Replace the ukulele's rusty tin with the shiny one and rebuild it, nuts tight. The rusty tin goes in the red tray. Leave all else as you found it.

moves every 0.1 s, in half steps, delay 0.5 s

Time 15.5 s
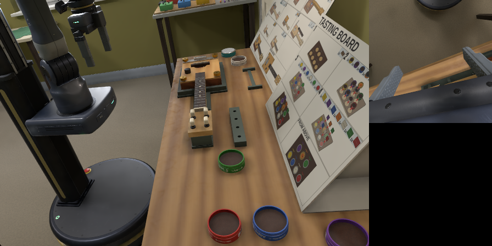C533 R427566444499600500517500599110e365495500

hold
B503499501
B512495504
B524490507
B536485510
B545482513
B552480515
B557477517
B558476517
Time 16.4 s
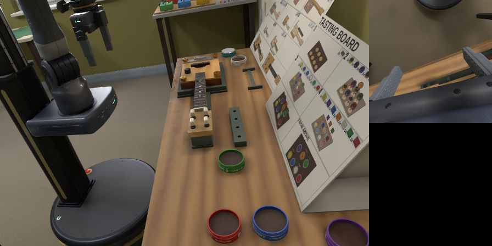C533 R430566443500600500516500599110e366495499

B558477517
B555479517
B550481515
B541483512
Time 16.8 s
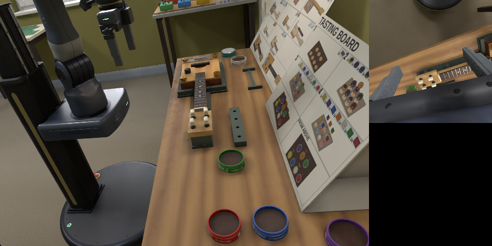C533 R451566435499600500512500599110e384495490

B531487509
B519492506
hold
hold
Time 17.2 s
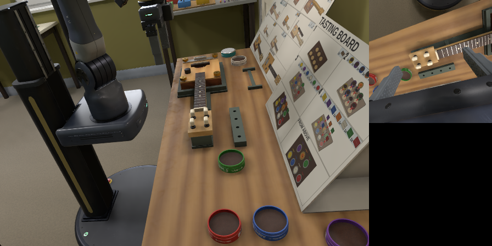C533 R478567427499600500507500600110e407495478

R498500506500500500494 B500500500
R504512531
R507524561500500500485
R505530586
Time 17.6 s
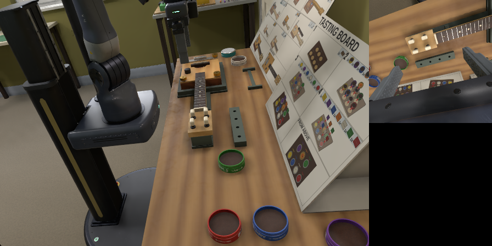C533 R490567423499600500505500600110e421495472

R505536600501500498490
R506538603
R507538606501500498491
R508538604
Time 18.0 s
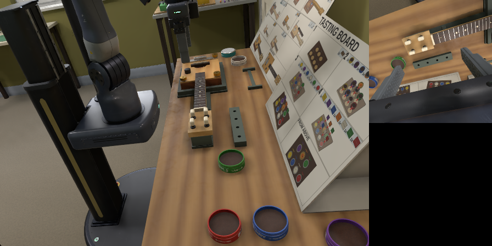C533 R491568428499600500505500600100e421495472

R507538606502500501491
R509538605
R509538605503500499491
R508538604
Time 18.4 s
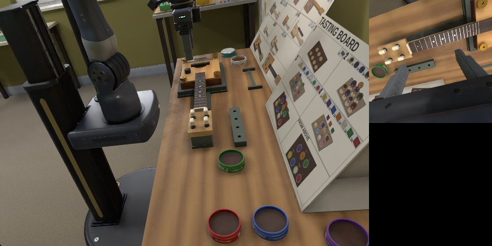C533 R492576449499600500505500600081e414496475

R508536604503498499490
R509538605
R508538607503500499491
R509536602
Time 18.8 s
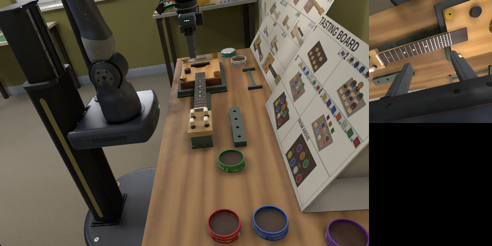C533 R493583469499600499505501600068e414496474

R509534598503500499495
R507530582
R504522564
R503510533
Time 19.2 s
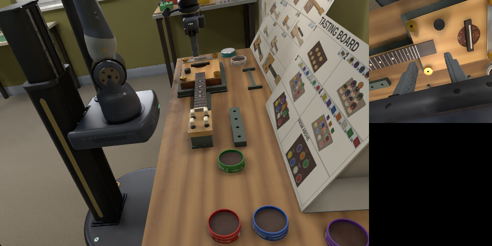C533 R495593495499600499504501600045e421495474

R503502511
hold
hold
R499500497
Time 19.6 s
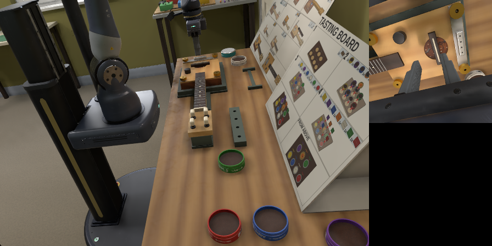C533 R496600514500600499504501600036e431496479

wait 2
R499498497
hold
R499500497
R499500497
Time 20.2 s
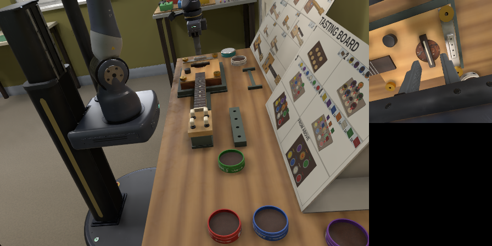C533 R497601517500600500504500600036e433497481

hold
R499508497
R499524494
R497538493497500501500
R499544494
R499540497
R501530498
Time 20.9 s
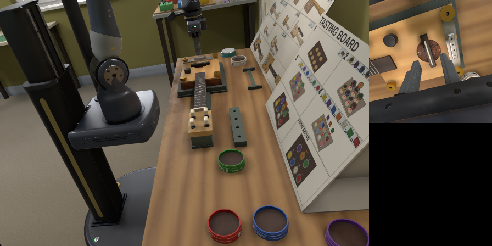C533 R496601517500600500504500600036e433497481

R499516497
R498506499
hold
hold
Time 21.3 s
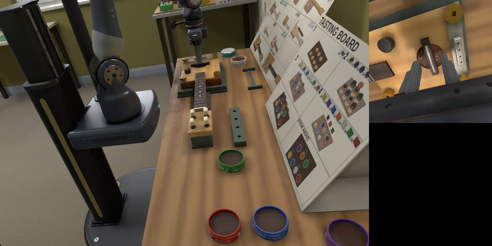C533 R496609516499600499504501600036e437498483

R501498498500500500464
hold
hold
hold
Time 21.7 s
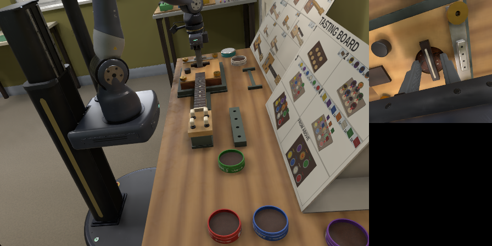C533 R496612516500600499504501600036e439498485

hold
hold
hold
hold
R498478499
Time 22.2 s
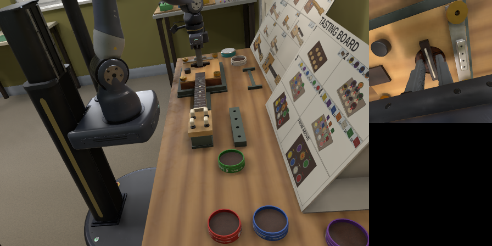C533 R496612516500600499504501600017e440498485

R500454496
R513444475
R532446454
R546466434
R556488419
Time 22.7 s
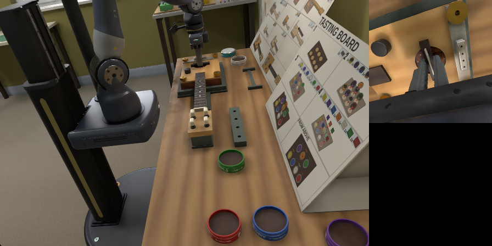C533 R496612516499600499504501600013e440498485

R561500411
R561500411
R561498411
R563498412
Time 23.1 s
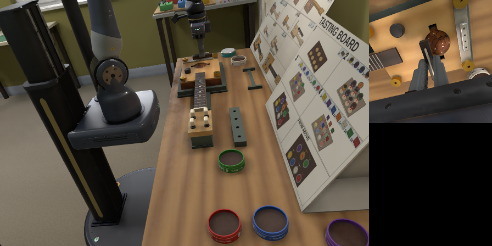C533 R501601510500600500504501600013e435497481

R563500412
R560504412
R557516417
R552534424
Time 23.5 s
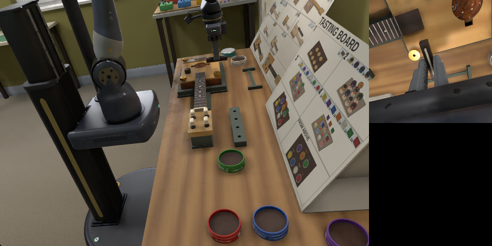C533 R514600491499600500504500600013e441498478

R536562450
R519584474
R505584492
R501568498
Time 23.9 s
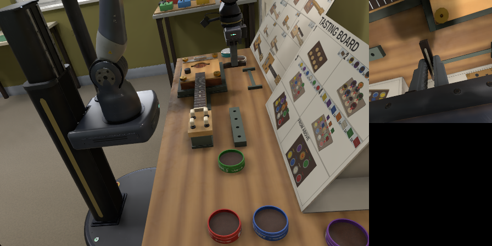C533 R527601472499600500504500600013e451501474

R499546502
R497528501501502498523
R498512499
R498504499500500500500
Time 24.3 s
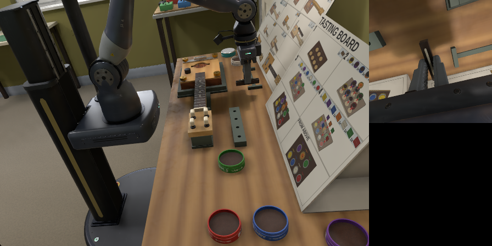C533 R534613463499600500504500600013e463507469

hold
hold
hold
hold
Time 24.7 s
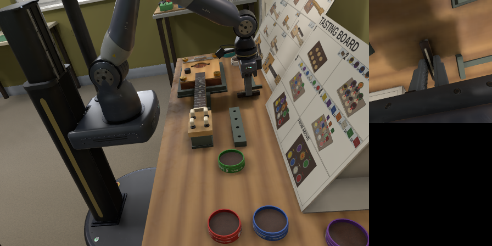C533 R534624463500600500505500600018e469510469

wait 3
R499498502
hold
hold
R498498499
hold
R498494499
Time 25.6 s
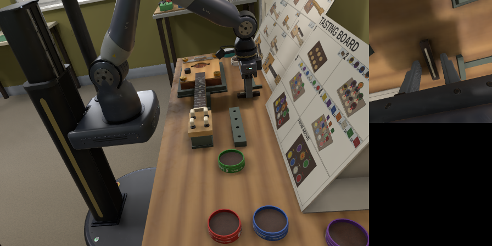C533 R534625463499600500504500600036e469511469

R497476501
R497450501
R494422501
R486408508
R460422529
R434450548500500500503
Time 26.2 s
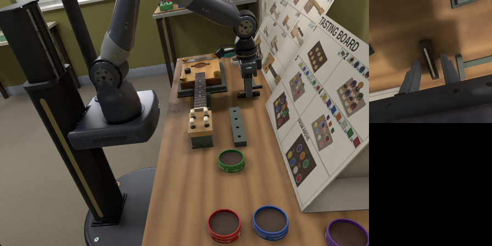C533 R534624463499600500504500600036e469510469

R418476559
R416494563500500500504
R415502564
R413500563502500501500
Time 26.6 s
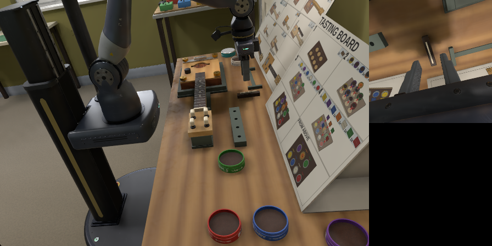C533 R532607465500600500504500600036e460505470

R410500564
R412500565502500501503
R417502561
R423502558
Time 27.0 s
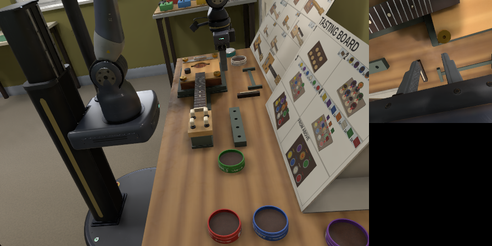C533 R515603478500600499504501600040e444499474

R438500546
R455500533
R478500517
hold
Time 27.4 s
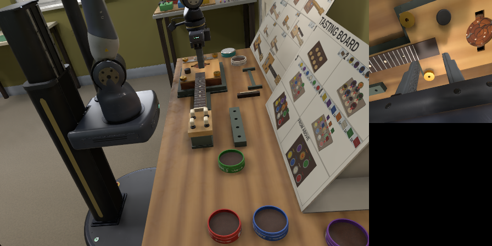C533 R496603492500600499504501600043e429496475

R500500500
hold
hold
hold
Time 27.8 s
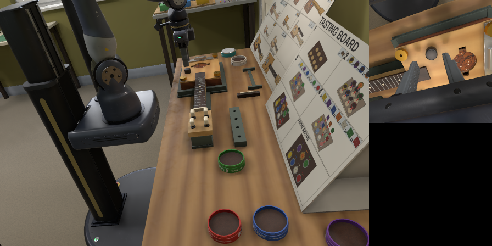C533 R484603501500600499504501600043e420495474

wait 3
R503512499
R506528499
R506536499
R503538499
R501530498
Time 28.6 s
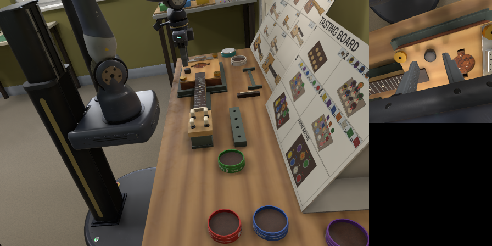C533 R483603501500600500504501600043e419495473

R501520498
R498510499
hold
hold
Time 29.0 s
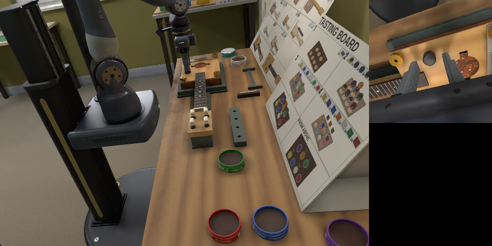C533 R484609501500600500504501600043e423496475

R498500499500500500460
R498500499500500500460
R499500497500500500460
R501500498
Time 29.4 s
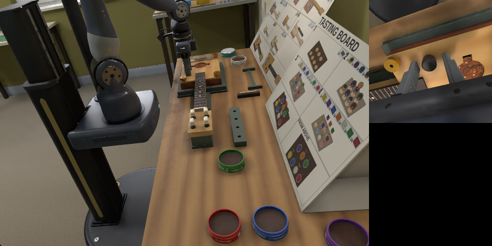C533 R485613501500600500504500600043e427496477

hold
hold
hold
hold
R500500500501500506500
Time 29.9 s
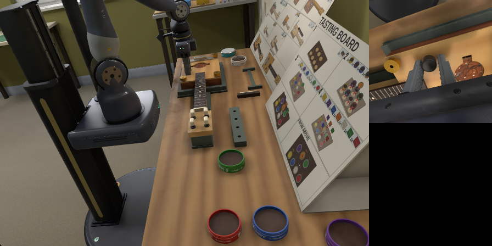C533 R484613501500600499504501600024e427496477

R500500500502500508500
R500500500500500507500
R501500498498500506500
hold
R501502498502500501500
hold
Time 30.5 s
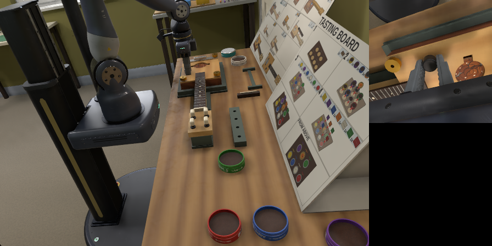C533 R484613501498600500504501600023e428496477

hold
R500498500500500493500
R503488499499500487500
R515460495
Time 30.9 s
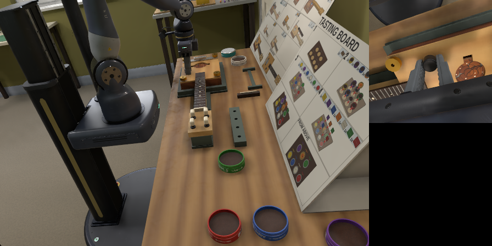C533 R484612501493600499504501600023e430496478

R533438492
R562452487
R586482483
R598498479
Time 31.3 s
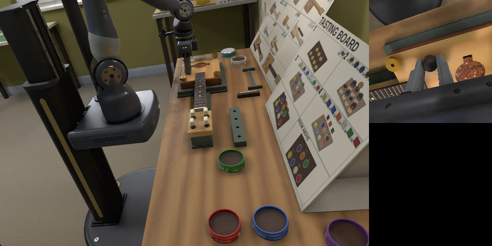C533 R484612501495600500504500600023e429496477

R601498478499500497500
R598498479
R598502479
R593518480
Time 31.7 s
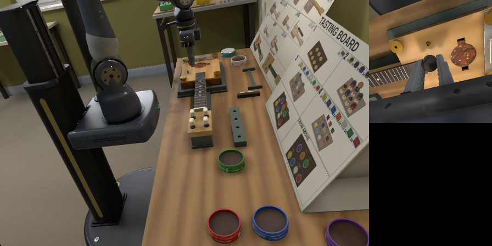C533 R492603500499600500504500600023e426496476

R579538483
R552564488
R525582494
R506576499
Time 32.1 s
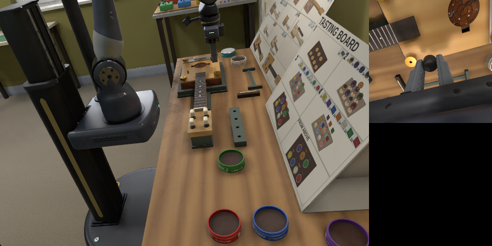C533 R513602495499600499504501600023e443499479

R498560499
R498540499
R498526499500500500521
R498512499
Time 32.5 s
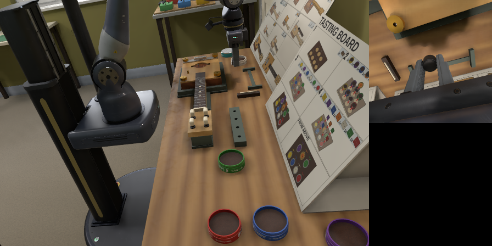C533 R530611492499600499504501600023e460505480

hold
hold
hold
hold
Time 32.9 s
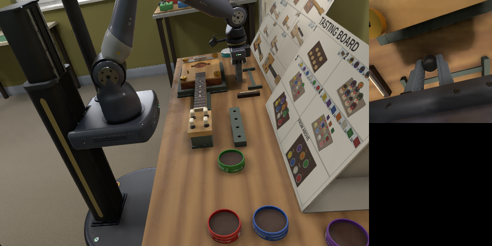C533 R531625492500600499504501600023e467510482

hold
hold
R496498500
hold
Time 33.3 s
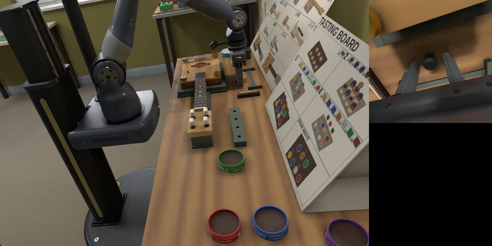C533 R531626492499600499504501600044e468510482

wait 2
R498476499
R498450499
R497422498500502500500
R489408498500510500500
R465414495500536500500
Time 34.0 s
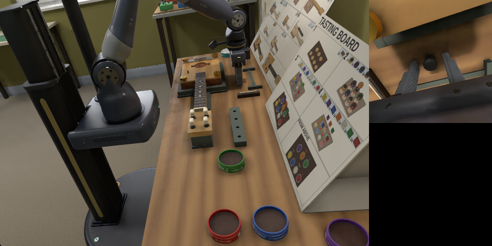C533 R530626492499600499504501600044e468510482

R439436492500566500497
R418466491500588500500
R411488491500596500500
R409500490502598501500
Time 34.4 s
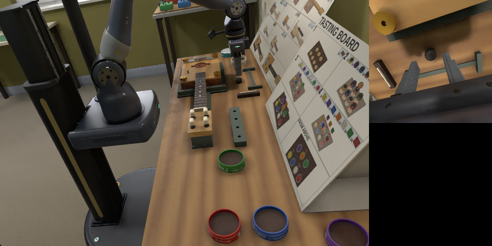C533 R530614492499600499506501600044e463507481

R410502489502600501497
R409500487500602500500
R408500489500602500500
R412500490500596500500
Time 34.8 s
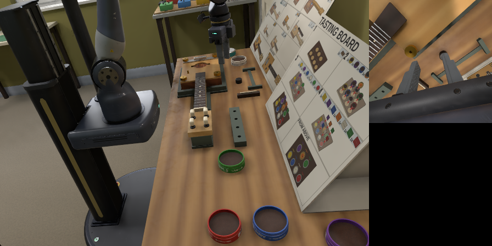C533 R516602491500600499555501584041e447500478

R421500490500590500500
R436500493502572501500
R454500495502550501497
R476500497499528502497
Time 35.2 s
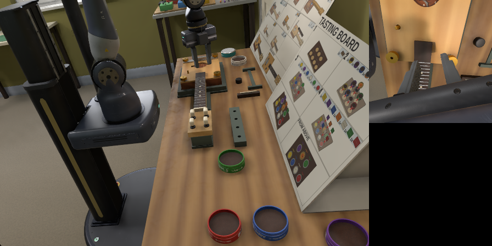C533 R497602488500600499597500524038e430496475

R494500498499510502497
hold
hold
hold
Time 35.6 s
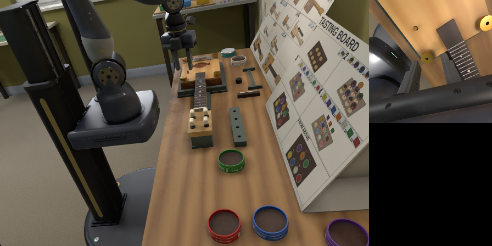C533 R481602486500600500594500465038e413496472

R498500499
hold
hold
hold
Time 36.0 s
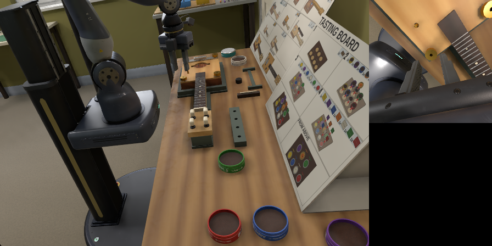C533 R479602486499600499590500457035e411496472

hold
hold
R503500499
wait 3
R501512498
R501526498
R501536498
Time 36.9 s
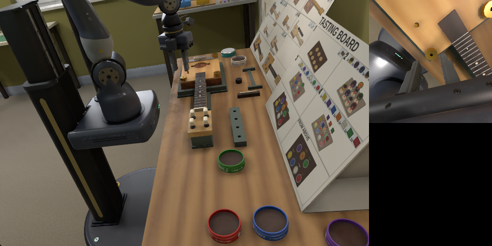C533 R479603486499600499591500458035e411496472

R501536498
R500530500
R500520500501498498500
hold
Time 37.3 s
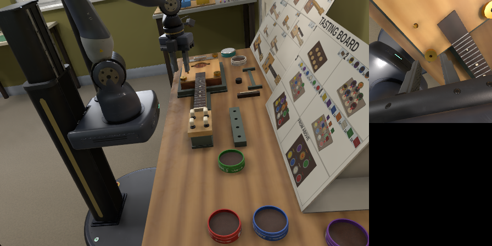C533 R480604486499600499591500458035e412496472

R499502497
hold
R500500500502500501482
hold
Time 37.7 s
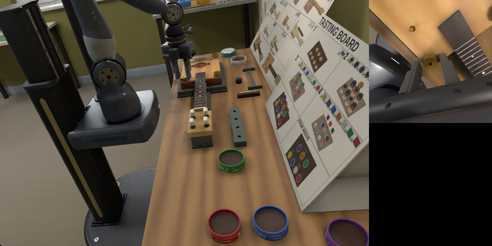C533 R480611486499600499591500457035e418495473

hold
hold
hold
hold
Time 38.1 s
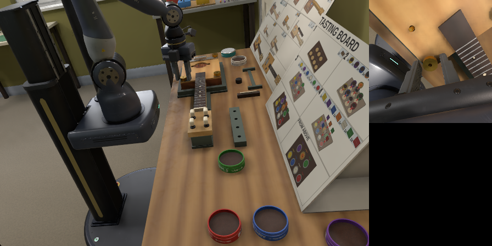C533 R480612486500600500591500458034e419495473

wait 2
R501500498498454499500
R501500498498406499500
R501500498498388499500
R501500498500386500500
R501500498500386500500
R501500498500386500500
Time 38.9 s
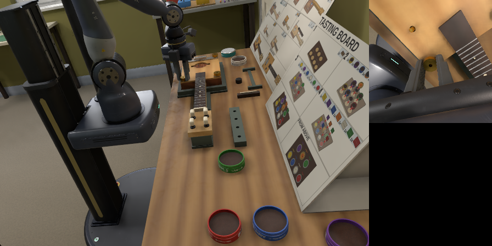C533 R480612486499600500591501458022e419495473

R501500498500386500500
R501500498500386500500
R501500498501386498500
R501500498501386498500
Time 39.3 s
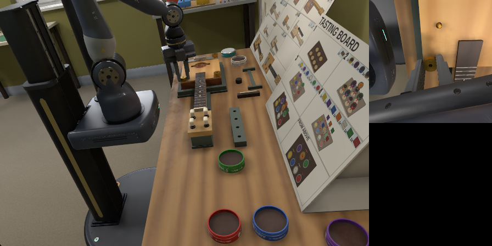C533 R480612486499600500595501532022e419495473

R503500499500386500500
R503500499500386500500
R503500499501386498500
R502500501501388498500
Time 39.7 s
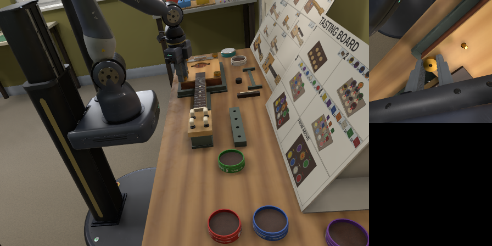C533 R480612486499600500538501593022e419495473

R502500501501388498500
R502500501501386498500
R500500500501386498500
R500500500501384498500
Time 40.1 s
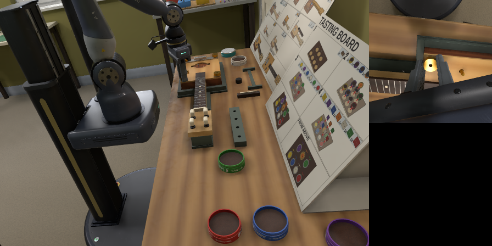C533 R480612486499600500455500589022e419495473

R500500500501386498500
R500500500500386500500
R500500500500388500500
R500500500501388498500
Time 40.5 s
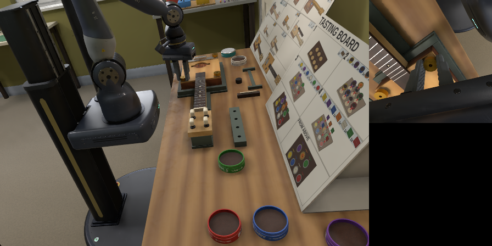C533 R480612486499600500404499526022e419495473

R500500500501386498500
R500500500500394500500
R500500500500434500500
R500500500500476500500
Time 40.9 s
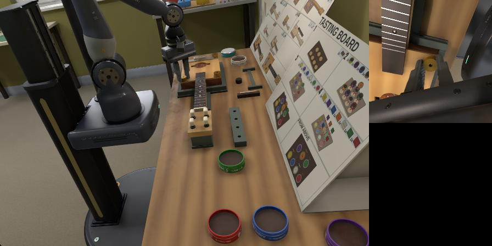C533 R480612486499600500417499444022e419495473

hold
hold
R500500500500500500510
R500500500500500500509
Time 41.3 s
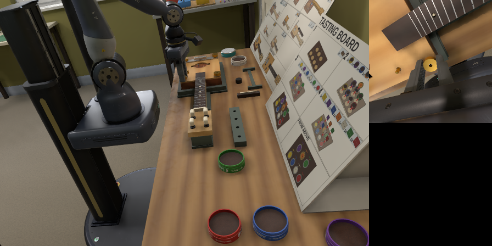C533 R480612486499600500485500401022e419495473

hold
hold
R499500497500508500500
R499500497500550500500
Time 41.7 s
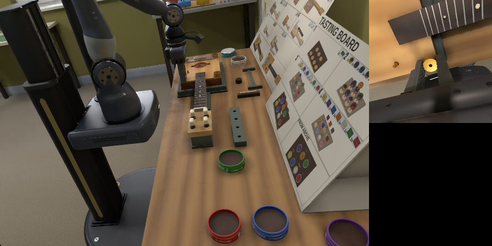C533 R480612486499600500495500400022e419495473

R500498500500594500500
R500498500500616500500
R500500500500620500500
R498500499500622500500
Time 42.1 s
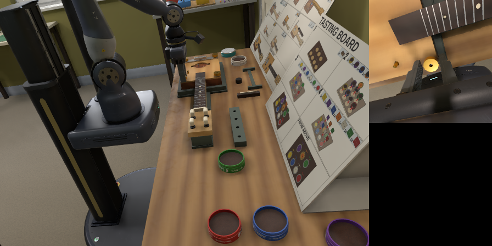C533 R480612486499600500495500400031e419495473

R498500499500622500500
R501500498500620500500
R501500498500620500500
R500500500500620500500
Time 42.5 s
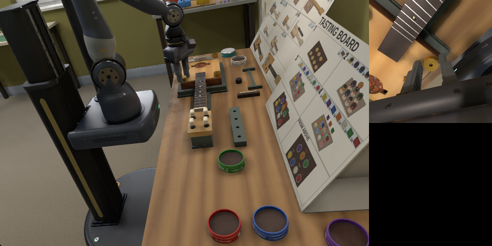C533 R480612486499600500433499426031e419495473

R498500499500620500500
R498500499500620500500
R501498498500620500500
R500498500500620500500
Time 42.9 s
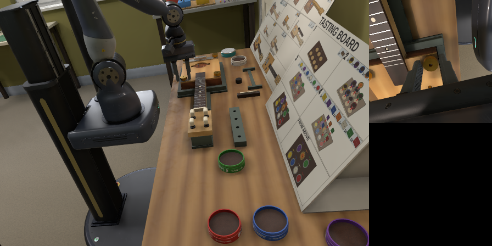C533 R480612486499600500400499507031e419495473

R500500500501620498500
R500500500501620498500
R499500497502620501500
R499500497502622501500
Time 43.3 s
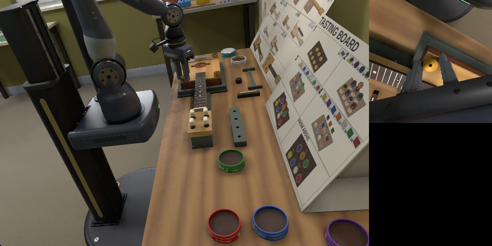C533 R480612486499600499443500582031e419495473

R500500500500622500500
R500500500500620500500
R500500500500620500500
R500498500500620500500
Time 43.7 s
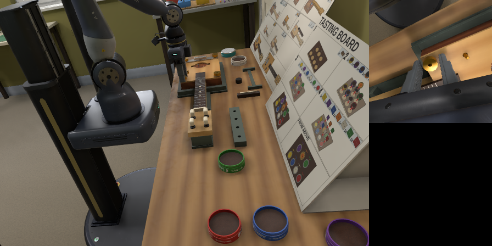C533 R480612486500600499529501596031e419495473

R500498500500620500500
R499500497501620498500
R499500497501612498486
R500500500500570500500
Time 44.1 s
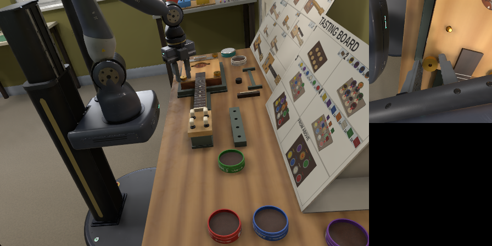C533 R480612486499600500593501536031e419495473

R500500500500526500500
hold
R500500500500492500500
R500500500500450500494
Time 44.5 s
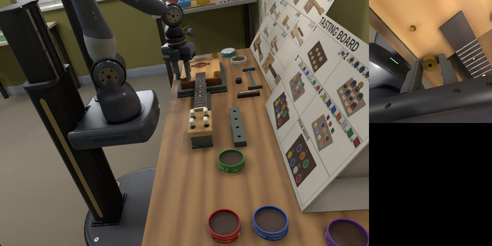C533 R480612486500600500587500451031e419495473

R500500500500404500500
R500500500500384500500
R501500498500380500500
R501500498500380500500
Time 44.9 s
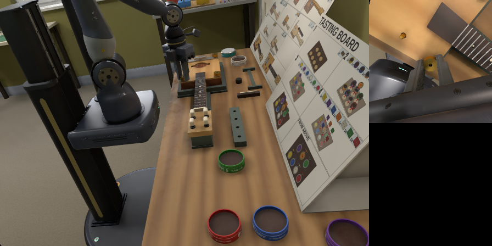C533 R480612486500600500575500434023e419495473

R500500500500380500500
R500500500500378500500
R500500500500380500500
R500500500500380500500
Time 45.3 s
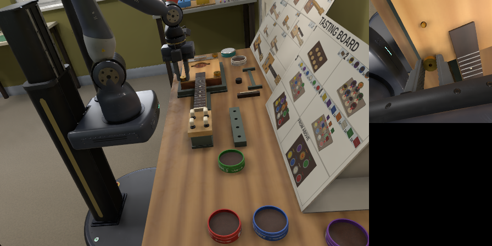C533 R480612486500600500600500497023e419495473

R500500500500378500500
R500500500500378500500
R501500498500380500500
R501500498500380500500
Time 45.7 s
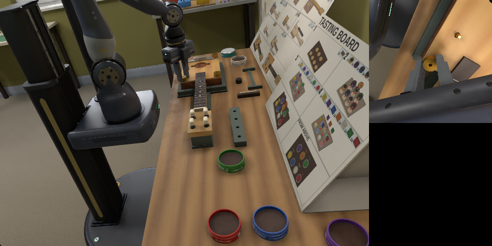C533 R480612486500600500565500576023e419495473

R500500500500380500500
R500500500500380500500
R501500498500378500500
R501500498500380500500
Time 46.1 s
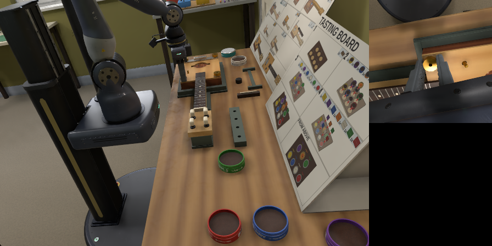C533 R480612486499600500480500598023e419495473

R501500498501380498500
R501500498501380498500
R501500498499380497500
R501500498499380497500
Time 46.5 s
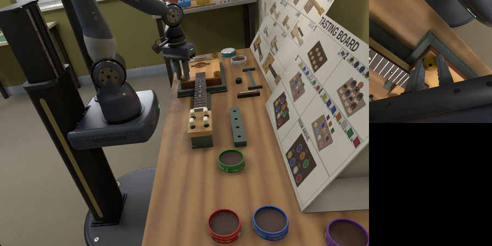C533 R480612486499600500411499546022e419495473

R501500498500380500500
R501500498500380500500
R501500498501388498500
R501500498501430498500
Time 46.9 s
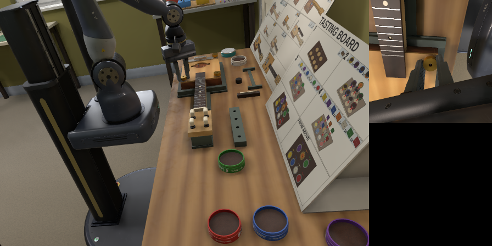C533 R480612486499600500409499459022e419495473

R501500498501474498500
hold
hold
R501500498500502500510
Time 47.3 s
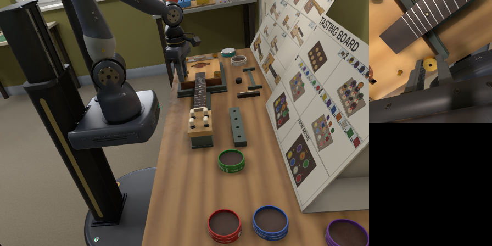C533 R480612486499600500475499403022e419495473

R501500498500502500509
hold
hold
R500500500500508500500
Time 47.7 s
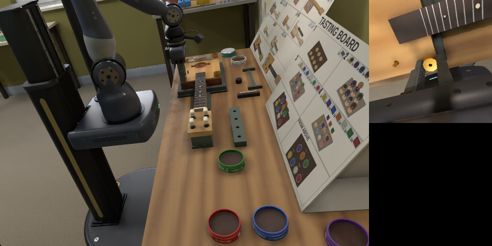C533 R480612486499600500496500400022e419495473

R500500500500550500500
R500500500500594500500
R498498499500616500500
R498498499500620500500
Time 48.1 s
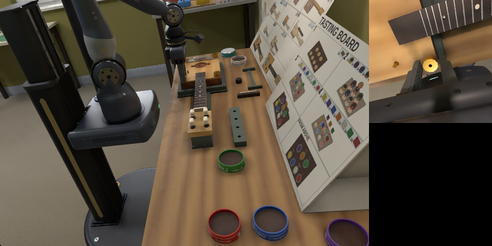C533 R480612486499600500496500400031e419495473

R498500499500622500500
R500500500500620500500
R500500500500622500500
R501500498500620500500
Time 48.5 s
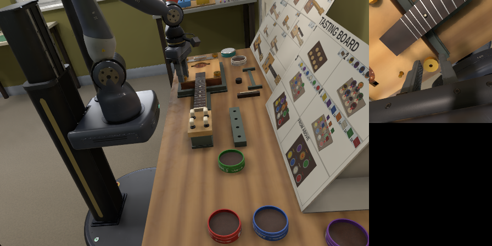C533 R480612486499600500451500413031e419495473

R501500498500618500500
R500500500502620501500
R498500499502620501500
R499500497500620500500
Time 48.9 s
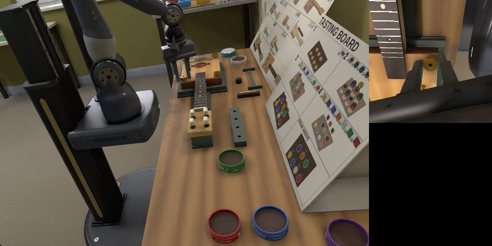C533 R480612486500600500401500485031e419495473

R500498500500620500500
R500498500500620500500
R500500500500620500500
R500500500500620500500
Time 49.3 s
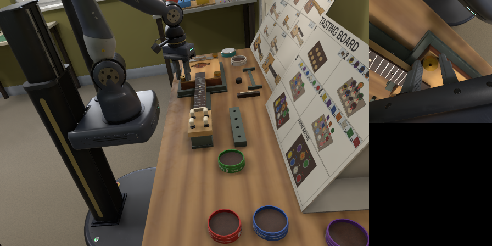C533 R480612486499600500427499568031e419495473

R498500499500620500500
R499500497500620500500
R501500498501620498500
R500500500501620498500
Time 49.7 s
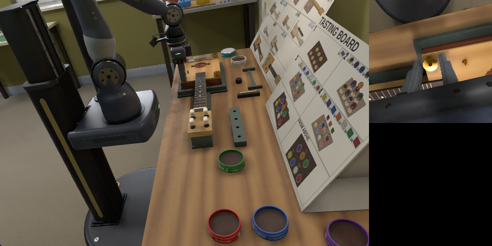C533 R480612486499600500507501600031e419495473

R498500499502620501500
R500498500502620501500
R501498498500620500500
R500500500500612500486
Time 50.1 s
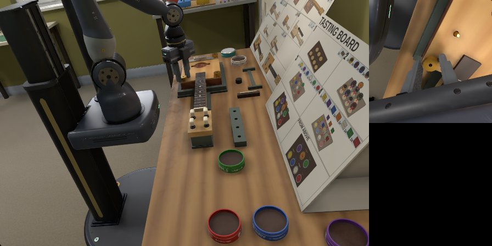C533 R480612486499600499583501556031e419495473

R500500500500570500500
R500500500500526500500
hold
R499500497500492500500
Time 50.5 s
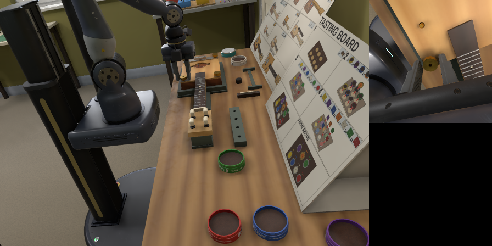C533 R480612486499600500596501471031e419495473

R499500497500450500493
R499500497500404500504
R501500498500382500500
R501500498500378500500
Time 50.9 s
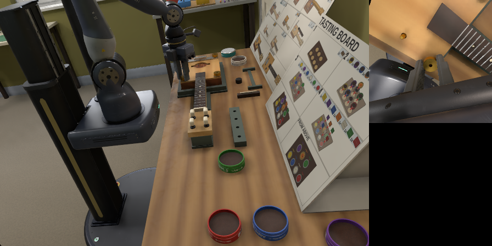C533 R480612486499600500575500434023e419495473

R501500498500378500500
R501500498500380500500
R501500498501378498500
R501500498501376498500
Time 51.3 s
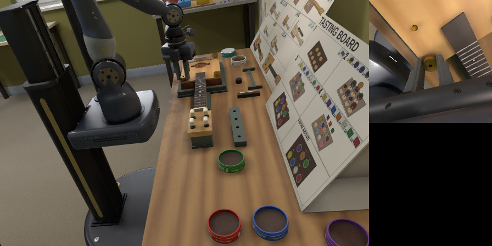C533 R480612486499600500597501474023e419495473

R501500498498378499500
R501500498498380499500
R501500498500380500500
R501500498500378500500
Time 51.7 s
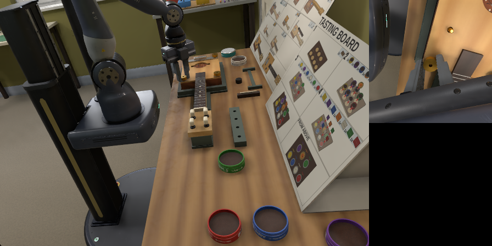C533 R480612486499600500581501559023e419495473

R500500500500380500500
R500500500500380500500
R500500500500380500500
R500500500500380500500
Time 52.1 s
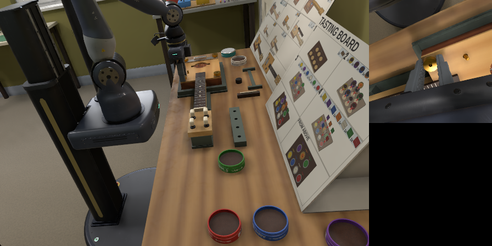C533 R480612486500600500503500600023e419495473

R500500500500378500500
R500500500500380500500
R501500498500380500500
R501500498500380500500
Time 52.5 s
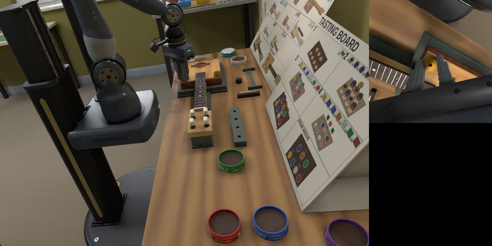C533 R480612486499600500431500573023e419495473

R501500498500380500500
R500500500500380500500
R500500500501380498500
R500500500501388498500
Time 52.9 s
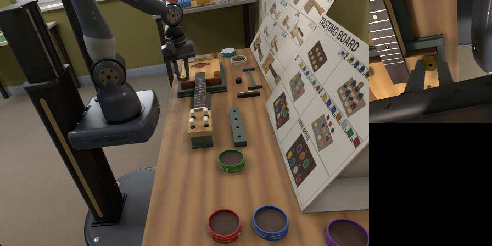C533 R480612486499600500400499491022e419495473

R500500500500430500500
R500500500500476500500
R500500500500496500500
hold
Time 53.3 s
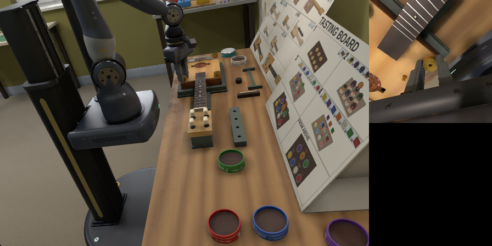C533 R480612486499600500455499411022e419495473

R500500500500500500510
R500500500500500500509
hold
hold
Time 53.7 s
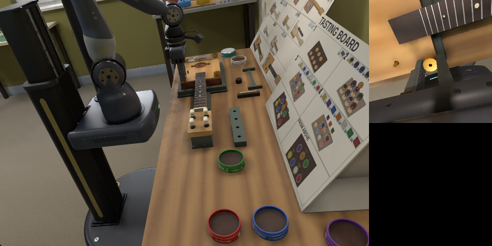C533 R480612486499600500495500400022e419495473

R501500498500508500500
R501500498500550500500
R501498498500596500500
R498498499500616500500
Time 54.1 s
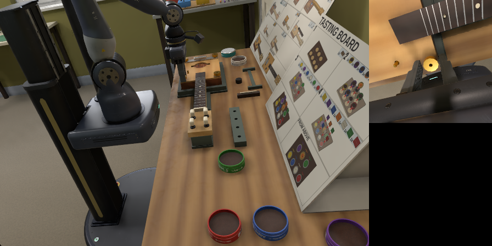C533 R480612486499600500496500400031e419495473

R498500499500618500500
R500500500500620500500
R500500500500622500500
R500500500500622500500
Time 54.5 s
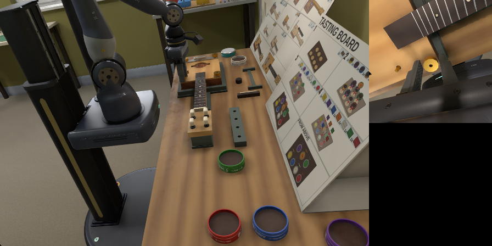C533 R480612486499600500470499404031e419495473

R499500497500620500500
R499500497500620500500
R500500500500620500500
R500500500500620500500
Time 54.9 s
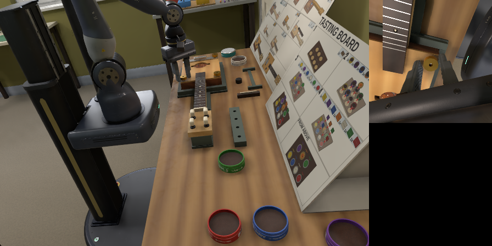C533 R480612486499600500407499463031e419495473

R500498500500622500500
R499498497503620499500
R501500498501620498500
R500500500500622500500
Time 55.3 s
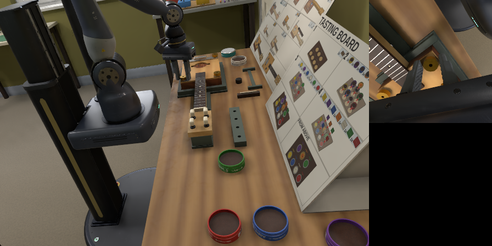C533 R480612486499600499413500549031e419495473

R500500500502620501500
R498500499502620501500
R498500499500620500500
R500500500500618500500
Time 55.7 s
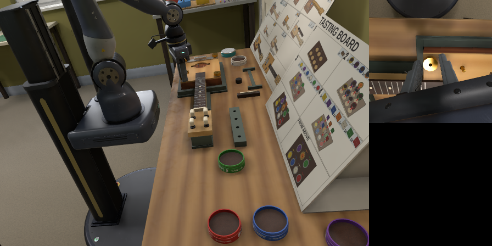C533 R480612486500600500473500596031e418495473

R500500500500618500500
R501500498500620500500
R501498498500620500500
R500498500500620500500
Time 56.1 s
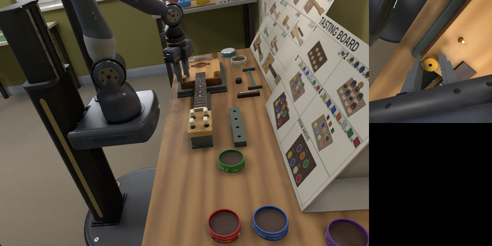C533 R480612486499600500560500580031e419495473

R498500499500612500486
R498500499501570498500
R500500500501526498500
R500500500500504500500
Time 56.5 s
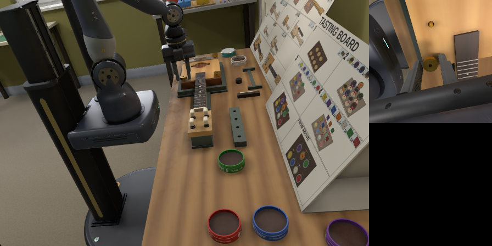C533 R480612486499600500600501493031e419495473

R501500498500492500500
R501500498500450500493
R500498500500404500504
R500498500500384500500
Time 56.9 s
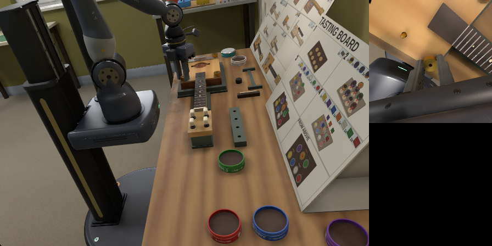C533 R480612486500600500575500434024e419495473

R501500498500382500500
R501500498500382500500
R501498498500378500500
R501500498500380500500
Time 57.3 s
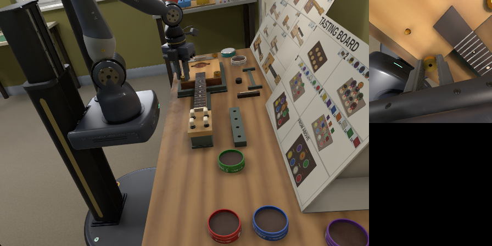C533 R480612486500600500589500455023e419495473

R501500498500380500500
R501500498498380499500
R501500498498380499500
R501500498500380500500
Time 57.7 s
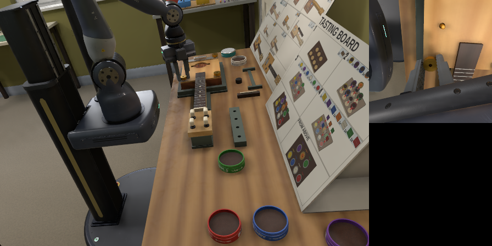C533 R480612486499600500595501530023e419495473

R500500500500378500500
R500500500500380500500
R500498500500380500500
R500498500500380500500
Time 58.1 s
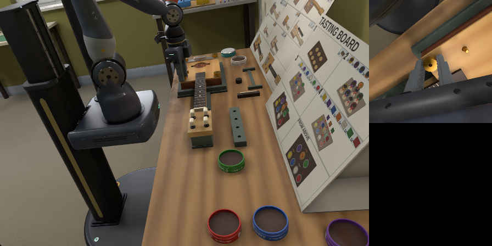C533 R480612486500600500525500597023e419495473

R501498498500380500500
R501498498500380500500
R500500500501378498500
R500500500501380498500
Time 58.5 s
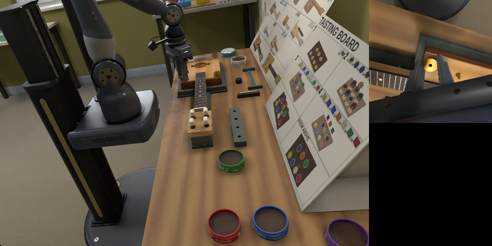C533 R480612486499600500440500580023e419495473

R500498500500380500500
R500498500500380500500
R500500500500380500500
R501498498501380498500
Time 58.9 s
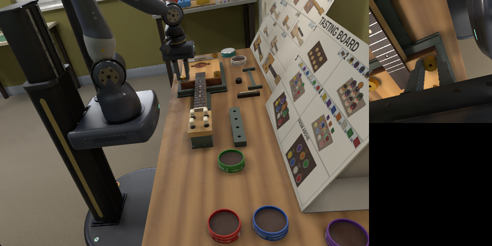C533 R480612486499600500400499503023e419495473

R501498498501388498500
R500500500498430499500
R500500500500474500500
hold
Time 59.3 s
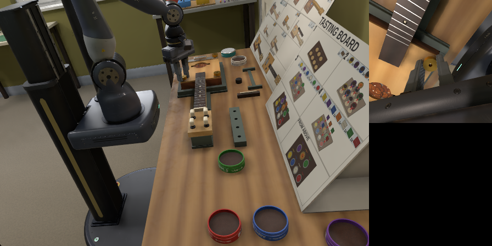C533 R480612486499600500436499424023e419495473

R500500500500500500500
hold
R500500500500500500510
R500500500500500500508
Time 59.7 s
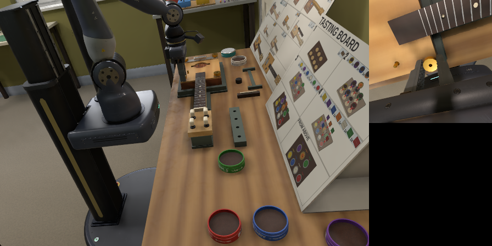C533 R480612486499600500493500400023e419495473

hold
hold
R499498497500508500500
R499498497500550500500
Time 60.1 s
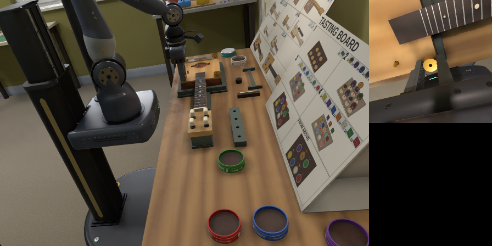C533 R480612486499600500495500400023e419495473

R500500500500596500500
R500500500500616500500
R500500500500620500500
R499500497500620500500
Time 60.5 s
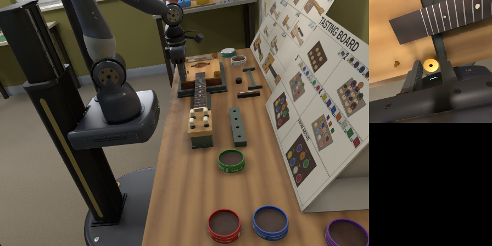C533 R480612486499600500495500400031e419495473

R499500497500620500500
R500500500500622500500
R500498500500622500500
R500498500500620500500
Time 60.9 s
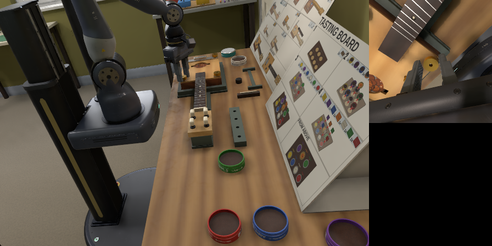C533 R480611486499600500433499426031e419495473

R500500500500620500500
R500500500500622500500
R499500497501620498500
R499500497501620498500
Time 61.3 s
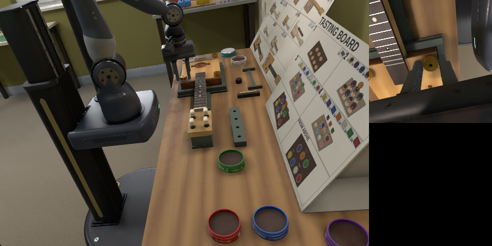C533 R480612486499600500400499495031e419495473

R500500500502620501500
R500500500502620501500
R500500500500618500500
R498498499500620500500
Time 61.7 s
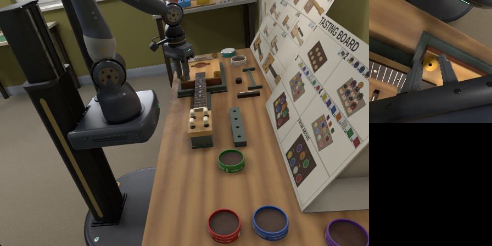C533 R480611486499600499444500583031e419495473

R500498500500620500500
R501500498500622500500
R501500498500620500500
R499500497501620498500
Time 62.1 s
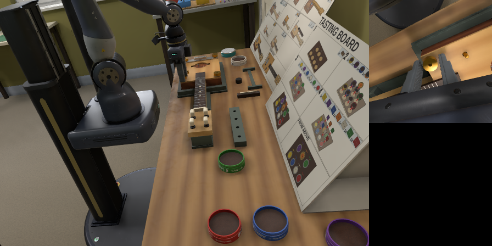C533 R480612486500600500529500596031e419495473

R498500499501612498486
R500500500502572501500
hold
R500500500500504500500
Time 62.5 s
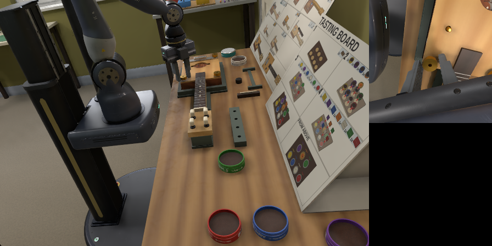C533 R480612486499600499593501537031e419495473

R501500498500492500500
R501498498500450500500
R501498498498408499500
R501498498500388500500
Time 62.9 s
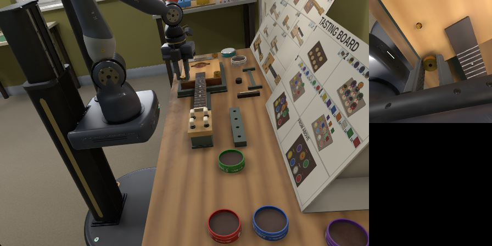C533 R480612486499600500596501473023e419495473

R501498498501382498500
R501498498501382498500
R501498498500384500500
R501500498500386500500
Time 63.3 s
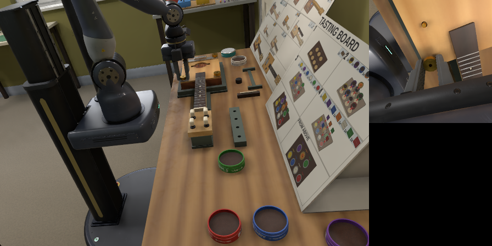C533 R480612486499600500600501497022e419495473

R501500498501384498500
R500498500501382498500
R500498500500384500500
R500500500500384500500
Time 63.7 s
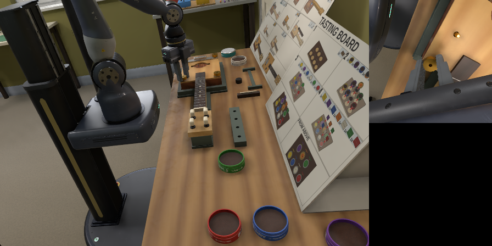C533 R480612486499600500574501567022e419495473

R501500498501384498500
R501500498500384500500
R500498500500384500500
R500500500501382498500
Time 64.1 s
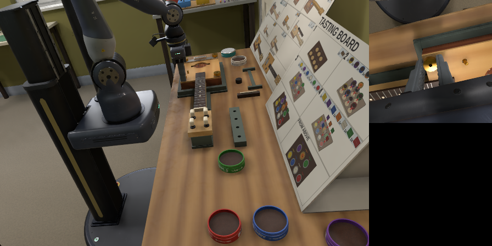C533 R480611486499600500497500600022e418495473

R500500500501382498500
R500500500500384500500
R500498500498384499500
R500498500501384498500
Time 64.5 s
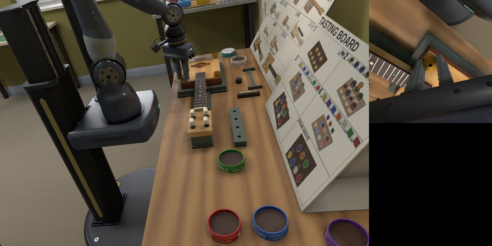C533 R480611486499600500422499563022e419495473

R500500500500384500500
R501500498500382500500
R501498498500392500500
R501496498501432498500
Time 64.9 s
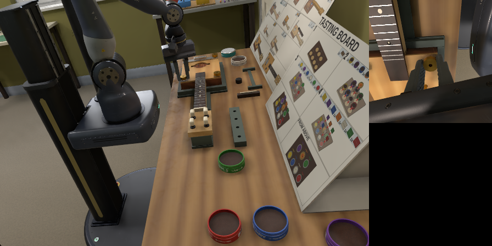C533 R480611486499600500405499470022e419495473

R500494500501476498500
hold
hold
hold
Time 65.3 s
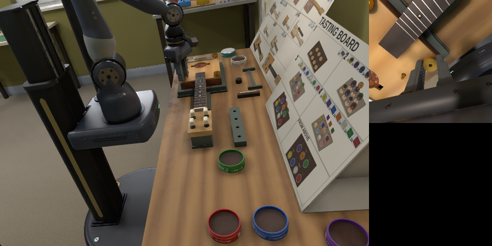C533 R480611486499600500451499413022e419495473

R499476497500502500500
R503454495500512500500
R515454488500548500500
R529468480499584502500
R535484475499602502500
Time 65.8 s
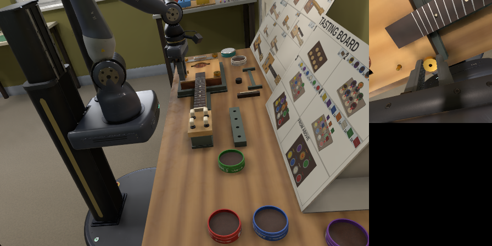C533 R480611486500600500480500402022e418495473

R536496473500604500500
R536500473500606500500
R535500475500606500500
R535498475498606499500
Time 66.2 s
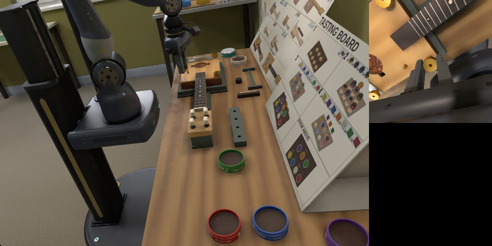C533 R482603485500600500456500410022e413496472

R536498473498604499500
R536500473500604500500
R537500476500606500500
R535500475500606500500
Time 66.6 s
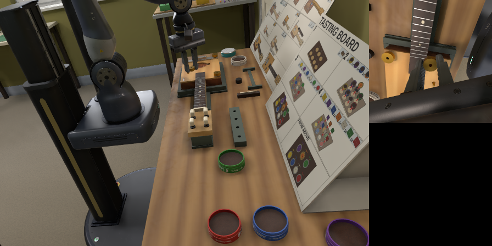C533 R490602479499600500405499467022e419495473

R535504475500606500500
R535512475499606497500
R535526475498602499500
R527556479500582500500
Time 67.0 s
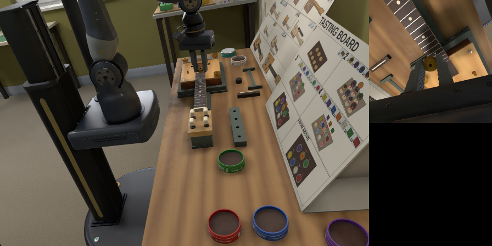C533 R498602474499600500410499544022e426496473

R521580485500558500500
R510582492499530497500
R501570498499510497500
R497550501
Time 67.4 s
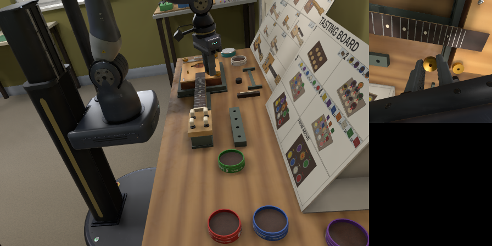C533 R505603469499600500460500591022e434497473

R498532499500498500514
R498514499
R498504499500500500500
hold
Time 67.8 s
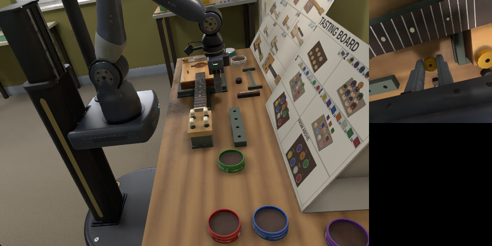C533 R509620466499600499504501600022e448500471

hold
hold
R500476500
R500452500
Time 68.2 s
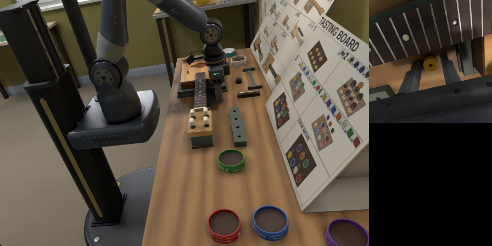C533 R509626466499600499504501600036e454502471

R497426501500504500500
R498412503500514500500
R500420514500546500500
R502444527502578501500
R503466533502594501500
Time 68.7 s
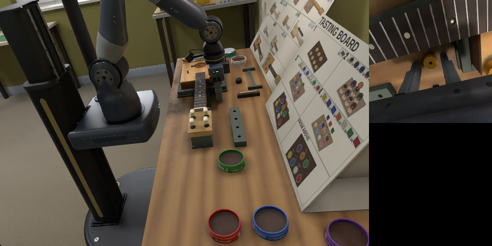C533 R509623466500600499504501600036e453502471

R503482533501598498500
R501492532500598500500
R501496532500598500500
R503500533501598498500
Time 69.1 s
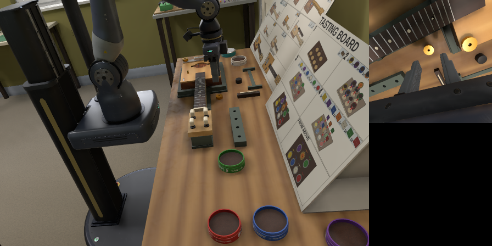C533 R509608467500600499520501598036e441498472

R504500531501596498500
R502500530503594499500
R502498527502586501500
R501498522500568500500
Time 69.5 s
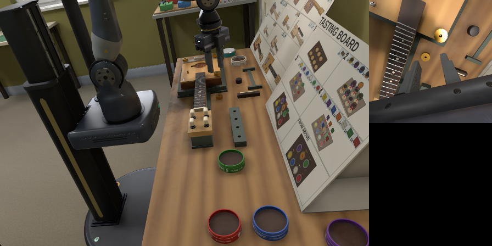C533 R510603475499600499585501553036e438498474

R500500514500546500500
R498500506501524498500
hold
hold
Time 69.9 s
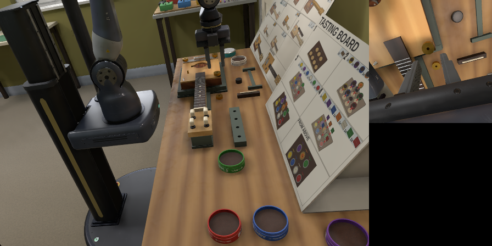C533 R511603482499600500599500486036e439498475

hold
R500512500
R500528500
R500536500
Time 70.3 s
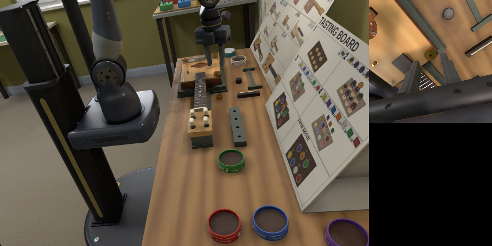C533 R511603485500600499591500458036e440498476

R500536500
R498528499
R498520499
R499510497500500500500
hold
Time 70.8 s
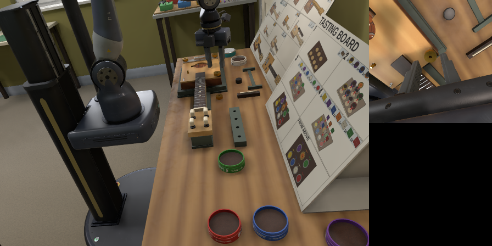C533 R511606485500600500591500458036e441498476

hold
R500498500500500500481
hold
hold
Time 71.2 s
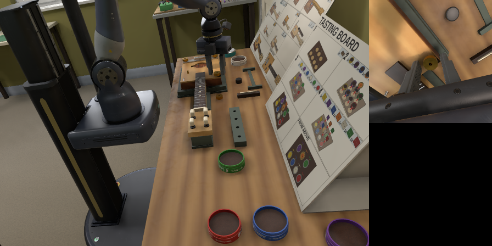C533 R511612485500600500591500458036e445499477

hold
hold
R501498498500500500494
hold
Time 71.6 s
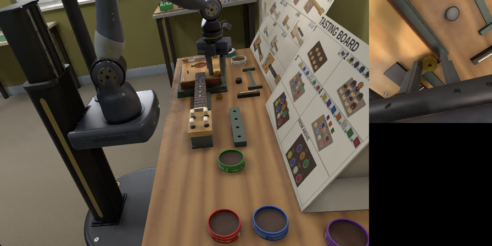C533 R511612485499600499591500458031e446499477

hold
R501498498500454500500
R501498498500406500500
R501498498500388500500
R501498498500386500500
R501498498500386500500
R501498498500386500500
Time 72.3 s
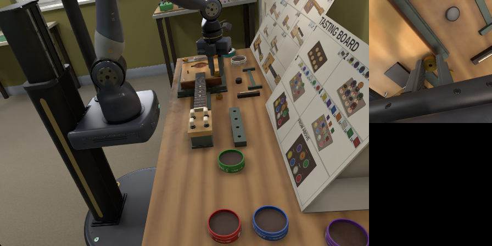C533 R511612485499600499591500458022e446499477

R501498498500386500500
R501498498500386500500
R501498498500386500500
R501498498500386500500
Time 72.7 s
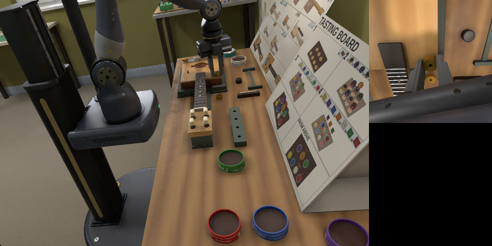C533 R511612485499600499595501531022e446499477

R501498498500386500500
R501498498500386500500
R501498498500388500500
R500498500500386500500
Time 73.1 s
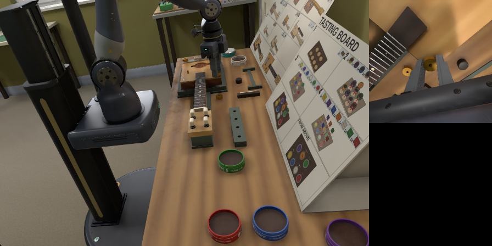C533 R511612485500600500550501587022e445499477

R500498500500384500500
R500498500500386500500
R500498500500388500500
R500498500500388500500
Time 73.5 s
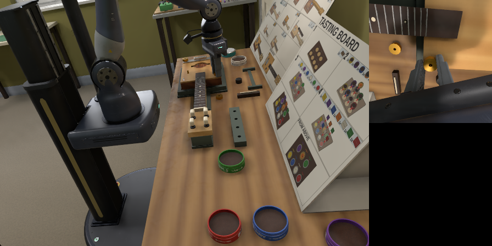C533 R511612485499600500459500591022e445499477

R500498500500388500500
R500498500500388500500
R500498500500388500500
R500498500500388500500
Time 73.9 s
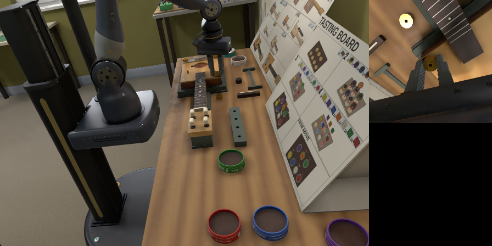C533 R511612485499600500404499530022e445499477

R500498500500388500500
R500498500500394500500
R500498500500434500500
hold
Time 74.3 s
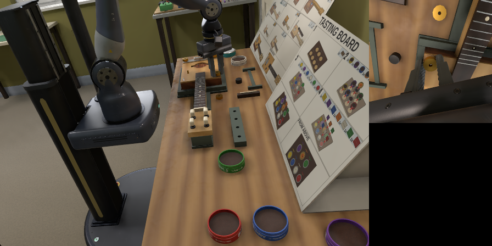C533 R511612485499600500414499449022e446499477

R500498500500496500500
hold
hold
R500498500500502500510
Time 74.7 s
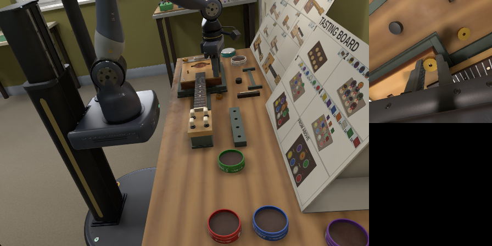C533 R511612485499600500470499404022e446499477

R500498500500502500509
hold
R498500499
R498500499500508500500
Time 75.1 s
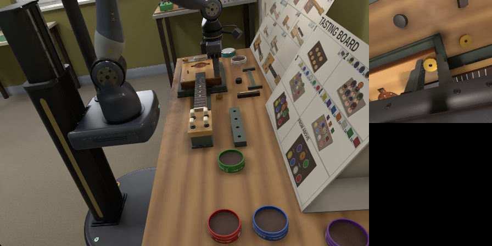C533 R511612485499600500490499401022e446499477

R498500499500550500500
R498500499500594500500
R498500499500616500500
R499500497500620500500
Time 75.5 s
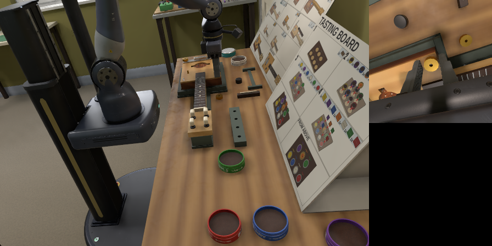C533 R511612485499600500489499401031e446499477

R499498497500620500500
R498498499500620500500
R500498500500622500500
R500500500500620500500
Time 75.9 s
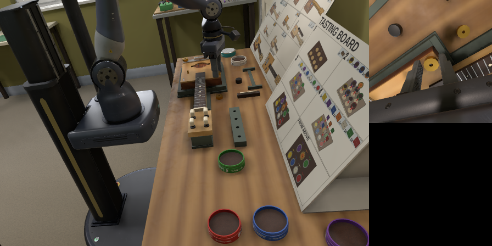C533 R511612485499600500455499411031e446499477

R498500499500620500500
R498500499500620500500
R498498499500622500500
R500498500500622500500
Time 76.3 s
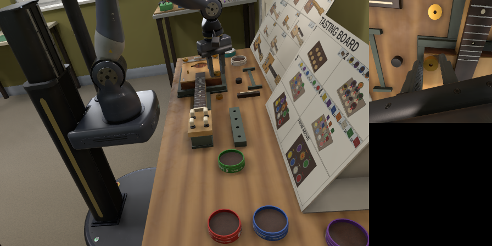C533 R511612485499600500402499479031e446499477

R498500499500620500500
R498500499500620500500
R498500499500620500500
R500498500500622500500
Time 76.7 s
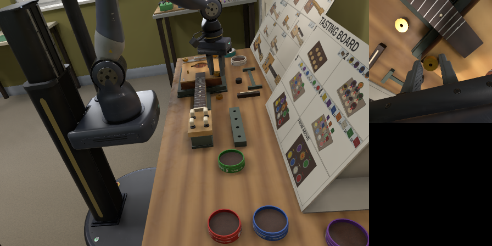C533 R511612485499600500423500563031e446499477

R501498498500620500500
R499500497500620500500
R498500499500620500500
R498500499500622500500
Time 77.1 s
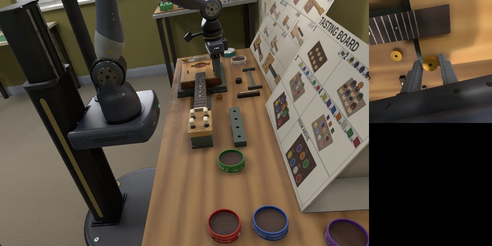C533 R511612485499600500502500600031e446499477

R500498500500622500500
R500498500500620500500
R498500499498620499500
R498500499498612499486
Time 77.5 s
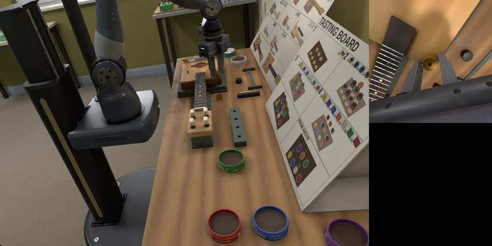C533 R511612485499600499572501570031e446499477

R500500500501570498500
R500498500501526498500
hold
R501498498500492500500
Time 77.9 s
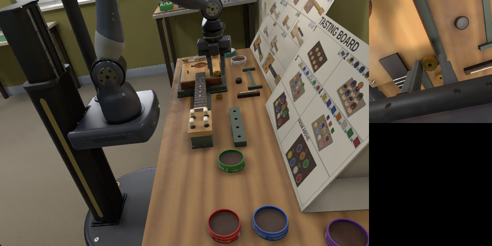C533 R511612485499600500597501476031e446500477

R501498498500450500493
R501498498500404500504
R501498498500382500500
R501498498500378500500
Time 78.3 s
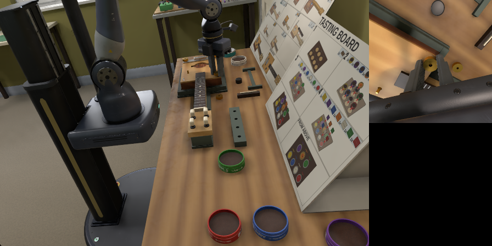C533 R511612485499600500570500429023e446499477

R501498498500378500500
R501498498500378500500
R501498498500378500500
R501498498500378500500
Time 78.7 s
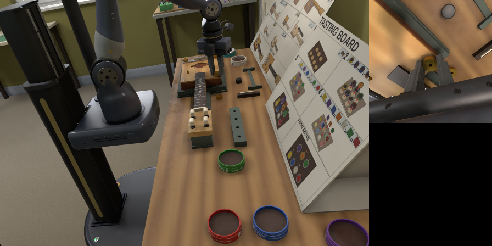C533 R511612485499600500591501458023e446499477

R501498498500380500500
R501498498500378500500
R501498498500378500500
R501498498500378500500
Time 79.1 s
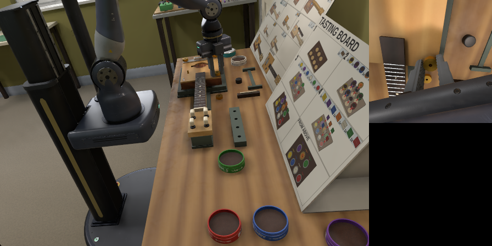C533 R511612485499600499590501545023e446499477

R501498498500378500500
R501498498500376500500
R500498500500378500500
R500498500500378500500
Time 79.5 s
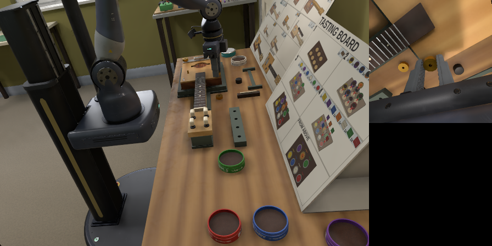C533 R511612485499600499521501598023e446499477

R500498500502380501500
R500498500502380501500
R500498500500380500500
R500498500500380500500
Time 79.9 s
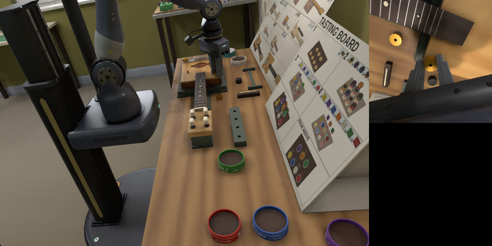C533 R511612485499600499436500577023e445499477

R500498500500380500500
R500498500500380500500
R500498500500378500500
R500498500500388500500
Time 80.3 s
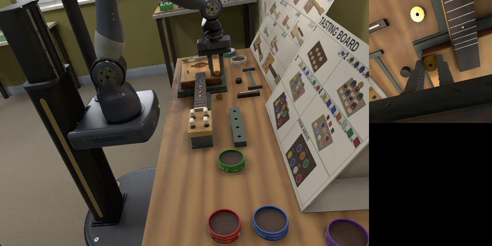C533 R511612485499600500400499509023e446499477

R500498500500430500500
R500498500500474500500
hold
hold
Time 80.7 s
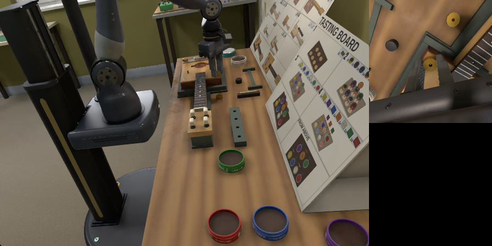C533 R511612485499600499439499420023e446499477

R500498500500500500510
R500498500500500500508
hold
hold
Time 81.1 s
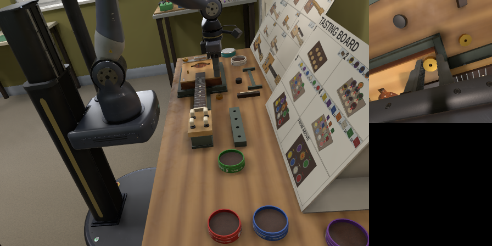C533 R511612485499600499489499401023e446499477

R498500499500510500500
R498500499501552498500
R498500499501594498500
R499500497500616500500
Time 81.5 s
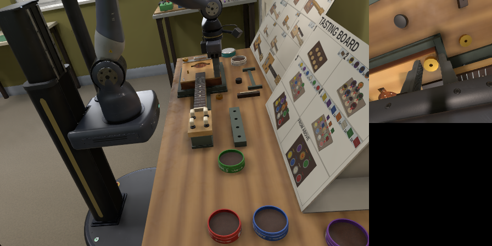C533 R511612485499600499490499401031e446499477

R499500497500620500500
R498498499500620500500
R498498499500620500500
R500500500500620500500
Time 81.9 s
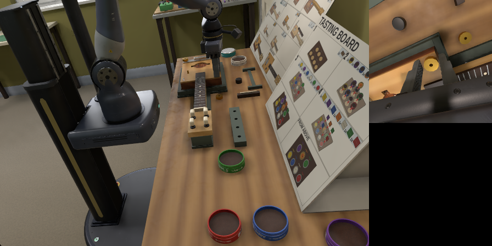C533 R511612485499600499474499403031e445499477

R500500500500620500500
R500498500500622500500
R498498499500620500500
R498500499500620500500
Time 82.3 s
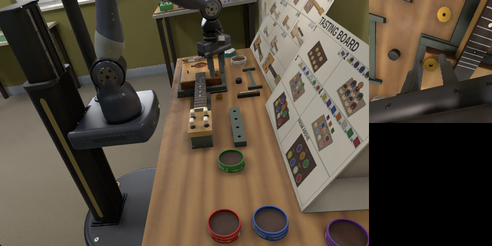C533 R511612485499600499409499458031e445499477

R498500499500620500500
R498500499500622500500
R499498497500620500500
R501498498500620500500
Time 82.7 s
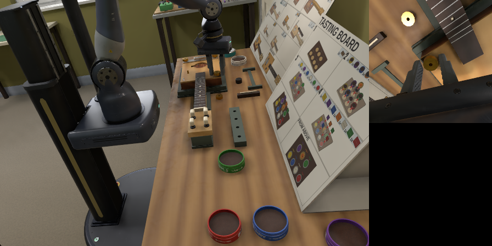C533 R511612485499600499411499545031e446499477

R500500500500620500500
R498500499500620500500
R498500499500622500500
R498498499498620499500
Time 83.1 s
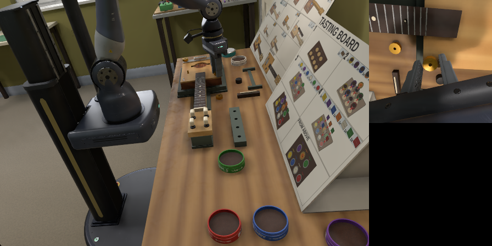C533 R511612485499600499469500595031e446499477

R500500500498618499500
R500500500501620498500
R498500499501622498500
R498498499500622500500
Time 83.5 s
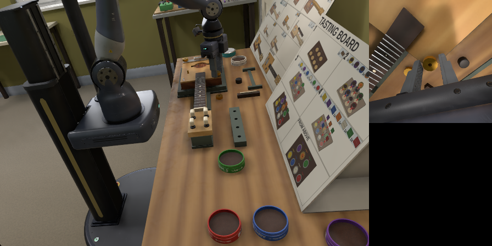C533 R511612485499600500564501577031e446500477

R500498500500612500486
R500498500500570500500
R498500499500524500500
R499500497500504500500
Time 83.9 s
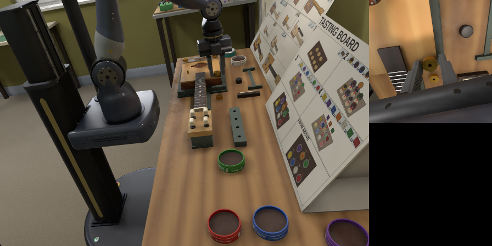C533 R511612485499600499600501510031e446499477

R499500497500492500500
R499500497500450500493
R499498497500404500504
R499498497500382500500
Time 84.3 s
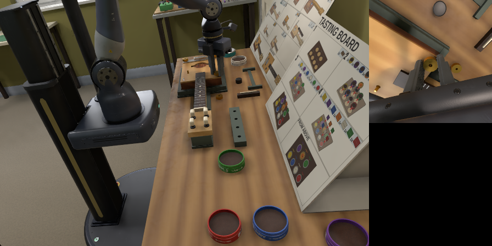C533 R511612485499600500574501432025e446499477

R499500497500378500500
R501500498500378500500
R501498498500380500500
R501500498500378500500
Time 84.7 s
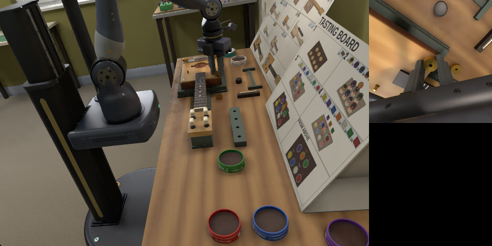C533 R511612485499600500580501440024e446499477

R501500498500376500500
R501500498500378500500
R501498498500380500500
R501500498500378500500
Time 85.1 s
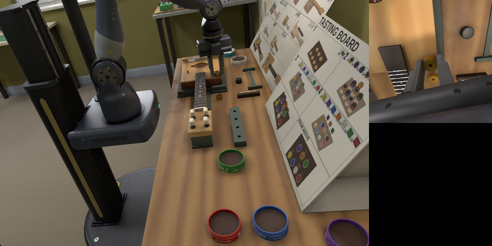C533 R511612485499600500597501524024e446499477

R503500499500376500500
R503500499500378500500
R502500501500378500500
R502498501500378500500
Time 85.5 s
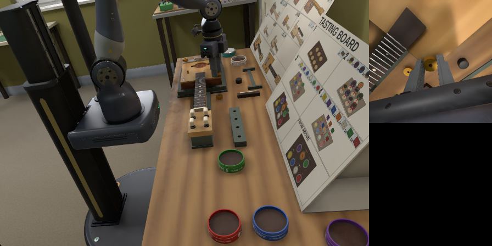C533 R511612485499600499542501591024e445499477

R502498501502380501500
R502498501502378501500
R502500501503376499500
R502500501501378498500
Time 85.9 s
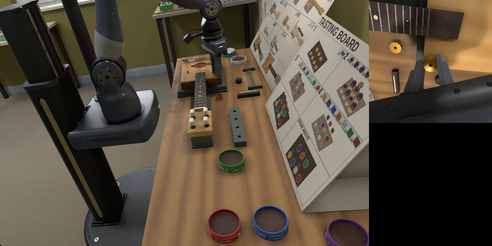C533 R511612485499600499465500594024e445499477

R500500500500380500500
R500500500500378500500
R500500500500378500500
R500500500500380500500
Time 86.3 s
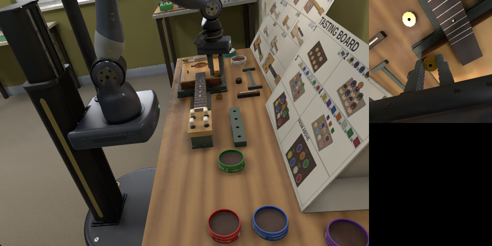C533 R511612485499600499402499521024e446499477

R500500500500388500500
R500500500500428500500
hold
hold
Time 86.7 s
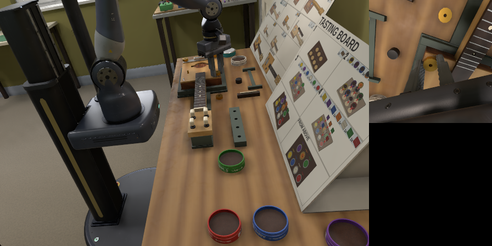C533 R511612485499600499423499436024e445499477

R500500500500500500500
R500500500500500500510
R498500499500500500507
hold
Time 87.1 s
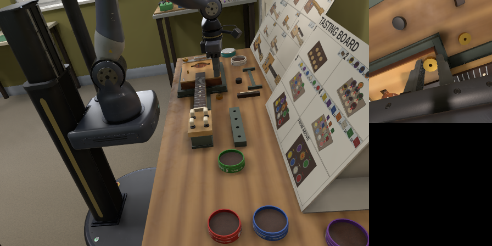C533 R511612485499600499484499401024e445499477

R498498499
R500498500500508500500
R500498500500550500500
R498500499500594500500
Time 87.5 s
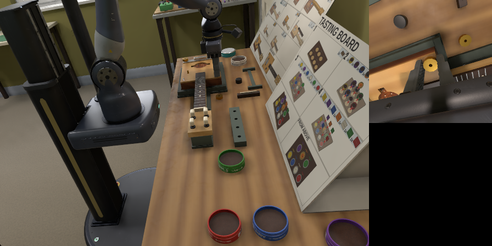C533 R511612485499600499489499401029e445499477

R498500499500616500500
R498500499500620500500
R501500498500620500500
R501498498500620500500
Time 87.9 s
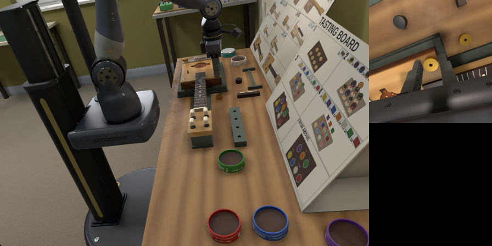C533 R511612485499600499483499402031e445499477

R498498499500620500500
R498500499500622500500
R498500499500622500500
R500500500500620500500
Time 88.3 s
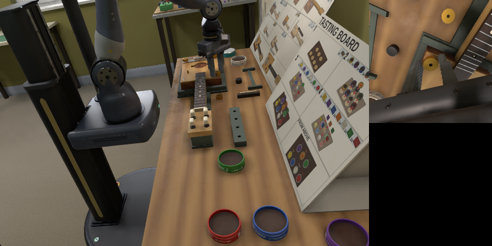C533 R511612485499600499414499448031e445499477

R498498499500618500500
R498498499500620500500
R498500499500620500500
R500500500500620500500
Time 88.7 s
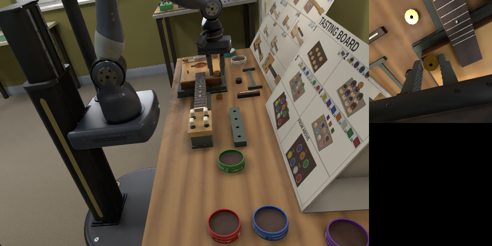C533 R511612485499600500406499535031e446499477

R500500500500620500500
R498498499500620500500
R498498499500622500500
R499500497500622500500
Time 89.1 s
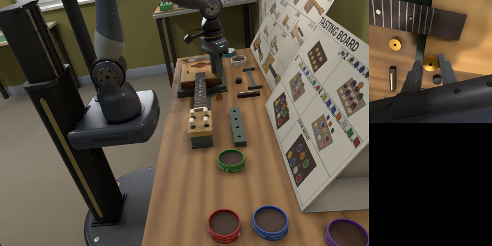C533 R511612485499600500459500591031e445499477

R501500498500620500500
R500500500500620500500
R498498499498620499500
R498498499498620499500
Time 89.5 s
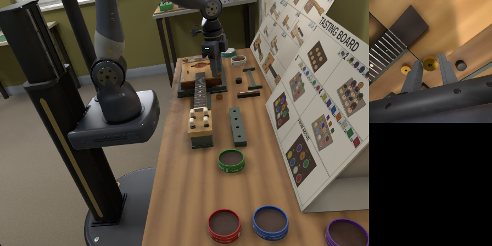C533 R511612485499600500545501589031e445499477

R500498500500622500500
R500500500500614500486
R498500499500570500500
hold
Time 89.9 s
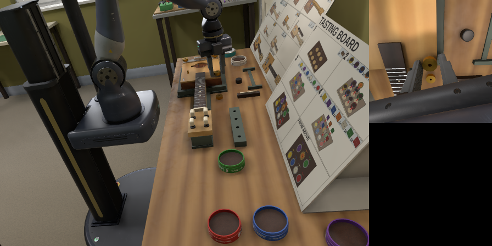C533 R511612485499600500600501510031e446499477

R499500497501504498500
R498500499500492500500
R498500499500450500500
R498498499500404500500
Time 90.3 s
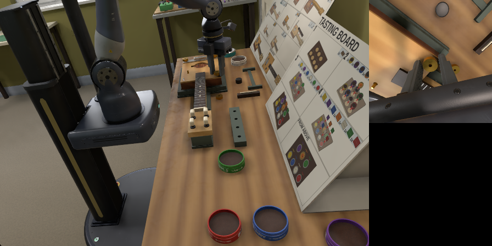C533 R511612485499600499574500432026e446499477

R499498497500384500500
R501500498500382500500
R501500498500382500500
R501498498500380500500
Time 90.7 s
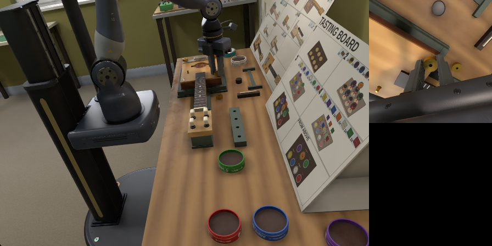C533 R511612485499600500572500431024e445499477

R501498498500380500500
R501500498500380500500
R501500498500380500500
R501498498500378500500
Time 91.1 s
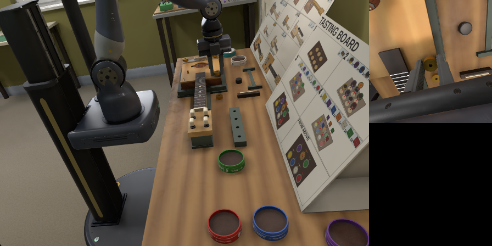C533 R511612485499600499599501513024e445499477

R503500499500378500500
R503500499500380500500
R502500501500380500500
R502498501500380500500
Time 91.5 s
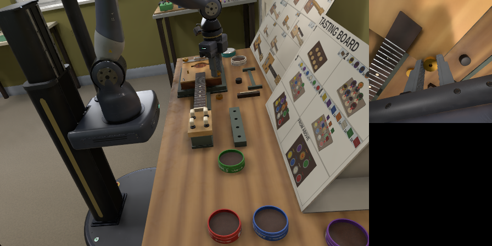C533 R511612485499600499552501586024e445499477

R502498501500380500500
R502498501500382500500
R502498501500380500500
R502500501500380500500
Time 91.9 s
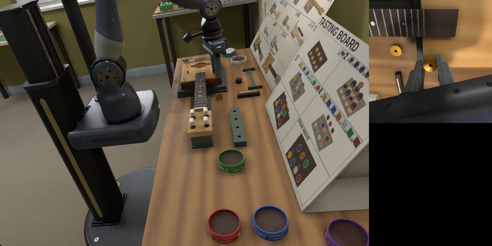C533 R511612485499600499464500593024e445499477

R502500501502378501500
R500498500502380501500
R500498500500380500500
R499500502500380500500
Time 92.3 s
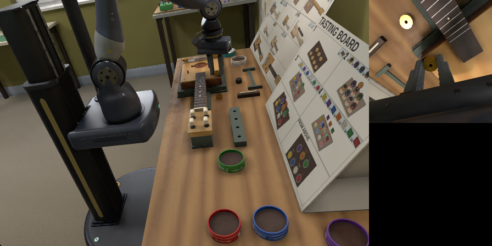C533 R511612485499600499409500541024e445499477

R499498502500378500500
R500498500500388500500
R500500500500430500500
R498500499500474500500
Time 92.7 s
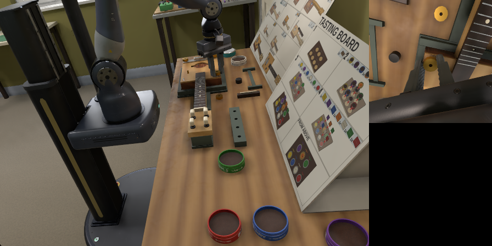C533 R511612485499600500411499454024e445499477

hold
hold
R498500499500500500510
R498500499500500500507
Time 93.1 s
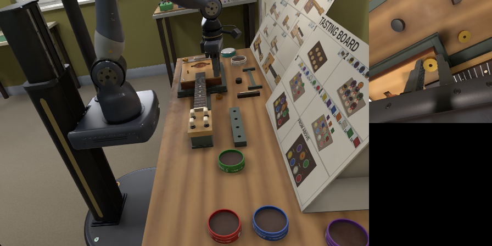C533 R511612485499600499484499401024e445499477

R500498500
hold
R500498500500508500500
R498500499500550500500
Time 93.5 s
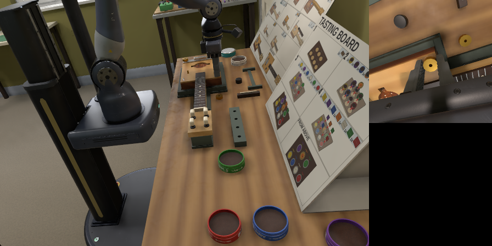C533 R511612485499600499489499401025e445499477

R498500499500596500500
R498500499500616500500
R501498498500620500500
R501498498500620500500
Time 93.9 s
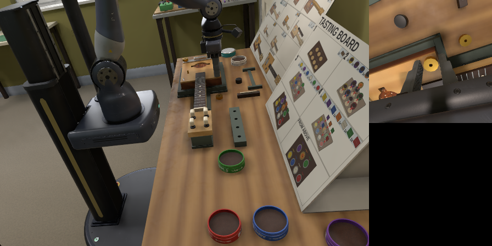C533 R511612485499600499490499401031e445499477

R498500499500620500500
R498500499500622500500
R498500499500622500500
R498500499500620500500
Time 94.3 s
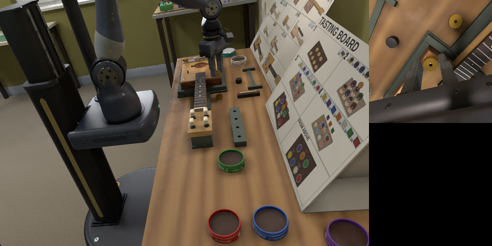C533 R511612485499600499428499430031e445499477

R498500499500618500500
R500498500500620500500
R500498500500620500500
R498498499500620500500
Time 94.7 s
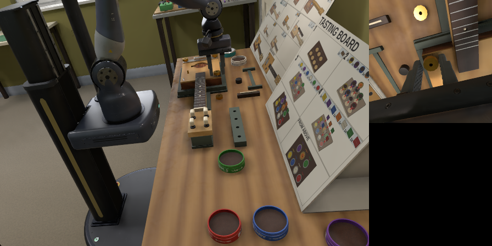C533 R511612485499600500401499514031e445499477

R498500499500620500500
R498500499500622500500
R500500500500622500500
R501498498500620500500
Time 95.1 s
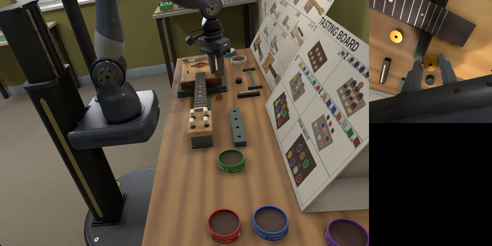C533 R511612485499600500449500586031e445499477

R499498497500618500500
R498500499500620500500
R498500499498620499500
R500500500498620499500
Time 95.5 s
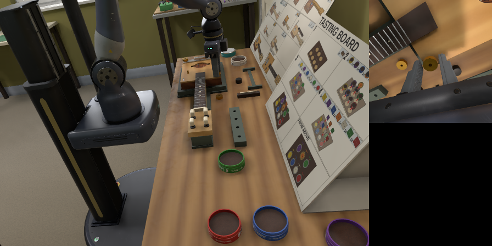C533 R511612485499600500536501593031e445499477

R500498500500612500486
R498498499500570500500
R498500499500526500500
hold
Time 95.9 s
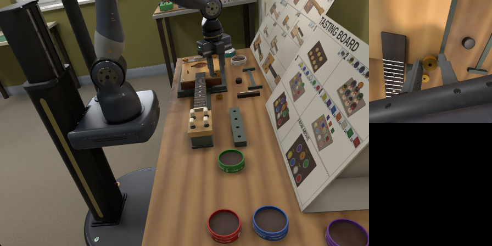C533 R511612485499600500595501531031e445499477

R501500498501492498500
R501500498501450498500
R501500498500406500500
R501500498500386500500
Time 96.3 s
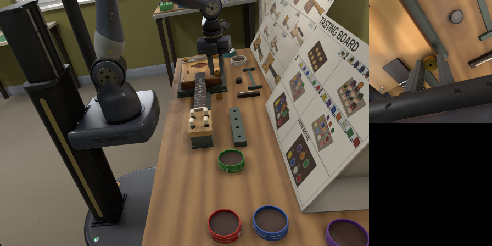C533 R511612485499600499594501467024e445499477

R501500498500380500500
R501500498500380500500
R501500498500382500500
R501500498500382500500
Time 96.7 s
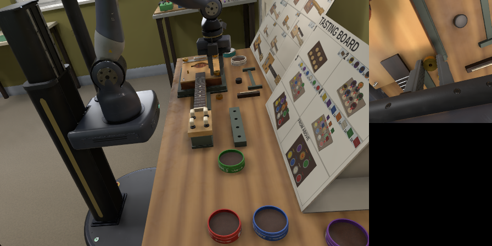C533 R511612485499600500600501491024e445499477

R501500498500382500500
R501500498500380500500
R501500498500380500500
R500500500500380500500
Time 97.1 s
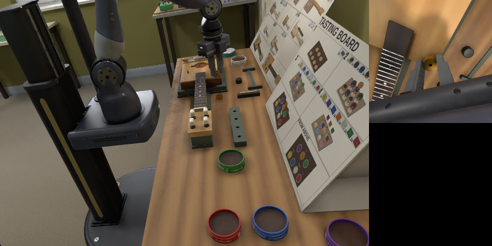C533 R511612485499600499578501562024e445499477

R500500500500382500500
R500500500502382501500
R500500500502380501500
R500500500500382500500
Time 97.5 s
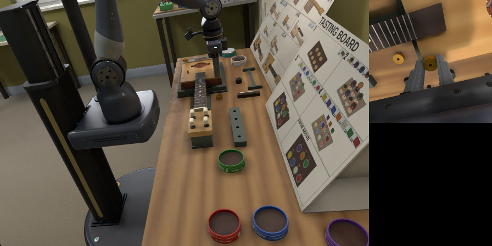C533 R511612485499600499491501600024e445499477

R500500500500382500500
R500500500500382500500
R500500500500382500500
R500500500500382500500
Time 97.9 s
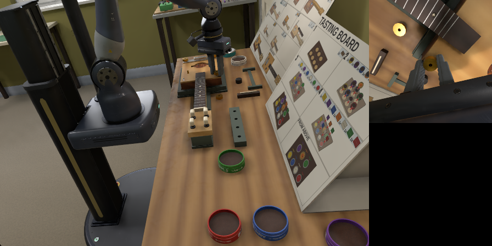C533 R511612485499600500417499556024e445499477

R500500500500382500500
R500500500500382500500
R500498500500390500500
R498496499500430500500
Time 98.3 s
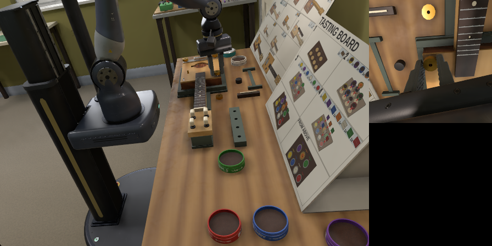C533 R511612485499600499404499472024e445499477

R498494499
hold
hold
hold
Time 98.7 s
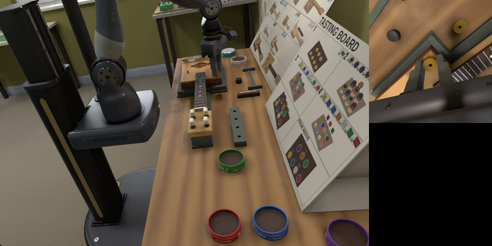C533 R511612485499600499460499408024e445499477

R501476498500504500500
R502454497500516500500
R508456495500552500500
R516472493500586500500
R520484491500600500500
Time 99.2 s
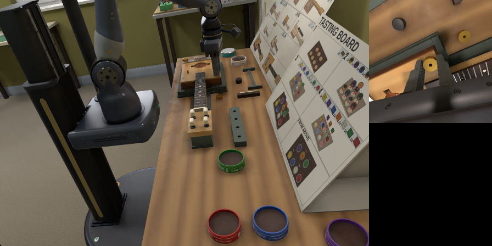C533 R511611485499600499480499402024e445499477

R520492491500604500500
R518498490500604500500
R518498490500606500500
R518498490500606500500
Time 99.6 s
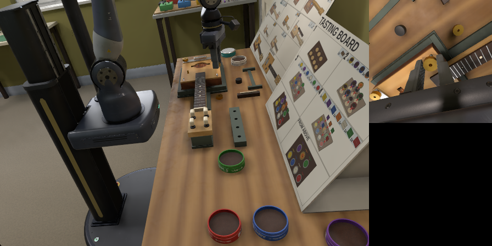C533 R512603485499600499454499411024e441498476

R520500491500604500500
R519502493501604498500
R519502493499606497500
R518504490500606500500
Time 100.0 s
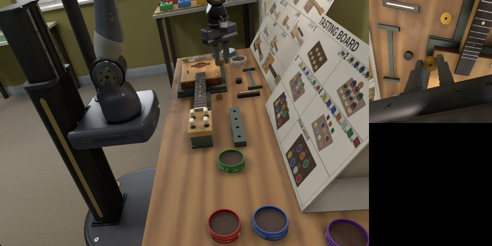C533 R517602483499600499405499469024e444499476

R520506491500606500500
R520514491500604500500
R517524492500602500500
R514552492501580498500
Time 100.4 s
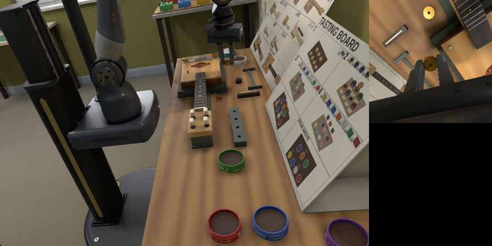C533 R521602481499600500411500545024e447500476

R510576495499554497500
R504580498500528500500
R500570500500510500500
R498550499
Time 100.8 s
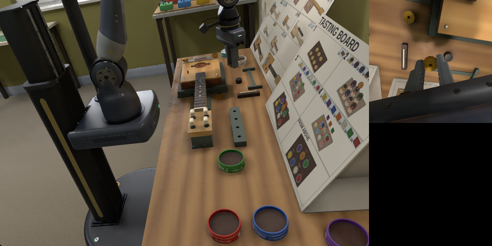C533 R525605479499600499469500595024e452502475

R498532499500500500512
hold
R498502499
R498498499
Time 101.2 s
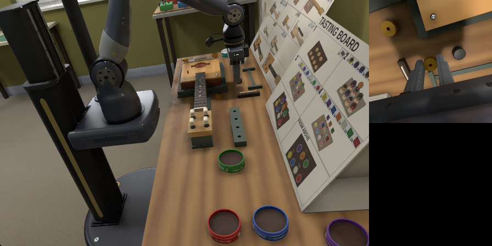C533 R527620479499600499504501600024e461506475

hold
hold
R498476499
R498450499
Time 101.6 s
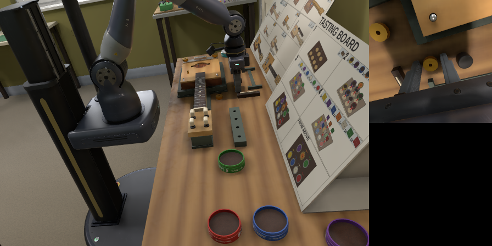C533 R527626479499600499504501600036e466508476

R499422502501502498500
R497408508500510500500
R489416533500536500500
R480438558500566500500
R475466577500588500500
R475488586500596500500
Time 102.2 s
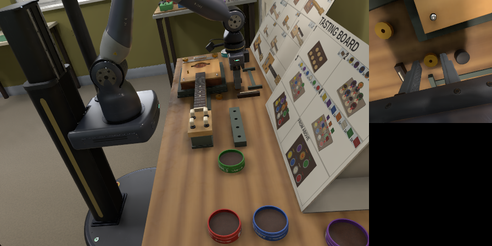C533 R527621478499600499504501600036e463507476

R475498588502600501500
R475498588503602499500
R473500587501602498500
R475500586500600500500
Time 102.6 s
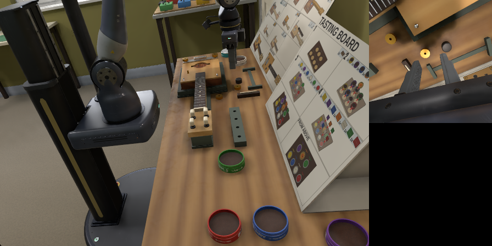C533 R525604485499600499530501595036e452502477

R476500584502598501500
R478500576503590499500
R481500561501572498500
R485498543500552500500
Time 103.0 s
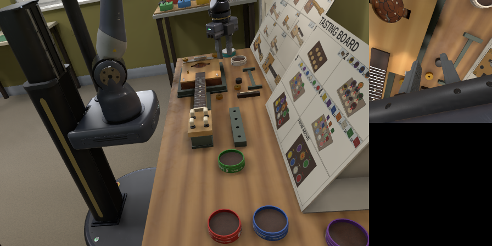C533 R520603502499600499581501558036e449501483

R492498521502528501500
hold
hold
hold
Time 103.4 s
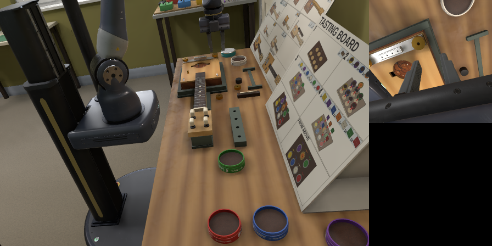C533 R515603522499600499598500481036e449502489

hold
hold
hold
hold
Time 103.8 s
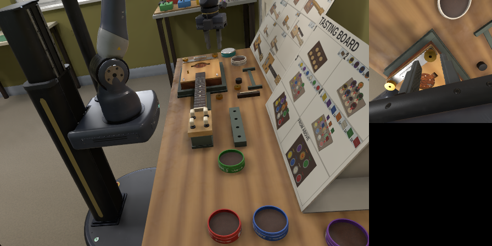C533 R513603529499600499591500458036e449502491

R498518499
R498538499
R499540497
R499530497
R499516497
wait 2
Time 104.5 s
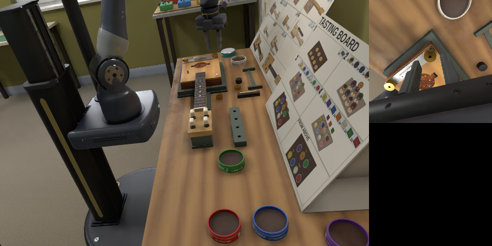C533 R513604528499600499591500458036e449502491

R498498499500502500481
hold
hold
hold
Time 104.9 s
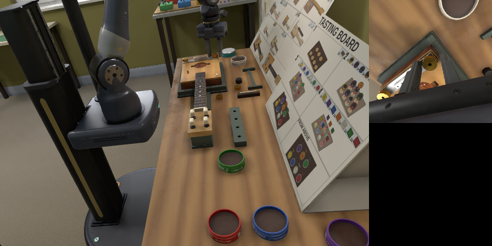C533 R513611528499600499591501458036e452504493

hold
hold
R501498498500450500500
R501498498501400498500
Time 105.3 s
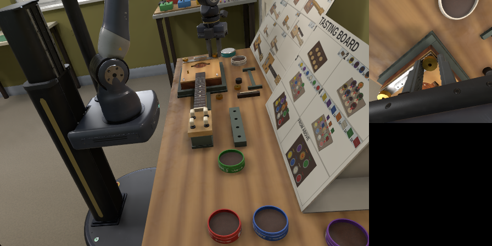C533 R512611528499600499590501457023e452504493

R500498500501380498500
R498498499500378500500
R498498499500380500500
R498498499500380500500
R499498497500380500500
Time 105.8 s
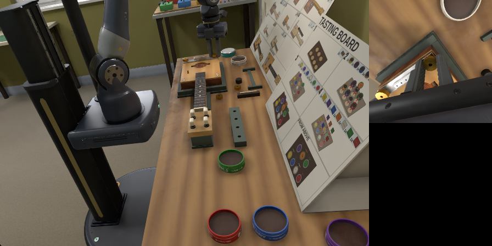C533 R512611528499600499596501470022e452504493

R499498497500380500500
R499498497500380500500
R499498497500378500500
R499498497500380500500
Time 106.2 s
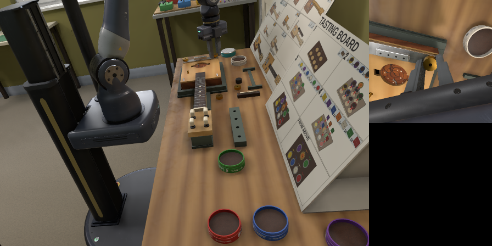C533 R513611528499600499583501556022e452504493

R499498497500380500500
R499498497500380500500
R499498497500378500500
R499498497500380500500
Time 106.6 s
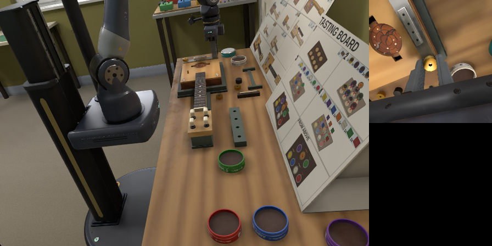C533 R513611528499600499508501600022e452504493

R499498497500380500500
R499498497500380500500
R499498497500378500500
R499498497500378500500
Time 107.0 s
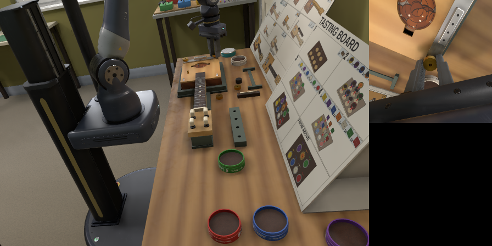C533 R513611528499600499427500568022e452504493

R499498497500380500500
R499498497500380500500
R499498497500380500500
R499498497500380500500
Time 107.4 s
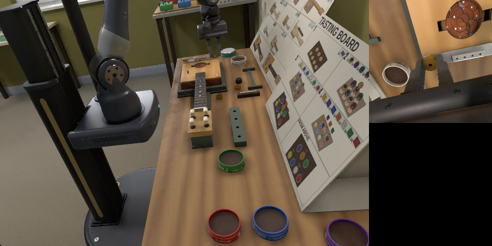C533 R513611529500600499401499486022e452504493

R501498498500388500500
R501498498500428500500
R501498498500474500500
hold
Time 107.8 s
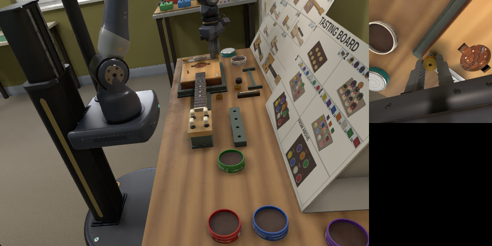C533 R512611528500600500441499419022e452504493

hold
R501498498500502500510
R501498498500502500509
hold
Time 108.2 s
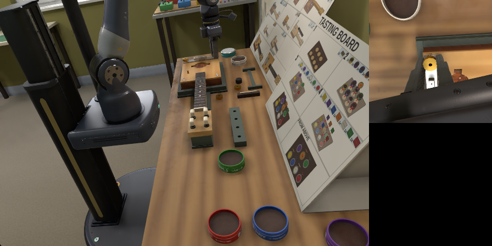C533 R512611528499600500519500402022e452504493

R498500499500500500500
R498500499500508500500
R498500499500550500500
R498498499500594500500
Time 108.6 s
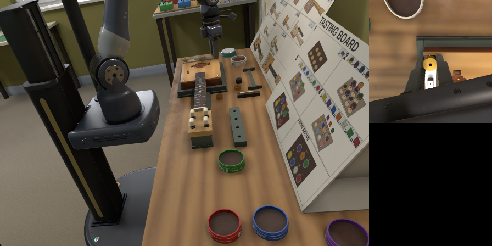C533 R512611528499600500524500403022e452504493

R499498497500616500500
R499498497500620500500
R498500499500620500500
R498500499500620500500
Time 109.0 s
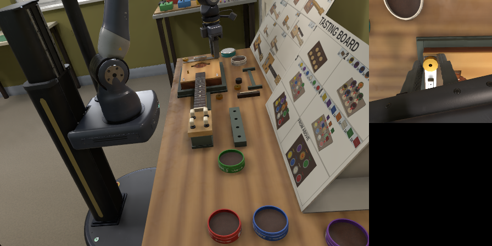C533 R513611528499600499522500402031e452504493

R498498499500620500500
R499498497500622500500
R499498497500620500500
R499500497500620500500
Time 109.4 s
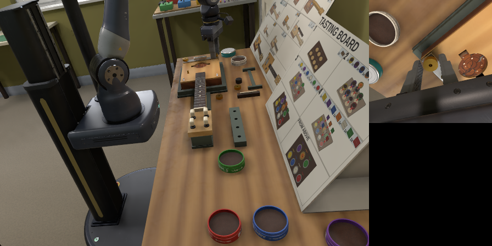C533 R513611528499600499446499416031e452504493

R498500499500620500500
R498498499500620500500
R498498499500620500500
R498498499500620500500
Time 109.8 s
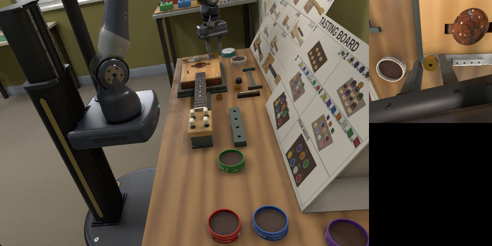C533 R513611528499600499401499490031e452504493

R498500499500620500500
R501500498500620500500
R501498498501620498500
R499498497501620498500
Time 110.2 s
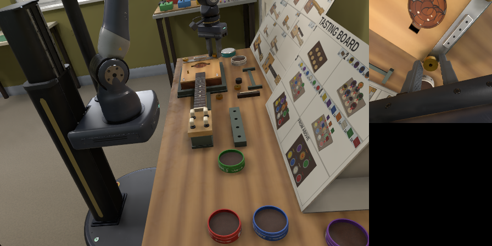C533 R513611528499600499430500571031e452504493

R497498498500620500500
R498500499502620501500
R500500500500620500500
R499498497500620500500
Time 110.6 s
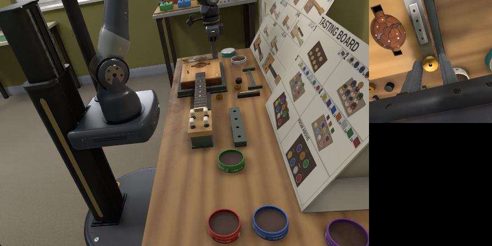C533 R513611528499600499512501599031e452504493

R498498499500620500500
R499498497500612500486
R498500499500570500500
hold
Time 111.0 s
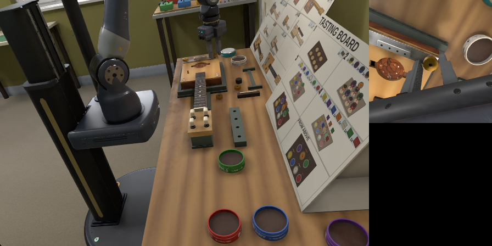C533 R513611528499600500585501552031e452504493

hold
R499498497500492500500
R499498497501450498494
R499498497501404498500
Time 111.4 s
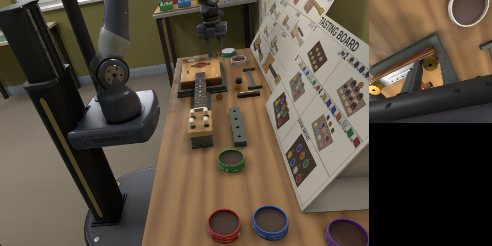C533 R513611528499600499595501468029e452504493

R499498497500384500500
R500498500500380500500
R498498499500380500500
R498498499500380500500
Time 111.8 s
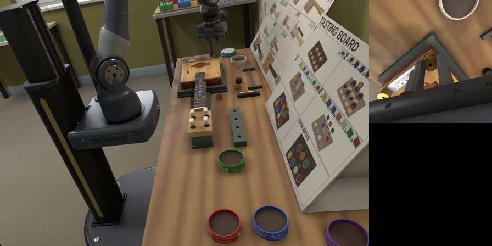C533 R512611528499600499591501460023e452504493

R498498499500378500500
R499498497500380500500
R499498497500380500500
R499498497500380500500
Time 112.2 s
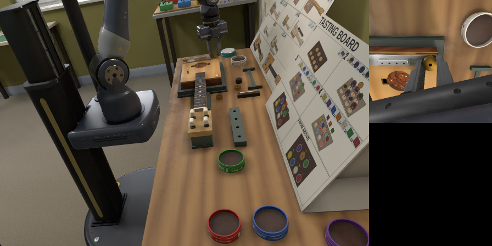C533 R513611528499600500593501536022e452504493

R499498497500380500500
R498498499501380498500
R499498497501380498500
R499498497500380500500
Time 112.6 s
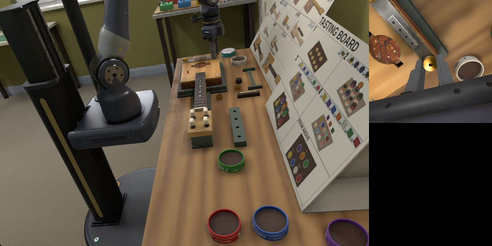C533 R513611528499600500530501596022e452504493

R499498497500378500500
R499498497500378500500
R499498497500378500500
R499498497500380500500
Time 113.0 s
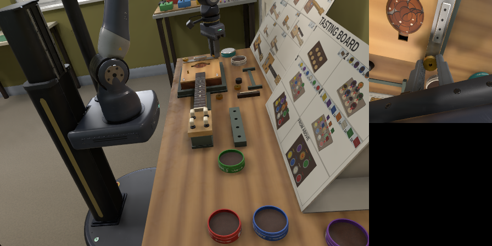C533 R513611528499600500444500583022e452504493

R499498497500380500500
R499498497500380500500
R499498497500378500500
R499498497501380498500
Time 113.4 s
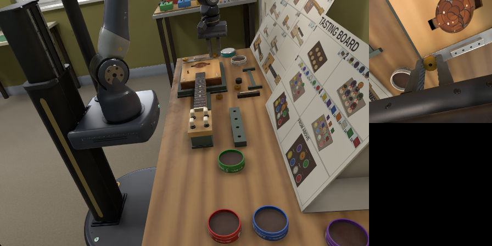C533 R513611528499600500400499507022e452504493

R501498498501380498500
R501498498500388500500
R501498498500430500500
hold
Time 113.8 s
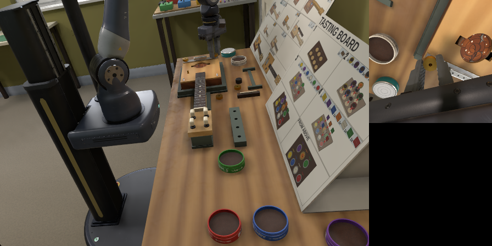C533 R512611528499600499432499427022e452504493

R501498498501496498500
hold
hold
R501498498500502500510
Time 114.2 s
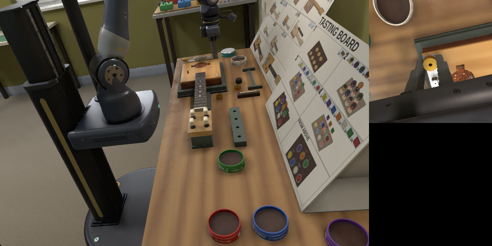C533 R512611528499600499503499400022e452504493

R501498498500502500509
hold
R498500499
R498500499500508500500
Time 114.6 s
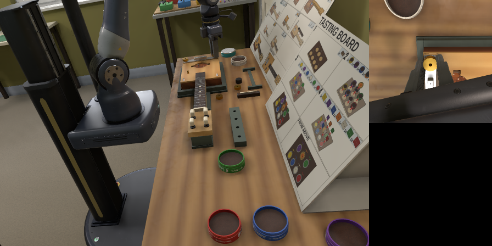C533 R512611528499600499524500403022e452504493

R498500499500550500500
R498498499501594498500
R498498499501614498500
R498498499500620500500
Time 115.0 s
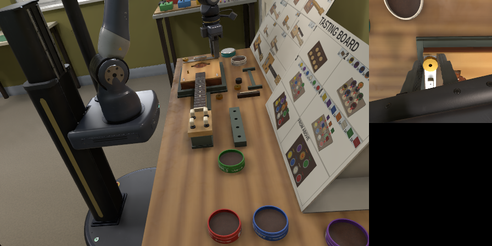C533 R513611528499600499524499403031e452504493

R499500497500620500500
R499500497500620500500
R499498497502620501500
R498498499502622501500
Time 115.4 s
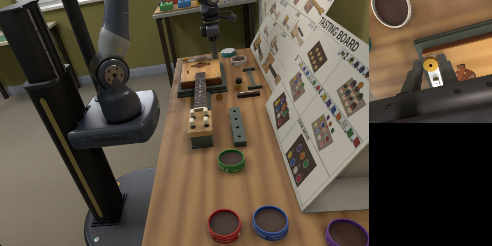C533 R513611528500600499488499401031e452504493

R498498499500620500500
R498498499500620500500
R499498497500620500500
R499500497500620500500
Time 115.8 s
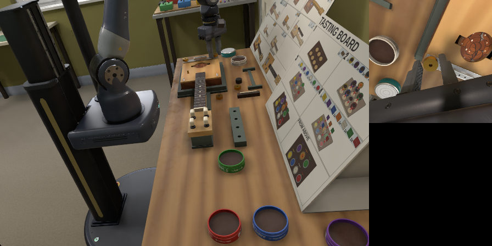C533 R513611528500600499415499447031e452504493

R498500499500622500500
R498500499500622500500
R498498499502620501500
R501498498502620501500
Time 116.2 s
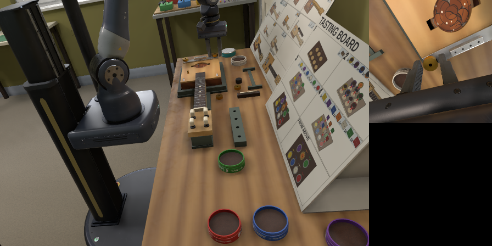C533 R513611528500600500406500533031e452504493

R501498498500622500500
R498500499500618500500
R498498499500620500500
R499498497500620500500
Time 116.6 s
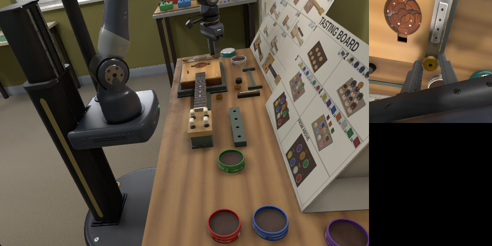C533 R512611528500600499468501595031e452504493

R499500497500620500500
R498500499500622500500
R498498499500620500500
R498498499500612500486
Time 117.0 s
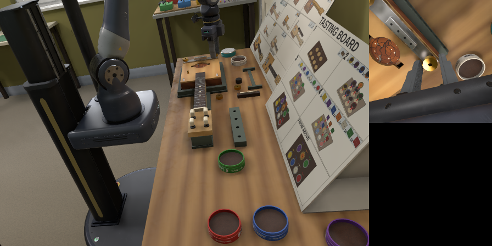C533 R513611528499600499544501590031e452504493

R498498499500570500500
R499500497500526500500
hold
R499498497501492498500
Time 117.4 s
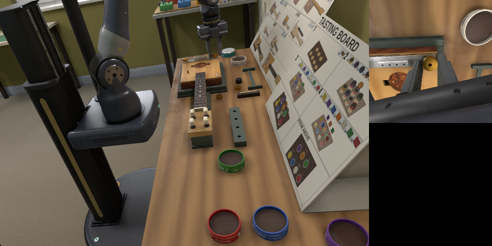C533 R513611528499600499600501510031e452504493

R499498497501450498493
R499498497500404500504
R499498497500384500500
R498498499500380500500
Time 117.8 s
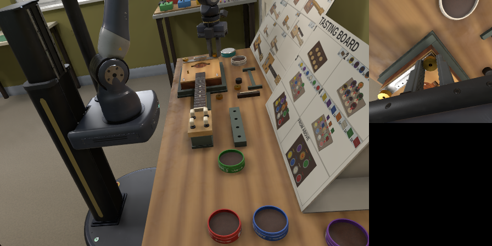C533 R513611528499600499591501458023e452504493

R498498499500380500500
R499498497500378500500
R499498497500380500500
R499498497501380498500
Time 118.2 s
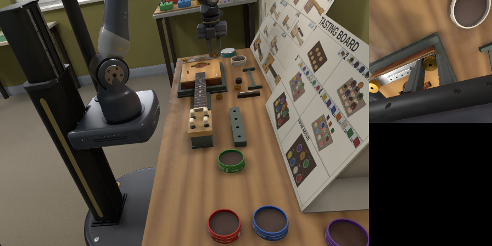C533 R513611528499600500600501493023e452504493

R499498497501380498500
R498498499500382500500
R498498499500380500500
R499498497500380500500
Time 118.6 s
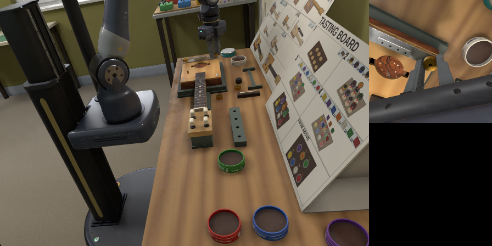C533 R513611528499600499576501565023e452504493

R499498497500380500500
R499498497500380500500
R499498497500380500500
R499498497500380500500
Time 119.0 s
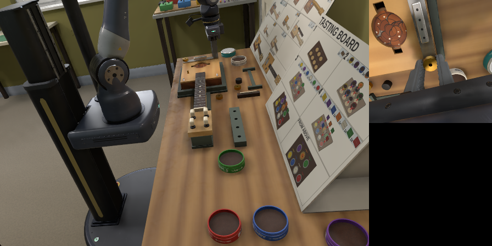C533 R513611528500600500496500600023e452504493

R498498499500380500500
R498498499500380500500
R499498497500380500500
R499498497500380500500
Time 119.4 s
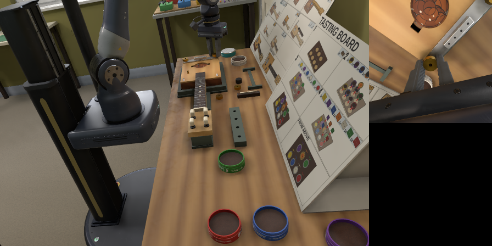C533 R513611528499600500413500550023e452504493

R499498497500378500500
R499498497501380498500
R499498497501380498500
R498498499500388500500
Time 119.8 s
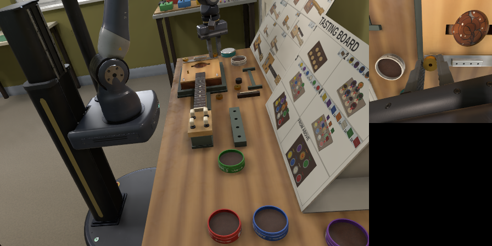C533 R513611528499600499407499464023e452504493

R498500499500430500500
R498500499500474500500
hold
hold
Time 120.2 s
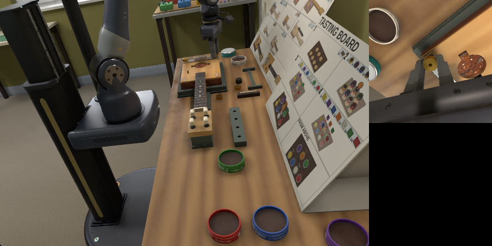C533 R513611528499600499460499408023e452504493

R499500497500500500510
R499500497500500500508
hold
hold
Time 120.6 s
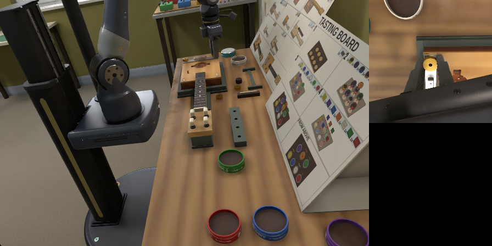C533 R513611528499600499524500403023e452504493

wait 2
R500498500500508500500
R500498500500550500500
R498498499500594500500
R498498499500616500500
R499498497500620500500
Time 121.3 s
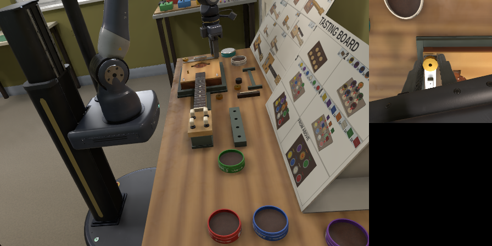C533 R513611528499600499524500403031e452504493

R499498497500620500500
R498500499500620500500
R498500499500620500500
R498498499500622500500
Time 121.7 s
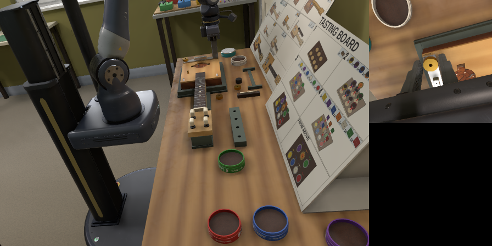C533 R513611528499600499499499400031e452504493

R499498497500622500500
R499498497500620500500
R501500498500618500500
R500500500500620500500
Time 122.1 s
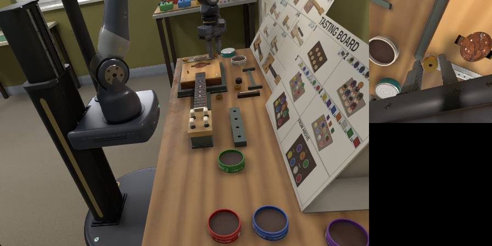C533 R513611528499600499422499438031e452504493

R498498499500620500500
R498498499500620500500
R498498499500620500500
R498500499500620500500
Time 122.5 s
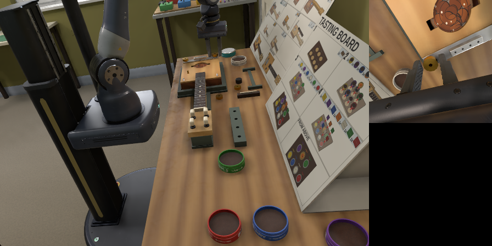C533 R513611528499600499406500534031e452504493

R499498497500620500500
R499498497500622500500
R499500497501622498500
R498500499501620498500
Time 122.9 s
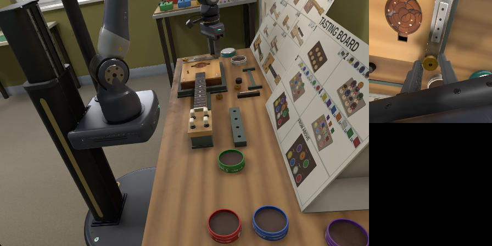C533 R513611528499600499467500594031e452504493

R498498499500620500500
R498498499500620500500
R499500497500620500500
R499498497500612500486
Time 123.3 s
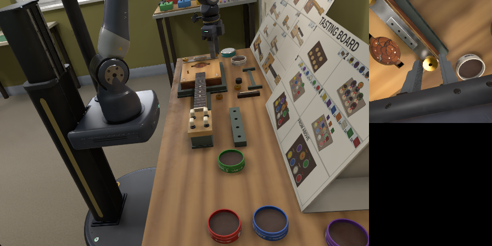C533 R513611528499600499544501590031e452504493

R500498500500572500500
hold
R500500500501504498500
R500500500501492498500
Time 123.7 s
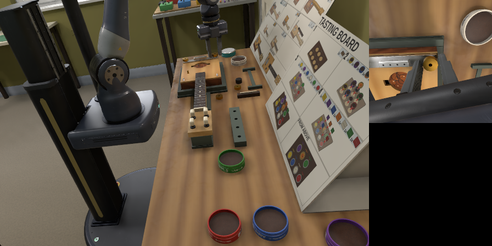C533 R513611528499600499599501510031e452504493

R500500500500450500493
R500500500500404500500
R500500500500382500504
R500500500500380500500
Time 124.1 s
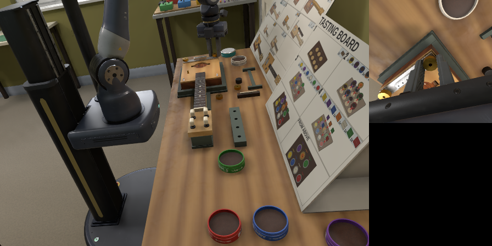C533 R512611528499600499591500458024e452504493

R498500499502378501500
R498500499502378501500
R498500499500380500500
R498500499500380500500
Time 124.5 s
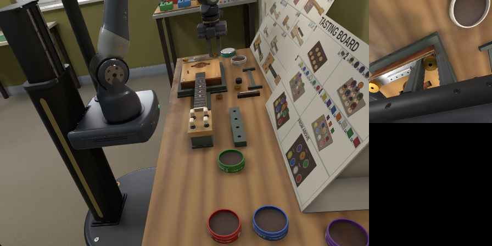C533 R513611528499600499600501492024e452504493

R498500499500380500500
R498500499500380500500
R498500499500380500500
R498500499500380500500
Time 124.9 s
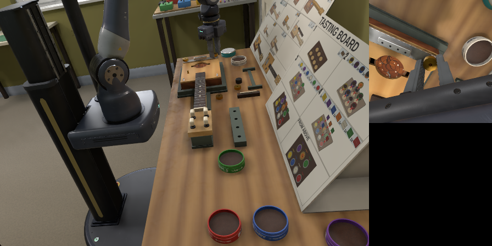C533 R513611528499600499568501573024e452504493

R499500497500378500500
R499500497500378500500
R499500497500378500500
R499498497500378500500
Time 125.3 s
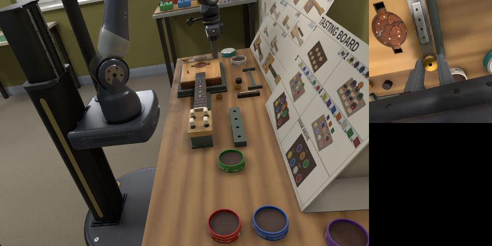C533 R513611528500600499485501599024e452504493

R499500497500380500500
R499500497500380500500
R499500497500380500500
R499500497500378500500
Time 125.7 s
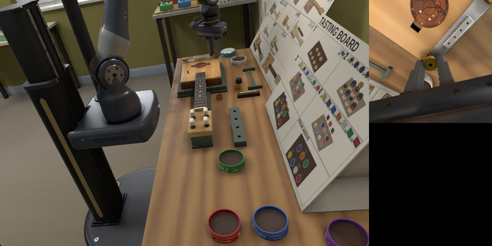C533 R513611528499600500414500550024e452504493

R499500497500380500500
R499500497500380500500
R501500498500380500500
R501500498500388500500
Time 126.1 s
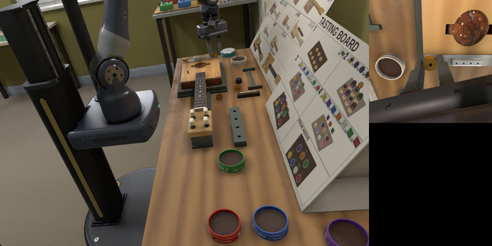C533 R512611528499600500407499464024e452504493

R501500498500430500500
R501500498501474498500
hold
R501500498500500500500
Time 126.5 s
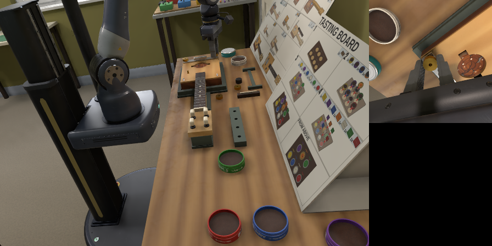C533 R512611528499600499471499404024e452504493

hold
hold
R501500498501500498510
R501500498501500498507
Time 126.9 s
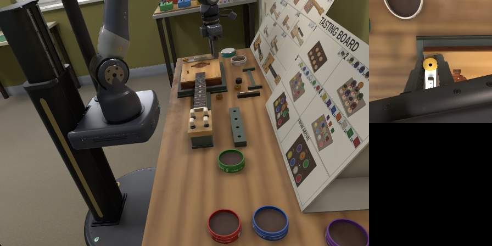C533 R512611528499600499524500403024e452504493

R498498499500502500500
R498498499
R498498499500508500500
R499498497500550500500
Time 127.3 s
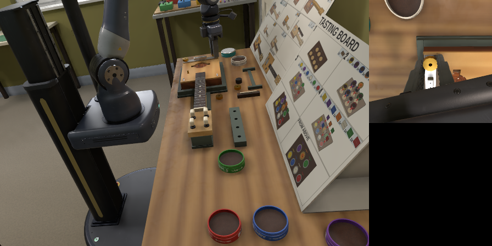C533 R512611528499600499524500403024e452504493

R498498499500594500500
R498500499500616500500
R498500499500620500500
R499498497500620500500
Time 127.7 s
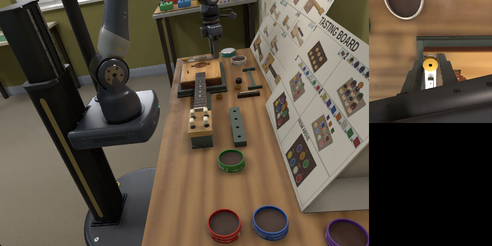C533 R513611528499600500524500403031e452504493

R501498498500620500500
R501498498500620500500
R498500499500622500500
R498500499500622500500
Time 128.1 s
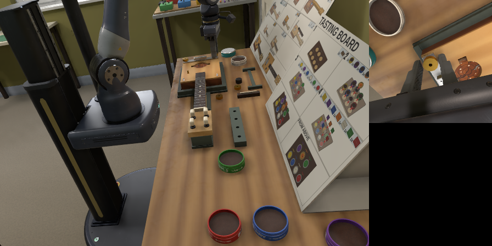C533 R513611528499600499467499406031e452504493

R498498499500620500500
R499498497500620500500
R499498497500620500500
R498500499500620500500
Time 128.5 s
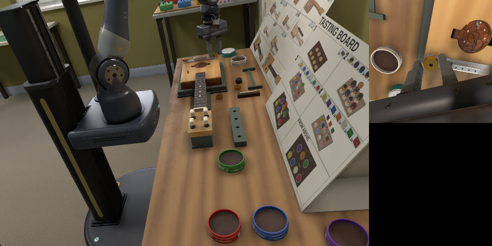C533 R513611528499600499406499467031e452504493

R498500499500622500500
R498500499500620500500
R499498497501620498500
R499498497501620498500
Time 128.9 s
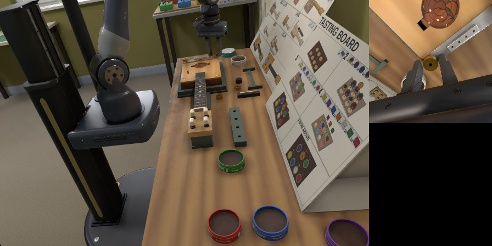C533 R513611528499600499410500544031e452504493

R498498499500620500500
R498500499502620501500
R498500499500620500500
R499498497500620500500
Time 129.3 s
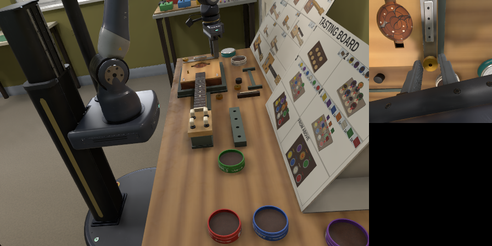C533 R513611528499600499489501599031e452504493

R500498500500612500486
R501498498500570500500
R498500499500526500500
hold
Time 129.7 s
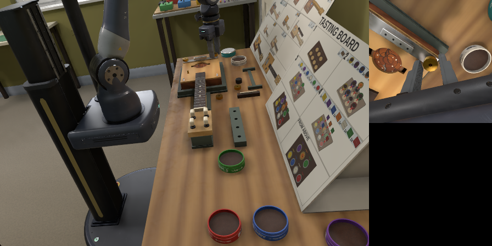C533 R513611528499600499563501578031e452504493

R500498500501492498500
R500498500501450498500
R500498500501404498500
R498498499500382500500
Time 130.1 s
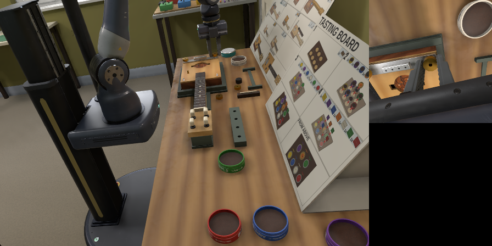C533 R513611528499600499600501503023e452504493

R498498499500380500500
R498498499502380501500
R499498497502380501500
R499498497500380500500
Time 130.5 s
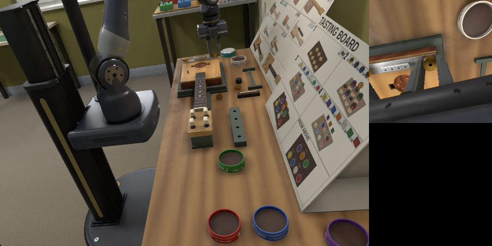C533 R513611528499600499599501516022e452504493

R499498497500380500500
R498498499500380500500
R498498499500380500500
R498498499502380501500
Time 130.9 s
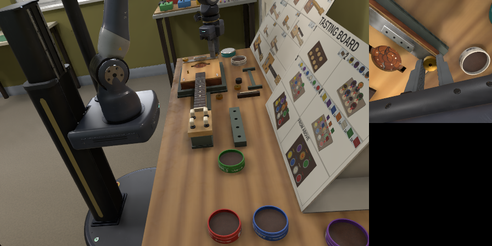C533 R513611528499600499550501587022e452504493

R499498497502380501500
R499498497500380500500
R499498497500378500500
R499498497500378500500
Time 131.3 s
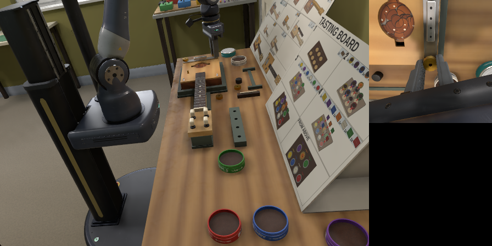C533 R513611528499600499463501593022e452504493

R499498497500380500500
R499498497500380500500
R499498497500380500500
R498500499500380500500
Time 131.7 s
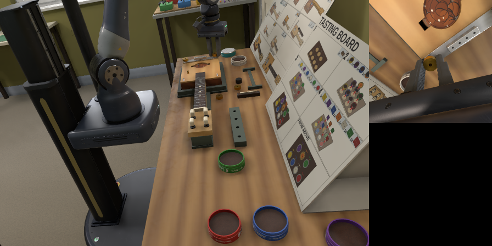C533 R513611528499600499405500530022e452504493

R498498499500388500500
R498496499500430500500
R501494498501474498500
hold
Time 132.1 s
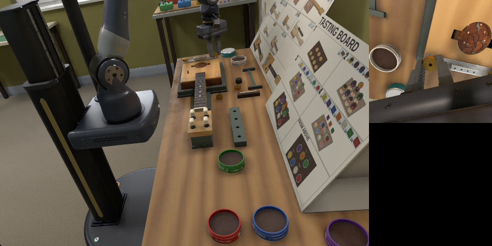C533 R513610528499600499418499443022e452504493

hold
R498498499
hold
R499494497500502500500
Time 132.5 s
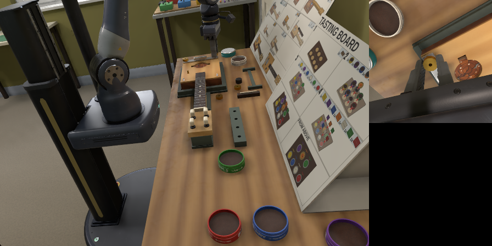C533 R512610528499600499477499403022e452504493

R499478497500510500500
R502460497500522500500
R509462494502554501500
R516474489502586501500
R519486488500602500500
R519494488499604502500
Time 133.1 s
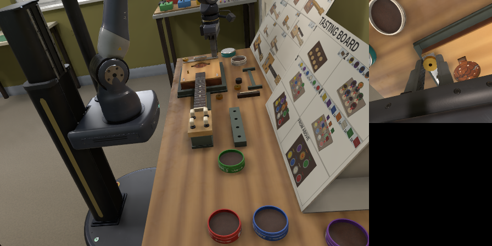C533 R513610528500600499479499402022e451503492

R519498488499604502500
R519500488500604500500
R518498490500604500500
R518498490500604500500
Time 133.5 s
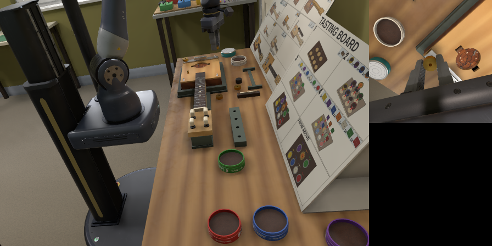C533 R514603528500600500452500412022e450502490

R519500488500604500500
R519502488500604500500
R519504488500604500500
R519508488498604499500
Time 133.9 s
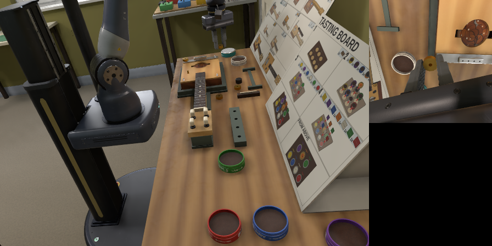C533 R519602525499600500402499481022e452503491

R519514488498604499500
R516526489501600498500
R513552491501578498500
R509576494500552500500
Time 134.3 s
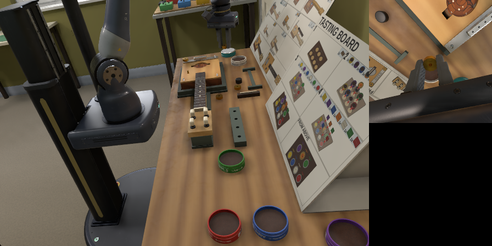C533 R523602523499600500417499556022e455505491

R505580496500528500500
R501568498
R498548499
R498528499500500500514
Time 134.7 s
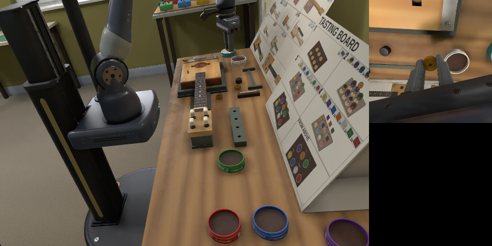C533 R528606521499600499479501598022e459507491

R498512499
hold
hold
hold
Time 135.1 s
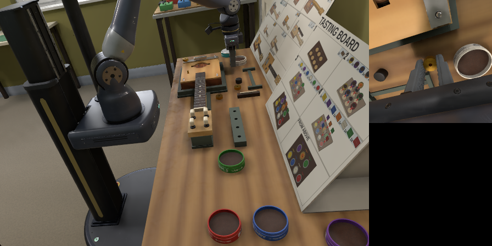C533 R529621520499600499504501600022e467512494

hold
hold
hold
hold
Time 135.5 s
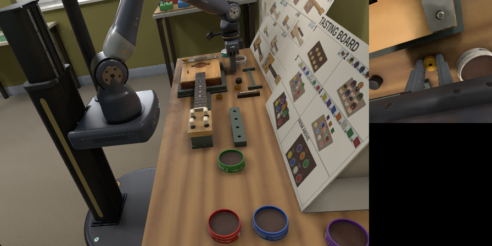C533 R529626520499600499504501600022e469513495

hold
R498476499
R498450499
R497422498501502498500
R491408499500510500500
R465416504500538500500
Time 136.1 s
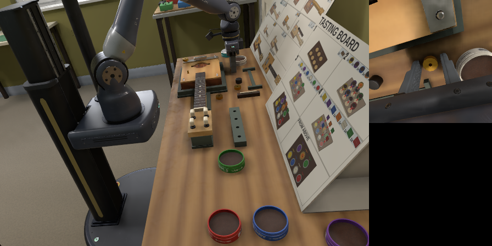C533 R529626520499600499504501600036e469513495

R440438509500568500500
R423466513500588500500
R418488514502596501500
R415498515502600501500
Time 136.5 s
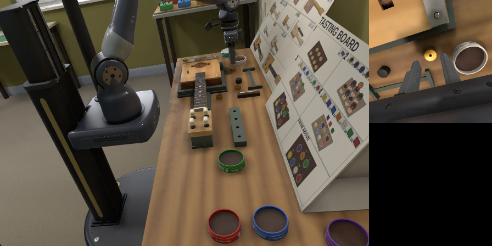C533 R529614521500600499506501600036e464510493

R417500516500600500500
R417500516499600502500
R418500514502600501500
R419500513502598501500
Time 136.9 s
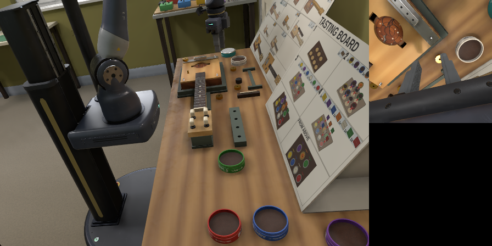C533 R518603522500600499547501588036e451503489

R424500511502590501500
R440500512500572500500
R457498508499552502500
R479498503501528503500
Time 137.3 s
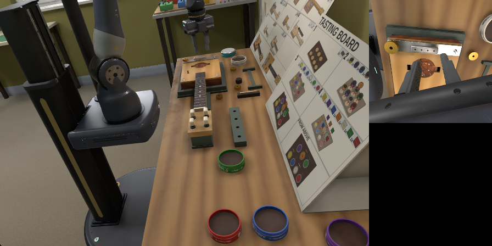C533 R498603527500600499597501524036e440499487

R494500498
hold
hold
R500518500
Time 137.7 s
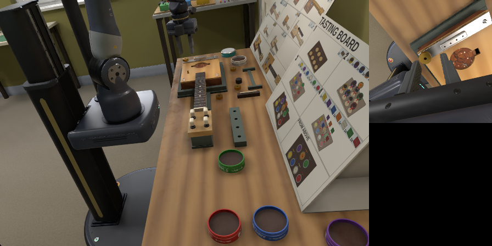C533 R484603529500600499595500469036e430497483

R500536500
R500538500498500499500
R499528497
R499514497
hold
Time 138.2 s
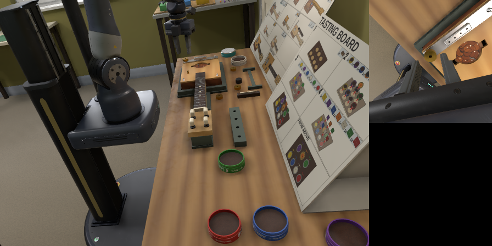C533 R482603530499600500591501458036e429496483

hold
R498500499501500498481
hold
hold
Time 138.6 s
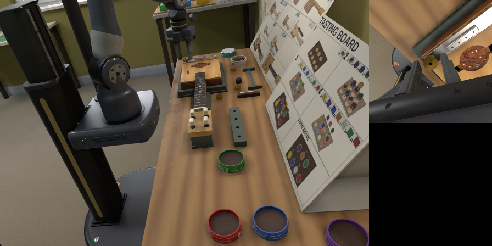C533 R482610530499600499591500458036e433497486

hold
hold
hold
R501498498500450500494
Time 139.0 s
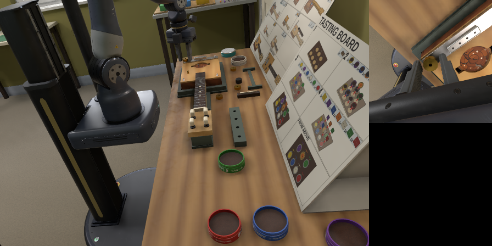C533 R481611530500600499591500458028e433497486

R501498498500400500500
R501498498499380502500
R501498498499380502500
R501498498500380500500
R501498498500378500500
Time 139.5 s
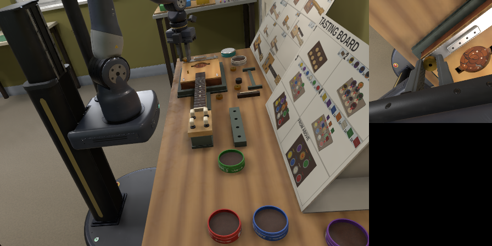C533 R481611530500600499592500462022e433497486

R501498498500378500500
R501498498500380500500
R501498498500380500500
R501498498500380500500
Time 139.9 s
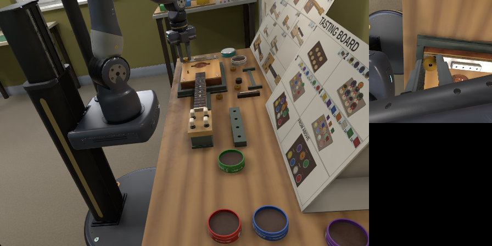C533 R482611530500600499593500536022e433497486

R501498498500380500500
R501498498500380500500
R501498498500380500500
R501498498498378499500
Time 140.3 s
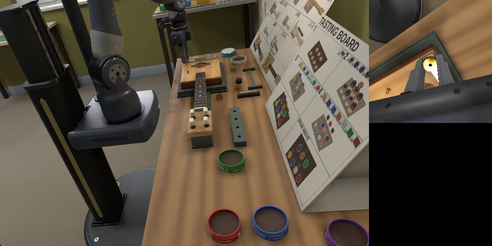C533 R482611530500600500518500598022e433497486

R501498498498380499500
R501498498500380500500
R501498498500380500500
R501500498500380500500
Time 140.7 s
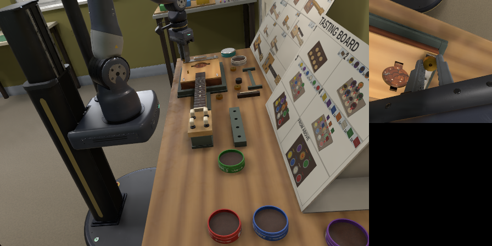C533 R482611530500600500444500583022e433497486

R501500498500380500500
R501498498500378500500
R501498498500380500500
R501498498500380500500
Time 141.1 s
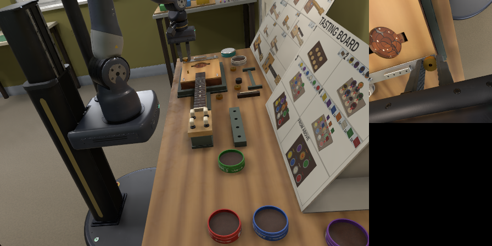C533 R482611530499600500400499496022e433497486

R501500498500380500500
R501500498500388500500
R501498498500428500500
hold
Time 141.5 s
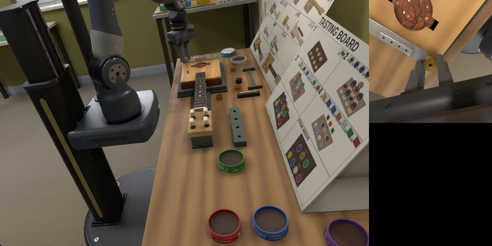C533 R482611530499600499441499419022e433497486

hold
hold
R501500498501500498510
R501500498501500498509
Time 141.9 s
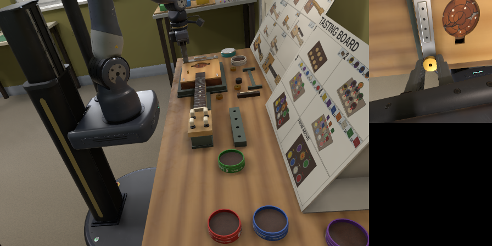C533 R482611530499600499519499402022e433497486

R501498498500500500500
hold
R498500499500528500500
R498500499500576500500
R498500499500608500500
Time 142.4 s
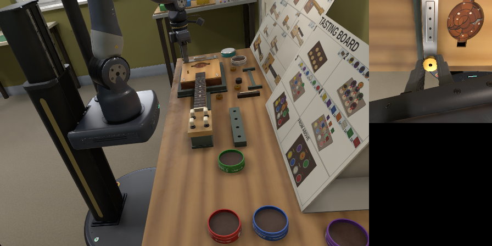C533 R482611530499600499524499403022e433497486

R499500497500620500500
R499500497500620500500
R498498499500620500500
R498498499500620500500
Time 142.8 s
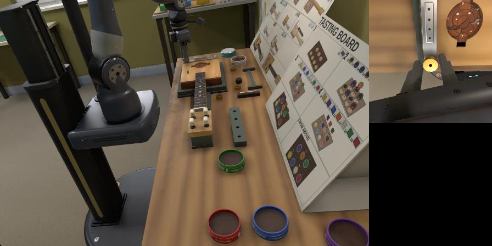C533 R482611530500600499517499401031e433497486

R501498498500620500500
R501500498500620500500
R498500499500618500500
R498500499500620500500
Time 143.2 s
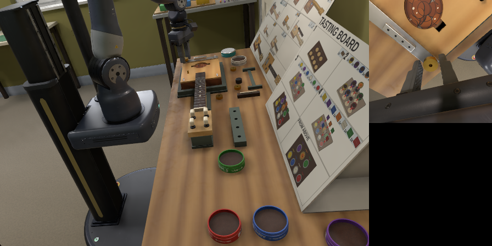C533 R482611530500600499437499422031e433497486

R499498497500620500500
R501498498500622500500
R500498500501620498500
R498500499501620498500
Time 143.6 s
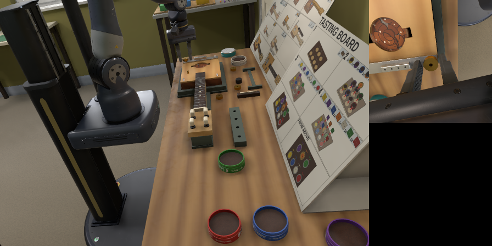C533 R482611530500600499400500500031e433497486

R499500497500620500500
R501500498502620501500
R501500498500620500500
R498498499500620500500
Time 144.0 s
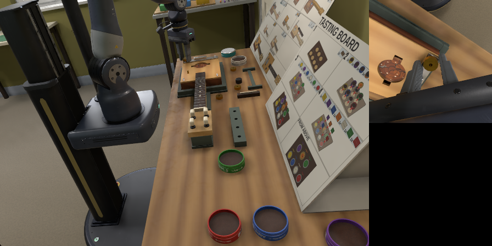C533 R482611530499600499438500578031e433497486

R498498499500620500500
R499498497501620498500
R501500498501620498500
R498500499500620500500
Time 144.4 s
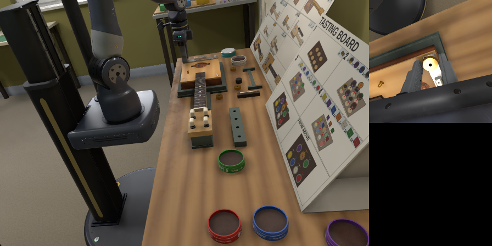C533 R482611530500600499523501597031e433497486

R498500499500620500500
R500498500500594500486
R501498498500546500500
hold
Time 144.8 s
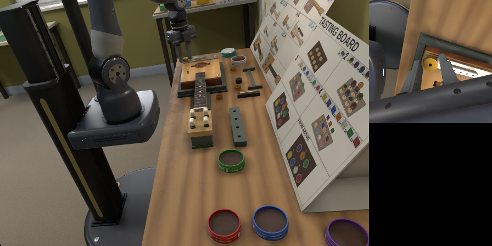C533 R482611530500600499590501543031e433497486

R499500497
R499500497500472500500
R499500497500426500494
R499500497500392500500
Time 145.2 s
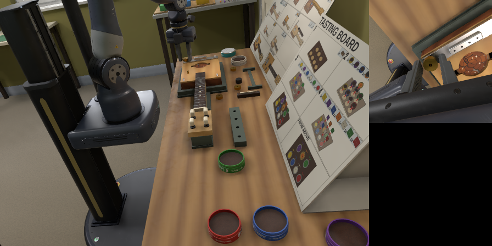C533 R482611530500600499593500463029e433497486

R501500498500380500500
R501500498500378500500
R501500498500380500500
R501500498500380500500
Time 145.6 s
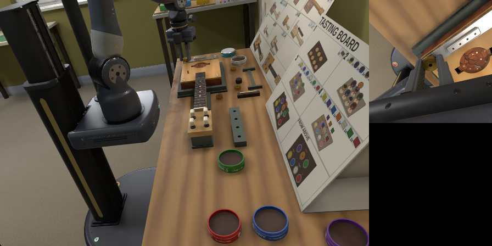C533 R482611530499600499592500460023e433497486

R501500498500378500500
R501500498500378500500
R501500498500380500500
R501500498500380500500
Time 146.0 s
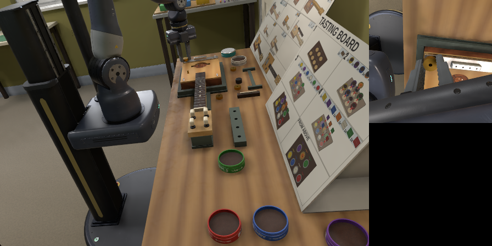C533 R482611530500600499588501547022e433497486

R501500498500380500500
R501500498500380500500
R501500498500380500500
R501500498500380500500
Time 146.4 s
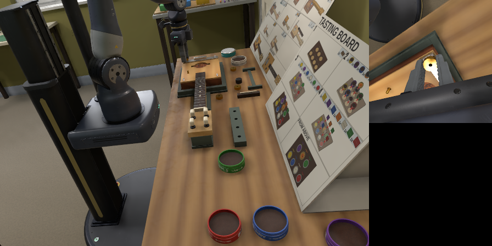C533 R482611530500600499518501598022e433497486

R501500498500380500500
R501500498500380500500
R500500500498380499500
R500500500498378499500
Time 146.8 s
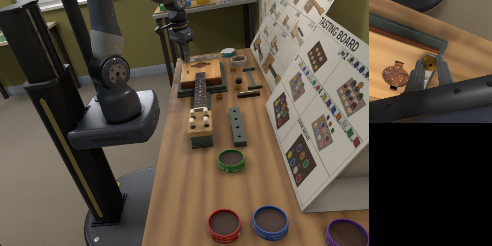C533 R482611530500600500434500575022e433497486

R500500500500378500500
R501500498500380500500
R501500498500382500500
R501500498500380500500
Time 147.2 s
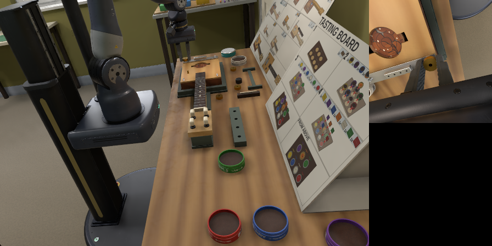C533 R482611530500600500400499496022e433497486

R501500498500380500500
R499500497500406500500
R499500497500454500500
hold
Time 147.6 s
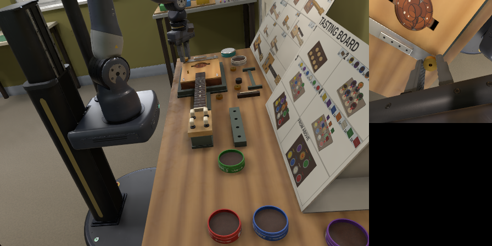C533 R482611530500600499441499419022e433497486

R499500497500498500500
hold
hold
R499500497500500500510
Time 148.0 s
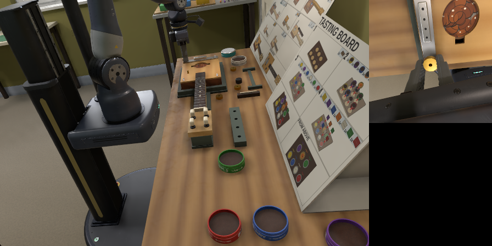C533 R482611530500600499519500402022e433497486

R499500497500500500509
hold
hold
R500498500500528500500
R500498500500576500500
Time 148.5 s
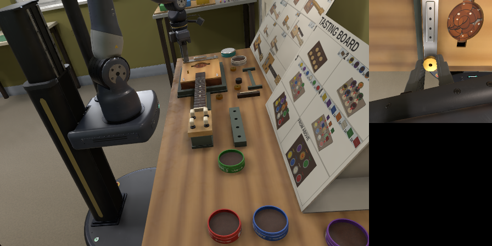C533 R482611530500600500525500403022e433497486

R500500500500608500500
R498500499500618500500
R499500497500620500500
R499498497500620500500
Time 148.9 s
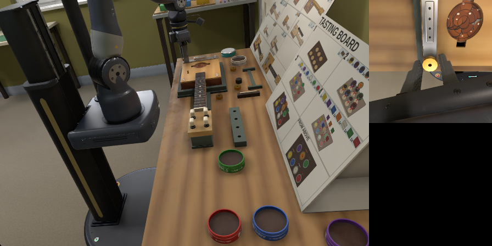C533 R482611530500600499525500403031e433497486

R501498498500620500500
R500498500500620500500
R500500500500620500500
R498500499500620500500
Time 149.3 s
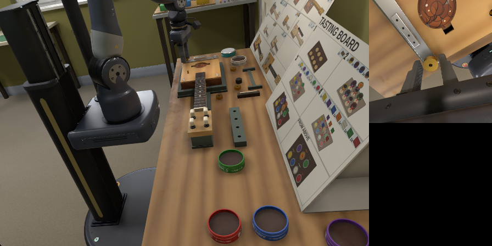C533 R482611530500600499456499410031e433497486

R499500497500618500500
R499500497500620500500
R501500498500622500500
R500498500501620498500
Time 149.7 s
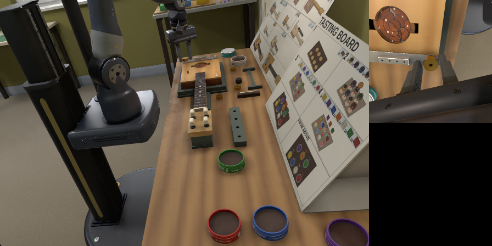C533 R482611530500600499402499478031e433497486

R498498499501620498500
R499498497500620500500
R499500497502620501500
R500500500502620501500
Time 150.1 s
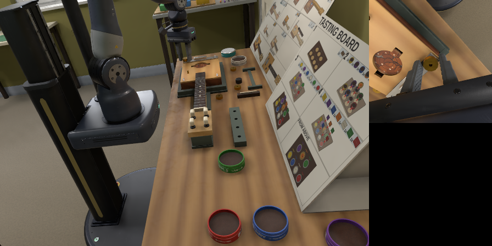C533 R482611530499600499422500562031e433497486

R498500499500620500500
R499498497500620500500
R499498497500620500500
R501500498500620500500
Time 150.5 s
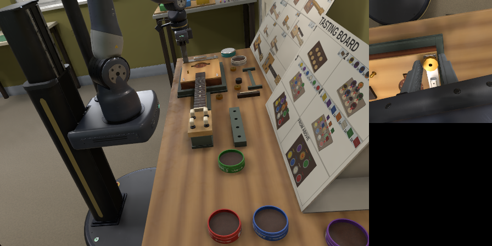C533 R482611530500600499501501600031e433497486

R500500500500620500500
R500498500500620500500
R498498499500592500486
R499500497500546500500
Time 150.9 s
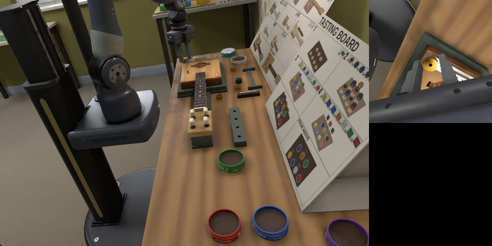C533 R482611530499600499579501562031e433497486

hold
hold
hold
R501500498501498498494
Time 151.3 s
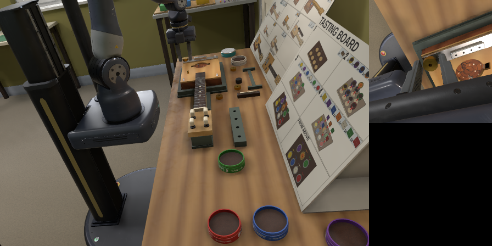C533 R482611530499600499597501477031e433497486

R501500498501472498500
R501500498500426500500
R501500498498392499500
R501500498500382500500
R501500498500380500500
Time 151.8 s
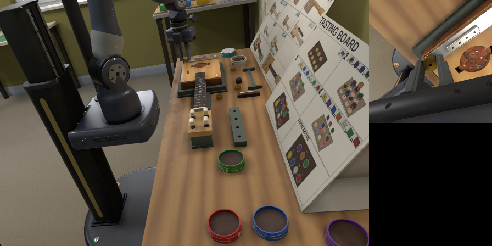C533 R482611530499600499591501458023e433497486

R501500498500380500500
R500500500500378500500
R500500500500380500500
R500500500500380500500
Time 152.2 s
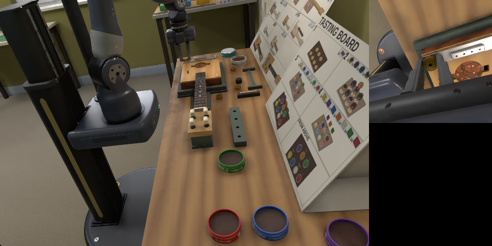C533 R482611530499600499600501504023e433497486

R498500499500378500500
R499500497500378500500
R499500497500380500500
R499500497500380500500
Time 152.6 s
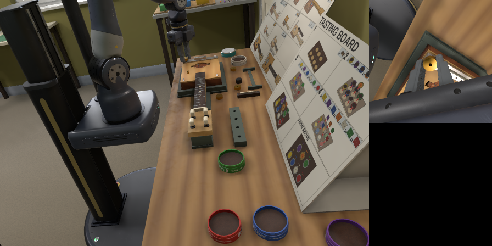C533 R482611530500600499559501581022e433497486

R499500497500380500500
R499500497500380500500
R499500497500380500500
R499500497500380500500
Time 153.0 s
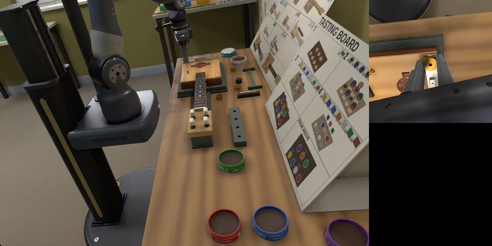C533 R482611530500600499474501596022e433497486

R499500497500378500500
R501500498500378500500
R501500498500380500500
R501500498500380500500
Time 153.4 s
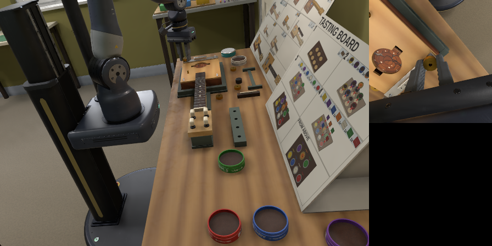C533 R482611530500600499413500550022e433497486

R501500498500380500500
R501500498500380500500
R501500498498380499500
R501500498500406500500
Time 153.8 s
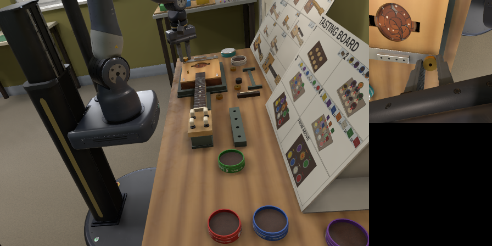C533 R482611530500600500412500452022e433497486

R501500498500454500500
hold
hold
R501500498501500498510
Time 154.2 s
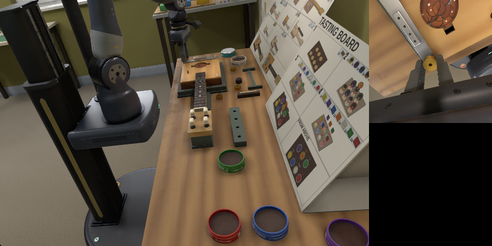C533 R481611530499600500482499402022e433497486

R501500498501500498509
R499498497500500500500
R498498499
R500500500500508500500
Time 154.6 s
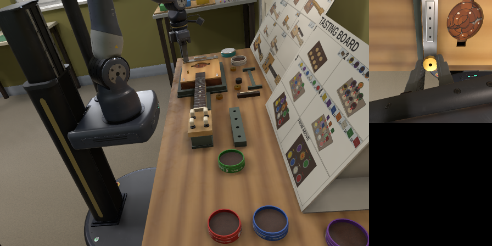C533 R481611530499600499524499403022e433497486

R500500500500550500500
R499498497500594500500
R499498497500616500500
R499500497500620500500
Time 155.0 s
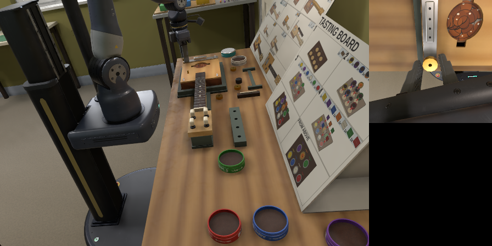C533 R482610530500600499524500403031e433497486

R500500500500620500500
R500500500500620500500
R498498499500620500500
R499498497500620500500
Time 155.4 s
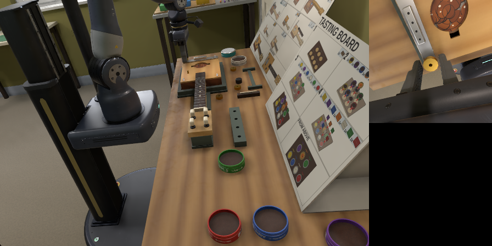C533 R482610530500600499478499403031e433497486

R499500497500620500500
R501500498500620500500
R500500500500620500500
R498498499500622500500
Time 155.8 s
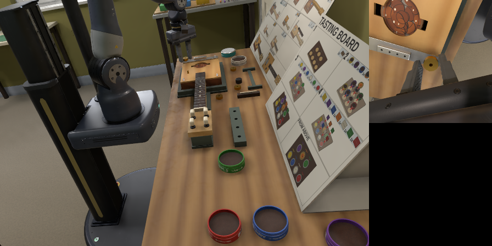C533 R482611530500600499410499456031e433497486

R498498499500620500500
R499500497501620498500
R501500498501620498500
R499498497502620501500
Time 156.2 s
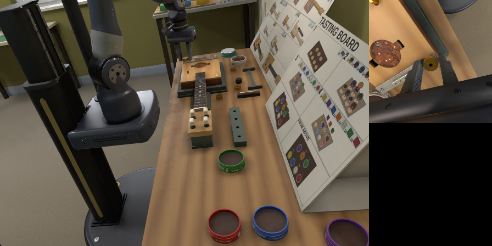C533 R482611530500600499410500543031e433497486

R498498499502620501500
R498500499500620500500
R500500500500620500500
R501500498500620500500
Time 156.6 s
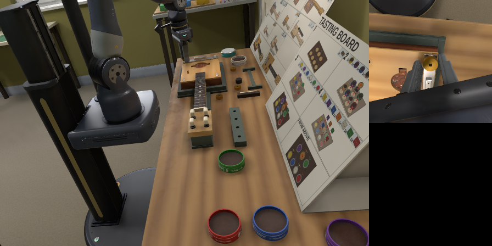C533 R482611530500600499478501598031e433497486

R499498497500620500500
R499498497500620500500
R500500500500620500500
R500500500500612500486
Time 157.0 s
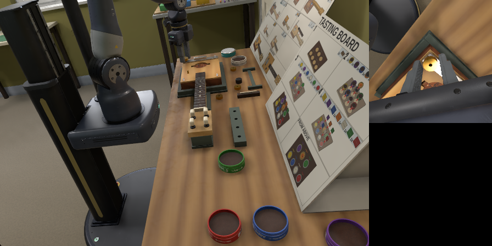C533 R482611530500600499563501578031e433497486

R499500497500572500500
R499498497
hold
R499498497501492498500
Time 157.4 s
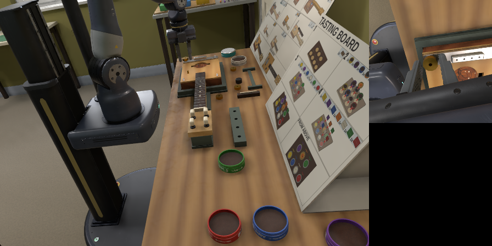C533 R482610530499600499600501500031e433497486

R499498497501450498493
R499498497500406500504
R501498498498384499500
R501498498500380500500
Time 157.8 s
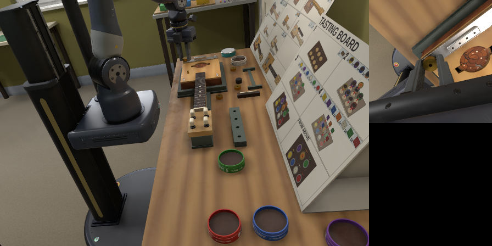C533 R482611530499600499591501458024e433497486

R501498498500378500500
R501498498500380500500
R501498498500380500500
R501498498500380500500
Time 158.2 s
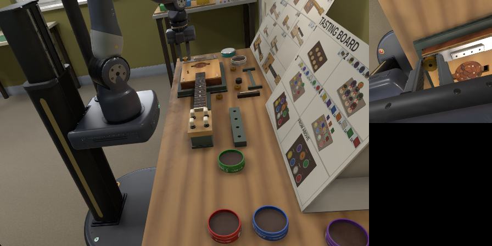C533 R481611530499600500600501503023e433497486

R501498498500380500500
R501498498500380500500
R501498498500380500500
R501498498500380500500
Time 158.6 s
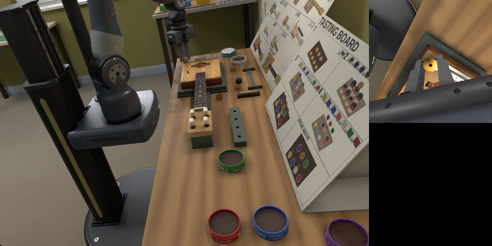C533 R481611530499600499559501581023e433497486

R501498498500378500500
R501498498500378500500
R500498500500380500500
R500498500500380500500
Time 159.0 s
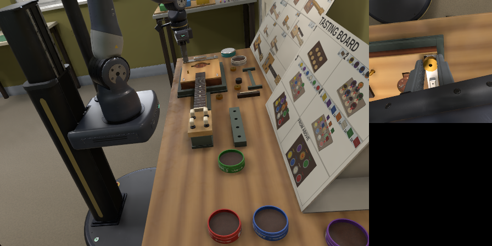C533 R481610530499600499474501597023e433497486

R500498500500382500500
R501498498500380500500
R500498500500378500500
R500498500500380500500
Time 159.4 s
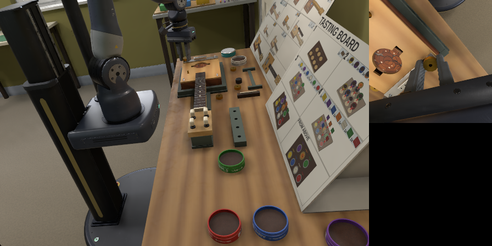C533 R482610530499600499413500549023e433497486

R500498500500380500500
R498498499500380500500
R499498497500380500500
R499498497500390500500
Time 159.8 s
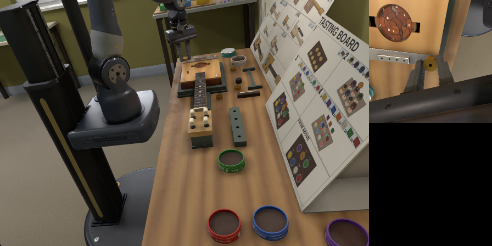C533 R482610530500600499407499463023e433497486

R499498497500428500500
hold
hold
hold
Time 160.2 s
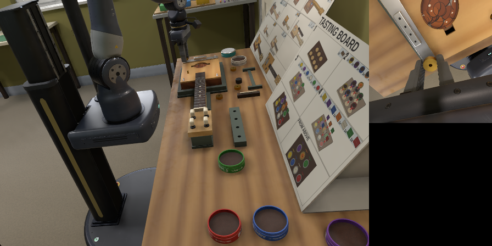C533 R482610530500600499482499402023e433497486

R499498497500500500510
R499498497500500500508
hold
R500500500
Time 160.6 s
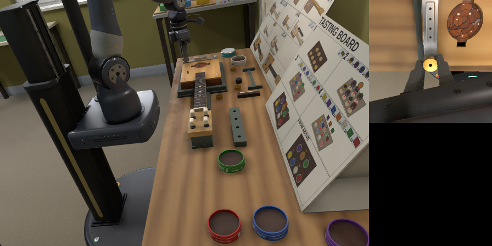C533 R482610530500600500524500403023e433497486

R500500500500526500500
R498500499500574500500
R499500497500608500500
R499498497500620500500
R501498498500620500500
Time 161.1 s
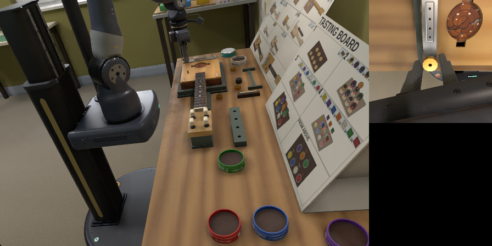C533 R482610530500600500524500403031e433497486

R500498500500620500500
R500500500502620501500
R498500499502620501500
R499500497500620500500
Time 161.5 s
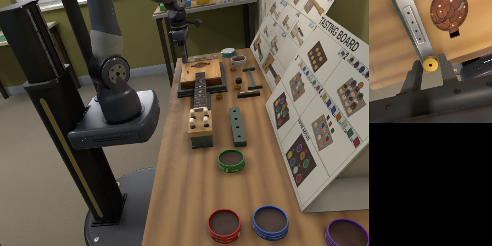C533 R482610530500600499478499402031e433497486

R499498497500622500500
R498498499500620500500
R498500499500620500500
R501500498500620500500
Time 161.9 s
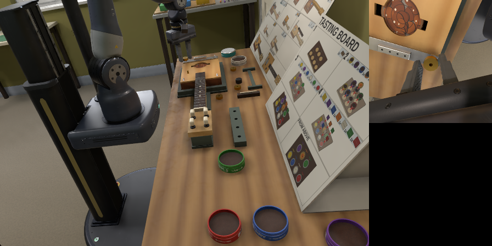C533 R482610530500600499410499457031e433497486

R501500498500620500500
R501498498500622500500
R498498499500620500500
R498500499500620500500
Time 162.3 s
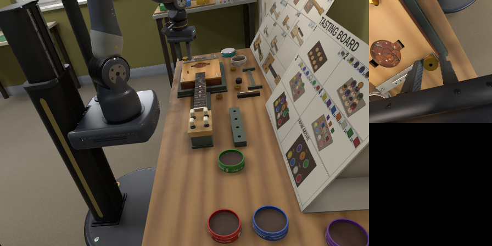C533 R482610530500600499410500544031e433497486

R498500499501622498500
R501500498501622498500
R501498498500620500500
R501498498502620501500
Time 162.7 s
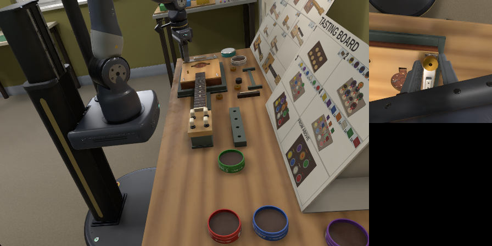C533 R482610530500600499478501597031e433497486

R498498499501620498500
R498500499500594500486
R498500499500546500500
hold
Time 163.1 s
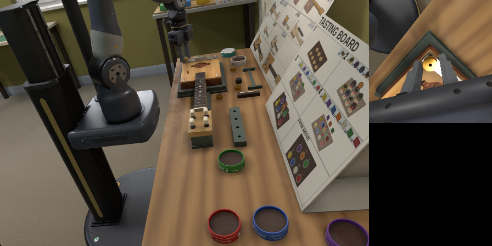C533 R482610530500600499563501578031e433497486

hold
R501498498500474500500
R501498498500426500494
R501498498500392500500
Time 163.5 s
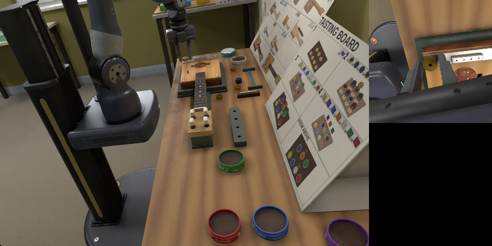C533 R482610530500600499599500513030e433497486

R501498498500380500500
R501498498500380500500
R501498498500380500500
R501498498500378500500
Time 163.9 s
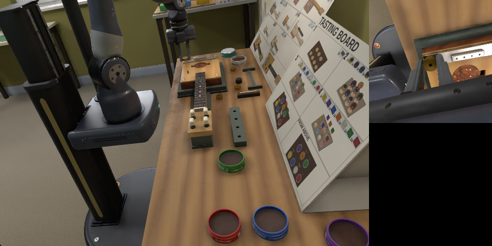C533 R482610530499600499600501509022e433497486

R501498498500378500500
R501498498500380500500
R501498498500380500500
R501498498500378500500
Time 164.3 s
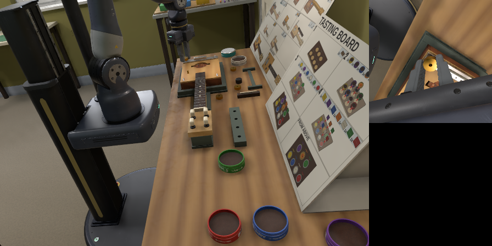C533 R482610530500600499560501580022e433497486

R501498498500380500500
R501498498500380500500
R501498498500378500500
R501498498500380500500
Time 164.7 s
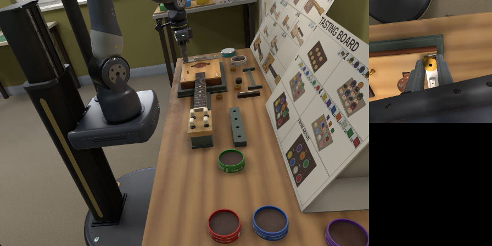C533 R481610530500600499485501599022e433497486

R501498498500380500500
R501498498500380500500
R500498500500380500500
R500500500500380500500
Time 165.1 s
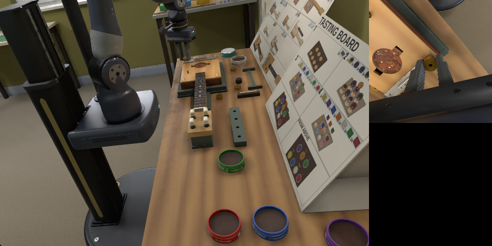C533 R482610530500600499408500540022e433497486

R499500497500380500500
R499498497501406498500
R498494499501454498500
R498494499500488500500
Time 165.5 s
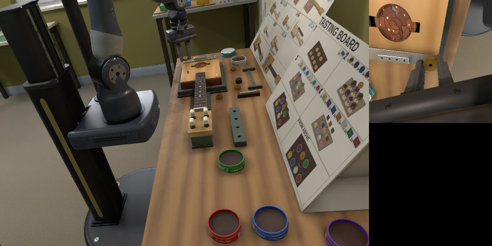C533 R482610530499600500412499453022e433497486

hold
hold
R502476497500506500500
R509454494500516500500
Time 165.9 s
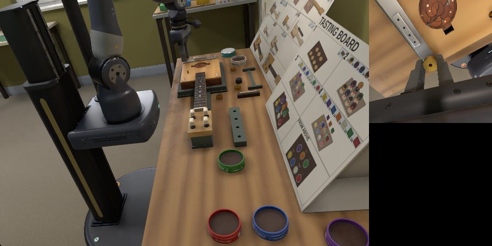C533 R482610530500600499474499403022e433497486

R530458483500550500500
R549476474500586500500
R557490470500602500500
R560496469500606500500
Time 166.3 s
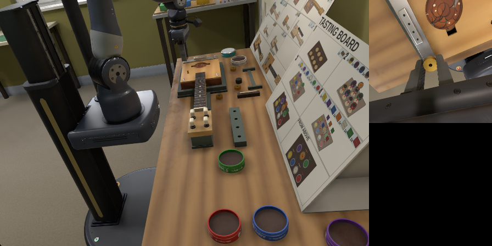C533 R482610530500600499480499402022e432497485

R559500471500606500500
R559500471498606499500
R559500471498604499500
R560498469500606500500
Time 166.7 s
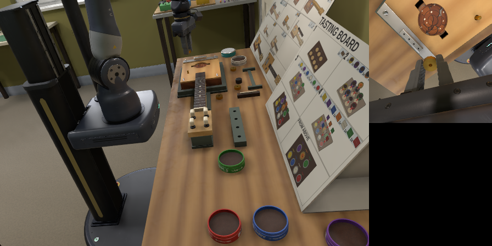C533 R488602527499600500446499416022e431497483

R560498469500608500500
R560498469498606499500
R559498471498606499500
R557500470501606498500
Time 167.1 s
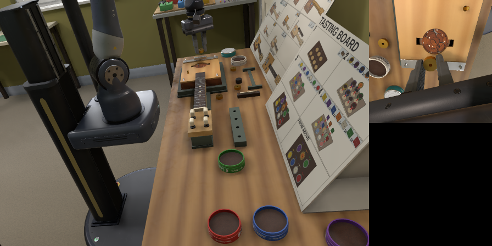C533 R500602521499600499402499479022e438498484

R558510468501606498500
R557524470498602499500
R544556478498580499500
R530584486501552498500
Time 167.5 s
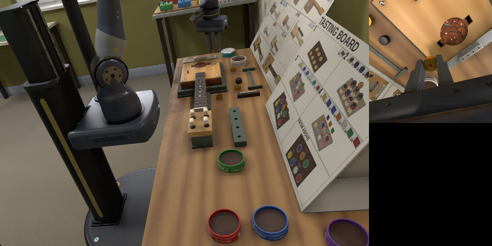C533 R514602514499600499417500555022e446500485

R513586491501526498500
R502572497
R498550499
R497532501500498500514
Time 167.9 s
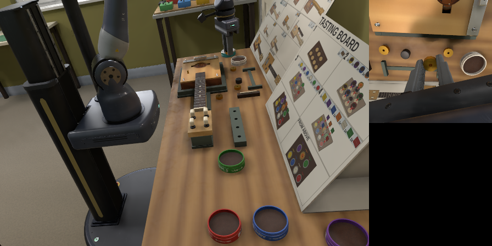C533 R525603509499600499471500596022e456504485

R498512499
R498502499
hold
hold
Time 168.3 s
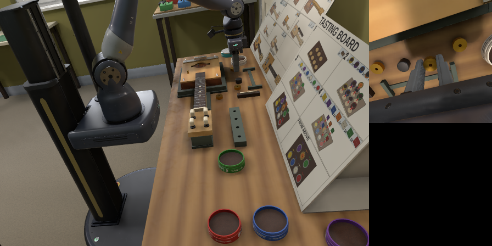C533 R530622506499600499505501600022e466510487

hold
R498474499
R498444499
R494416501
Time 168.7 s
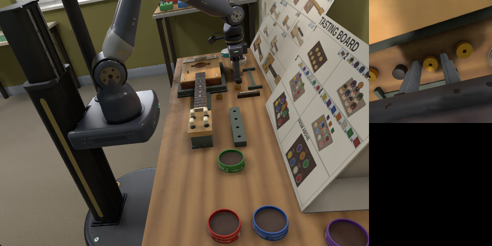C533 R530626506499600499504501600036e469511488

R487402506
R461418525
R432446545
R412474558
R408492560500500500497
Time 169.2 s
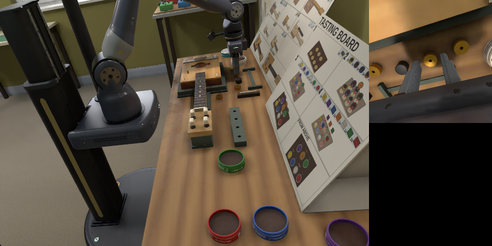C533 R530621506499600499504501600036e466509487

R411500560
R417500557
R435500544
R453500530
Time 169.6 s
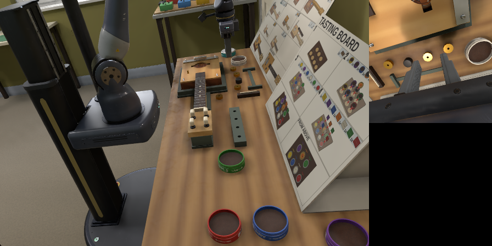C533 R522604512500600499504501600036e453503486

R474500515
hold
R501500498
hold
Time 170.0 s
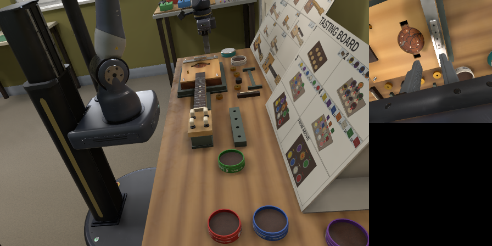C533 R503603525500600499504501600033e441499487

hold
hold
R498520499502502501500
R498538499
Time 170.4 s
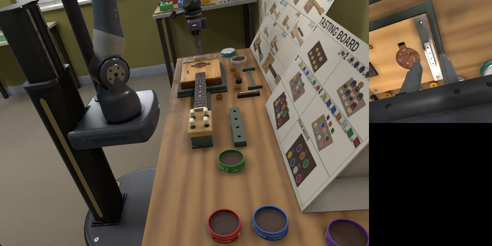C533 R497603529500600499504501600033e438499487

R498540499
R500530500
R500516500
hold
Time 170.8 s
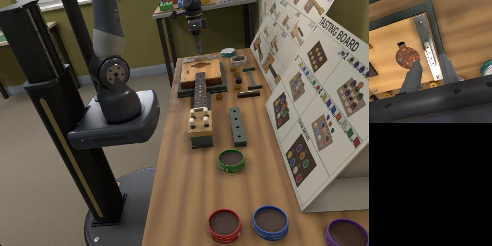C533 R497603529500600499504501600033e438499487

hold
R499498497500500500474
hold
hold
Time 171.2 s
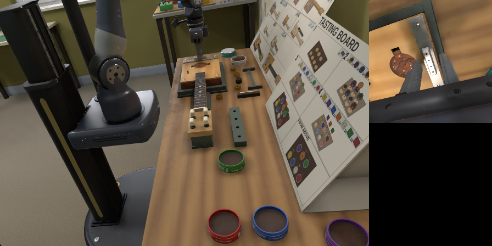C533 R497611529499600499505501600033e442500490

hold
hold
hold
R498498499500500500496
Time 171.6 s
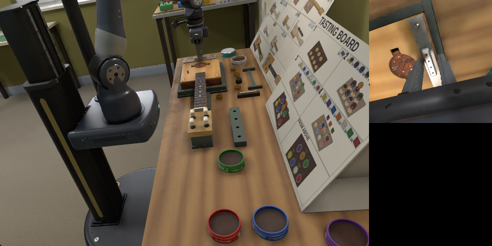C533 R497611529499600499505501600024e443500490

hold
hold
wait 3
R499476497
R501454491
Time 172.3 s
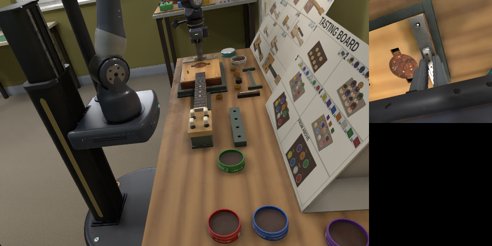C533 R497611529499600499505501600011e443500490

R511448464
R521458433
R529474409
R532492397
R534498394
R534500394
R534500394
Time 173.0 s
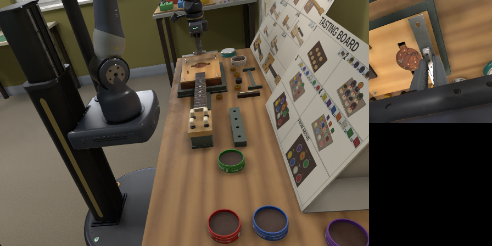C533 R497605528499600499505501600011e439499487

R535500392
R535500392
R535500395
R535500392
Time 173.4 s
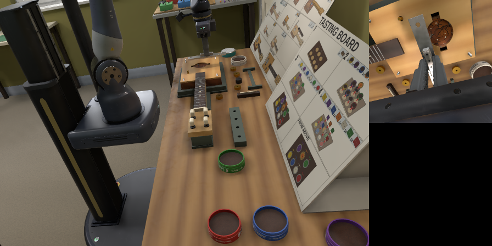C533 R505600506499600500505500600011e437497480

R535502392
R535512395497500498500
R532528404
R523560434
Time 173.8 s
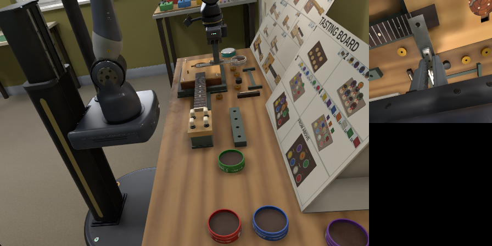C533 R512600486499600500505500600011e440498475

R513586464
R504586486
R500572496
R498550499
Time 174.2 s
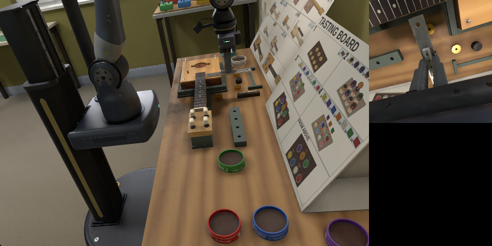C533 R520602460499600500505500600011e447500470

R500532500500500500523
R500514500
hold
hold
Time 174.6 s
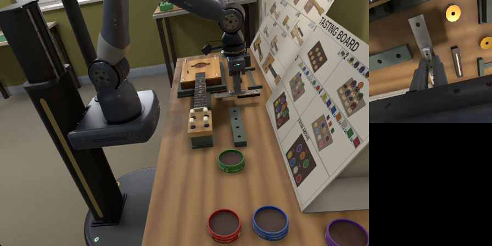C533 R524617451499600499505501600011e459505465

hold
hold
hold
hold
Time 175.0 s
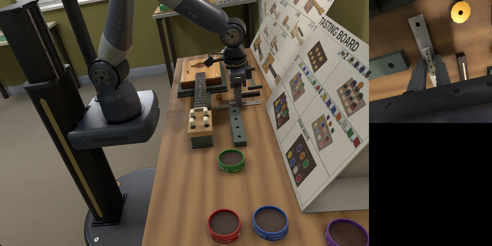C533 R524625450499600499505501600022e463508464

hold
hold
R499500502
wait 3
R498476499
R497452501
R496426500501496498500
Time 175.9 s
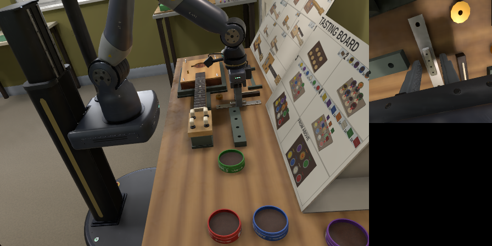C533 R524625451499600499505501600034e463508464

R490412501500486500505
R469420500500458500500
R450444501500426500510
R437470503500408500500
R434488503499404502505
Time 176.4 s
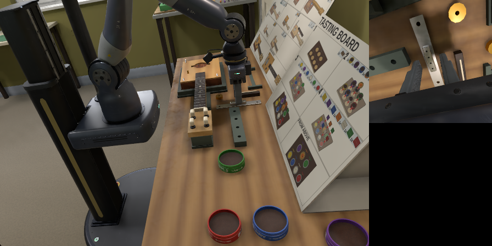C533 R524622451499600499505501600034e460506465

R435498502499402502500
R435500502499404502505
R440500502499408502500
R444500503499416502500
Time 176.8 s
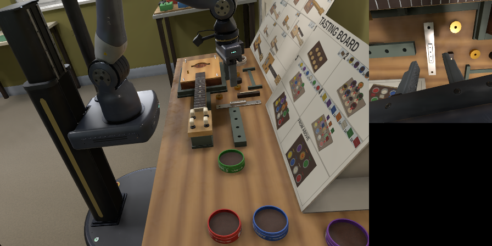C533 R518604451500600499474501597044e447500467

R455500500501434503500
R468500501502452501500
R485500502500476500500
R496500500500492500503
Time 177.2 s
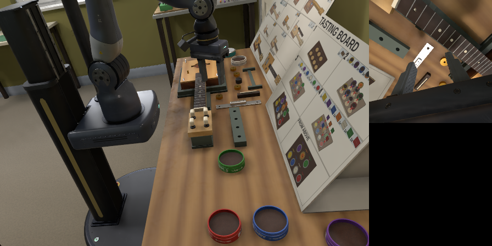C533 R506603451500600499422500562053e435497469

hold
hold
hold
hold
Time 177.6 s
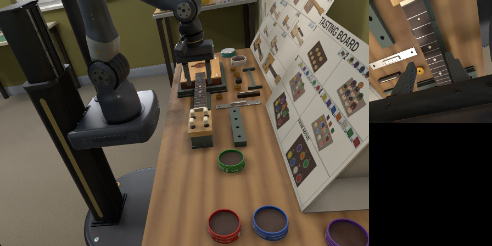C533 R495603452499600499401499511054e427496471

R498514499500502500500
R499528497
R499536497
R501536498
R500528500
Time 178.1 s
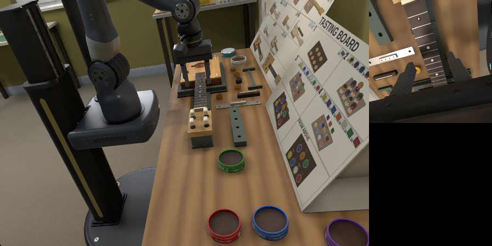C533 R494603452499600500400499504057e426496471

R500518500
R500510500
hold
hold
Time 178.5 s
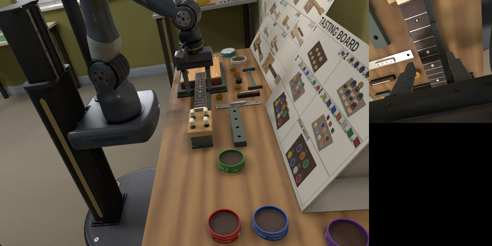C533 R493609452499600500400499505057e430496470

R498498499500500500470
hold
hold
hold
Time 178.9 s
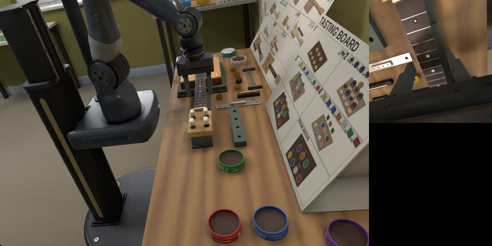C533 R494613452499600500400499505057e433497469

hold
hold
hold
R500500500500500500491
hold
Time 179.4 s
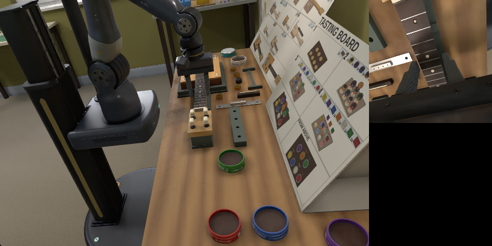C533 R493612452499600500400499505043e433497469

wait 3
R500480500
R496458495
R477450481
R455454462
R439472447
R428494438
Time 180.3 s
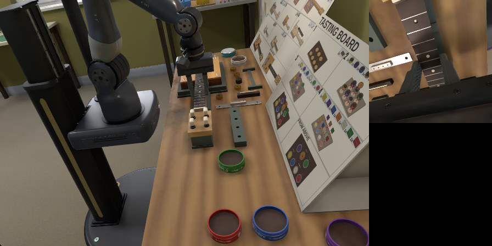C533 R493612452499600500400499505035e433497469

R430522439
R438544444
R461568464
R480584483
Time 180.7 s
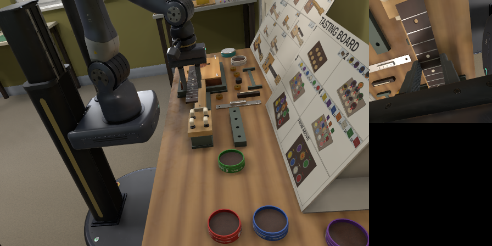C533 R487602446500600500400500505035e423496472

R493580496497498501500
R498564499
R500542500
R500526500500500500521
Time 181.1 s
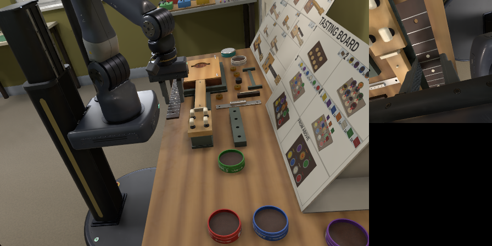C533 R474608434500600500400500505035e420495473

R500512500
hold
hold
hold
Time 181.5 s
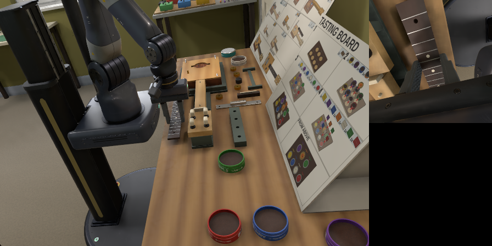C533 R472624433499600499400499504035e431497465

hold
R500476500
R500448500
R499422502500502500500
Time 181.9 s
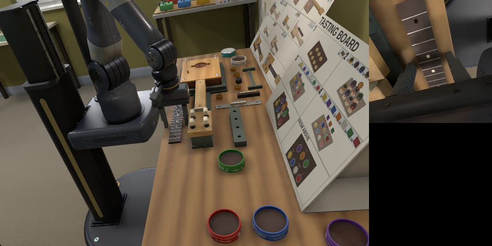C533 R472626433499600499400499504056e434497462

R501408510500506500500
R509418539500518500500
R517442570502532501500
R525470591502542501500
R528490602503548499500
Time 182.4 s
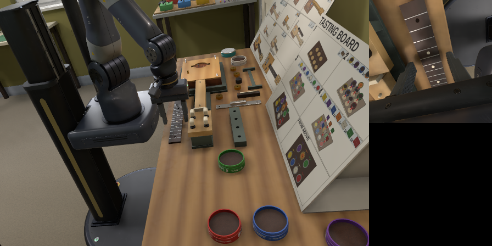C533 R472621433499600499400500504056e429496466

R527500604503550499500
R528502605503552499500
R530502606503552499500
R529502608503552499500
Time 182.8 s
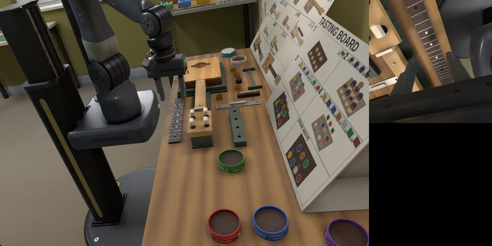C533 R474604441499600499402500517056e415496476

R527500607503552499500
R528500605503552499500
R528502605503550499500
R529502608503550499500
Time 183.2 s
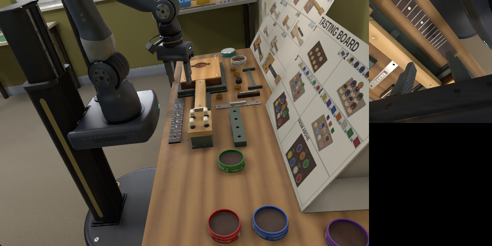C533 R480603463499600499414500551056e411496475

R529500608503552499500
R528500605502552501500
R528500602502550501500
R527502600503548499500
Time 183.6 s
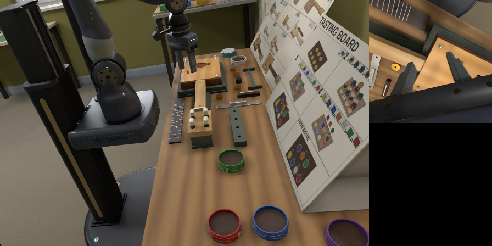C533 R486603486499600499440501580056e417495473

R522502582503540499500
R516502562503530499500
R508500533502516501500
hold
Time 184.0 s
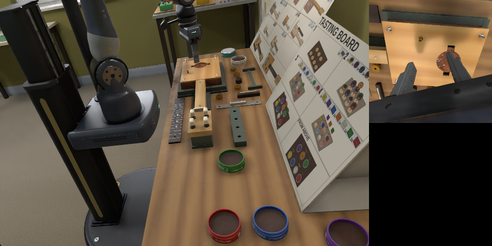C533 R492603509499600498473501596056e429496478

R500500500
R500500500501500498500
hold
hold
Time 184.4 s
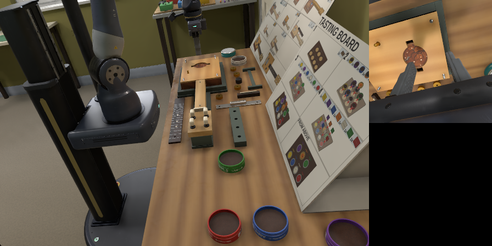C533 R497603526499600499502501600056e437498486

R499500497
hold
hold
R500500496
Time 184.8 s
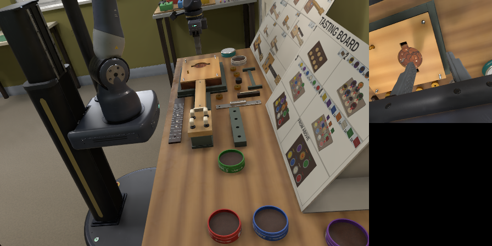C533 R497603528499600499504501600056e438498487

hold
hold
hold
hold
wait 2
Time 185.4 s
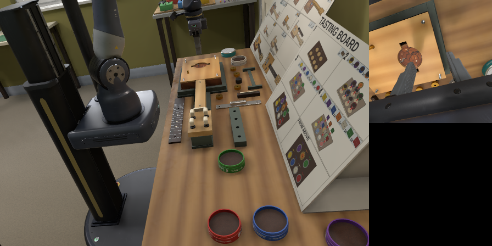C533 R497603528500600499504501600056e438498487

hold
hold
R498498499
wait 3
R500514500
R500530500
R498540499
R499542497
R499534497
R501522498
R500510500
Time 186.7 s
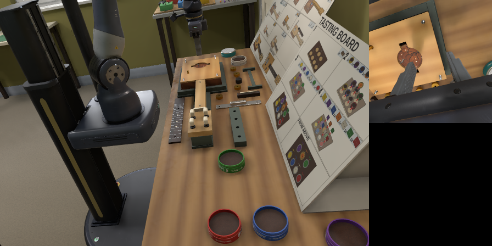C533 R497605528499600499504501600056e439499487

hold
hold
R499498497500500500460
R499498497500500500460
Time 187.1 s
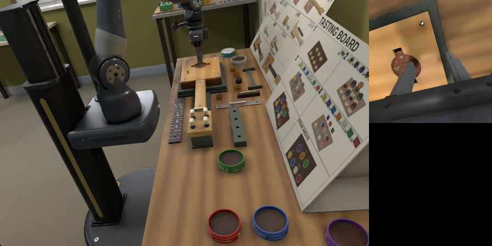C533 R497613528499600499504501600056e443500490

R498498499502500501460
R498498499502500501460
R499500497500500500490
R501500498500500500490
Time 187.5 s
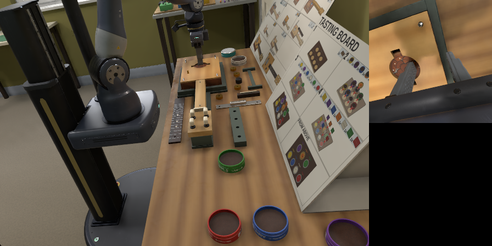C533 R497614528499600499504501600055e444500491

R500498500500500500490
hold
hold
hold
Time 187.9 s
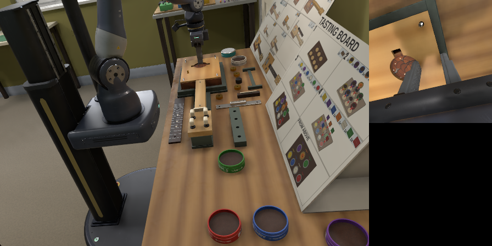C533 R497614528499600499504501600037e443500490

hold
R499476497
R496452502500494500500
R482442522500468500500
R467448545500438500500
R456470562500416500500
R448490571502402501500
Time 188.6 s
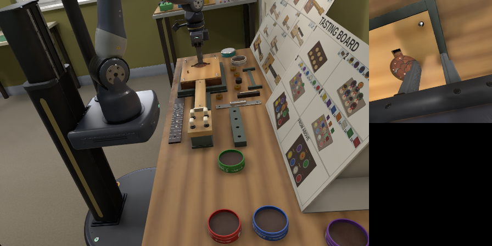C533 R497614528499600499504501600037e444500490

R446498575502396501500
R445500576500394500500
R445510576500396500500
R450526572502402501500
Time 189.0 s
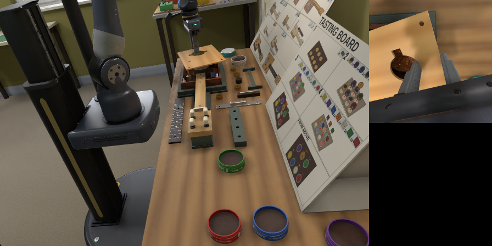C533 R494603533499600499481501598037e437499488

R465558551502428501500
R480584528502458501500
R491588511502482501500
R499572502501496498500
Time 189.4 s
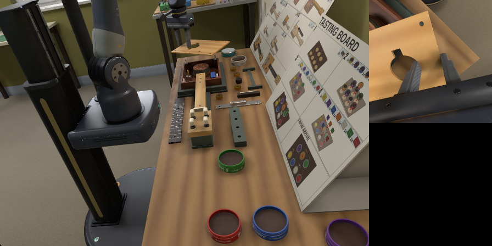C533 R481602551500600499413500549037e435499493

R501550498
R499530497500500500517
R499514497
hold
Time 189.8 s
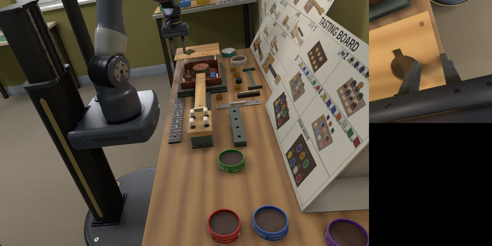C533 R474614561499600499400499506037e438503504

hold
hold
hold
R500474500
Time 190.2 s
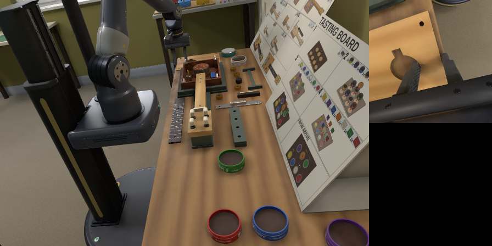C533 R474626561499600499400499504045e442506510

R501446498
R500418496501502498500
R503406488500510500506
R517416461500538500500
R534440431500566500511
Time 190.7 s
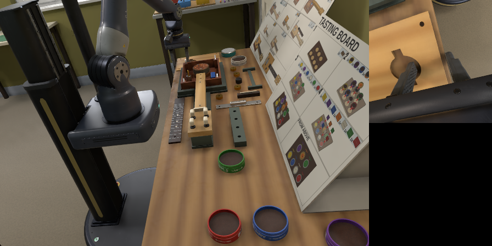C533 R474626561499600499400499504054e442507511

R542470411500586500500
R546490404499596502507
R549500399499600502500
R548502400498598499506
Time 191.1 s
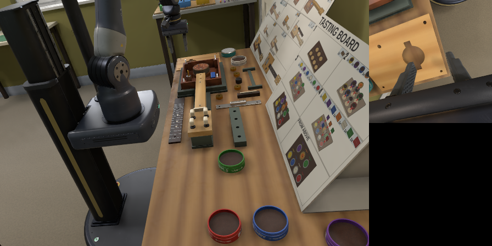C533 R474611560500600499400500507055e437502502

R547502402498596499500
R544500412498588499500
R536500428498570499500
R525500449498550499500
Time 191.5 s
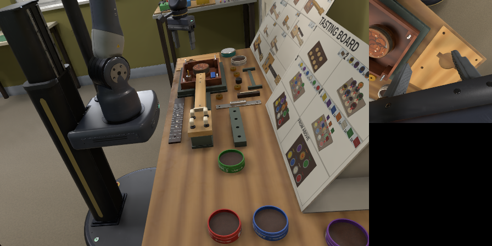C533 R484603541499600500428499569073e434498490

R513500472498526499500
R504500490500508500503
hold
hold
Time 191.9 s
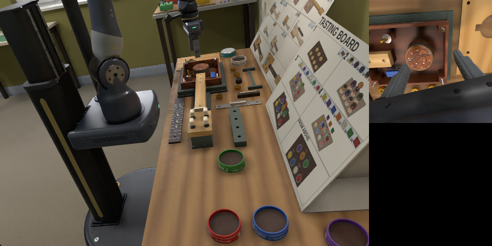C533 R494603521499600500487500599079e434497483

hold
hold
hold
hold
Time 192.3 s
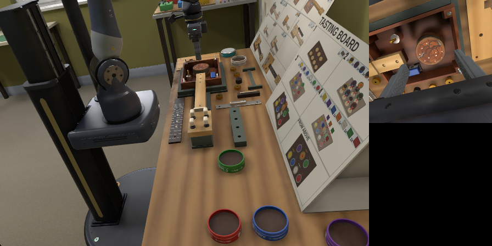C533 R496603516499600500505500600082e434497482

hold
R501518498498500499500
R501540498
R498556499
R498558499
R501546498
R501530498
R499514497
hold
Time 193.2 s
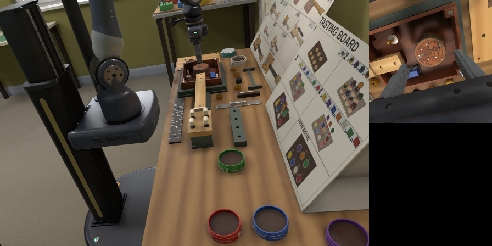C533 R497607516500600499504501600082e437498483

hold
R498498499500500500475
hold
hold
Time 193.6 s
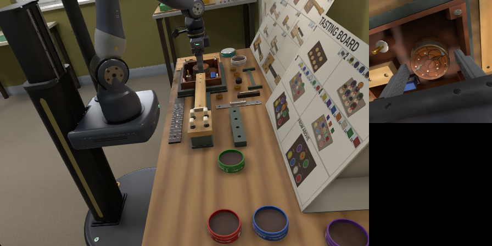C533 R497617516499600499504501600082e443500487

hold
hold
hold
hold
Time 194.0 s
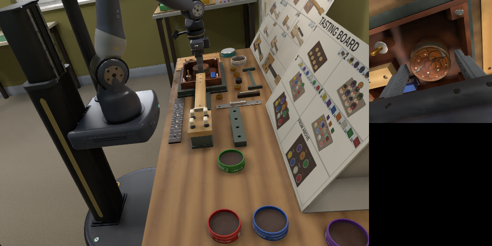C533 R497618516500600499504501600082e443500487

hold
R500476500
R499448497
R495420490
R492410476
R481432443
R472466414
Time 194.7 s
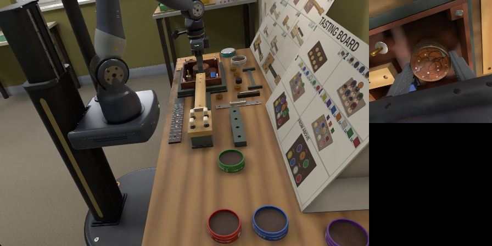C533 R497618516499600499504501600065e443500487

R467486399
R466492393
R466494393
R464494395
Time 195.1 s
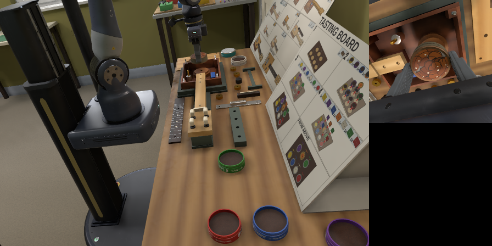C533 R496603514500600499504501600065e433497481

R464494395
R466494393
R467494392
R466494393
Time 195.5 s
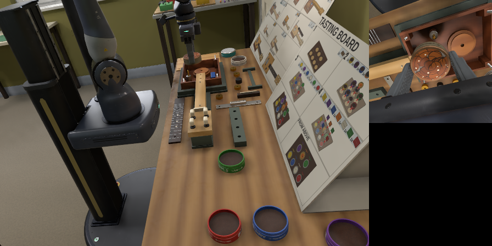C533 R490597494500600500504500600065e419495473

R466494396
R469496403
R475496420
R482496439
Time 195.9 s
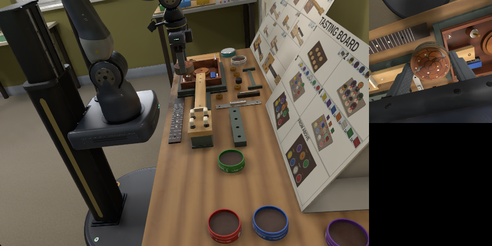C533 R482596471500600500504500600065e408496474

R491498466
hold
hold
hold
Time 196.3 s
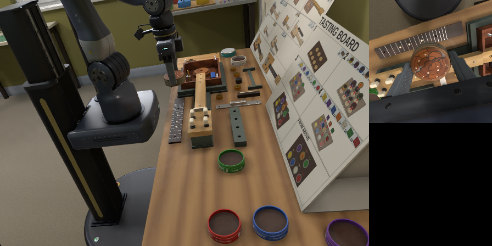C533 R475595449500600501504499600065e406497479

hold
hold
R500502500
hold
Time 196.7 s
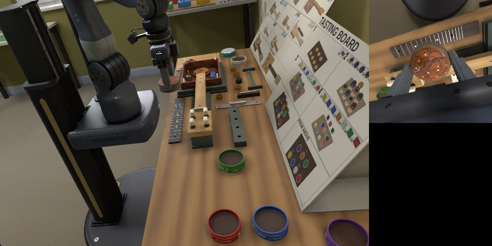C533 R473594441499600500504500600065e408496480

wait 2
B500498500
B500494500
R501500498 B501486500
B501479500
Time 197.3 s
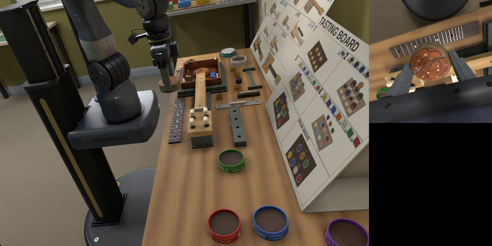C533 R473594441499600500504500600065e408496480

B501471500
B501465500
B501458500
B502453500
B502447500
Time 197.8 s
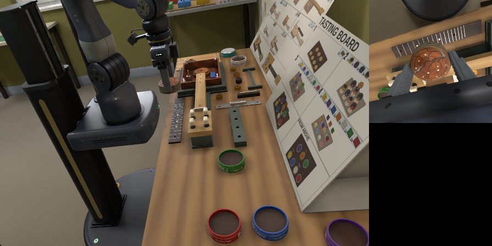C533 R473594439499600499504501600065e408496477

B502442500
B502438500
B503435500
B503432500
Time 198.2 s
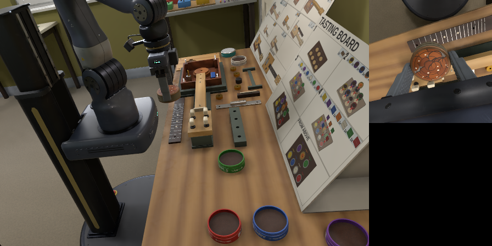C533 R473594424499600500504500600065e408496462

B502430500
B502428500
B503428500
B503428500
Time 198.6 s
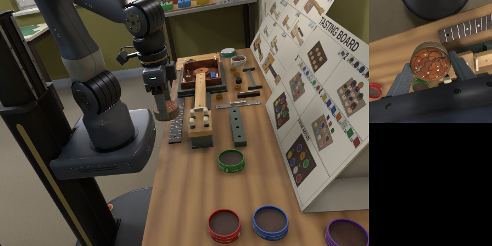C533 R473594399499600500504500600065e408496438

B503428501
B503429501
B502432500
B502435500
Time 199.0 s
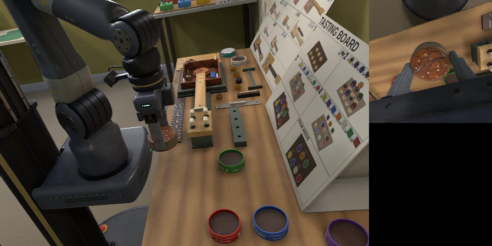C533 R472594373499600500504500600065e408496407

B502440500
B502444500
B502450500
B502455500
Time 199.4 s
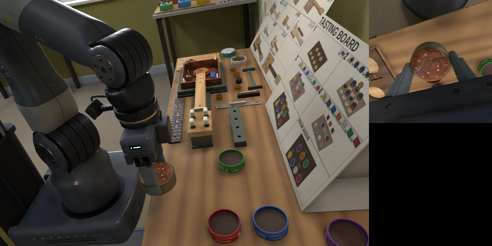C533 R472594338499600500504500600065e408496377

B502460500
B501467500
B501474500
B500482500
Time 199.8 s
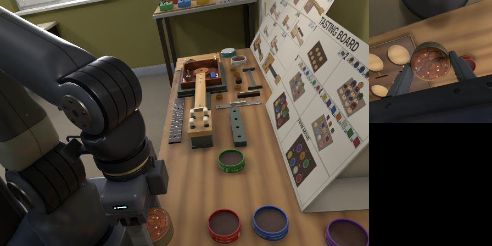C533 R472594312499600500504500600065e407496350

B500489500
hold
hold
hold
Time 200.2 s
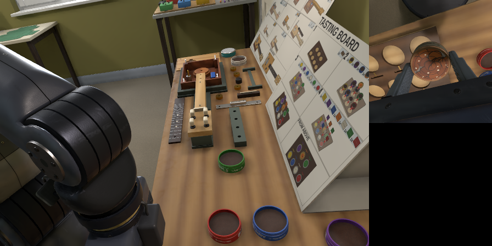C533 R472594294499600500504500600065e407496332

hold
R506500499
R532500499
R563502497
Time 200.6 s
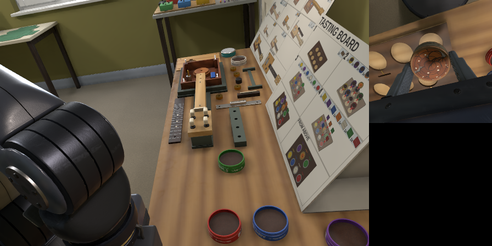C533 R472594288499600500504500600065e407496327

R592504496
R604504497
R609504495
R609504495
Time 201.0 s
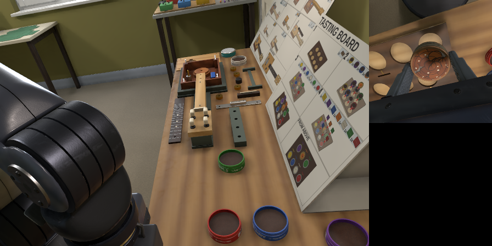C533 R472594289499600500504500600065e407496327

R609504495
R609504495
R608504497
R608502497
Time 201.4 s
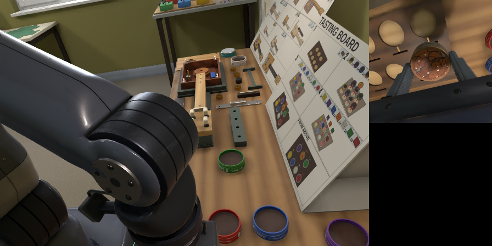C533 R490595288499600499504501600065e422496319

R611502496
R611504496
R606504496
R606504496
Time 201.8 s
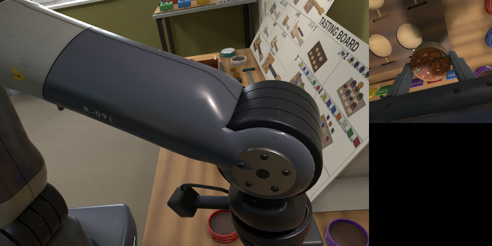C533 R514597288499600499504501600065e442499313

R609504495
R608504494
R605506495
R601510497
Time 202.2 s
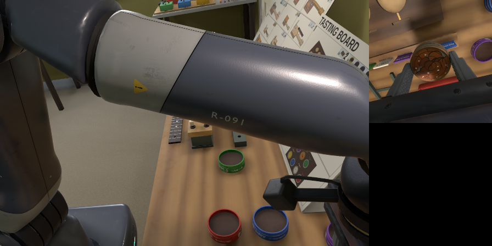C533 R538598287499600499504501600065e462507309

R579534498
R553558498
R530556498
R510540499
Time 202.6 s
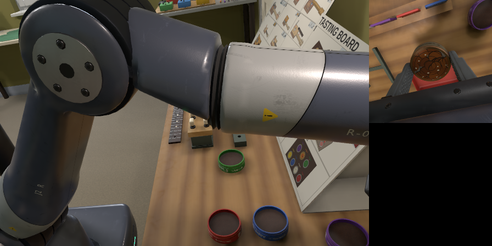C533 R561599287498600500504501600065e481522306

R500520500
hold
hold
hold
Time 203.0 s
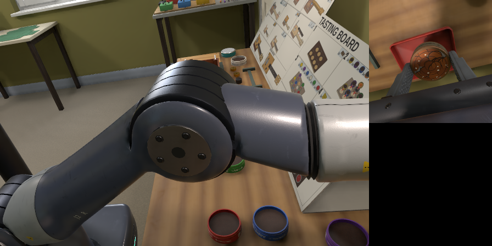C533 R579607286498600499504501600065e496542304

hold
hold
R496496500
hold
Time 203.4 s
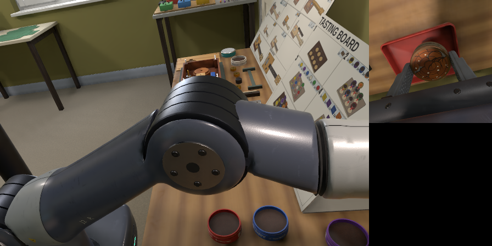C533 R580613286499600499504501600065e498545304

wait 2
R496516495
R494532494
R496540495
R498538499
R498532499
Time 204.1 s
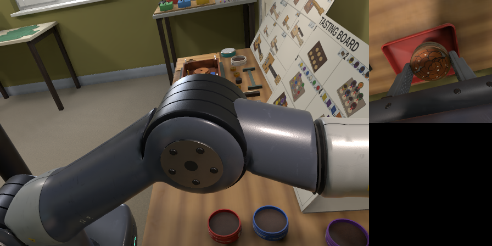C533 R580612286499600499504501600065e497544304

R498522499500500500513
R498510499
hold
hold
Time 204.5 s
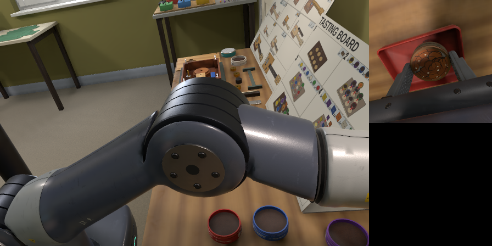C533 R579619286499600499504501600065e498545304

hold
hold
R497474501
R497444501
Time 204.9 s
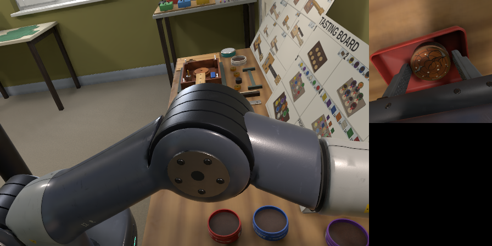C533 R579623285499600499504501600075e498547303

R497414501
R493404503
R470412517
R441432534
R420460549
R408484556
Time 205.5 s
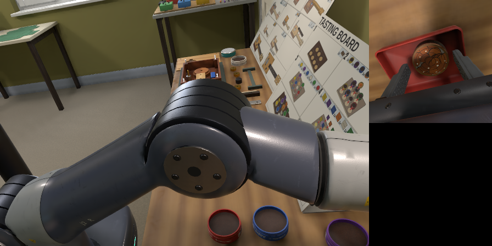C533 R579618285499600499504501600078e497545304

R404496555
R404496555
R403494557
R403494557
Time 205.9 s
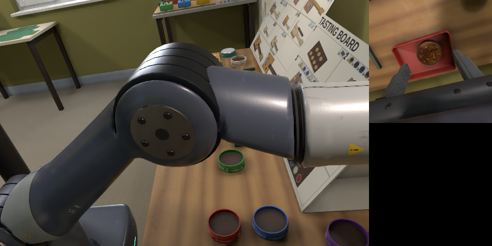C533 R573600289499600499504501600078e490533306

R403494557
R406496556
R406496556
R404494555
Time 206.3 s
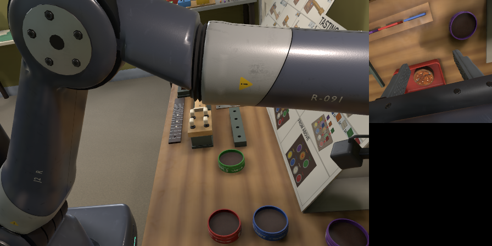C533 R553598301500600499504501600078e473514313

R403494557
R406494556
R406496556
R406496556
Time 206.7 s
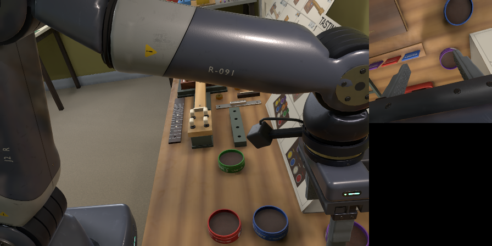C533 R533597313500600499504501600078e455503319

R406494556
R406494556502500501500
R407496555
R410496552
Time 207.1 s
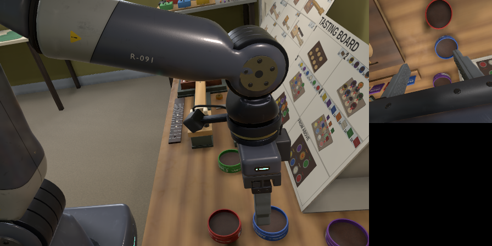C533 R512596326500600499504501600078e437497322

R426496546
R445496534
R469496519
hold
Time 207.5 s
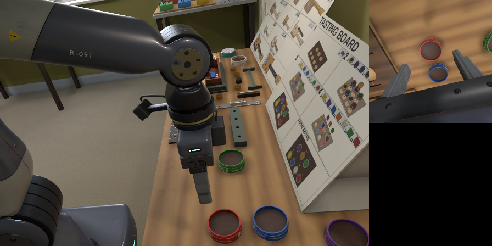C533 R492595338500600499504501600078e419495321

hold
hold
R500500500
hold
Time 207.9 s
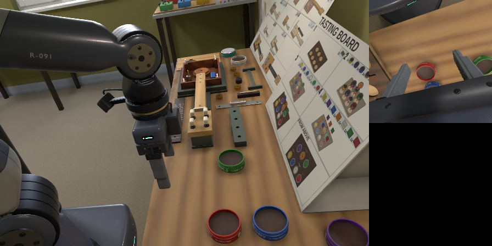C533 R477594347500600499504501600078e407496316

hold
R503502499
hold
hold
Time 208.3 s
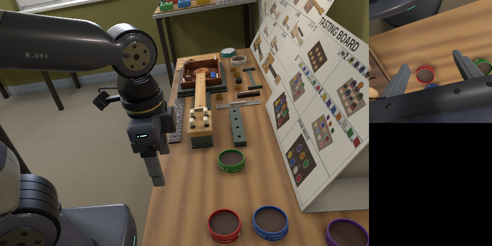C533 R474594348500600499504501600078e407496315

hold
B500502500
B500506500
B500513500
B499521500
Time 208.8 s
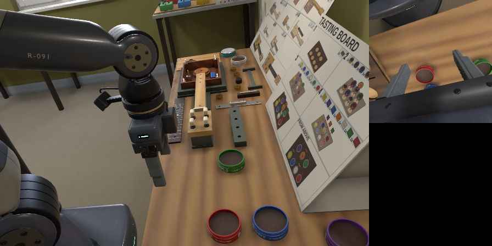C533 R475594348499600499504501600078e407496315

B499529500
B499535500
B499541500
B499547500
B498553500
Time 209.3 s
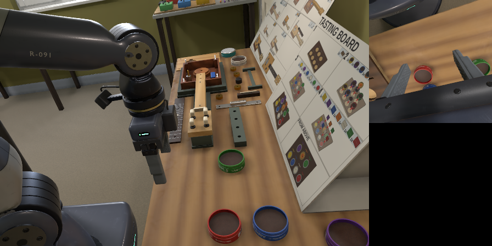C533 R475594350499600499504501600078e407496318

B498558500
B498562500
B498566500
B498568500
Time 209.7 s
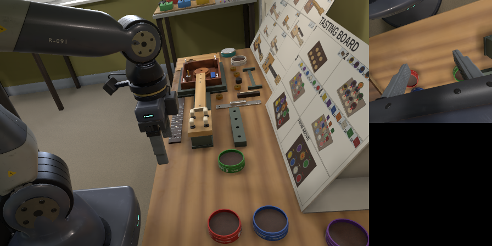C533 R475594365499600499504501600078e407496332

B498570501
B498571501
B498573500
B498574500
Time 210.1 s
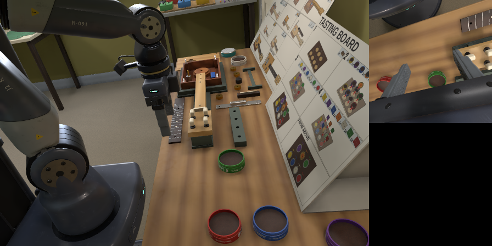C533 R475594390499600499504501600078e408496357

B498572500
B498571500
B498569500
B498565500
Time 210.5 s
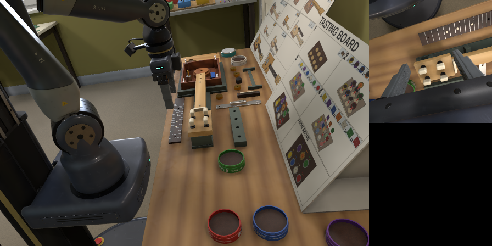C533 R475594416499600499504501600078e408496387

B499561500
B499557500
B499553500
B498547500
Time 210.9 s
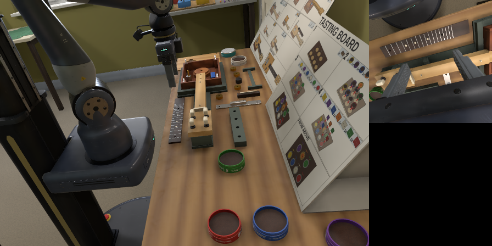C533 R476594448499600499504501600078e408496419

B498540500
B499534500
B500528500
B500521500
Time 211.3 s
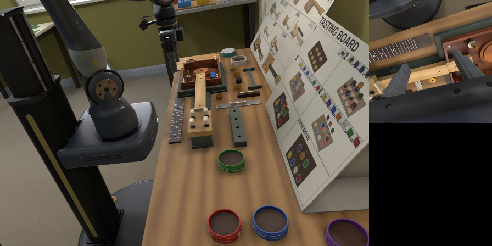C533 R476594479499600499504501600078e409496445

B499513500
B499506500
hold
hold
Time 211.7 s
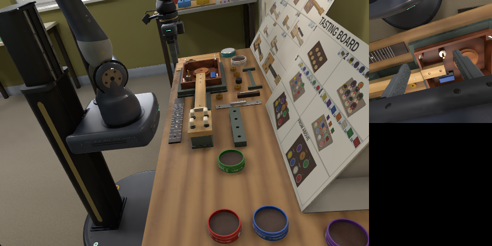C533 R476594497499600499504501600078e409496464

hold
R519502522
R541506547
R561508569
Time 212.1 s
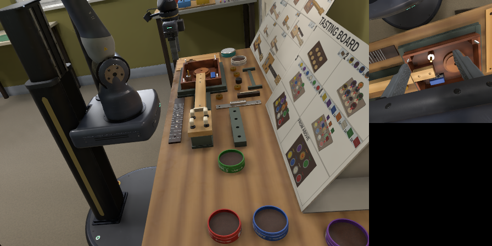C533 R476594503499600499504501600078e409496470

R569510579
R573510584
R571510582503500499503
R571510582
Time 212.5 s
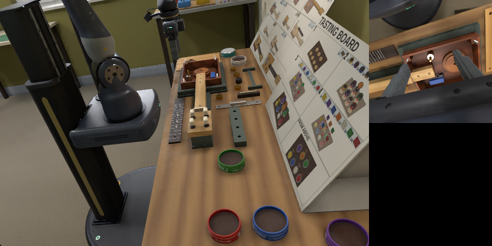C533 R478594505499600499504501600078e411496471

R571510582
R573508584
R573508584
R572510581
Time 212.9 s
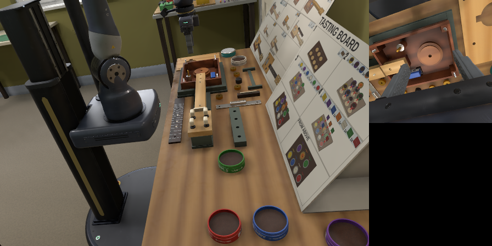C533 R492597521499600499504501600078e430496482

R572510581
R569516581
R565526577
R549550557
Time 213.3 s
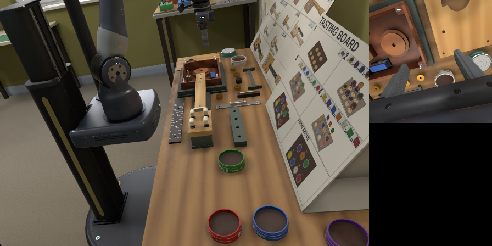C533 R505599537499600499504501600081e446502495

R533568535
R515562514
R502542504
R498520499
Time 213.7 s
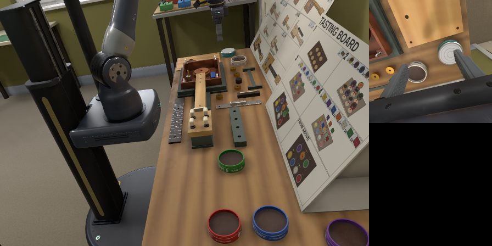C533 R521602556499600499504501600081e461512508

R498506499500500500500
R499498497
hold
hold
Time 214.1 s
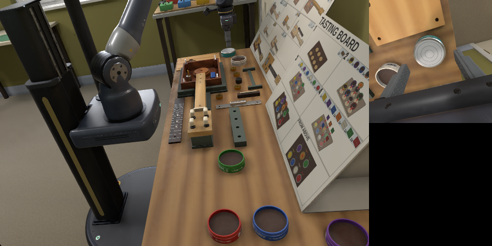C533 R530615567499600499504501600081e470523517

hold
R498498496
R498496496
hold
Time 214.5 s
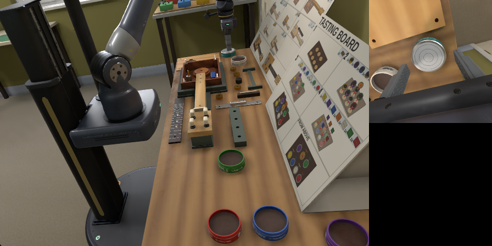C533 R530618567499600499504501600081e471524518

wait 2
R497502498
R497506498
R497508498
R497510498
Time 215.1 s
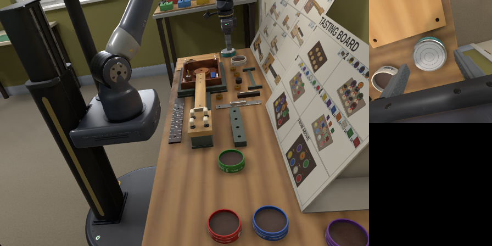C533 R530617567499600499504501600081e471523517

R497510498
R497510498
R497510498
R497510498
R498510499
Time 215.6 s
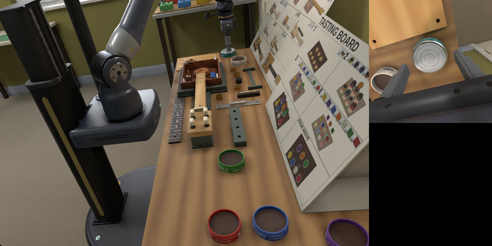C533 R530618567499600499504501600081e471524517

R499510497
R499508497
R498506499
R498504499
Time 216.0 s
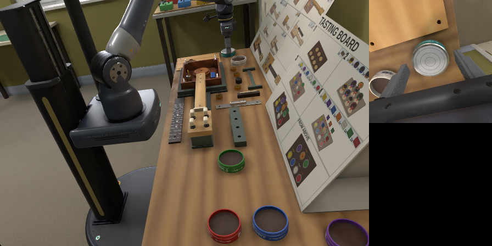C533 R529621567499600499504501600081e471524518

hold
hold
R498498499501500498477
hold
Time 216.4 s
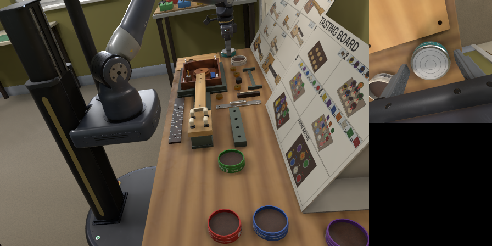C533 R529624566499600499504501600081e472525518

hold
hold
hold
hold
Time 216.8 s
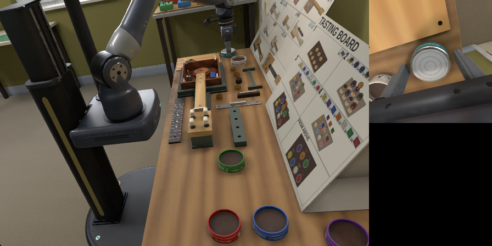C533 R529625566499600499504501600081e472525519

R499498497500500500492
hold
hold
R498476499
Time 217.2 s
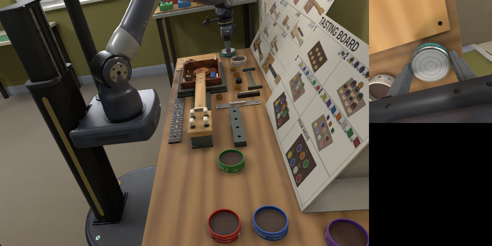C533 R529625567500600500504500600065e472525518

R498452499
R498424499
R495412492
R483412475
R468428454
R454458434
R447486422
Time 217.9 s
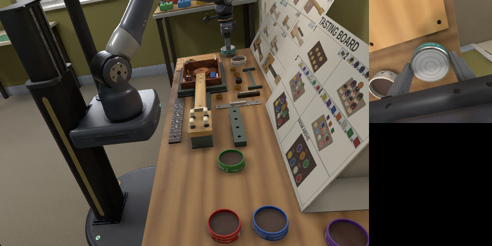C533 R530621567500600500504500600065e470523517

R444498415
R443498414
R441498413
R443500414
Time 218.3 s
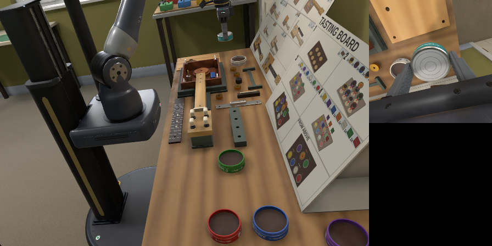C533 R526602562500600500504500600065e463515511

R443500414
R443500414
R447500422
R456504435
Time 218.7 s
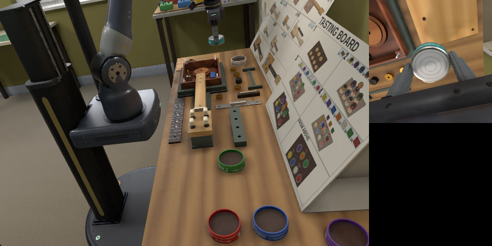C533 R516600546500600500504500600065e452505499

R473514457
R487520480
R496516495
hold
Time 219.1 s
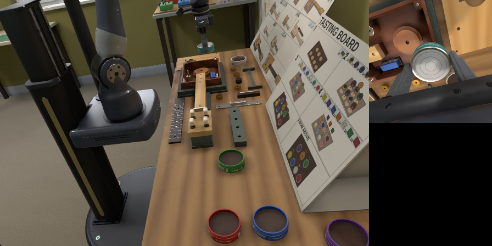C533 R503600526500600500504500600065e440498487

hold
hold
hold
hold
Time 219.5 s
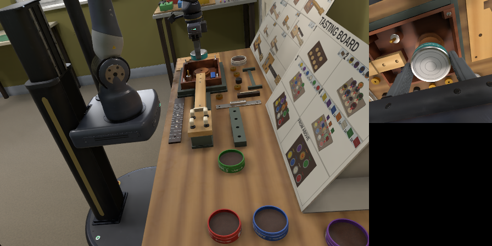C533 R496603516500600500504500600065e434497483

R501500498
hold
hold
hold
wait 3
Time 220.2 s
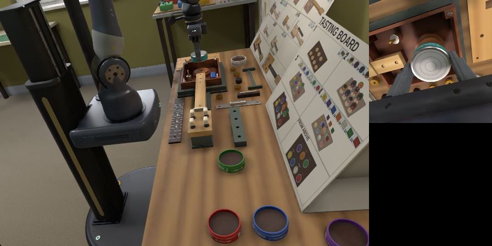C533 R496604516500600500504500600065e434497483

R500516500
R500536500
R498548499
R499548497500500500500
R501536498
R500524500
R498516499
R498512499
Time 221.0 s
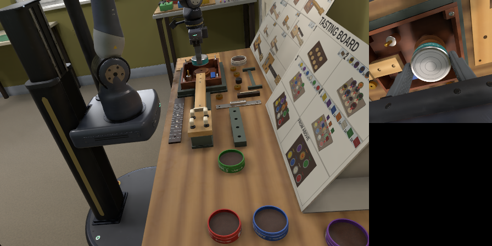C533 R496609516499600500504500600065e437497484

hold
hold
R501500498500500500517
hold
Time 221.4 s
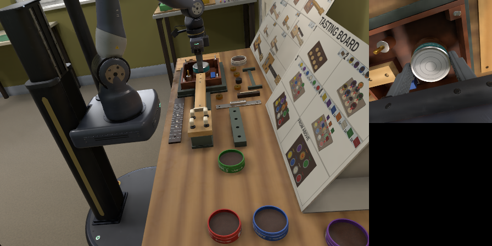C533 R496617516499600500504500600065e442499487

hold
R498500499
hold
hold
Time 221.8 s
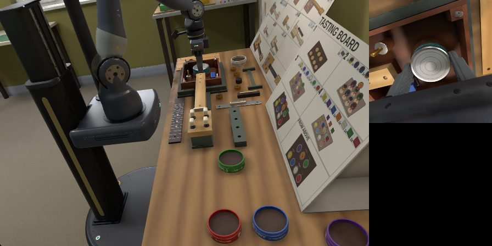C533 R496618516499600500504500600065e443499488

hold
R498476499
R497450501500498500497
R491430514500484500500
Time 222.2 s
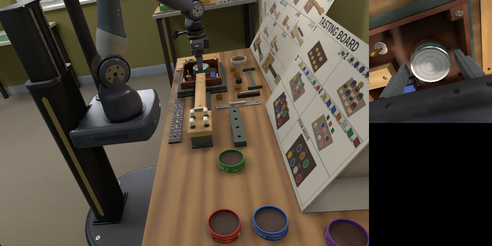C533 R496618516499600500504501600082e443499488

R483428532500466500492
R470450559500440500500
R458482582499416502493
R450500594499404502500
R449502596502400501494
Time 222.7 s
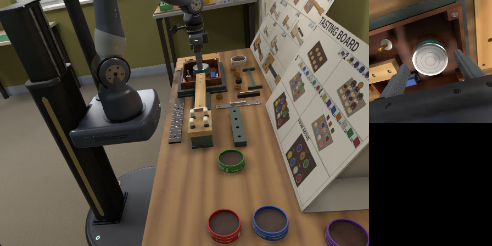C533 R496613517499600500503500600081e440498486

R452500595502402501500
R452504595502404501494
R454522589502410501500
R459544576502422501500
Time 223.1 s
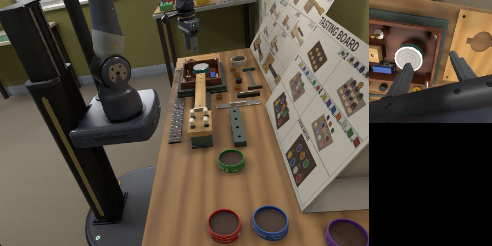C533 R489603531500600499454501589066e434497486

R474568550502448501500
R489580521502476501500
R497568505502492501500
R500544500
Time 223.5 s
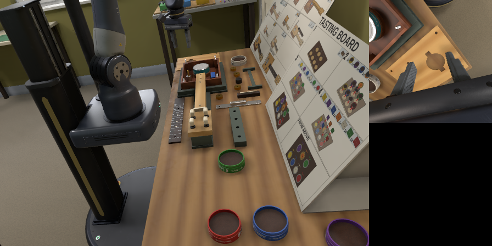C533 R480603549500600499410500543054e434498494

R501522498
hold
hold
hold
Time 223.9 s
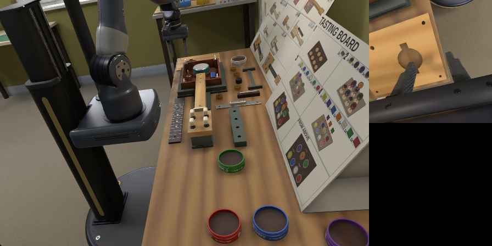C533 R473618561499600499400499504054e439503506

R498502499
R498506499
R501510498
R501510498
R501510498
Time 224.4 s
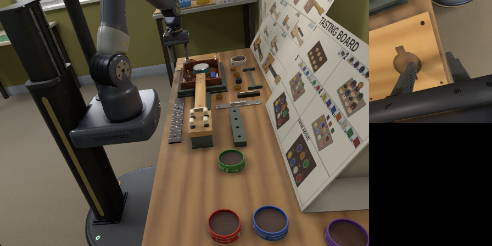C533 R473622561499600499400499504054e441504509

R498510499
R499510497
R499506497
hold
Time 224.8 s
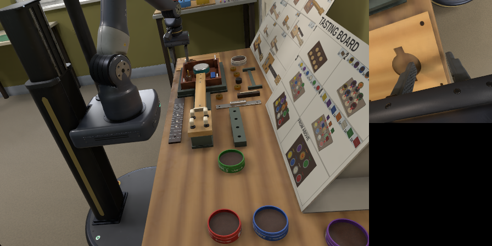C533 R473624561499600499400499504054e441505510

hold
R500498500501500498460
R500498500501500498460
R498498499500500500460
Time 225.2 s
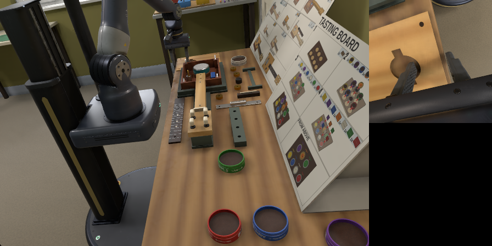C533 R473626561499600499400499504054e442506511

R499500497500500500460
R499500497500500500490
R499500497500500500490
R501500498500500500490
hold
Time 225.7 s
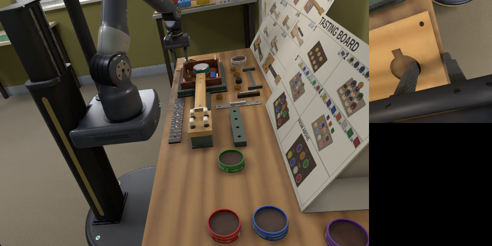C533 R473626561500600500400500504042e442506511

hold
R498500499
hold
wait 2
R499474497
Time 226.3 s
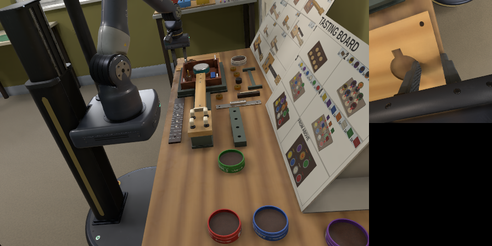C533 R473626561500600500400500504037e442506511

R499446497
R502416497500504500500
R506402490500514500500
R522416464500544500500
R540444440499576502500
R551472426499596502500
R553492423500602500500
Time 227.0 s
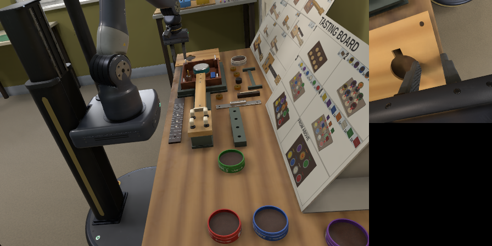C533 R473621561500600500400500504037e440504508

R554500418498606499500
R553500420498606499500
R552502424498600499500
R547504433498588499500
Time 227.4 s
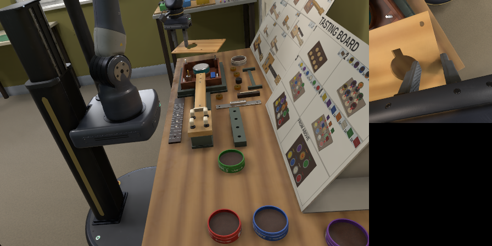C533 R480603552499600500410499544037e436499496

R530516455498558499500
R514524478498528499500
R503518492
R499506497500502500500
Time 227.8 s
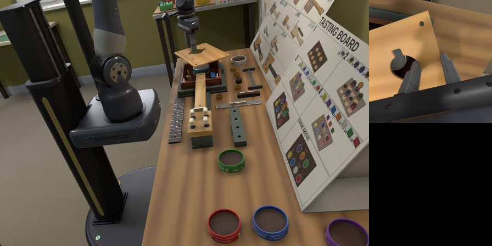C533 R491603536499600500468500595037e436498490

hold
hold
hold
R499502497
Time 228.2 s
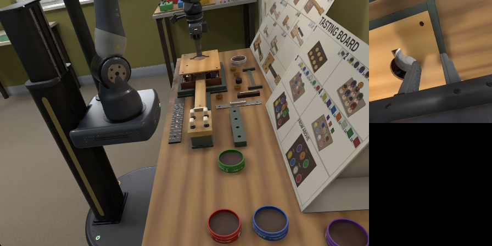C533 R497607528499600499504501600037e439499489

R499508497
R501510498
R500510500498500499500
R498510499
R498510499
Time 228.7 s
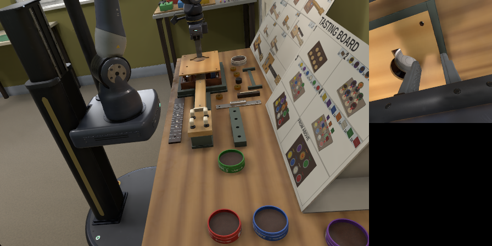C533 R497607528499600500504500600037e440499489

R499510497
R499510497
R499510497
R498510499
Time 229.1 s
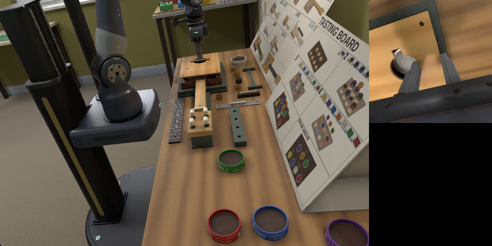C533 R497609528500600499504501600037e441499490

R500510500
R501508498
hold
hold
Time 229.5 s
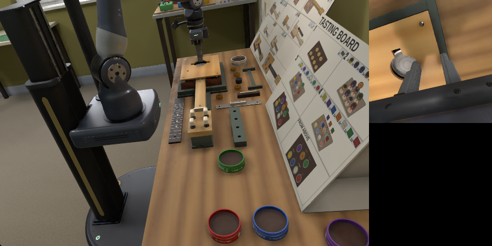C533 R497612528500600499504501600037e442499491

R498500499500500500517
hold
hold
hold
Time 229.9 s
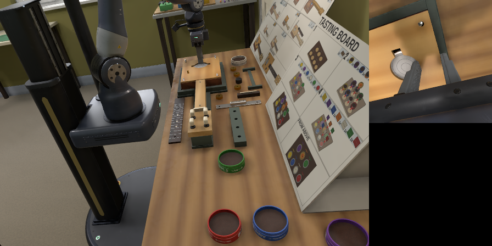C533 R497614528500600499504501600037e443500491

hold
hold
hold
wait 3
R499476497
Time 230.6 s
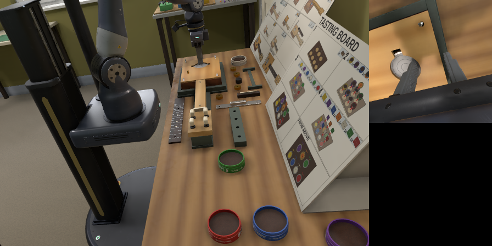C533 R497614528500600499504501600052e443500491

R501454491500500500497
R510446466
R521454437500500500497
R528472414
R533492403500500500497
R534500396
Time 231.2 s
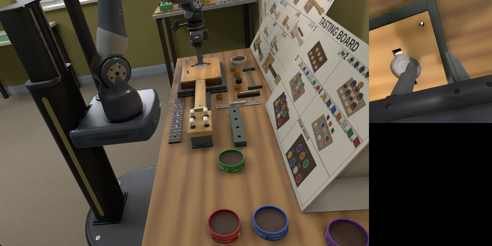C533 R497612528499600499504501600054e442500491

R534500394500500500497
R534500394
R535500395498500499497
R534500396
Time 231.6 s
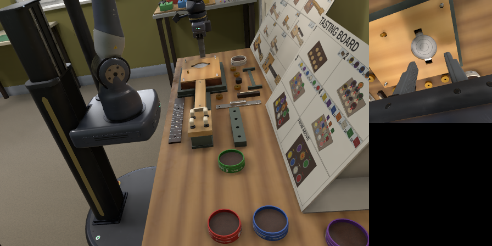C533 R501603516500600499504501600049e437498484

R535500395497500501497
R537502393
R534504396498500499497
R533514398
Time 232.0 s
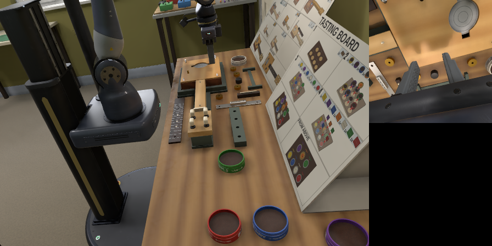C533 R509603494499600501504499600043e439498479

R532530407
R524556432
R513572464
R505564484
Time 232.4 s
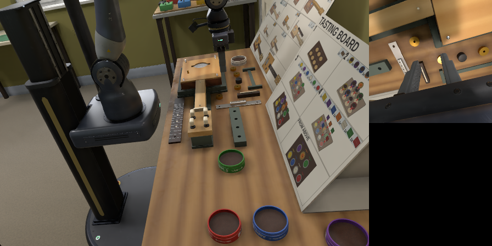C533 R517603471499600500504500600037e445499474

R500546496
R497522501
R499506502
hold
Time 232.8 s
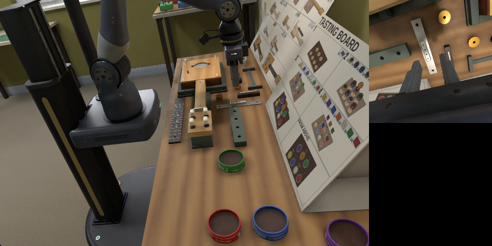C533 R523608454499600500504500600034e455503468

hold
R498500499
R498504499
R498508499
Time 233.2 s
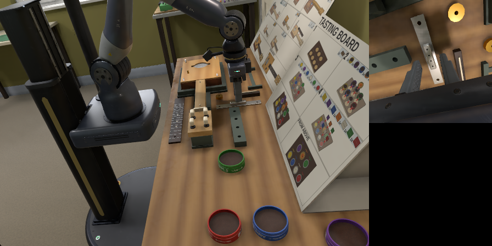C533 R524620451499600500504500600034e461506466

R498510499
R498510499
R498510499
R498512499500502500500
R498512499
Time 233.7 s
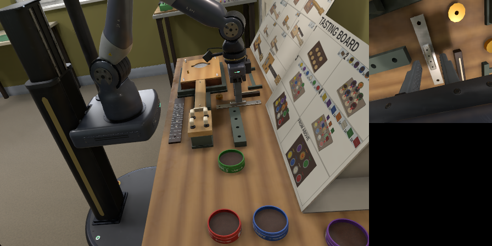C533 R524621451500600500504500600034e461506466

R498510499
R498506499
hold
hold
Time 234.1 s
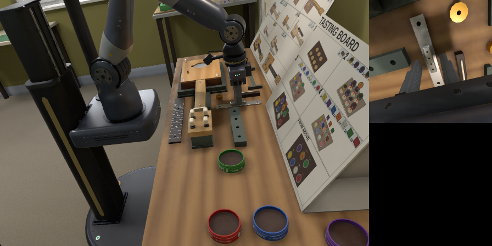C533 R524623451499600500504500600034e462507465

R499498502500500500473
hold
hold
hold
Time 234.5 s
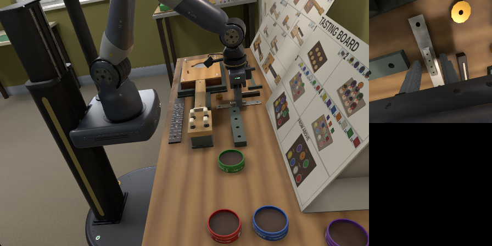C533 R524625450499600500505500600034e464507465

hold
R498500499
hold
R498500499500500500496
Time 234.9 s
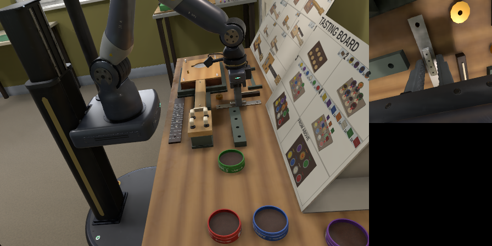C533 R524625451499600500505500600018e464507465

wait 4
R498474499
R498446499
R498418503
R495404511
R484416540
R474442571
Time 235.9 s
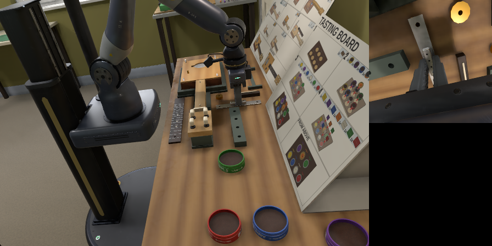C533 R524625451499600500505500600011e464507465

R468472593
R467490602
R465498605
R465500605
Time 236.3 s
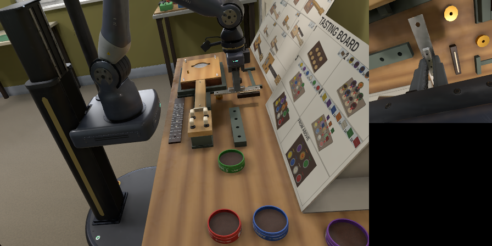C533 R523609452500600500505500600011e454503468

R465500605502498501500
R465502605
R466500604
R465500605
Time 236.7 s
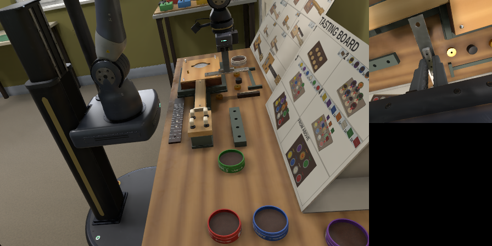C533 R517601470500600499505501600011e444499474

R465500605
R466500604
R469500598
R471502588
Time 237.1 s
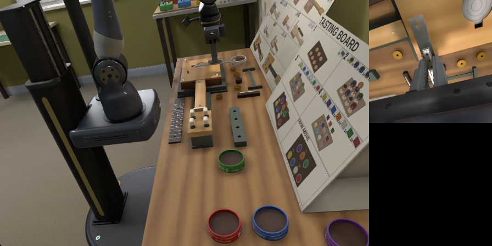C533 R509601493499600498504502600011e439497479

R480512558
R491520530
R498516511
hold
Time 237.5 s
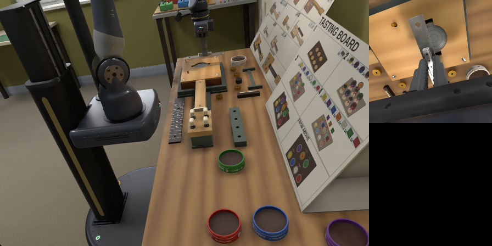C533 R503601513499600498504502600011e437497484

hold
R499498497
hold
hold
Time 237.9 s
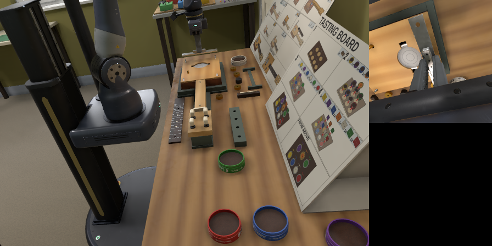C533 R497604529499600499504501600011e439498489

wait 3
R498500499
R500506500
R501510498503500499500
R499510497
R498510496
R498510499
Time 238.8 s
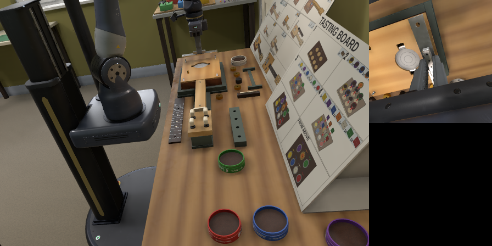C533 R497605529499600499504501600011e439499489

R501508498
R501508498
R499508497
R498508499
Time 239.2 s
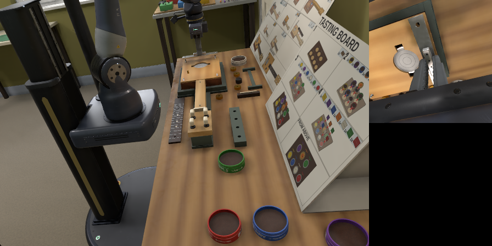C533 R497607529499600500504500600011e440499489

R498508499
R500508500
R501506498
R499504497
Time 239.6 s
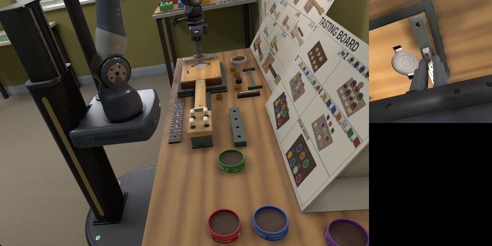C533 R497609529499600500504500600011e441499490

hold
hold
R498500499500500500523
hold
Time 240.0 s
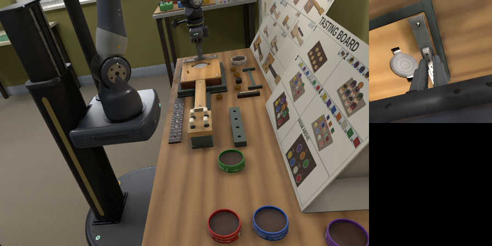C533 R497611529499600500504500600011e442499491

hold
R499500497
hold
hold
hold
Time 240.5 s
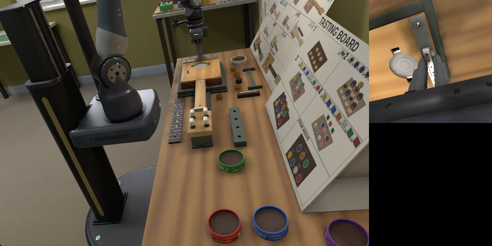C533 R497611529500600500504500600013e442500491

hold
R499478497
R498458492500498500503
R488456462500482500500
R479470428500466500500
R474484406500458500500
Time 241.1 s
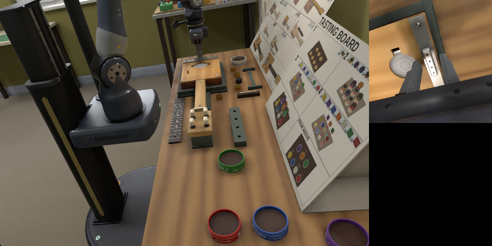C533 R497611529500600500504500600034e442500491

R473494400498454499504
R472500398498452499500
R472500398497452501503
R474500399497452501500
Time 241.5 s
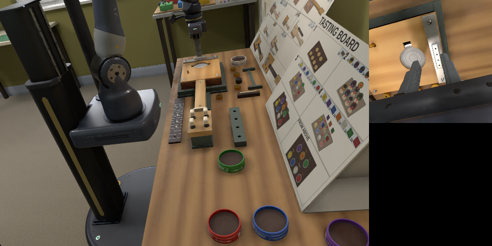C533 R496604524500600500495500600037e438498487

R474500399497452501500
R473502396498452499500
R472502398498452499505
R473500396497452501500
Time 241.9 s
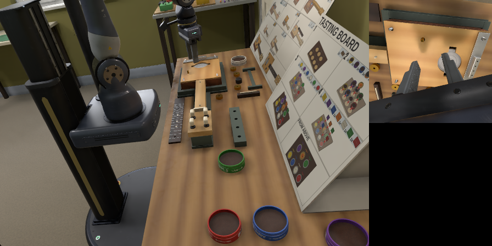C533 R490603502500600501462499592044e426496478

R473500396497452501500
R473500396497452501500
R473500396497452501505
R475500397497452501500
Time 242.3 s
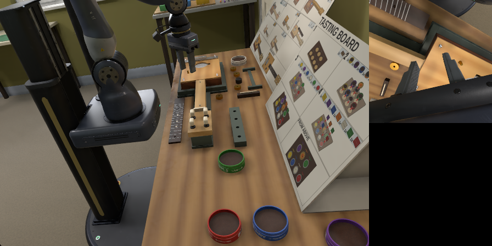C533 R485603481500600501432500573048e416496475

R474504399497452501500
R475524404497456501500
R479546416497462501500
R487568445497476501500
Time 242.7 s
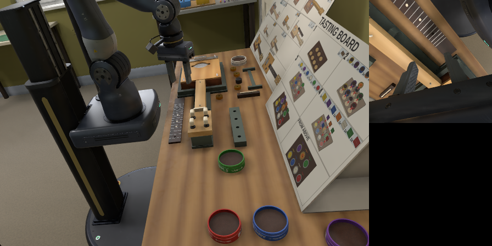C533 R479603459500600501410499544053e412496477

R494576475497488501500
R498564492
R499542497
R501520498
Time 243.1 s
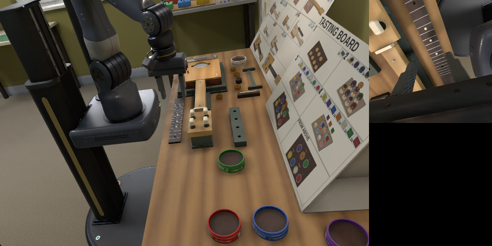C533 R474606438500600501401500512054e417495477

R500506500
hold
R500500500
hold
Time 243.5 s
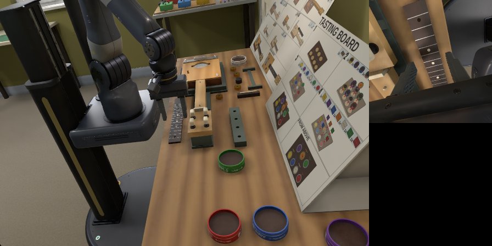C533 R472620433499600500400499504054e429496468

R500504500
R498510499
R498512499
R497510501
R499510502
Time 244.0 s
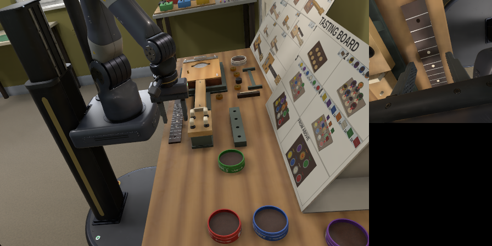C533 R472622433500600500400500504054e431497466

R500512500
R501512498
hold
R500502500
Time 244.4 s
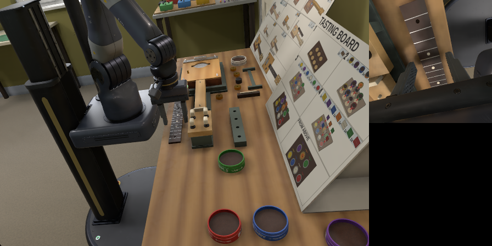C533 R472623433499600500400499504054e432497465

R499500502500500500473
hold
hold
hold
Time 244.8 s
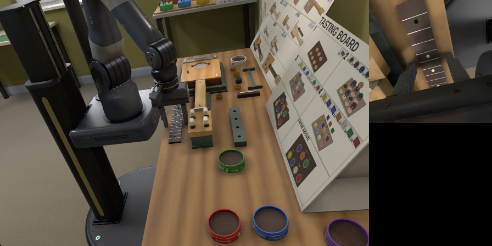C533 R472626433499600500400499504054e435497464

hold
hold
hold
R501500498500500500491
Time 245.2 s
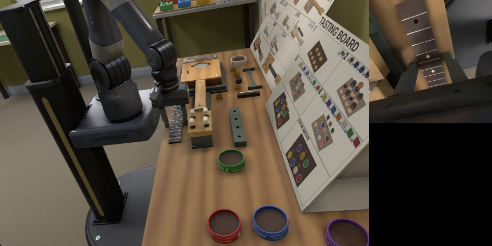C533 R472626433499600500400500504050e435497463

hold
hold
hold
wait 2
R499478502
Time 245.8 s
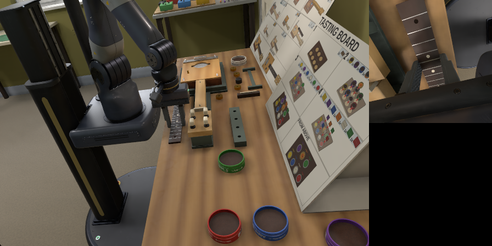C533 R472626433499600500400499504035e435497463

R499454502
R500426500
R502412504
R515416521
R530432542
R543462555
R545490557
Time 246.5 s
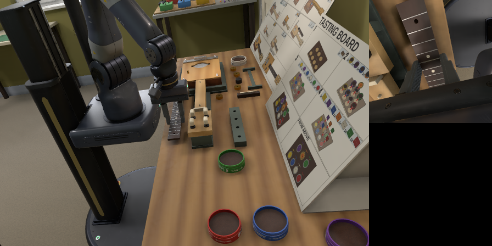C533 R472623433499600500400499504035e431496467

R531512541503502499500
R516520520
R506516506
R502506501500500500500
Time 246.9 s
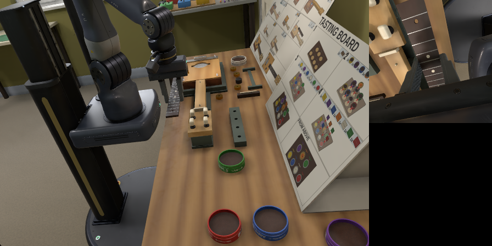C533 R474606436500600499400500504035e419495476

hold
hold
hold
hold
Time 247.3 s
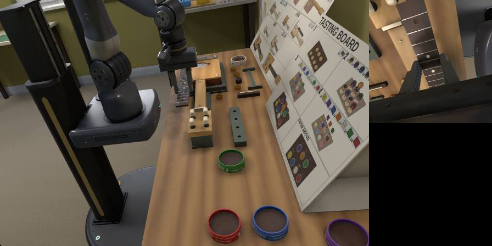C533 R482605446499600500400499505035e420495475

hold
R516502508
R535504515
R547504520498500499500
R545504519
R534508514
R521510508
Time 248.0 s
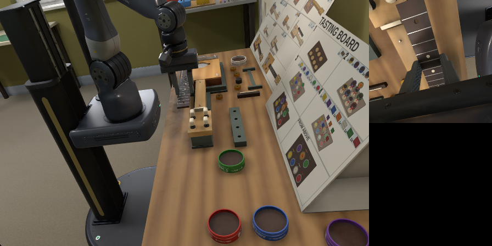C533 R482606446499600500400499505035e421495475

R510510504
R502508501
R498508499
R498508499
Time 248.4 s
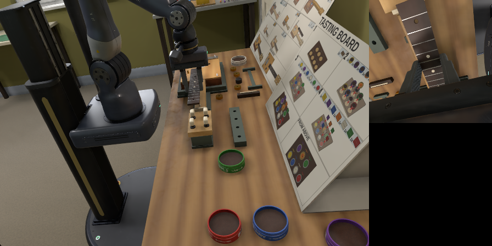C533 R491607450499600498400500505035e427496473

R500510500
R500510500
R500510500
R498510499
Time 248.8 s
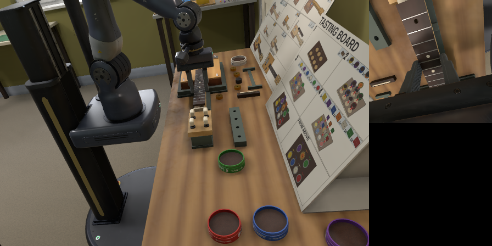C533 R494609451500600499400500505035e431496472

R498508499498500499500
hold
hold
R500500500500500500521
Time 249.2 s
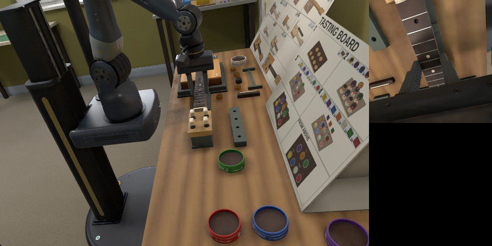C533 R494611452500600499400500505035e433496471

hold
hold
hold
hold
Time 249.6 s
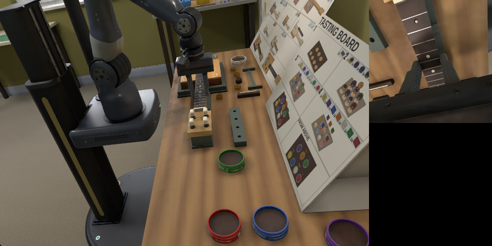C533 R494613452500600499400500505035e433496471

hold
R498478499
R502458501500506500496
R512452510500538500500
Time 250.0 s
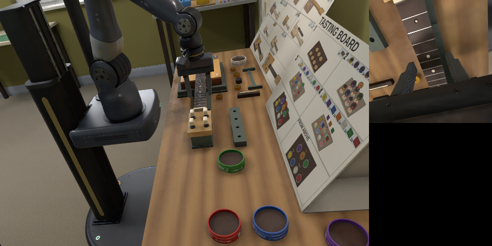C533 R494613452500600499400500505056e433497471

R524460522500572500495
R531478529501590498500
R533492530503598499495
R535502531503602499500
R535506531503602499495
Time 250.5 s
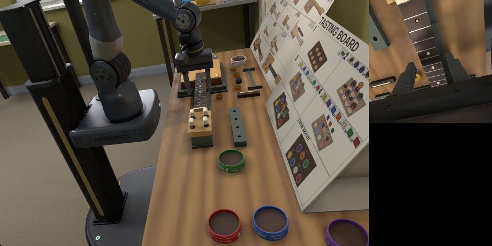C533 R494608452500600499400500507052e430496472

R532516532503602499500
R531532529501596498500
R522556521501568498500
R513570513500540500500
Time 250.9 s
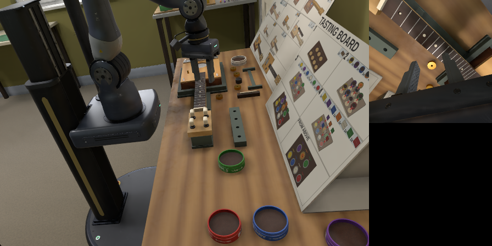C533 R499603457500600498417501556043e431496473

R504562505500518500500
R502542501
R498520499
R498506499
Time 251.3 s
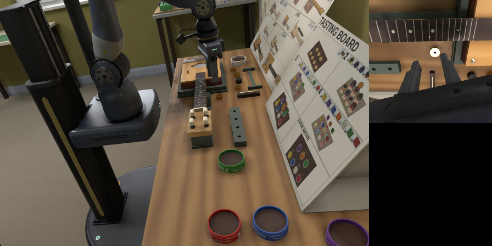C533 R507607464499600499486501599037e439498473

hold
hold
R498502499
R500506500
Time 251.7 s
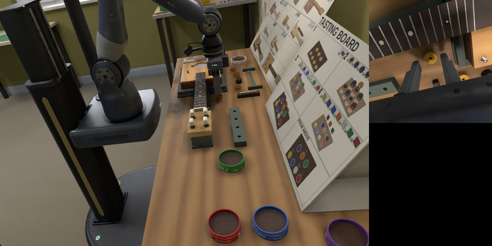C533 R509620466499600499505501600037e449500473

R501510498
R501510498503500499500
R500510500
R500510500
R500510500
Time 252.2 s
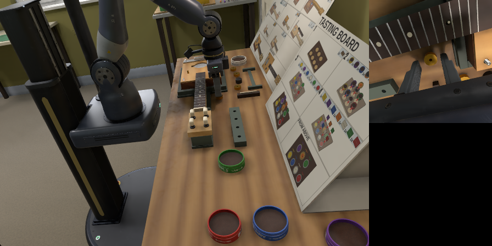C533 R509621466499600499504501600037e450501472

R500510500
R500512500
R498510499
hold
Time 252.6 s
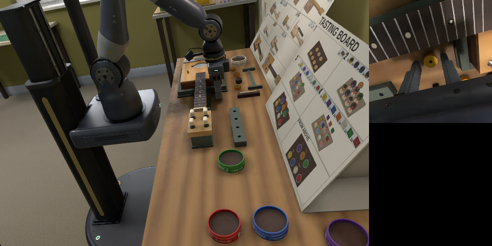C533 R509623466499600500504500600037e452501472

hold
R500498500500500500480
hold
hold
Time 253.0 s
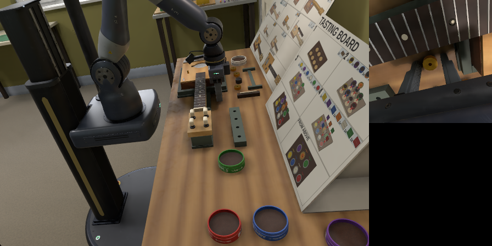C533 R509626466499600500504500600037e454502472

hold
hold
hold
hold
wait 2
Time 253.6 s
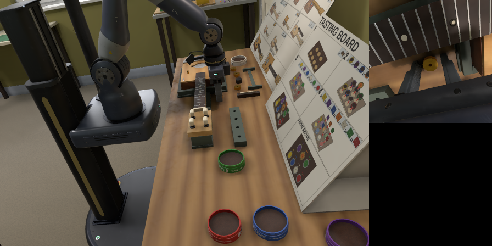C533 R509626466499600500504500600035e454502472

hold
R498478499
R498452499
R498426499500498500500
R494412501500490500500
R484418511500458500500
R470438521500426500500
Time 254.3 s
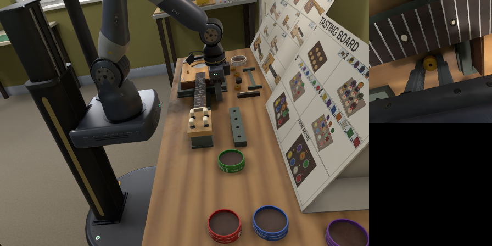C533 R509626466499600500504500600022e454502472

R463464524499408502500
R462484523499404502500
R462496526500402500500
R462498526500404500500
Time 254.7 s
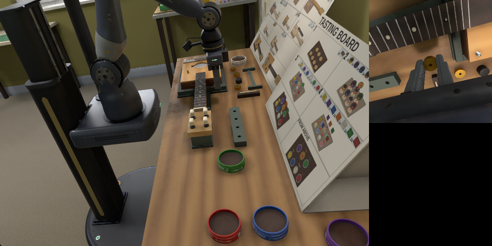C533 R509612466500600500501500600022e443499473

R463500524500404500500
R463500524500404500500
R463500524500402500500
R463500524499402502500
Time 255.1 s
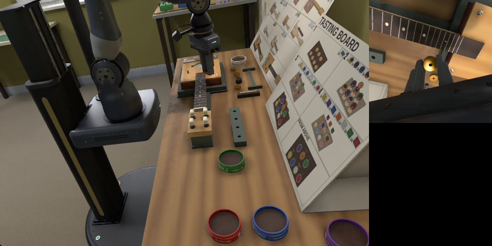C533 R502603471499600500442500581022e432496475

R463500524499402502500
R463500524500404500500
R463500524502406501500
R466500524502412501500
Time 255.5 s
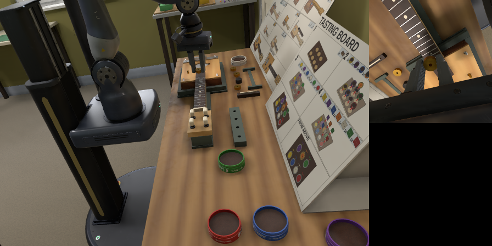C533 R494602477500600500403500523022e424495475

R472500518500428500500
R481498512500448500500
R490498505502472501500
hold
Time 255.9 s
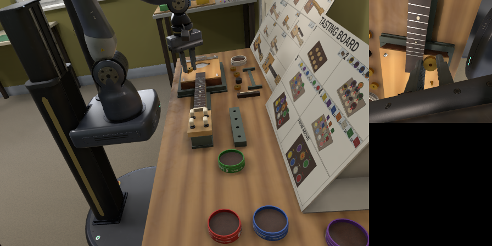C533 R486603482500600499412499452022e416495475

R500500500500500500500
hold
hold
hold
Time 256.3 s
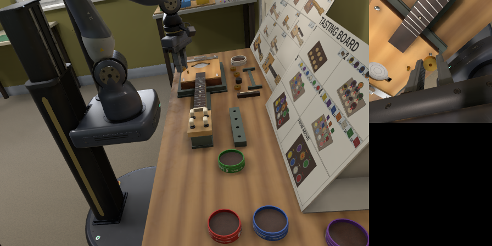C533 R480602486500600499450499414022e411496474

hold
hold
R501518498
R502534497
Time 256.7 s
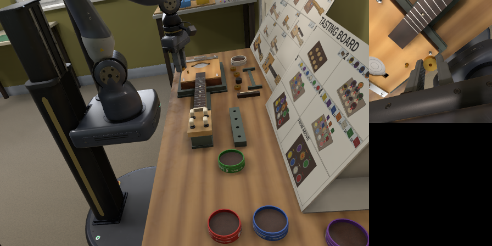C533 R480602486500600500453499412022e411496474

R501536498
R498528499
R498520499
R501514498
hold
R501502498
hold
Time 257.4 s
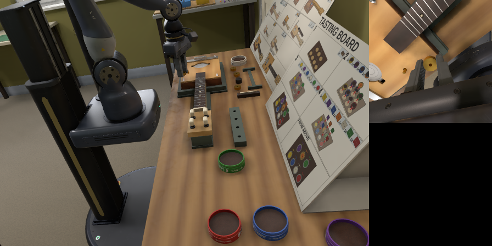C533 R480608486499600500453499412022e415496475

hold
R501502498500550500500
R501502498500600500500
R501502498500620500500
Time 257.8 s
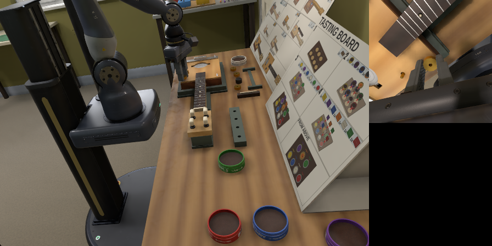C533 R480611486499600500453499412022e418495475

R501502498500620500500
R501502498500622500500
R501502498500622500500
R499502497500620500500
R499502497500622500500
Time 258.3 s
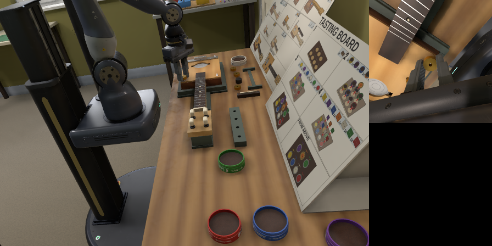C533 R480611486499600500425499434022e418495475

R499502497500620500500
R499502497500620500500
R499502497500620500500
R499502497500622500500
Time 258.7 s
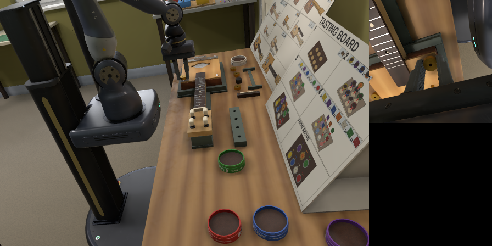C533 R480611486499600500401499516022e418495475

R499502497500622500500
R499502497500622500500
R499502497500622500500
R499502497500620500500
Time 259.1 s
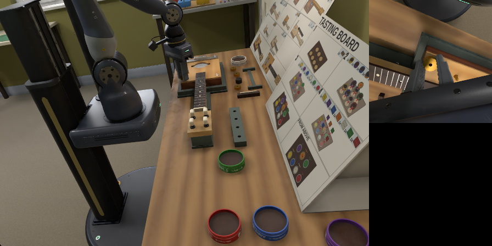C533 R480611486499600500451500587022e418495475

R498502499500620500500
R498502499500622500500
R498502499500622500500
R498502499500622500500
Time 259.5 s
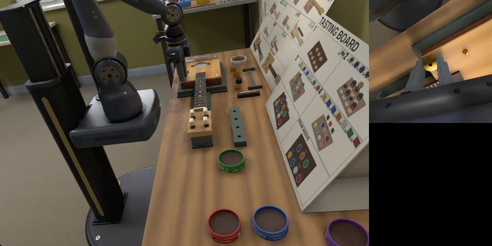C533 R480611486499600500538500593022e418495475

R498502499500622500500
R500502500500620500500
R500502500500622500500
R500502500500614500500
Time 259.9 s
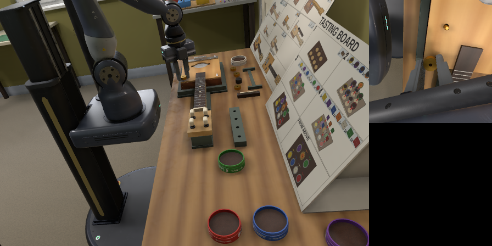C533 R480611486499600500596501529022e418495475

R500502500500572500500
hold
hold
hold
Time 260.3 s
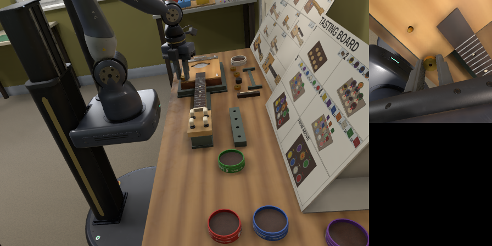C533 R480611486499600500582500443022e418495475

R500500500
hold
hold
hold
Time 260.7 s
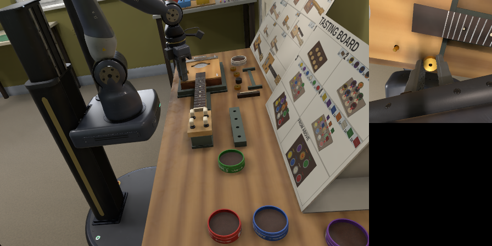C533 R480611486499600500541500409022e418495475

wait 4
R500500500500500500510
R500500500500500500509
hold
hold
R499500497500490500500
R499500497500446500500
R500502500500402500500
R500502500500384500500
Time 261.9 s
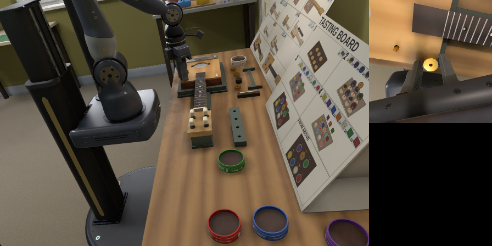C533 R480611486499600500541500409031e418495475

R500500500500380500500
R500500500500380500500
R500500500500380500500
R499500497500380500500
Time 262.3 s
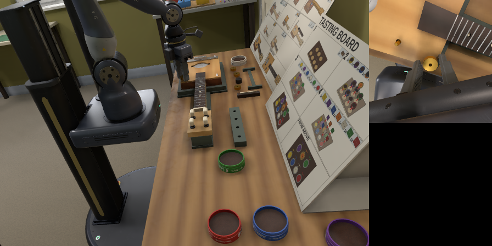C533 R480611486499600499564500423031e418495475

R499498497500380500500
R500500500500380500500
R500500500500378500500
R499500497499382502500
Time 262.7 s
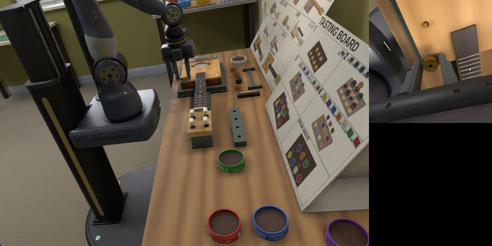C533 R480612486500600499600500502031e418495475

R499500497499382502500
R500500500500378500500
R500498500500380500500
R500498500500380500500
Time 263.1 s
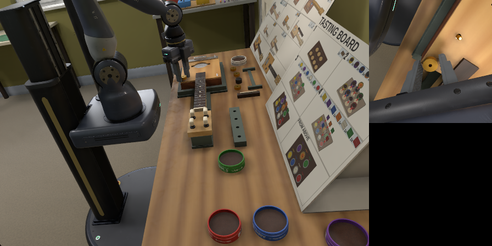C533 R480612486500600500560500580031e418495475

R501500498500380500500
R501500498500378500500
R498500499500378500500
R498500499500380500500
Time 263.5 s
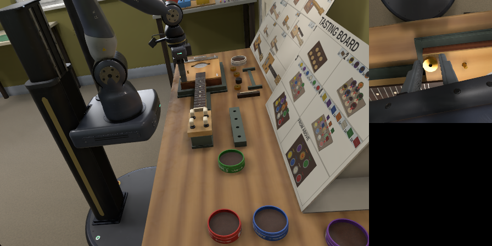C533 R480612486499600500476500597031e418495475

R501500498500380500500
R501500498500380500500
R500500500500380500500
R498500499500380500500
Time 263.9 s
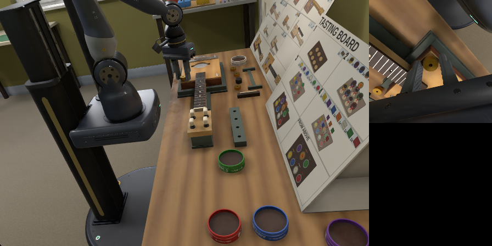C533 R480612486499600500409500541031e418495475

R501500498500390500486
R501498498500436500500
R500498500500478500500
hold
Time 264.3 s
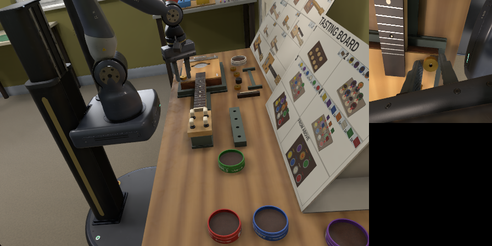C533 R480612486499600500411499455031e418495475

R498500499500512500500
R498500499500556500494
R500500500500598500500
R500500500500616500500
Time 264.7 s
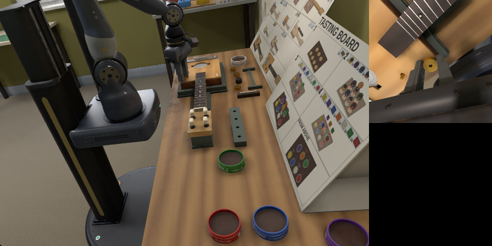C533 R480612486499600500454499411023e419495475

R500500500500620500500
R500500500500620500500
R500500500500620500500
R500500500501622498500
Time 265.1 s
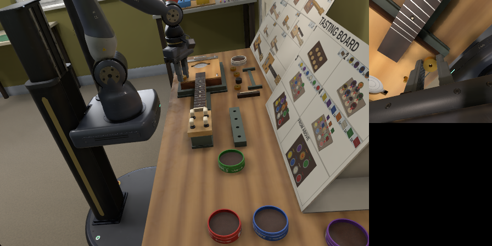C533 R480612486499600500432499426023e418495475

R501500498501620498500
R501500498500620500500
R501500498500620500500
R500500500500620500500
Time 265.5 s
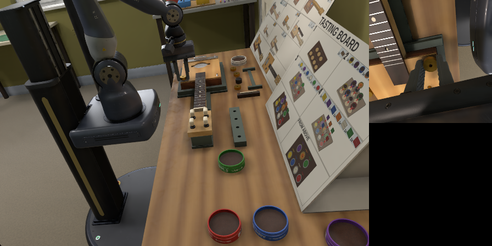C533 R480612486499600500400499507023e418495475

R500500500500620500500
R500500500500622500500
R500500500500620500500
R501500498500620500500
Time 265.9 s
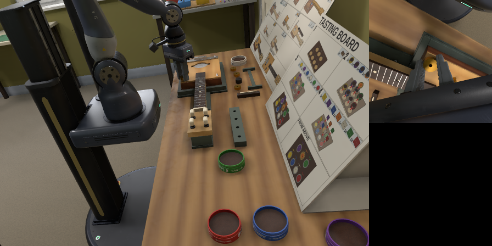C533 R480612486499600500443500582023e418495475

R501500498500620500500
R501500498500620500500
R500500500501620498500
R500500500501622498500
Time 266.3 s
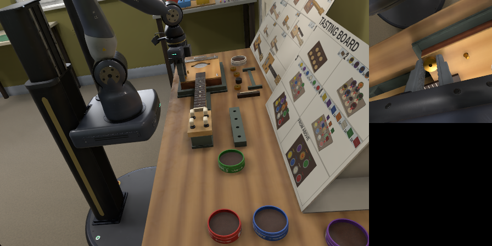C533 R480612486499600499518501598022e418495475

R500500500500622500500
R500500500500620500500
R500500500500618500500
R498500499500620500500
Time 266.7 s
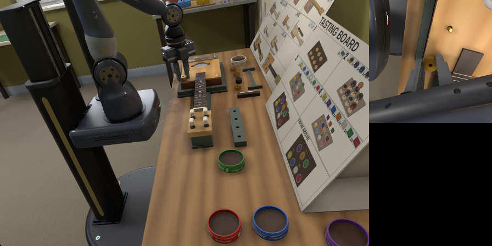C533 R480612486499600499588501547022e419495475

R498500499500610500500
R498500499500566500500
R500500500500522500500
hold
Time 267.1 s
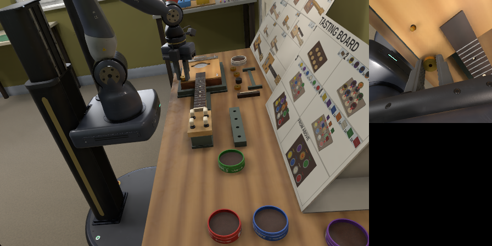C533 R480612486499600500587501450022e419495475

hold
R500500500500500500510
R500500500500500500509
hold
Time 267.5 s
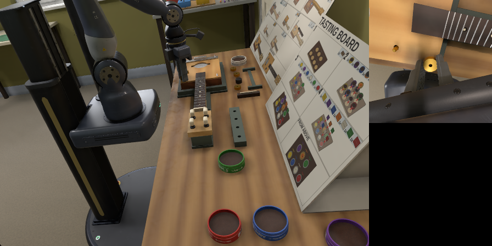C533 R480612486499600500541500409022e419495475

hold
R499498497500488500500
R499498497500446500500
R501500498500402500500
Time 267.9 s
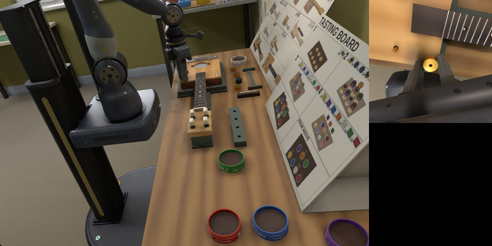C533 R480612486499600500541500409031e419495475

R500500500500384500500
R500500500500380500500
R498500499500380500500
R500500500500380500500
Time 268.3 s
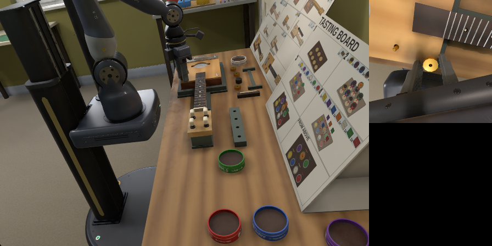C533 R480612486499600500549500413031e419495475

R501498498500380500500
R501500498500380500500
R498500499500378500500
R498500499500380500500
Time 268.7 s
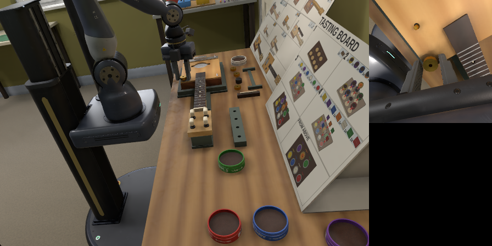C533 R480612486499600499595500469031e418495475

R500498500500380500500
R501500498499380502500
R500500500499380502500
R500500500500380500500
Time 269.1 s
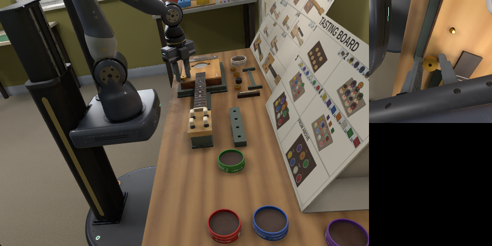C533 R480612486500600499584501555031e418495475

R498500499500380500500
R499500497500380500500
R501500498500380500500
R500498500500380500500
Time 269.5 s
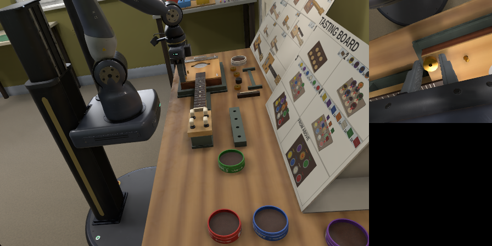C533 R480612486499600499498501600031e418495475

R500498500500378500500
R500500500500378500500
R501500498500380500500
R499500497498380499500
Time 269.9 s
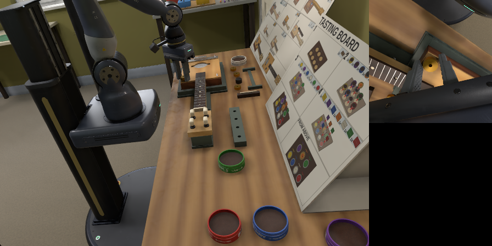C533 R480612486500600500428500569031e418495475

R498500499498382499500
R500500500500392500486
R501500498500434500500
R501500498500478500500
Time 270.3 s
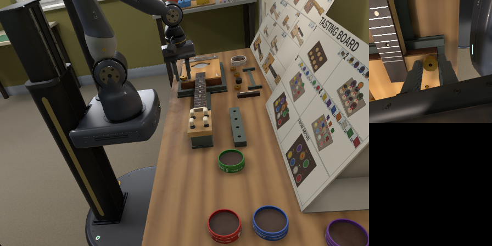C533 R480612486499600500401499486031e418495475

hold
R498500499500512500500
R498500499500556500493
R498500499500598500504
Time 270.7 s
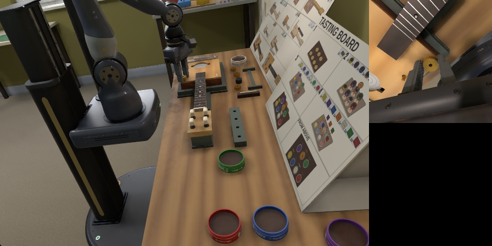C533 R480612486499600500451499413024e418495475

R500500500500616500500
R500500500500618500500
R500500500500620500500
R500500500501622498500
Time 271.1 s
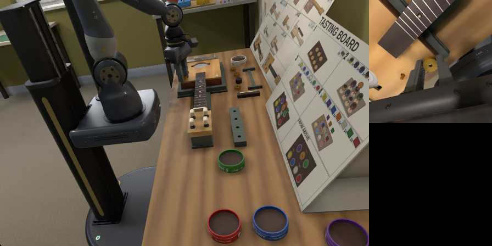C533 R480612486500600499452499412023e418495475

R500500500501620498500
R500500500500620500500
R500500500500620500500
R500500500501620498500
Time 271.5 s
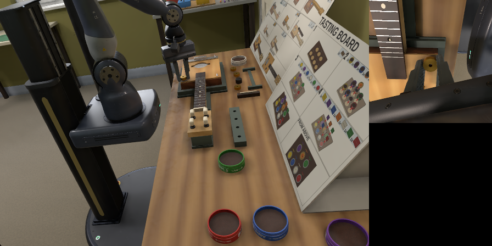C533 R480612486499600499401499485023e419495475

R500500500501620498500
R500500500500620500500
R500500500502620501500
R501500498501620498500
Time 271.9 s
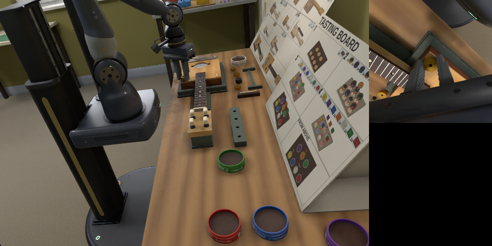C533 R480612486499600499426500568023e419495475

R501500498501622498500
R501500498500620500500
R500500500500620500500
R500500500500620500500
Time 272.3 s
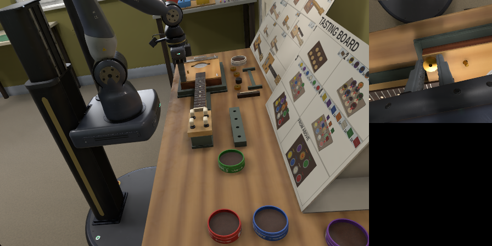C533 R480612486499600499495501600023e418495475

R500500500501620498500
R500500500501620498500
R500500500500622500500
R498500499500622500500
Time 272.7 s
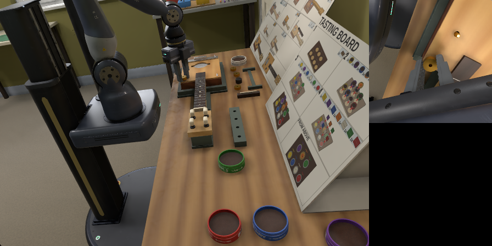C533 R480612486499600499575501566023e419495475

R498500499500620500500
R498500499500608500500
R500500500500564500500
R500500500500522500500
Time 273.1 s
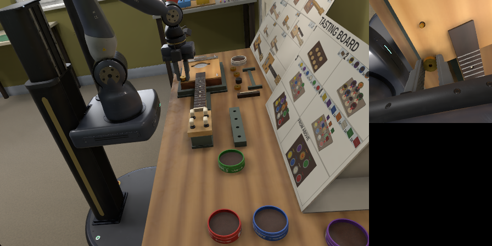C533 R480612486500600500598500482023e419495475

hold
hold
R500500500500500500510
R500500500500500500509
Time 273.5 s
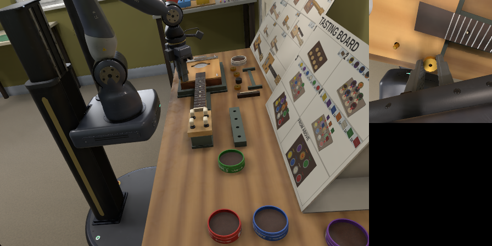C533 R480612486499600499545500410022e419495475

hold
hold
R499498497500488500500
R499498497500446500500
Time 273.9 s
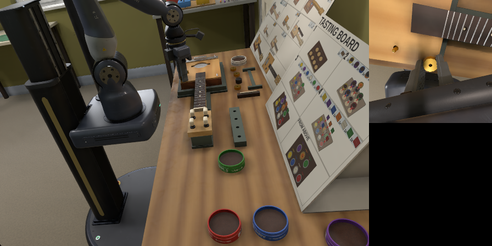C533 R480612486499600499541500409022e419495475

R501500498500402500500
R500500500500382500500
R500500500500382500500
R500500500500380500500
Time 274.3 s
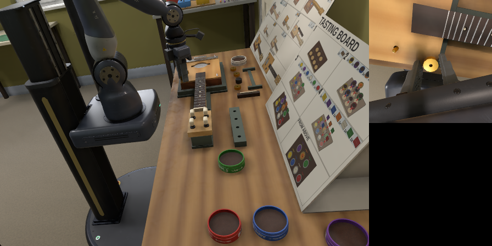C533 R480612486499600499542500409031e419495475

R501500498500378500500
R499500497500380500500
R498498499500380500500
R500498500500382500500
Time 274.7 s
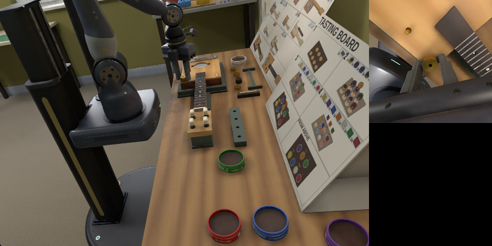C533 R480612486499600499591500458031e419495475

R500500500499380502500
R500500500499380502500
R500500500500378500500
R499500497500380500500
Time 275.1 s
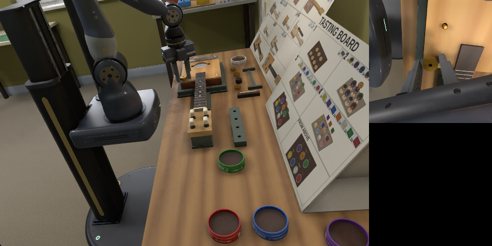C533 R480612486500600499589500545031e418495475

R499500497500380500500
R500500500500380500500
R500500500500380500500
R500500500499382502500
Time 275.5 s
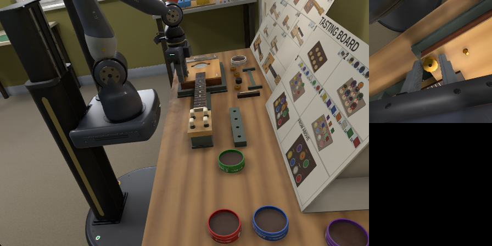C533 R480612486499600499531501595031e419495475

R499498497499380502500
R501498498500378500500
R500500500501380498500
R500500500500382500500
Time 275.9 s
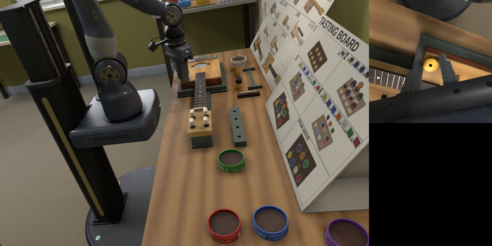C533 R480612486500600500436500577031e418495475

R498500499500380500500
R501500498500380500500
R501500498500392500486
R500500500500434500500
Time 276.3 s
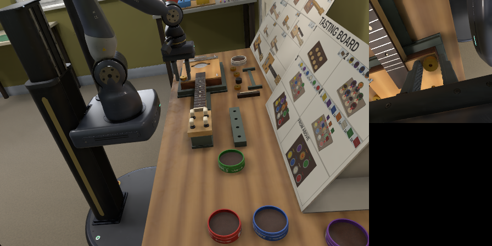C533 R480612486499600500400499498031e419495475

hold
hold
R500500500500512500500
R500500500500554500493
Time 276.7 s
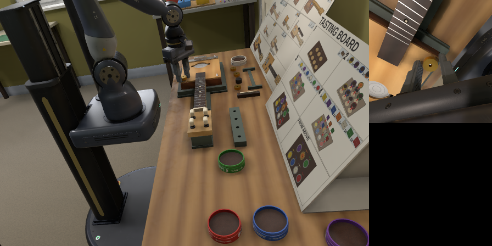C533 R480612486499600500438499421031e419495475

R500500500500598500504
R500500500500616500500
R500500500500620500500
R500500500500620500500
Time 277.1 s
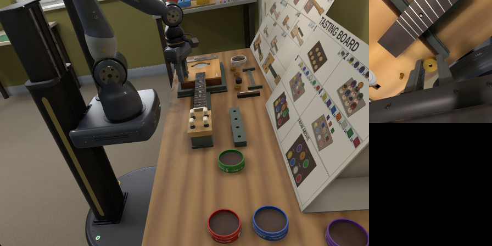C533 R480612486499600500454499411023e419495475

R500500500500620500500
R500500500500620500500
R500500500500622500500
R500500500500620500500
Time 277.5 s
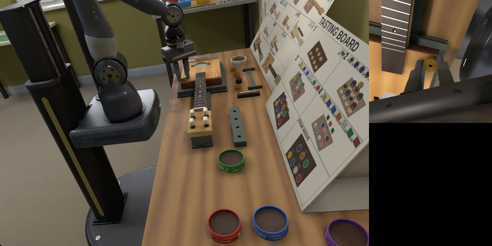C533 R480612486499600500407499462023e419495475

R500500500500620500500
R501500498500620500500
R501500498500620500500
R501500498498620499500
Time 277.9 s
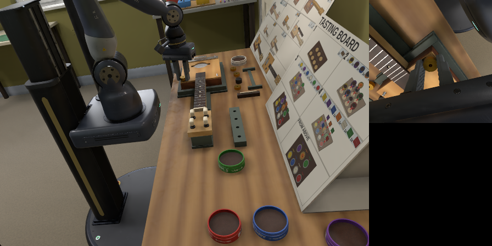C533 R480612486499600500413499550023e419495475

R500500500498620499500
R500500500500620500500
R500500500501620498500
R500500500501622498500
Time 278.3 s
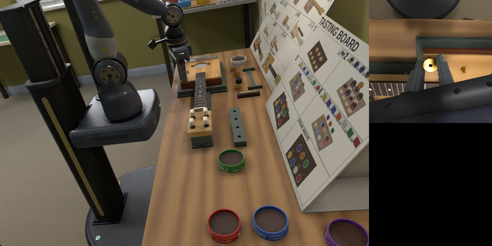C533 R480612486499600500485500599023e419495475

R500500500500622500500
R500500500500620500500
R499500497501620498500
R499500497501620498500
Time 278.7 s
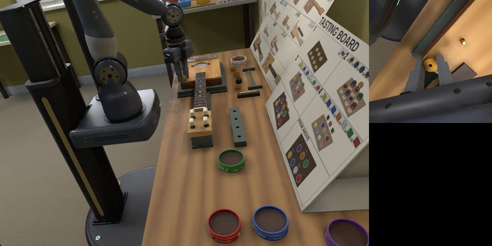C533 R480612486499600499567501574023e419495475

R498500499500620500500
R500500500500618500500
R500500500500608500500
R500500500500566500500
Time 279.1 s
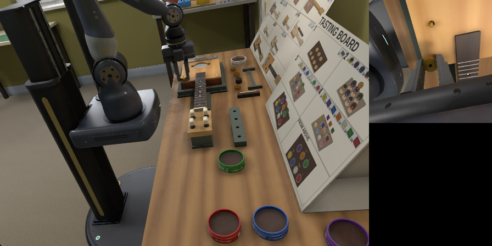C533 R480612486499600499600501493023e419495475

R500500500500522500500
hold
hold
R500500500500500500510
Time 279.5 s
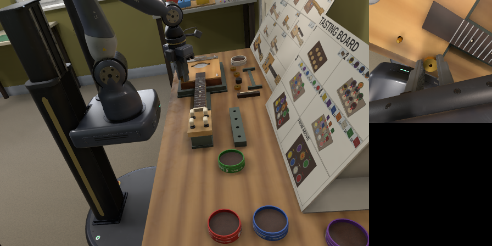C533 R480612486500600499557500418023e419495475

R500500500500500500508
hold
hold
R499498497500488500500
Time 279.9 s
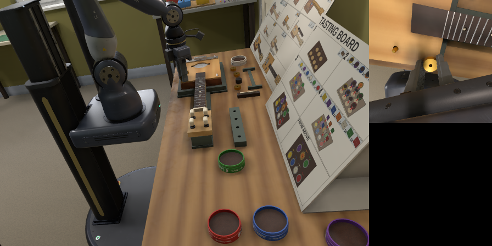C533 R480612486499600499541500409023e419495475

R499498497500446500500
R500500500500404500500
R500500500500382500500
R500500500500378500500
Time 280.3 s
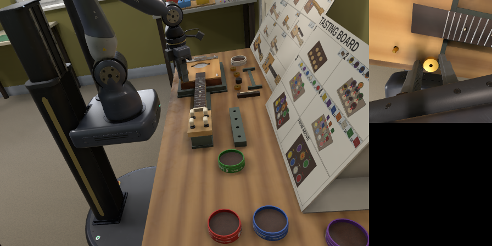C533 R480612486499600499541500409031e419495475

R499500497500380500500
R499500497500380500500
R500500500500380500500
R500500500500378500500
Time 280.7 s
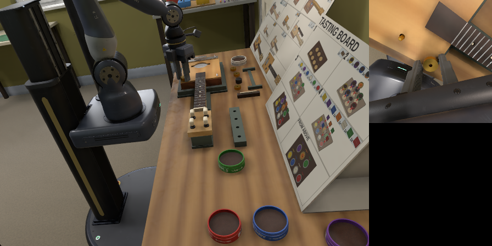C533 R480612486500600499579500439031e419495475

R500498500499380502500
R498498499499380502500
R500500500500380500500
R501500498500380500500
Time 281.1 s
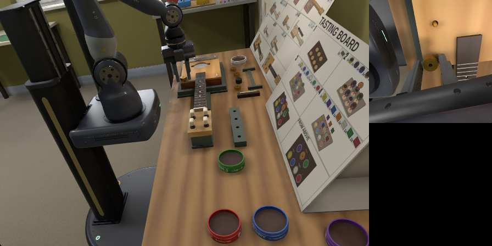C533 R480612486500600500597500524031e418495475

R501500498500380500500
R498500499500380500500
R498500499500380500500
R500500500500380500500
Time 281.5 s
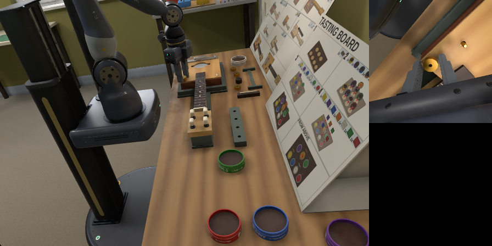C533 R480612486499600499541501591031e419495475

R501500498500378500500
R501500498500380500500
R500498500498380499500
R500498500498380499500
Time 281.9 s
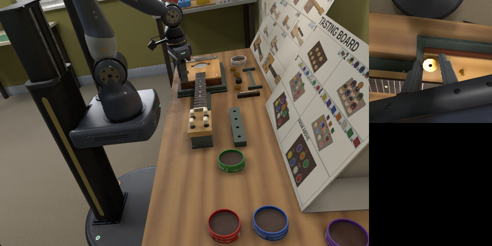C533 R480612486500600500455500589031e418495475

R498500499500380500500
R499500497499390502469
R501500498500436500500
R500500500500478500500
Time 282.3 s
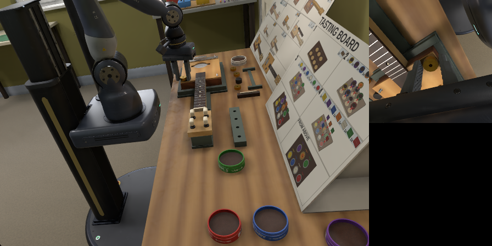C533 R480612486500600500402499520031e419495475

hold
hold
hold
R500500500500542500500
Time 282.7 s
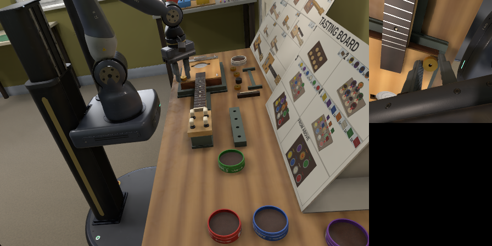C533 R480612486499600499418499442025e419495475

R500500500500584500500
R500500500500602500500
R500500500500602500500
R500500500500600500500
R500500500500602500500
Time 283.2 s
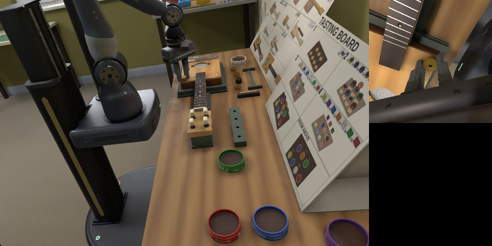C533 R480612486499600500421499439022e419495475

R500500500500602500500
R500500500500602500500
R500500500500600500500
R500500500500602500500
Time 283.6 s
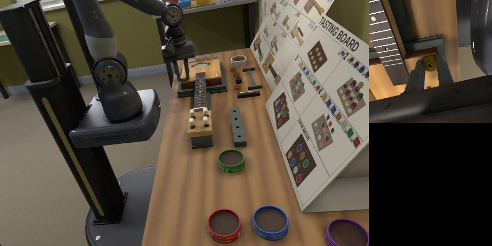C533 R480612486499600500400499503022e419495475

R500500500500602500500
R500500500500600500500
R500500500500602500500
R500500500500602500500
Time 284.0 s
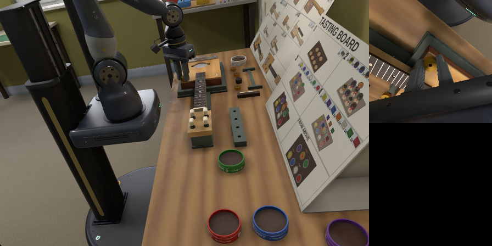C533 R480612486499600500429500571022e419495475

R501500498500600500500
R501500498500600500500
R500500500500600500500
R500500500500598500500
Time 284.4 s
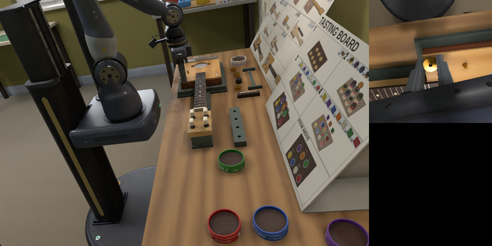C533 R480612486499600500498500600022e419495475

R500500500500572500500
R500500500500546500500
R500500500500536500500
R500500500500534500500
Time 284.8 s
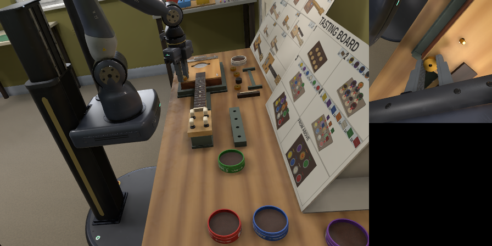C533 R480612486499600500566501575022e419495475

R500500500500532500500
R501500498500532500500
R499500497500532500500
R499500497500530500500
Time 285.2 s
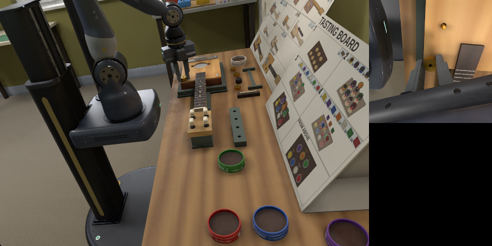C533 R480612486499600500595501532022e419495475

R498500499500524500500
R500500500500516500500
R500500500500514500500
R501500498500512500500
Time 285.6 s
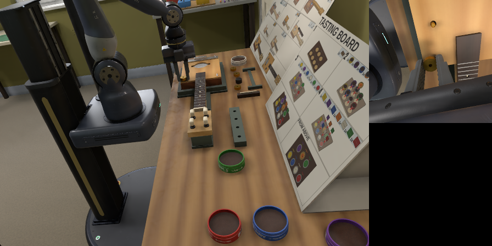C533 R480612486499600500600501505022e419495475

R500500500500498500500
hold
hold
hold
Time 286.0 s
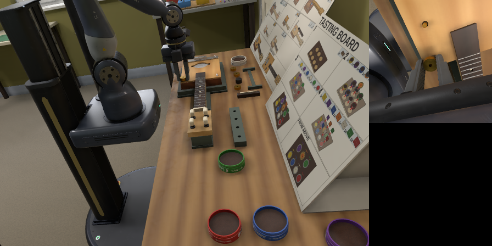C533 R480612486499600500599501489022e419495475

hold
R500500500500498500514
hold
hold
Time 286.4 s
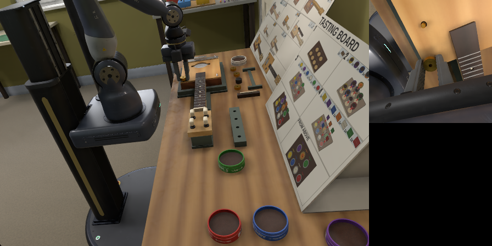C533 R480612486499600500599501485022e419495475

hold
hold
hold
R499480497
R504460498500494500500
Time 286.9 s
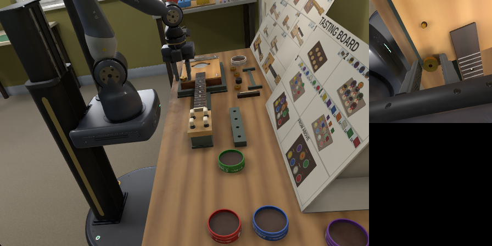C533 R480612486499600500599501486036e419495475

R529452495500470500500
R556460490500444500500
R577476487500424500500
R588490484500410500500
R593498483500406500500
R593500483500406500500
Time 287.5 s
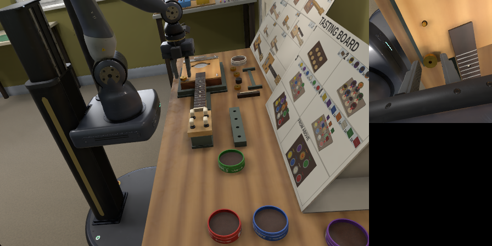C533 R480609486499600500599501487036e415496475

R593500483498406499500
R592504485498406499500
R585522485500412500500
R577542487501420498500
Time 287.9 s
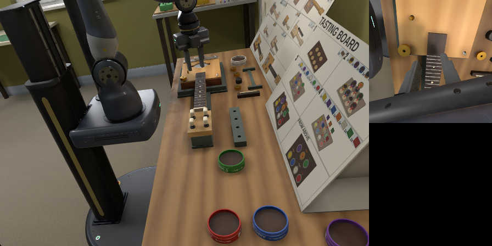C533 R495602484499600500591501540036e426496476

R550560491501448498500
R524568496499474497500
R507556497
R498538499500498500500
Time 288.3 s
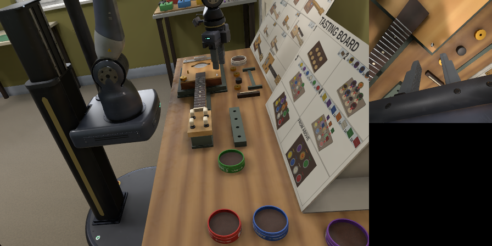C533 R516603481499600499544501590036e444499477

R498516499500500500500
R498504499
hold
hold
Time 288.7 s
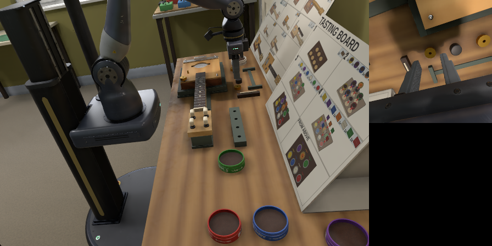C533 R527615479499600500504500600036e460505477

hold
R497504501
R497508501
R498510499
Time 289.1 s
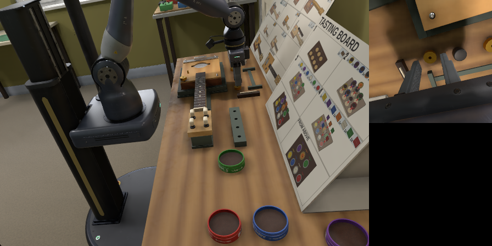C533 R528620479499600500503500600036e463506477

R498510499500502500500
R498512499
R497512501
R498510499
R500508500
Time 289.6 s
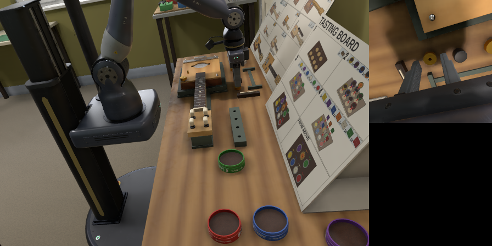C533 R527621479499600500503500600036e463506477

R500510500
R498508499
hold
hold
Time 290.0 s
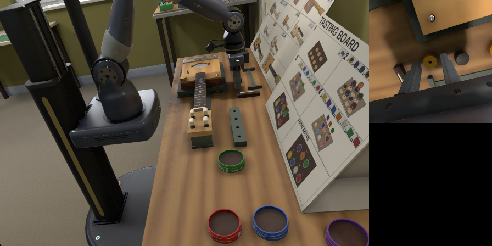C533 R527624479499600499504501600036e465507477

R498498499501500498481
hold
R498498499500500500500
hold
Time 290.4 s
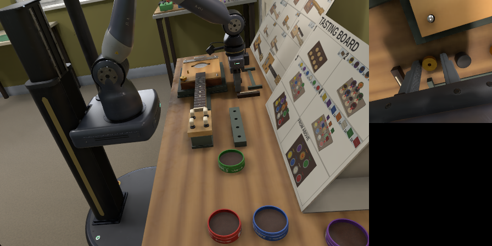C533 R527626479499600499504501600036e466508477

hold
R500500500500500500493
R500500500500500500504
hold
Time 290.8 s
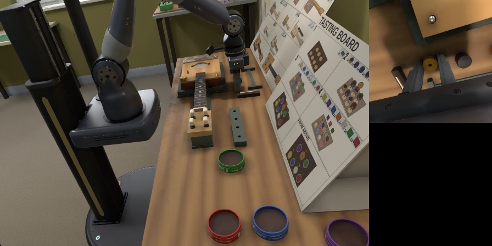C533 R527626479500600500504500600024e466508477

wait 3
R498474499
R498446499500498500500
R496418500500488500500
R492406502500474500500
R485424505500442500500
R480452506500410500500
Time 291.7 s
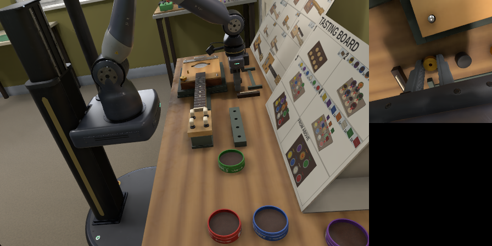C533 R527626479499600500504500600023e466508477

R476474508499396502500
R476484508500394500500
R476492508500394500500
R476494508500394500500
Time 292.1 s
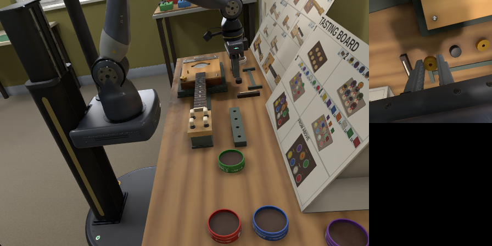C533 R527613479500600500498500600023e456503477

R477496507499396502500
R477498507499394502500
R476500508500394500500
R476500508500394500500
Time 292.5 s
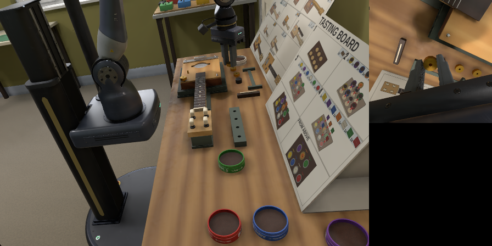C533 R523603481500600499437500578023e449500477

R479498508500396500500
R480498506500406500500
R482500505502426501500
R488500504502448501500
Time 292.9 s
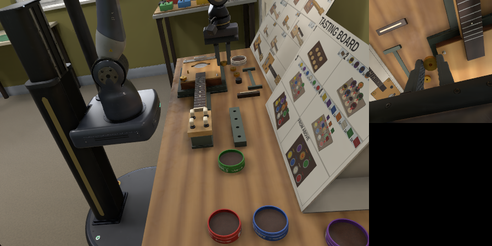C533 R518602482499600499401499510023e445499477

R493500500500470500500
hold
hold
R500498500
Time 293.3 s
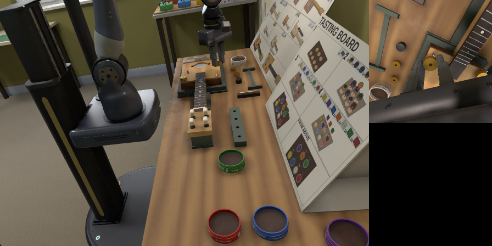C533 R512602484499600499427499431023e441498478

hold
hold
hold
hold
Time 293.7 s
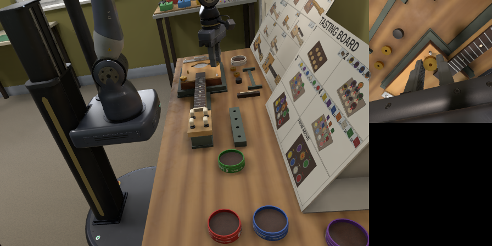C533 R511602485499600500447499415023e439498477

R499518497
R499534497
R501536498
R500530500
R498522499
R498514499
hold
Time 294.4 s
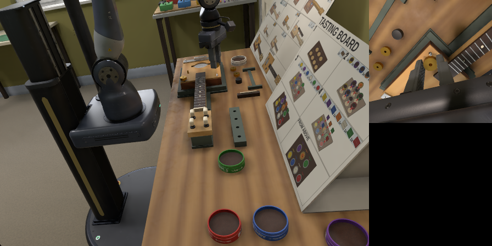C533 R511605485499600500447499415023e440498478

hold
R500502500500550500500
R500502500500598500500
R500502500501618498500
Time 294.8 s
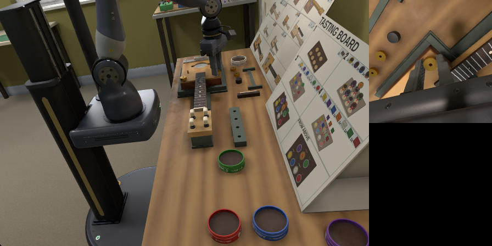C533 R511611485499600500447499415023e444499478

R500502500501620498500
R501502498500622500500
R501502498502622501500
R501502498501622498500
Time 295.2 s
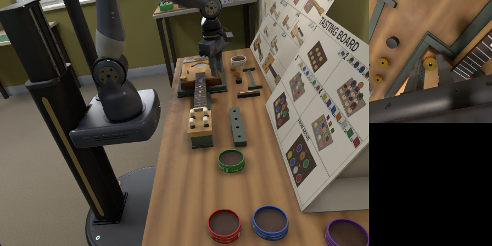C533 R511611485499600499427499431023e445499478

R503500499501622498500
R503500499500622500504
R503500499500622500500
R503500499501620498500
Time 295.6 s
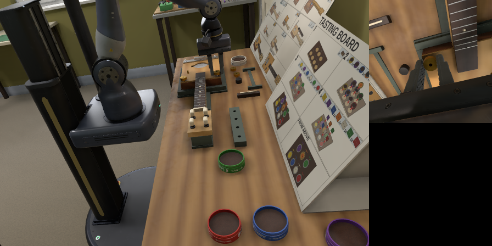C533 R511611485499600499401499512023e445499478

R503500499501620498500
R501500498501622498500
R502500497501622498500
R502500497500620500500
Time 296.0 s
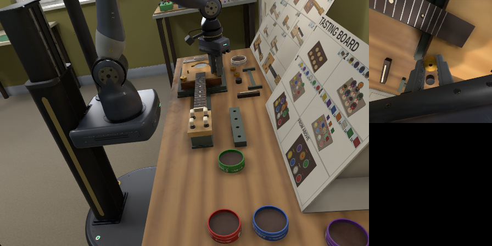C533 R511611485499600499448500586022e445499478

R502500497500622500500
R502500497500622500500
R502500497498620499500
R502500497498622499500
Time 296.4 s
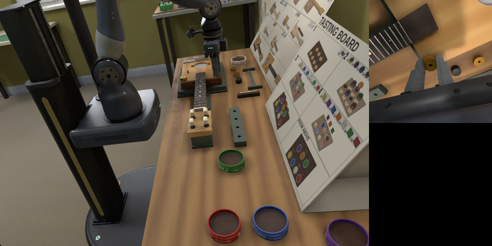C533 R511611485499600500534500594022e445499478

R500500496500620500500
R499500497500620500500
R499500497500620500500
R499500497500622500500
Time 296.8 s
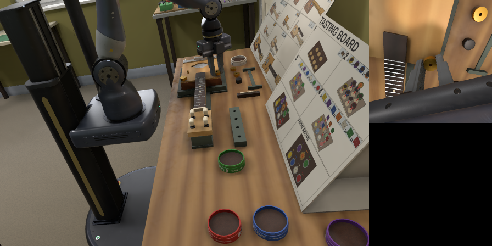C533 R511611485499600500590501543022e445499478

R499500497500612500500
R498500499500570500500
R498500499500526500500
hold
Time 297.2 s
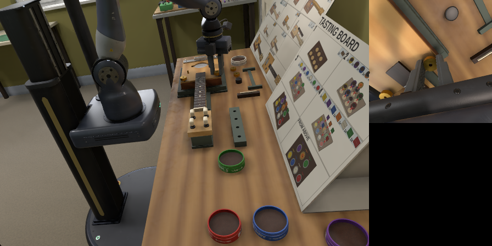C533 R511611485499600500584501446022e445499478

hold
R498500499500500500510
R498500499500500500509
hold
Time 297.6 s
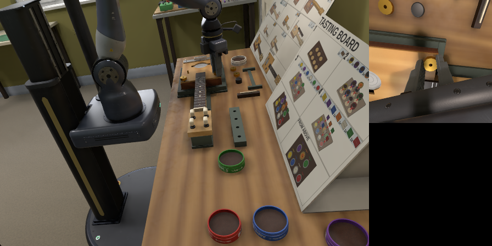C533 R511611485500600500535500406022e445499478

hold
R500500500500492500500
R500500500500450500500
R499500497500404500500
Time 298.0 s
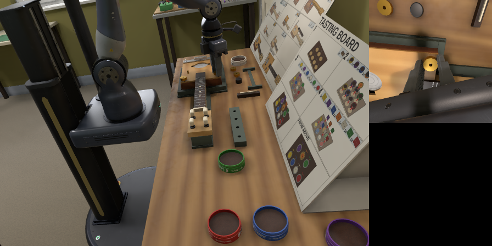C533 R511611485499600500534500406029e445499478

R499500497500384500500
R498500499500382500500
R500498500500380500500
R500498500500380500500
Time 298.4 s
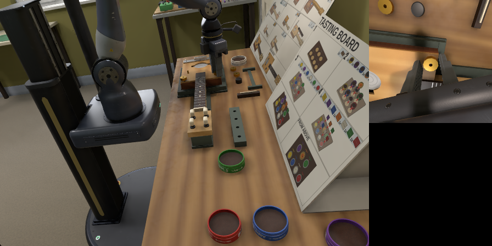C533 R511612485499600500541500409031e445499478

R500498500500378500500
R498500499500378500500
R498500499500380500500
R498500499500380500500
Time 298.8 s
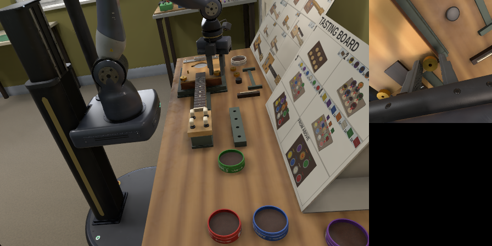C533 R511612485499600500595501470031e445499478

R498498499500380500500
R501498498500380500500
R501500498500380500500
R498500499500380500500
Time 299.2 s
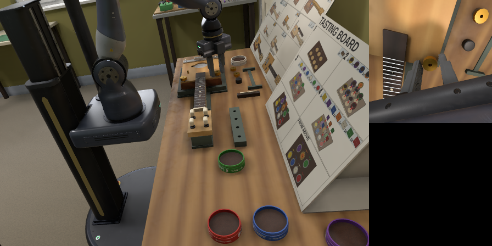C533 R511612485499600499588501547031e445499478

R498500499500380500500
R498500499500380500500
R500500500500380500500
R498498499500380500500
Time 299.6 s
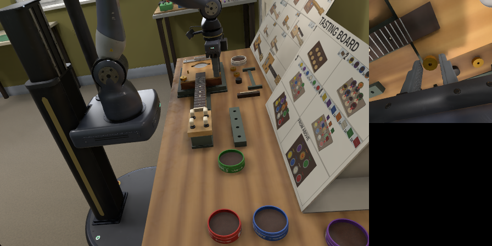C533 R511612485500600500508500600031e445499478

R498498499500380500500
R498500499498380499500
R500500500498380499500
R500498500500378500500
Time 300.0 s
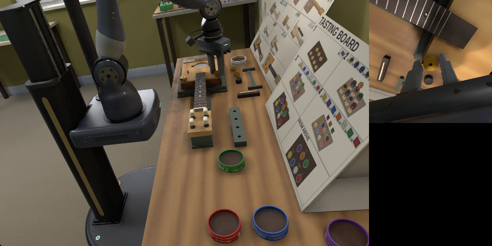C533 R511612485499600500427500568031e445499478

R499498497500380500500
R499500497500388500486
R498500499500430500500
hold
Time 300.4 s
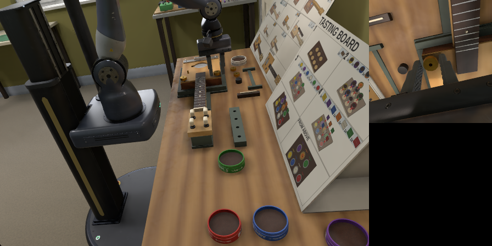C533 R511612485500600500401500485031e445499478

hold
R500500500500508500500
R500500500500550500493
R500500500500596500504
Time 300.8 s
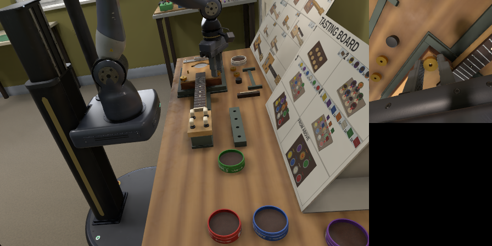C533 R511612485499600500439499421026e445499478

R500500500500618500500
R500500500500620500500
R500500500501620498500
R500500500501620498500
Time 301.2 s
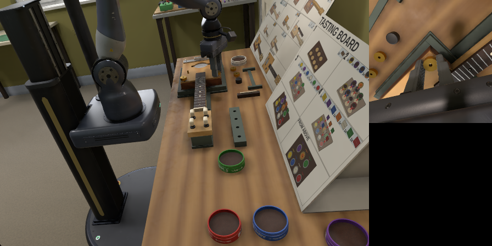C533 R511612485499600500443499418023e445499478

R500500500500620500500
R500500500500620500500
R500500500501620498500
R500500500501620498500
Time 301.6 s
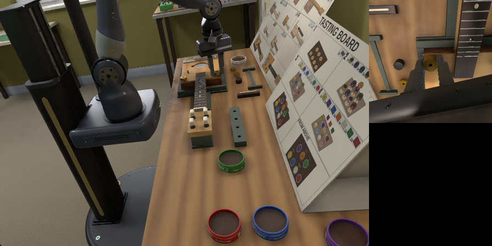C533 R511612485499600499401499489023e445499478

R500500500500620500500
R501500498500620500500
R501500498501620498500
R501500498501620498500
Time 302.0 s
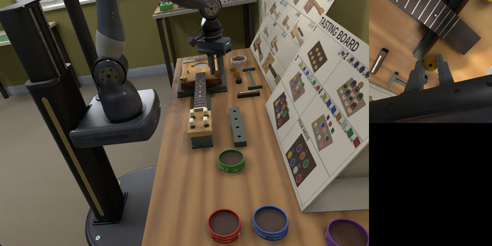C533 R511612485499600499430500571023e445499478

R501500498501622498500
R501500498500620500500
R501500498500622500500
R501500498501620498500
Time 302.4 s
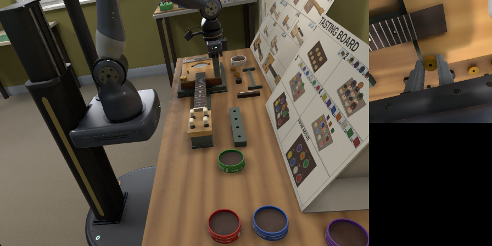C533 R511612485499600499511501599023e445499478

R501500498501620498500
R501500498500620500500
R501500498500620500500
R501500498500620500500
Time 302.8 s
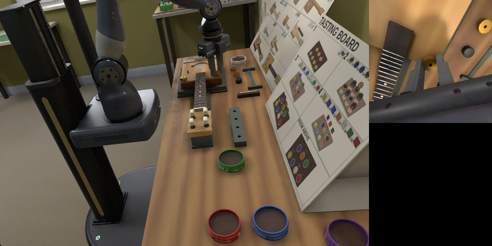C533 R511612485499600500585501553023e445499478

R501500498500620500500
R501500498500612500500
R501500498500570500500
hold
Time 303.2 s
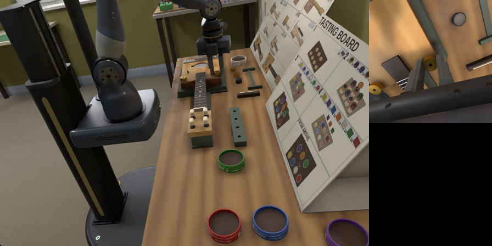C533 R511612485499600500594501466023e445499478

R500500500499504497500
hold
R498500499500500500500
hold
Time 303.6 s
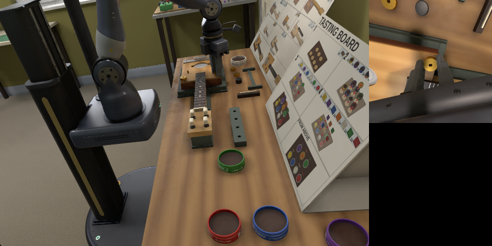C533 R511612485499600500539500408023e446499478

hold
hold
hold
hold
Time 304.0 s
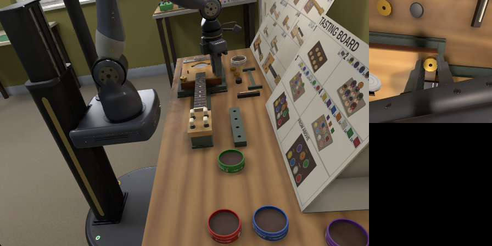C533 R511612485500600500534500406023e445499478

hold
hold
R498500499500500500510
R498500499500500500508
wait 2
R498500499500472500500
R498500499500426500500
R499498497500392500500
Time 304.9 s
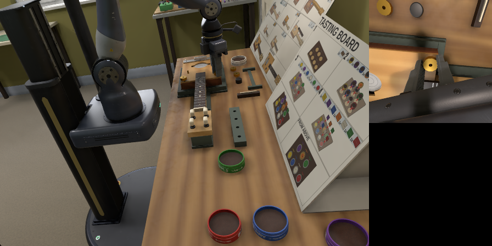C533 R511612485499600500534500406028e445499478

R501498498500382500500
R500500500500380500500
R498500499500380500500
R498500499500380500500
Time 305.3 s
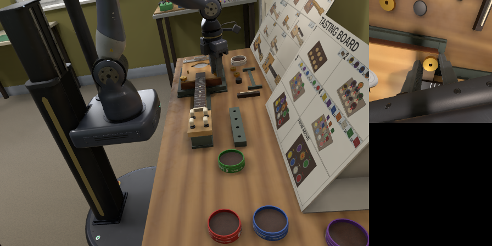C533 R511612485499600500549500413031e445499478

R498498499500378500500
R500500500500378500500
R500500500500382500500
R498500499500382500500
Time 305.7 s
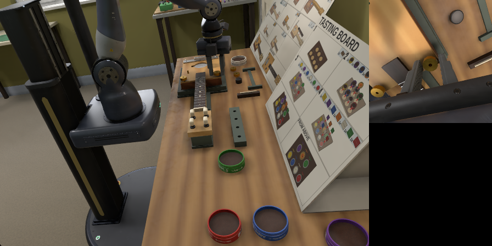C533 R511612485499600500596500470031e445499478

R498498499500378500500
R499498497500380500500
R501498498500380500500
R500500500500380500500
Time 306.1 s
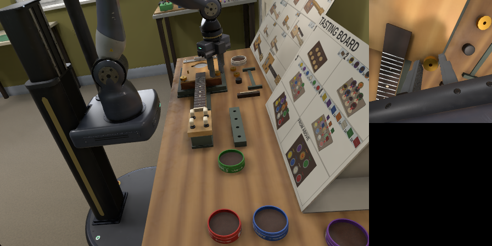C533 R511612485500600500576501565031e445499478

R498500499500380500500
R498500499498380499500
R498500499498380499500
R500498500500380500500
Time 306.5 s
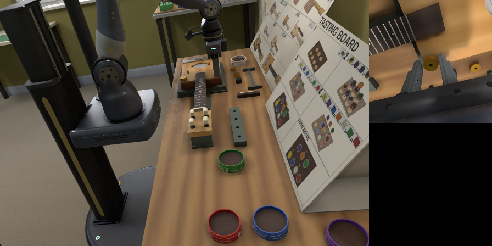C533 R511612485500600500496500600031e445499478

R500498500500380500500
R498500499500382500500
R498500499500380500500
R499500497500378500500
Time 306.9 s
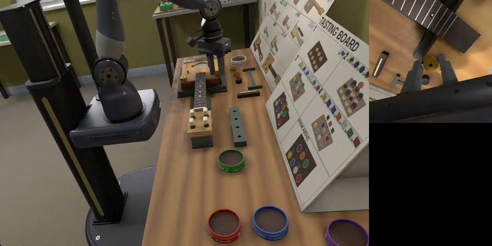C533 R511612485500600500419500559031e445499478

R499498497498380499500
R498498499498406499486
R500500500500454500500
R500500500
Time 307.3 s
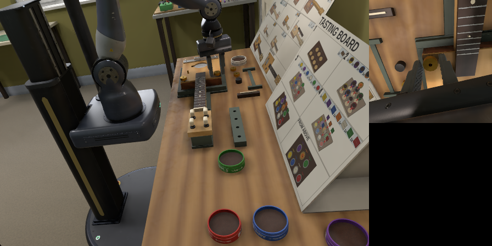C533 R511612485499600500403499474031e445499478

hold
R500500500500528500500
R500500500500574500500
R500500500500608500500
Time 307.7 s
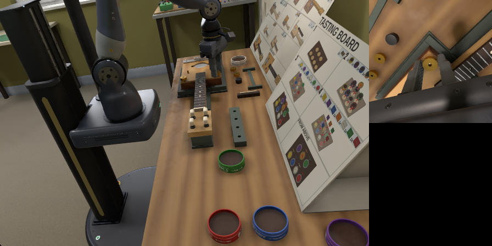C533 R511612485500600499447499415025e445499478

R498500499500620500500
R498500499500622500500
R498500499500620500500
R500500500500620500500
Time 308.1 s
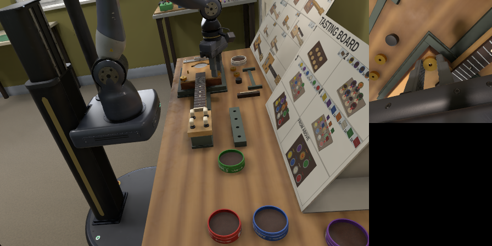C533 R511612485499600500436499423023e445499478

R500500500500620500500
R500500500501620498500
R500500500501622498500
R498500499500620500500
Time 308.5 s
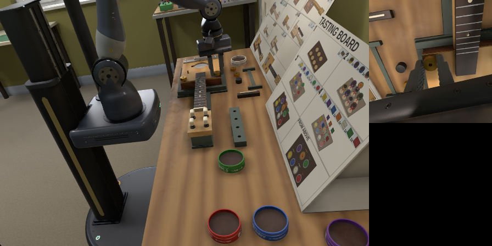C533 R511612485499600500400499500023e445499478

R498500499500620500500
R498500499500620500500
R498500499500620500500
R500500500500620500500
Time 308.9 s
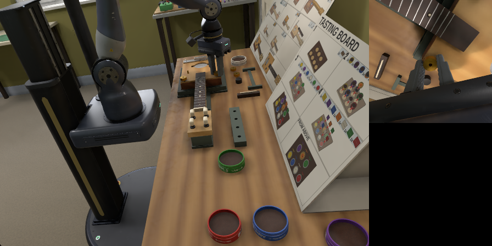C533 R511612485499600500430500571023e445499478

R500500500500620500500
R500500500500620500500
R498500499501620498500
R498500499501620498500
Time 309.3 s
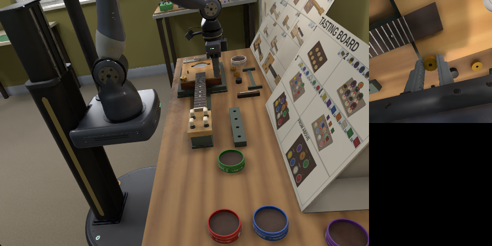C533 R511612485500600499523501597023e445499478

R500500500500620500500
R500500500500622500500
R500500500501620498500
R500500500501620498500
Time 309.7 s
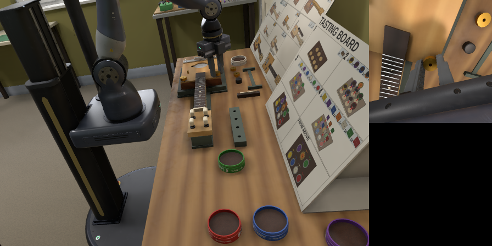C533 R511612485499600499590501543023e445499478

R500500500501620498500
R500500500500592500500
R500500500500546500500
hold
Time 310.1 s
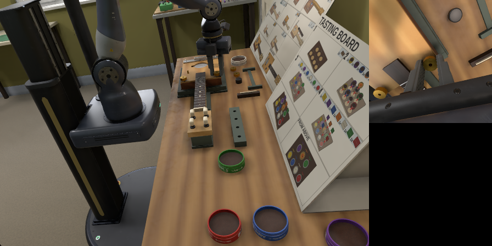C533 R511612485499600499590500456023e445499478

hold
R498500499500498500510
R498500499500498500507
hold
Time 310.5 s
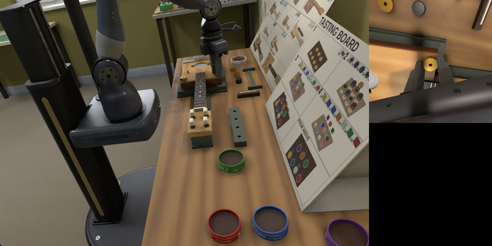C533 R511612485499600499536500407023e445499478

hold
R501500498500492500500
R501500498500450500500
R498498499500406500500
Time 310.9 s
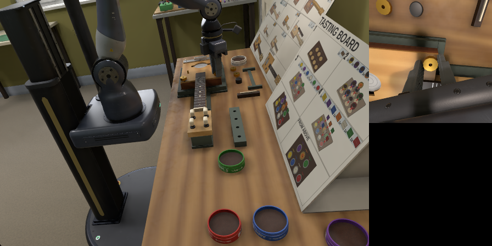C533 R511612485499600499534500406031e445499478

R498498499500384500500
R498500499500380500500
R500500500500380500500
R498500499500382500500
R498498499500380500500
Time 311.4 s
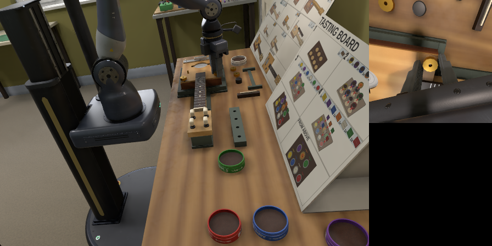C533 R511612485499600499549500413030e446499478

R498498499500380500500
R500500500500380500500
R500500500500380500500
R501500498500380500500
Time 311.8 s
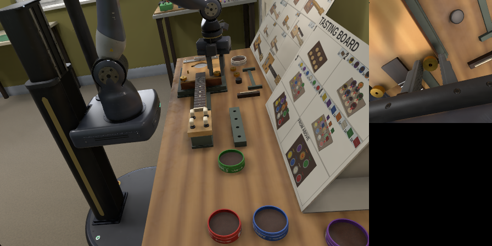C533 R511612485500600499598500481030e445499478

R499498497500380500500
R498500499499380502500
R498500499499380502500
R500500500500380500500
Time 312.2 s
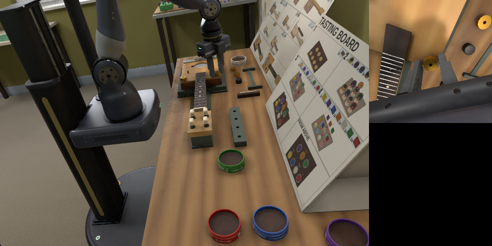C533 R511612485500600500576500565030e445499478

R498498499500380500500
R498498499500380500500
R498500499500380500500
R500500500500380500500
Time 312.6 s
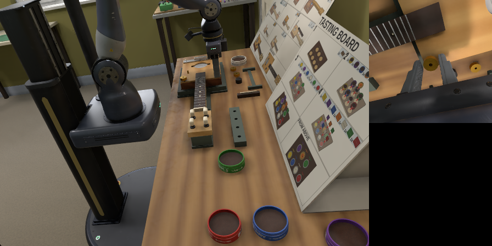C533 R511612485500600500496500600030e445499478

R500500500500380500500
R498498499500378500500
R499498497500380500500
R499500497501380498500
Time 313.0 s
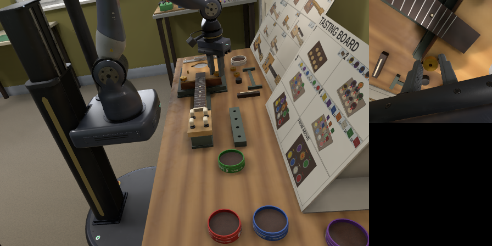C533 R511612485499600500419499559030e445499478

R500500500501388498487
R498498499500430500500
hold
R498500499500496500500
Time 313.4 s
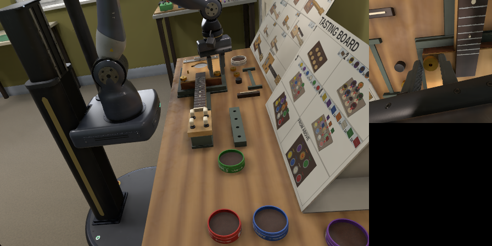C533 R511612485499600500403499474030e446499478

R498500499500508500500
R498500499500550500493
R498500499500596500500
R498500499500616500500
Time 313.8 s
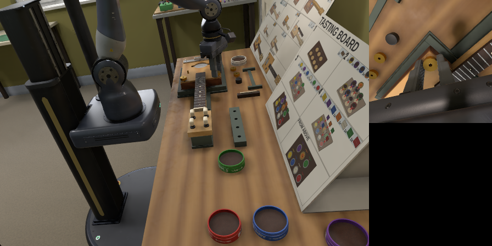C533 R511612485499600500445500417025e445499478

R498500499500620500500
R498500499500620500500
R498500499500620500500
R498500499500620500500
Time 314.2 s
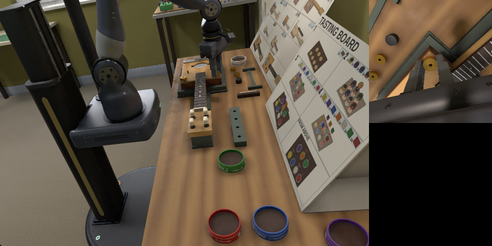C533 R511612485499600500436500423024e445499478

R498500499500622500500
R498500499500620500500
R498500499500620500500
R498500499500622500500
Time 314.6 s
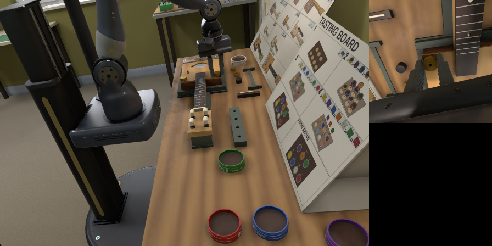C533 R511612485500600500401499490024e445499478

R498500499500620500500
R498500499500620500500
R498500499500620500500
R498500499501620498500
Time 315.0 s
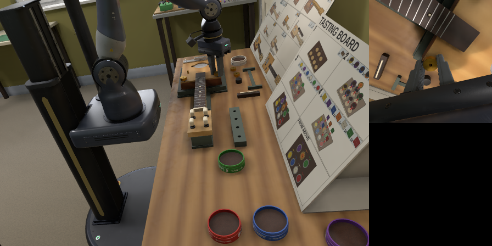C533 R511612485499600500438500578024e445499478

R498500499501620498500
R498500499500620500500
R500500500500620500500
R500500500501620498500
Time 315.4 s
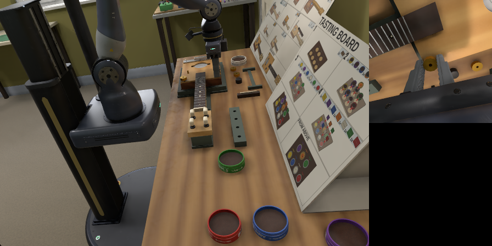C533 R511612485499600499523501597024e445499478

R500500500501620498500
R500500500501622498500
R500500500501622498500
R500500500501620498500
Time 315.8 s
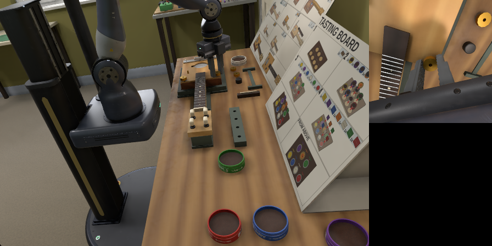C533 R511612485499600499585501553024e445499478

R500500500500612500500
R500500500500570500500
R500500500500524500500
hold
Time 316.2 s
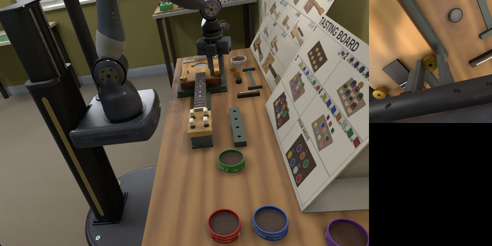C533 R511612485499600499590500456024e445499478

hold
R500500500501500498510
R498500499501500498507
R498498499500500500500
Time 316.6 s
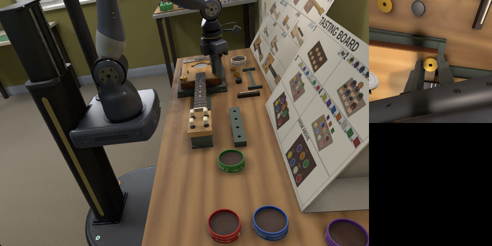C533 R511612485499600499539500408024e446499478

hold
R501500498500492500500
R499500497500450500500
R498500499500406500500
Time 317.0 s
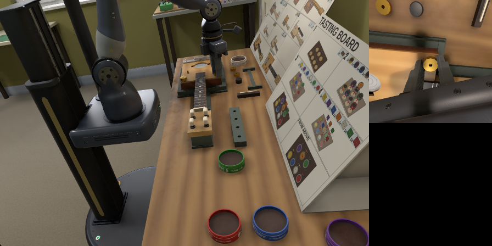C533 R511612485500600500534500406029e445499478

R498498499500386500500
R498500499500380500500
R500500500500378500500
R500500500500380500500
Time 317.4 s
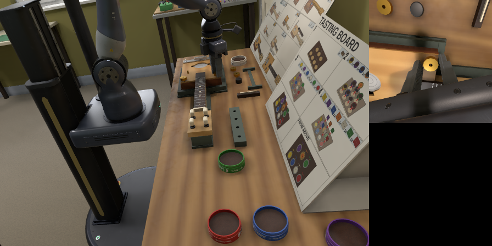C533 R511612485500600500537500407031e445499478

R498498499500380500500
R498498499500380500500
R498500499500380500500
R501500498500380500500
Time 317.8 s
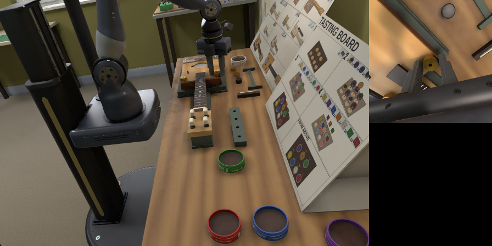C533 R511612485500600500592500460031e445499478

R499500497500382500500
R498498499500380500500
R498498499500380500500
R500500500500378500500
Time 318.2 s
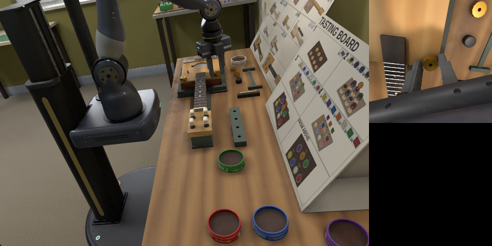C533 R511612485499600500588501547031e445499478

R500500500500378500500
R498500499498380499500
R498498499498380499500
R498498499500380500500
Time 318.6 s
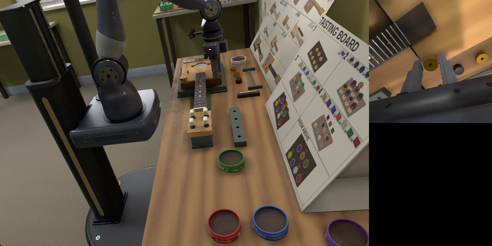C533 R511612485499600500519500598031e445499478

R500500500500380500500
R500500500500380500500
R498500499500380500500
R499498497500388500469
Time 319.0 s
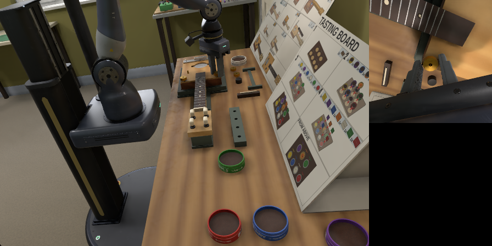C533 R511612485500600500435500576031e445499478

R499498497500430500500
R500500500500474500500
hold
hold
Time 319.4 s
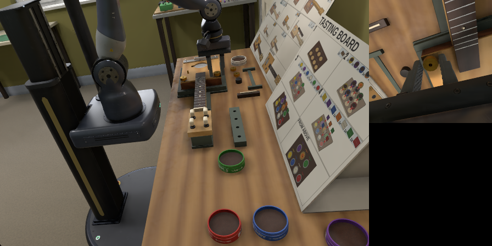C533 R511612485499600500400499496031e445499478

hold
R498500499500542500500
R498500499500584500500
R500500500500600500500
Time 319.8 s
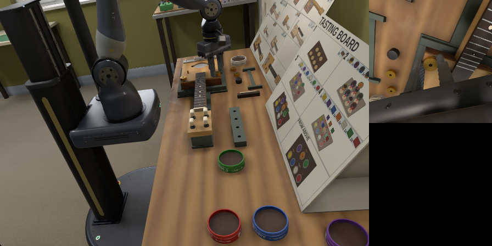C533 R511612485499600500416499445023e445499478

R500500500500600500500
R500500500500600500500
R500500500500600500500
R500500500500602500500
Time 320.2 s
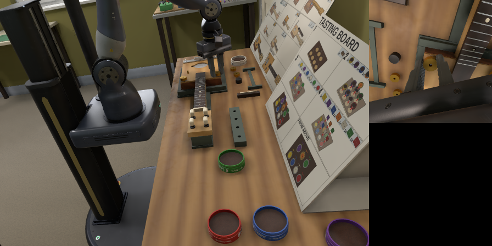C533 R511612485499600500407499464023e445499478

R500500500500602500500
R500500500500602500500
R500500500500602500500
R500500500500602500500
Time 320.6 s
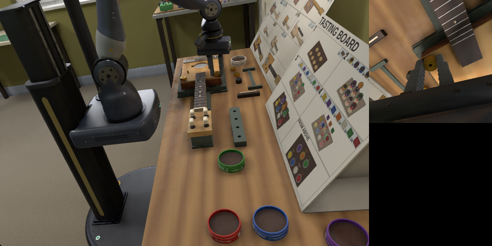C533 R511612485499600500407499537023e445499478

R500500500500602500500
R500500500500602500500
R501500498500602500500
R501500498500600500500
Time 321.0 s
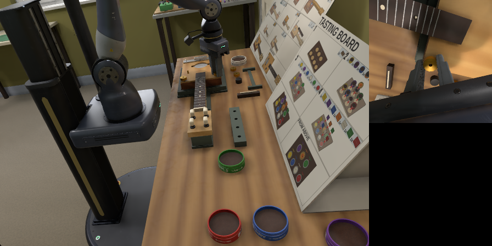C533 R511612485499600500459500591023e446499478

R499500497500600500500
R499500497500602500500
R499500497500598500500
R499500497500574500500
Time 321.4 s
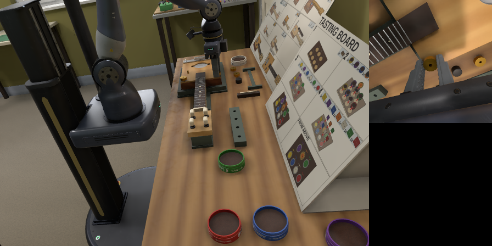C533 R511612485499600500533501594023e446499478

R499500497500548500500
R499500497500534500500
R499500497500532500500
R499500497500532500500
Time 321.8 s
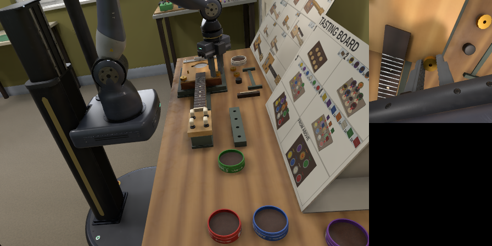C533 R511612485499600500588501547023e446499478

R499500497500532500500
R499500497500532500500
R499500497500532500500
R499500497500532500500
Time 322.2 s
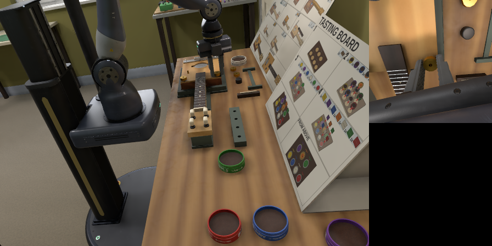C533 R511612485499600500599501512023e446499478

R499500497500532500500
R499500497500532500500
R499500497500532500500
R499500497500532500500
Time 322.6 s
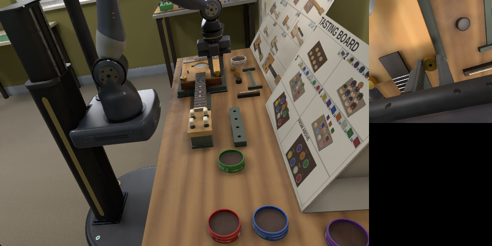C533 R511612485499600500599501488023e446499478

R498500499500530500500
R498500499500524500500
R498500499500516500500
R499500497500512500500
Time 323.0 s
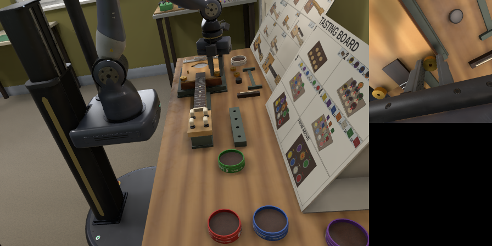C533 R511612485499600500595501467023e446499478

R499500497500512500500
R498500499500498500500
hold
hold
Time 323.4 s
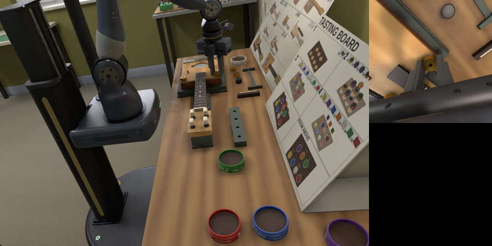C533 R511612485499600500585501448023e446499478

hold
hold
R500500500500500500513
hold
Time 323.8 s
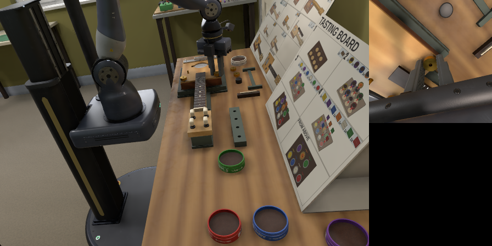C533 R511612485499600500584500446023e446499478

hold
R498498499
hold
hold
hold
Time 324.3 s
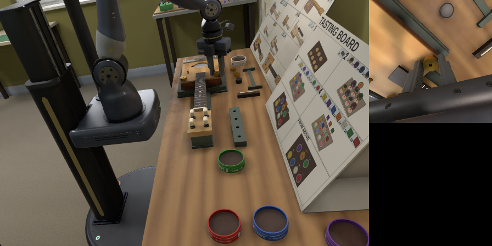C533 R511612485499600500584500446033e446499478

R500476500
R502454504500492500500
R511452524500458500500
R523464545500422500500
R530480557500402500500
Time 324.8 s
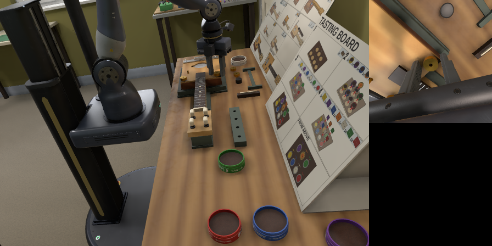C533 R511612485499600500584500446036e445499478

R531492560500396500500
R531498560500394500500
R531500560502394501500
R531500560502394501500
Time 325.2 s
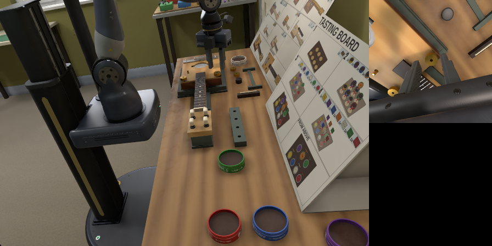C533 R512605487500600500590500457036e442498478

R533502561501396498500
R531512560501396498500
R529528559500398500500
R522554544500422500500
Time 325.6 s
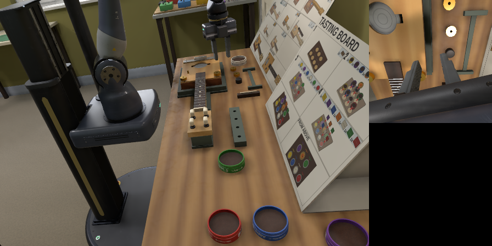C533 R519603500499600499595501531036e448500482

R513574527503452499500
R507566511503476499500
R502544501
R499520497
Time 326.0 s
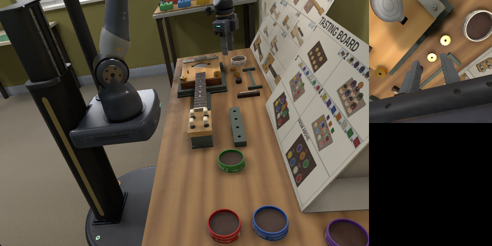C533 R525604513499600499545501589036e455504488

R499506497
R498498499
hold
hold
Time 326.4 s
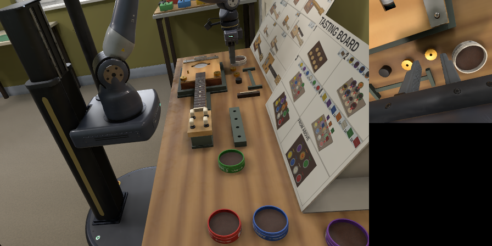C533 R529617520499600500505500600036e465509494

hold
hold
R499496497
hold
hold
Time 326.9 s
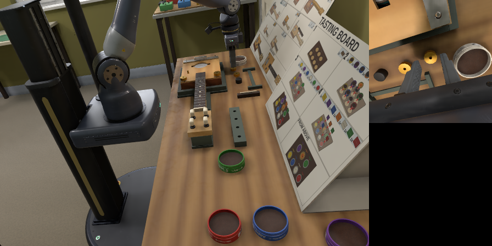C533 R529620520499600500504500600036e466510494

hold
R498502499
R498506499
R497510501
R497510501
R497510501
R498510499
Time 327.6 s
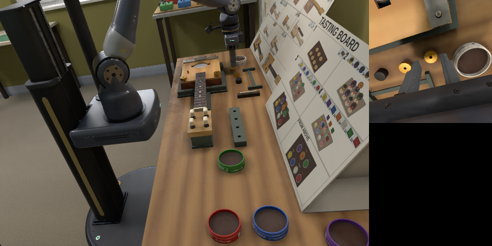C533 R529620520499600500505500600036e466510494

R498510499
R498510499
R498510499498500499500
R498510499
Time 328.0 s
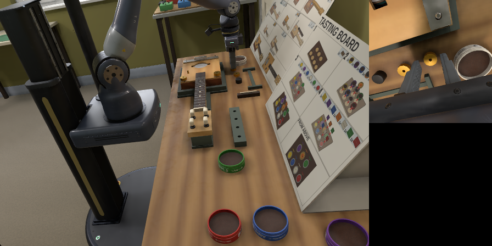C533 R529622521499600500505500600036e467511495

R498506499
hold
hold
R498498499500500500481
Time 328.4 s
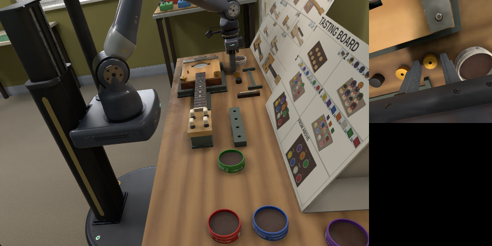C533 R529625521499600500505500600036e468512495

hold
hold
hold
hold
hold
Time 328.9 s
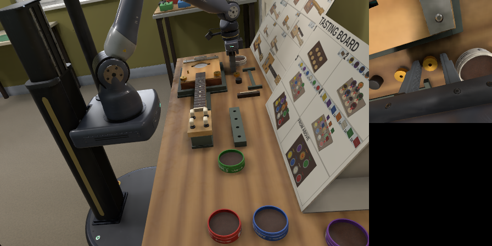C533 R529626521500600499505501600036e468512496

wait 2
R499474497
R498444499500498500500
R496414500500490500500
R493404500502476501500
R487422501502444501500
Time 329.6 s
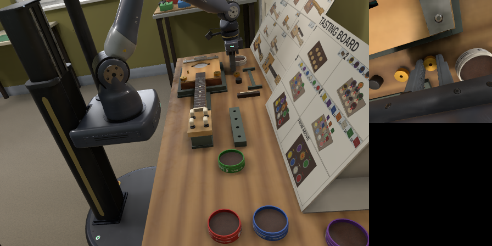C533 R529626521500600499505501600022e468512496

R484450507500412500500
R480472509500396500500
R479482508500394500500
R479490508500392500500
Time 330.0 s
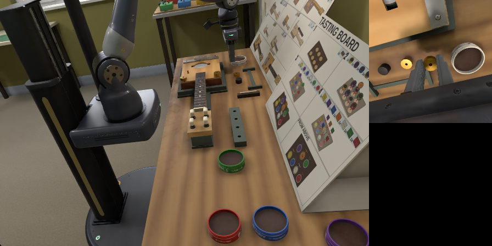C533 R528613521500600499499501600022e463509494

R479492508500392500500
R479496508499394502500
R480496506500394500500
R481498507500394500500
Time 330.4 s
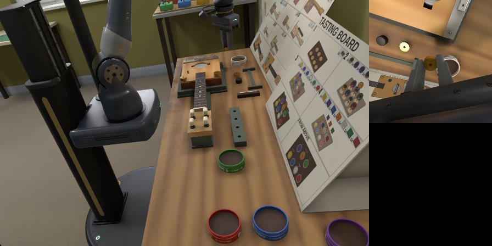C533 R525603522500600500439500579022e456505492

R480498509500394500500
R479500508500394500500
R480498506502394501500
R481498507502396501500
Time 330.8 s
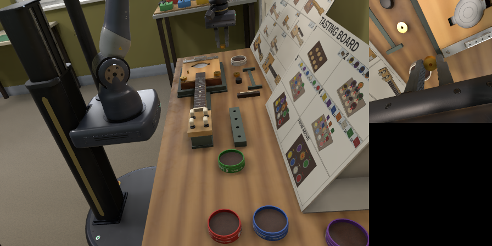C533 R521601524499600499401499511022e453503491

R481498507500404500500
R484500507501422498500
R489500503501444498500
R494498501500470500500
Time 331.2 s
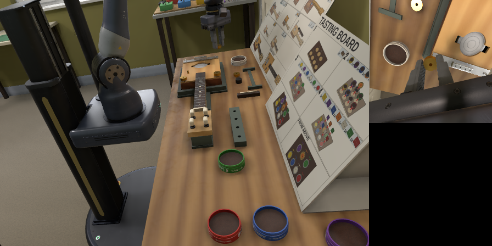C533 R516601526499600499423499437022e451502492

hold
hold
hold
hold
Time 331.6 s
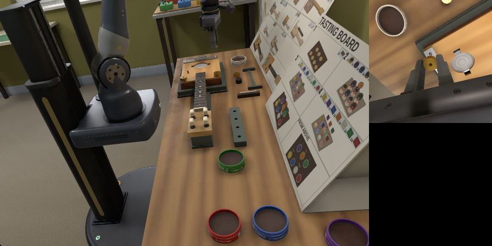C533 R513601528499600499477499403022e448501491

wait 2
R499518497
R498534499
R498536499
R498528499
R499520497
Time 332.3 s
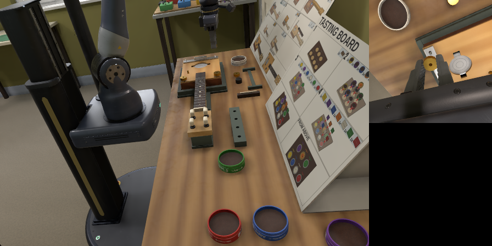C533 R513601528499600499485499401022e448501491

R498516499
R498508499
hold
hold
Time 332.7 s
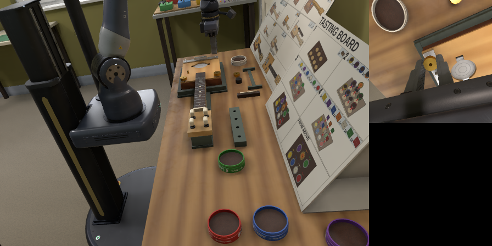C533 R513607528499600499484499401022e450502493

R498504499503550499500
R498504499503598499500
R500504500500618500500
R500504500499620502500
R500504500500620500500
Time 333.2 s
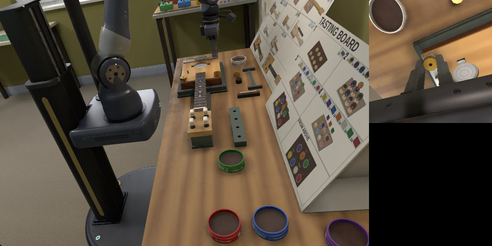C533 R513610528499600499484499401022e452503494

R500504500500622500500
R502504501502622501500
R502504501502620501500
R503504499500620500500
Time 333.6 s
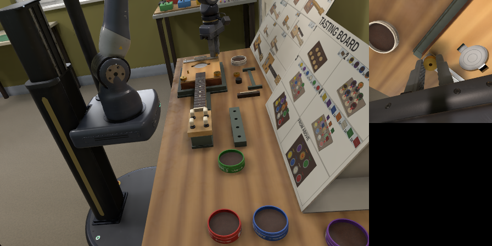C533 R513610528500600500433500426022e451503493

R503504499500620500500
R503504499500622500500
R503504499500622500500
R504504498500622500500
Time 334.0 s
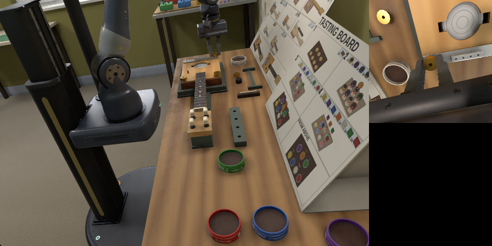C533 R513610528499600499400499505022e452503493

R504504498501620498500
R504504498501620498500
R502502497500622500500
R502502497500622500500
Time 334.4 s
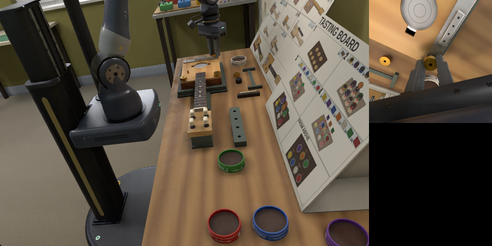C533 R512610528499600499432500574022e452503494

R502504497500622500500
R502504497500620500500
R500504496500622500500
R500504496500622500500
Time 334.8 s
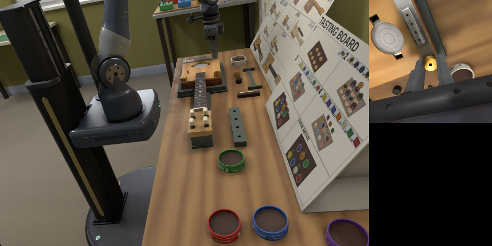C533 R512610528499600500515500599022e452503493

R500504496500620500500
R500504496500620500500
R499504497499614502500
R499504497499572502500
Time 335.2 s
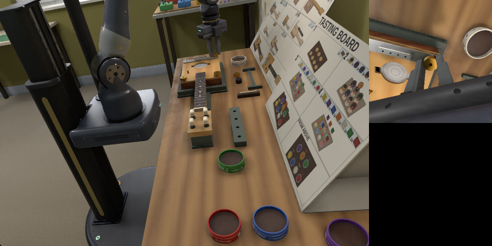C533 R512610528499600500592501540022e452503493

R498502496500528500500
hold
hold
R499498497
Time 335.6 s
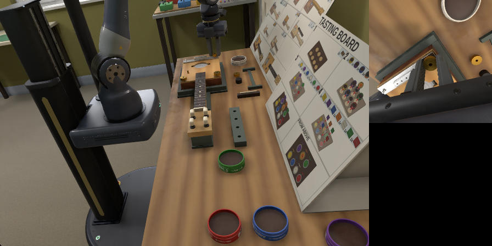C533 R513610528500600500593500464022e451503493

R499498497500500500500
hold
hold
R498498499500500500510
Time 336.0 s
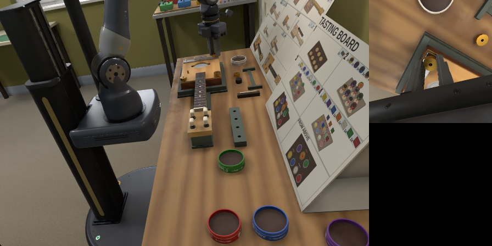C533 R513610528500600500569500428022e451503493

R498498499500500500509
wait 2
R499500497500496500500
R499502497500460500500
R499504497500412500500
R499502497500388500500
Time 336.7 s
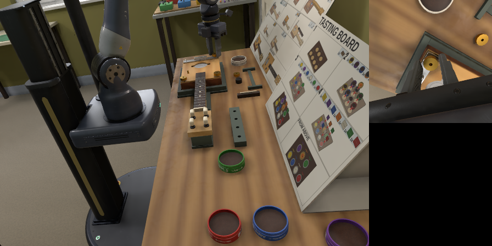C533 R513610528500600500569500428031e451503493

R499500497500380500500
R498498499500380500500
R498498499500380500500
R499498497500380500500
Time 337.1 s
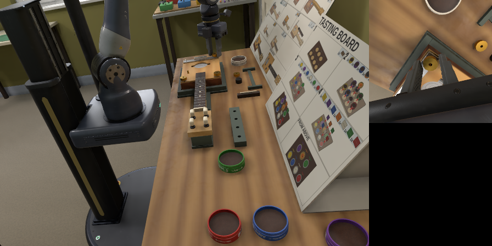C533 R513610528500600500583500444031e451503493

R499500497500380500500
R500500500500380500500
R498498499500380500500
R498498499500380500500
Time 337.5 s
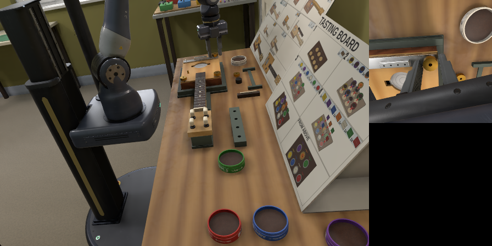C533 R513611528499600500596501529031e452503494

R499498497500380500500
R501500498500380500500
R499500497500378500500
R498500499500380500500
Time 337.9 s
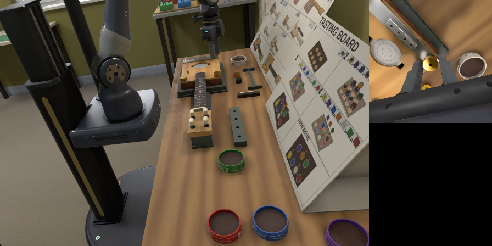C533 R513611528499600499537501593031e452503494

R498498499500380500500
R500498500500380500500
R498498499500380500500
R499500497500378500500
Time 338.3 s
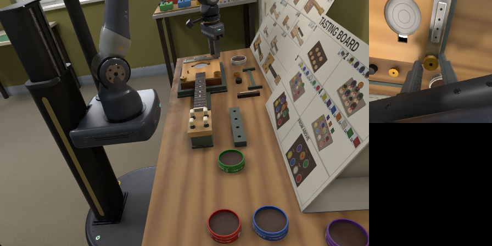C533 R513611528499600499450500587031e452503494

R499500497500380500500
R499498497500380500500
R498498499500380500500
R498498499501380498500
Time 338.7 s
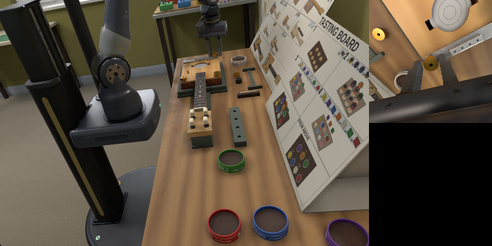C533 R513611528499600499401500515031e452503494

R500500500500382500486
R501498498500420500500
R499500497500468500500
R498498499
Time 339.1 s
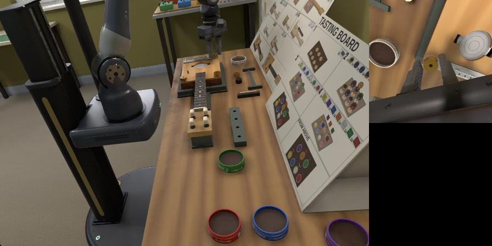C533 R513611528499600499426499432031e452503494

R498498499500502500500
R498498499502540501494
R498498499502588501500
R498498499500614500500
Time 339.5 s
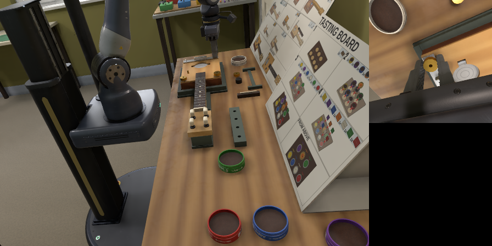C533 R513611528499600499486499401024e452503494

R498498499500618500500
R498498499500620500500
R500498500500622500500
R500498500500622500500
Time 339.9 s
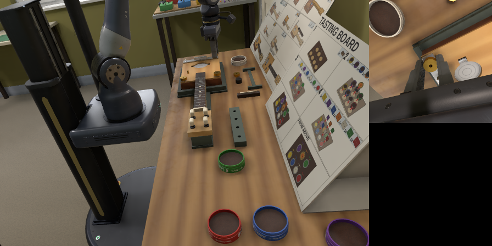C533 R513611528499600500467500406023e452503494

R500498500500620500500
R501498498500620500500
R501498498500620500500
R501498498500622500500
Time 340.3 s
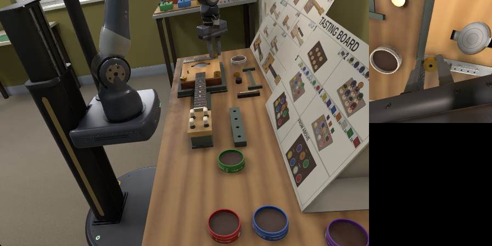C533 R513611528499600500410499455023e452503494

R501498498500622500500
R501498498500620500500
R501498498500620500500
R502498497500620500500
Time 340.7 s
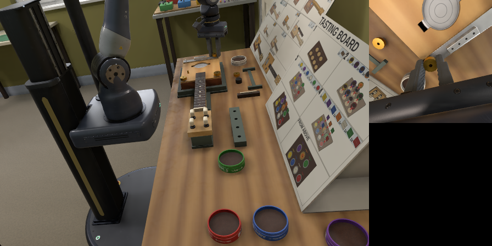C533 R512611528499600499409500542022e452503494

R502498497500620500500
R502498497500622500500
R502498497500620500500
R502498497500620500500
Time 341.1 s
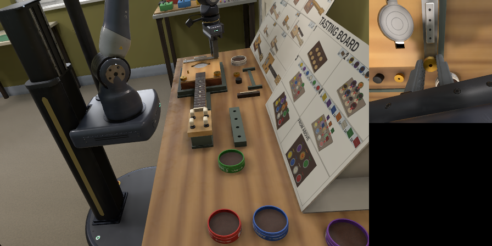C533 R512611528499600500488500599022e452503494

R502498497500620500500
R500498496500622500500
R500498496500620500500
R500498496499620502500
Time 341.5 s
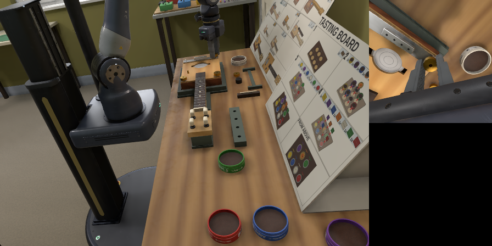C533 R512611529499600500571501571022e452503494

R500498496499618502500
R500498496500580500500
R499498497500534500500
hold
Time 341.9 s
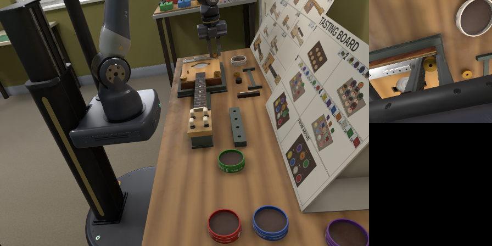C533 R513611528500600500599500489022e452503494

hold
R499498497500498500510
R499498497500498500509
R499498497500500500500
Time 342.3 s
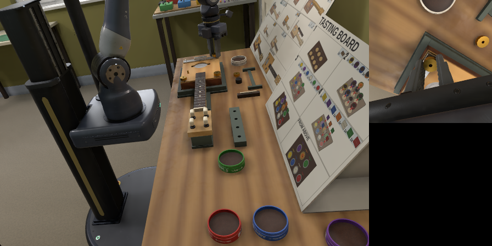C533 R513611528499600500570500428022e452503494

hold
R498500499500496500500
R498500499500460500500
R499500497500412500500
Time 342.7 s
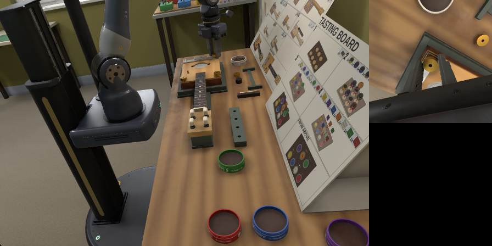C533 R513611528499600500569500428032e452503494

R499498497500386500500
R498498499500382500500
R498498499501380498500
R498500499500378500500
R499500497500380500500
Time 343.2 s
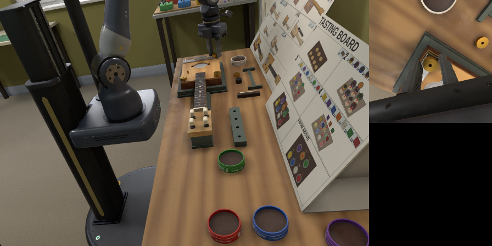C533 R513611528499600500577500437031e452503494

R500498500500380500500
R498498499500380500500
R498498499500380500500
R499500497500380500500
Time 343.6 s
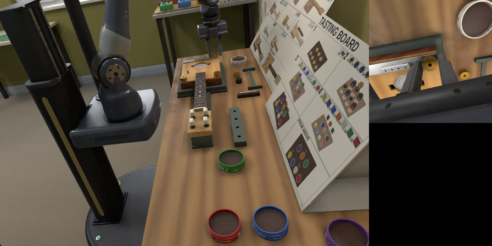C533 R513611528500600500598500518031e452503494

R501498498500378500500
R499498497500380500500
R498500499500382500500
R498500499500380500500
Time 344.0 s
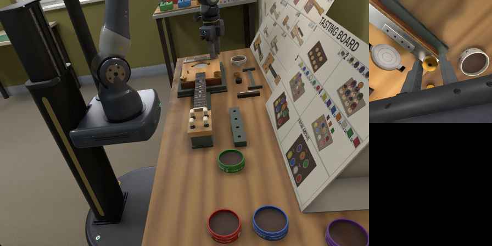C533 R513611528500600499547501588031e452503494

R498498499500380500500
R499498497500380500500
R499498497500380500500
R501500498500378500500
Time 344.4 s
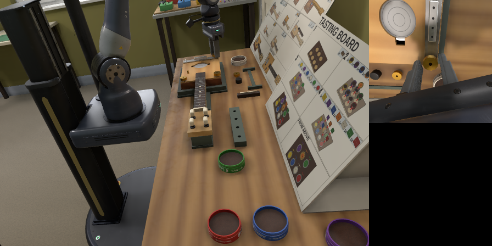C533 R513611528500600499460500592031e452503494

R498500499500380500500
R498500499500380500500
R498498499501380498500
R499498497501380498500
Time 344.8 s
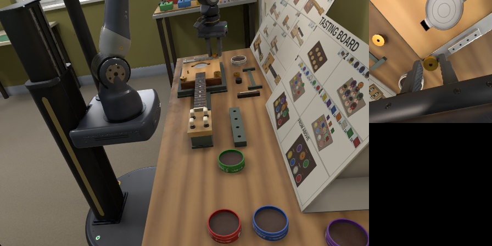C533 R513611528499600500404500527031e452503494

R499498497500384500486
R500498500500420500500
R500498500500466500500
hold
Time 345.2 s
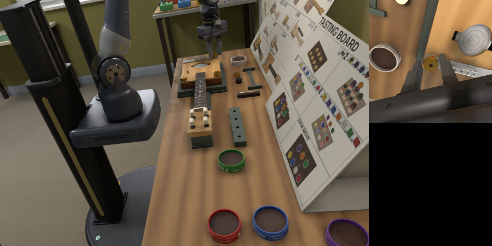C533 R513611528499600499419499441031e452503494

R498500499500504500500
R498500499500542500493
R498500499500588500504
R498500499500612500500
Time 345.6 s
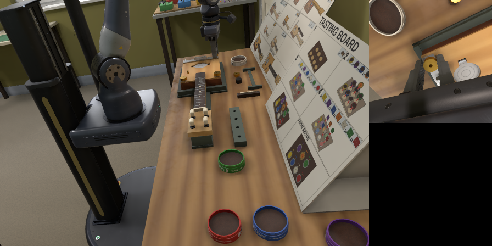C533 R513611528499600500485499401024e452503494

R498500499500620500500
R500500500500622500500
R500500500500620500500
R500500500500620500500
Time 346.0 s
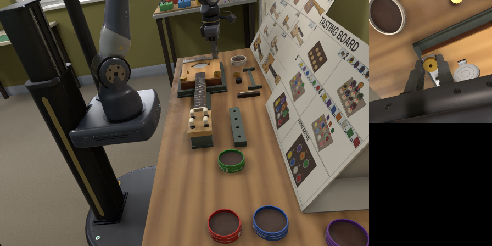C533 R513611528499600499475499403023e452503494

R500500500500622500500
R502500501500622500500
R502500501501620498500
R502500501501622498500
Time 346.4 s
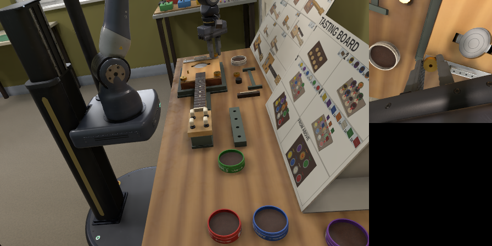C533 R513611528499600499416499446024e452503494

R503500499501620498500
R503500499500620500500
R503500499500622500500
R504500498501620498500
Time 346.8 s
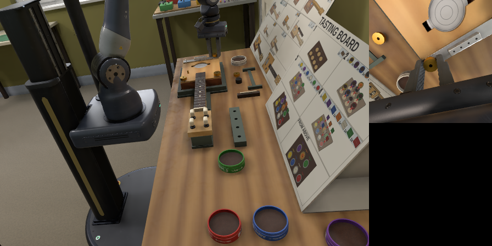C533 R512611528499600499405499532024e452503494

R504500498501620498500
R504500498500622500500
R504500498500622500500
R502500497498620499500
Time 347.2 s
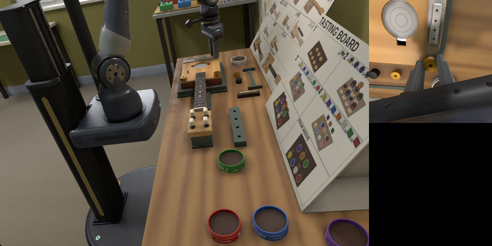C533 R512611528499600499477500597024e452503494

R502500497498620499500
R502500497500620500500
R500500496500622500500
R500500496500622500500
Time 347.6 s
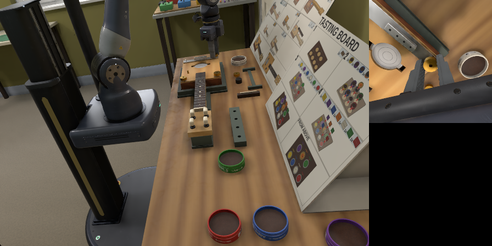C533 R512611528499600500562501579024e452503494

R500500496499618502500
R500500496499582502500
R500500496500534500500
hold
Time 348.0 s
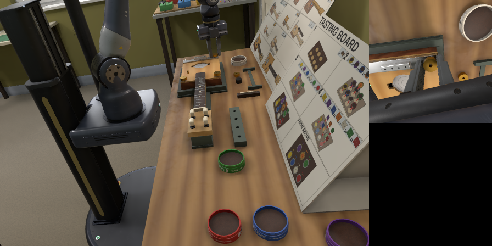C533 R512611529499600500599501512023e452503494

hold
R499500497500498500510
R499500497500498500507
R499498497
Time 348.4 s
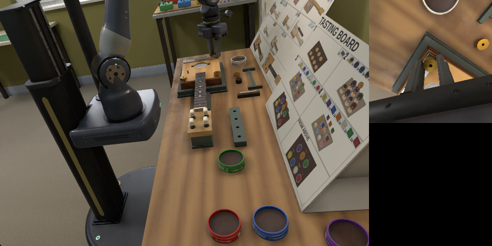C533 R513611528499600500574501433023e452503494

R499498497
R499498497500482500500
R499500497500436500500
R498498499500396500500
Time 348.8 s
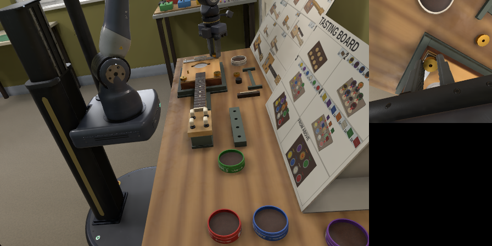C533 R513611528499600500569501428029e452503494

R498498499501382498500
R498498499501382498500
R499500497500380500500
R501500498500380500500
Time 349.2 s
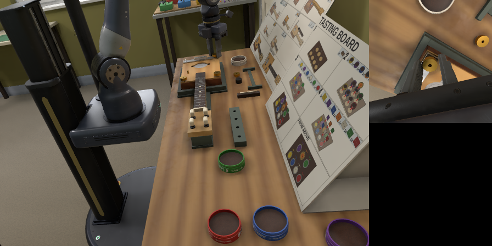C533 R513611528499600500573501431030e452503494

R500500500500380500500
R498498499501378498500
R498498499501378498500
R499498497500382500500
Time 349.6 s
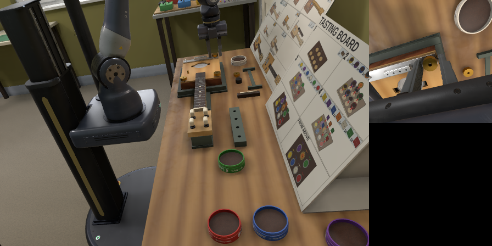C533 R513611528499600500600501507030e452503494

R499500497500380500500
R498500499500380500500
R498498499500380500500
R498498499500380500500
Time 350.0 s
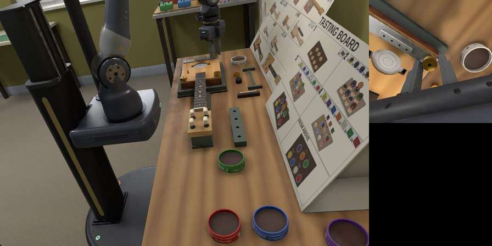C533 R513611528499600500556500583030e452503494

R499498497500380500500
R499500497501380498500
R499500497501380498500
R498498499500380500500
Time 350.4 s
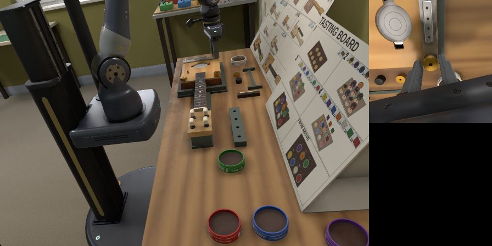C533 R513611528499600500471500596030e452503494

R500498500500380500500
R500498500501380498500
R499498497501380498500
R499498497500380500500
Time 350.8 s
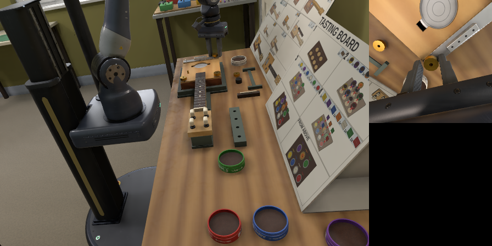C533 R513611528499600500407499537030e452503494

R499500497498380499500
R498500499501398498487
R498498499500444500500
R498498499500482500500
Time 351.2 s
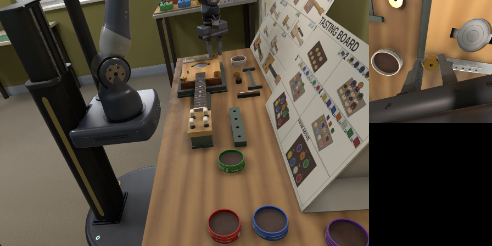C533 R513611528499600500413499450030e452503494

hold
R498498499500520500500
R498498499500564500493
R498500499500604500500
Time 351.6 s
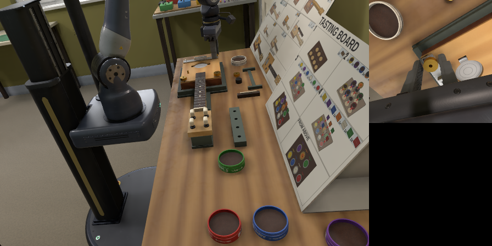C533 R513611528499600499472499404030e452503494

R498500499500618500500
R500498500500620500500
R500500500500620500500
R500500500500622500500
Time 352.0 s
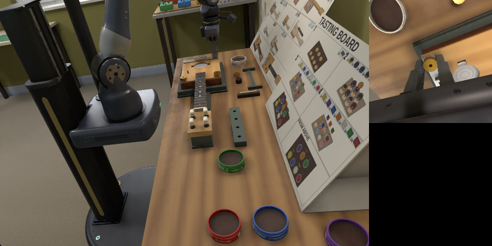C533 R513611528499600499482499402024e452503494

R500498500500622500500
R500498500500620500500
R501498498500620500500
R503500499500620500500
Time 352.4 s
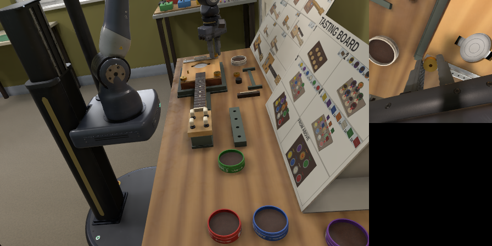C533 R513611528499600500422499437024e452503494

R503498499500620500500
R503498499500620500500
R503498499501620498500
R503500499501620498500
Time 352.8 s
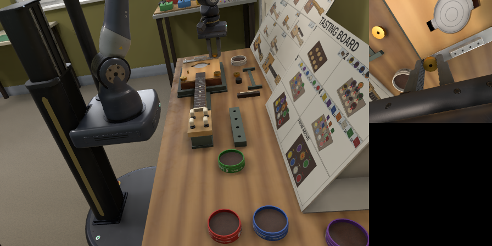C533 R512611528499600499402500522024e452503494

R504500498501620498500
R504500498500620500500
R502500497500622500500
R502498497500620500500
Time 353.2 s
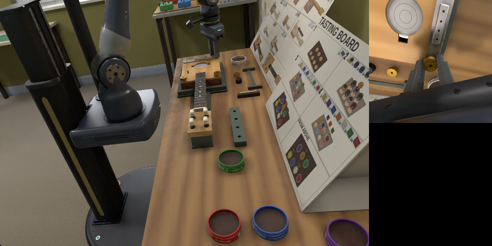C533 R512611528499600499467500594024e452503494

R502500497498620499500
R502500497498620499500
R502498497500620500500
R500498496500620500500
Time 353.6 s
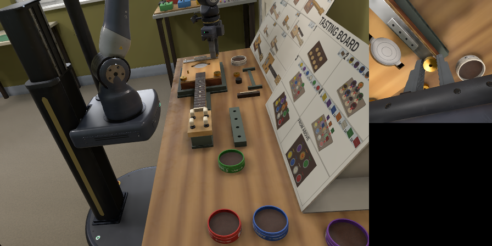C533 R512611528499600500543501590024e452503494

R500498496500618500500
R500500496500602500500
R499498497500556500500
R499498497500518500500
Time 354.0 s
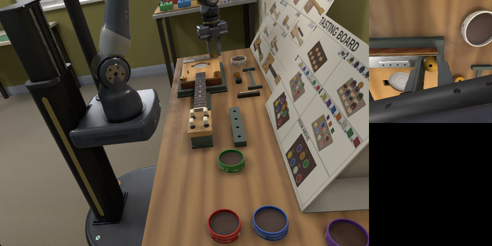C533 R512611528499600500597501523024e452503494

hold
hold
R499498497500500500510
R499498497500500500507
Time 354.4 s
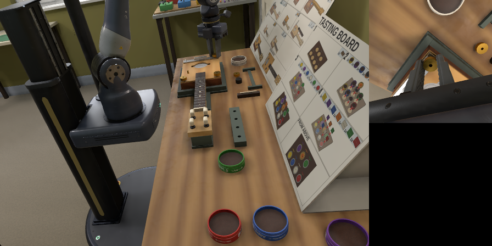C533 R513611528500600500580500439024e452503494

hold
hold
R499500497500480500500
R499500497500434500500
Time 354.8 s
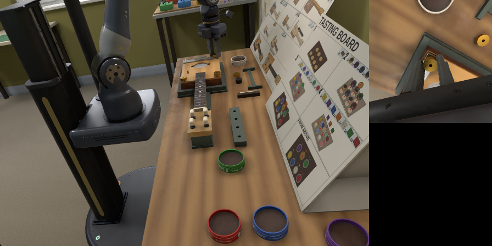C533 R513611528500600500569500428024e452503494

R498500499500396500500
R500498500500384500500
R500498500500380500500
R498498499500378500500
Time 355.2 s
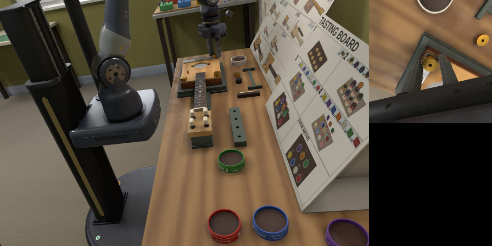C533 R513611528500600500569500428031e452503494

R498500499500380500500
R499500497500380500500
R499498497500380500500
R498498499500382500500
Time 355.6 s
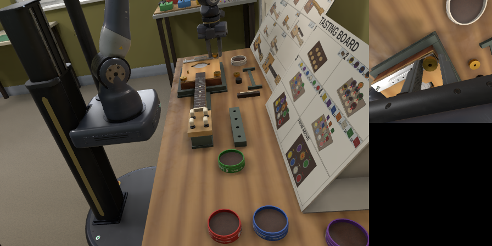C533 R513611528499600500599501484031e452503494

R498498499500380500500
R499500497500380500500
R499500497502380501500
R498498499502380501500
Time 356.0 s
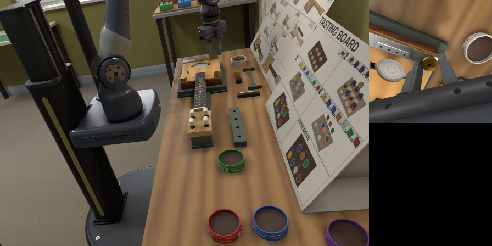C533 R513611528499600499581501559031e452503494

R498498499501380498500
R498498499501378498500
R499500497500378500500
R501500498500382500500
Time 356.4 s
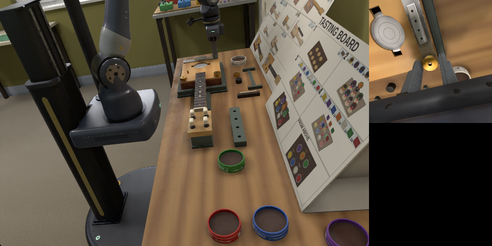C533 R513611528499600499493501600031e452503494

R501498498500380500500
R498498499501380498500
R498500499501380498500
R498498499501380498500
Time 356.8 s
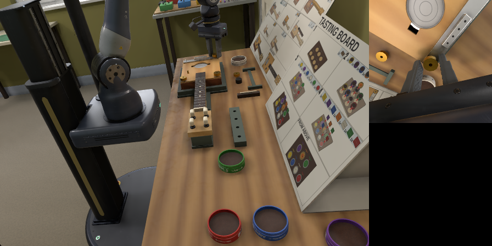C533 R513611528499600500417499556031e452503494

R499498497498398499469
R499498497498444499500
R498500499500484500500
hold
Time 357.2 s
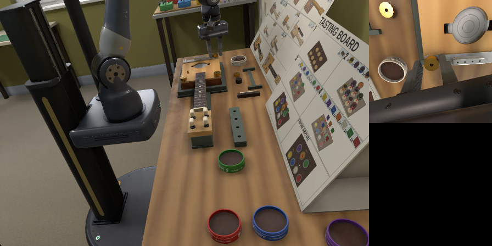C533 R513611528499600500404499471031e452503494

hold
hold
R500500500500542500500
R500500500500584500500
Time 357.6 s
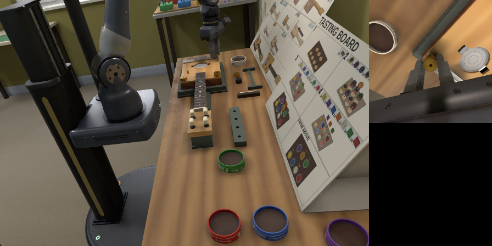C533 R513611528499600499443499418024e452503494

R500500500500600500500
R500500500501602498500
R500500500501602498500
R500500500500602500500
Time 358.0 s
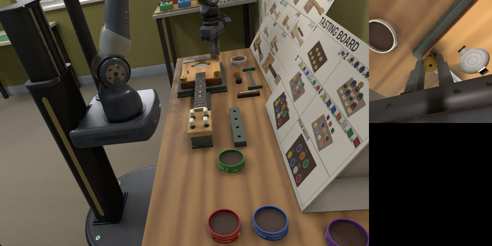C533 R513611528499600499442499418023e452503494

R501500498500602500500
R501500498500602500500
R501500498501602498500
R501500498501602498500
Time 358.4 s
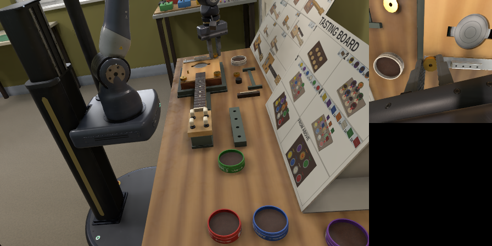C533 R513611528499600499402499478022e452503494

R501500498500602500500
R503500499500602500500
R503500499500602500500
R503500499500602500500
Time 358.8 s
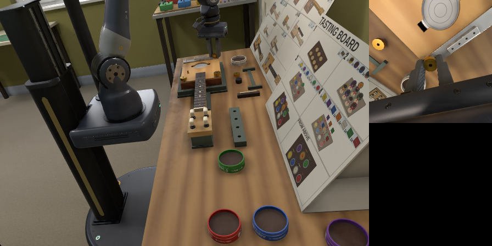C533 R512611528499600499414500552022e452503494

R501500498501602498500
R501500498501602498500
R501500498500600500500
R501500498500596500500
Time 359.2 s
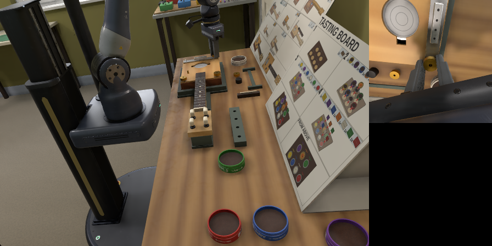C533 R512611528499600499473500596022e452503494

R501500498500574500500
R501500498500548500500
R501500498500536500500
R502500497500532500500
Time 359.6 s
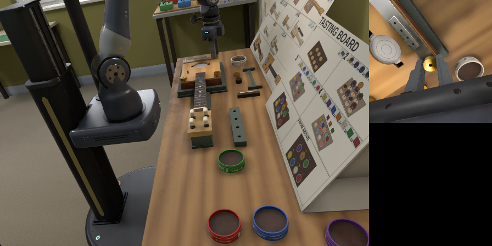C533 R512611528499600500547501588022e452503494

R502500497500532500500
R501500498500532500500
R501500498500532500500
R501500498500530500500
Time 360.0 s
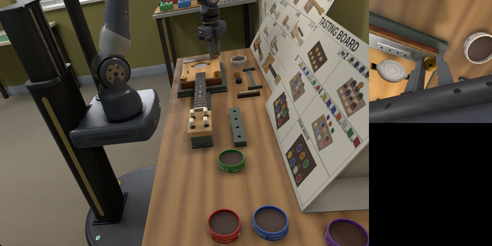C533 R512611528499600500581501558022e452503494

R501500498500524500500
R501500498500516500500
R501500498500512500500
R501500498500512500500
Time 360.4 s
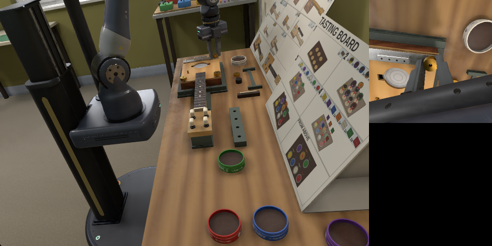C533 R512611528499600500594501535022e452503494

R501500498500512500500
R499500497500496500500
hold
hold
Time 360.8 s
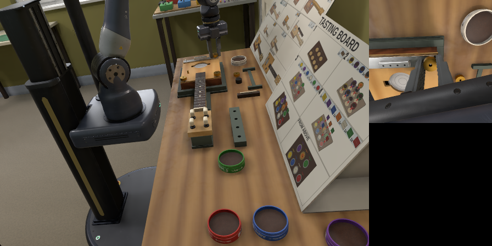C533 R512611528499600500598501520022e452503494

hold
hold
R500500500500498500514
hold
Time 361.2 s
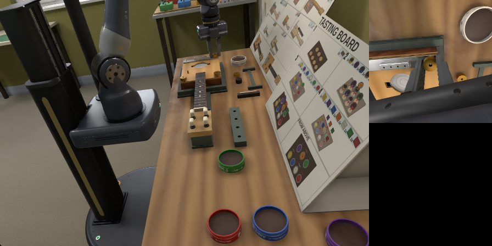C533 R512611528499600500598501518022e452503494

hold
R499498497
hold
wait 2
R499474497500498500500
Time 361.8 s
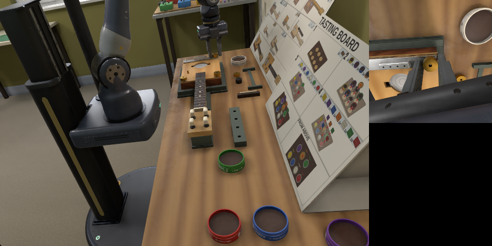C533 R513611528499600500598501518034e452503494

R503454492500488500500
R518456471500452500500
R536474450500416500500
R547486440500400500500
R548498438500394500500
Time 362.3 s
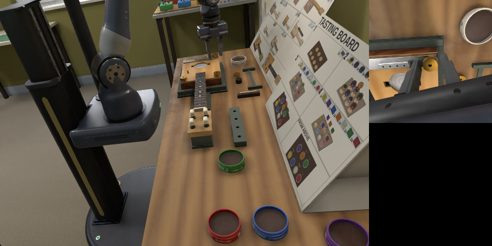C533 R513611528499600500598501519036e452503494

R547512437500394500500
R544528441498398499500
R533556455498422499500
R523576472500450500500
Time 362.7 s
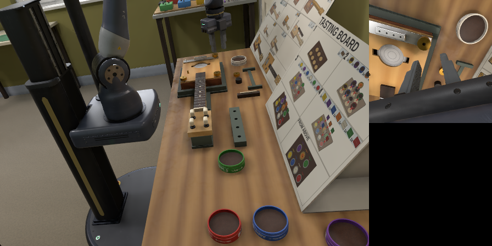C533 R518603521499600500581501558036e451502490

R510566488500476500500
R502546494
R498522499
hold
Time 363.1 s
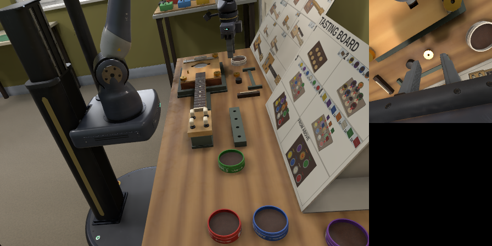C533 R528607509499600500519501598036e457504487

hold
hold
R498500499
R497506501
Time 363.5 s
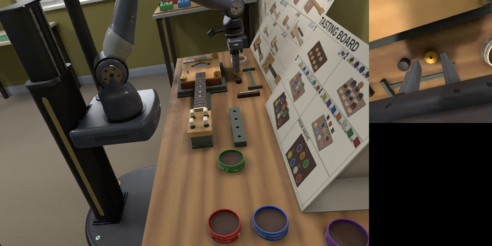C533 R530620506499600500503500600036e466509488

R497510501
R498510499
R500510500
R500510500501502498500
R500510500
R498510499
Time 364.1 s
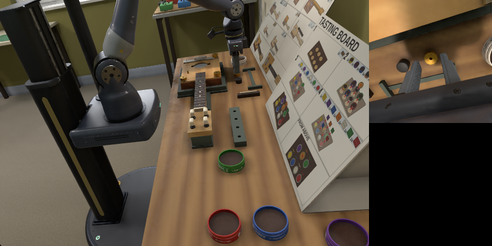C533 R530621506499600500504500600036e466509488

R498510499
R498508499
hold
hold
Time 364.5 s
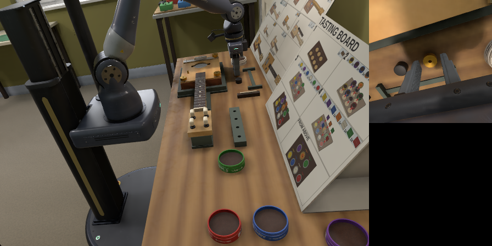C533 R530624507499600500504500600036e468510489

R498498499500500500481
hold
hold
hold
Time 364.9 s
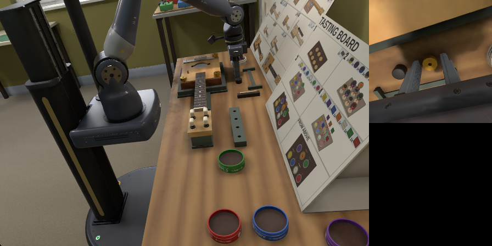C533 R530626507500600500505500600036e469511489

hold
hold
R498476499
R498448499
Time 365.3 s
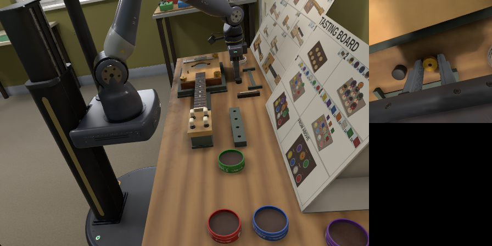C533 R530626507499600500505500600023e469511489

R498418499500496500500
R493404500500488500500
R476412508500458500500
R458436518500426500500
R448464522500406500500
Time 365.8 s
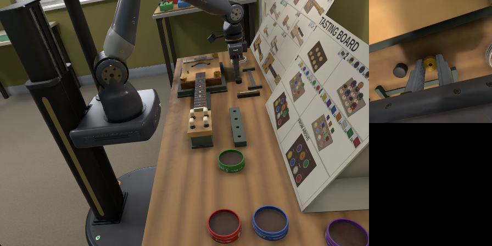C533 R530625507499600500504500600022e468510489

R446486523499400502500
R445496524499398502500
R446498525500398500500
R447500524500398500500
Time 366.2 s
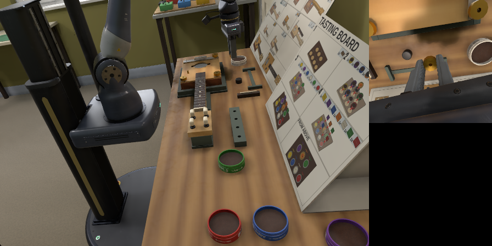C533 R527605508500600500482500598022e458504487

R446500523500396500500
R445500524500396500500
R446498525500398500500
R447498524502398501500
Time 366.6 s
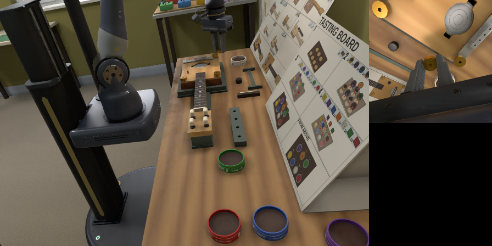C533 R516601513500600499420500560022e448501486

R446500523502398501500
R446500523500398500500
R447498524500400500500
R447498524499400502500
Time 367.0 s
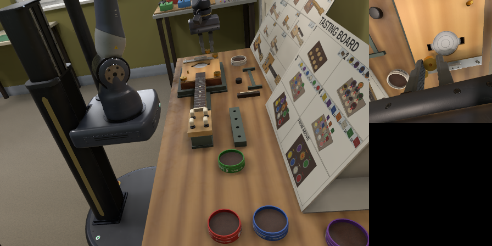C533 R504602519500600499401500487022e440498486

R450500523499404502500
R461500518502422501500
R469500511502442501500
R482498505502468501500
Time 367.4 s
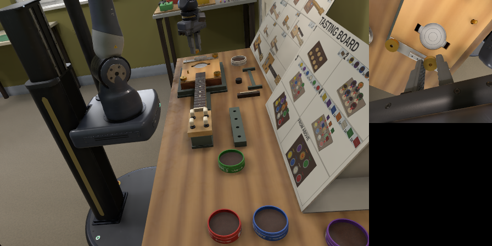C533 R493602524500600499437500422022e434497484

hold
hold
hold
hold
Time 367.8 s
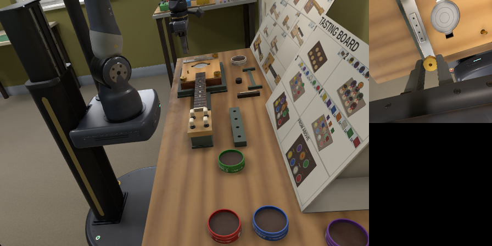C533 R483602529500600499496499400022e429496483

hold
hold
hold
R500516500
R500534500
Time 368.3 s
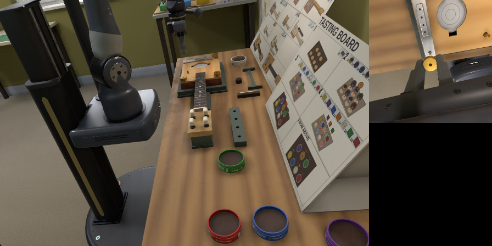C533 R481601529499600500505500400022e428496482

R500536500499500497500
R501526498
R499518497
R499514497
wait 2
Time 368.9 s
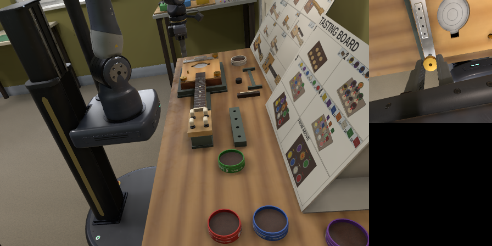C533 R482606530499600499505499400022e430496484

R500502500502550501500
R501502498502600501500
R501502498500618500500
R501502498500620500500
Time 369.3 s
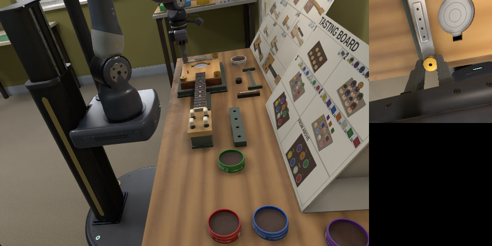C533 R482610529500600499505499400022e432497486

R501502498502620501500
R501502498500622500500
R501502498500622500500
R501502498500622500500
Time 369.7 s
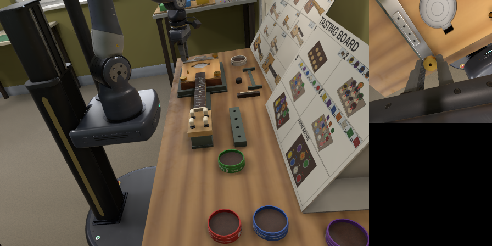C533 R482610529500600499459499409022e432497486

R499502497500622500500
R499502497501622498500
R499502497500620500500
R499502497500620500500
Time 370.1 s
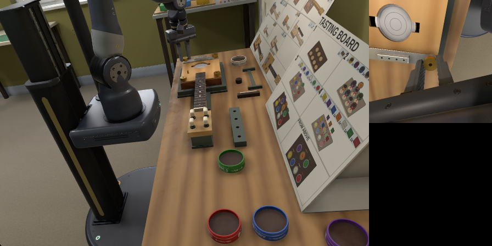C533 R481610529500600499403499474022e432497486

R499502497500622500500
R499502497500622500500
R499502497500622500500
R499502497500622500500
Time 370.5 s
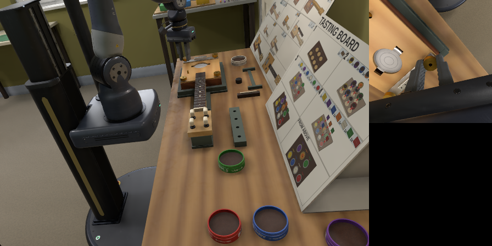C533 R481610529500600499419500559022e432497486

R499502497500620500500
R499502497500620500500
R499502497501622498500
R498502499501622498500
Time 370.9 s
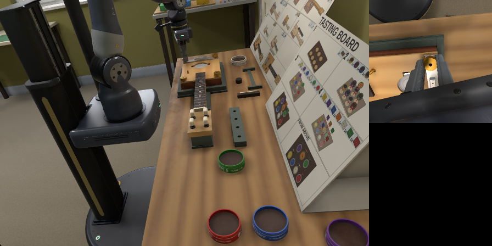C533 R481610529500600499484501599022e432497486

R498502499500622500500
R498502499502620501500
R498502499500620500500
R498502499500612500500
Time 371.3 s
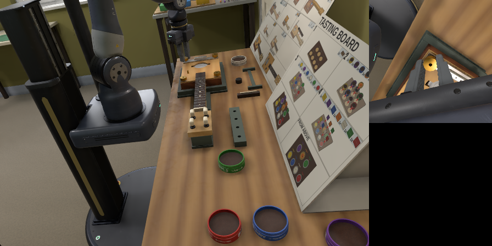C533 R481610529500600499575501567022e432497486

R498502499500572500500
R498502499500528500500
hold
hold
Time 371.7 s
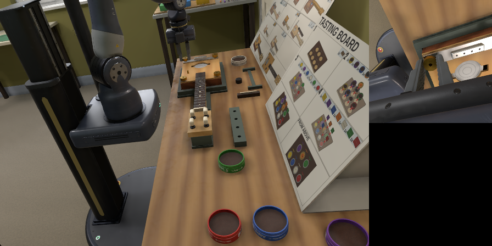C533 R481610530500600499599500483022e432497486

R498500499
hold
hold
hold
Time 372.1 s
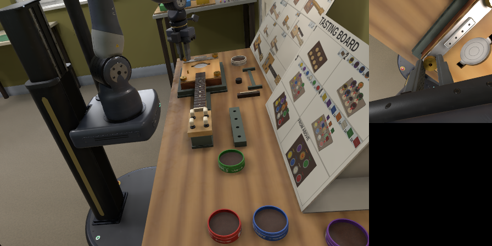C533 R481610530500600499583500444022e432497486

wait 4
R498498499500500500510
R498500499500500500509
hold
R501500498
R501498498
R501500498500470500500
R499500497500422500500
R499502497500390500500
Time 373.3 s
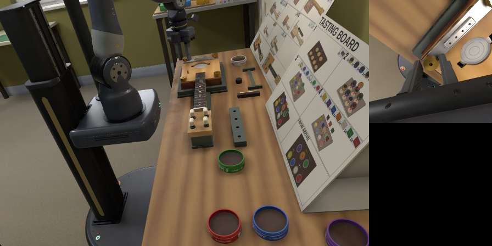C533 R481610530500600499583500444031e432497486

R500500500500380500500
R500500500500380500500
R499500497500380500500
R499500497500380500500
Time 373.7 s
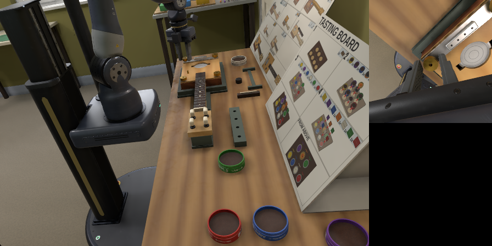C533 R481610530500600499587500451031e432497486

R498498499500380500500
R500498500500380500500
R501500498500380500500
R501500498500380500500
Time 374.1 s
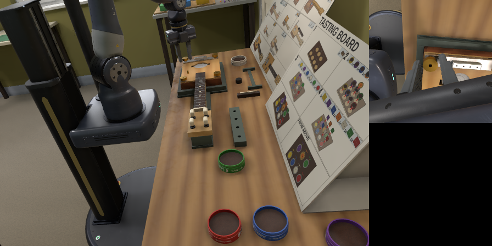C533 R481611530500600499594500534031e432497487

R499500497500380500500
R498498499500380500500
R498498499498380499500
R501500498498380499500
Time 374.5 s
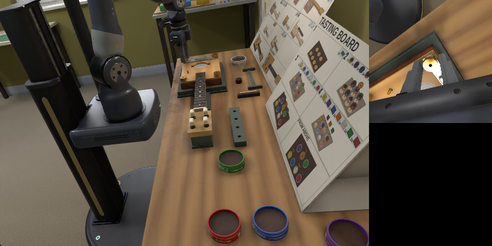C533 R481610530500600500522500598031e432497486

R501500498500380500500
R499500497500380500500
R498498499500380500500
R498498499498380499500
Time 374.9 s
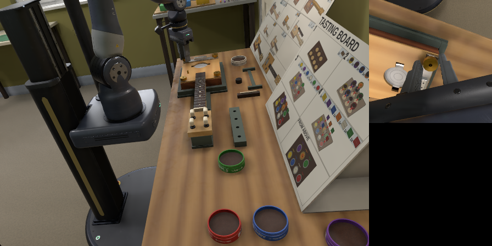C533 R481610530500600500437500578031e432497486

R501500498498378499500
R499500497500378500500
R501500498500380500500
R499498497500380500500
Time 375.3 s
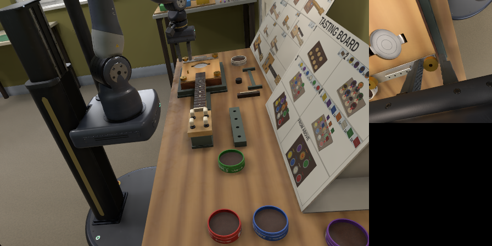C533 R481611529500600500400500500031e432497486

R498498499500380500486
R498498499500412500500
R500500500500458500500
R501500498
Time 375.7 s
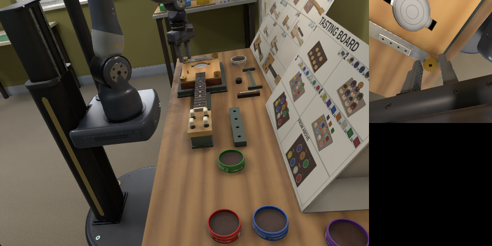C533 R481611529500600499438499421031e432497486

hold
R501500498500532500493
R501500498500580500504
R501500498500612500500
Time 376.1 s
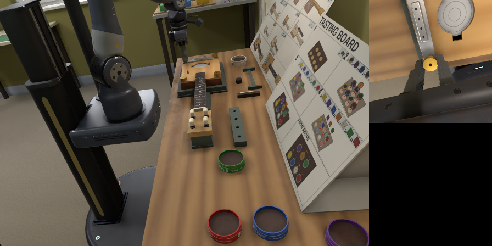C533 R481610529500600499506499400024e432497486

R501500498500620500500
R501500498500622500500
R501500498500620500500
R501500498500620500500
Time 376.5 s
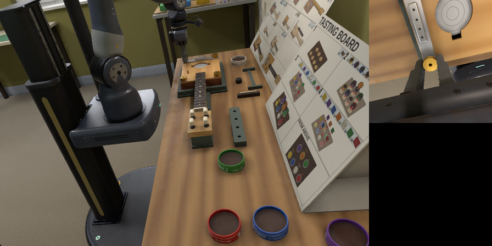C533 R481610529500600499491499400023e432497486

R499500497500622500500
R499500497500620500500
R499500497500620500500
R499500497500620500500
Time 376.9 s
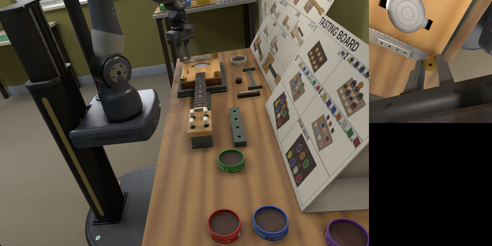C533 R481610530500600499417499444023e432497486

R499500497500620500500
R499500497500622500500
R499500497500620500500
R499500497500620500500
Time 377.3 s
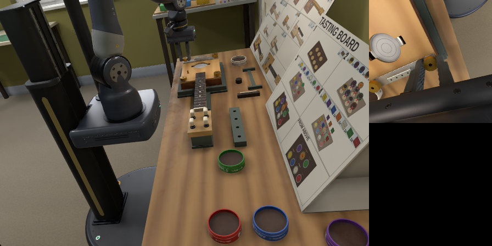C533 R481610530500600499402500519023e432497486

R499500497500620500500
R498500499500622500500
R498500499500622500500
R498500499501620498500
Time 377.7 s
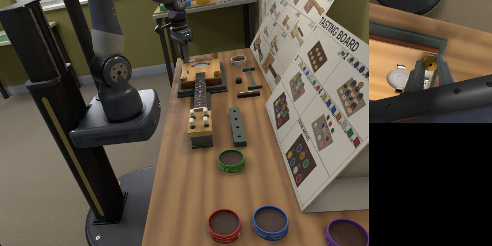C533 R482610529500600499464501593023e433497487

R498500499501620498500
R500500500500618500500
R500500500502620501500
R501500498501622498500
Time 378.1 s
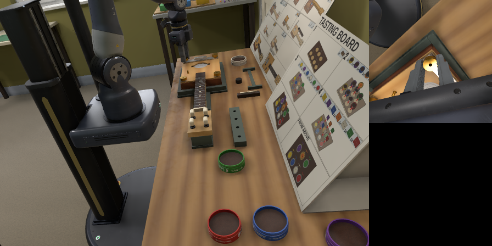C533 R482611529500600499551501586023e433497487

R501500498501620498500
R501500498500590500500
R501500498500542500500
hold
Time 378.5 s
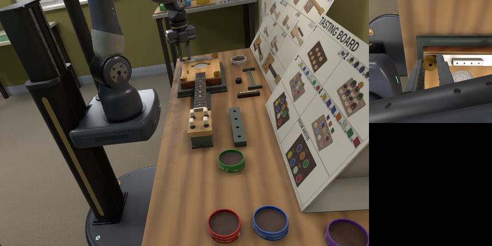C533 R481611529500600499599501514023e433497487

hold
R501500498500498500510
R501500498500500500508
hold
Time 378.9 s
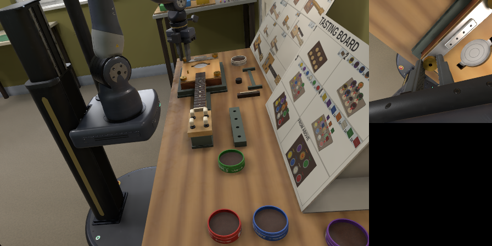C533 R481611529500600499583500444023e432497487

hold
R498498499500488500500
R498498499500444500500
R498500499500402500500
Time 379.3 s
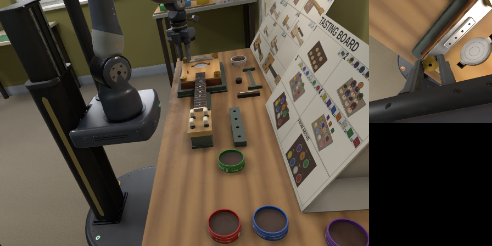C533 R481611529500600499582500443027e433497487

R500500500500384500500
R501500498500380500500
R499500497500380500500
R499498497500380500500
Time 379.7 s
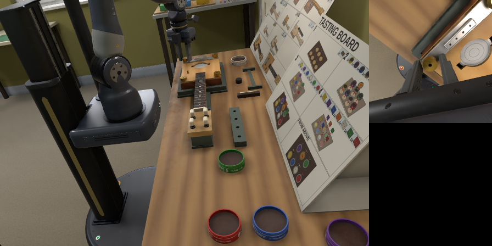C533 R482611529500600499584500446032e433497487

R500498500500380500500
R500500500500378500500
R499500497500380500500
R499500497500380500500
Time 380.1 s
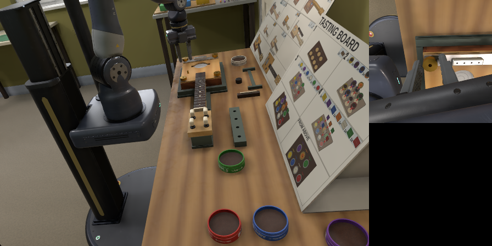C533 R482611530500600499597500522031e433497487

R499498497500382500500
R498500499499380502500
R500500500500380500500
R500500500500380500500
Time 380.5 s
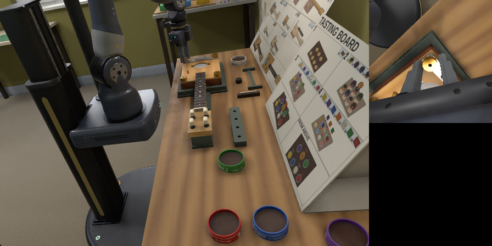C533 R481611530500600499532501595031e432497487

R499498497500380500500
R499498497500380500500
R501498498500380500500
R501500498498380499500
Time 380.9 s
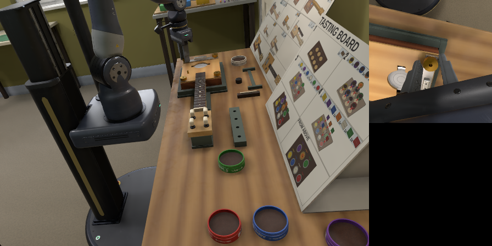C533 R481611529500600499446500584031e432497486

R498500499498380499500
R498500499500380500500
R499498497500380500500
R501498498500380500500
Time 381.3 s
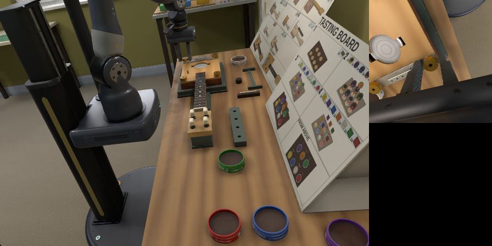C533 R481611529500600500401500511031e432497486

R500500500500380500500
R498500499500390500486
R499500497500434500500
hold
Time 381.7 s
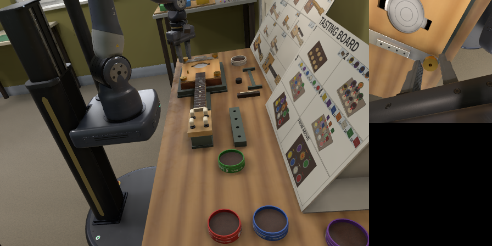C533 R481611529500600499430499429031e433497487

hold
R501500498500512500500
R501500498500556500493
R501500498500598500500
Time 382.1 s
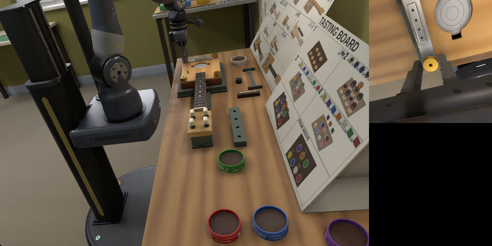C533 R481611530500600499497499400031e433497487

R501500498500618500504
R501500498500620500500
R501500498501620498500
R501500498501620498500
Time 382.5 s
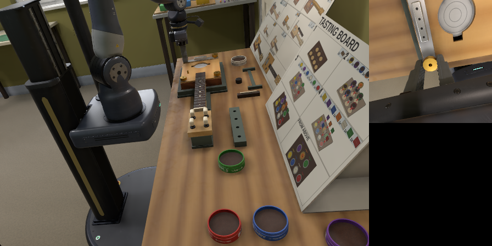C533 R481611529500600499505499400024e433497487

R499500497500620500500
R499500497500620500500
R499500497500620500500
R499500497500622500500
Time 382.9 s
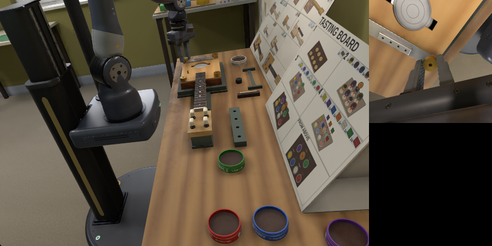C533 R481611530500600499424499435024e433497487

R499500497500620500500
R499500497501620498500
R499500497501620498500
R499500497500620500500
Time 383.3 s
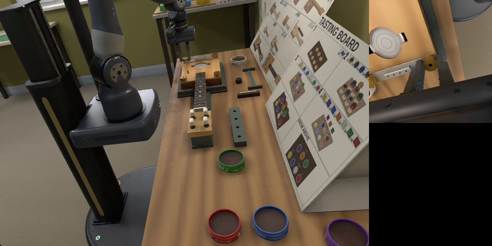C533 R481611530500600499402500519024e433497487

R499500497502620501500
R499500497502620501500
R498500499500622500500
R498500499500622500500
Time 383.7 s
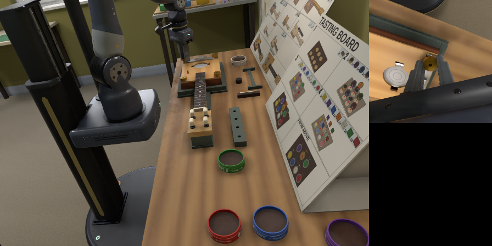C533 R482611529500600499454501589024e433497487

R498500499500620500500
R500500500500620500500
R500500500500620500500
R500500500501620498500
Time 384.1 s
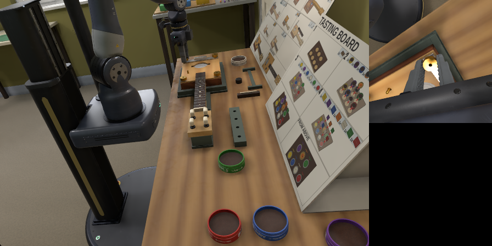C533 R482611529500600499541501591024e433497487

R500500500501622498500
R501500498501610498500
R501498498501566498500
R501498498500522500500
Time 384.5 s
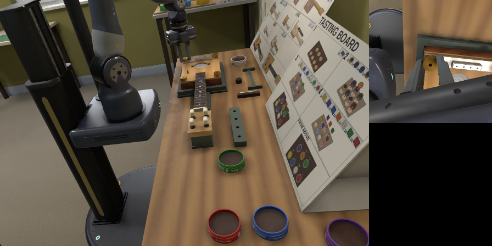C533 R481611529500600499593501536024e433497487

hold
hold
R498498499500500500510
R498498499500500500507
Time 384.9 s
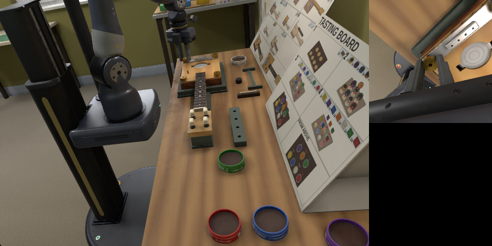C533 R481611529500600499585500447024e433497487

hold
R501500498
R501500498500488500500
R499500497500444500500
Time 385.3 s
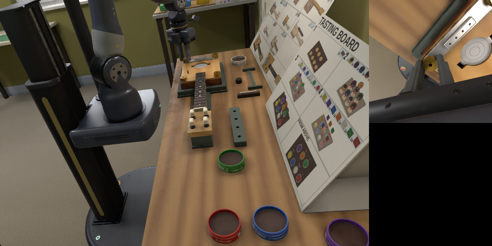C533 R482611529500600499582500443024e433497487

R498500499500402500500
R498500499500384500500
R501498498500382500500
R501498498500380500500
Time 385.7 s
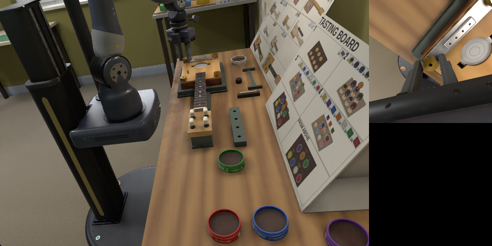C533 R482611529500600499583500444031e433497487

R499500497500378500500
R498500499500378500500
R500498500500380500500
R501498498500380500500
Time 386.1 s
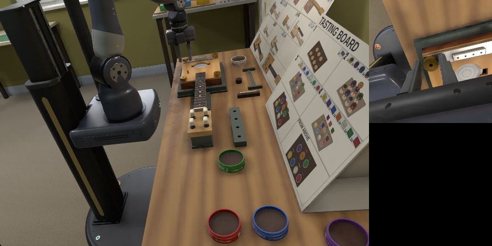C533 R481611529500600499599500511031e433497487

R499500497500380500500
R499500497499380502500
R498500499499380502500
R500500500500380500500
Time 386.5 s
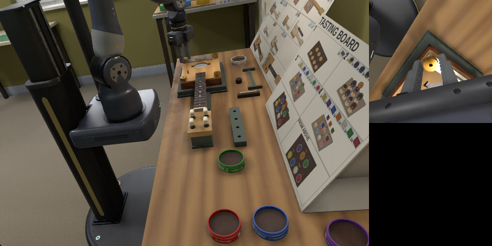C533 R481611530500600499553501585031e432497487

R499500497500382500500
R499498497500380500500
R500498500500378500500
R500500500500380500500
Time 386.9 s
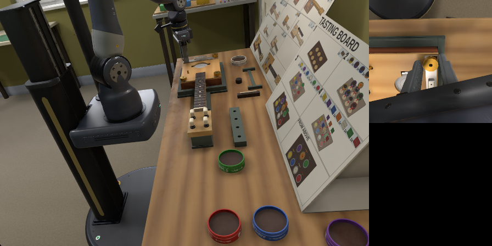C533 R482611529500600499466501594031e433497487

R499500497500380500500
R499498497500380500500
R501498498500380500500
R500500500500378500500
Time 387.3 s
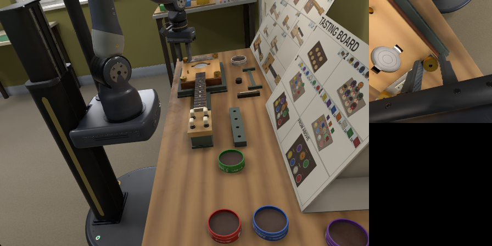C533 R481611529500600499406500533031e433497487

R498500499500380500500
R498500499501380498500
R499498497501390498486
R501498498500434500500
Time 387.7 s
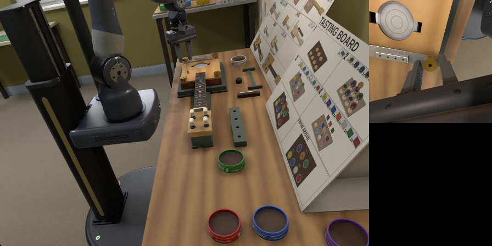C533 R481611529499600499415499447031e433497487

R501500498500478500500
hold
R501500498500512500500
R501500498500556500504
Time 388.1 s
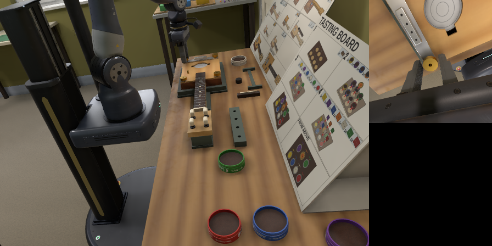C533 R481611530500600500489500401029e433497487

R501500498500598500500
R501500498500616500500
R499500497500620500500
R499500497500624500500
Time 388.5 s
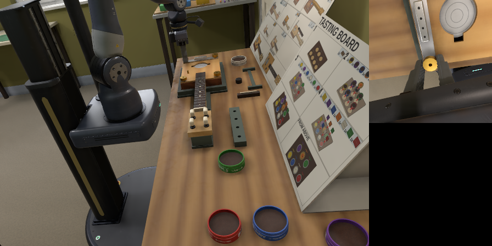C533 R481611529500600499507499400024e433497487

R499500497500622500500
R499500497500620500500
R499500497500620500500
R499500497500620500500
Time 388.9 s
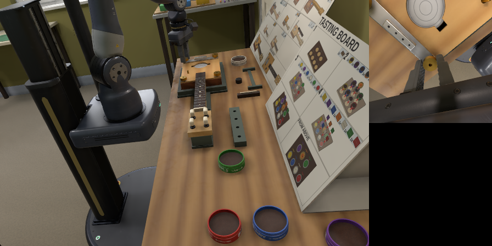C533 R481611530500600499441499420024e433497487

R499500497500620500500
R499500497500620500500
R499500497500622500500
R499500497500622500500
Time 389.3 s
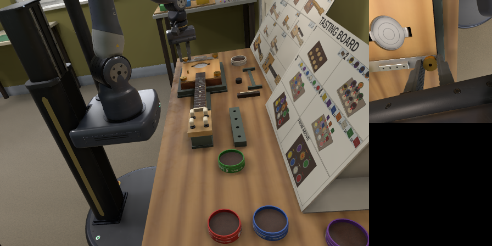C533 R482611530500600499401500486024e433497487

R499500497500620500500
R498500499500620500500
R498500499501620498500
R498500499501622498500
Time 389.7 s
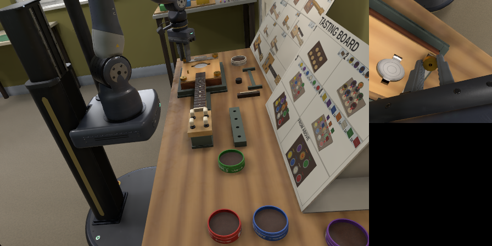C533 R482611530500600499427500568024e433497487

R498500499500620500500
R498500499502620501500
R498500499502620501500
R498500499500622500500
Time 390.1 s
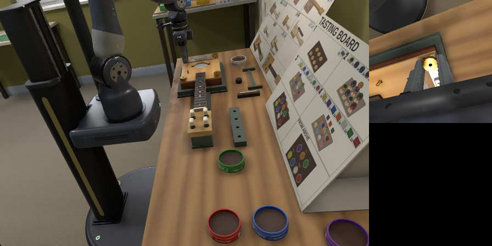C533 R482611529499600499508501600024e433497487

R498500499500620500500
R500500500500620500500
R500500500501608498500
R500500500501564498500
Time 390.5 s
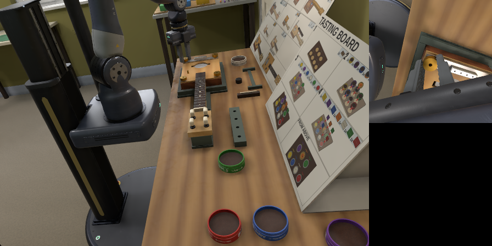C533 R482611529500600499583501556024e433497487

R500500500500522500500
hold
hold
R500500500501500498510
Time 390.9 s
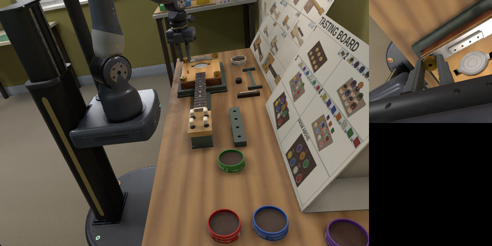C533 R481611529500600499592500460024e433497487

R500500500501500498507
hold
R499498497
R499498497502488501500
R499500497500446500500
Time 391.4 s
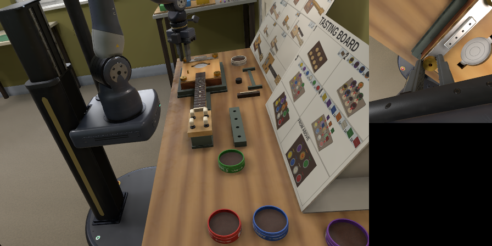C533 R481611529500600499582500443024e433497487

R501500498500402500500
R500500500500382500500
R499498497500380500500
R499498497500380500500
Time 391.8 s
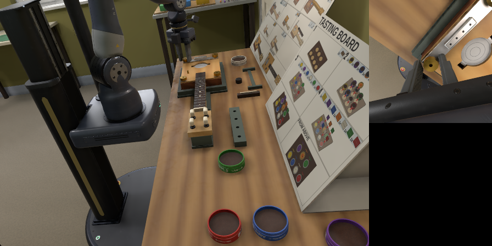C533 R481611530500600499582499443031e433497487

R499500497500380500500
R500500500500378500500
R500500500498380499500
R498498499498380499500
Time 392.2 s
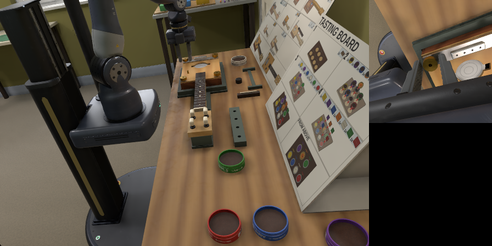C533 R482611529500600500599500489031e433497487

R499498497500380500500
R499500497500380500500
R501500498500380500500
R500500500500380500500
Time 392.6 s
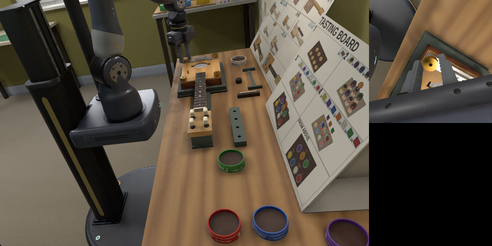C533 R482611529500600500562500579031e433497487

R500498500500378500500
R498498499500378500500
R499500497498380499500
R499500497498380499500
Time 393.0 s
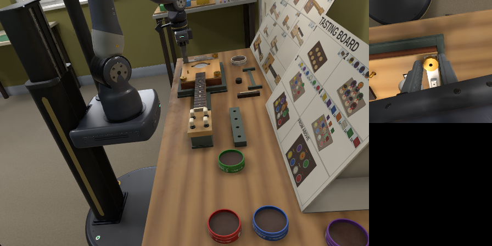C533 R481611529500600500478500597031e433497487

R501500498500378500500
R501498498500380500500
R498498499500380500500
R498498499500380500500
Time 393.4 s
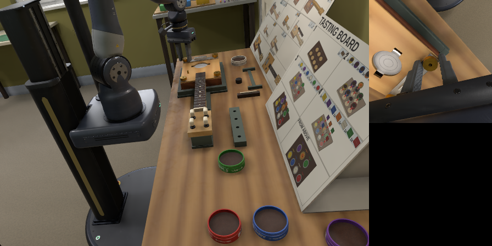C533 R481611530500600500410500543031e433497487

R501500498500390500469
R501500498500434500500
R498500499500478500500
hold
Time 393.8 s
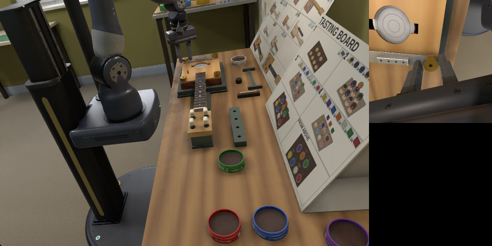C533 R482611529500600500410500456031e433497487

hold
hold
R498500499500542500500
R498500499500584500500
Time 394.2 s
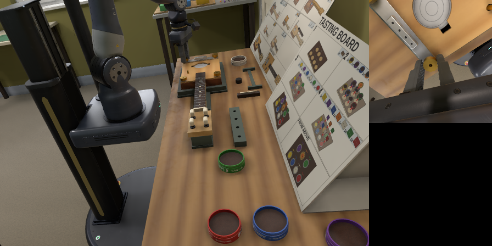C533 R482611529499600499460499408025e433497487

R498500499500600500500
R498500499500602500500
R498500499500602500500
R500500500500602500500
R500500500500602500500
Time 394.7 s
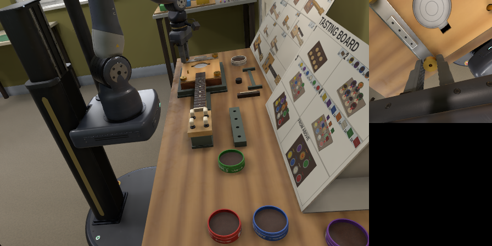C533 R482611529500600499453499412024e433497487

R500500500500602500500
R500500500500602500500
R500500500500602500500
R501500498500600500500
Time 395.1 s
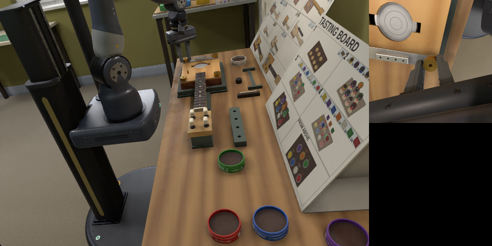C533 R482611529500600499405499468024e433497487

R501500498500600500500
R501500498500602500500
R501500498500602500500
R501500498500600500500
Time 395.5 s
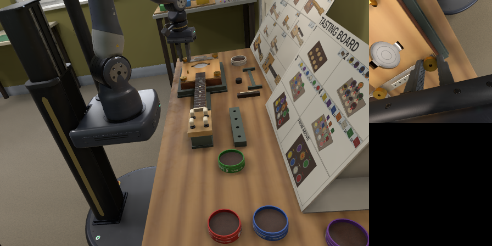C533 R481611529500600499406500534024e433497487

R501500498500602500500
R501500498500602500500
R501500498500598500500
R501500498500572500500
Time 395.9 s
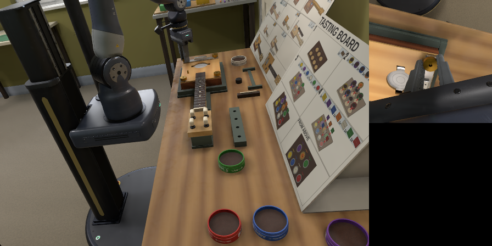C533 R481611529500600499464501593024e433497487

R499500497500546500500
R499500497500534500500
R499500497500532500500
R499500497500532500500
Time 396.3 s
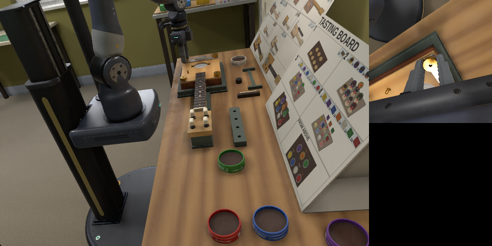C533 R481611530500600499537501593024e433497487

R499500497500532500500
R499500497500532500500
R499500497500532500500
R499500497500532500500
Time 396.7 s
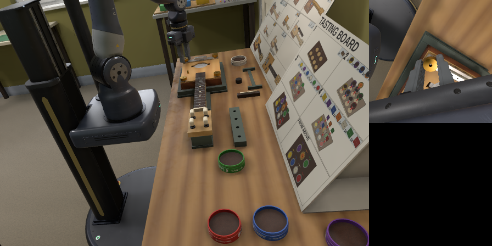C533 R481611530499600499572501569024e433497487

R499500497500532500500
R499500497500532500500
R499500497500532500500
R499500497500534500500
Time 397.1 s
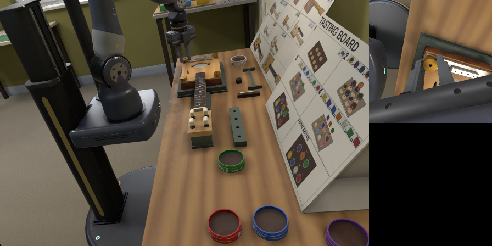C533 R481611530499600499585501553024e433497487

R499500497500532500500
R499500497500524500500
R499500497500516500500
R499500497500512500500
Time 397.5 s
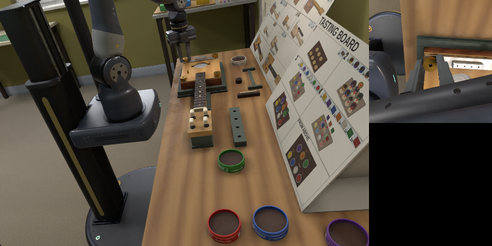C533 R481611530499600499596501528024e433497487

R499500497500512500500
R499500497500498500500
hold
hold
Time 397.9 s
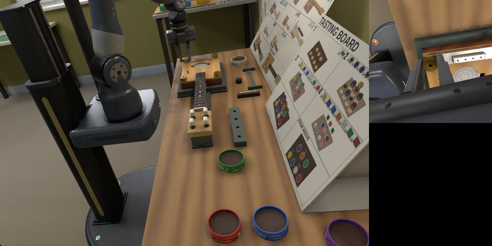C533 R481611530499600499600501508024e433497487

hold
hold
R500500500500498500512
hold
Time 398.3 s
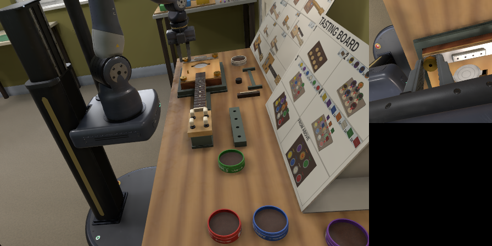C533 R481611530499600499600501501024e433497487

hold
R499498497
hold
hold
R501476498
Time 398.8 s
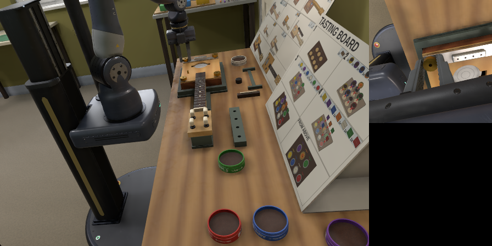C533 R481611530499600499600501504028e433497487

R505456492500496500500
R525458464500478500500
R549472434500460500500
R563486419500450500500
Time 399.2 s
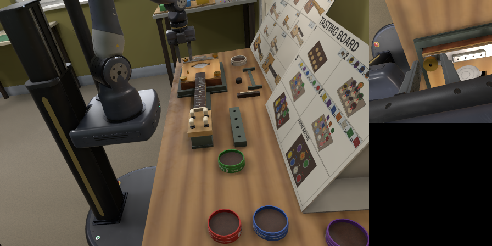C533 R481611529499600499600501505036e433497487

R568494415500446500500
R569500413498444499500
R570500412498444499500
R567500412498444499500
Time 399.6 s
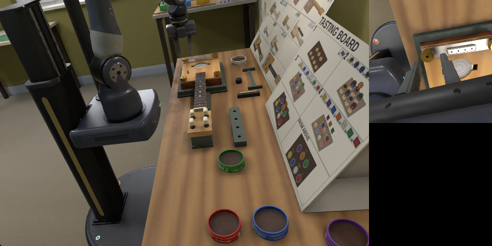C533 R483605528500600499600500508036e430496483

R567500412498444499500
R570500412498444499500
R569500413498444499500
R567500412498444499500
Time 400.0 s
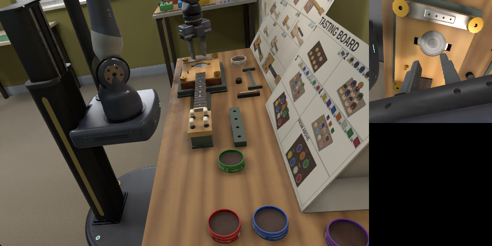C533 R496603511499600500590501544036e433497481

R566502414498446499500
R568510415498446499500
R563524422498450499500
R546550442498464499500
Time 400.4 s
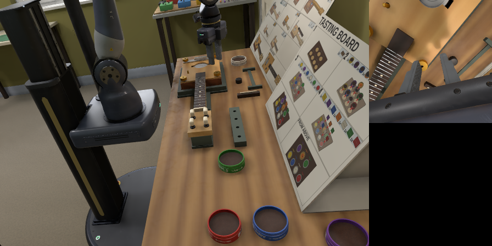C533 R511603493499600500564501577036e442498479

R528570463498478499500
R511564486500490500500
R502544497
R498522499
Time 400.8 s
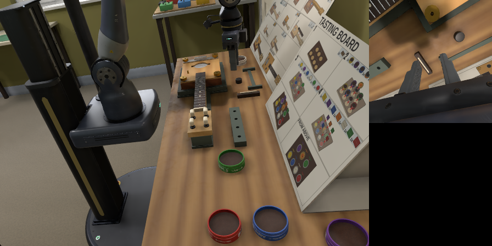C533 R528604472499600500523500597036e454502474

R498506499498500499500
hold
R499498502
hold
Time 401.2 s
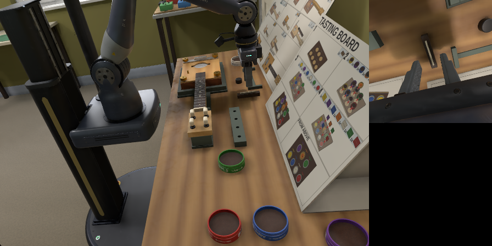C533 R535615463499600500505500600036e466508471

hold
R498502499
R498506499
R497510498
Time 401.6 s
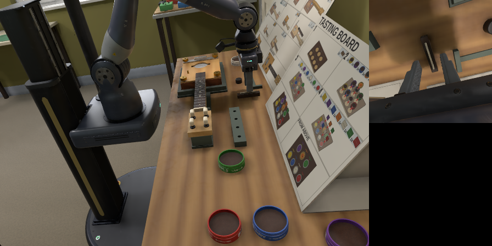C533 R535619463499600499504501600036e467509470

R496510500
R496510500
R497510501
R498510499
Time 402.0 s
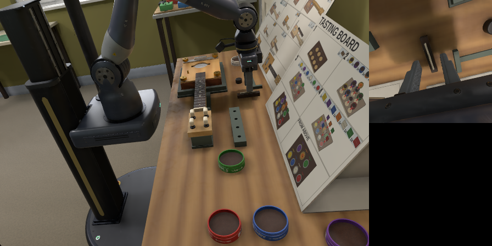C533 R535619463499600499504501600036e467509471

R498510499
R498510499
R498510499
hold
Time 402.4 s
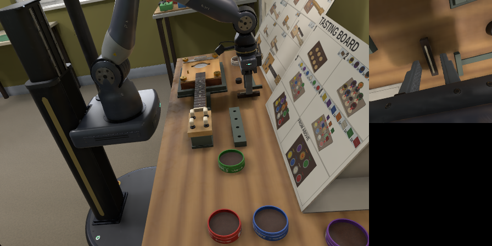C533 R534621463499600499504501600036e468509470

hold
R498498499501500498464
hold
hold
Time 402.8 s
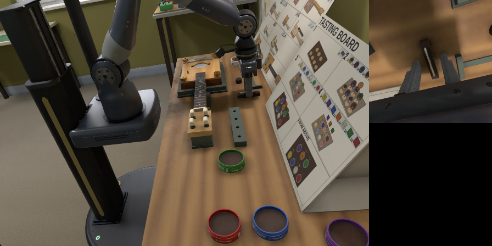C533 R534624463499600499504501600036e469510470

hold
hold
hold
hold
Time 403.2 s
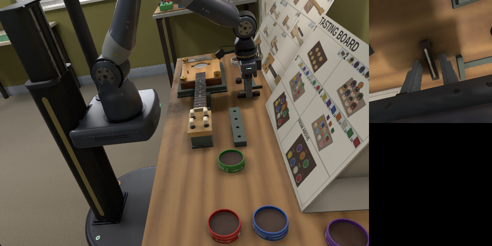C533 R534625463500600500504500600028e470510470

hold
R499476502
R497448501
R496420502
R493408507
R476416530
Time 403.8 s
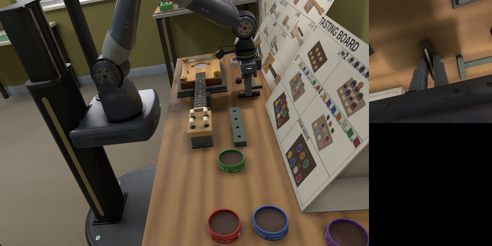C533 R534625463500600500504500600013e469510470

R458438556
R446468575
R440490585
R437500585
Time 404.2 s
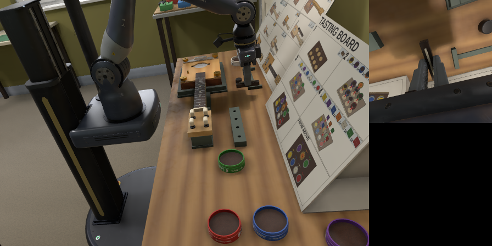C533 R534612463500600500504500600013e464507471

R438500587
R437500588
R437500588
R437500588502500501500
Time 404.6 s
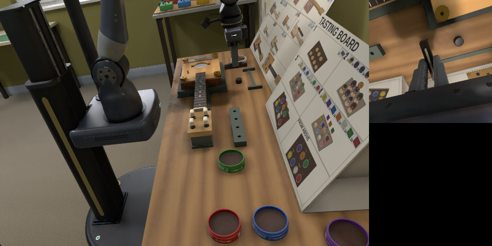C533 R525601476500600499504501600013e451501475

R440502585
R445512576
R456524562
R475530536
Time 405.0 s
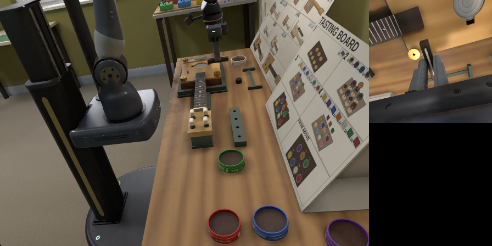C533 R513601493500600499504501600013e441498480

R490530512
R499520502
hold
hold
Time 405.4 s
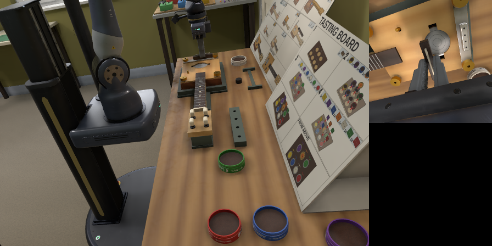C533 R499603513500600499504501600013e435497482

hold
hold
hold
hold
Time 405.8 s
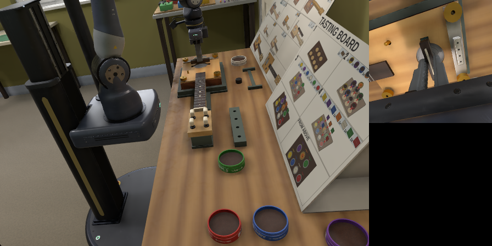C533 R497608516500600499504501600013e437497484

R499500497493500500500
R500504496481500497500
R501506498474500493500
R502506501475500494500
R502506501483500497500
R498508499492500497500
R497506498
R494504498
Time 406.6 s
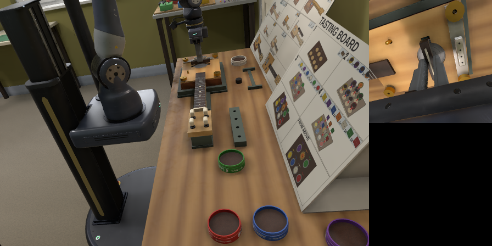C533 R497609516501599490504510599013e438498486

R496502500501502503500
R497502498501502510500
R500502500501500513500
R501502503500500507500
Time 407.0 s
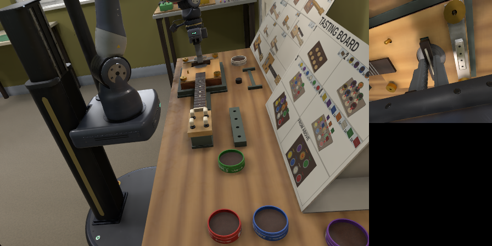C533 R497610516504598480505520598013e440499490

R501500503506500502500
R500502500518500497500
R501504498527500498500
R500506496525500497500
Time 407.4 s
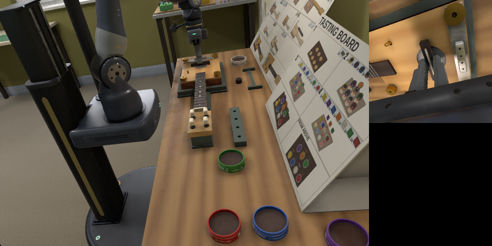C533 R496611516500598480504520598013e441499490

R500506496517500499500
R499504497510500499500
hold
hold
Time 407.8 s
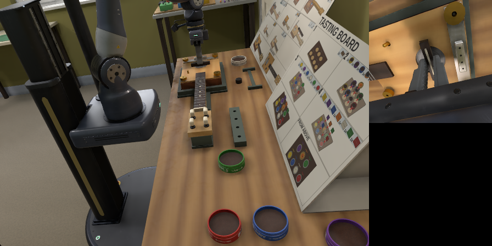C533 R497611517499599488504512599013e442499489

R500500500500500500500
hold
hold
hold
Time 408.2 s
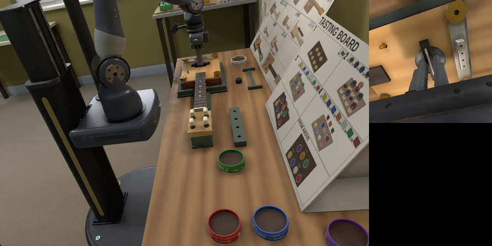C533 R497612516500600500504500600013e439498486

R499500497500500500523
hold
hold
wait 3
R498480499499500502500
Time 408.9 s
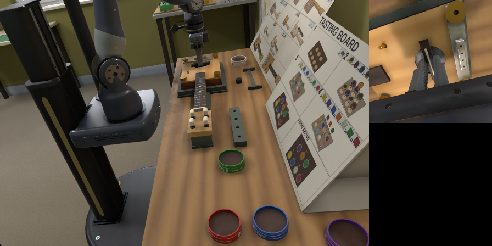C533 R497612516500600500504500600013e439498486

R503462495
R524454480500500500503
R548460462500500500504
R568476448
R577492442
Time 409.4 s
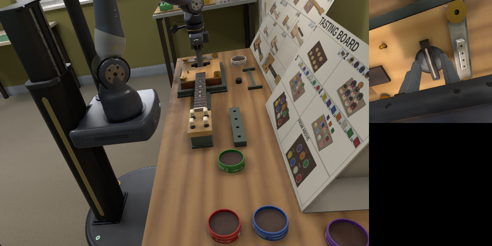C533 R497612516500600500504500600036e439498486

R581498440
R581502440498500499504
R576518444
R567538450
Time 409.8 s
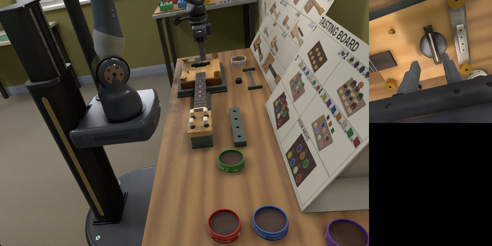C533 R502604512499600500504500600040e438498483

R546558465
R522568481
R507556493
R501536498
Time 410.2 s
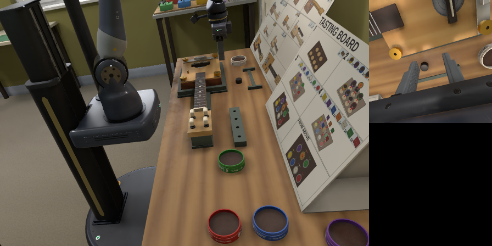C533 R519603500499600500504500600044e449500482

R497518501
hold
hold
hold
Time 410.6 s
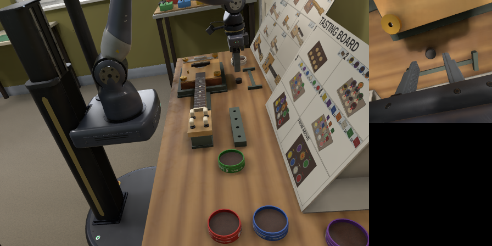C533 R530615492498600500504501600044e462506482

R498500499
R498506499
R500510500501500498500
R500510500
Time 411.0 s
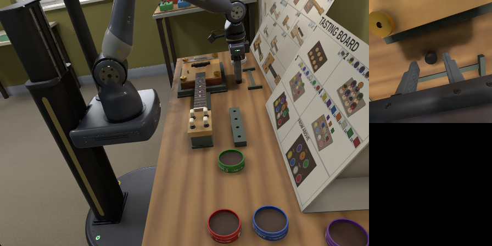C533 R530620492499600499504501600044e465507482

R498510499
R498510499
R500510500
R500510500
R498510499
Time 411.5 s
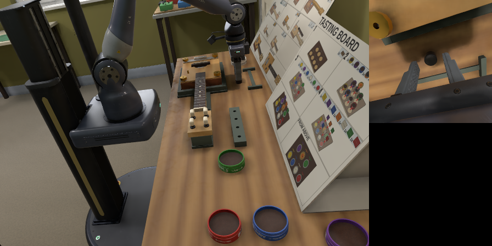C533 R530621492500600500504500600044e465508482

R498510499
R498510499
R498508499
hold
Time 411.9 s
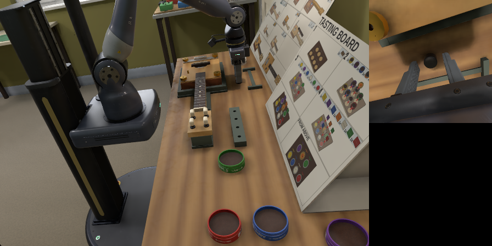C533 R530624492500600500504500600044e466508483

hold
R498498499500500500460
R498498499500500500460
R500498500500500500460
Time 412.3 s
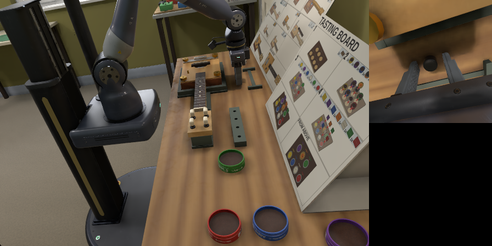C533 R530626492500600500504500600044e468509483

R500498500500500500466
R498500499
hold
hold
hold
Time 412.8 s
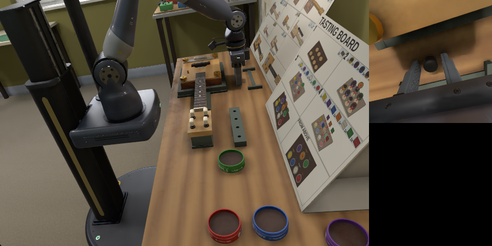C533 R530626492499600500504500600038e468509483

R498476499
R498450499
R497422498
R490408501
R464414505
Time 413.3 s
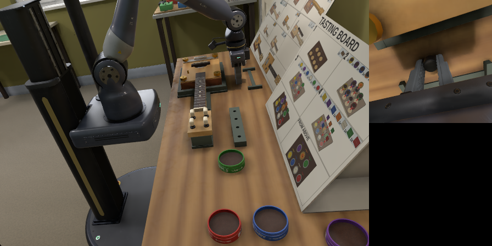C533 R530626492499600500504500600023e468509483

R433436512
R410466515
R401490518
R396500519
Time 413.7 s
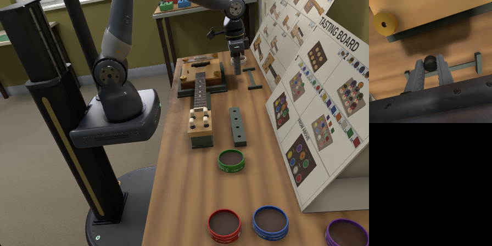C533 R530617492500600500504500600023e463506482

R394500518
R399500517
R408502515
R427502511
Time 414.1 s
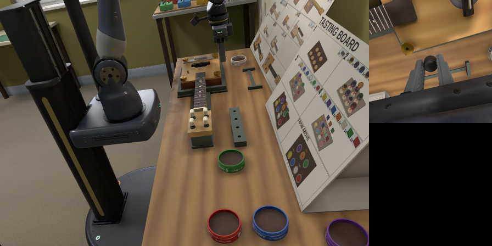C533 R515603495500600499504501600023e446499481

R451500507
R475500506
hold
hold
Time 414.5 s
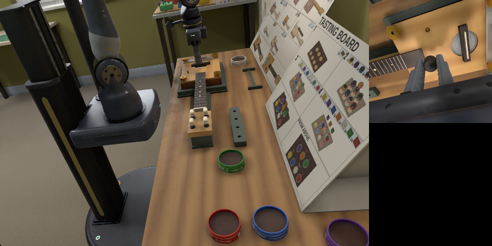C533 R493603499500600499504501600023e428496478

hold
hold
hold
hold
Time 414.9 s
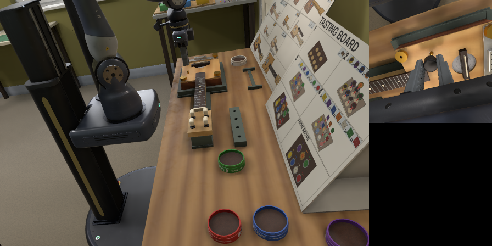C533 R484603501500600499504501600023e419495475

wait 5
R500518500
R500536500
R500536500
R500524500
R500518500
R501518498
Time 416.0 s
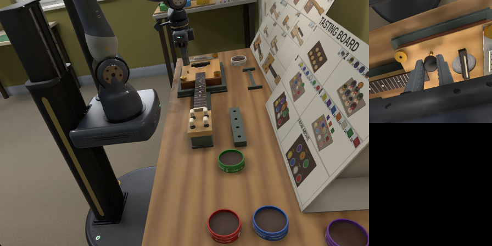C533 R484603501500600499504501600023e419495475

R501516498
R501516498
hold
hold
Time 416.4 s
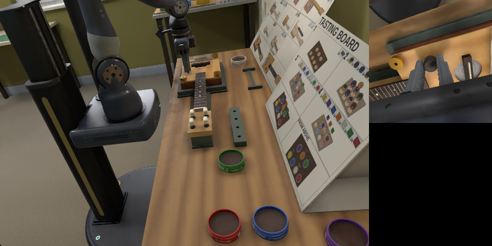C533 R484610501499600499504501600023e424496477

R503510499
R503506499
R501502498
R501498498
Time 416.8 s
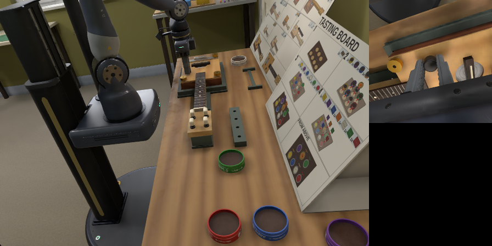C533 R484612501500600499504501600023e426495478

hold
hold
R503496499500500500521
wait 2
R498500499
hold
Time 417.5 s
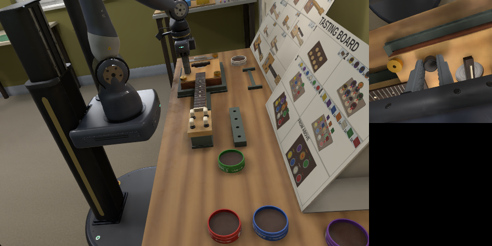C533 R484612501500600499504501600023e425496478

hold
hold
R499476497
R498452499500500500514
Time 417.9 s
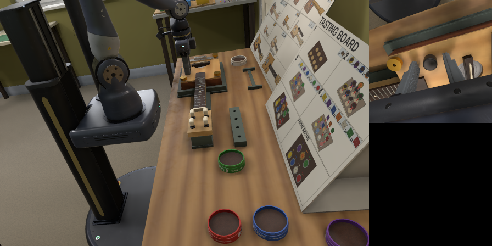C533 R484611501500600499504501600044e425496478

R494434506
R489432510500500500526
R487444513
R486456515501500503523
R486464515
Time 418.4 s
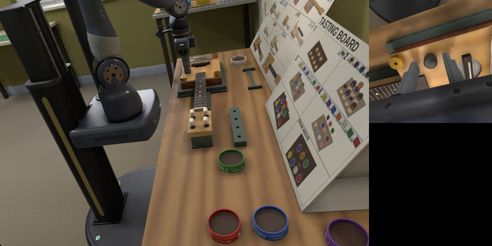C533 R484608501500600499504501600044e424496477

R486466515500500500520
R487468513
R487468513500500500513
R489474510
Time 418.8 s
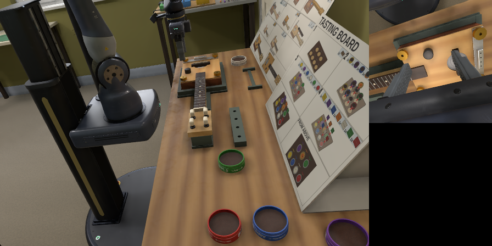C533 R482595503500600499504501600078e414496473

R493482507
R497490505
hold
hold
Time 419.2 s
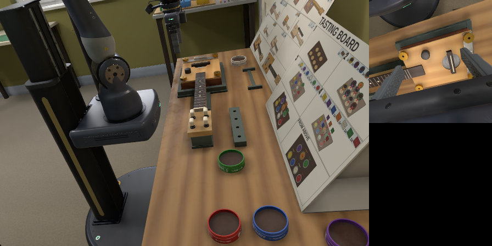C533 R479587507500600499504501600106e410496470

hold
hold
hold
hold
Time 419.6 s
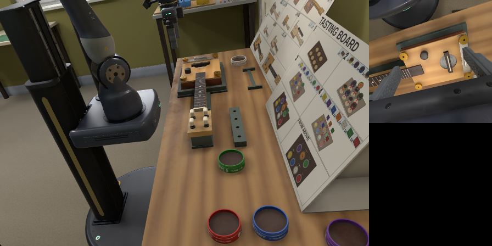C533 R477584508500600499505501600110e408496469

hold
hold
hold
hold
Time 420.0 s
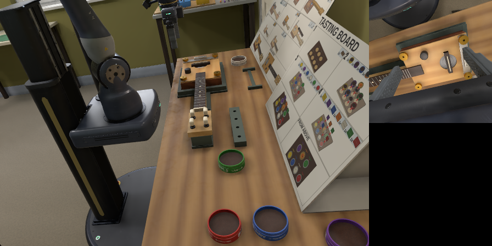C533 R477584508500600499504501600110e408496469

hold
hold
hold
hold
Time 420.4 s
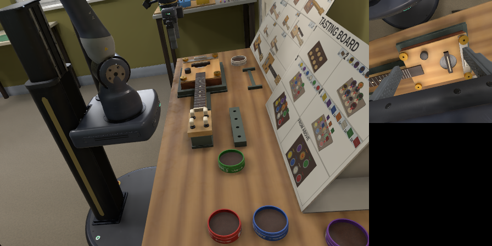C533 R477584508499600499504501600110e408496469

done
